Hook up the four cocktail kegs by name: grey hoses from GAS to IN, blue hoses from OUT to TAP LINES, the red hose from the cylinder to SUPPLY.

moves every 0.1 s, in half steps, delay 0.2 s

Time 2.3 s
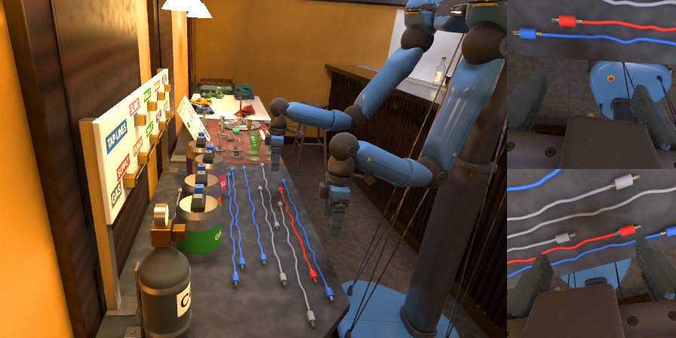C523 R530626561500600500503500600094e608577578 L565627454500600500503500600094e638591476

hold
R500504500 L500504500
R500516500e500516500 L500516500e500516500
R500530500e500534500 L500530500e500534500
R500542500e500544500 L500542500e500544500
R500552500e502544500 L500550500e502544500
R500550500e502542500 L500550500e504542500
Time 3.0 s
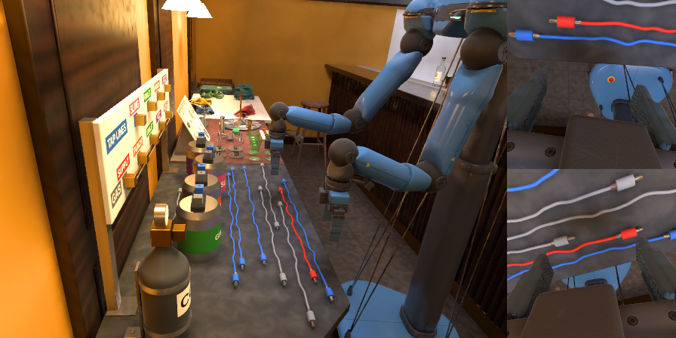C523 R530632561500600500503500600094e608580578 L565632454500600500503500600094e638594476

R500542500e500540500 L500544500e502540500
R500538500e500540500 L502540500e500540500
R502540500e500542500 L502540500e500542500
R502538500e500542500 L500538500e500542500
R500540500e500542500 L500538500e500540500
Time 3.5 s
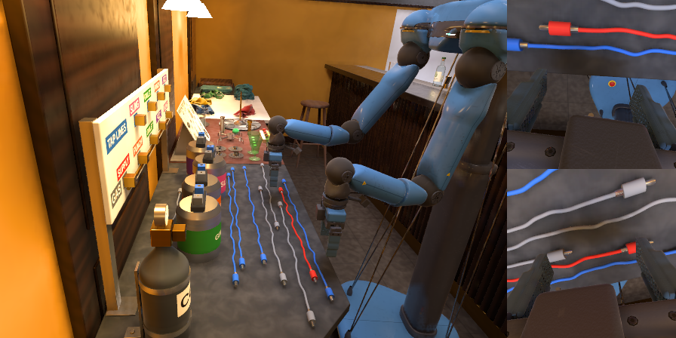C523 R530645561500600500503500600094e608592578 L565645454500600500503500600094e638606476

R500538500e500540500 L500536500e498540500
R500528500e498540500 L500528500e496540500
R500512500e498524500 L500514500e496526500
hold
hold
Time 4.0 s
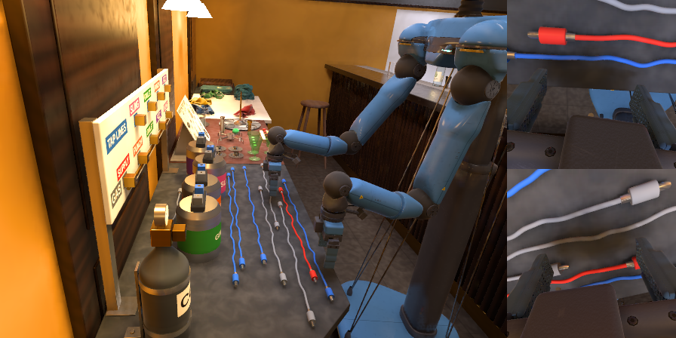C523 R530654561500600500503500600094e608604578 L565654454500600500503500600094e638617476

hold
hold
R500492504500506502460 L494492503500496502460
R495482510497514506460 L485482509501490506460
R492470517495522510460 L475470514503484512460
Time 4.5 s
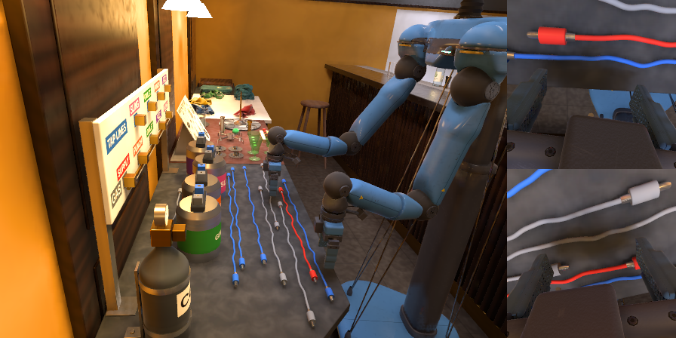C523 R530654561500600500503500600094e608604578 L565654454500600500503500600094e638618476

R490458525495530512460 L466460519505478514460
R490452527495534514460 L462454521505474516460
R492452527495534514464 L462454519505474516464
R491454529495534514500 L462456519505474516500
R489452529495534514500 L462456519505474516500
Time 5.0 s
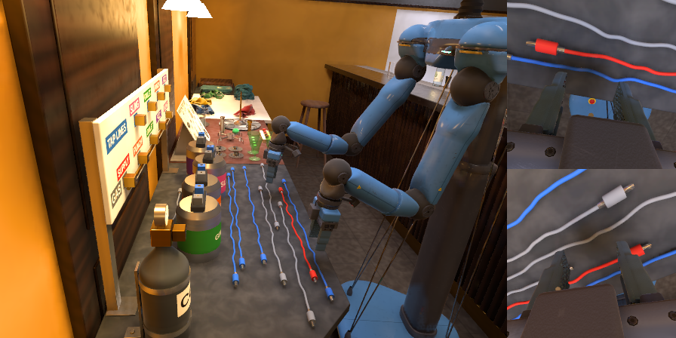C523 R528643567489599497528506596054e610606581 L556644459487599502484496599047e635618476

R492452527495534514500 L462454519505474516500
R491454529495534514500 L462454519505474514500
R493454530495534514500 L462454517505474514500
R493452530495534514500 L462454517505474516500
R491452529495534514500 L462454517505474516500
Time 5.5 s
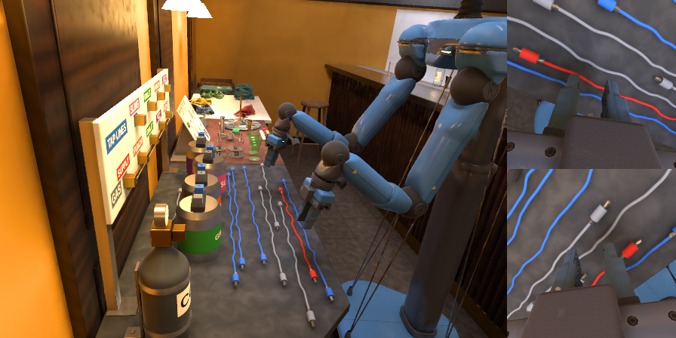C523 R525630575475597498556517581028e612608584 L546631464472596501461488591028e630616476

R491452531495532516500 L462454517507474517500
R491454531495532516500 L462454517507476517500
R493454532495534516500 L462452517505476516500
R493452532495534516500 L462450517507474517500
R491454531495532516500 L463452515507474517500
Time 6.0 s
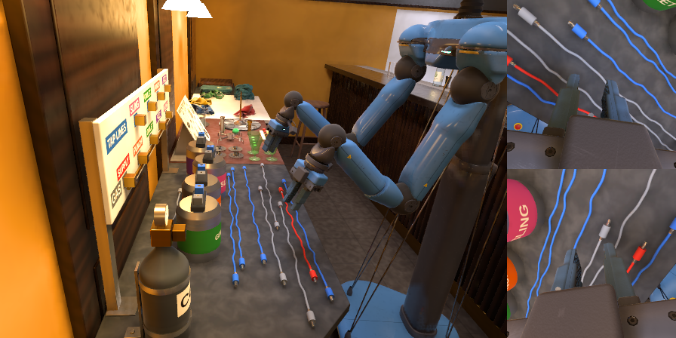C523 R523617583462592503576530558028e612608586 L535619468458591497443476578028e623614477

R491454533495532516500 L463452515507476517500
R493454534493534515500 L463450515507476517500
R493454536493534515500 L462450517507476517500
R493456534495532516500 L464450517507476517500
R493456534495532516500 L465450515507476517500
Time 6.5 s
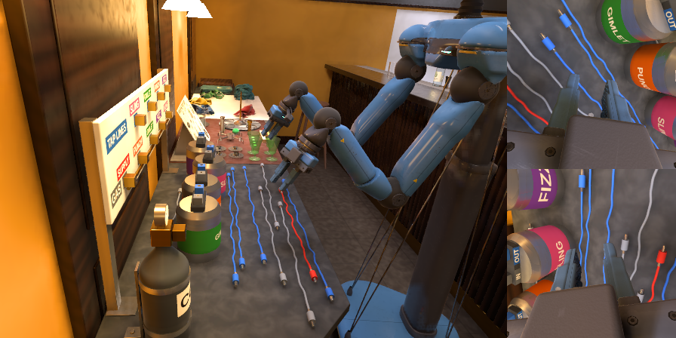C523 R521604592450586511584545530028e611607587 L525605473446583491431461561028e615611480

R495456534495532516500 L465452513507476517500
R496466526495524512500 L473462510505482514500
R499478516497516508500 L485476507503488508500
R499488508 L494488501502494504500
R500496502500502502500
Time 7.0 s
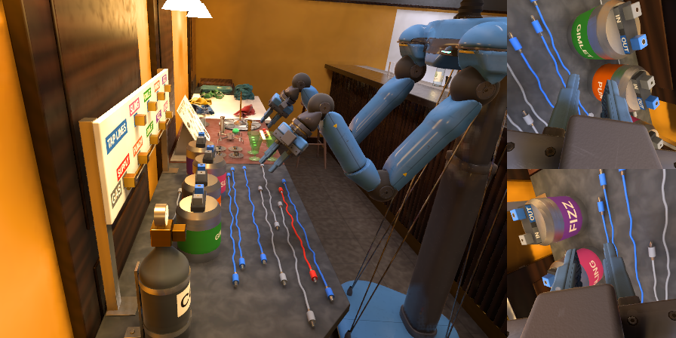C523 R520594600444580521582556505028e608605589 L516593476437576484426448544028e608607483

L500500500
hold
hold
B502501501
B506503502
B510505502
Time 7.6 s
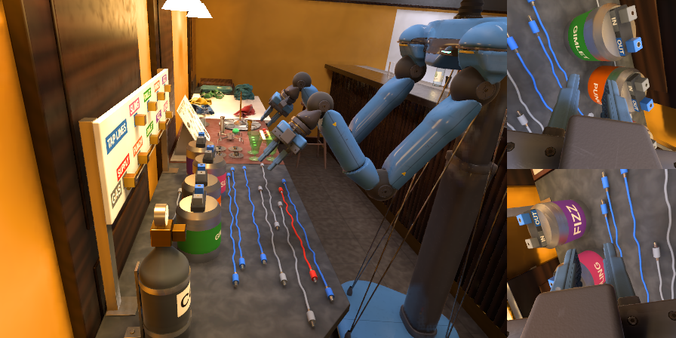C523 R520593601443579522582558503028e607605589 L515592476437575483426447542028e607607484

B513507503
B517509505
B521511506
B524512507
B526514508
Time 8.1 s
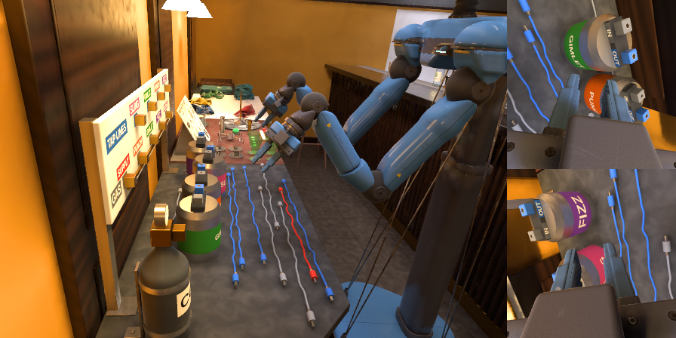C523 R512593596443579521582558504028e601605585 L509592471437575482426447541028e602607480

B528515508
B530516508
B532516509
B533517510
B534518510
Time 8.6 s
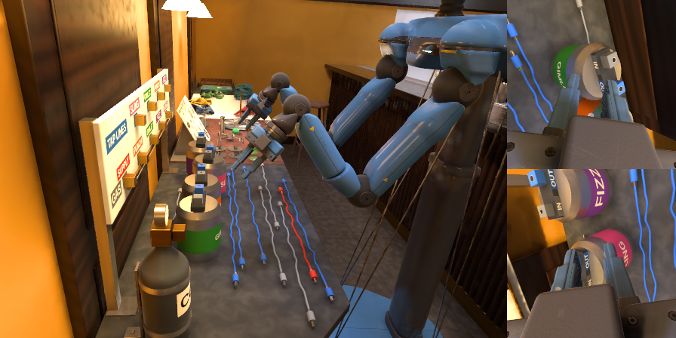C523 R494593583442579520582558506028e584605575 L496592458437575480424447539028e588607471

B534518509
B533518509
B532517509
B531517509
B530516509
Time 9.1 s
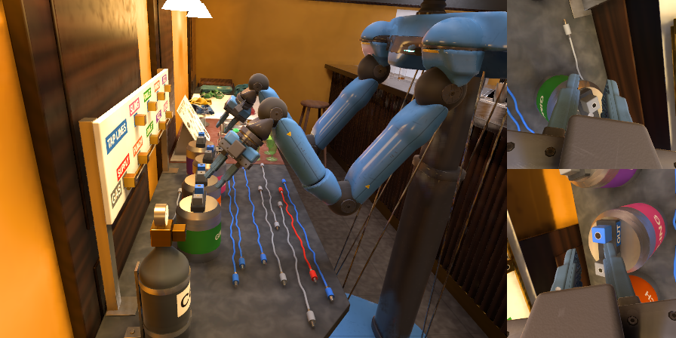C523 R474593566442579518581557509028e564605562 L479593442438575478423448536028e572607458

B528514508
B526513507
B523512507
B519510506
B516508505
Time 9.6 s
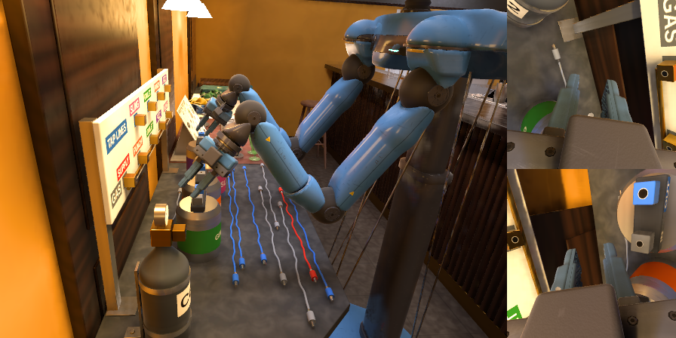C523 R457593552441579516581557512028e547605551 L467593428439575476422448534028e558607447

B512506503
B508505502
B504502501
hold
hold
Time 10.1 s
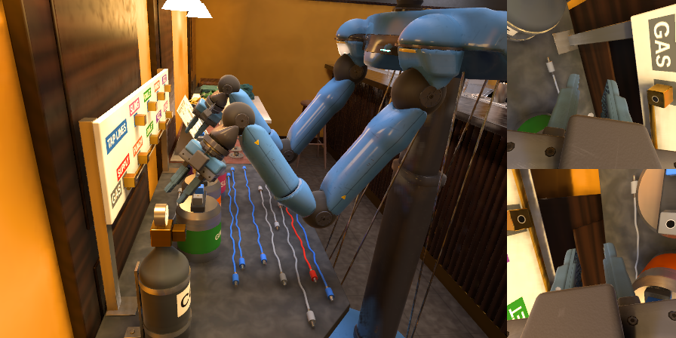C523 R449593545441579515581557513028e539605545 L461593421439575475421448533028e552607441

hold
hold
hold
R490524499501502490500 L488526497501500492500
R480550500502502480500 L476554498502500482500
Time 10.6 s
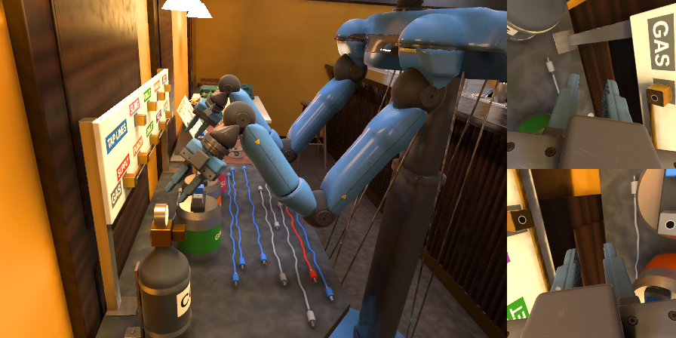C523 R450593546441579515581558513028e538605545 L461592422439575475421447533028e551607441

R470574501502502472500 L466576499502500472500
R464592501505502466500 L460592498503500468500
R462600499505502464500 L460600497503500466500
R464600497503500464500 L462600497505500466500
R470598495503500466500 L468598499505502466500
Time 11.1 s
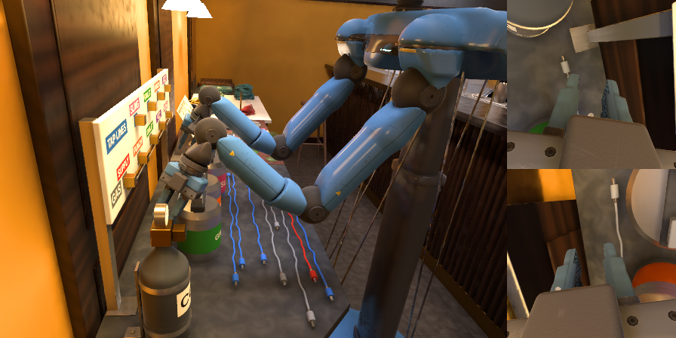C523 R443611546462590519592536513028e533601544 L453611421458587476412466532028e546603440

R476596496503500468500 L474596500503502468500
R484598495504498472500 L484600499502500472500
R490602495504498476500 L494602499504500476500
R498590496499498484500 L500588500504500482500
R502568498497498492500 L502568500501500488500
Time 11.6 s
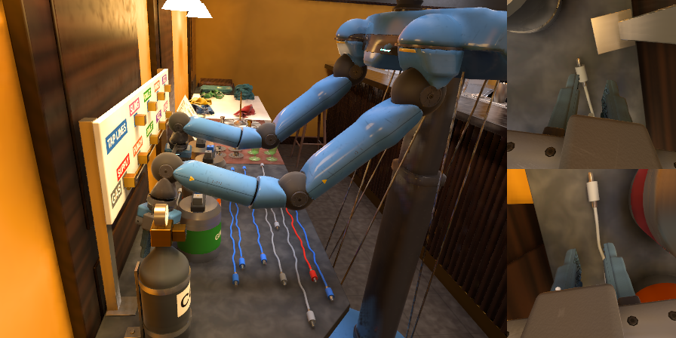C523 R436639545491597522599506514028e521590543 L446639421486597480405493531028e535593439

R504538500496500498500 L504538500
R502510500498500500500
R502500500
L500498500500500500500
L500500500
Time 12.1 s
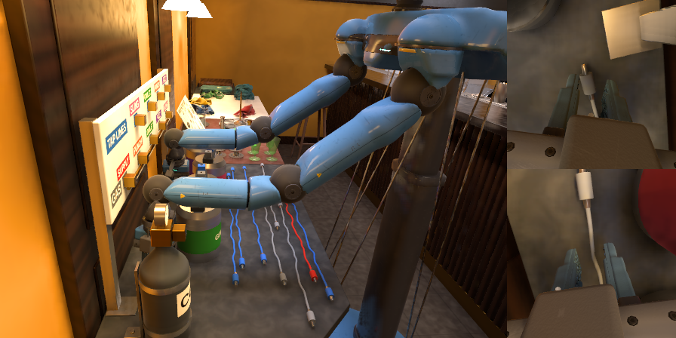C523 R436652545497598521599500514028e516584542 L446652421493598480405500531028e530588439

hold
R500502500 L500502500
R498520500 L500518500
R496538502 L502538500498502500500
R498542502 L500544500
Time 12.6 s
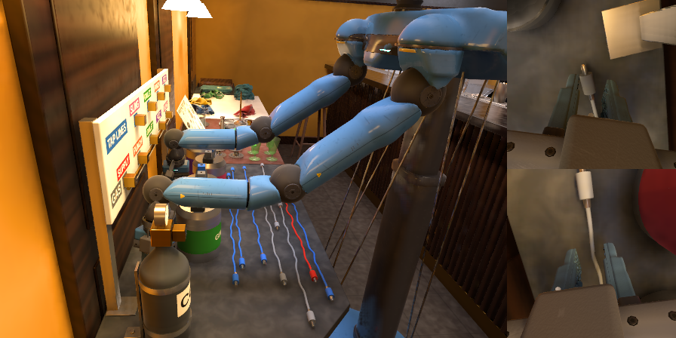C523 R436653545497598521599500514028e516584542 L446652421493598480405500531028e530588439

R498538500 L498538502
R500526498 L500526500
R502516498 L502516500
L500508500
hold
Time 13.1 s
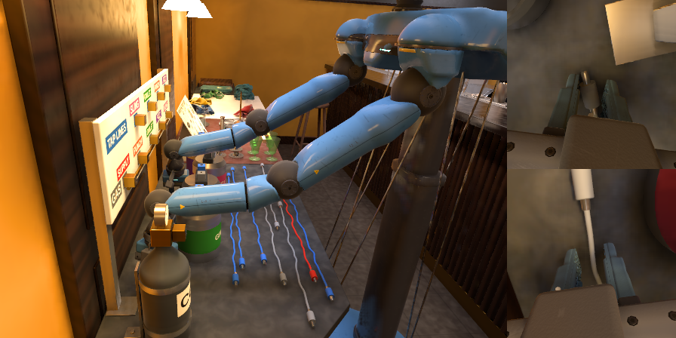C523 R435662545497598521599500514028e512578542 L446662421494598480405500532028e528586439

R500500500
R500500500500500500497 L500498500500500500497
hold
hold
hold
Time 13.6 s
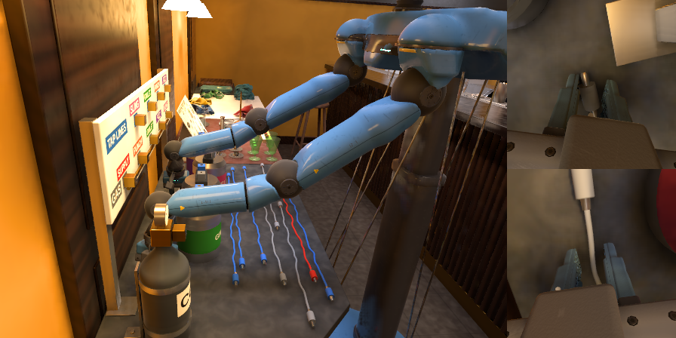C523 R435663545497598521599500514028e511577542 L446663421494598480405500532028e527585439

R500500500500500500497
L500498500500500500497
R500498500500500500497
L500500500500500500497
R502498500500500500497
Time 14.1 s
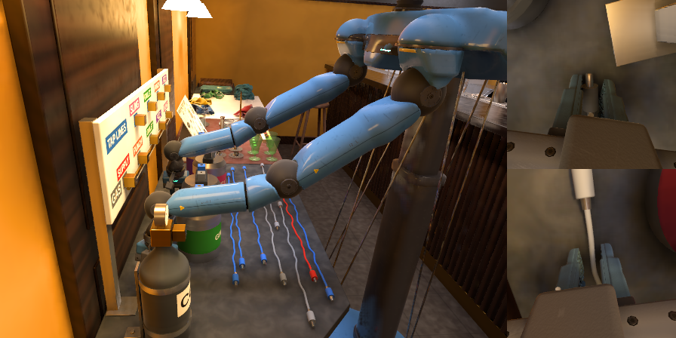C523 R435663545497598521599500514019e511576542 L446663421494598480405500532022e527585439

L502500500500500500497
R500500500500500500497
L502498500500500500497
R500498500500500500497
L500500500500500500497
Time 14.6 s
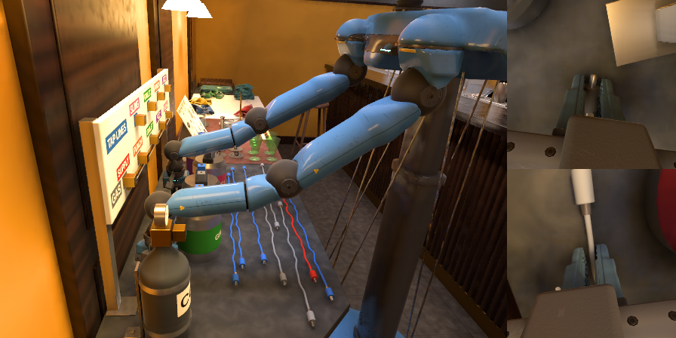C523 R435663545497598521599500514013e511576542 L446663421494598480405500532017e527585439

R502500500500500500497 L500500500500500500497
L500498500500500500497
R500500500500500500497
L500500500500500500497
R500496500 L500498500
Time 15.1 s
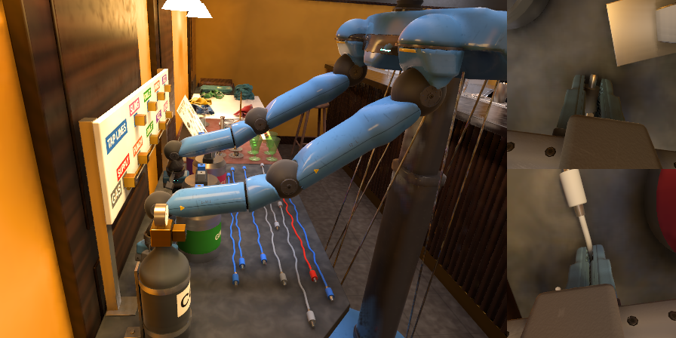C523 R435663545497598521599500514005e511576542 L446663421494598480405501532017e527585439

R500482500500500500506 L500482500
R500464500 L500462500
R502446498 L502446504
R503438494 L501440506
R503458494 L501458506
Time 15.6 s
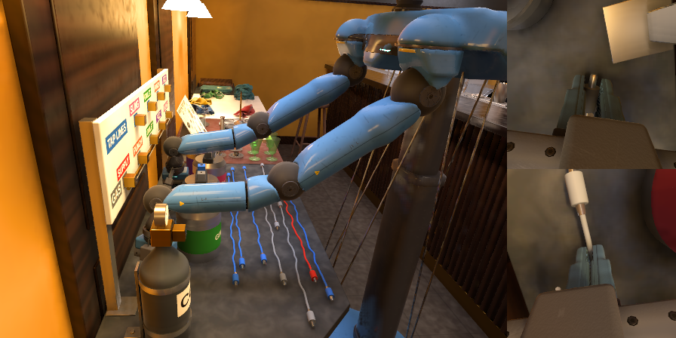C523 R435658545497598520599500514006e513580542 L446657421494598480405500532017e528587439

R502484498 L502484502
hold
hold
L500500500
hold
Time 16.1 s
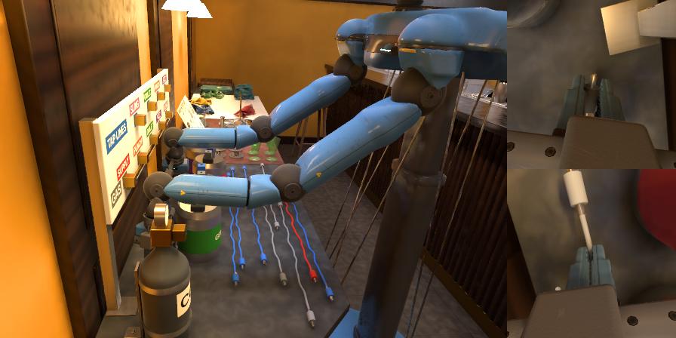C523 R436650544497598521599500514006e516584542 L446650422494598480405501532017e530588439

hold
hold
hold
R498480500500500504500 L498480500502500504500
R496458498499502508500 L498456498501500510500
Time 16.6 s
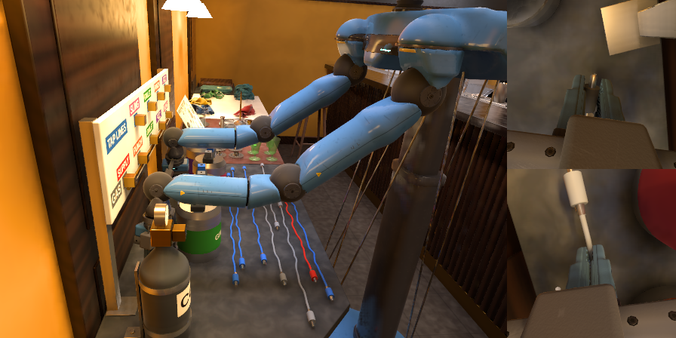C523 R435650544497598521599500514006e516584542 L446650422494598480405501532017e530588439

R498434498499502514500 L498432496500498518500
R500416496498500518500 L500414496500496522500
R502410496498500520500 L500404496500496524500
R504410498498500522500 L502404496498498524500
R508412499498500524500 L502406498498498524500
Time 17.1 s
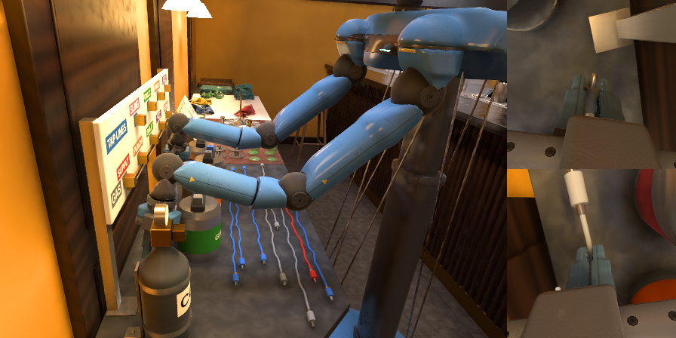C523 R435635543485597519598512514006e521590542 L446634421480596480406487530017e535594439

R510412499500500524500 L502406498498498524500
R514412501500500524500 L506406499498496524500
R520410502500500526500 L512406499498496524500
R528412500499500530500 L520406500498496526500
R536416499499500532500 L530410499496496528500
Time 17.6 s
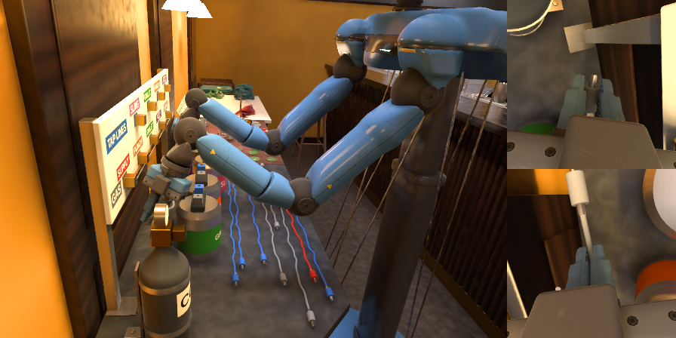C523 R438610543463591518593535513006e527596542 L447608420459588477411465528017e539598439

R550426498501500530500 L546424498496494526500
R562434497501502530500 L559434495496494524500
R573448494502502528500 L571450492498492522500
R581464493504502524500 L581466491498490520500
R585480489506506519500 L585484489499488516500
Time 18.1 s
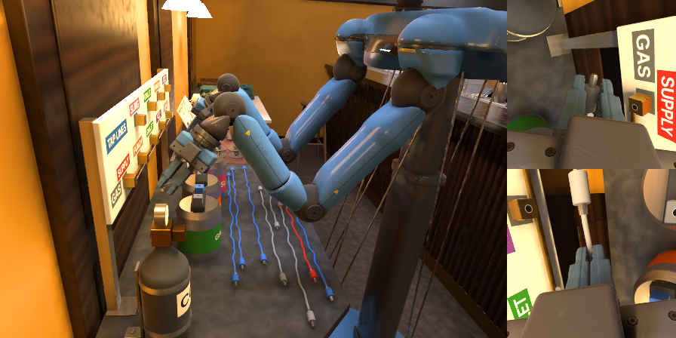C523 R451589542438576518579560513006e537604542 L459586420440575472420445526017e545602440

R588494486507508515500 L588500486499486512500
R586512483507510509500 L584520481501482506500
R582530481508510503500 L578536481502482500500
R576548483506510497500 L568552482505482494500
R569560486507510493500 L562562485505482488500
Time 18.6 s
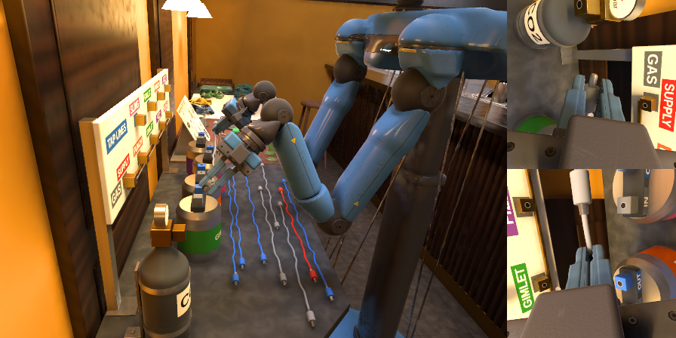C523 R475587539429566526570570512006e557614540 L482586416435567464425436515017e562612441

R563570489505506488500 L557572489507486485500
R559576495501504486500 L557578495509488485500
R554578501497502484500 L556580499510490483500
R552578505496498480500 L558578503510494481500
R551578509494496477500 L561576509512496481500
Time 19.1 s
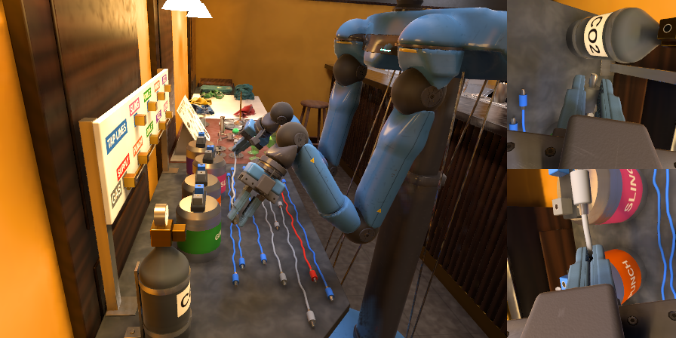C523 R493605536437570533577564510006e577619545 L499604413449576461417444501017e581618442

R551576513492496475500 L563574512512496481500
R549576514492496473500 L563574514510496481500
R547576514492498473500 L563576514510498479500
R543576514492498471500 L557578513510500477500
R539580511493496469500 L551580513510500477500
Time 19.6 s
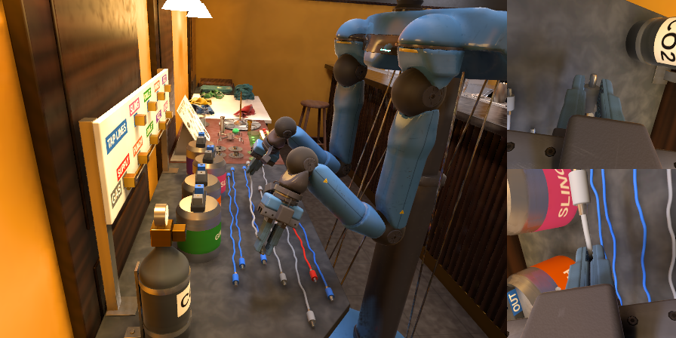C523 R507627539454585527589545510006e593620554 L516626416465588467408461492017e599620444

R531582509493498467500 L541586510512500477500
R523580508495498469500 L534586505510500477500
R514566505496498476500 L520570504508502481500
R508550503498498482500 L510554503507502487500
R504546500499500490500 L504548500
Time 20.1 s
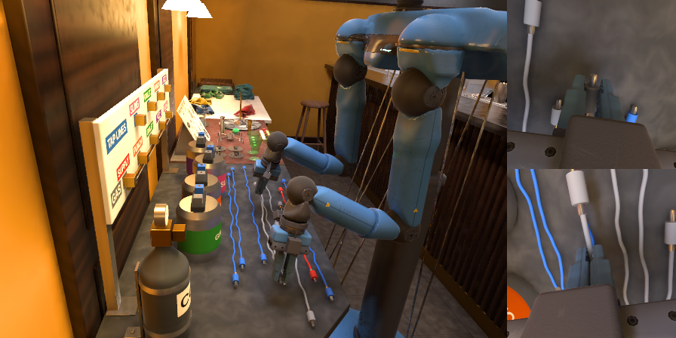C523 R515649542479596520598519510006e599619555 L528649418485596476402483490017e610619446

R502546500 L502546500500500498500
R502538500 L500536500
R500526500500500502511 L500526500500500500508
R500512500 L500514500
hold
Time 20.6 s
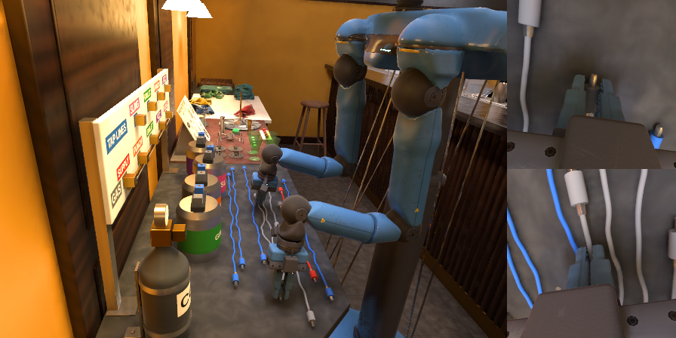C523 R516661542486597520599513510006e599619555 L528661418490597478401487490017e611619447

R500500498
hold
hold
R500494502 L502494500
R500466502 L502466500
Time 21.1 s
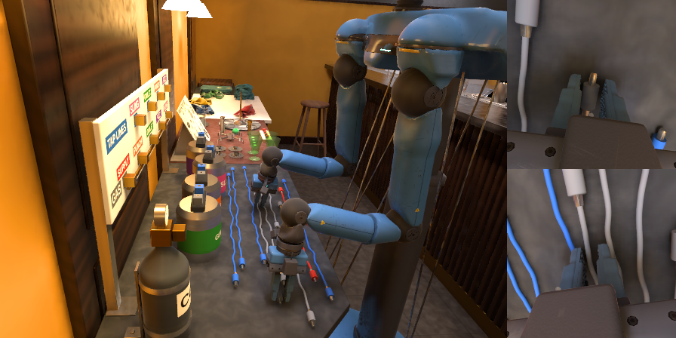C523 R516662542485597520599513510017e600619555 L528662418490597478401487490025e612619447

R500442500 L500444500
R500458500 L500458500
R500486500
L500498500
hold
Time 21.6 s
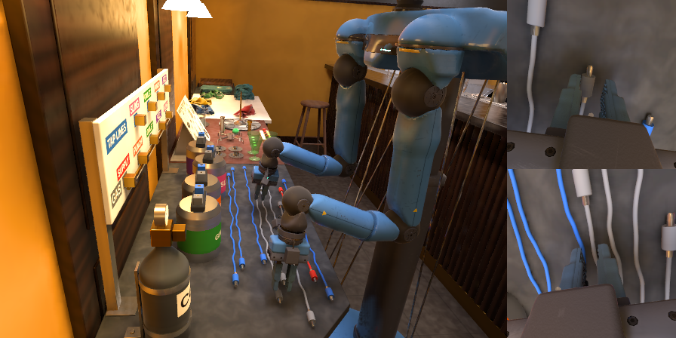C523 R516654542485597519599513510017e598619555 L529653418490597478401487490025e610619446

L498498500
R500492500e498492500 L500492500e500492500
R500478500e498480500 L500480500e502478500
R500466500e498466500 L500466500e502466500
R500454500e498460500 L500454500e498460500
R500448500e496458498 L500448500e498458500
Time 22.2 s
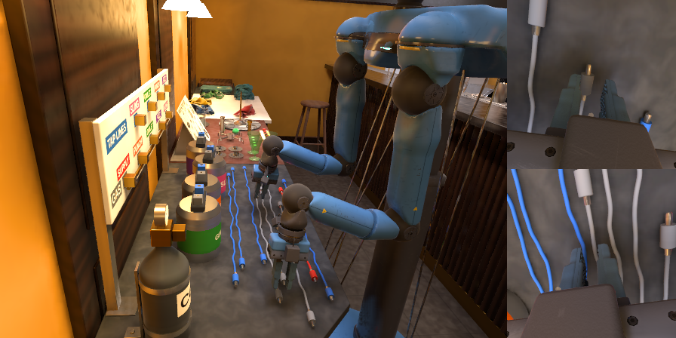C523 R516651542485597520599513510017e597618554 L529651418490597478401487490025e610617446

R500450500e496458500 L500450500e498458500
R500458500e498458500 L500458500e500458500
R500458500e500458500 L500458500e502458500
R502460500e500458500 L502460500e502458500
R502460500e500460500 L502460500e502460500
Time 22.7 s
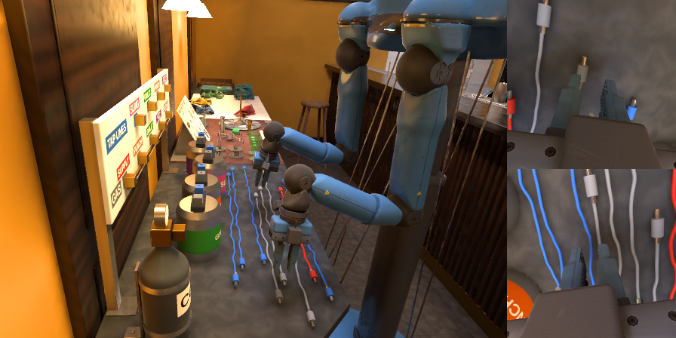C523 R516638542485597520599513510017e597606554 L528638418490597478401487490025e609606446

R500462500e500460500 L500462500e502460500
R500460500e498460500 L500460500e500460500
R500462500e500460500 L500462500e502460500
R500472500e502460500 L500472500e504460500
R500486500e502474500 L500486500e504474500
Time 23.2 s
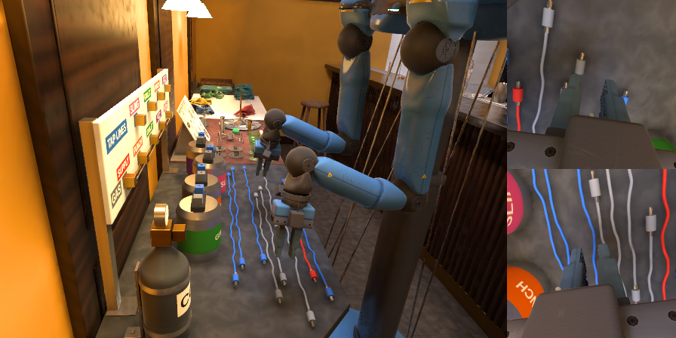C523 R516627542485597520599513510017e597595554 L529627418490597478401487490025e609595446

hold
hold
hold
hold
R492520477504500496511 L492522477494500497505
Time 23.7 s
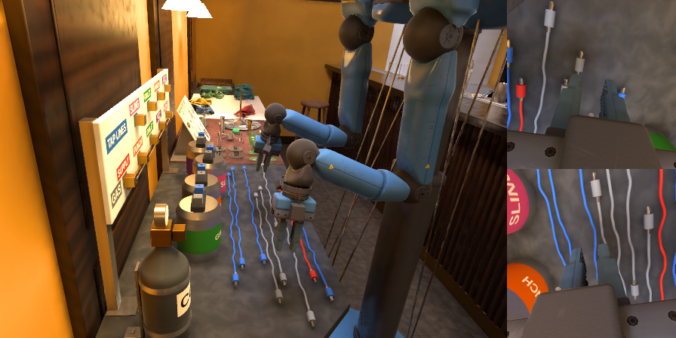C523 R516624542485597520599513510017e598589555 L529623418490597478401487490025e610589446

R484544454511500493500 L484546454489500493500
R479560440517500493500 L477562438487498489500
R476568432519500492500 L474568427485498489500
R476572428519500492500 L475570423485500489500
R478570430517500493500 L478570426485500491500
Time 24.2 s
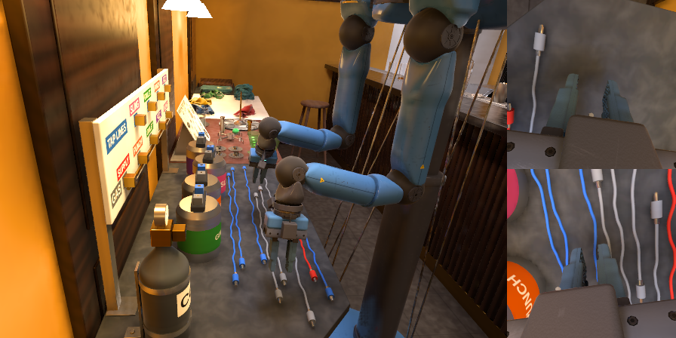C523 R513634532490595529599508510021e590590552 L525634408496595470401492490030e605590446

R483562438513502493500 L482560434485498491500
R486548449510502495500 L485548446487500493500
R492526471 L490526471
R499508492 L499508492498500500500
L502498500
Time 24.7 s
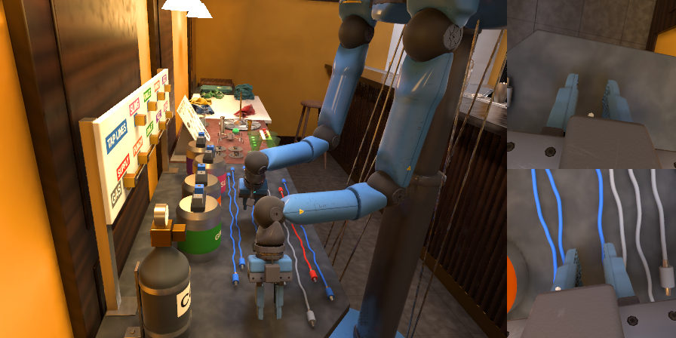C523 R507650515496590542600500510028e573588540 L519650390504591458400500490030e592590442

hold
hold
hold
B499497500
B497490500
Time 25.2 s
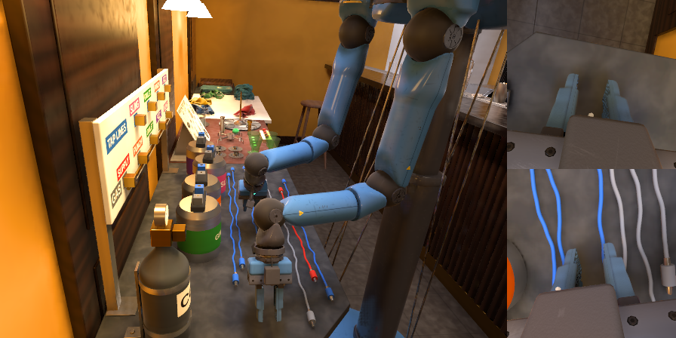C523 R507651515496591542600500510028e572588539 L519651390504591458400500490030e592590442

B494480500
R503498506500500500500 B492470500
B490462500
R501500508 B488457500
B487454500
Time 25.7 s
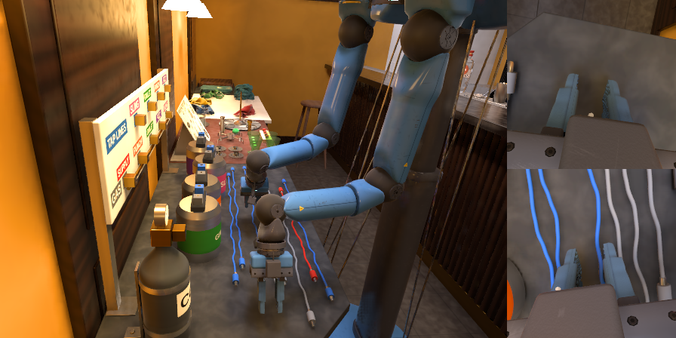C523 R509651524496590543600500510028e574588547 L521651399504591459400500490030e593590450

B487454501
B488456501
B489461500
B491468500
B493476500
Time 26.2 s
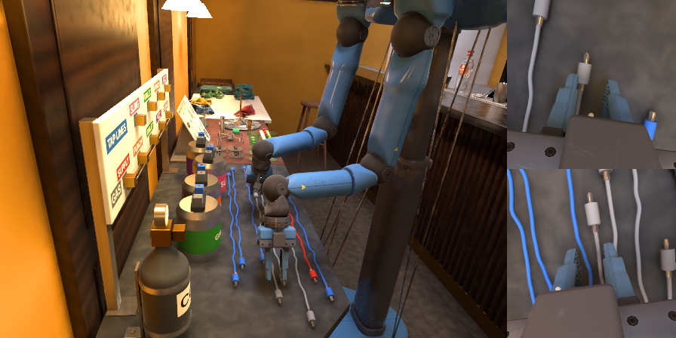C523 R514651551496591542599500510028e578588572 L526650426504591458400500490030e598590475

B496486500
hold
hold
hold
hold
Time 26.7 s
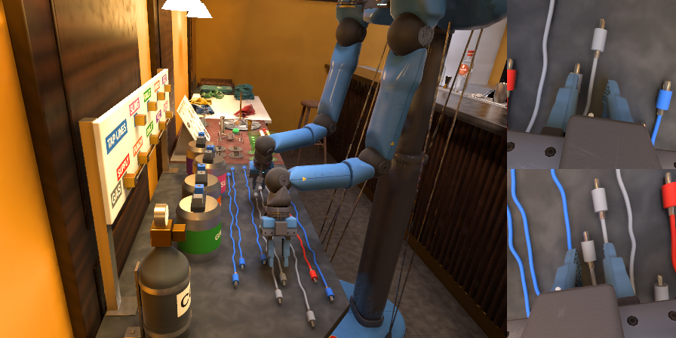C523 R516651560496591542599500510028e580588584 L528650435504591458400500490030e600590487

hold
hold
R494522522 L502508482 B500500500
R487542533500502500500 L502522456
R490546521 L503526446500500500500
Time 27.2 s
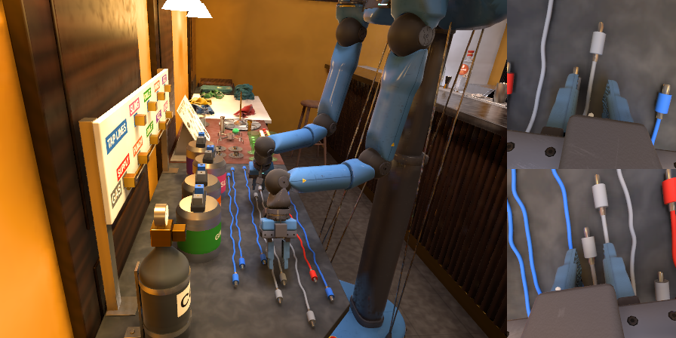C523 R515651560496591542599500510028e580588583 L527651434504591458400500490030e600590486

R494536503 L502526450
R498520500 L501530466
R498506500498500502497 L501530484
R486498497 L502526496
R473498492500500500500 L502520500
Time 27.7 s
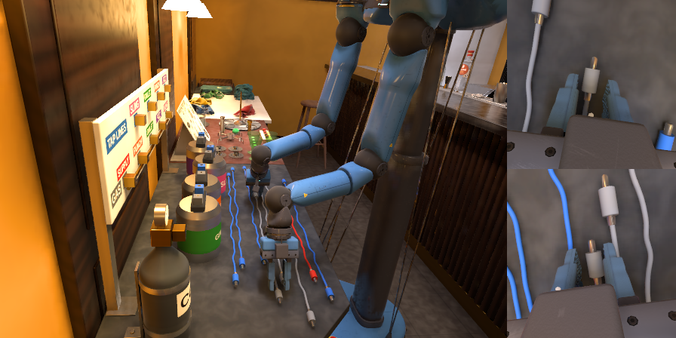C523 R513661563496591542600500509028e579587584 L528659422504591458401500490030e596589483

R477498486 L500512500
R493502485 L498504498
R501508490
R500514496
R502510500
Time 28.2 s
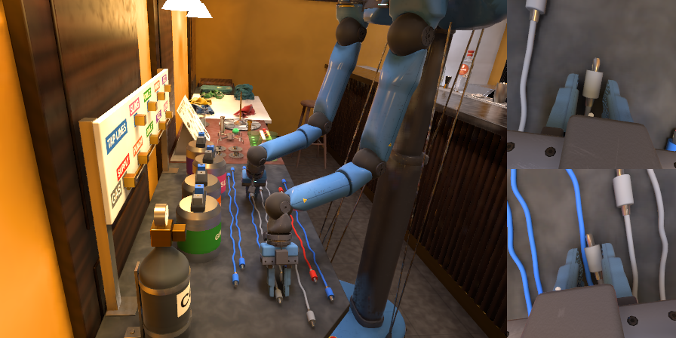C523 R509661561496591542600500509025e575586581 L528662422504591458400500490030e594589482

hold
hold
R500502500500500500476 L500500500500500500470
hold
hold
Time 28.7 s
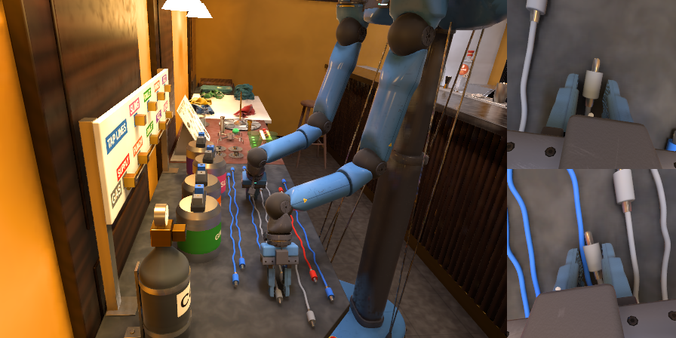C523 R509662561496591542600500509025e574586580 L528662422504591458400500490030e594589482

hold
hold
hold
hold
hold
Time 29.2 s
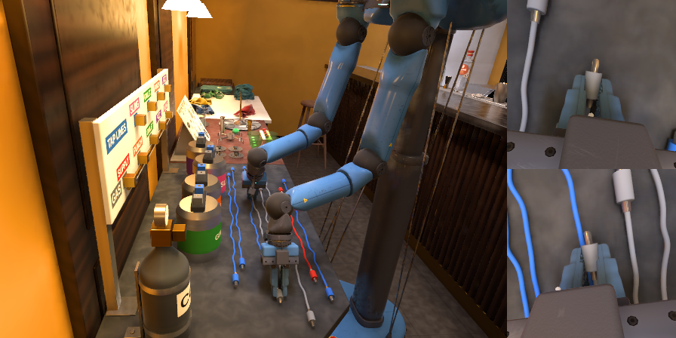C523 R509662560496591542600500509016e574586580 L528662422504591458400500490016e595589482

R500484498 L498480504
R501460492498500500500 L497456508
R500432482492502499500 L493430515498508498500
R496414474484504499500 L486412523496518496500
R487414467474506498500 L473412530497528494500
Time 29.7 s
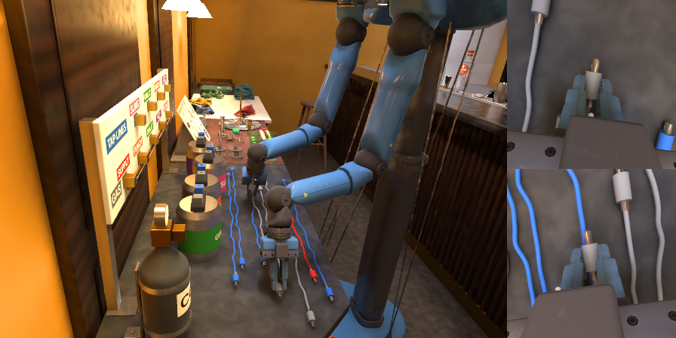C523 R509657559496591541600500509016e575586581 L528656423504591458400500491015e596589483

R477424460466506499500 L461422535499534494500
R468432453462504501500 L448432540499538494500
R464436451462502501500 L442438543498538496500
R462438449462502501500 L438440543498536496500
R460438448462504501500 L436442545498536496500
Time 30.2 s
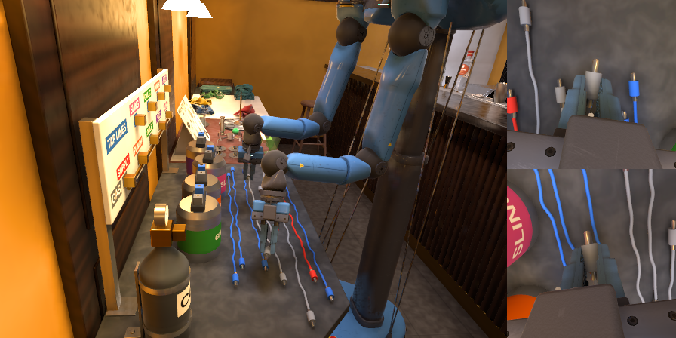C523 R504635548497599513600502505016e574586582 L518634432495589455402505521015e596589485

R458438448462504501500 L434444546498538496500
R457440446462504501500 L434444548498538496500
R457440446462502501500 L429444550498538498500
R454438448462502501500 L429446550498538498500
R454438448462502501500 L429448550498536496500
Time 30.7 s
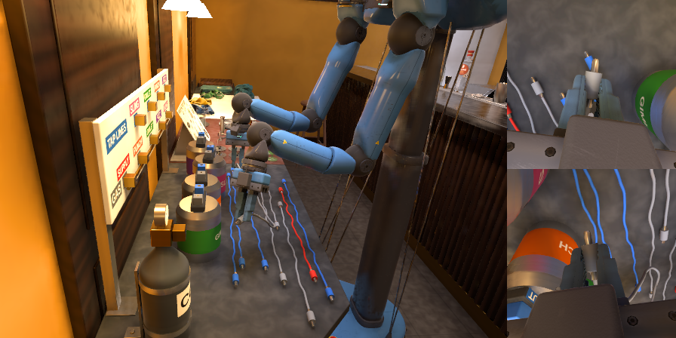C523 R492618534496597477600504500016e565583581 L500618445483589457416509553015e587588484

R454438448462502503500 L432450548496536496500
R455438446462502503500 L431450550496538496500
R454440448462502501500 L431450550498538496500
R454444448462502501500 L432452548498536498500
R456450448462502501500 L432456548496536498500
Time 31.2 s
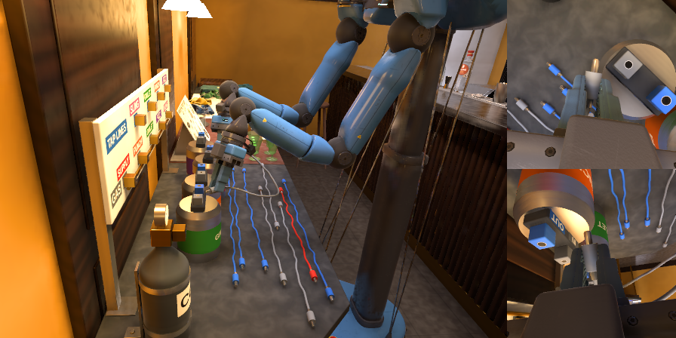C523 R479601519495583444600505497016e554578579 L480604459472589463441514579015e572583486

R456458450462502501500 L432460546496538496500
R458470454462502499500 L430462542496536496500
R461492458462504499500 L425468536496536498500
R469512465464504499500 L425474528496536498500
R480528478472504500500 L438482517498528498500
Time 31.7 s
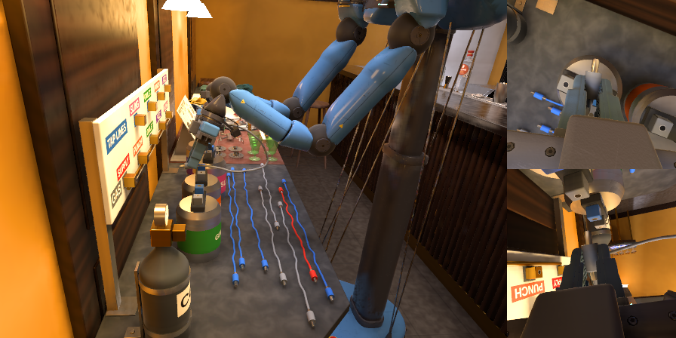C523 R467590505494558419600502495016e545573578 L461593472464589471472519594015e556575488

R491532489482504498500 L457490506498518498500
R500522496490502499500 L478496500498510500500
hold
hold
R502500500
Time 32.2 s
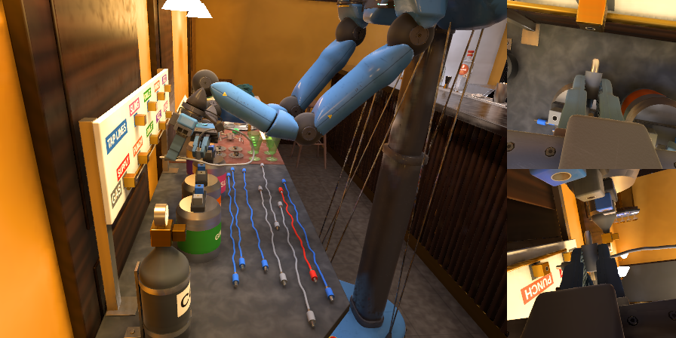C523 R463596501492541409600500492016e544572579 L448590475460589477491521597015e546567488

hold
hold
hold
R508514499 L485498489502500500500
R514526497 L470496479
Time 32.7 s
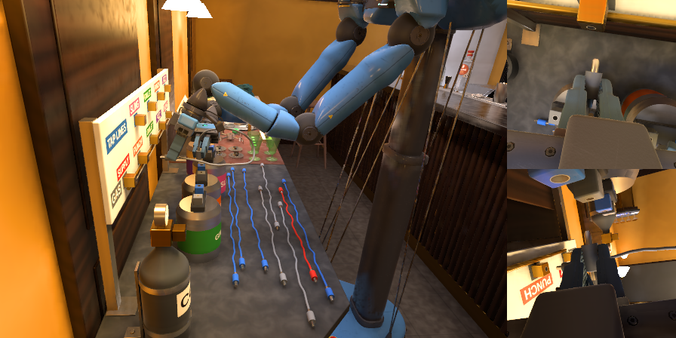C523 R463596501492541409600500492016e544572579 L448590475460589477491521597015e546567488

R512526497 L471496483
R504520498 L480498494
R500514500 L488498499
R500510500 L490498499
R502512500 L488498499
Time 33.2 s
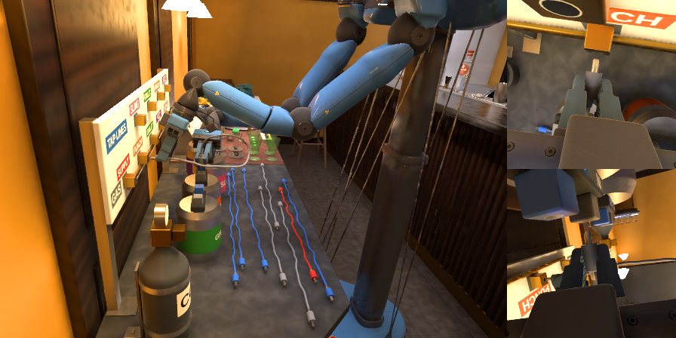C523 R465602500492541409600500492016e546573579 L442590471460589478491521597015e542563487

R502512500 L486498499
R502508500
hold
R498502500502500498500
hold
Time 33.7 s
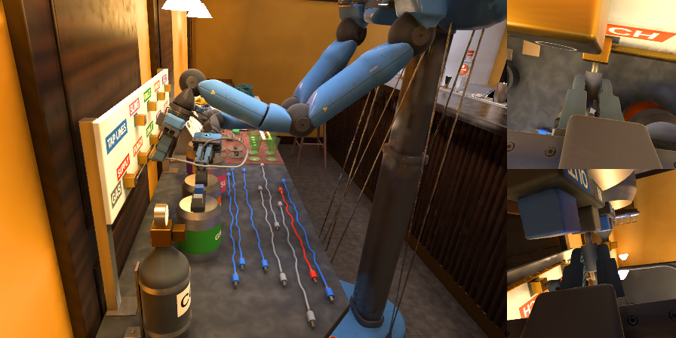C523 R466605500492541409600500492016e545573579 L440590471461589478491521597015e539560487

R500500502
R500500502
hold
R500500502500500500500
R498502502 L494500499
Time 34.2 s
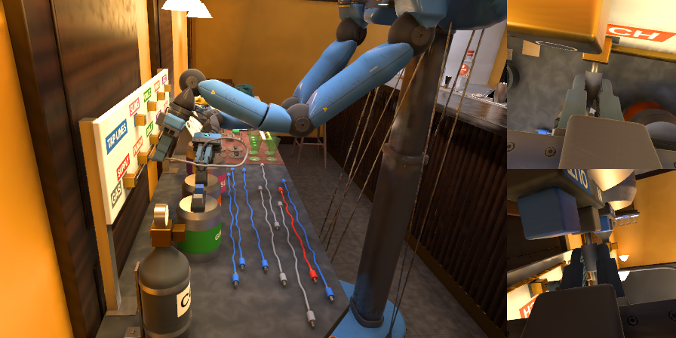C523 R466605500493542409600500492016e545573579 L440590471461589478491520597015e539560487

R496510502502500498500 L486502499500500502500
R494520501504500498500 L476504498500500504500
R492530501506500497500 L468506497
R490538501508500497500 L464506497499502506500
R488540501508500497500 L458508494
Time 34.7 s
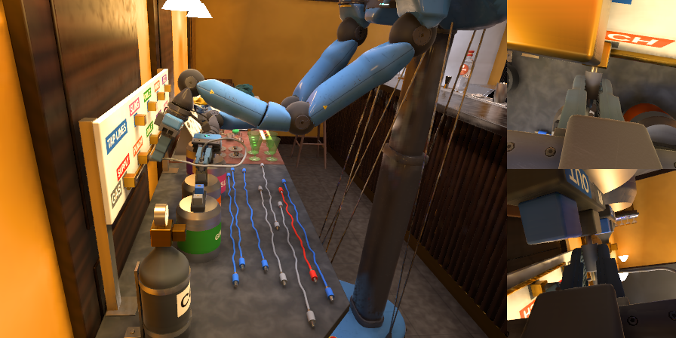C523 R466606500493542410600499492016e544572578 L438590471460589478491520597015e538559486

R488544501508500495500 L452510494
R486546503 L456510494499500506500
R486546501 L456510494
hold
hold
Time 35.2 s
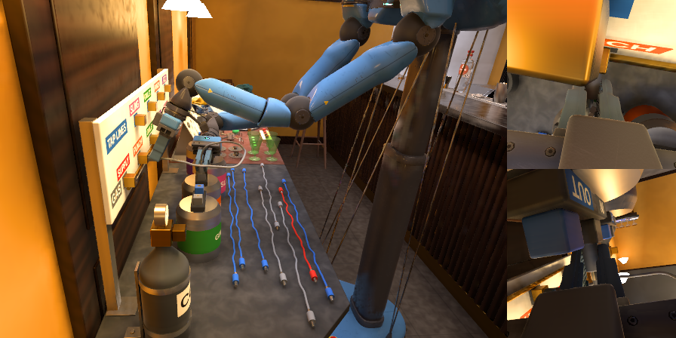C523 R466608500493543410600499492016e541569577 L437590471460589478491520597015e536556486

R492528503504500498500 L470506497500500504500
R496516504500500500500 L484502499500500502500
R498504504498500500500 L494500499500500500500
R500496504498502500500 L502498502500500500500
R500494504 L502498502
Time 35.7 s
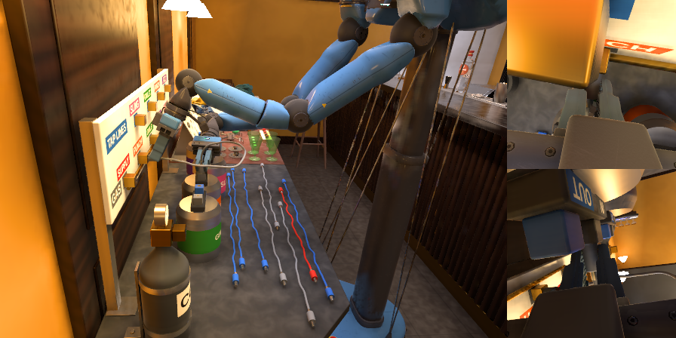C523 R466608500493542409600499493016e543571578 L437590471461589478491520597015e537557486

L502498502
hold
hold
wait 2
L506498503
L508496503
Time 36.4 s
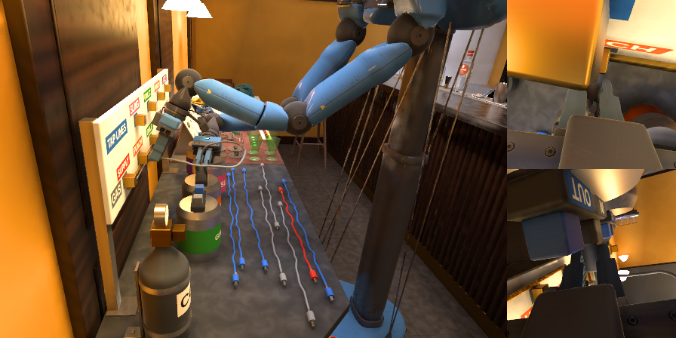C523 R466608500493541409600499492016e545572579 L437590471461589478491520598015e538558486

hold
R502494504500500502500
hold
R502494504500500502515 L508496503500500498515
hold
hold
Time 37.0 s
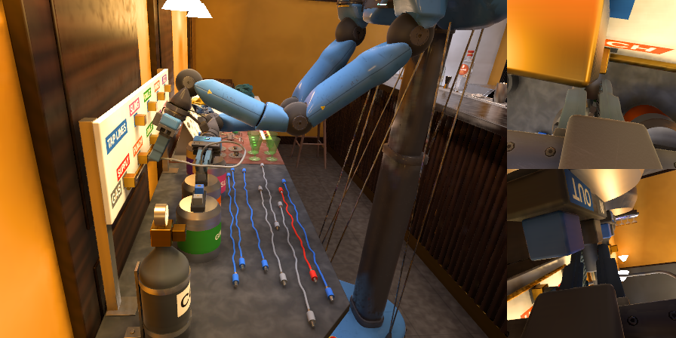C523 R466608500493541409600499492016e545573579 L437590471460589478491520598015e538559486

hold
hold
hold
L504496502
R501494514 L510484505
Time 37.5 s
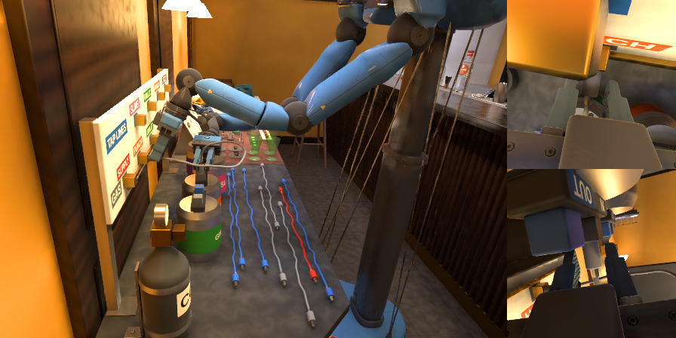C523 R466607501493541409600500492031e545572579 L438589471461589478491520598030e538559486

R501484534 L519466508500498500500
R507476557508500501500 L542450502500492504500
R515474576518500502500 L567440494499486508500
R528484575526498502500 L588448480499480510500
R534502567532498501500 L599462467499476512500
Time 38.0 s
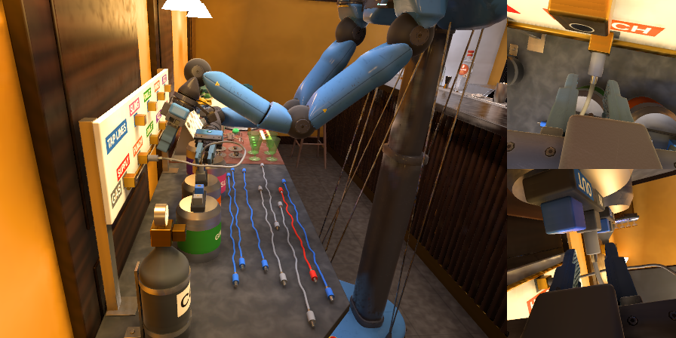C523 R466604510492545411600501492031e548575582 L445581472460588476487520597030e540561487

R537518555534500499500 L600480455499474512500
R540528550534500499500 L599492450499472510500
R540534544536500499500 L597502448499470510500
R542538544536500499500 L597512450501468510500
R544540542534500499500 L599524452501468508500
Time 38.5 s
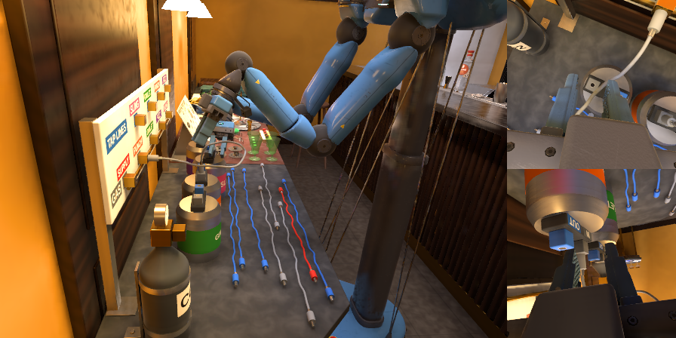C523 R476607527492570429600504493031e556580587 L471573462457584466463518591030e556574486

R545542540534500499500 L596532454503466508500
R547542538534498499500 L592546458505466508500
R547542538534496499500 L588558460507466509500
R543542538534496499500 L581568467509464509500
R541544540534498499500 L572576476511464509500
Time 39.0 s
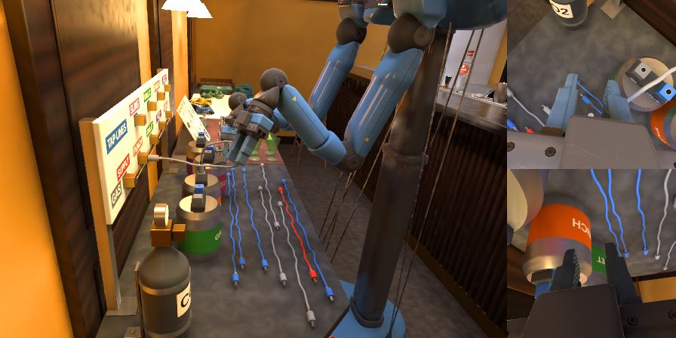C523 R488618538493589455600505495031e566584587 L497583449461581456436510576030e578585484

R543544540534498497500 L562584483511466507500
R543542540534496497500 L555590491512466505500
R543542540534496499500 L551596494512464505500
R541542540534496499500 L546598498512464503500
R541542542534496499500 L540598500512464501500
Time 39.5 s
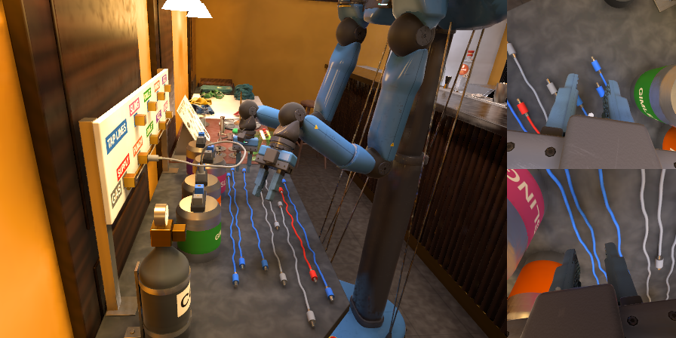C523 R500630549495599486600505500031e575587587 L515605444471584454414498551030e601590487

R541542542534496497500 L536598499510464499500
R539544542534494497500 L532596501508464495500
R538544544534494499500 L530592505507464495500
R538542544534494499500 L528588506507464495500
R539540542534494499500 L529584509507464493500
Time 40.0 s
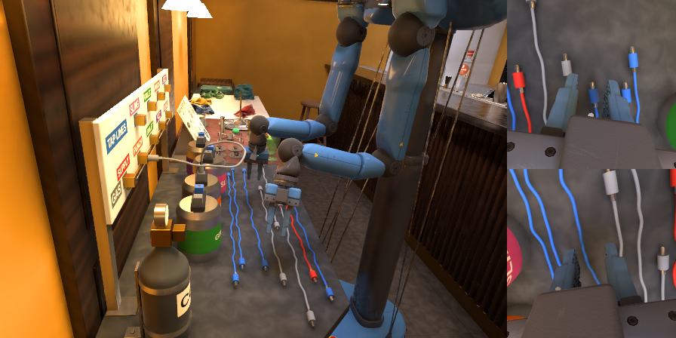C523 R511642561497598518600502505031e582589588 L526633444488588455402496517030e610590489

R531530533526496500500 L523564510507472495500
R522520524518498500500 L517544510504480496500
R511510513510498499500 L510522505502488498500
hold
hold
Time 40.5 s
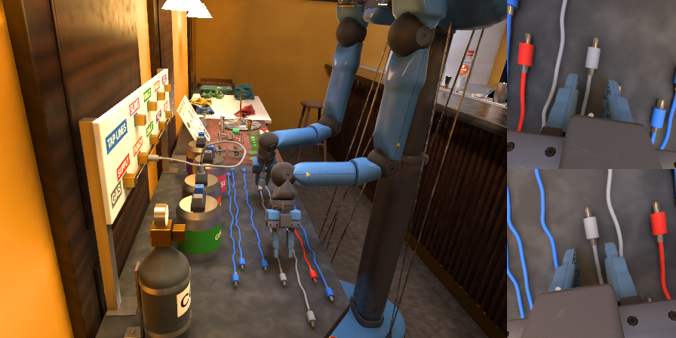C523 R519650570496591542600500510031e587589590 L532651446504590458400500491030e607590489

hold
hold
L498500500
L496500500
hold
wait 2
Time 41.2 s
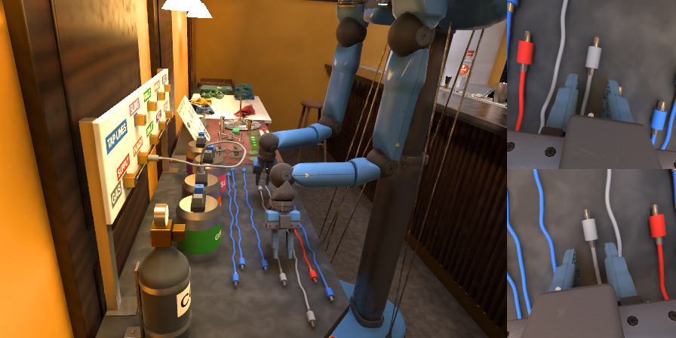C523 R519651570496591542600500510031e587589590 L531651446504591458400500490030e606590488

R498522522 L504522474
R496546542 L506544450
R499548536 L506546458502500502500
R498538520 L502538478
R499528510 L501528490
R500520502 L500520498
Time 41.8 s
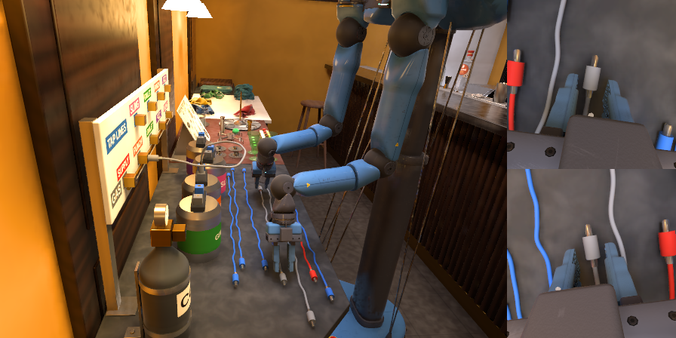C523 R519658576496591542600500510031e589590591 L532658439504591459400500490030e605590488

R502512500 L500512500
hold
R502504500500502500500
R502504500500502500470 L500504500500500500470
hold
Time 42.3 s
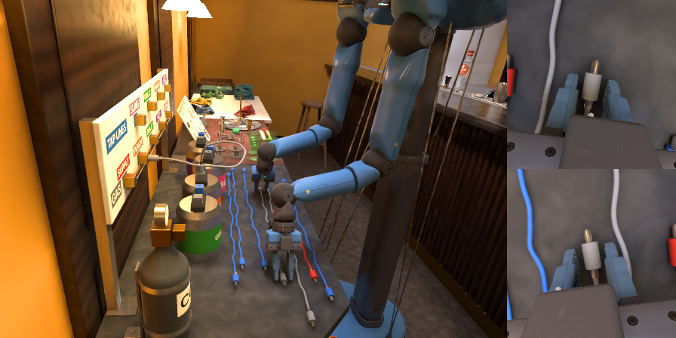C523 R519662577496591542600500510030e588589591 L532662438504591458400500490030e603590487

hold
hold
hold
hold
hold
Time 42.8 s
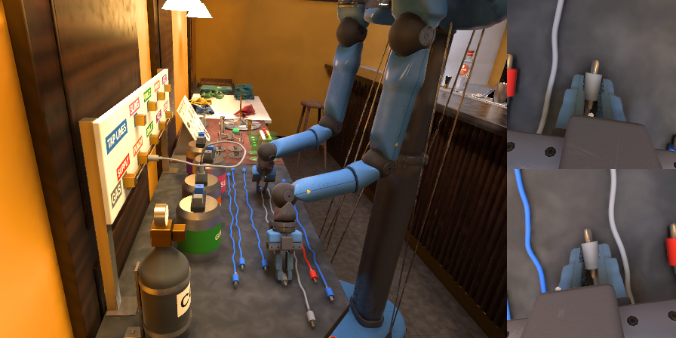C523 R519662577496591542600500509017e588589591 L533662438504591458400500490017e603590487

hold
hold
R496490498 L498486504
R497474494 L497464508
R499450490500498500500 L499436514506498503500
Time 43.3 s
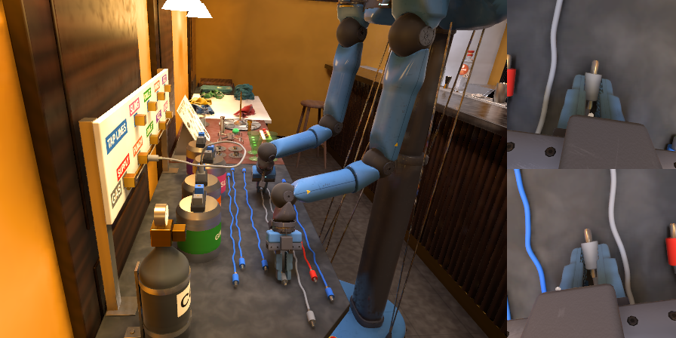C523 R519662577496591542600500509016e588589591 L533662438504591458400500490016e603590487

R499432486500494498500 L502418520513496509500
R490426479498488498500 L508414525523494516500
R478428474496480498500 L512418527528492519500
R469436469496476500500 L514420527528492521500
R463442467494476499500 L511422529528492523500
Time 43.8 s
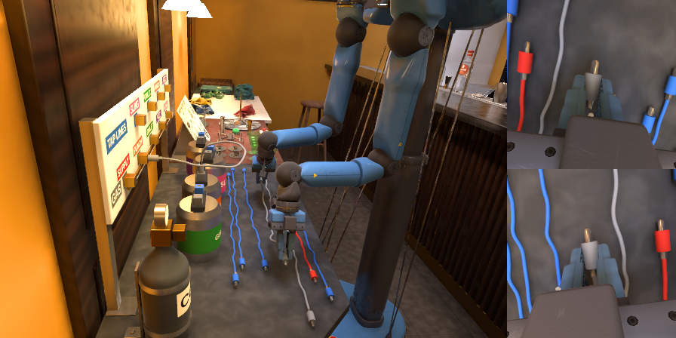C523 R517649574494591541599500514016e589590591 L533645442498594467401494487016e609590489

R459444466494474499500 L508422529528492525500
R457446466494474501500 L504422526528492527500
R455448464492474501500 L502424528526492526500
R455450466492474501500 L496424528526492526500
R451450466492474501500 L490426525526492526500
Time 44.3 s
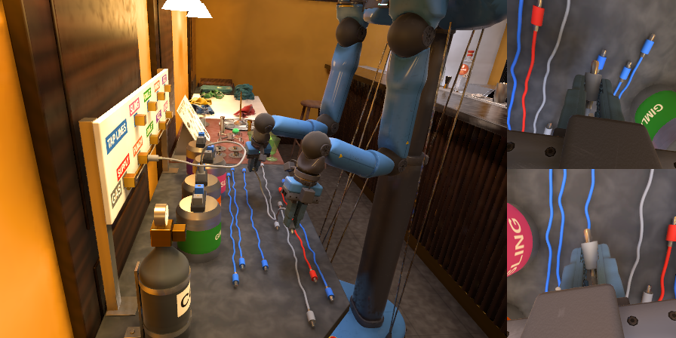C523 R507632565485593534593501537016e583589587 L535623450477597492406476476016e614589493

R449450465494474503500 L484428523526490526500
R447448467494474503500 L480430520526490524500
R447448467494474501500 L478430520526490524500
R449448467496476502500 L474432520528490525500
R451448468496476504500 L472432518530492523500
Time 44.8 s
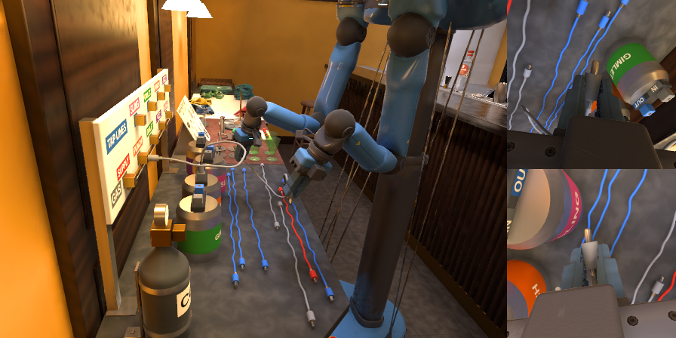C523 R494618555476595522580506559016e573586582 L532603457454588512416462461016e613590494

R449448467496474504500 L471434515532494521500
R449448467496474504500 L469436513533494517500
R449448467496474504500 L463438509535496515500
R451450468496474504500 L459442504535498513500
R453454466496474504500 L454448498538502507500
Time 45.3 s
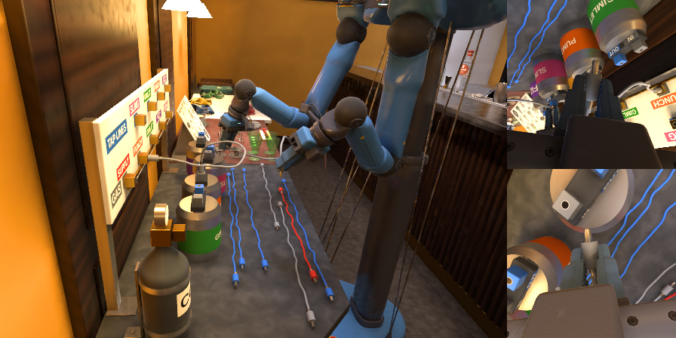C523 R479604546470595512563511577016e560580575 L525584461436571530428460443016e607590489

R455456464498474504500 L447454491538504503500
R457460462498472504500 L431466482534508499500
R459466460498472504500 L416480475530514497500
R461472458496474504500 L408498472523516494500
R464478457496474504500 L406516472515518493500
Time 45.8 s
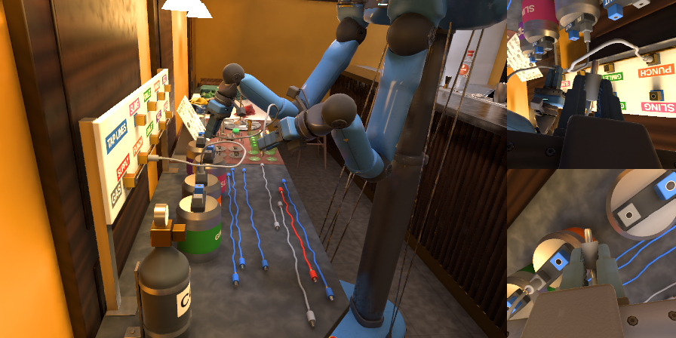C523 R466591536465594501542515590016e549573570 L510571460434553554428478434016e593588474

R466484457498474504500 L406532478509520493500
R468488455497474506500 L409542486505522494500
R468496455497474506500 L414552496504522496500
R468502453497474506500 L421558505506520497500
R464510457497474508500 L432568518510514497500
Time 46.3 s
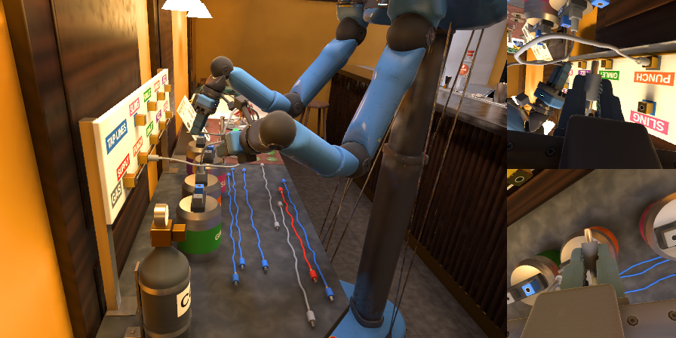C523 R456586524463592489517518597016e541565566 L484576453450547572416492447016e571577459

R459516460497476510500 L443574527512510495500
R464514473497482508500 L465566527
R473510486497488506500 L484548521
R486504495 L497528514498500500500
R498500500500498502500 L503510506500500500500
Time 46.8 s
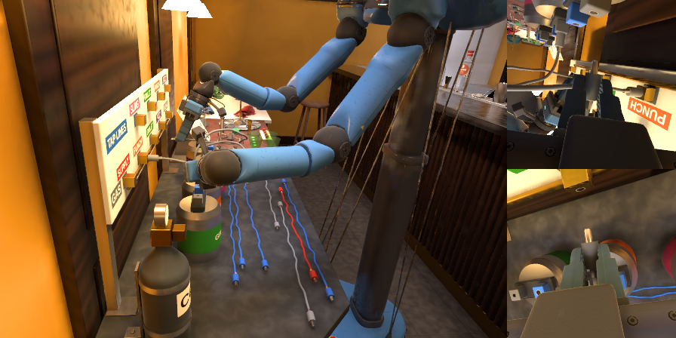C523 R446589513461590479494520598016e536559563 L467593458462541583409500458016e556566454

R502498500
hold
hold
R500500500500500498500
R498500502 L502502500
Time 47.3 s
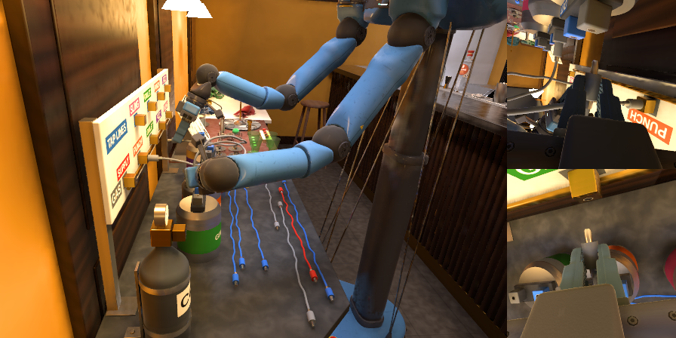C523 R444590512460589478491520597016e535558563 L467597460461541582409500458016e556567455

R483498507 L510514505
R471498510 L515528507
R473498508 L512526505
R482498502 L504520502
R486500499 L500514500
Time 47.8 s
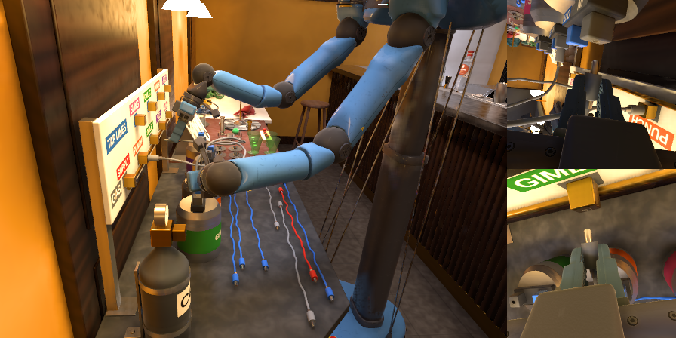C523 R441590513461589478491520597016e533555563 L468600460461541582409500458016e558568456

R488500497 L500512500
R488498499 L500512500
R488498499 L502512500
R492498499 L500508500
hold
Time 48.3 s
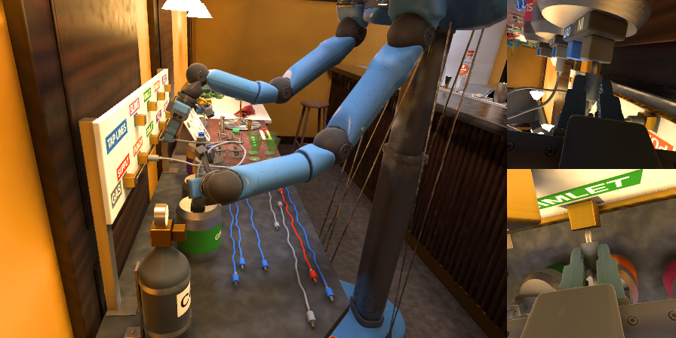C523 R436590513461589478491520597016e530551562 L469604461462541583409500458016e557568456

hold
R486502499 L496514498498500496500
R476504498500502502500 L494524497496500496500
R468506497500502504500 L490532499495498493500
R460508497499502506500 L488538497495498493500
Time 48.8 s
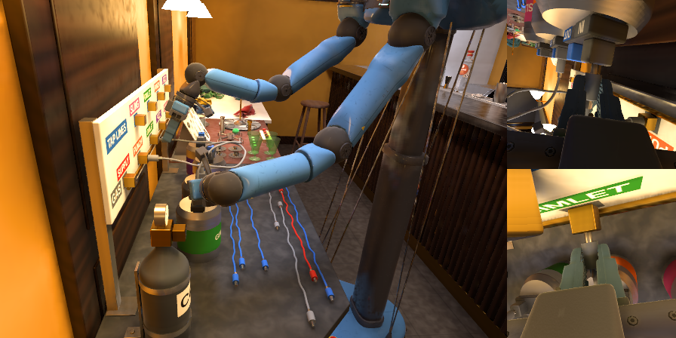C523 R435590513461589478491520597016e528549562 L469605461462541583409500458016e557567455

R456508496 L486544497495500493500
R450510496499502506500 L484548497495500492500
R448510495 L484552497493500489500
R446510495499504508500 L484554497
hold
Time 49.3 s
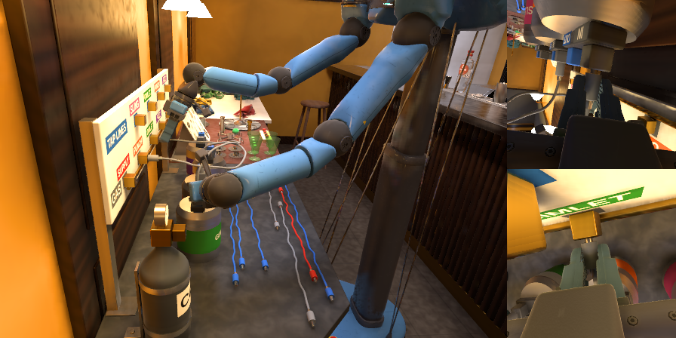C523 R434590513461589478491520597016e525543561 L469606461461541583409500458016e553564454

hold
hold
R468506497500502504500 L488530497495498493500
R482504498500500502500 L494516497496498498500
R494500499500500500500 L498506498498498500500
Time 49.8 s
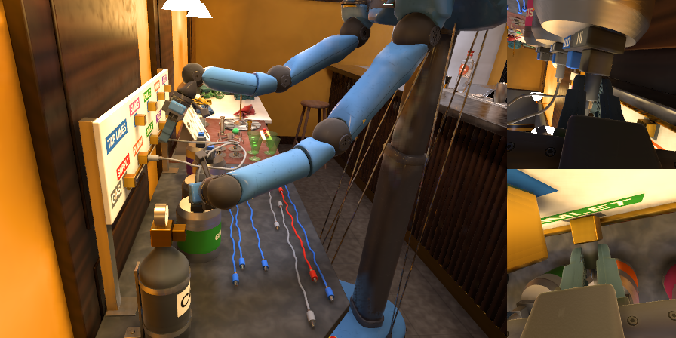C523 R433590513460589478491520597016e524543560 L469608461462542583409500458016e553563453

R504500500500500498500 L500498498500498502500
R504498500 L500496498
hold
hold
R504500500500500498514 L500494500500500502514
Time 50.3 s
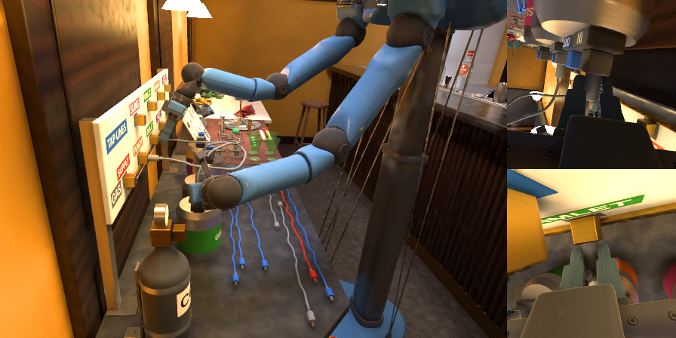C523 R433590513461589478491520597016e527548562 L469608461462541583409500458016e557568456

hold
hold
hold
L502500500
hold
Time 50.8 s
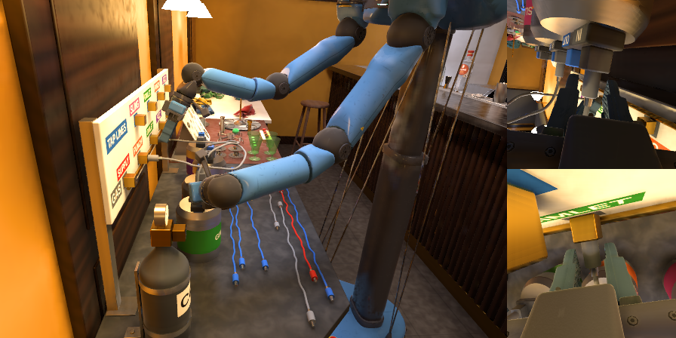C523 R434590513462590478491520597030e527548562 L469607461461541583409499458030e557568456

R500496502500500500497 L500498498
R507480507 L503478490
R521462512500502500500 L508454483
R542448522500510500500 L514428473
R561446533500520500500 L521416466498498500500
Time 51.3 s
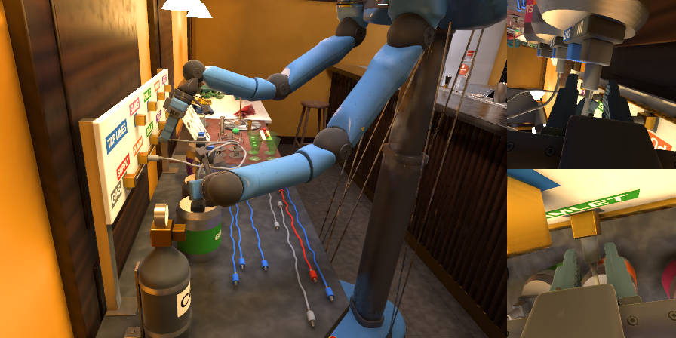C523 R435587514462590478491521597030e528549562 L469603459461541583409499458030e558568455

R573464541500528498500 L528430454486498501500
R579488543502534496500 L535460445474498502500
R579510543503536494500 L537496447468496501500
R579524541501536494500 L540526453464496499500
R579536537501536494500 L544546462462496497500
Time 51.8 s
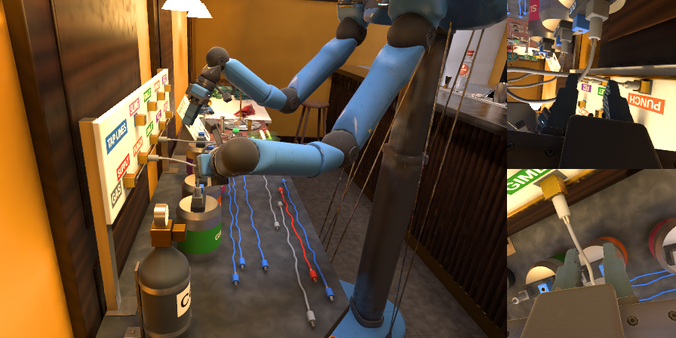C523 R453578524458590487514520597027e538561565 L476587447459552575410493456030e561569452

R579544533500536496500 L547556466462498495500
R582550529500536496500 L551564470462500493500
R582554525502534496500 L555566473463502491500
R578560523502534496500 L556568475465504489500
R577564519503534494500 L558566475465504489500
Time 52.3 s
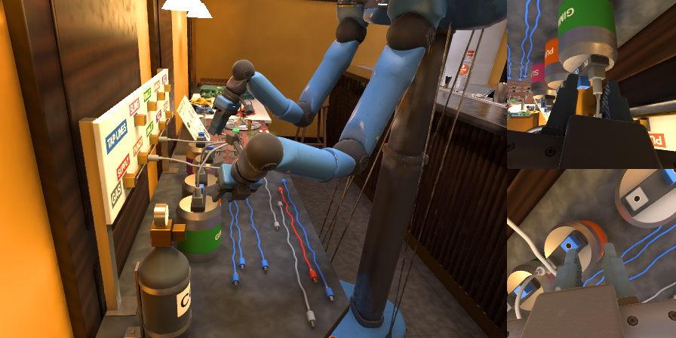C523 R475589533460592501546519587027e554575569 L489602437461576551411481459030e570576457

R575568515503534494500 L560564475465506487500
R573568514502534496500 L562562475465506485500
R573570512502534496500 L563560473465506485500
R572574508504534496500 L565558474465508485500
R570576506505534494500 L567556472465508483500
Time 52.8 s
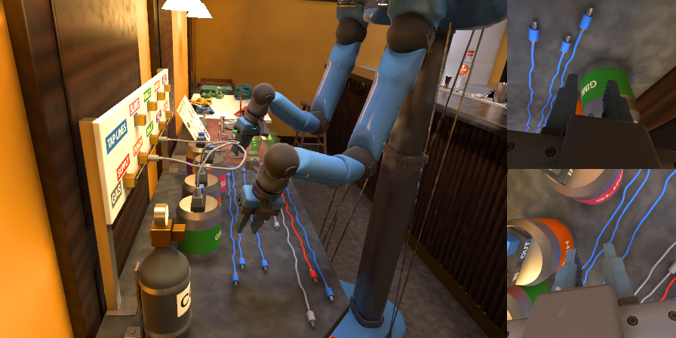C523 R495607538466593515572515568027e570584575 L506620430473593524407480470030e580583465

R568576504505534494500 L565554472467506483500
R568576502505534494500 L565552470467506485500
R568574500507534495500 L567552470465506485500
R570574500507534495500 L567552470465506483500
R570572498507534495500 L567550470465508483500
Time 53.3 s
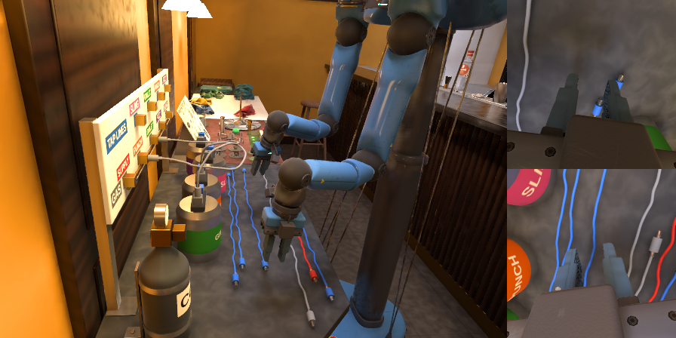C523 R515628539477593529591509541027e581587580 L524635422488599495402487482030e591587475

R573570496507532493500 L567548470465508485500
R571566496507532493500 L565546472467508485500
R560552497507526493500 L554536477473506488500
R544536498507518495500 L540526483481506492500
R524520500502510498500 L521514492488504495500
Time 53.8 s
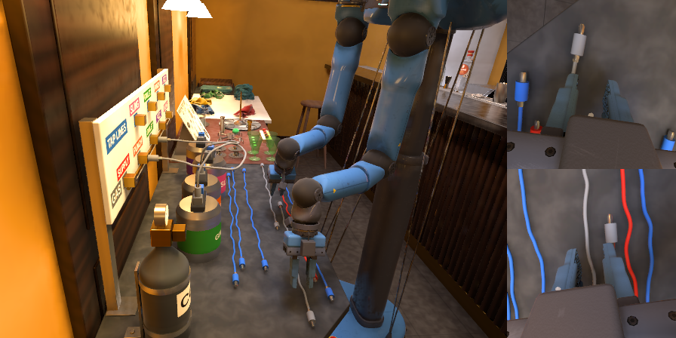C523 R534647538493591540599502512027e584588579 L542648413501593464400498492030e602590485

L506504499
hold
R500498500500500498500
hold
hold
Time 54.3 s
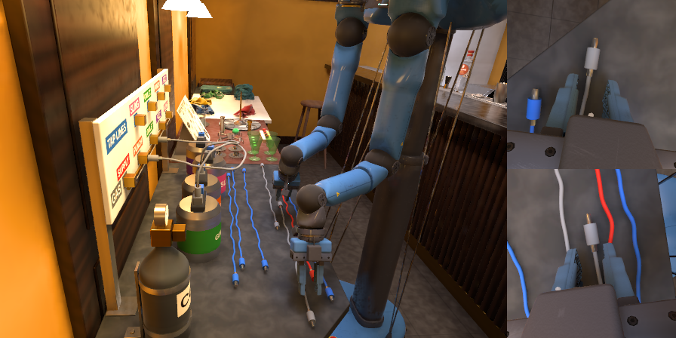C523 R538651538497591542600500506027e585588579 L546651412503591458400500494030e606590488

R497524532 L504522474502498502500
R495546560 L506544452
R496548546498498502500 L503544460
R499536516 L502536480
R500520502500500500500 L501530492
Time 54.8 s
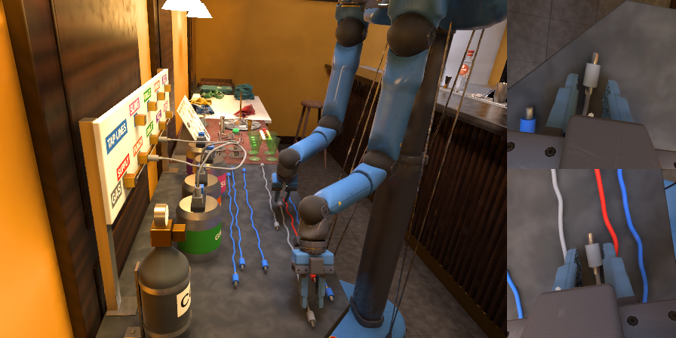C523 R538657546498591542600499506027e586588583 L547657406502591458400500493030e603590485

R500506498500500500497 L500522498
R497498494 L500512500
R493498491
R493500489
R495502488
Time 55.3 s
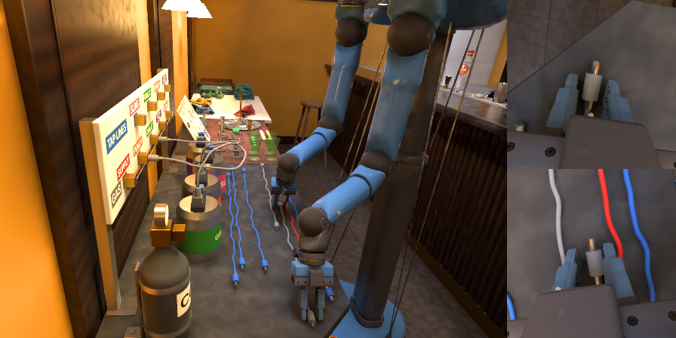C523 R537661546497591542600500506024e586588583 L547662404502591458400499493030e601589483

R499508490
R501514494
R500510498
R500504498
hold
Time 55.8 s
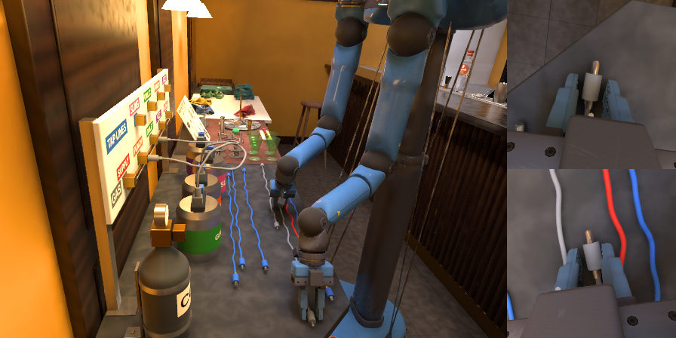C523 R537662544497591542600500506024e585588581 L547662404502591458400500493030e601590483

R500504498500500500476 L500504502500500500470
hold
hold
hold
R498504500
hold
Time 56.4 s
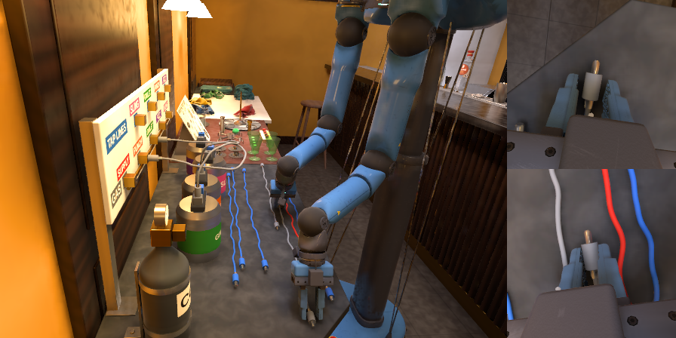C523 R537662544497591542600500506016e584588580 L547662404502591458400500494030e601590483

L496504500
hold
hold
hold
R499472494 L498476504
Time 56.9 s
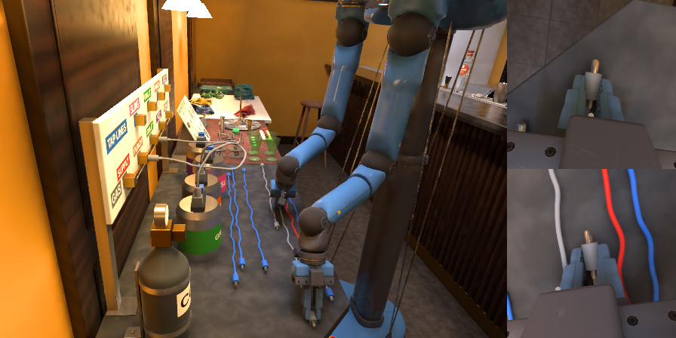C523 R537662544497591542600500506016e585588580 L547662404503591458400500493016e601590483

R499440488498502502500 L495444510
R500426482488502503500 L492422517502506500500
R508430483476502504500 L490414527502514500500
R521442490470506501500 L475420534500524498500
R539458495466508497500 L458436543500530498500
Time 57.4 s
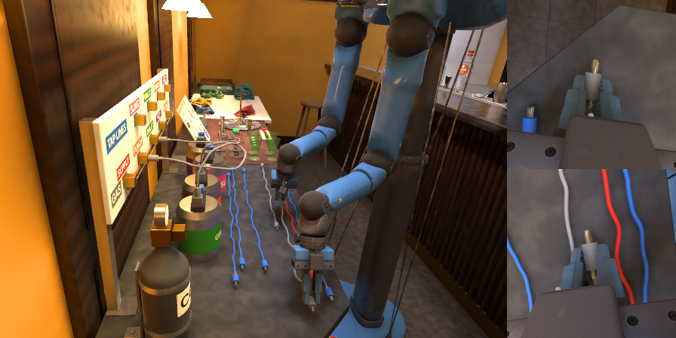C523 R537650540496593536600502505016e586588583 L545650407501591459400499497016e603590485

R554474497465510491500 L441452551502534500500
R565486496467512487500 L435464557502534500500
R569492496467512485500 L433468558502534500500
R568492498467512485500 L431470558502534500500
R568492498467514485500 L429470558500534500500
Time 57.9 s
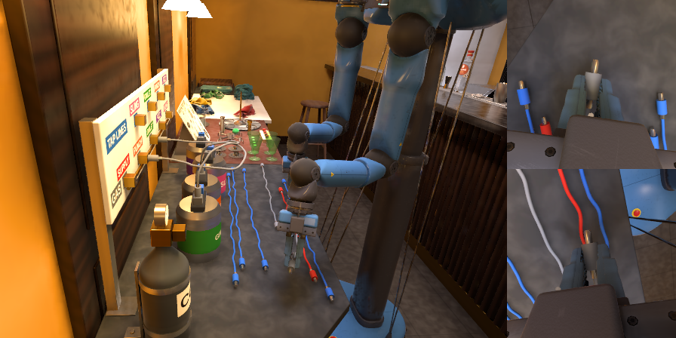C523 R550642539504600505600497496016e597590596 L532635420489591460403500526016e605590487

R566494498467514487500 L431470558500532500500
R556494499471512487500 L437472553500530502500
R544494500477510490500 L450478544502524502500
R526496498486508495500 L470488525502514500500
hold
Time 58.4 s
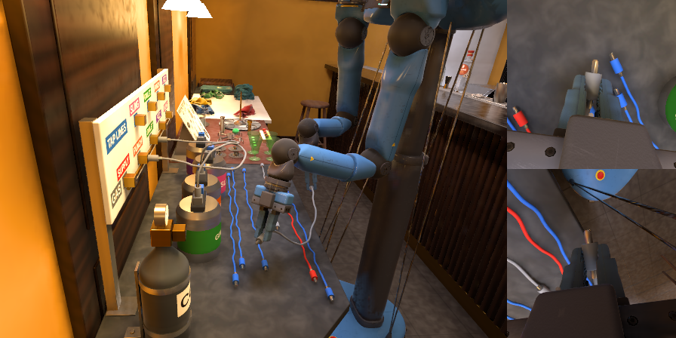C523 R567640538515596475598482488016e610587612 L514627435478591465416500554016e600590486

hold
hold
hold
hold
hold
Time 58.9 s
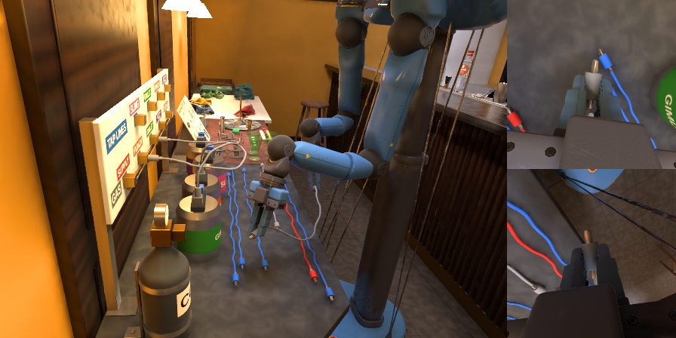C523 R569639538515595471597480486016e613586615 L511626437477591467418500557016e598589485

B500497500
B500487500
B500473500
B500461500
B501455500
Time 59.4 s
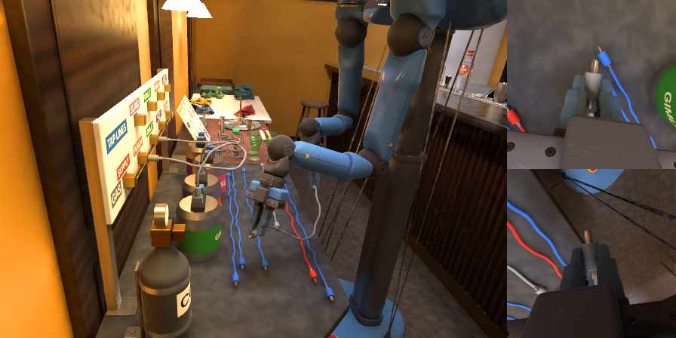C523 R569639540515595472597480486016e613586617 L511627440477592467418499557016e598589487

B501454500
B500458500
B500468500
R501498490 B500481500
hold
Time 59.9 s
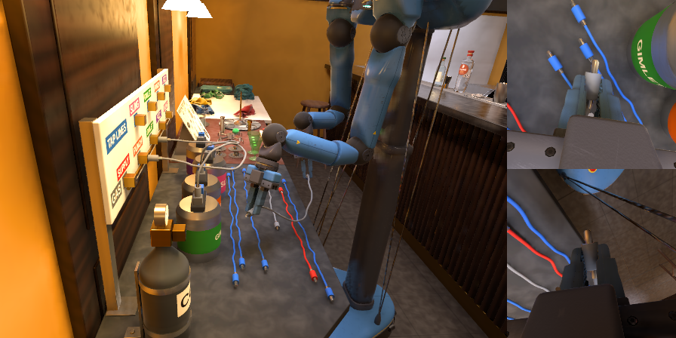C523 R566639567515594470597480486016e610586640 L508626466477591466418500557016e595589510

hold
hold
hold
hold
hold
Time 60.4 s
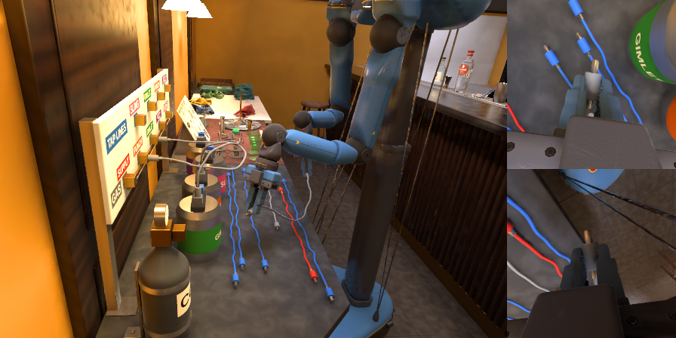C523 R566639567515595472597480486016e610586645 L508627466477591467418499557016e595589515

hold
hold
hold
hold
hold
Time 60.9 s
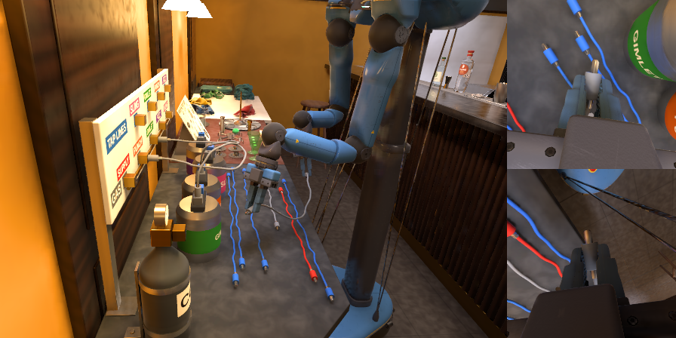C523 R566639569515595471597480486016e610586645 L508626468477591466418500557016e595589515

R496498502 L501496506
R475488506496502502500 L511488529500506500500
R453474510492506505500 L521478556502514502500
R433464512487508507500 L527470579506518503500
R421460513485510509500 L528464593510518501500
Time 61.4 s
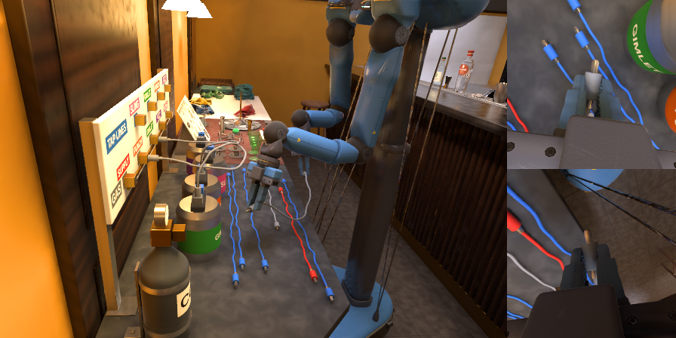C523 R562637569514594469597481485016e610586644 L510625471475591468420499560016e596590516

R414456515485510509500 L523460600512520501500
R414456517485508511500 L517458602512522501500
R412456516485508511500 L507456603512522501500
R412456516485508511500 L497454602510524501500
R414456517483508511500 L485454601508526503500
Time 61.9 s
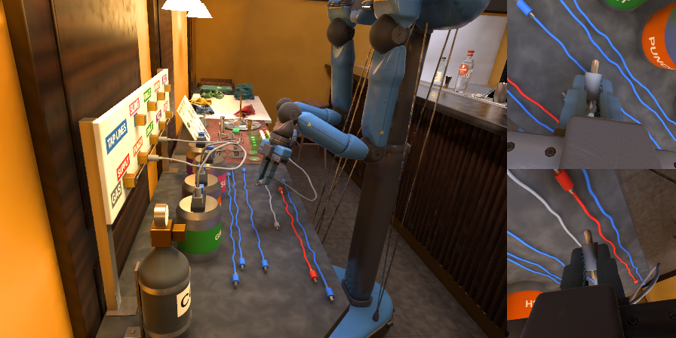C523 R540626573503589455597486480016e610588634 L516614497468593481432492573016e607590519

R414456519483508511500 L473454600508526505500
R414456521485508511500 L459456597506524505500
R416458521485508511500 L448458594505522507500
R416458521483508511500 L438462589505520507500
R414456521483506511500 L434464585504520504500
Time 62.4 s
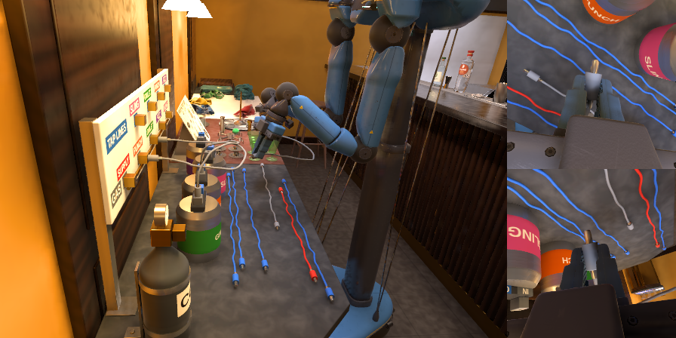C523 R516614578491581442596492474016e598590627 L509602524462592494451486586016e600590519

R414456523483506511500 L429466578504518504500
R416456523483506509500 L423468574502516504500
R416456521483506509500 L420470569500514502500
R416458521483506511500 L416470563500512500500
R414460523483506511500 L413474555498512500500
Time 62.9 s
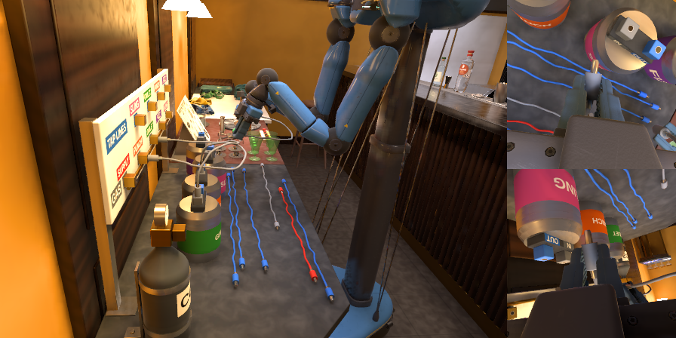C523 R493602584481569430595496470016e581589625 L490592546459591503467482593016e579586525

R414462525483506511500 L407478548496514500500
R412466524481508512500 L402484538492514499500
R412474524481508510500 L399490527488514499500
R411488526483508511500 L396498513486514501500
R413504527483508509500 L396506499486514503500
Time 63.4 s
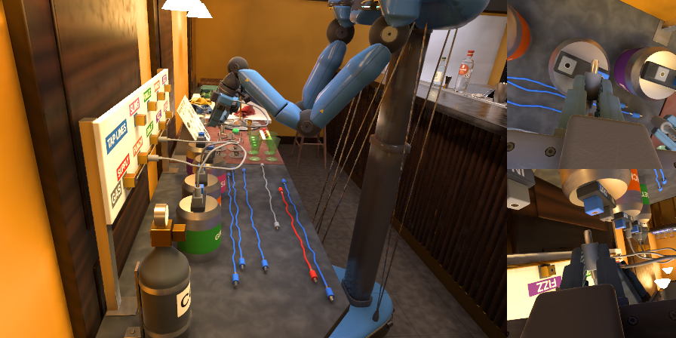C523 R468592591470554421594500465016e563585629 L464587560460592503479488597016e555574535

R430524520486508505500 L409512486486514503500
R453534514490508503500 L432514478488512503500
R477524506 L463510483494506503500
hold
hold
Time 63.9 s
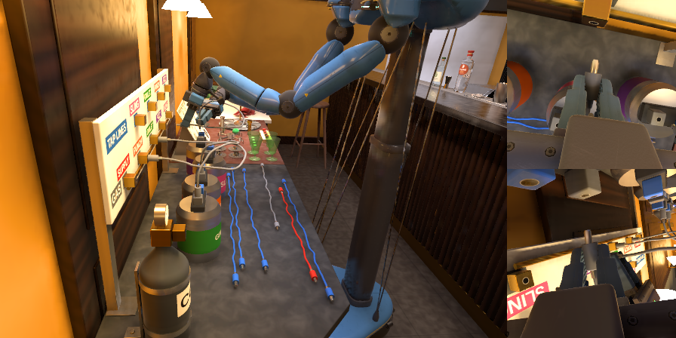C523 R449596596462541417591500459016e551579632 L440589559460591497491500600016e538559538

hold
L500500498
hold
hold
hold
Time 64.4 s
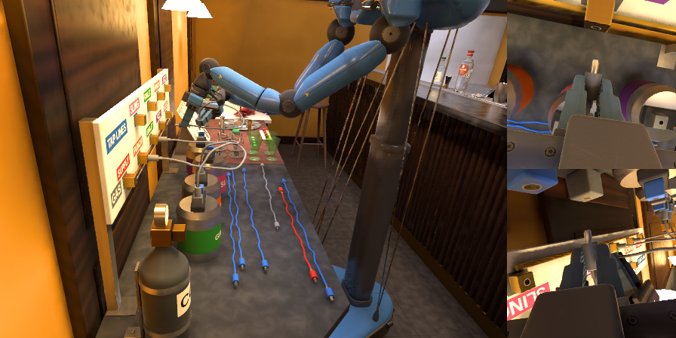C523 R450596596462541417591500458016e550579632 L440589558459591496491500600016e538559538

hold
hold
R508518497 L485498493
R512534495500502498500 L467500487
R508532495 L469500489
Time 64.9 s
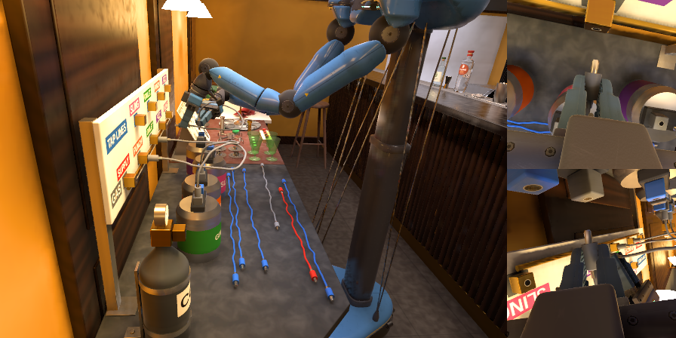C523 R449597596462542417591500458016e550579632 L440590558459591496491500600016e538559538

R502522498 L478500494498500502500
R500514500 L486500499
R502510500 L490498501
R502512500 L490496499
R502512500 L488498499
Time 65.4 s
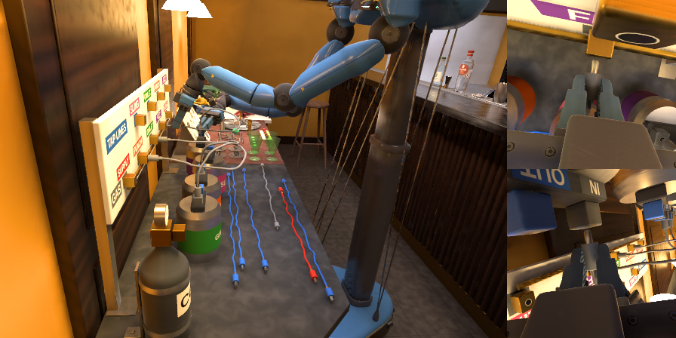C523 R451604595462542418591499458016e552580632 L433590556458591496491501600016e533553538

R502508498
hold
hold
R498514498502498496500 L486500497502500502500
R496524498 L476502496502500504500
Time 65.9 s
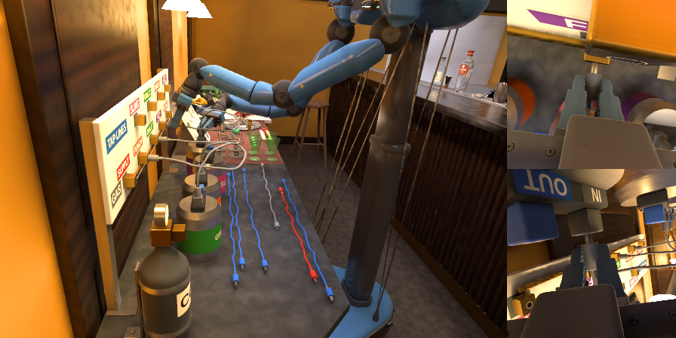C523 R451605596461541418590500457016e553580632 L432590556459591496491501600016e531551538

R494530497505500494500 L468504495499500506500
R492536499505500492500 L462506495
R490544497507500493500 L454508494499500506500
R488548497507500491500 L450508494
R488546497 L452508494499498508500
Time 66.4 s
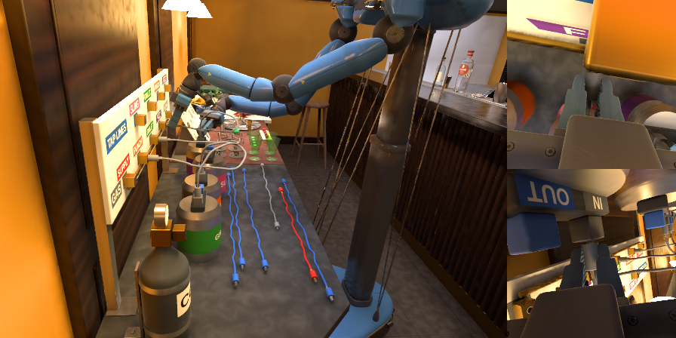C523 R451607596462542418591500458016e550579632 L430590556458591496491500600016e529547538

R488548497 L452510494
hold
R486548497
hold
hold
R492534497505500492500 L466506495502500504500
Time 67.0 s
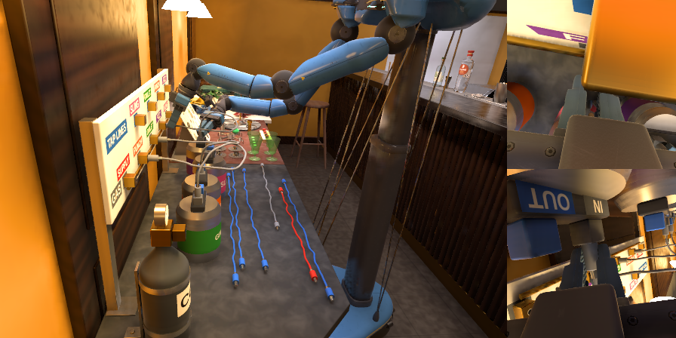C523 R451608596462542418591500458016e549578632 L429590556458591495491501600016e527544538

R496520498502500496500 L480502496502500502500
R500508498500500498500 L492500499500500502500
R502498498500500500500 L500498500500500500500
R502496498 L500498500
L500498500
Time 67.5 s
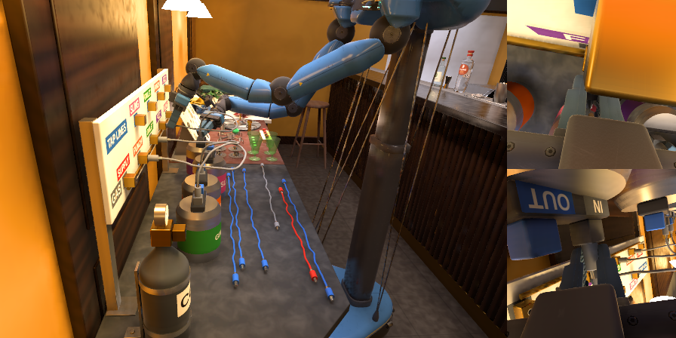C523 R451608596462542418591500458016e552580632 L429590556459591496491500600015e529549538

hold
hold
R502496498498500500514 L502498500500500500514
L502498500
hold
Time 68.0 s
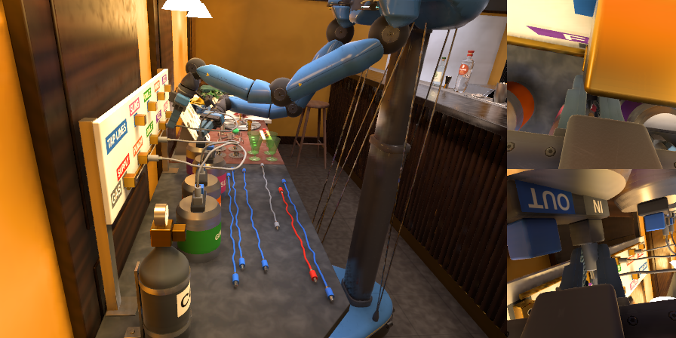C523 R451608596461542418590500457016e553581632 L429590556459591496491500600015e530549538

hold
hold
hold
R505494514 L506488501
R515482535 L518464502
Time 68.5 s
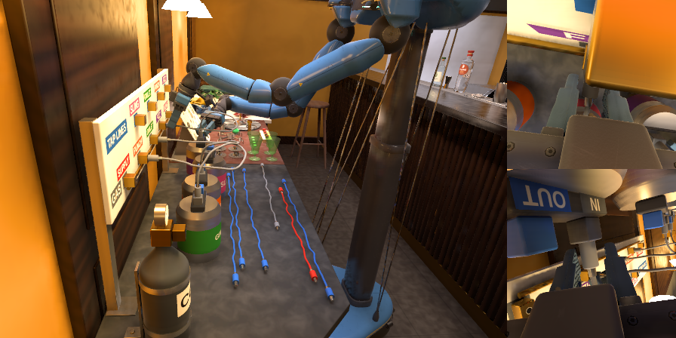C523 R451607595461541418591500458030e553580632 L430589556459591496491500600029e530549538

R528476553508498501500 L536444497500492500500
R541478564520494500500 L557438487500480502500
R549490561528492496500 L571454472500470504500
R552506547535492495500 L578484459502464502500
R553522535537492493500 L581514449502462500500
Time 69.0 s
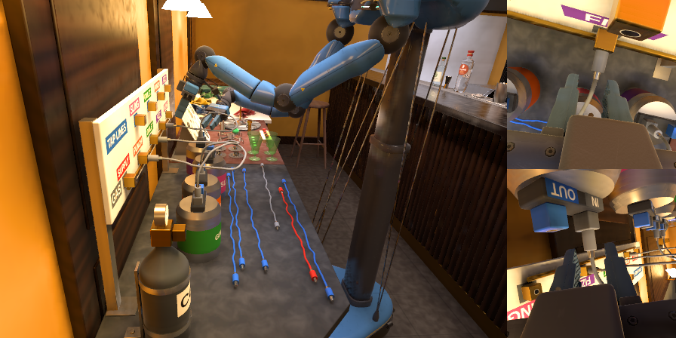C523 R458603608464550421592503460030e556582634 L439578554458590492481500598029e534554538

R554532529537492493500 L581536445500462500500
R554538523537492493500 L583550447500462500500
R557542519537494491500 L584558453500462500500
R557544519537492491500 L584564459500464498500
R557546519537492493500 L582568463500466498500
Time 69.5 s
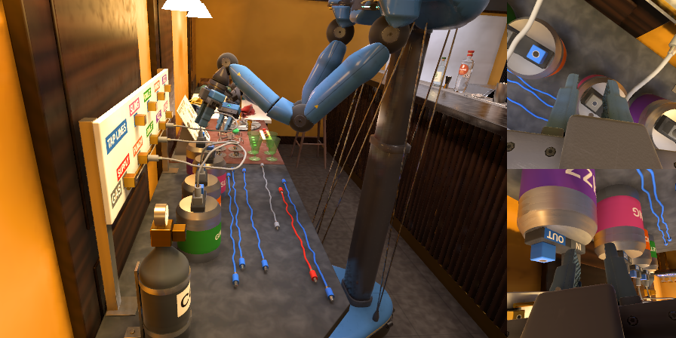C523 R473610616472575441594510469030e564585633 L461585540462590479449498586029e548570534

R557546517535492493500 L579572465500466498500
R557548517535492491500 L579574467500466498500
R557548517537492491500 L577574469498468498500
R555546517537492491500 L577574473498468498500
R555546519535490491500 L579576473500468498500
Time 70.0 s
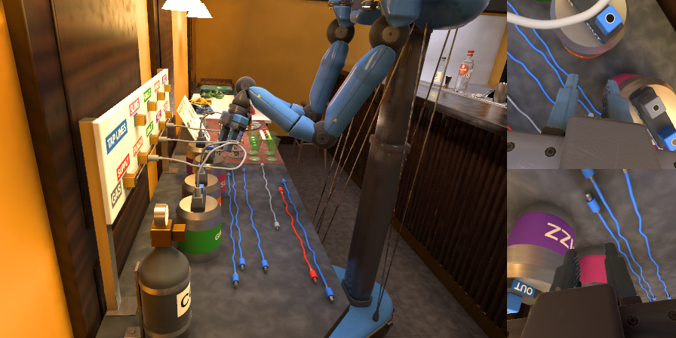C523 R489623622482593468597512479030e574588629 L483604531471590469424498565029e568582529

R556546521535490491500 L579576475500468498500
R556544523535492491500 L577574475500466498500
R554544523535492493500 L577574475500466498500
R554544525535490493500 L577576475498466498500
R554542525535490491500 L577576475498464498500
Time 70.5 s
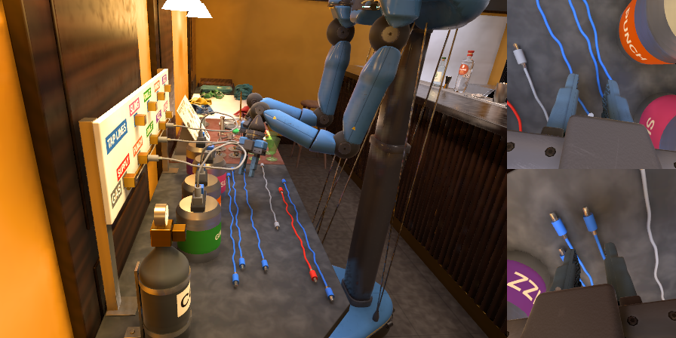C523 R504636627491600500599509491030e587590626 L504625523484591461407500538029e587588524

R552542525537490493500 L579574475500464500500
R552542527535490493500 L577572475500464500500
R548536524531490493500 L566564478500466500500
R540530520527490494500 L554550483502472502500
R527520514518494498500 L535532489500482502500
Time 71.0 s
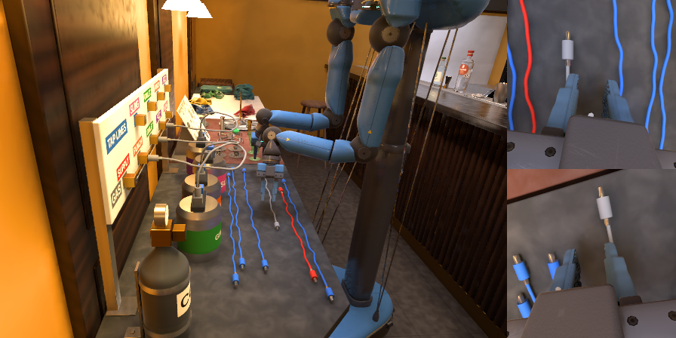C523 R518647634497595532600502503030e599590626 L525645516499590457400501505029e602590519

L514514495500492500500
hold
hold
hold
hold
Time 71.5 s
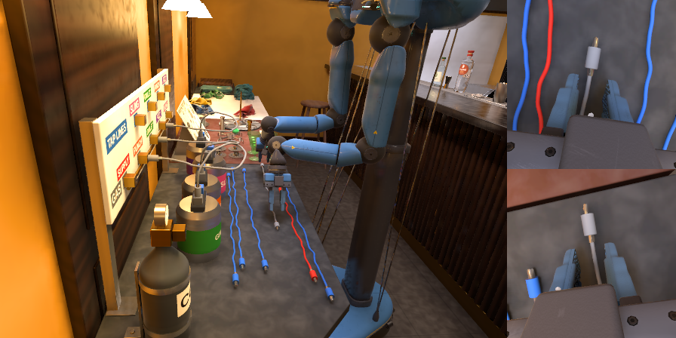C523 R523651637497591542600500507030e603589628 L531651514503591458400500493029e607590518

R500522528 L502518474
R497542554 L504538452
R498544546 L506544458
R498536522 L502538478
R499530508 L501528492
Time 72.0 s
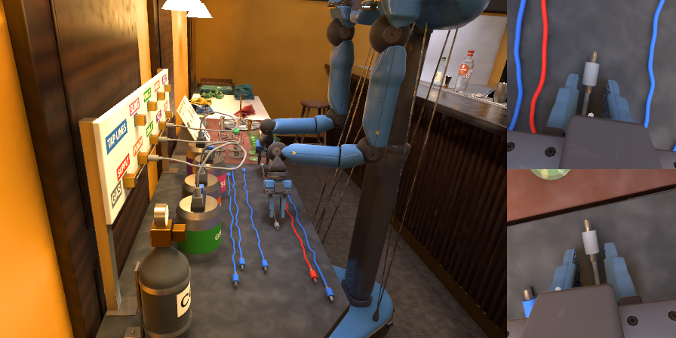C523 R523657644497591542600500507030e603589627 L532657508503591458400500493029e607590518

R500522502 L500520498
R500512500 L500510500
hold
L500502500500498500500
R500502500500500500470 L500502500500498500471
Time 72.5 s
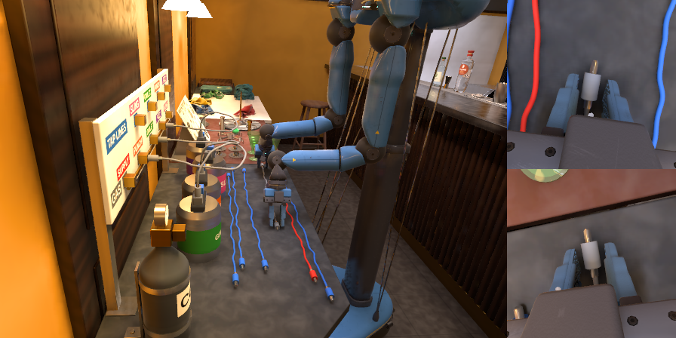C523 R522662646497591542600500507030e601589626 L532662506503591458400500493029e607590518

hold
hold
hold
hold
hold
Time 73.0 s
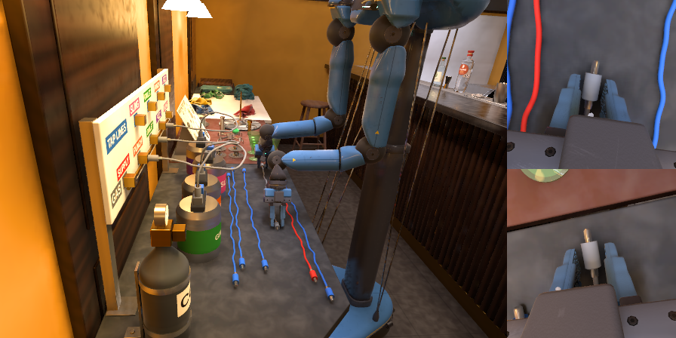C523 R522662646497591542600500507025e601590626 L533662506503591458400500493019e607590518

hold
hold
hold
R500478496 L497474506
R499450492500498500500 L497444512
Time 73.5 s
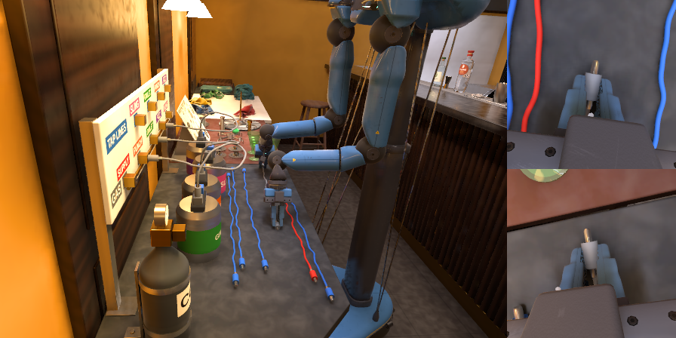C523 R523662646497591542600500507016e601590626 L532662506503591458400500493015e607590518

R491426487502492498500 L496422520510498505500
R483414484502484496500 L496414526519494510500
R471412485504476496500 L491416529527492512500
R459414488504472498500 L487420531531490515500
R449416489504470498500 L485426531533490517500
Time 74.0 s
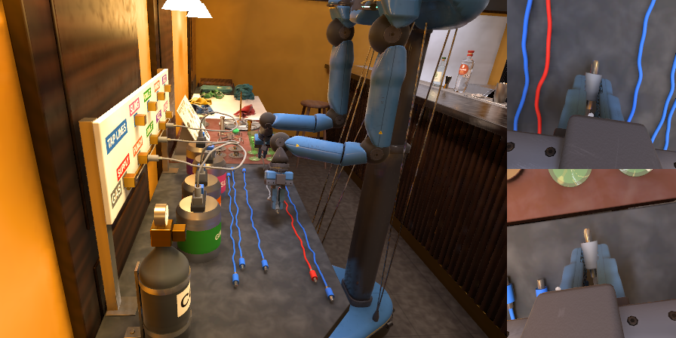C523 R520645643494590543599499516016e603589627 L531645511499594467401495490015e610590517

R443420491506470499500 L485428533532492519500
R438422493508470499500 L483428535532492519500
R438424495508468499500 L483428535533490517500
R438426495508468499500 L483428533533492517500
R436426494508470499500 L483428533533492517500
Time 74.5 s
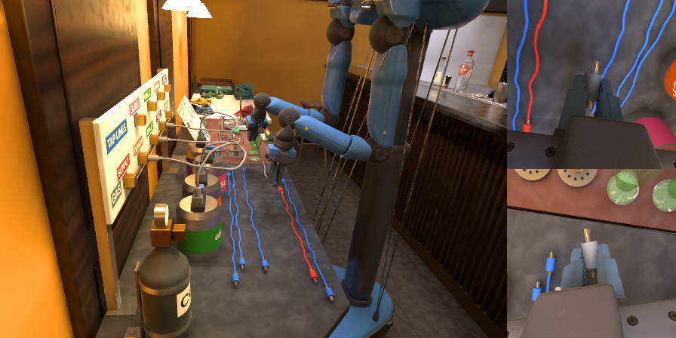C523 R505623640483588545590496543016e593590626 L527624520484599496404484478015e613589518

R434428494508470499500 L479426532533492517500
R432428494508468497500 L475424530533492515500
R430428492508468497500 L471424528533492515500
R431430488508470499500 L465422527533492517500
R431432482506470499500 L460422525535492517500
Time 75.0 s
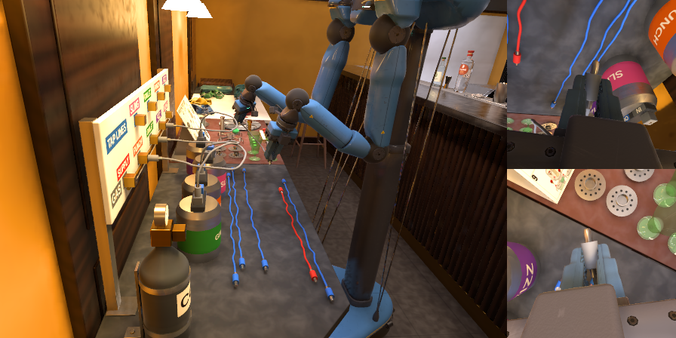C523 R487603638471585544573490568016e577588623 L521603529468592524409478464015e610590519

R432434478506470499500 L454424520535492517500
R432436472506470499500 L444430515535492515500
R431442462504468498500 L434438514533490513500
R432448452502468496500 L423452513533490513500
R435458444500468496500 L415466513535488511500
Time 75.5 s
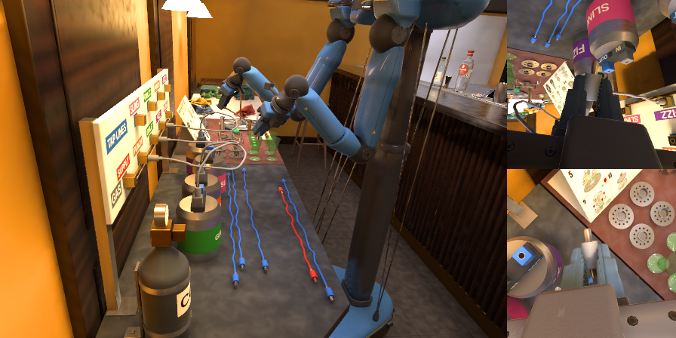C523 R468585632460583540550484585016e557583620 L508583534453574548416479450015e599590518

R439474436501468494500 L407490512535486509500
R446490429501468492500 L402512516534486507500
R452508426499468490500 L406534520532486505500
R454526426499468490500 L411550526530484503500
R456542430501470490500 L420562537522488502500
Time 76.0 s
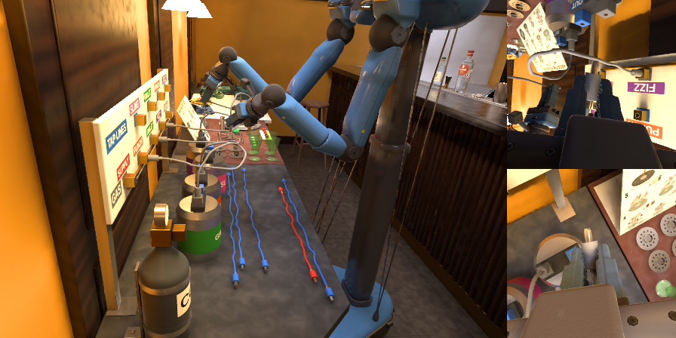C523 R451577615456585527521480596016e542573614 L483579539441552562424491436015e587588515

R457552436501470490500 L432564548512492501500
R458548450499474494500 L448558548
R463536469498482498500 L462546539
R477518484500490500500 L480526522
L495510508
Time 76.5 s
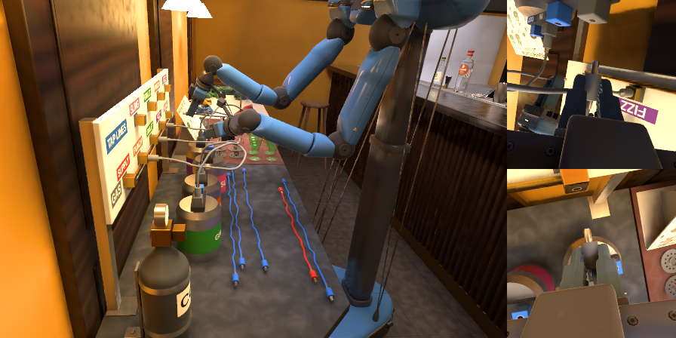C523 R438589598457589516493479598016e535567609 L464594549436542565429501429015e580587517

hold
hold
hold
hold
L500502502
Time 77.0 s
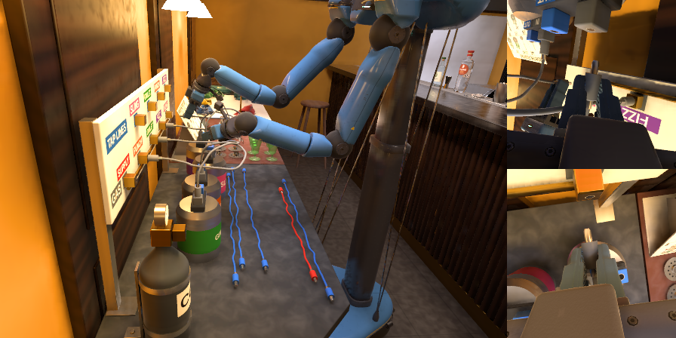C523 R437590597457589515490479597016e534566609 L463596551436542564429500429015e579586517

R500500504
L502500502
hold
hold
hold
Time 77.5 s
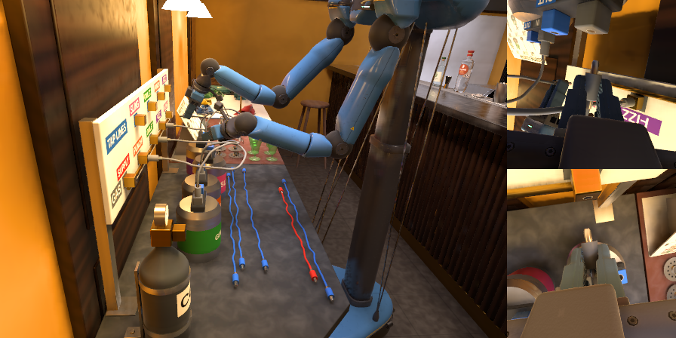C523 R436590598457589515491479597016e534566609 L463597551436542564429500429015e579586517

R484496503 L507514507502498502500
R467494507500502500500 L515530511
R469494505 L511528509
R480498502 L504518502
R486498499 L500514500
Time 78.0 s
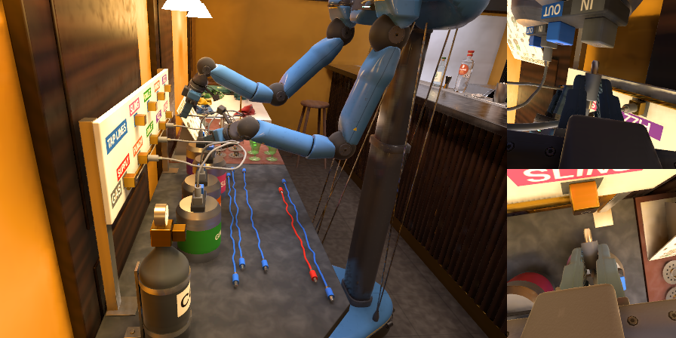C523 R432590598457589515491479597016e531564609 L465601553435541564430500429015e582587518

R490498497 L500512498
R488498497 L502512500
R488500499 L502512500
R492498499 L500508500
R496498500
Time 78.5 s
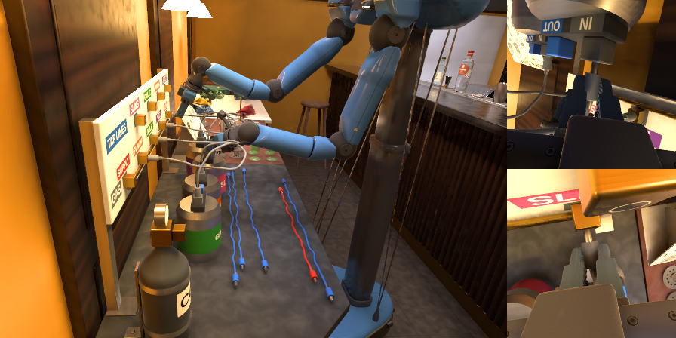C523 R428590598457589516492479597016e528560609 L465605553435541564430500429015e582587518

hold
hold
R488500499 L498514500498500496500
R478502498498498504500 L496522500499500494500
R470504497497498506500 L494530499497500492500
R466506495 L492536499495502492500
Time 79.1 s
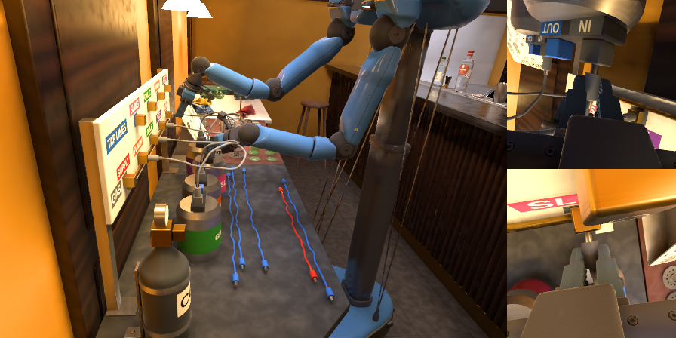C523 R428590598458589515491479597016e527559608 L464605553435541564430500429015e582587518

R460506497499500506500 L490544499495502492500
R454508496499498508500 L488548499495500490500
R452508496 L488550499495500488500
R456508496 L488546499
hold
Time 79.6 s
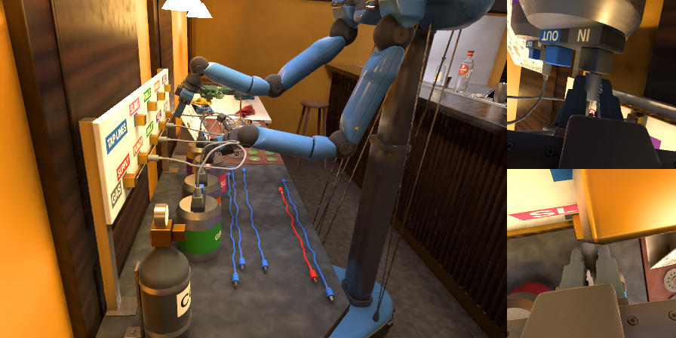C523 R425590598456589515491480597016e524556608 L464608553435542564430500429015e580587518

R456508496
hold
hold
R470506497500500504500 L492532499497500494500
R484502499500500502500 L498516500498500496500
R494500499500500500500 L500506500500500498500
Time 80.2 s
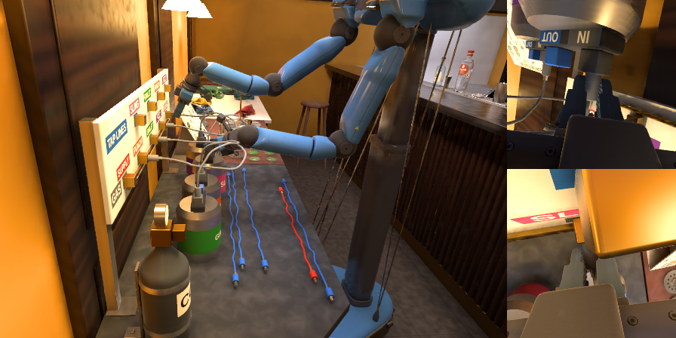C523 R425590598457589515491479597016e523555608 L464608553435542564430500429015e579587518

R502498498500500500500 L502496500502500500500
R504498498 L502494500
hold
hold
R502498498500500500515 L502494500500500502515
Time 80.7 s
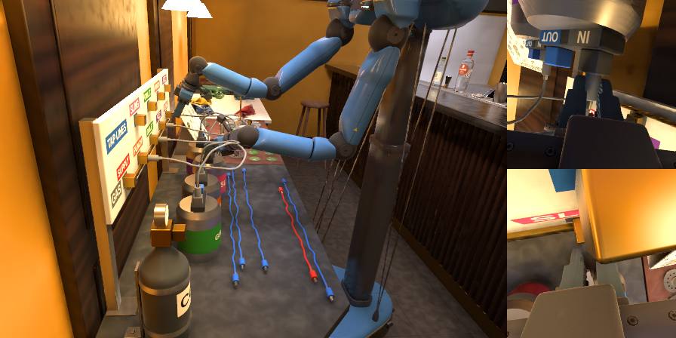C523 R425590598457589515491479597016e525558608 L464608553435541564430500429015e583588518

L502494500
R504498498
hold
hold
hold
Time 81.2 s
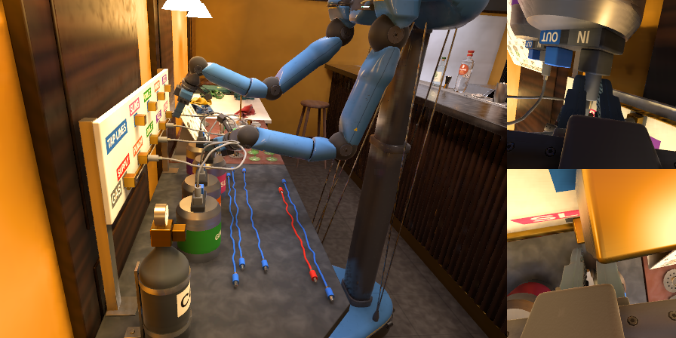C523 R425590598457589515491479597016e525558608 L464607553435541564430499429022e583588518

R502496500 L502498498502500500522
R508482497 L507480493
R520464496500502500500 L513456487
R540448502498508504500 L524434476
R559442509497516510500 L537422465498500500500
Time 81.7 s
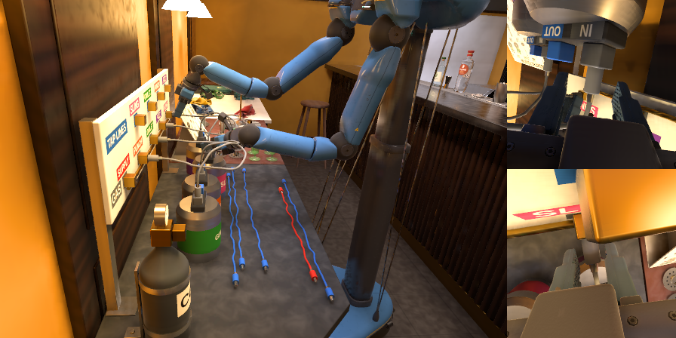C523 R427588598457589515491480597031e526558608 L465605552435540564430500429052e583588518

R574454525497524512500 L552428452496500500500
R581474539497528514500 L563444443492502499500
R582490547499530514500 L571462444482506496500
R580502551499530512500 L575478446470510493500
R580510551499530510500 L577494449467512489500
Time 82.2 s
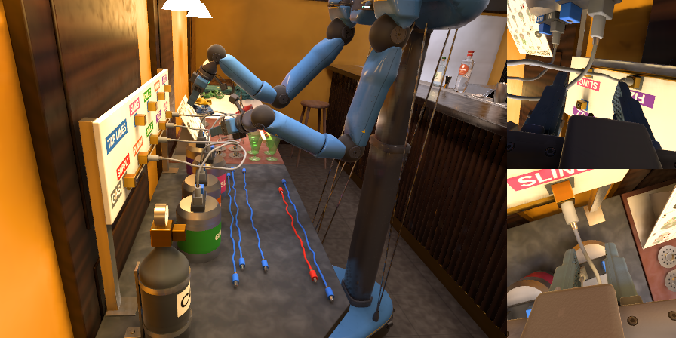C523 R443576602452586520509482598031e536568609 L477587541435543563430498429052e589589516

R582518551499532510500 L579506449467514487500
R582524547499532510500 L575516446467514487500
R583528543497532508500 L569526444465514489500
R581534537495532508500 L559536443465516491500
R578540531493532507500 L549542442466518493500
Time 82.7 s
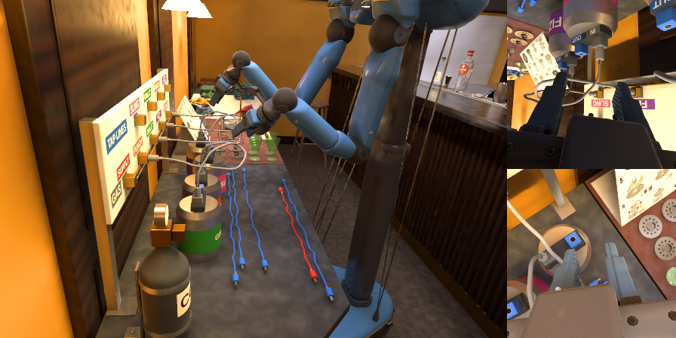C523 R465579615451581532537486592031e554581614 L498586527446565554422485439052e594589516

R572548524493532505500 L541546439466518495500
R569554518492532503500 L533552441464516497500
R565560510490532501500 L527556442464516499500
R562566505490532499500 L523556442466518499500
R558572503490532499500 L521560442466518497500
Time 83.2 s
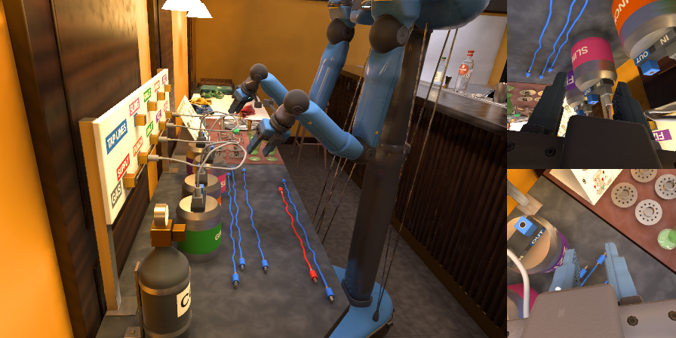C523 R486590623457580541564495577031e574588620 L511597510457582537413472459052e599590516

R552578501490532497500 L515562441466516495500
R546582498490530495500 L511562441464516495500
R541584496490530495500 L507564440464516493500
R535586495493532493500 L501564442467516491500
R527588494493532493500 L497564440467516491500
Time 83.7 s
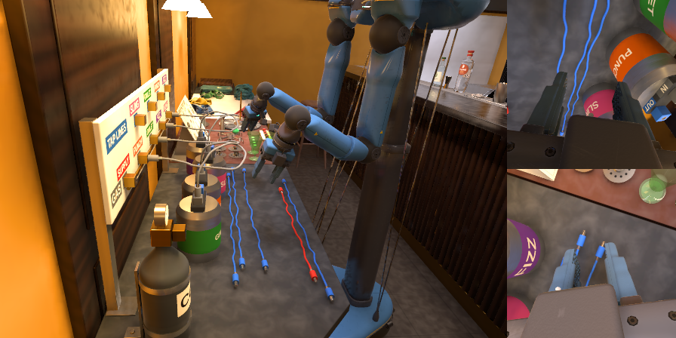C523 R501611624471585544584500555031e588590624 L516614494463592515407466485052e603590518

R512588495492532495500 L491566439467516491500
R499588494492532497500 L487566439467514491500
R479582490492530499500 L481564438467514491500
R459572490492528499500 L475562440467516491500
R435556490494520501500 L473562441467516489500
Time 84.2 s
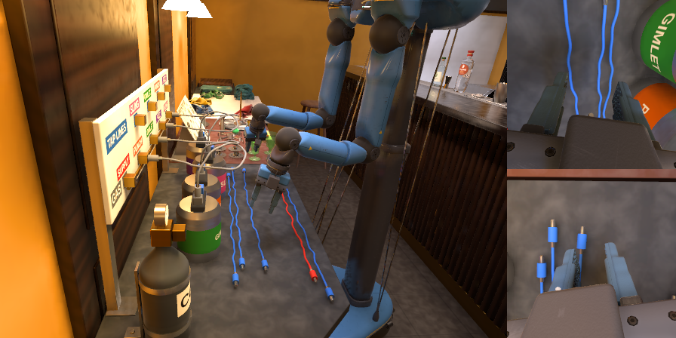C523 R506635622489589545596499527031e588590624 L515632477472596490404473509052e602590518

R422538491 L473558443467514489500
R430524492 L478546454473512492500
R450516494 L485530469482508494500
R474508498 L493514483490504497500
hold
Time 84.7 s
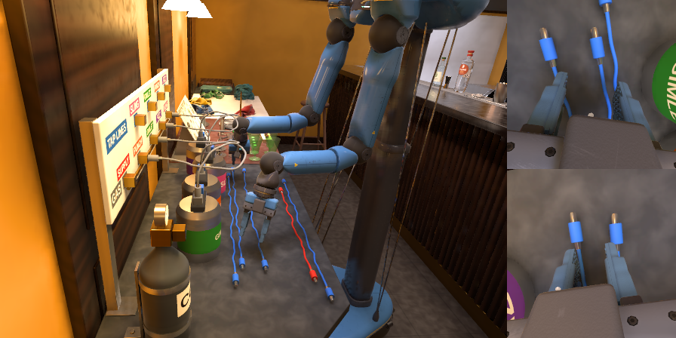C523 R490650620495590542599500512031e569586618 L508648462479592466405489529052e594589514

hold
hold
hold
hold
R500500498
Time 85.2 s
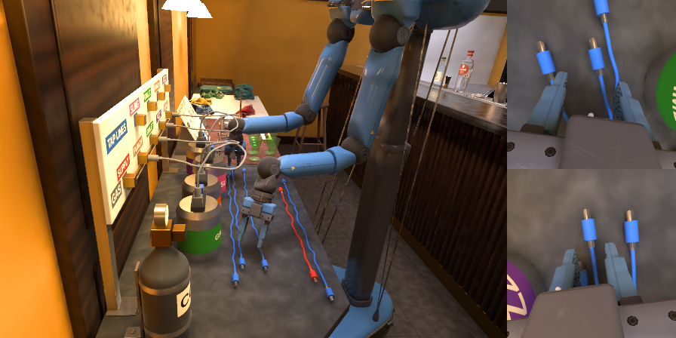C523 R487651620495591542599500512031e565585617 L508650460479590462405491531052e593589514

R500500498 L500500498
hold
L500500500
hold
hold
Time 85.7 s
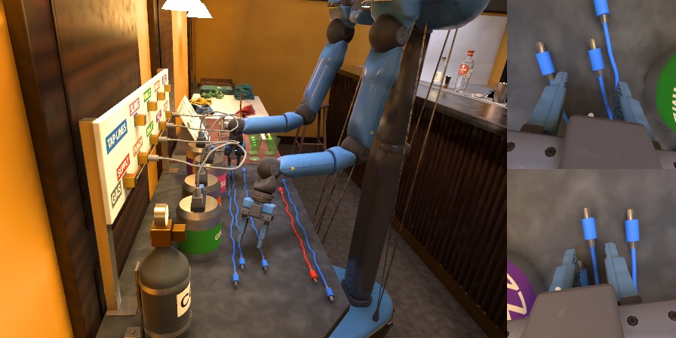C523 R487651619495591542599500512031e565585617 L507650459479590462405491531052e593589514

R496522524498504500500 L486522479500486500483
R494542544498506498500 L475540462500474500500
R495546538 L481528470500480500500
R494538520 L493512489
R499528508 L499516494
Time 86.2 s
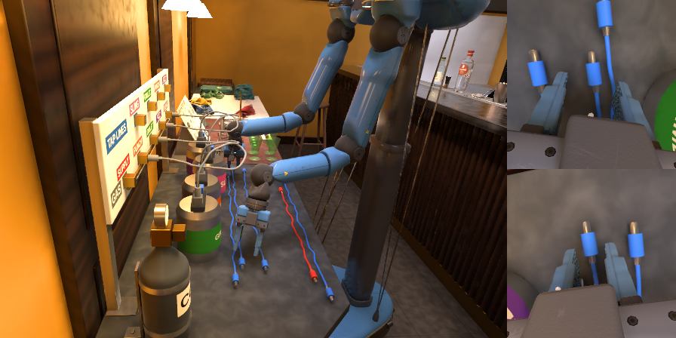C523 R486657625497591542600499510031e564585619 L504656455484590460402491519052e586588511

R502518502500500502500 L501526492
R502510500 L501526492
L500520496
L500512500
hold
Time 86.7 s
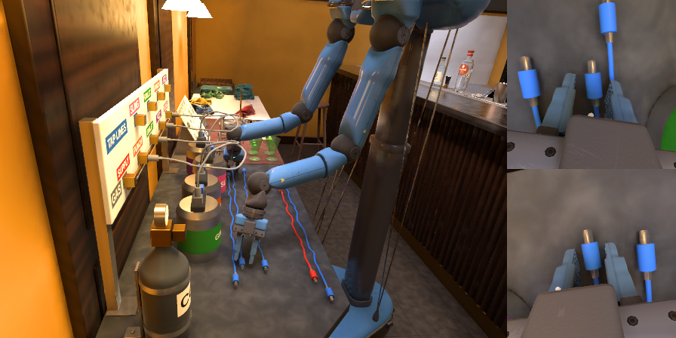C523 R485662627496591542600500510031e562584619 L504661452484590460402491518035e583587509

hold
R502502500500500500470 L500502502500500500465
hold
hold
hold
hold
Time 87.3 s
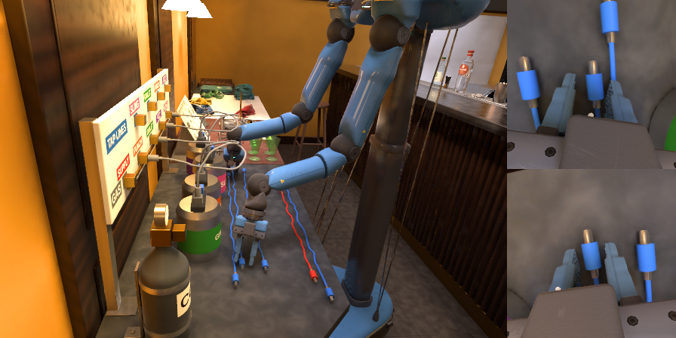C523 R485662627496591542600500509027e562584619 L504662452485590460402491518035e582587509

L498502500
hold
hold
R499474494 L500472504
R505444490 L503440512502500500500
R533436493 L516422521509496509500
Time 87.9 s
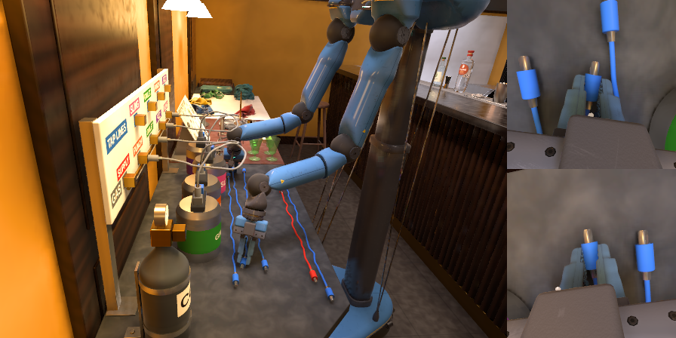C523 R486662627496591542600500509016e562584619 L504662453484590460402491518016e582587509

R564442500 L531418531517494516500
R581446495500494500500 L545418536525492518500
R582446483500488504500 L553418539530490519500
R567438466499482508500 L553422541532492519500
R551430450499476510500 L546424542535492517500
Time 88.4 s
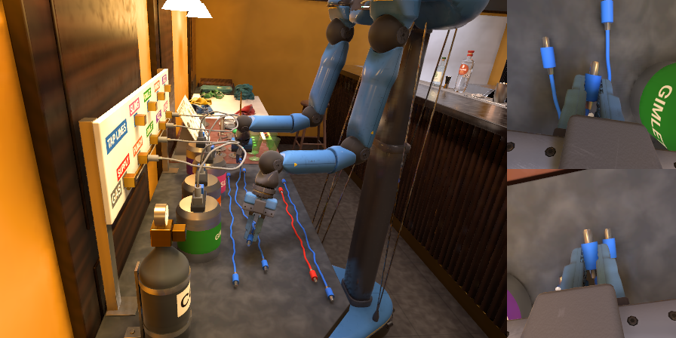C523 R496648625495591541599501512016e577588621 L509642459477593470403480512016e594589514

R537424441497474512500 L539424542535492517500
R528422436495474512500 L532424543533492517500
R520420433493472513500 L528424543533490517500
R514418433493470515500 L522422542532490519500
R510416431493472515500 L514422541532490519500
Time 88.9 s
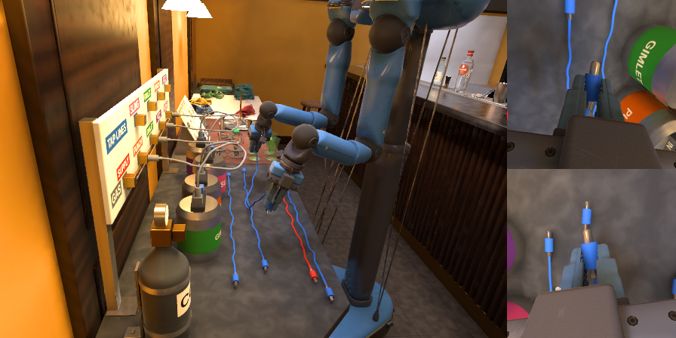C523 R510628611477590536594511532016e594590626 L522621471462592496408462496016e605590519

R504416428491472515500 L506422541532490519500
R498416428490470517500 L500420540532490519500
R494416429488470517500 L493420538532488519500
R492416431488472517500 L485420537533488517500
R490414433488472517500 L477422536533488515500
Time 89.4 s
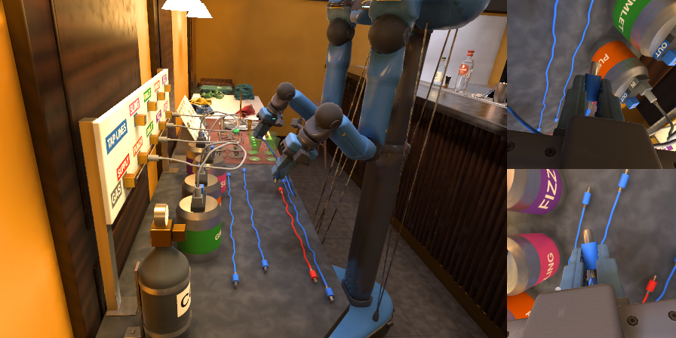C523 R512605592455587519578528555016e593590626 L525599482446582518417451474016e606590521

R484412434487472515500 L467426535533486513500
R478412434487472515500 L457430536533484513500
R471412437486472517500 L443436537533484511500
R463414443489472515500 L435442536533482509500
R452416448491472513500 L426450538534480505500
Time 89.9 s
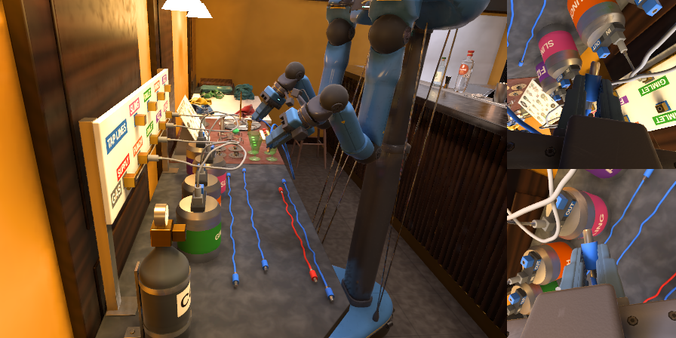C523 R508581574440580495556546569016e585589617 L518578492432566532429452448016e602590517

R442420453491472513500 L416460537532480505500
R431428462493472511500 L411470534530478505500
R422436469497474508500 L409480534530476503500
R414448476502474504500 L409490534528474500500
R409462482506474501500 L409502532526472500500
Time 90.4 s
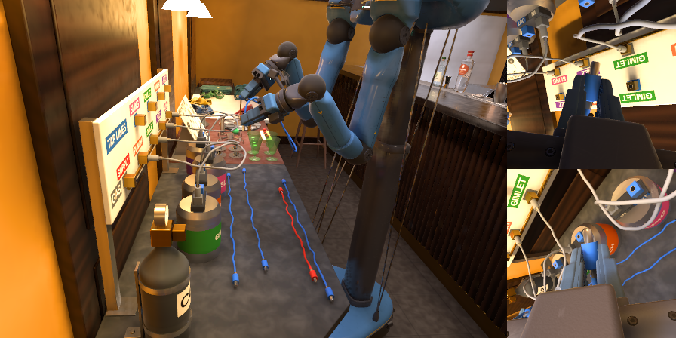C523 R494559560435570472529558576016e567584605 L497566502422551537443468424016e593589512

R405476490508476497500 L409516530526472500500
R402488493510476495500 L413530531526472498500
R402504497513476493500 L423550527522474498500
R404518500513476489500 L438570523518478500500
R406532500513476489500 L465590511510486499500
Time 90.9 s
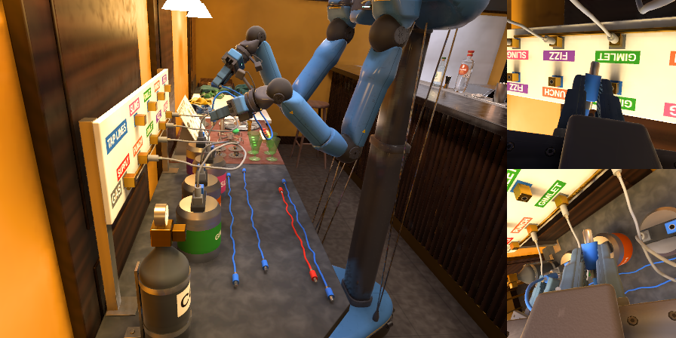C523 R469550555444573461510553584016e544571600 L471568512414543529465491407016e585588513

R412542498513476491500 L490602501
R428546498511480493500 L502596498
R446542499507484495500 L504578496
R472526502504492498500 L504544498
R492510501
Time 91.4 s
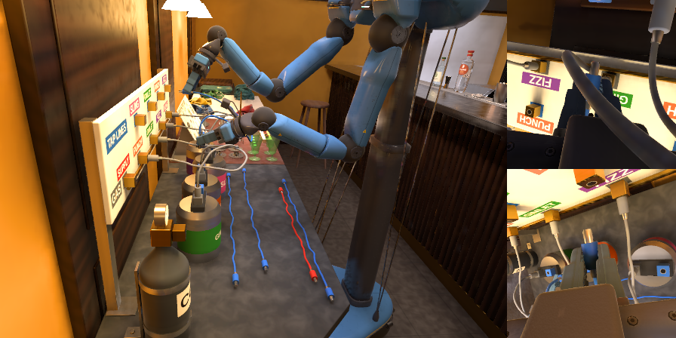C523 R444558555460582459494542591016e527557601 L462591515412542523475500403016e589589516

R502502500 L502500500
hold
hold
hold
hold
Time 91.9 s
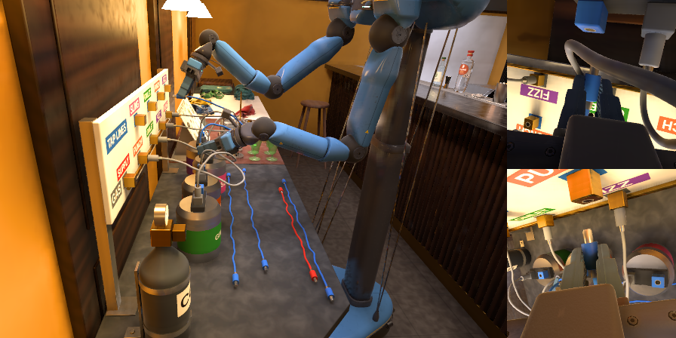C523 R440561555462583459491541591016e526555602 L463596515412542523475500403016e591589516

hold
hold
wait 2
L500474496
L501450490
L501446484
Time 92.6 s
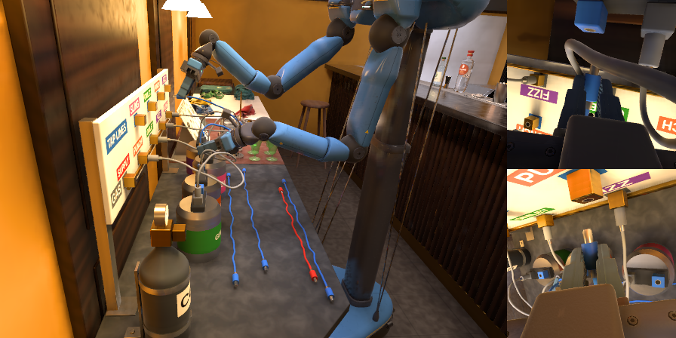C523 R440561555462583459492541591016e526555601 L463596514412542523475500403016e591589516

L502456480
L502484480
L502514482
L501538490
L502550498
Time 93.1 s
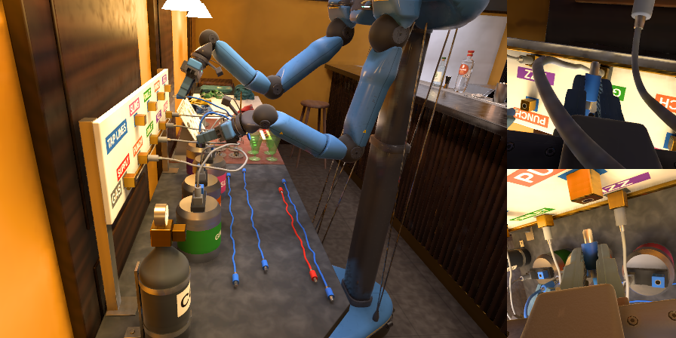C523 R440562555462583459492541591016e526555601 L463586510412542523475500403016e588588515

L501542510
L500524520
L498510526
L498502528
L499500516
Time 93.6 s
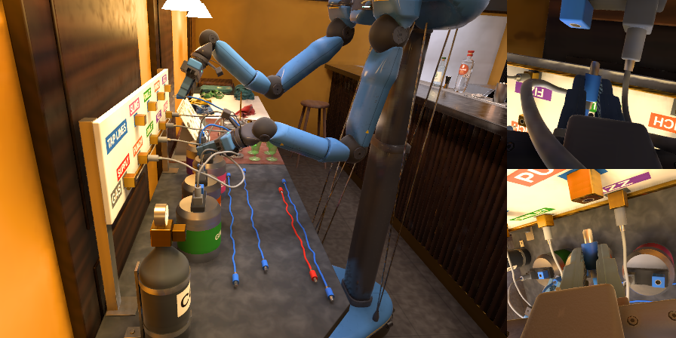C523 R440562555462583460492540591016e526555601 L463596511412542523475500403016e591589515

hold
hold
hold
hold
L502498502
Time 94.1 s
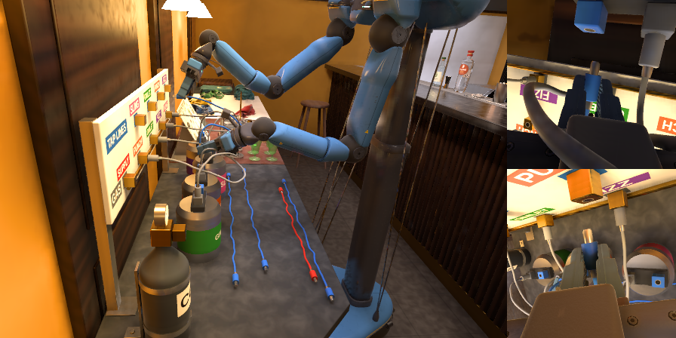C523 R440562555462583459492541591016e526555601 L463597514412542523475500403016e591589516

hold
hold
hold
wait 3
R484502505 L505516510502500500500
R469502507 L506530519
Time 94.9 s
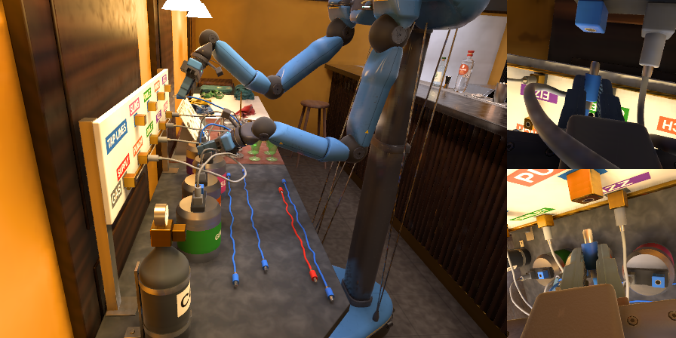C523 R440562555462583459492540591016e526555601 L463596515412542523475500403016e591589516

R471502506 L505530514
R482500502 L501520506
R486498501 L500512502
R490498499 L500510500
R488500499 L502512500
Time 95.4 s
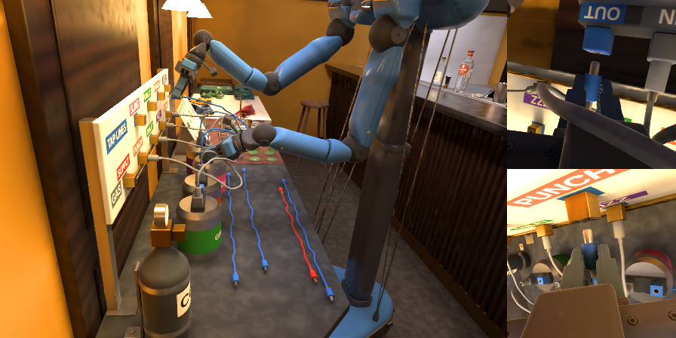C523 R434562556462583459492541591016e523552602 L464602517412542523475500403016e593589517

R486498499 L502514500
hold
L500506500500500500500
hold
hold
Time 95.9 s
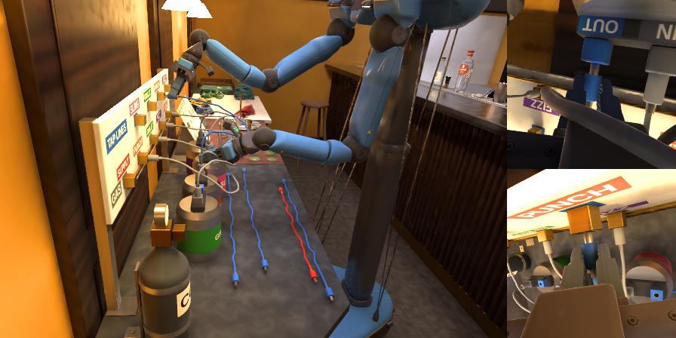C523 R432562555463584460492540591016e521549602 L464605517412541523475500403016e594589517

hold
hold
R486502499 L500512498500500496500
R476504498500502504500 L496522498499500492500
R468506497499504506500 L494532499499500490500
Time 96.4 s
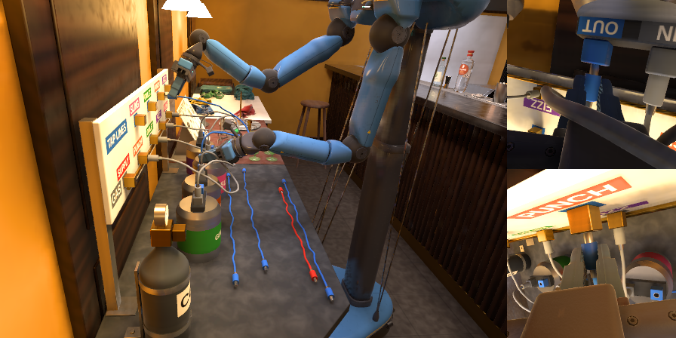C523 R431562555463584460492540591016e521549602 L463605517412541523474500403016e594589517

R460510497 L492542499499500490500
R454512496499504506500 L490544497499502488500
R450512496 L488552497499502486500
R446514495 L488554499
R450514496 L488554499497500486500
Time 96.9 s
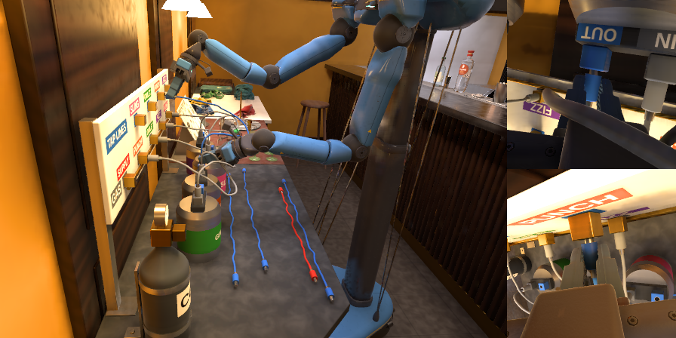C523 R430562555461583459492541591016e519546601 L463607517412542524474500403016e591589516

hold
L486552497
hold
hold
L486548497499500486500
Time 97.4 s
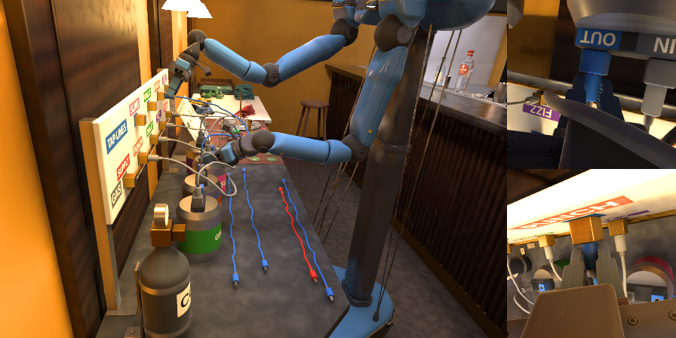C523 R429562555462583459491541591016e518545601 L463608517412542524474500403016e590589516

R452514496 L488546497
R466510497500504504500 L492532497499500492500
R480504498500502502500 L498516498500500498500
R492500499 L502504498500500500500
R502498500500500500500 L504494498500500502500
R504498500 L504492498
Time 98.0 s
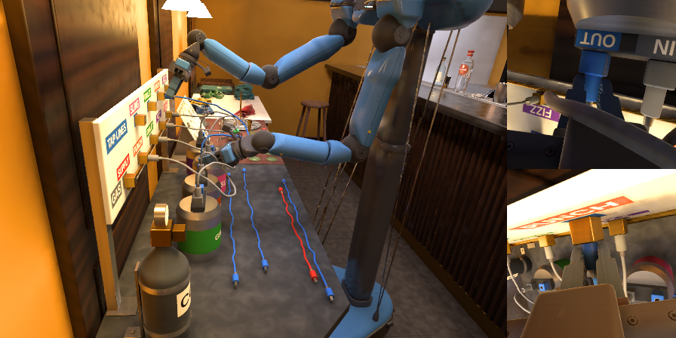C523 R429562555463583459492541591016e519546602 L463608517412542524474500403016e592589517

hold
hold
hold
hold
R506498501
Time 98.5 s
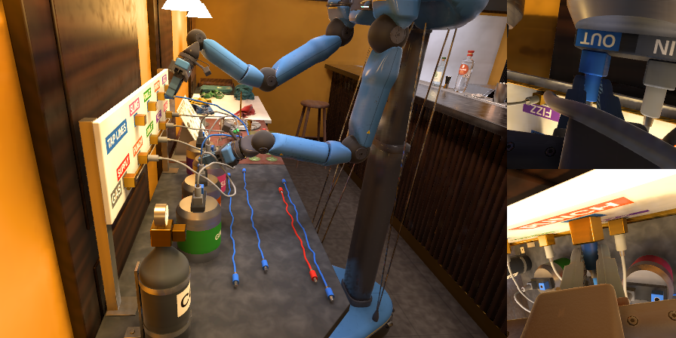C523 R429562555463583459492541591016e520548602 L463608517412542524474500403016e594589517

R510496501
hold
hold
R512496499500500500515 L504492498500498502514
hold
hold
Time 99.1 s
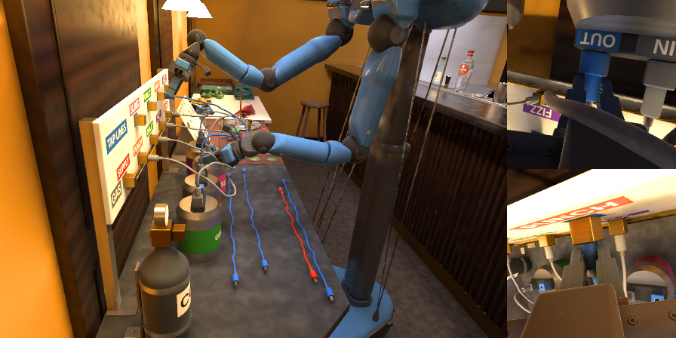C523 R429562555462583459492541591016e520548602 L463608517412542524474500403016e594589517

hold
hold
hold
R499494506500500500512 L502492500500500500505
R511474515 L512464497
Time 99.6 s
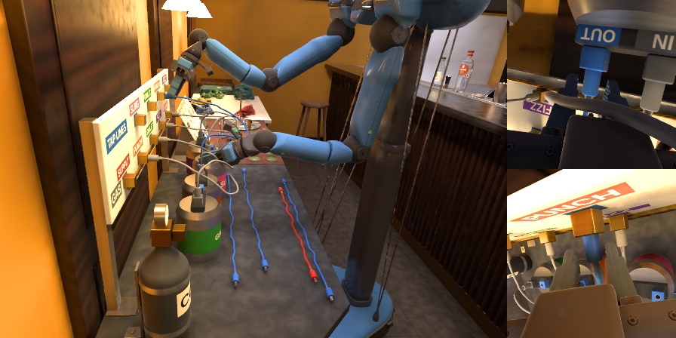C523 R431561555462583459491541591031e521548602 L464607517412541523475500403030e594589517

R530458521500502500500 L520434496
R556460523498510502500 L518408496
R574474521496518504500 L514394497
R583490515496522504500 L510390499
R585502513495526506500 L512394495496502500500
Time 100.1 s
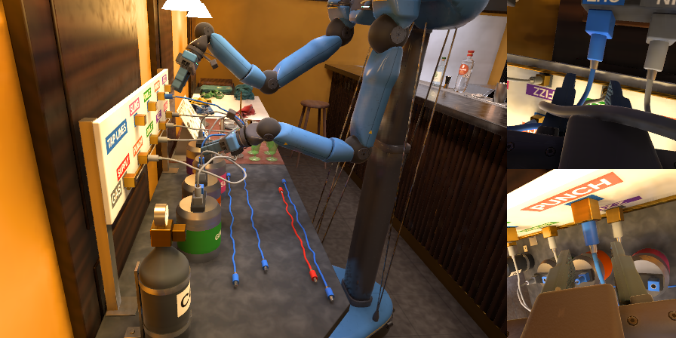C523 R437555559460583460494541591043e522552603 L467594516412541523475500403035e595590517

R585508517495528506500 L523406484486508497500
R589512520495528506500 L538430473477512492500
R589516520495528506500 L549456462471510487500
R584522521495530506500 L557478451467508483500
R582528523496530504500 L559496443467508483500
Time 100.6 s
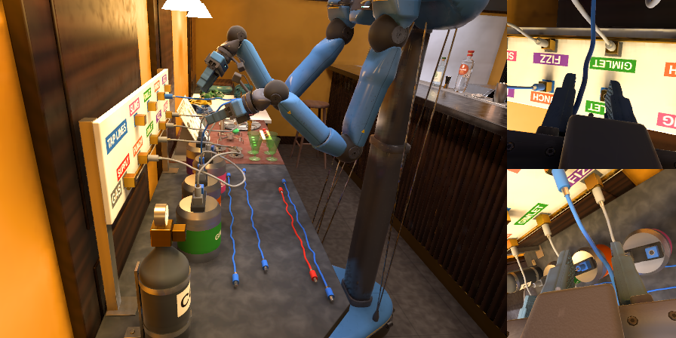C523 R460555564447578468514546588043e539569603 L472569512414547522471491405035e586588514

R580532525496530504500 L562510439468508481500
R578536527496530502500 L564518435468508481500
R576540529498528500500 L564522433468508481500
R574544531498528496500 L564530431468506479500
R571550532499528494500 L562534431468508479500
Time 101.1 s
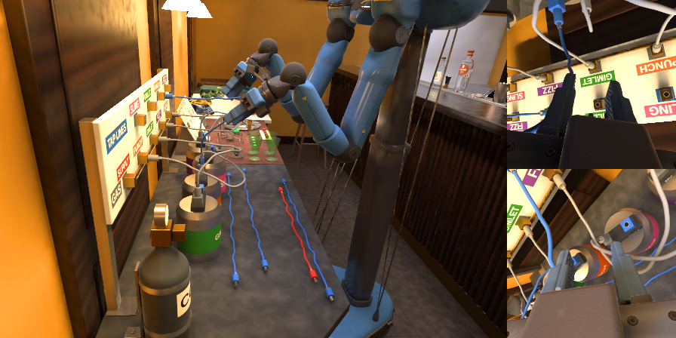C523 R482562571436575481535550579043e561582607 L489567497424565511460469414035e584588511

R567556534501526492500 L558540433468510479500
R561562535503526490500 L554544434470510477500
R555568535503526490500 L552550438472510475500
R549572534505526488500 L549554440472512475500
R543576534507524485500 L545558444474514476500
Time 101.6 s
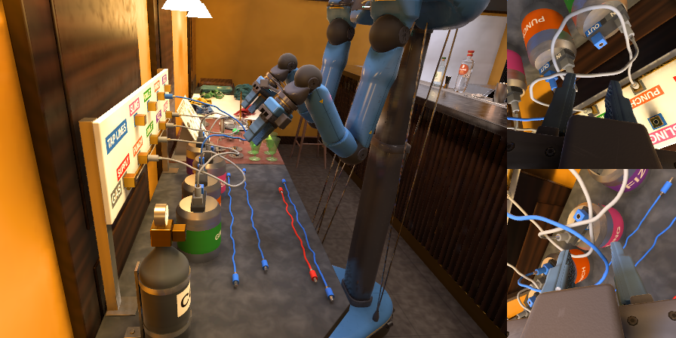C523 R501577580438578497557548567043e581589616 L506577479438579496446454429035e589588510

R537580533507522485500 L539564449476516474500
R531584533508522483500 L532570453478516474500
R523584532510522483500 L528574456480518472500
R515586533512520483500 L521576462482518472500
R509586533512518483500 L517578465482518472500
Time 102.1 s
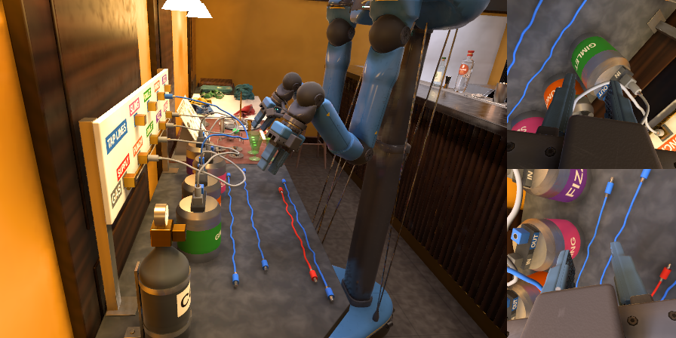C523 R513598589450585515576535554043e593590626 L517594464457589483427455450035e594589512

R505586533510518481500 L513582467482520472500
R499584532510520481500 L507582470484520473500
R489582529510520483500 L500582472484520473500
R481582528508520483500 L496584474484522473500
R473578528508520483500 L490582475484522475500
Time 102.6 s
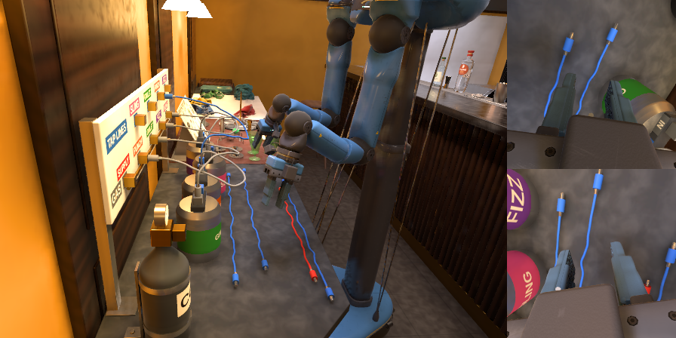C523 R515622598470590532590516541043e594590626 L521616454477594475409470471035e595589512

R462572523505518486500 L482580476484522475500
R447558513503514490500 L472576475484524477500
R433546506501510494500 L460568478486522481500
R422536497 L441560483487516485500
R422528493 L427546486493510491500
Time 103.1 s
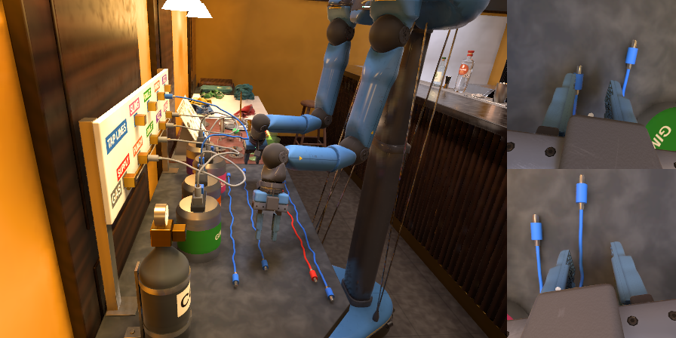C523 R506643605489591541597501525043e582589620 L518639447494593463400492495035e589588510

R432522492 L424532491
R450516496 L440520497500502500500
R476506498 L472508500
R496500500 L496500500
hold
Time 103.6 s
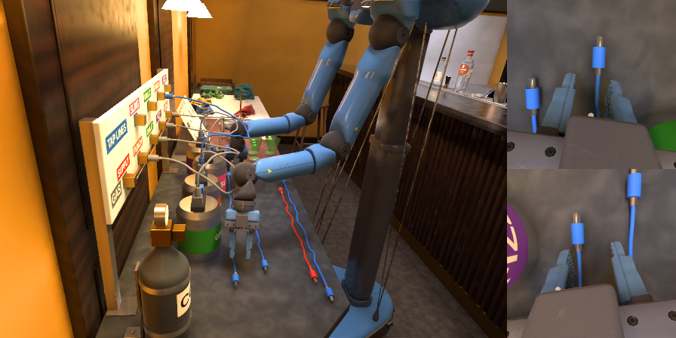C523 R487651604491591541597499523043e564584612 L500651443499591458400500504035e571583503

hold
hold
R498500500
R494500499 L498502500
R494500499 L498502500
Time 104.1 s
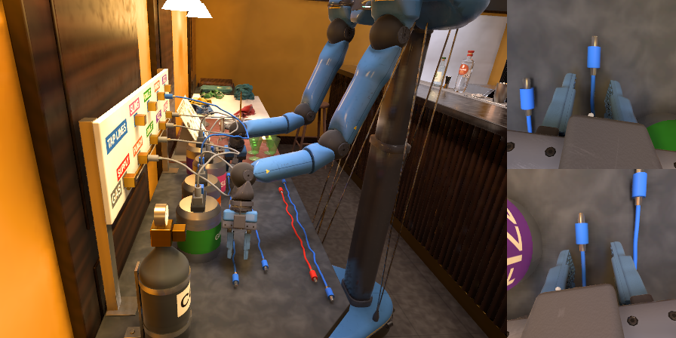C523 R486651604490591541597500523043e563584612 L499651443498591458400500505035e571582502

R498500500
R500500500
hold
hold
R495510510500492500500 L500520474
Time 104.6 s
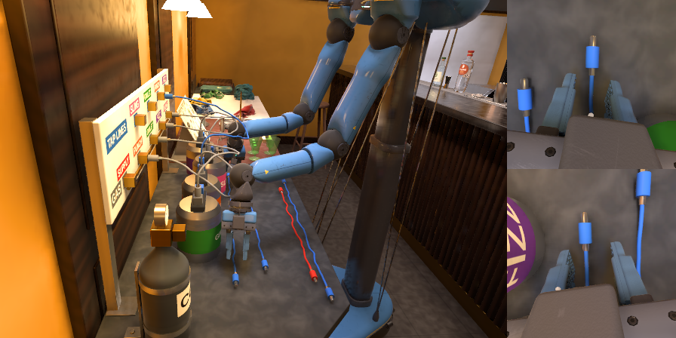C523 R485651603490591541597500523043e562584612 L499651443498591458400500505035e570582502

R488522517500484500500 L498540450498500500500
R486526519500482500500 L500542458
R486526517500482500500 L500536480
R490530517500488500500 L501528492
R495532516 L500520498
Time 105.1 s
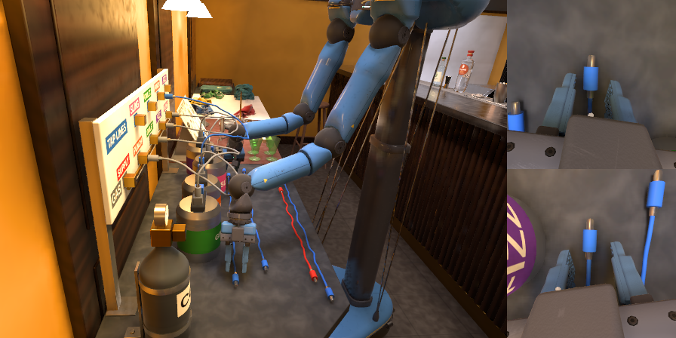C523 R483655606487591540595500532043e563584613 L499658436498591458400500504035e566579498

R497528508
R500520502 L500502502
R500510498
R500504498 L500502500
R500502498500500500460 L500502500500500500465
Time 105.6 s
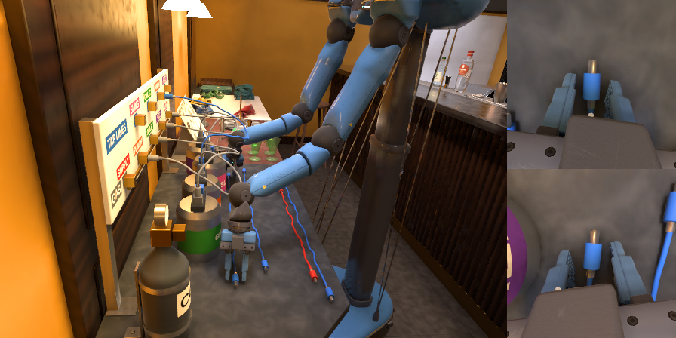C523 R482662609485591539593500537043e561583613 L499662435498590457400500504035e564578496

R500502500500500500460
R500502500500500500460
R500502500500500500466
hold
hold
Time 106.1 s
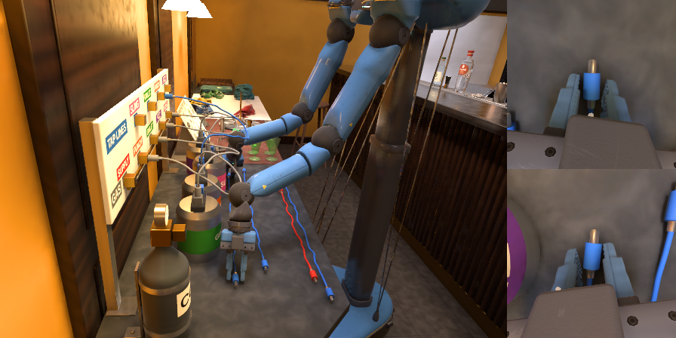C523 R482662609484591539593500537020e561583613 L499662435498590457400500504020e564578496

hold
hold
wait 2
R502482496 L498482502
R507460493 L501458506502498502500
R527444494 L521440508503496506500
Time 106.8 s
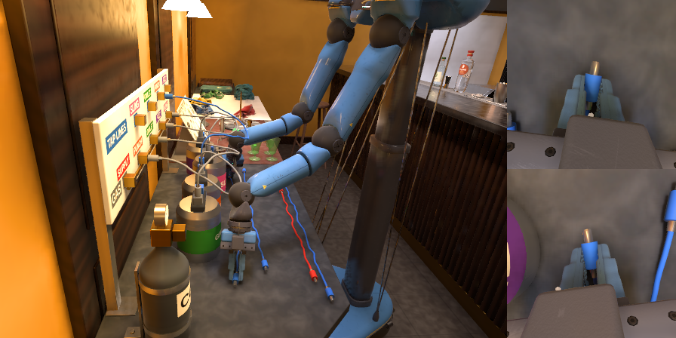C523 R482662609484591539593500537016e561583613 L499662435498590457400500504016e564578496

R553436497 L545430508507494511500
R577440497498498500500 L563428510515492517500
R587448492496494502500 L567430510522488524500
R580444477492488503500 L557434513524486526500
R568436460488482505500 L541434516524486524500
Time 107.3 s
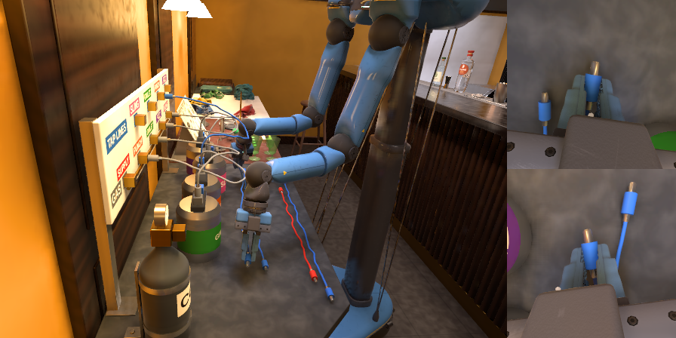C523 R494647607483591538592501538016e574588617 L509645437490593465401489499016e578585502

R557430451485478507500 L528434519526486522500
R549424448483476507500 L520432520526488524500
R543420446481476506500 L514430521526488524500
R537416443481476508500 L514428521528486525500
R531414441481476510500 L510424521528486525500
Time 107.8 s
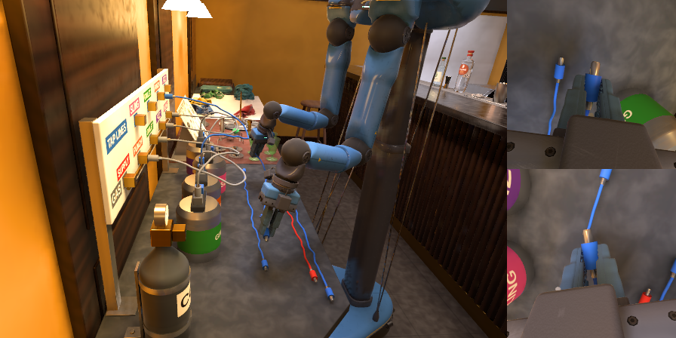C523 R511628595472594521583513554016e592590625 L518626442471594485407468481016e591588506

R524412438481474512500 L506422523526488524500
R514412435479474512500 L500420522526488524500
R506410432479474512500 L496420524528486523500
R498412432479476512500 L492420525528486521500
R490414431481476512500 L488422527528486521500
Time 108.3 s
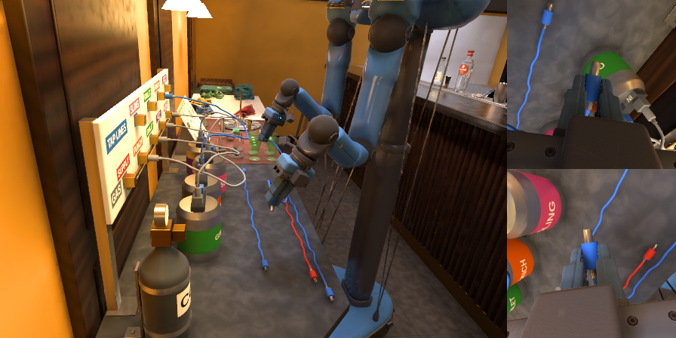C523 R518604579459591495566533568016e594590627 L520605449450587503420455460016e593588505

R478418428483474513500 L480424526528484521500
R468422427483476511500 L470428525528484519500
R456430428485476511500 L462434527531484517500
R446438429489478511500 L451440530531484515500
R436446430491478509500 L439446529531484515500
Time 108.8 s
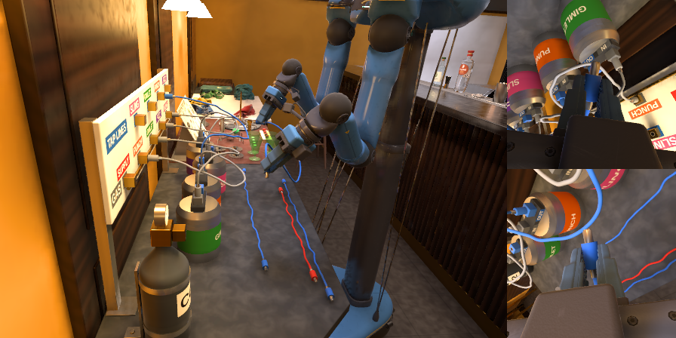C523 R512581559454583470544551574016e583589616 L514584456434573516436456437016e591587501

R428454433493480509500 L431454528533484513500
R423462437497480508500 L425462530533484513500
R419468441499480506500 L421468529531482513500
R415474442499482506500 L415476529531480511500
R415478444499482506500 L411488528531480509500
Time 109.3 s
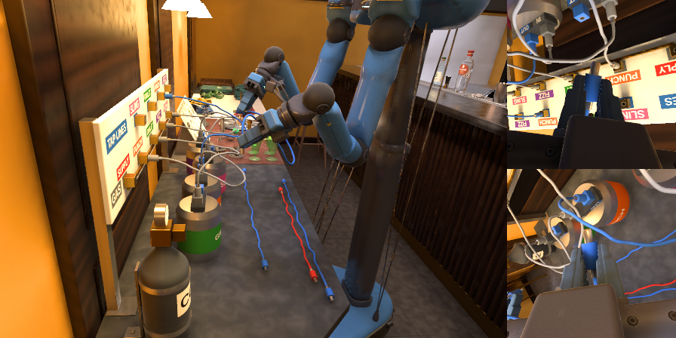C523 R493568540455578457524557578016e564582602 L496571464422558525452471417016e585585497

R413482444500482504500 L407504528531480509500
R410486446500482504500 L409520528529480509500
R410490448500482504500 L426544524526482506500
R410492450499482506500 L446568517518486504500
R408494452499484506500 L473592510510492503500
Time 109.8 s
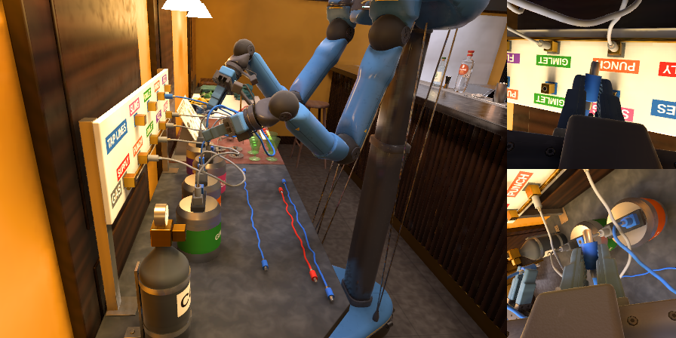C523 R469563525460576449508558581016e546569592 L471572472414544525470494405016e578584499

R411494456497484506500 L494602501
R427494467497488506500 L502586498
R447496481500494504500 L504560498
R475500492 L504534500
R492502497500500502500
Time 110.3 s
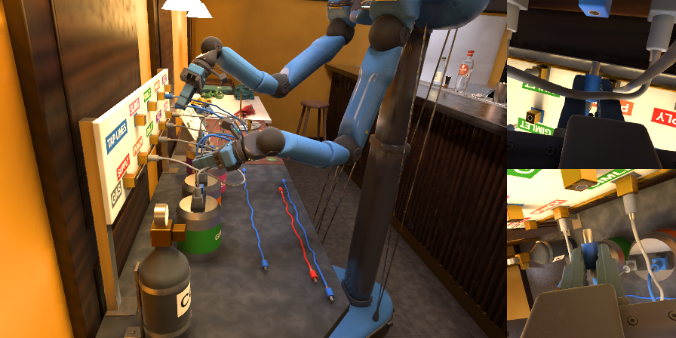C523 R446561513464574443493559581016e530551586 L466594474412541523475500403016e582586504

R500502500
hold
L498500498
hold
hold
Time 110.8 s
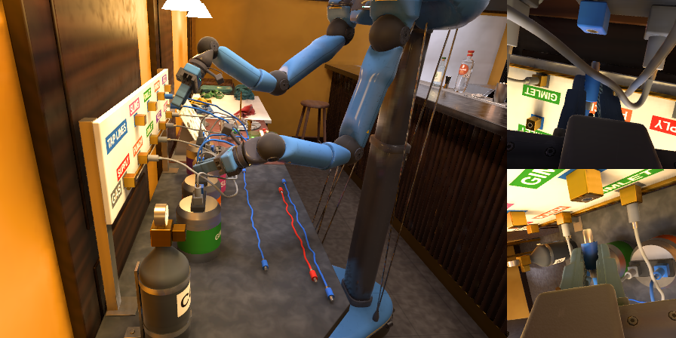C523 R444561513464574443492559581016e528548585 L466597474412541523475500403016e583587505

hold
hold
hold
hold
hold
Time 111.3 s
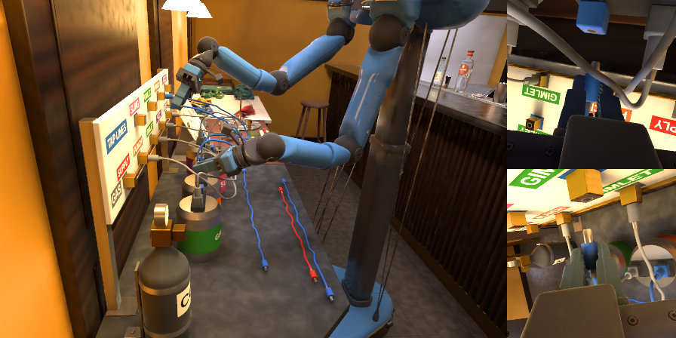C523 R444561513464574443492559581016e528548585 L466597474412541523475500403016e583587504

R482504502 L503516508
R467506505 L505530514
R470502503 L503530512500500498500
R480500500 L501520506
R486500499 L502514502
R490500499 L502512500
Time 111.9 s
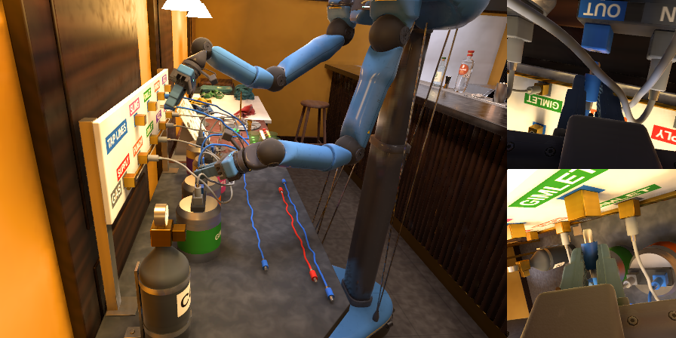C523 R438562513464574443492559581016e525545585 L467602476412542523475500403016e585587506

R488496497 L502512500
R488498499 L500514500
R492500499
R494500499 L500506498
hold
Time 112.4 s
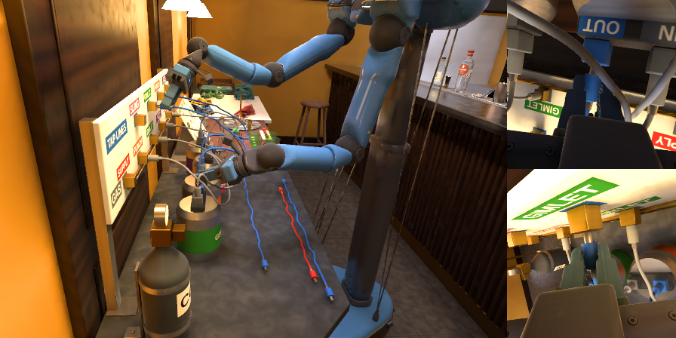C523 R436562513464574443493559581016e523541585 L467605476412542523474500403016e585587506

hold
hold
R484502499500502502500 L496514498498500496500
R474506498500504502500 L492524497499500494500
R464508497500506504500 L490532497501500492500
R456510496 L488540497501500492500
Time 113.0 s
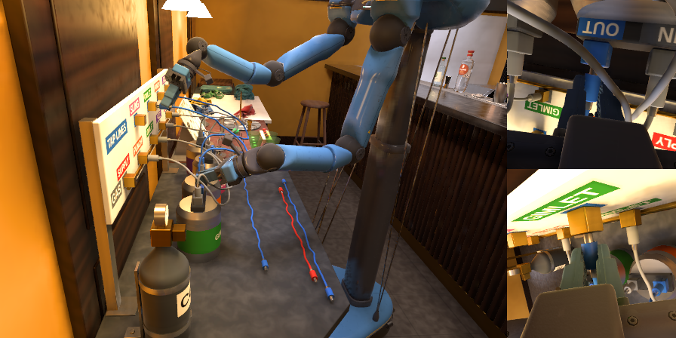C523 R435562513464574443493559581016e523540585 L467605476412542523474500403016e585587506

R452512496500504504500 L486546497499500490500
R446514497499506506500 L484552497499500488500
R442516495 L484554497501500486500
R442516495 L482552496
hold
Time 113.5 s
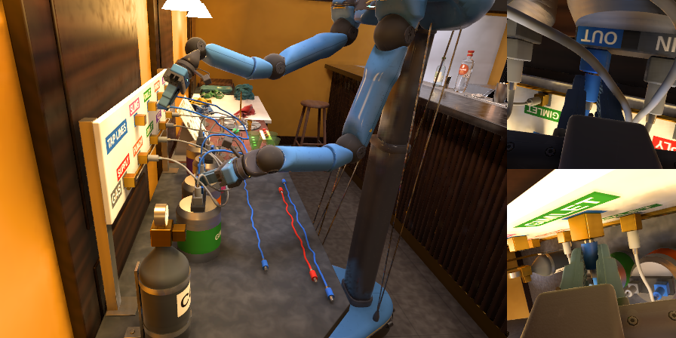C523 R433562513463573443493559580016e520534584 L467608476413543523474500403016e583586505

R448516495
hold
L482550496
R450514496 L482546496
R464510497500504504500 L488534497501500492500
R480506498500502502500 L494518497500500498500
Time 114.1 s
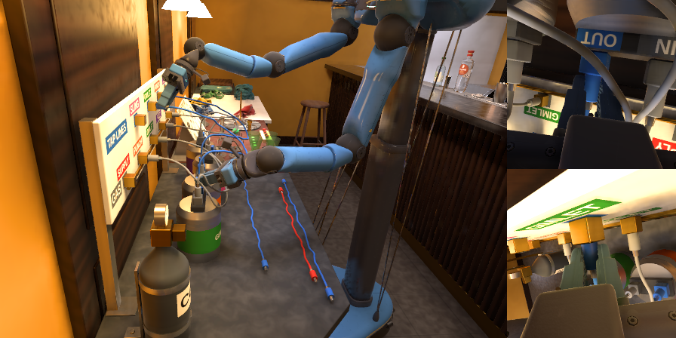C523 R433562513463573443493559581016e519533584 L467608476413543523474500403016e582586505

R492502499500500500500 L498506498500498500500
R502500500500500498500 L500496498500498502500
R502498500 L500494498
R502498500
hold
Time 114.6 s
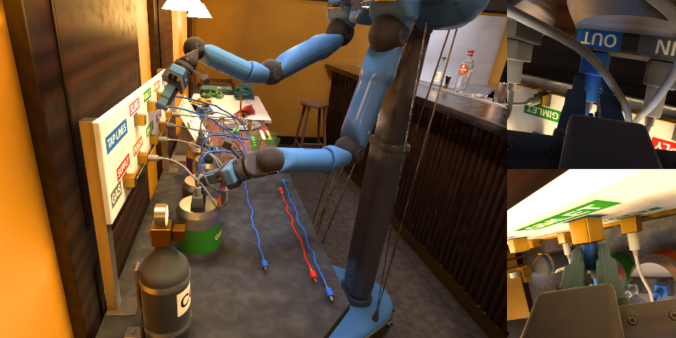C523 R433562513464574443493559580016e521538585 L467608476412542523474500403016e585587506

hold
R504498500500500500515 L500494498500500502514
hold
hold
hold
hold
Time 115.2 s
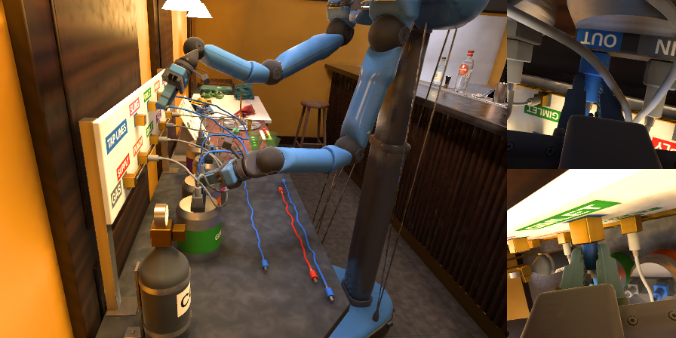C523 R433562513464574443493559580016e522538585 L467608476413542524474500403016e585587506

hold
R503494506 L504492500
R510478519 L510472497
R527468536500504500500 L516442495
R547466554502510498500 L518412496
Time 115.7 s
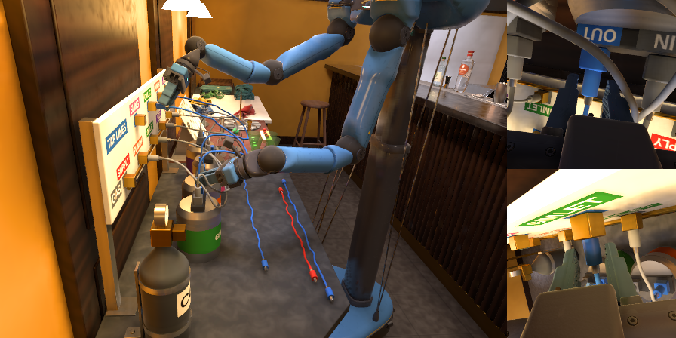C523 R434561513464574443493559581031e522539585 L468606476412542523474500403030e586587507

R564476566502518496500 L516394497
R574492569502524498500 L510390499
R576508567502526498500 L510396499496502500500
R577516565502526498500 L518406500488508495500
R579522565502528498500 L530432499481512490500
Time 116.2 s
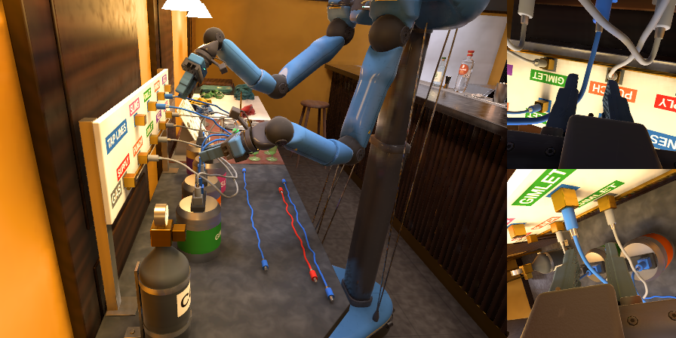C523 R447554528458575449504558581031e530555591 L471583475412542523475500403030e584587505

R579526565502528498500 L543466496475514486500
R579530563502528498500 L553498495472514481500
R579532563502528498500 L555518495470514479500
R577534563502526498500 L555536495472514479500
R577536565500526496500 L553548495474514480500
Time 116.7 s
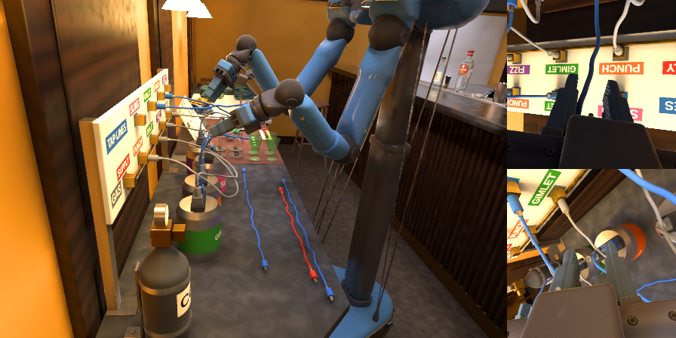C523 R468560546447576462525557578031e547573598 L481569474420555522464485408030e579584500

R575540565500528496500 L551558496474516478500
R572542567503528494500 L547564496474516478500
R570546566505528492500 L545566496474516478500
R566552568505528492500 L543570496474516476500
R560558568505530490500 L539572493474516476500
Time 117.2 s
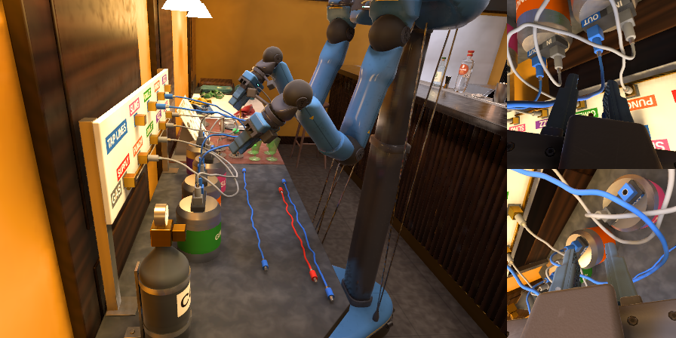C523 R489570564441578477546555570031e567584608 L495582472435575515447471420030e583586503

R554564569507530489500 L537572493474516478500
R546572568509530487500 L535574493476518478500
R538578566509530485500 L533572493476518476500
R527584563511530485500 L529572490476518476500
R517588558514530483500 L525570488476518478500
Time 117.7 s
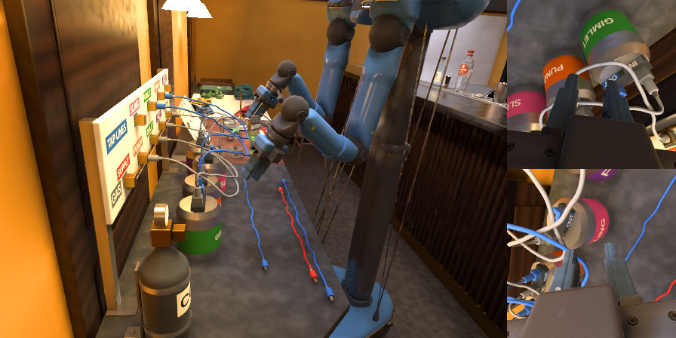C523 R505587582445584497568546556031e586589620 L506602471455589504429467438030e590588509

R509592553514530483500 L525570488476516476500
R502594550514528483500 L523570486476516476500
R494594548512526483500 L521568486478518476500
R488592543512524483500 L519566486478518476500
R484590541512524483500 L516566483476516476500
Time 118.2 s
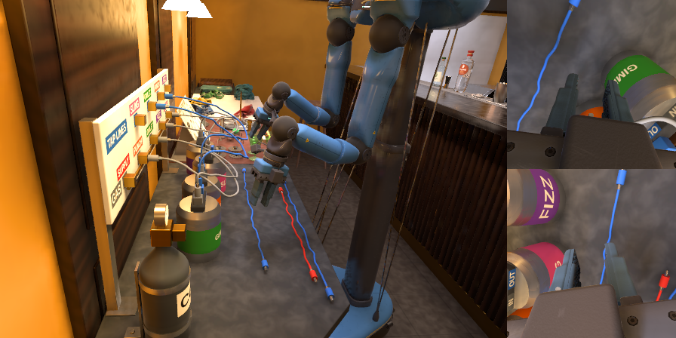C523 R509612598462590521588528539031e593590626 L513622467476596488413473459030e593589513

R482590541510524483500 L514566481476516476500
R476590542510524483500 L510564481478516474500
R474588542510524483500 L508564481478516474500
R477576536507522485500 L506556482480514478500
R484558527505518488500 L505542486483510484500
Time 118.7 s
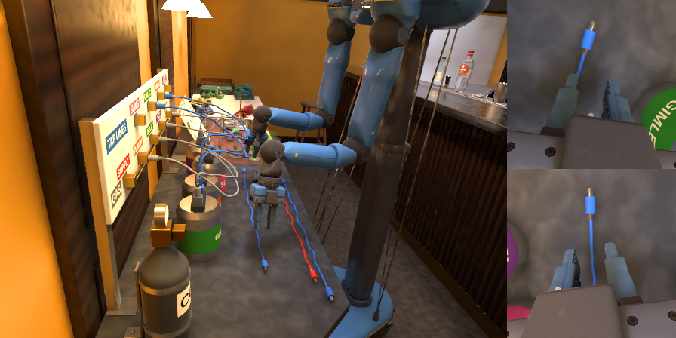C523 R505637610484592537598510518031e586590622 L517641463496595470403489478030e593589513

R490534517503512494500 L503524490491506491500
R499512506500506498500 L502510496496502496500
R502500500
hold
hold
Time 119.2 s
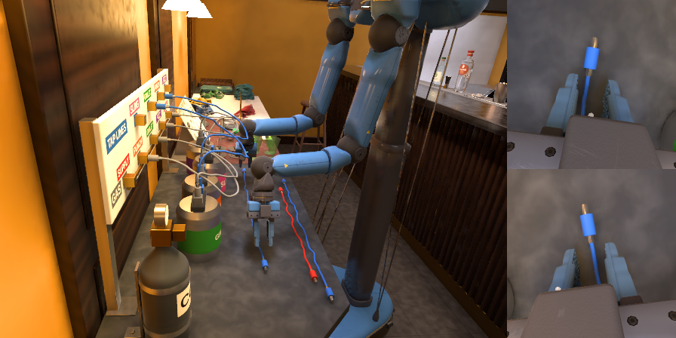C523 R500651617499591542600500504031e576588619 L518651459506591458401500487030e589589513

R500500500
R499504506 L500504496
R495522530500498500500 L504522476
R493542552500496500500 L510540457
R496544544 L507542462
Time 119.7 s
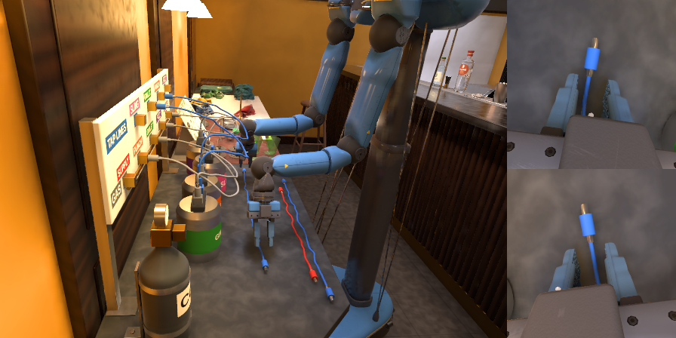C523 R501651617498591542600500504031e576588620 L518651459506591458401500487030e589589513

R500536522 L504536480500502500500
R499528508 L501528492
R500522502 L500520498
L500510500
R500504500
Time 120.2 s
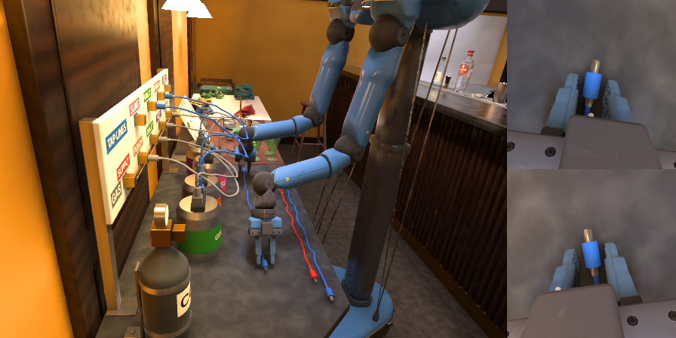C523 R500662625498591542600500506031e576588621 L520661452506591458401500488030e586588510

R500504500500500500470 L500502502500500500470
hold
hold
hold
R500504500
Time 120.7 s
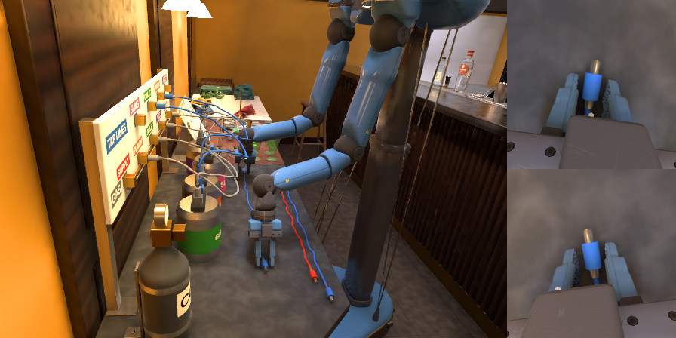C523 R500662625498591542600500506031e575588621 L520662452505591458401500488028e586588510

hold
hold
hold
R500474496 L498480504
R503442490 L499456508
R517418489498500500500 L501438510498504498500
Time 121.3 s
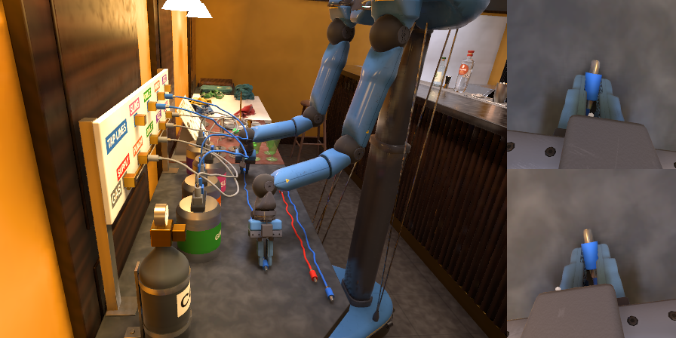C523 R500662625498591542600500506016e575588621 L520662452505591458401500488015e586588510

R539410491494500499500 L507432509496510496500
R564418484484500503500 L512430505493516493500
R579434471474500504500 L516432505491520491500
R580442461465498505500 L516432503491522489500
R572442454463498507500 L516432501491522489500
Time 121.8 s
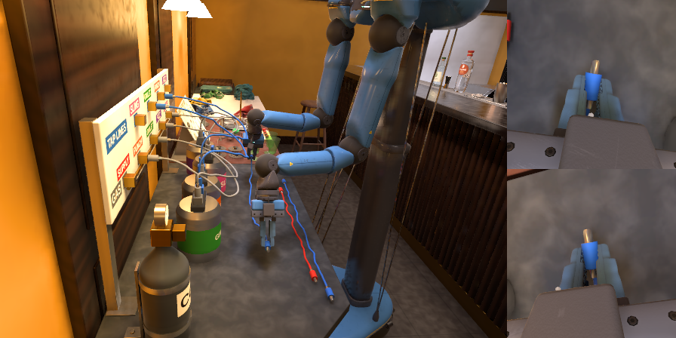C523 R510641621496594534600503506016e586590624 L521645454504589454400503497015e591589513

R559442447463498507500 L510432499489524489500
R543442442461498507500 L506430499489524489500
R530440438461498507500 L502426500491524491500
R520436435461500507500 L498424502491524491500
R510432435461500507500 L494422501489522491500
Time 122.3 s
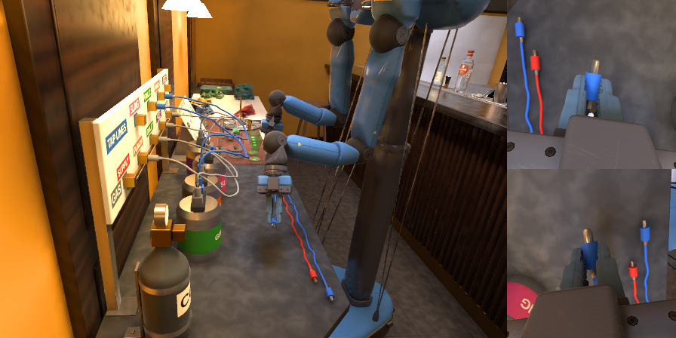C523 R526625608488599500599512505016e605589629 L524625454501584445403514519015e596590516

R500430436461500507500 L488422501491522491500
R488426435461500507500 L484422503491524491500
R480422436461500507500 L482422504491524491500
R471418441461500505500 L477424506491522493500
R463416445461500505500 L473424508489522493500
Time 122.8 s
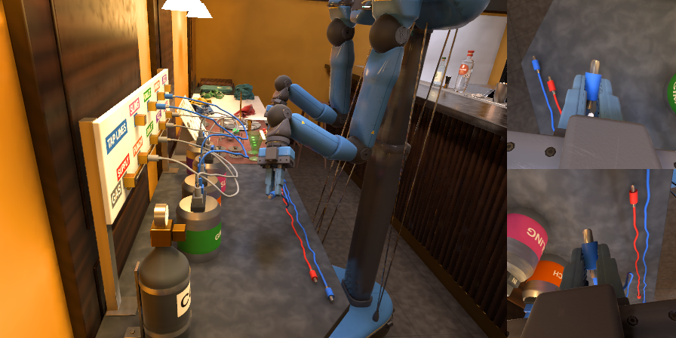C523 R526606590482592466598519500016e605589629 L521604455494578438411524539015e595589515

R450414449462502503500 L469426509489524493500
R440416457464504501500 L467428509491524493500
R429420466466504501500 L463430511491524493500
R420424471466506499500 L457434514491524491500
R414430478470506495500 L452440516491524491500
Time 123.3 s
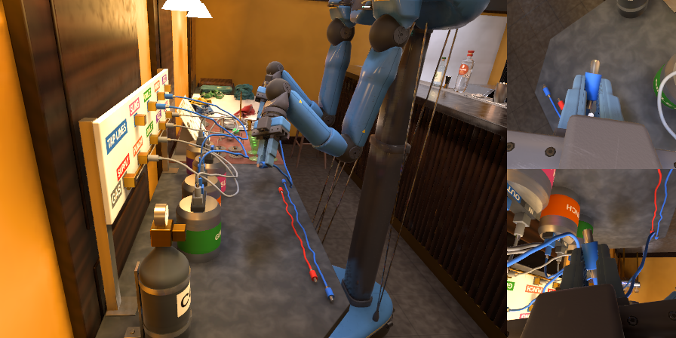C523 R513583576478574437597520491016e588590625 L514583457485573433423534555015e586588514

R409438482472506494500 L448444516491524491500
R407442486474506494500 L442450517493524491500
R407444488476506494500 L436456518493524489500
R405446488477506492500 L432464518493524489500
R403450489479506492500 L428470520495524490500
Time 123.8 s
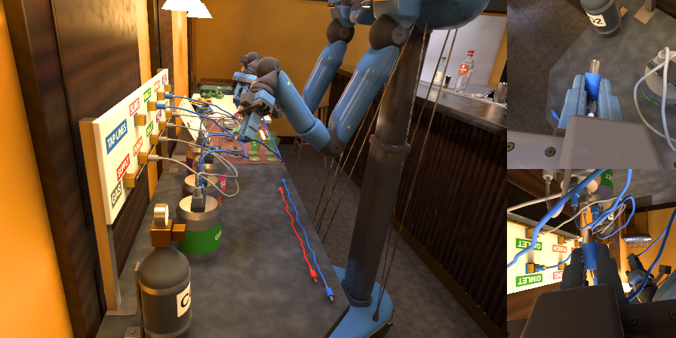C523 R488565571478556420598512481016e563585623 L499568462475569432441545567015e571584512

R404456492481508492500 L426478520495524488500
R416472493483508492500 L424484519495522488500
R450526496488504497500 L424490519497520490500
R484582499 L426494520499520490500
R502608500 L426498520499520488500
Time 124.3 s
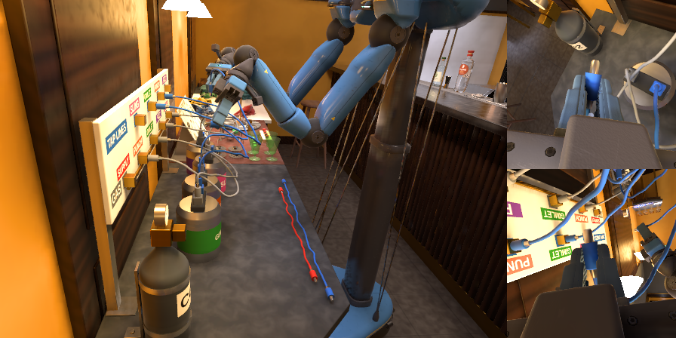C523 R463554568478542412597500475016e543575623 L478561467469569435463554575015e556576512

R506610501500502500500 L426502520499520488500
R504610500 L424506517499520490500
R502608500 L425510513501520490500
R500594500 L433510510501518492500
R500574500 L445508505501514494500
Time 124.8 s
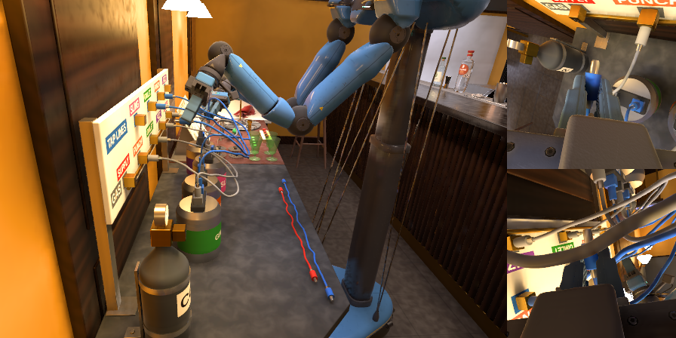C523 R463584568477541412597500475016e553580624 L457562472466572440483558579015e543567513

R502540500 L470504503
L494500501500502500500
hold
hold
hold
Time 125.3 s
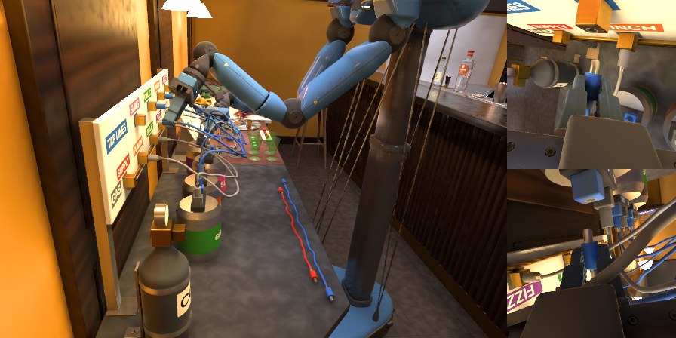C523 R463597568477542412597500474016e556582624 L448564474464574443492559581015e537561513

hold
hold
R500500500
hold
hold
R506508501 L491494493
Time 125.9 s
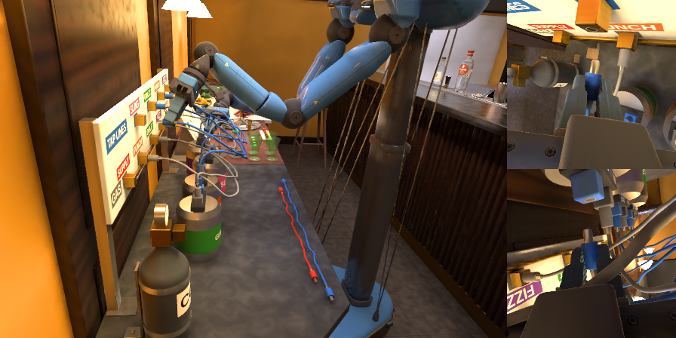C523 R463597568477542412597500474016e556582624 L448564474463574443492559581015e538561513

R512524497 L473490486
R512528497 L469490485
R506522499 L477494492
R502516498 L484498497
R500514500 L488498499
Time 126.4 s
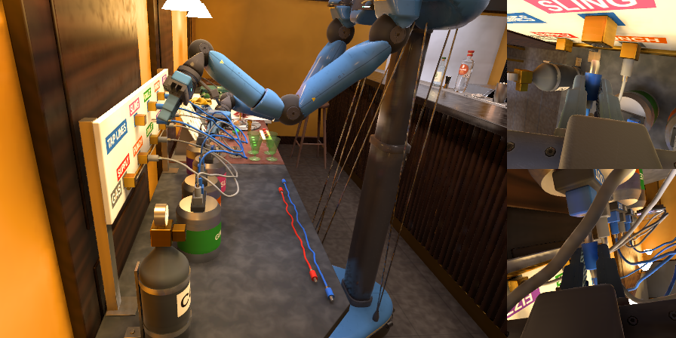C523 R465601568477542412597500474016e558583624 L443562471464574443492559581015e534558512

R500514500 L488500501
R500514500 L486500501
R500510500 L488498501
R500506500
hold
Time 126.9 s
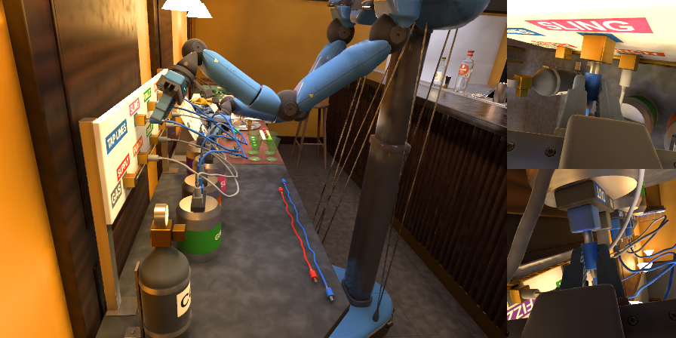C523 R465605568477542412597500474016e558583624 L440562471464574443492559581015e532555511

L496498498
hold
hold
R498510500502498498500 L490500499498502502500
R496518500504498496500 L480502498
R492526499505500494500 L472504500500502504500
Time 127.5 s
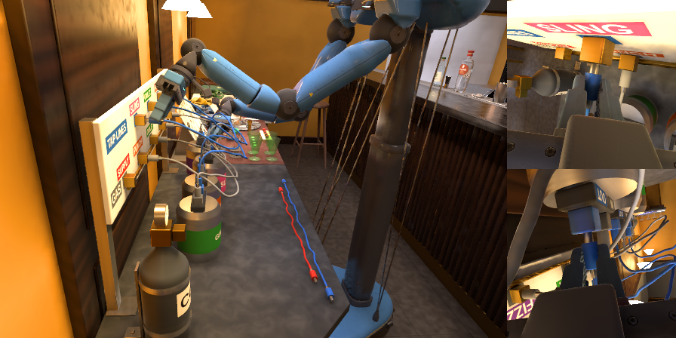C523 R465605568477541412597500474016e558583624 L439562471464574443493558581015e532554511

R490536499507500495500 L466508499500504504500
R488540499507500495500 L458510498
R486546499 L454512498500504504500
R486550499509500493500 L456512498
R484552499 L452512498499506506500
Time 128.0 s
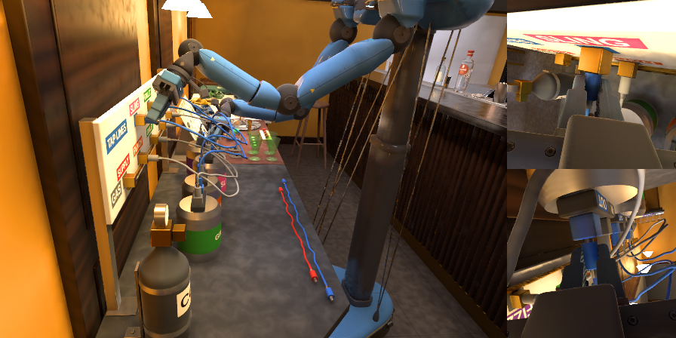C523 R465606568478542412597500475016e556582624 L437562471463573443493559580015e530551511

hold
hold
hold
hold
hold
R490532499510500495500 L466508497500504504500
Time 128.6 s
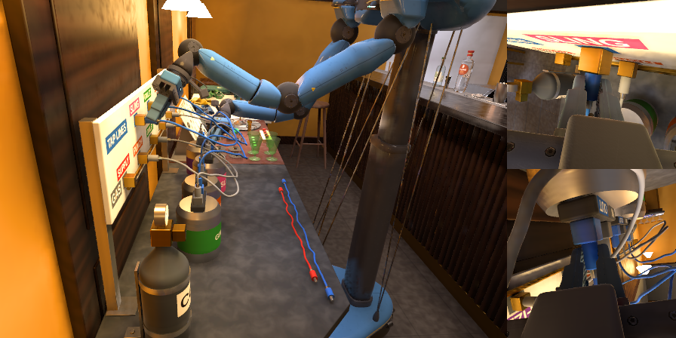C523 R465607568478543412597500475016e555581623 L437562471463573443493559580015e529550511

R494518497512500495500 L480504498500502502500
R498508500508500497500 L492500499500500500500
R502498500 L500498500
R500496502500500500500 L502496500500500502500
R500496502
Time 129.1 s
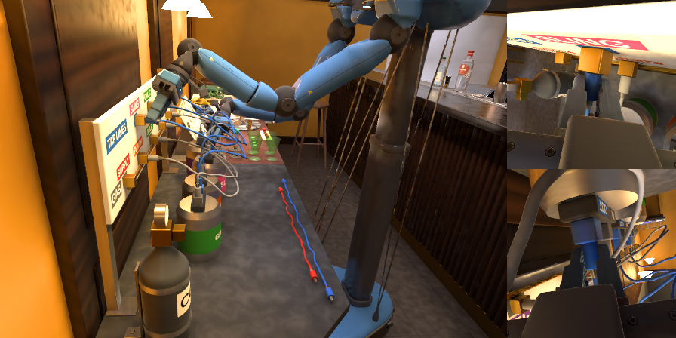C523 R465607568478547414597500475016e557583623 L437562471464574443493559581015e530552511

hold
hold
R502496502500500502515 L502498502500500502515
hold
hold
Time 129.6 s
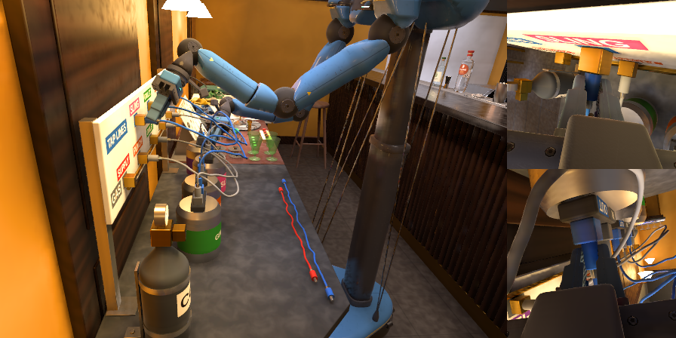C523 R465607568478547414597500475016e558583623 L437562471464574443493559581015e530553511

L504496500500500500500
hold
hold
R500492504 L502496504
R501476510 L507484513
R503450514 L524468522500498502500
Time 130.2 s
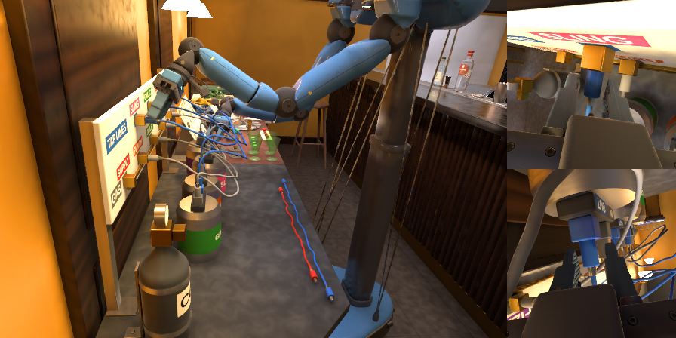C523 R465607568478547414597501475031e558583623 L438561470464574443493559581030e530553511

R505420516 L544452530501492506500
R505398514 L565452518503486512500
R503390508 L581468493505478516500
R502392502 L587492471507474515500
R502394500 L584514457509472513500
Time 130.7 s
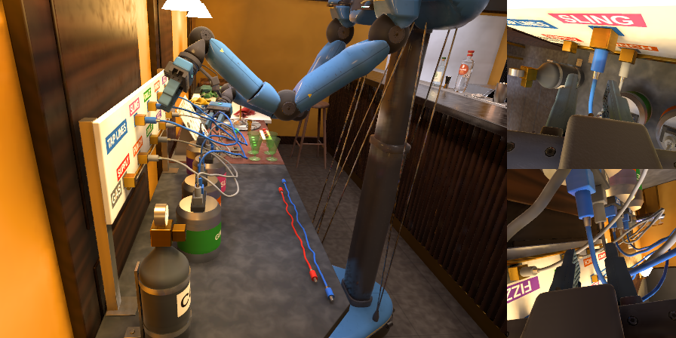C523 R466590571478547414597500475031e557582624 L446552476463573442485557581030e533556514

R500394500 L580530453509472513500
R500392500 L578542455509472511500
R512418499502500500500 L576548460509474509500
R535460495510500499500 L574552462511474507500
R559504489516498499500 L571556464511476507500
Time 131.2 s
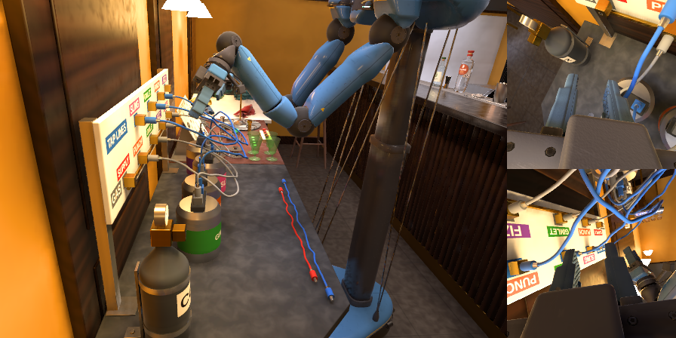C523 R466560572478547414597500475031e546577624 L469556465468573439458547578030e545568510

R578538485522498502500 L571558466509476507500
R588558484526498502500 L569562468509476507500
R592562486528498502500 L567564470509476507500
R589562490530498503500 L567566472509476507500
R587564494530500503500 L564566476509476507500
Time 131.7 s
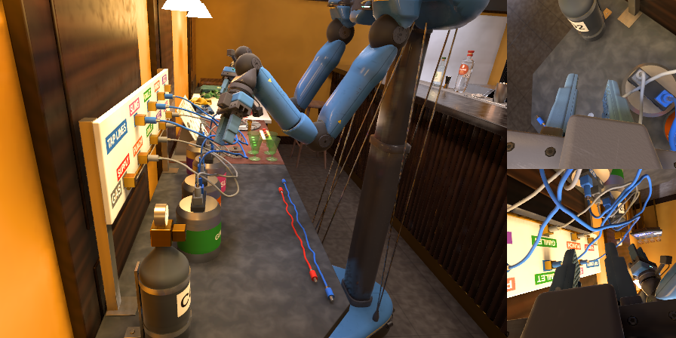C523 R483563569478560423597505476031e554581621 L488572456477577440438536570030e561579507

R585568495530500503500 L564566478509476507500
R582572499532498501500 L564566478510476505500
R580576503532498497500 L564568478510476505500
R574582506535498495500 L564568478509476507500
R567586510537496495500 L564568478509476507500
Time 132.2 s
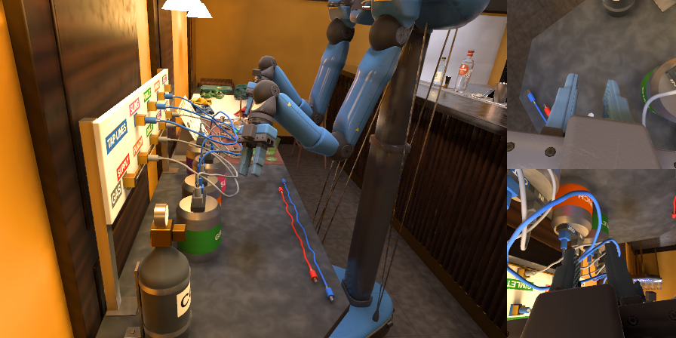C523 R507581567476579444597514479031e576588620 L506591449485581443421525556030e578586508

R561586513537494495500 L564568480507476507500
R555584519537494493500 L564568482507476507500
R550584522537494493500 L566568482507476507500
R546584524535494493500 L564568482507476507500
R544584528535494493500 L564570482508476505500
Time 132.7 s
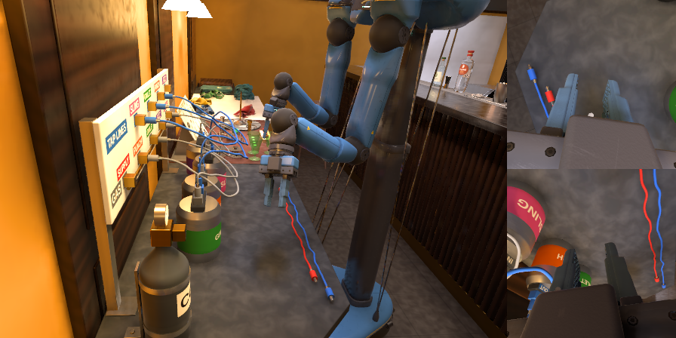C523 R525605570482595473598515488031e592590625 L524610443493585448409516538030e592589512

R539582532535494491500 L564568482506476505500
R537580533535492491500 L564568484505476507500
R537578535535492491500 L564568485505476507500
R535576537535492491500 L564570485505476507500
R533574539535494491500 L564570485505476507500
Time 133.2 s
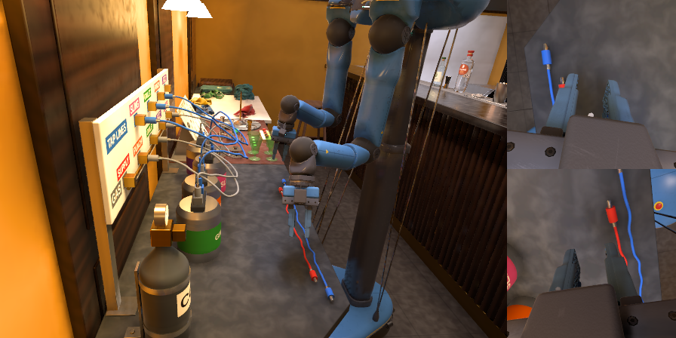C523 R536628578490599506599510499031e597590630 L542629438499588452402508517030e602590517

R535574541535494491500 L564568485505476507500
R529562537531494493500 L555558489503478506500
R522542526522496496500 L539542493501484506500
R513522515512498499500 L522524496502490502500
hold
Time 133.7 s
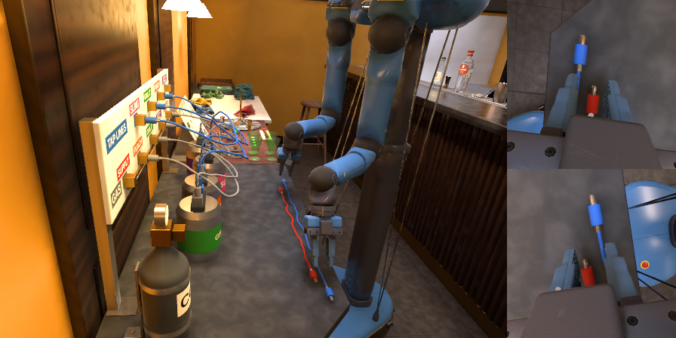C523 R546648589496593537600501508031e597590631 L559648434503590457400501495030e606590521

L502500500500500500500
hold
hold
L500498500
hold
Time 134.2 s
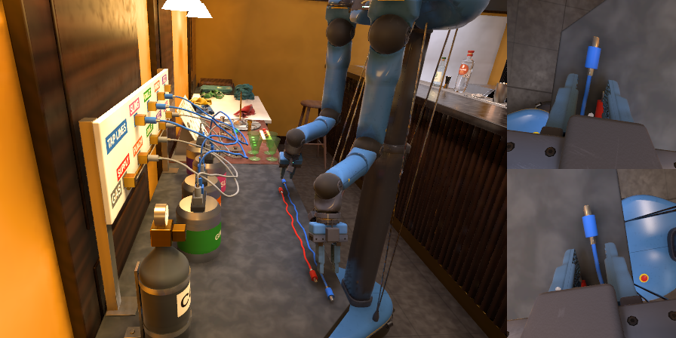C523 R547651591496591542600500509031e596590631 L562651433504591458400500491030e606590522

L500496500
hold
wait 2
R500520526500498498500 L504524476
R498542548 L508544453
R498544542 L506544458
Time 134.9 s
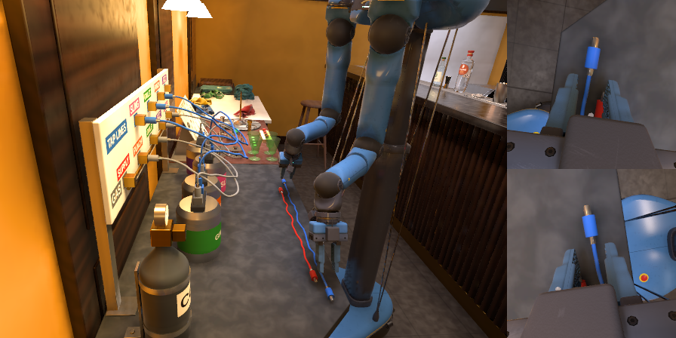C523 R547651591496591542600500509031e596590631 L562651433504591458400500491030e606590522

R498536522 L502536478
R499530508 L501530492
R502522502 L500520498
R500510500 L500510502
R500502500
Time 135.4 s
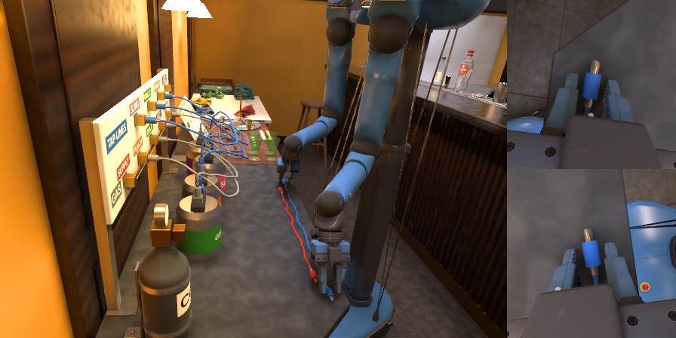C523 R547661599497591542600499509031e599589633 L563661425504591458400500491030e602590516

L500502502
R500502500500500500470 L500502502500500500470
hold
hold
hold
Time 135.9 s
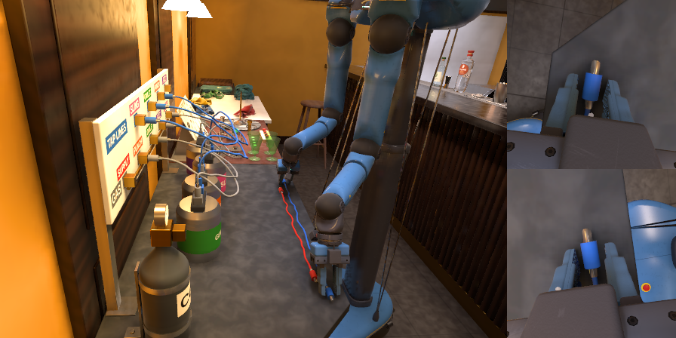C523 R547662599496591542600500509031e599589633 L563662425504591458400500491030e602590515

hold
hold
hold
hold
R500486498 L500480504
R501470494 L497454508
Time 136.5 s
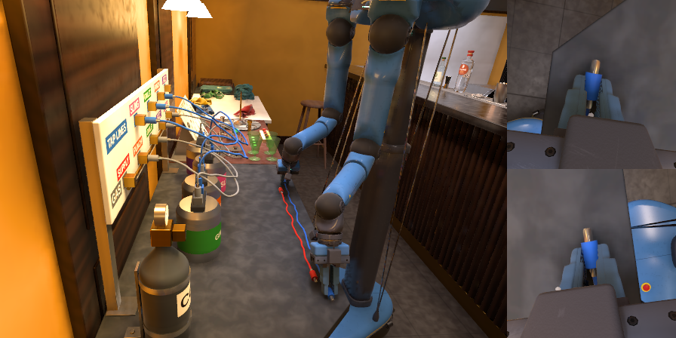C523 R547662599496591542600500509016e599589633 L563662425504591458400500491015e602590516

R501450490 L486426517502504504500
R501438490496500500500 L474408526505508510500
R495438492488502501500 L463404535509510515500
R489444493480502502500 L452408540511512517500
R484448495476502502500 L448410542510514519500
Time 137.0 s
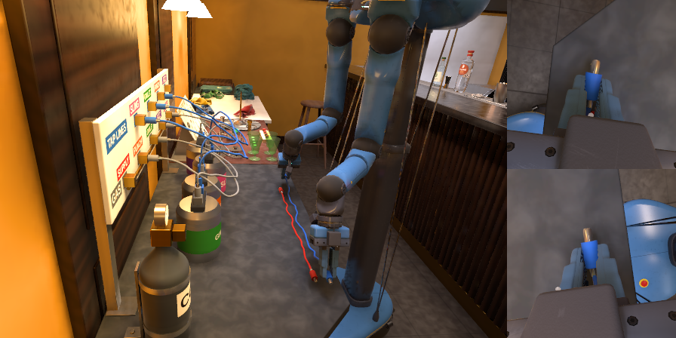C523 R547652597496591541600500510016e600589634 L560648429499591459400496494015e604590519

R482448494476502502500 L444410541510514523500
R480448496478502504500 L442412541510516523500
R478450498478502504500 L442410543510516523500
R478452500476504504500 L442410543508516523500
R476450502475504506500 L440412543508518523500
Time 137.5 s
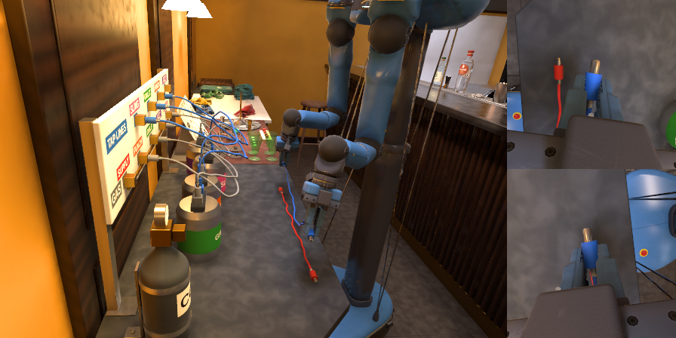C523 R542637596495598520600504507016e605588637 L546623440477592469403478505015e605590520

R476450502477504506500 L440412545508518523500
R474452500477504506500 L440412547506518523500
R474454500477504506500 L439416549504520522500
R472454502477504506500 L439418553504520522500
R472452502477504508500 L437420557504520520500
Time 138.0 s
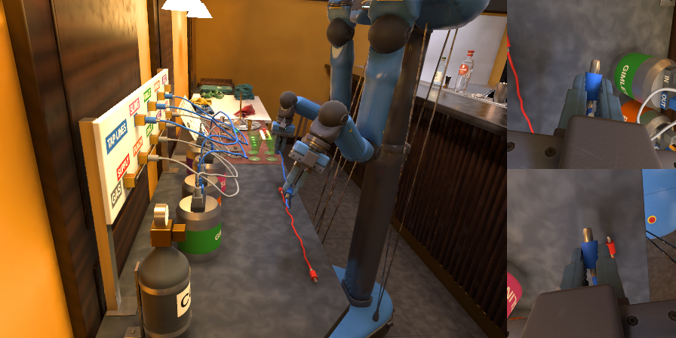C523 R536624596490599498599510502016e609588635 L530599453454587480411458518015e601590515

R472452502477504508500 L439422559504520518500
R470454501477504508500 L438426563504520518500
R468454503477504508500 L440430567506522519500
R465452505477504510500 L439436573507522517500
R463452505477504510500 L439440577505522514500
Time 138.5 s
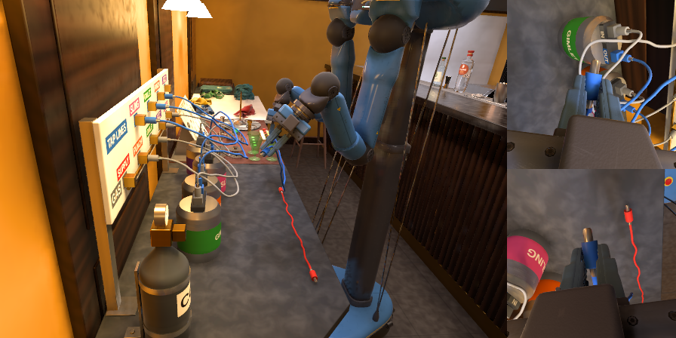C523 R528611596483596477598517495016e608589630 L513577468437577493425442532015e593589509

R461452507477504510500 L441444581505522512500
R459452508479504510500 L442450583507524513500
R457454512479506510500 L442456587507524511500
R455454514477506510500 L444460589505522508500
R448454518477506510500 L446464592505522507500
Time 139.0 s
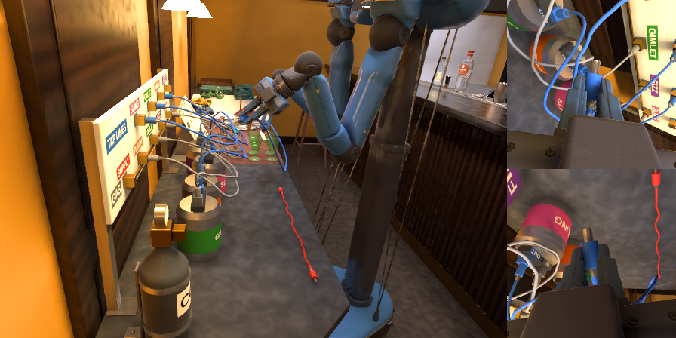C523 R518598598473587458596524487016e601590626 L497561490428568512442431543015e580586506

R444456519479506510500 L448470594506524505500
R442462521479506508500 L447474596504522502500
R442466523479508506500 L449478596502522500500
R440470525482508504500 L451484596502522500500
R436476524482508502500 L453488598500522500500
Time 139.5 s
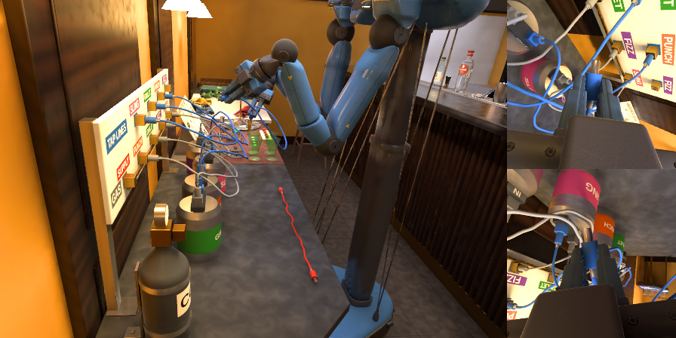C523 R503586603463573443593529477016e589590626 L481552516429564530456426551015e566581509

R434482522482508500500 L453492598500520500500
R434486522482510500500 L453496598498520498500
R434492522482510500500 L453500598496520498500
R432498520482510498500 L455502596496518498500
R432504518484510499500 L455506596494518497500
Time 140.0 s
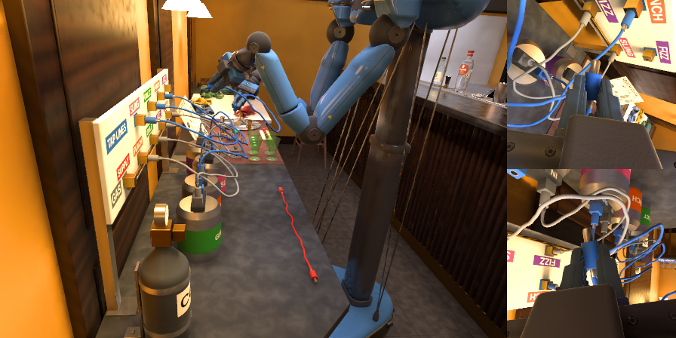C523 R485580609457561434590525465016e575588631 L468549543437565544466427559015e553575518

R434508516484510497500 L454510594492518499500
R435516512484510497500 L452514594492518499500
R435522510484510497500 L452516592492516499500
R437530505484510495500 L450520590490516501500
R442536501484510495500 L448524588490516503500
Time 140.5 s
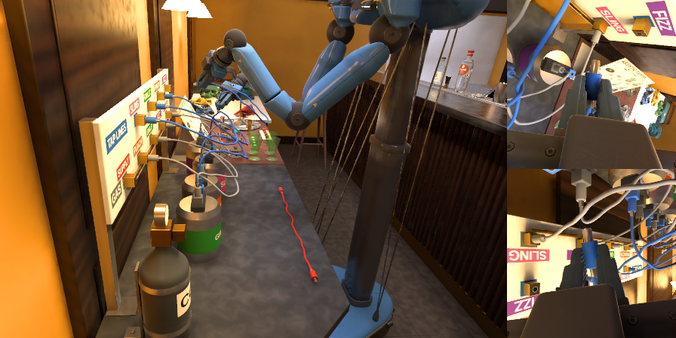C523 R466581614452551429587516453016e564585635 L455551570447569550476432569015e543566530

R448544495486508495500 L444526585488516503500
R455546490486508495500 L445528581488514505500
R467540487488506495500 L456524564490512505500
R481530488492504495500 L468520541493508505500
R493516493 L484510519
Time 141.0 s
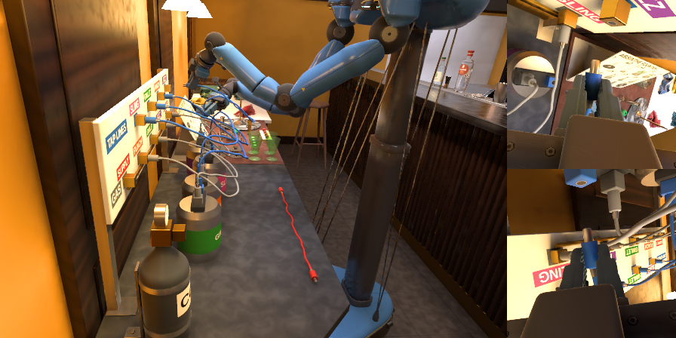C523 R451592614449543426583504445016e556582636 L440558595454573550488439578015e534553543

hold
L500498496
hold
hold
hold
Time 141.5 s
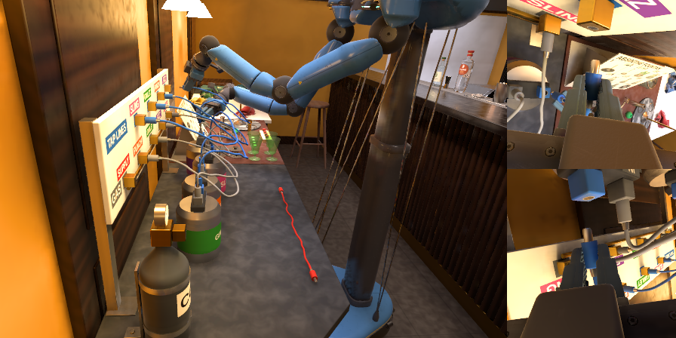C523 R448596612448542425582500443016e555581636 L436561601454574550492441580015e532549546

hold
L500500500
L500500500
hold
hold
R506514497 L485504491
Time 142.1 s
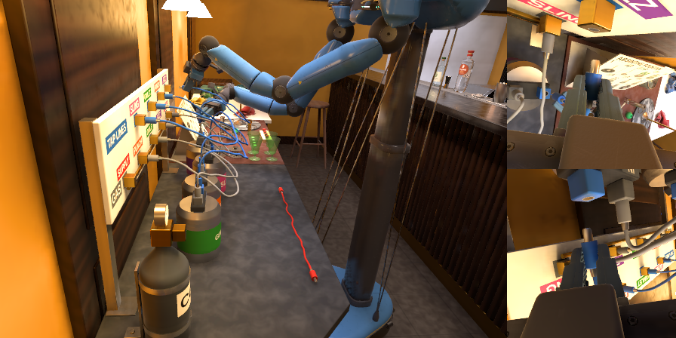C523 R448596612449542425582500443016e555581636 L436561601454574550492441580015e532548546

R512528495500502500500 L471506483
R508528497 L473502488
R502518498 L480500494
R502512500 L486498499498500502500
R502512500 L490500499
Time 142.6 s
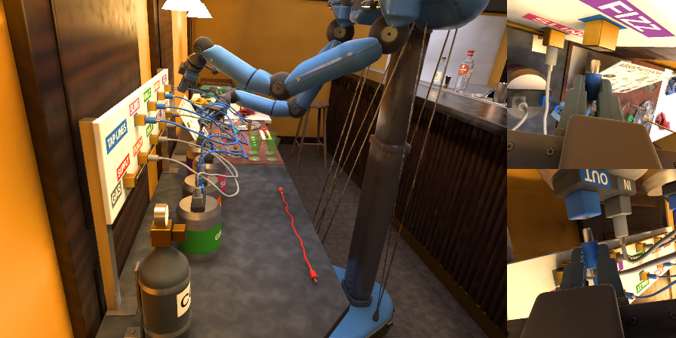C523 R449601612448542426582500443016e557582635 L431562599454574550492441580015e530545545

R502512500 L490500499
R502512500 L486498499
R500508500
hold
hold
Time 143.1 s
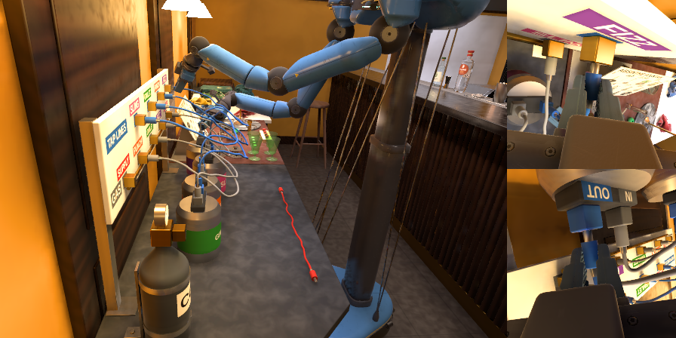C523 R449604612448541426582501443016e558582635 L428562599454574549493442581015e527541545

hold
R500504500 L496498498
R498512500502500496500 L488502497500498502500
R494522499503500494500 L478504496
R492530499505500492500 L468506493500496502500
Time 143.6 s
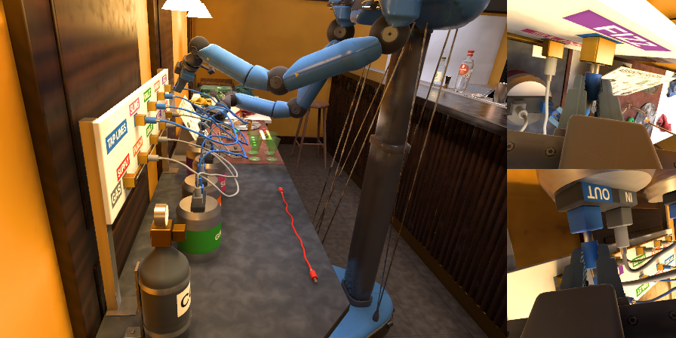C523 R449604612448541425582501443016e557582635 L427562599454574549493442581015e527541545

R490536499505500492500 L461508493500496504500
R488542499505500492500 L455510492499494506500
R486548499507500491500 L455512492
R486550499 L453512492
R484548499 L451514490500494504500
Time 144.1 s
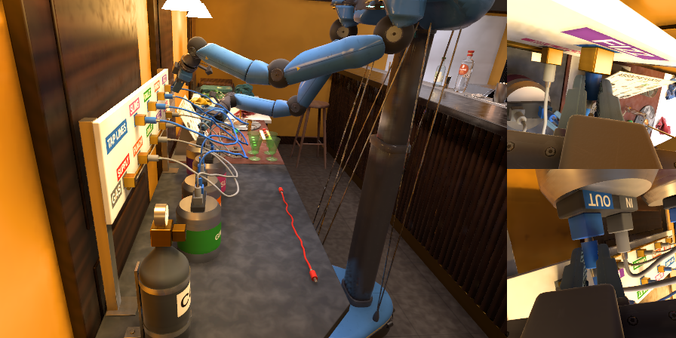C523 R449606612448542426582500443016e555581636 L425562598452573549493442581015e525535545

L449514489
hold
hold
R492530499503500494500 L466508493500496502500
R496516500500500498500 L482504496500498502500
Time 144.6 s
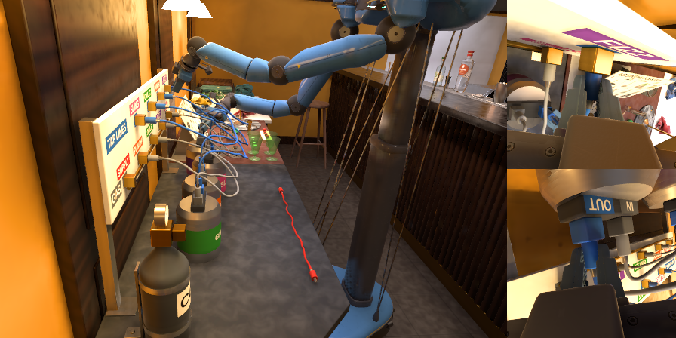C523 R449607612448543426582500443016e554580636 L425562598453573549493442581015e524533545

R500506500500500500500 L494500497500500500500
R502496500500500500500 L502498500
R502494500 L504498500500500500500
hold
R502494500500500502500
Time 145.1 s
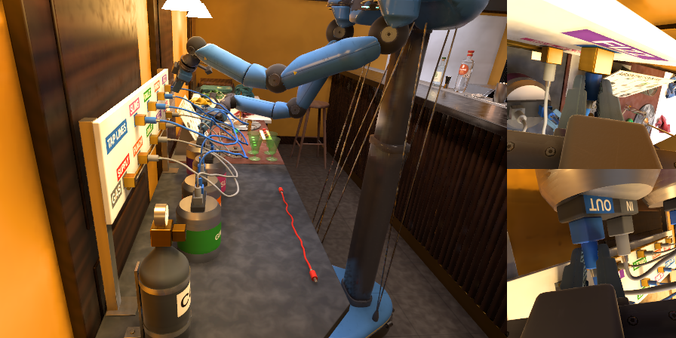C523 R449607612448542425582500443016e557582635 L425562598454574549493442581015e526539545

hold
hold
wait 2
L508496501
R504494500 L512496501
hold
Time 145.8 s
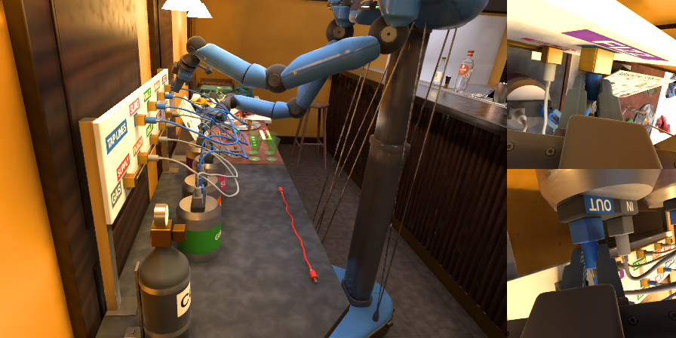C523 R449607612448542425582500443016e558582635 L425562598454574549493442581015e526539545

hold
R504494500500500502515 L512496501500500500515
hold
hold
L512496501500502498500
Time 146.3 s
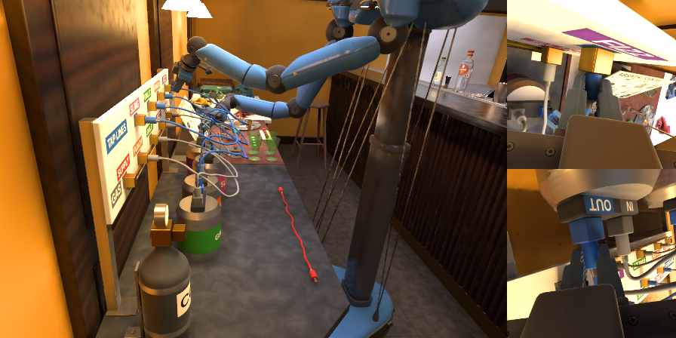C523 R449607612448542425582500443016e558582635 L425562598453574549493442581015e526540545

hold
hold
R502502504 L502496496
R507494515 L509486489
R520486528502500498500 L524474478500498500500
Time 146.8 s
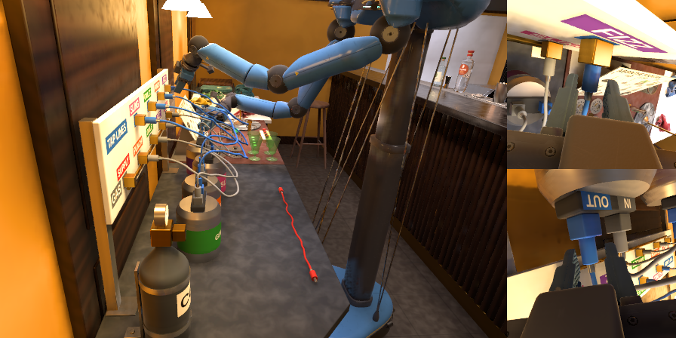C523 R450606612448541425582501443031e558582635 L427561599454574549493442581030e527540545

R534478545508498499500 L548462462498490500500
R547478554514496499500 L571464450496482498500
R552488551522492496500 L585486445497476494500
R553506541529490492500 L591510448497472492500
R549516534529492492500 L591528452495470492500
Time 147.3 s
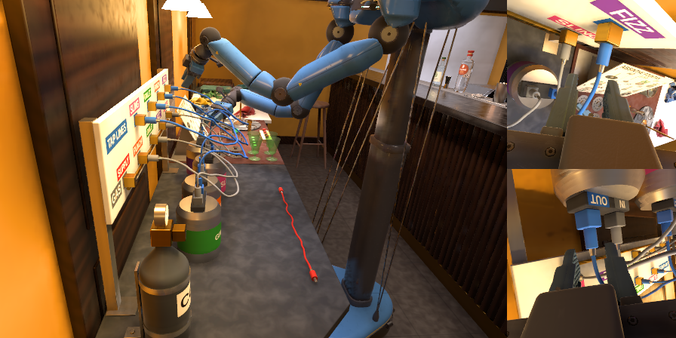C523 R458602623450548428583504445031e561584637 L439554589450575544485443581030e532549542

R550524528529492492500 L590538454495470492500
R552530525531490493500 L590542458497470492500
R552532523531490491500 L592544460497470494500
R554534521529492490500 L594546462497470494500
R555534519529492490500 L592548462497470494500
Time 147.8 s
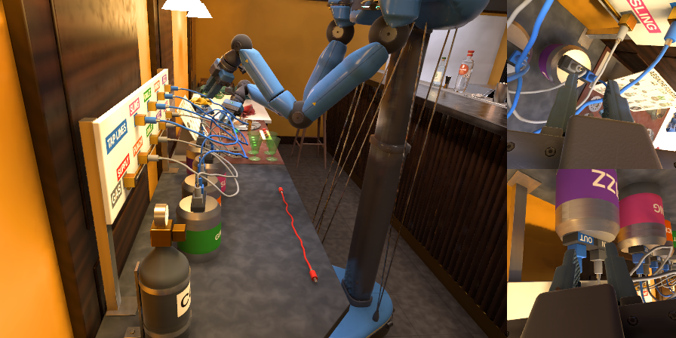C523 R472608631460570441588512455031e567586636 L463562576446580526459447574030e548568540

R553536519529490490500 L592550464497470494500
R551538518529490492500 L590554464499470494500
R551540518531490493500 L587558466499472494500
R551538516531490491500 L587560466497472494500
R553538517529490490500 L585564465497472492500
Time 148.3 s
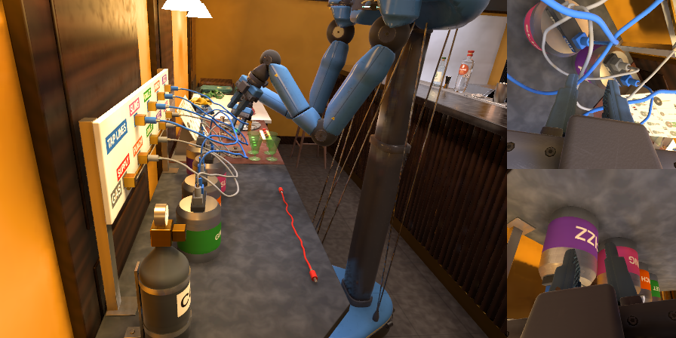C523 R487618637470586460593516466031e575588633 L488576566445583509437451561030e570582535

R553538519529490490500 L581568467497472490500
R550538520529490492500 L577572469495474488500
R550538520529492492500 L573576468493474487500
R550538520529492490500 L569580470491474485500
R552536521529490490500 L565584470491474483500
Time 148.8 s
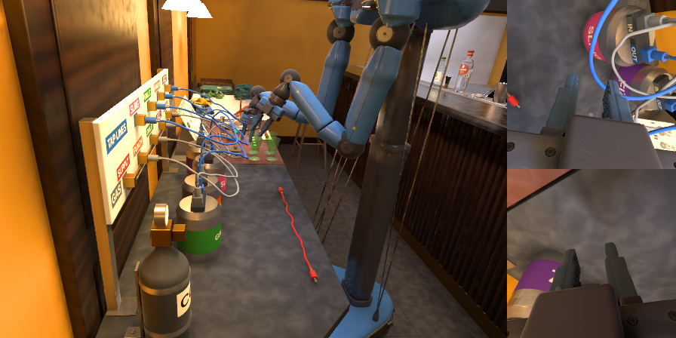C523 R501629642480597483597516480031e586590628 L511595557452587493420459544030e592589526

R552536521529490490500 L563588469491474483500
R550536520529490490500 L559590471491474483500
R552534523529490490500 L557592473492472481500
R552534523529490490500 L555592473490472481500
R552534523529490490500 L553592472490472481500
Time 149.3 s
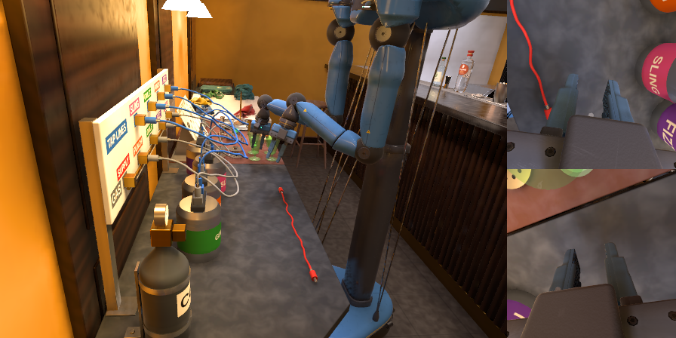C523 R515639648489599509599511493031e598590625 L528619548470592475406476524030e605590517

R552532525529488490500 L551590472490472481500
R552530525529488490500 L548588474490470481500
R550528522527490492500 L544578478490472481500
R539520515519492494500 L533556485493480485500
R523512510512494497500 L521534490497488492500
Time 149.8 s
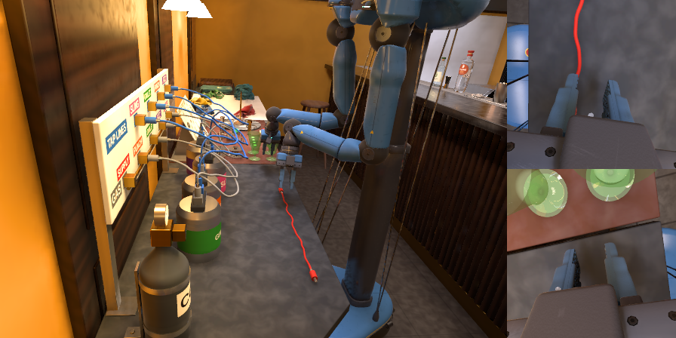C523 R530648654496594535600503505031e610588623 L542644541496592460400495498030e608590515

R510506505 L510514497498494496500
L502502500
hold
L500500500
hold
hold
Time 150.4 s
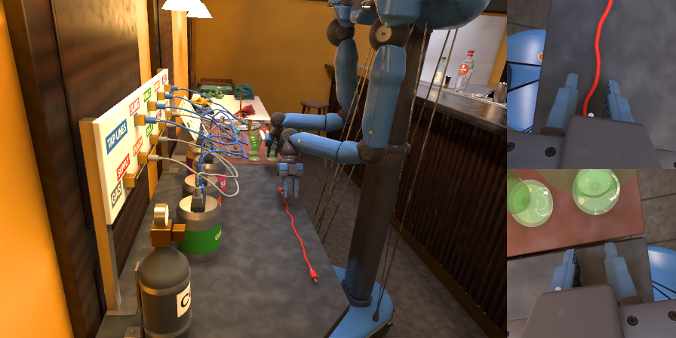C523 R534651656496591542600500509031e615587623 L546650539505590458401500490030e607590516

L498500500
L496500500
L496500500
hold
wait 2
B500501500
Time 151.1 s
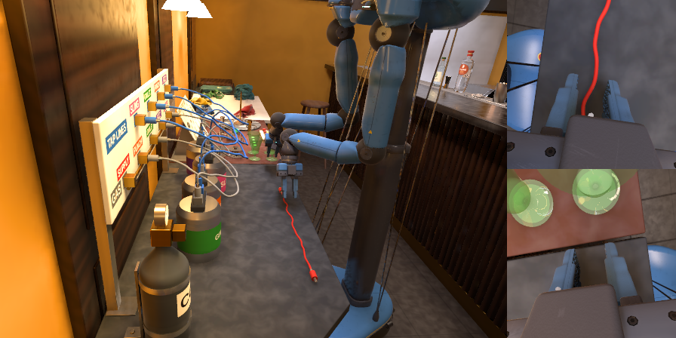C523 R534651656496591542600500509031e615587623 L546651539505590458401500490030e607590516

B500505500
B500513500
R500498498 B500521500
B500528500
B500534500
B501540500
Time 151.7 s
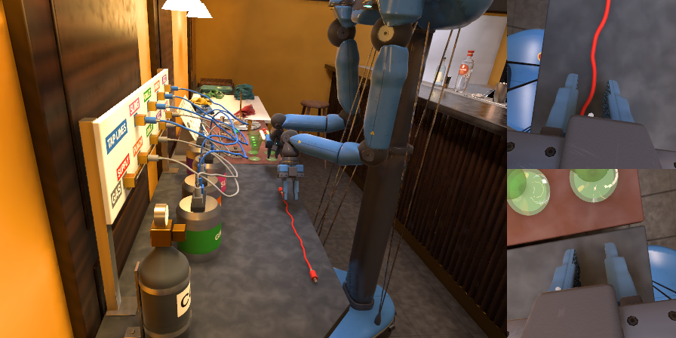C523 R535651651496591542600500509031e616587618 L546651533505590457401500490030e607590511

B501544500
B500548500
B500552500
B500555499
B501557499
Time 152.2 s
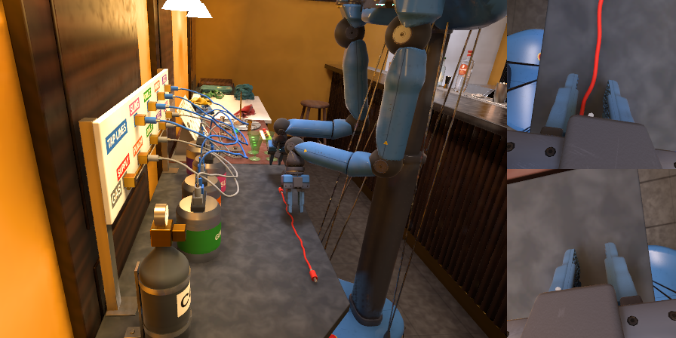C523 R537651626496591542600500509031e618587596 L549651509505590457401500490030e609590489

B501558500
B500559500
B500558500
B500555500
B501552500
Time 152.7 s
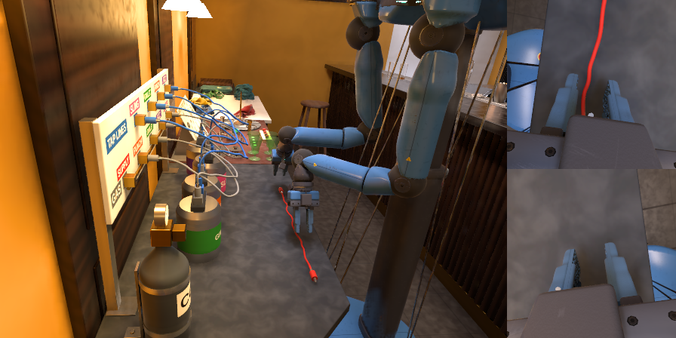C523 R540651594496591542600500509031e621587564 L551651477504591458400500490030e612590457

B500549500
B500546500
B500541500
B501535500
B501528500
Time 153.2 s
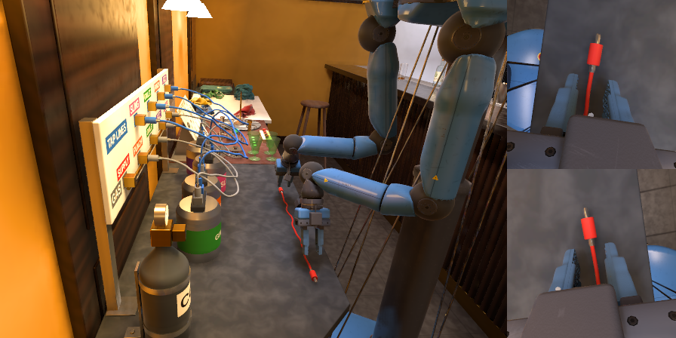C523 R543650567496591542600500509031e624587536 L554651449504591458400500490030e615590429

B500522500
B500515500
B500508500
hold
hold
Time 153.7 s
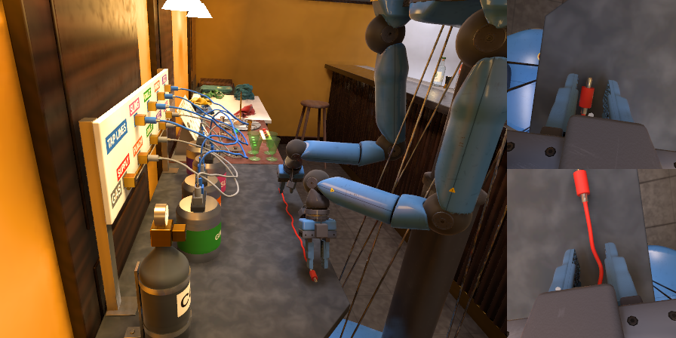C523 R544650554496590542600500509031e625587521 L555651436504591458400500490030e616590414

hold
hold
hold
hold
R498500526 L498500526
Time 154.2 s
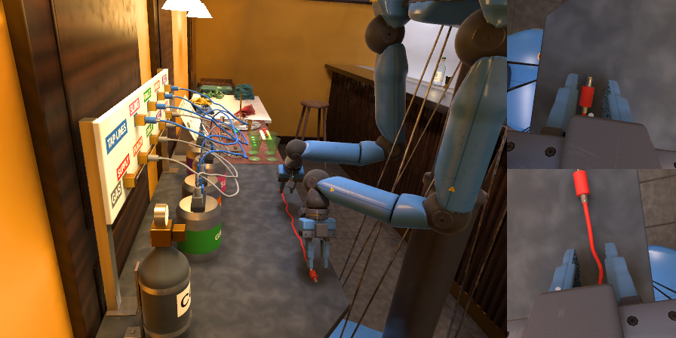C523 R544651554496591542600500509031e625587521 L555651437504590458400500490030e616590414

R495502556 L495500556
R494502568 L492498568
R493500562 L493500562
R495498536 L495500538
R499498510 L499500512
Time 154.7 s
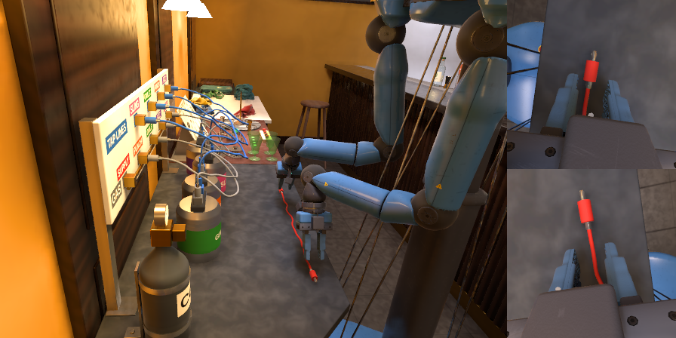C523 R543651565496591542600500509031e622588518 L554651448504590457400500490030e611590418

hold
hold
hold
hold
R500502502
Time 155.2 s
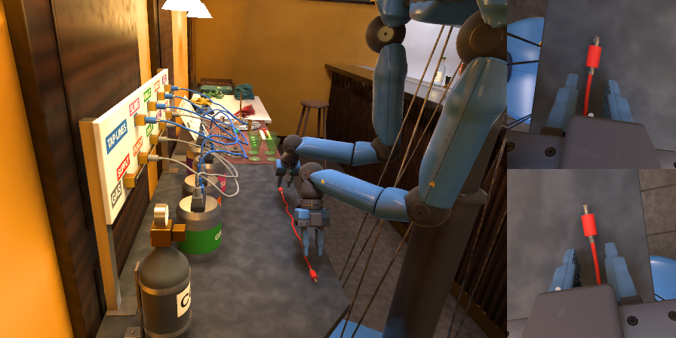C523 R542651568496591542600500509031e619588517 L554651451504590458400500490030e608590421

R500502502 L498500500
hold
hold
hold
hold
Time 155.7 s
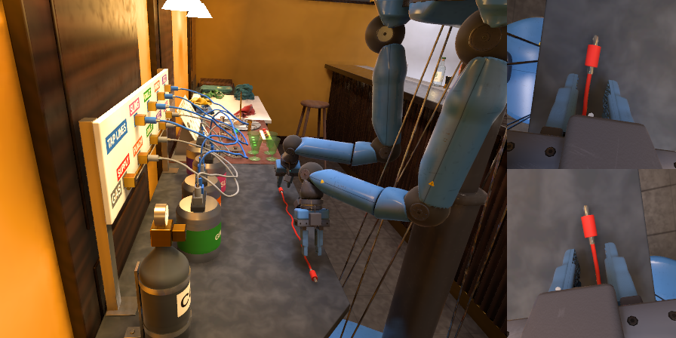C523 R542651568496591542600500509031e619588517 L553651451504590458400500490030e608590421

R496520526 L504520474
R494540548500498500500 L506540450
R497542540 L506544456
R498536522 L504538478502500502500
R499528508 L503530492
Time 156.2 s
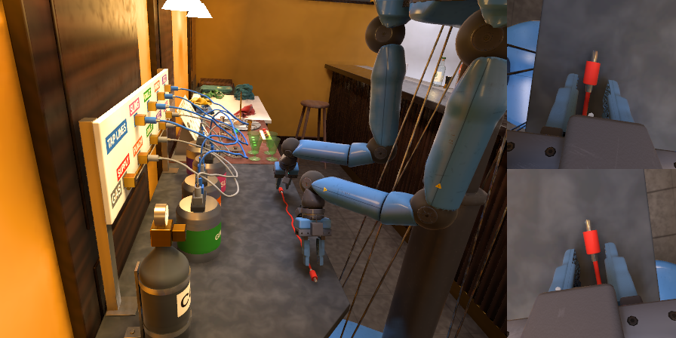C523 R541657574496591542600500510031e616589517 L554656444505590458401500490030e611590418

R502522502 L500522498500500500500
L500510500
R500502500
R500500500500500500470 L500500500500500500470
hold
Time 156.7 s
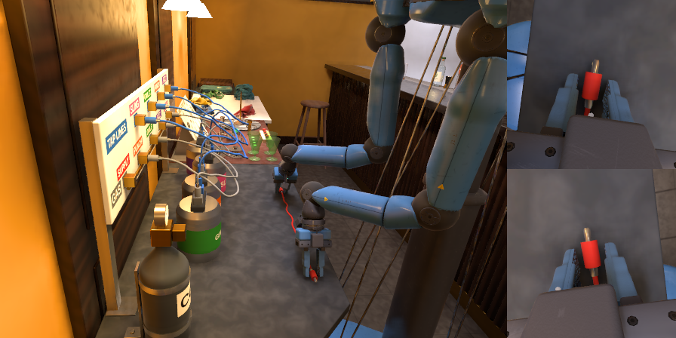C523 R541662576496591542600500510031e613589518 L555662442504591458401500490030e611590417

R500500500
hold
hold
hold
hold
hold
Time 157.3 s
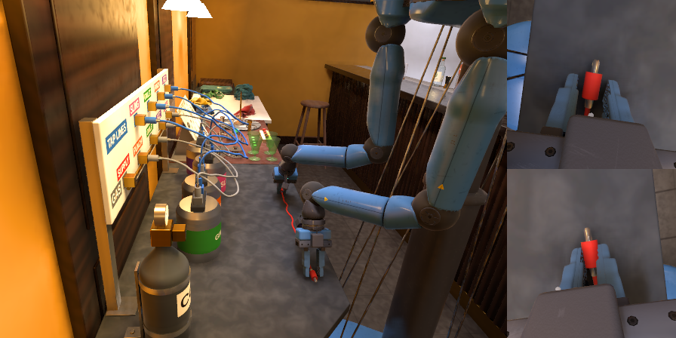C523 R541662576496591542600500510016e613589518 L555662442504591458401500490030e611590417

hold
hold
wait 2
R500482496 L500486502
R499460492 L499470506
R496436478502494500500 L499450510500502500500
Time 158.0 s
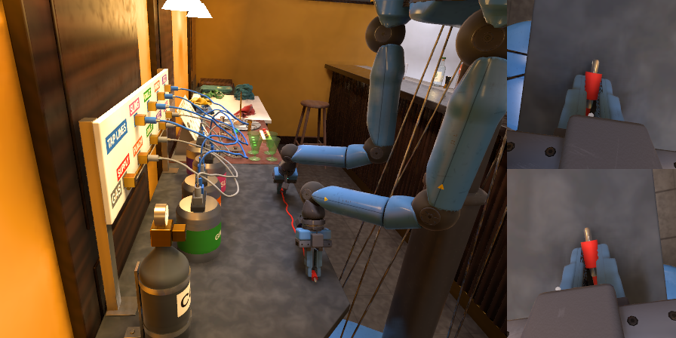C523 R541662576496591542600500510016e613589518 L555662442504591458401500490015e611590417

R494420459504488500500 L497438510502506502500
R487420439504484500500 L494440503504514504500
R483426424504480500500 L490452495504522504500
R479432418502476502500 L483458484500526504500
R481436416500476502500 L480462476498526504500
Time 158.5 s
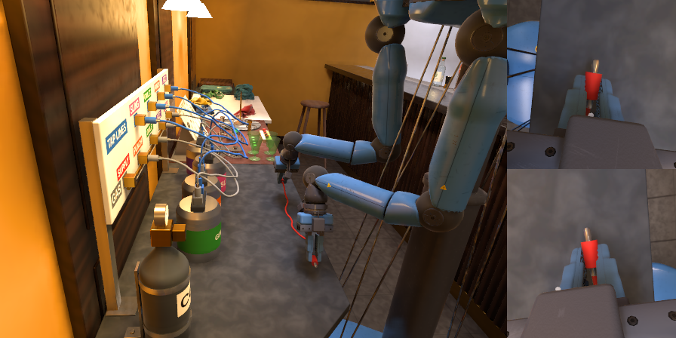C523 R539645568492590544598500517016e620588518 L554649444500591459400498496015e613590415

R481438414500474502500 L478464472496526502500
R484438412500472502500 L479466468494526499500
R484438410500470504500 L477470462492526497500
R484438410499470506500 L475470460492526497500
R484438410497468506500 L473472460490526495500
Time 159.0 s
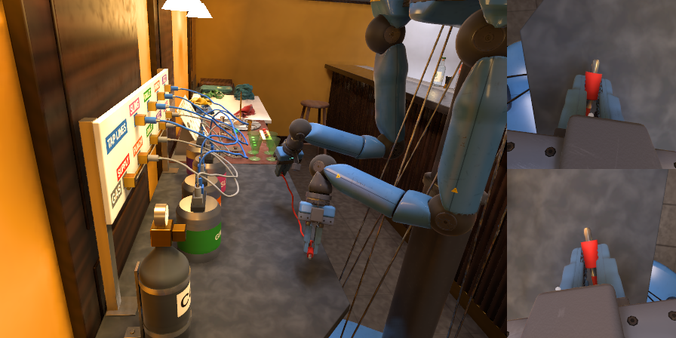C523 R535627544480588542592502540016e625587525 L548639438488591459402497520015e618590412

R482436408497466506500 L474474458490526495500
R480438406497466508500 L474474456490526495500
R478440406495466510500 L474476456490526495500
R478440406493468509500 L472476455490526495500
R476440404493468509500 L472474455490526495500
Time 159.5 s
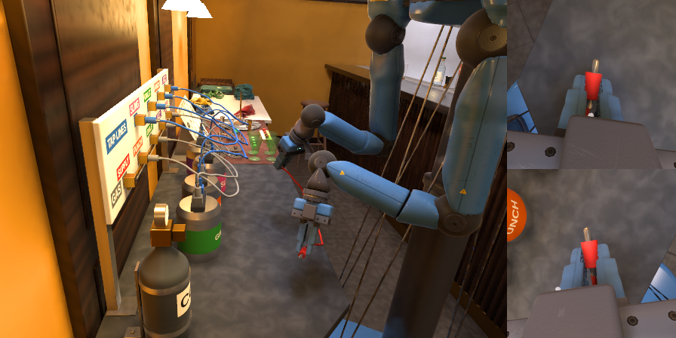C523 R530610520463587533575507566016e620588531 L541631426482588456410503544015e620590411

R472444403491468509500 L472474455490524495500
R468448403489470509500 L472474455490524495500
R466452403487472507500 L470474457488526495500
R462454402487472507500 L469474459488526495500
R456458404488474505500 L467472461488524495500
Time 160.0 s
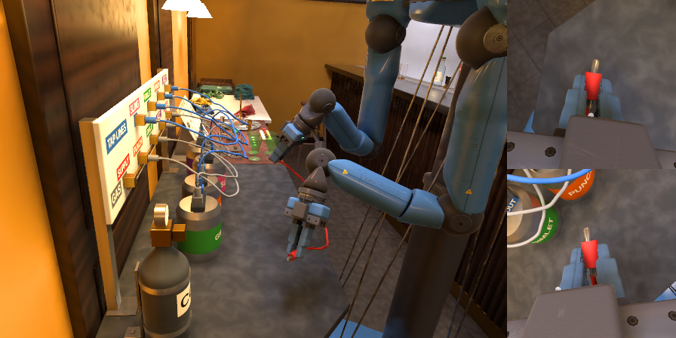C523 R523594493448584513551519584016e606590526 L534625414475585454424512564015e621589413

R452462405488476503500 L467472463488524495500
R444468409486476501500 L467472465488524495500
R439472412488476501500 L463470467486524495500
R433478418488478499500 L460468470486524495500
R427486421490480497500 L458468474487524493500
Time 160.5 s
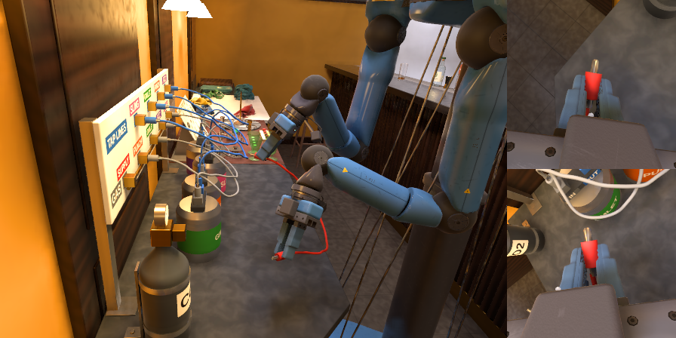C523 R511583467445583490529530591016e588588511 L525617403468581452442523578015e619590415

R422494427490480495500 L456468480487522493500
R418498433493480493500 L453470484487522493500
R413506440493482493500 L449470487487522491500
R408512448495484493500 L447470489485520489500
R406518456494484495500 L444470495485520489500
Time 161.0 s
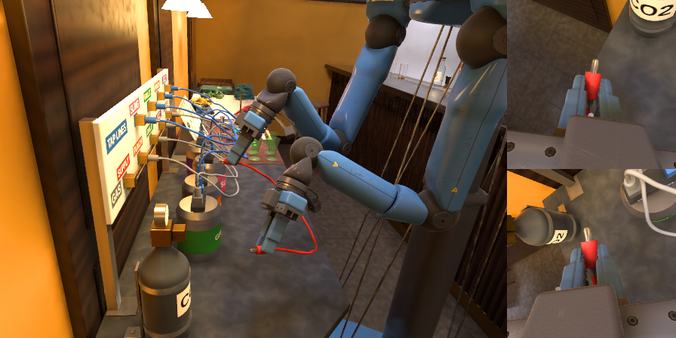C523 R490580445452583473512537592016e569580499 L513609396462577449463537585015e610590416

R405524464494482495500 L442472499485520487500
R404528475496482498500 L440474499485518487500
R405528484498484502500 L442476499485514487500
R424524493500488504500 L456482500489510487500
R450516500500492504500 L472488502493508491500
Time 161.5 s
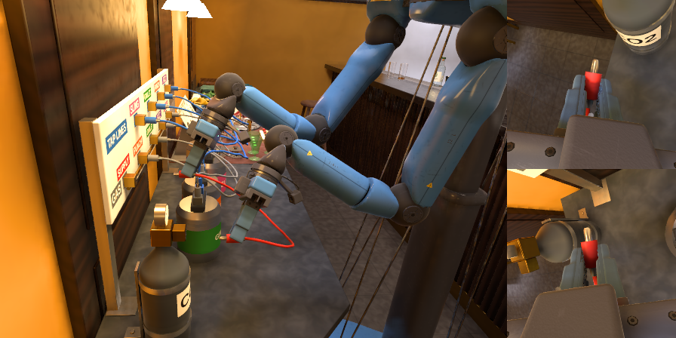C523 R464585433461584462499541591016e551567493 L497601395461575446484552584015e593588418

R478506502 L488494501
R496500504 L498496500498500500500
R502500502502500500500
hold
R500500500500500500500
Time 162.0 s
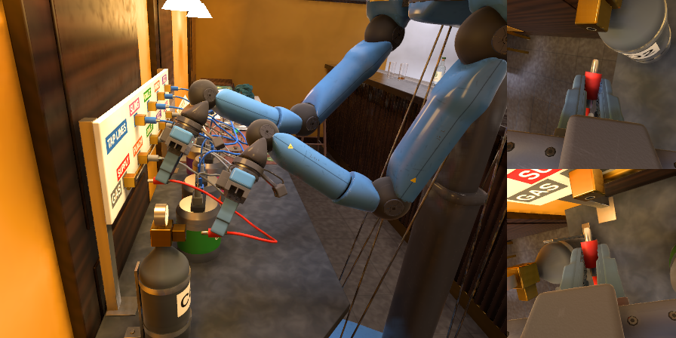C523 R452589432462583459492541591016e543561492 L489598395463574443493559581015e584585419

hold
hold
hold
hold
R485502507 L487494493
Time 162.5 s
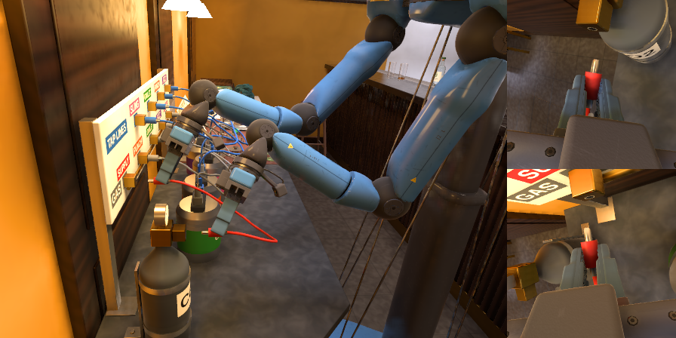C523 R452589432462583459492541591016e543560492 L489598395463574443492559581015e584585419

R469506511 L471490483
R467504507 L471494487500502498500
R478502502 L478498494
R486498499 L486498499500500500500
R490496499 L490496499
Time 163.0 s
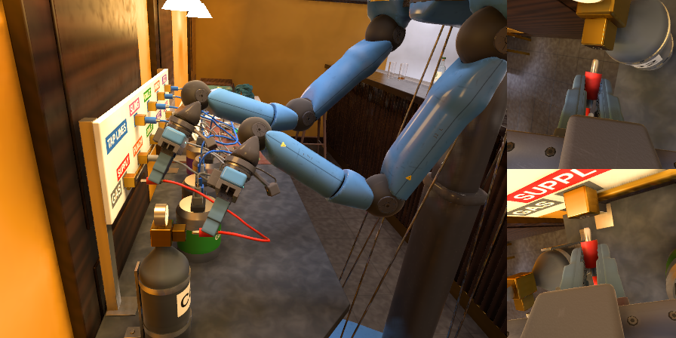C523 R446590434462583459491541591016e540557492 L484597392464574443493559581015e580584419

R490496499 L490498499
R488498499 L488500499
R492500499
L496500502
hold
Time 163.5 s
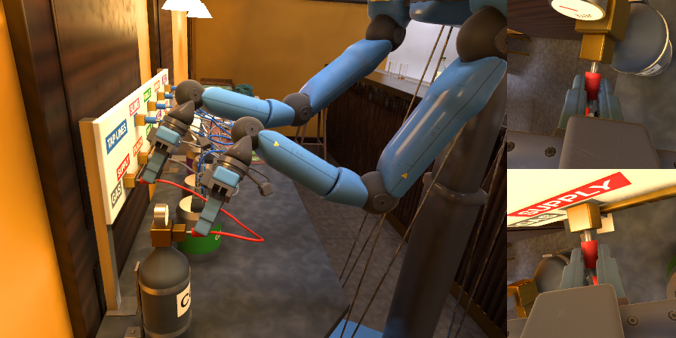C523 R443590434462583459492541591016e537554492 L481597392464574443493559581015e577582419

hold
R486502501498502502500 L486502501500502502500
R476504500498502504500 L476504500
R466506501500502504500 L468506499500504502500
R458510500500502504500 L460508498500506504500
R452510500500504504500 L454510498
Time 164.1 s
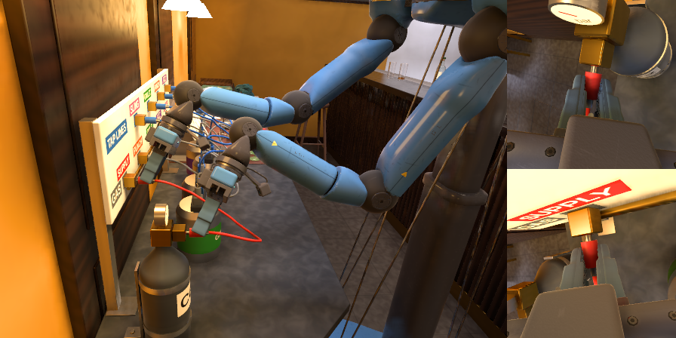C523 R442590433461583459492541591016e536552492 L480597392463574443493559581015e575582419

R448512499499504506500 L448512497
R446512499499504506500 L446512497502506504500
R450514500 L450512498
R448514499
hold
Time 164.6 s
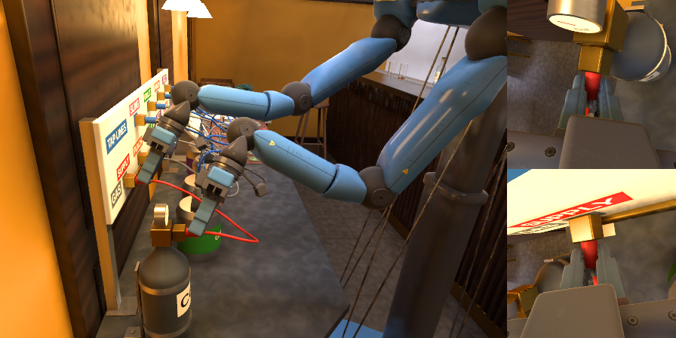C523 R441590433461583459491541591016e532547491 L478597392463573443493559581015e573580419

hold
R464508501500504504500 L466508499500504502500
R480504500500502502500 L482504500500502500500
R492500499500500500500 L494502499500500500500
R502498500 L502498502500500500500
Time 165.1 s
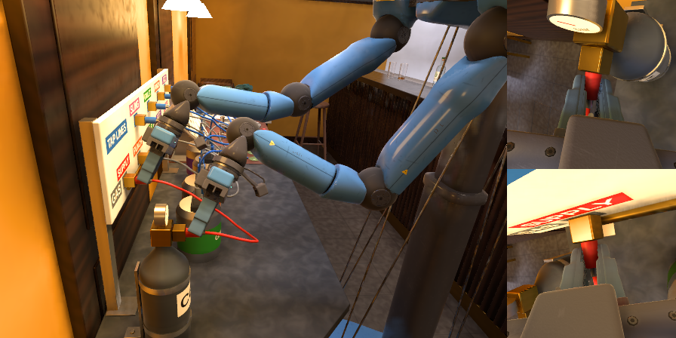C523 R441590433462583459492541591016e532547491 L478597392463574443493559581015e573581419

R502498502 L502498502
R502498502
R502498502500500500500
R502498502
hold
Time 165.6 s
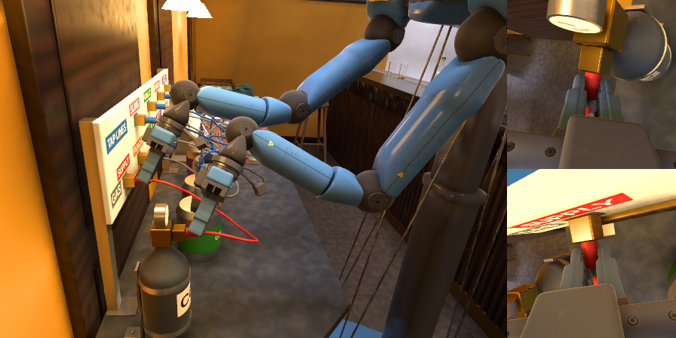C523 R441590433462583459492541591016e535552491 L478597392464574443493559581015e574582419

R504498502500500500515 L502498502500500500515
L504498502
hold
hold
hold
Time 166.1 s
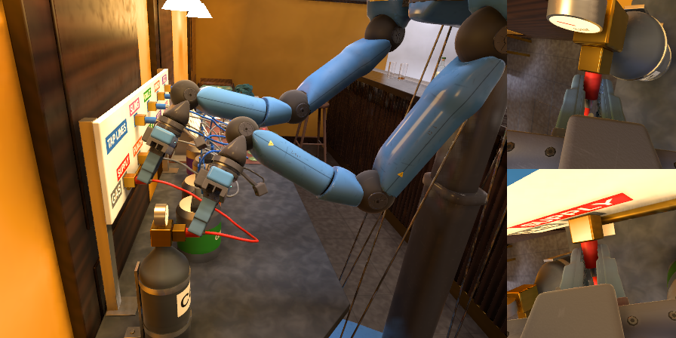C523 R441590433462583459492541591021e535551491 L479597392464574443493559581025e575582419

hold
R500498500 L500498500
R507486507 L507488511
R519468516 L518472524
R536444529 L535450539
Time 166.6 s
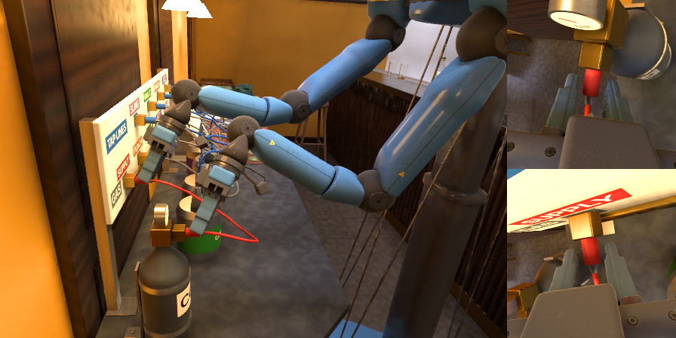C523 R442589434462583459492541591031e535552491 L479596392464574443493559581030e575582419

R555430537 L554438549500500502500
R580454529500502500500 L579458537
R599486515 L601488519
R608508503 L608508503
R608518499 L609516494
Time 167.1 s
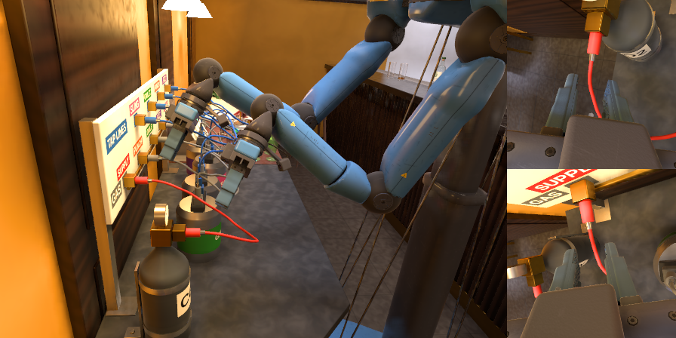C523 R456577441462583459492541591031e542561495 L494585402463573443493559581030e580584422

R609522497 L609518494
R604522499 L605518495500498498500
R582516501500498498500 L583514497
R554512501 L554510499500500498500
R524508500 L524506500
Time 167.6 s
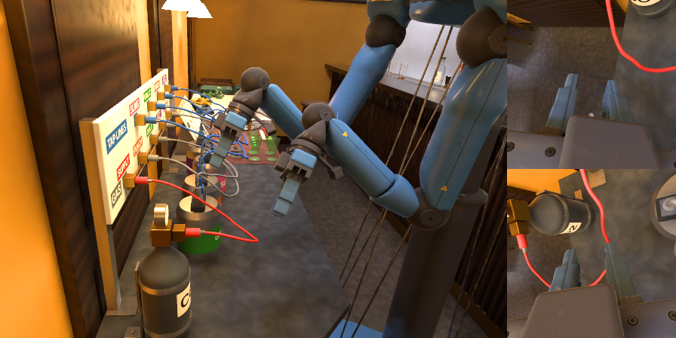C523 R485581441462583459492541591031e562577499 L522589401463574443492559581030e606590418

L506504499
hold
hold
hold
hold
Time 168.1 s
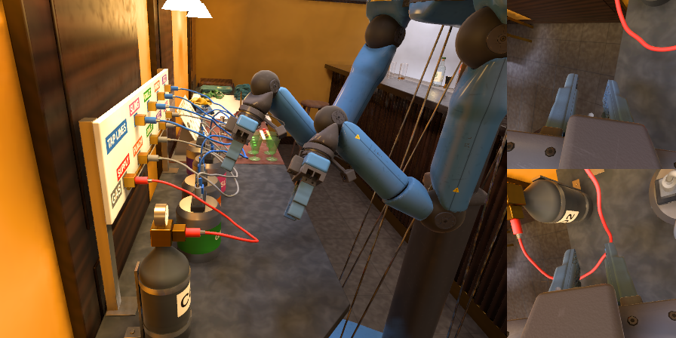C523 R490582441462583459492541591031e567580500 L527591401464574443493558581030e614590416

hold
hold
R500500500 L498500500
hold
hold
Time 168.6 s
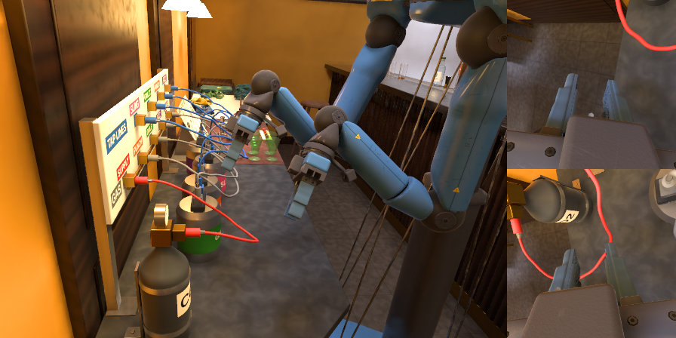C523 R490582441462583459492541591031e567579500 L527590401464574443493559581030e614590416

hold
hold
hold
hold
hold
hold
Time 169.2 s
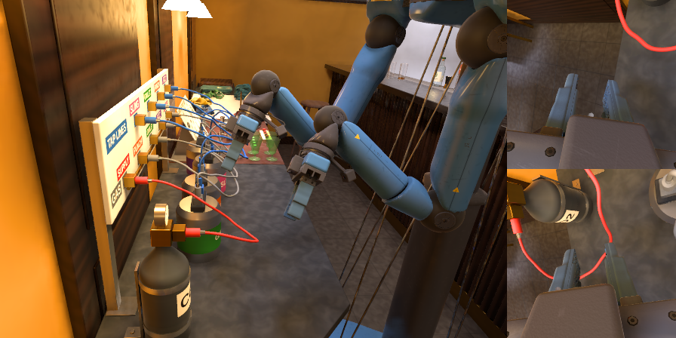C523 R490582441462583459492541591031e567580500 L527590401464574443493558581030e614590416

hold
hold
hold
hold
hold
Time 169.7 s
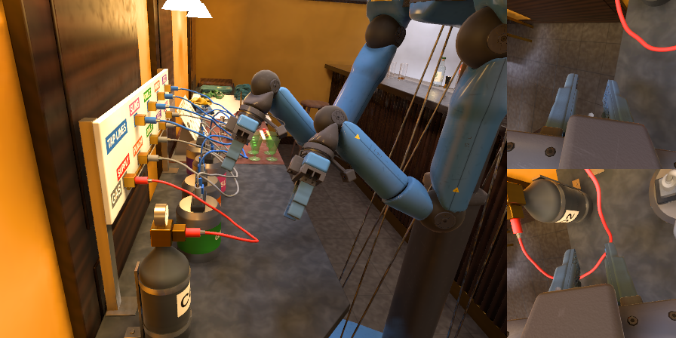C523 R490582441462583459492541591031e567580500 L527590401464574443493558581030e614590416

done
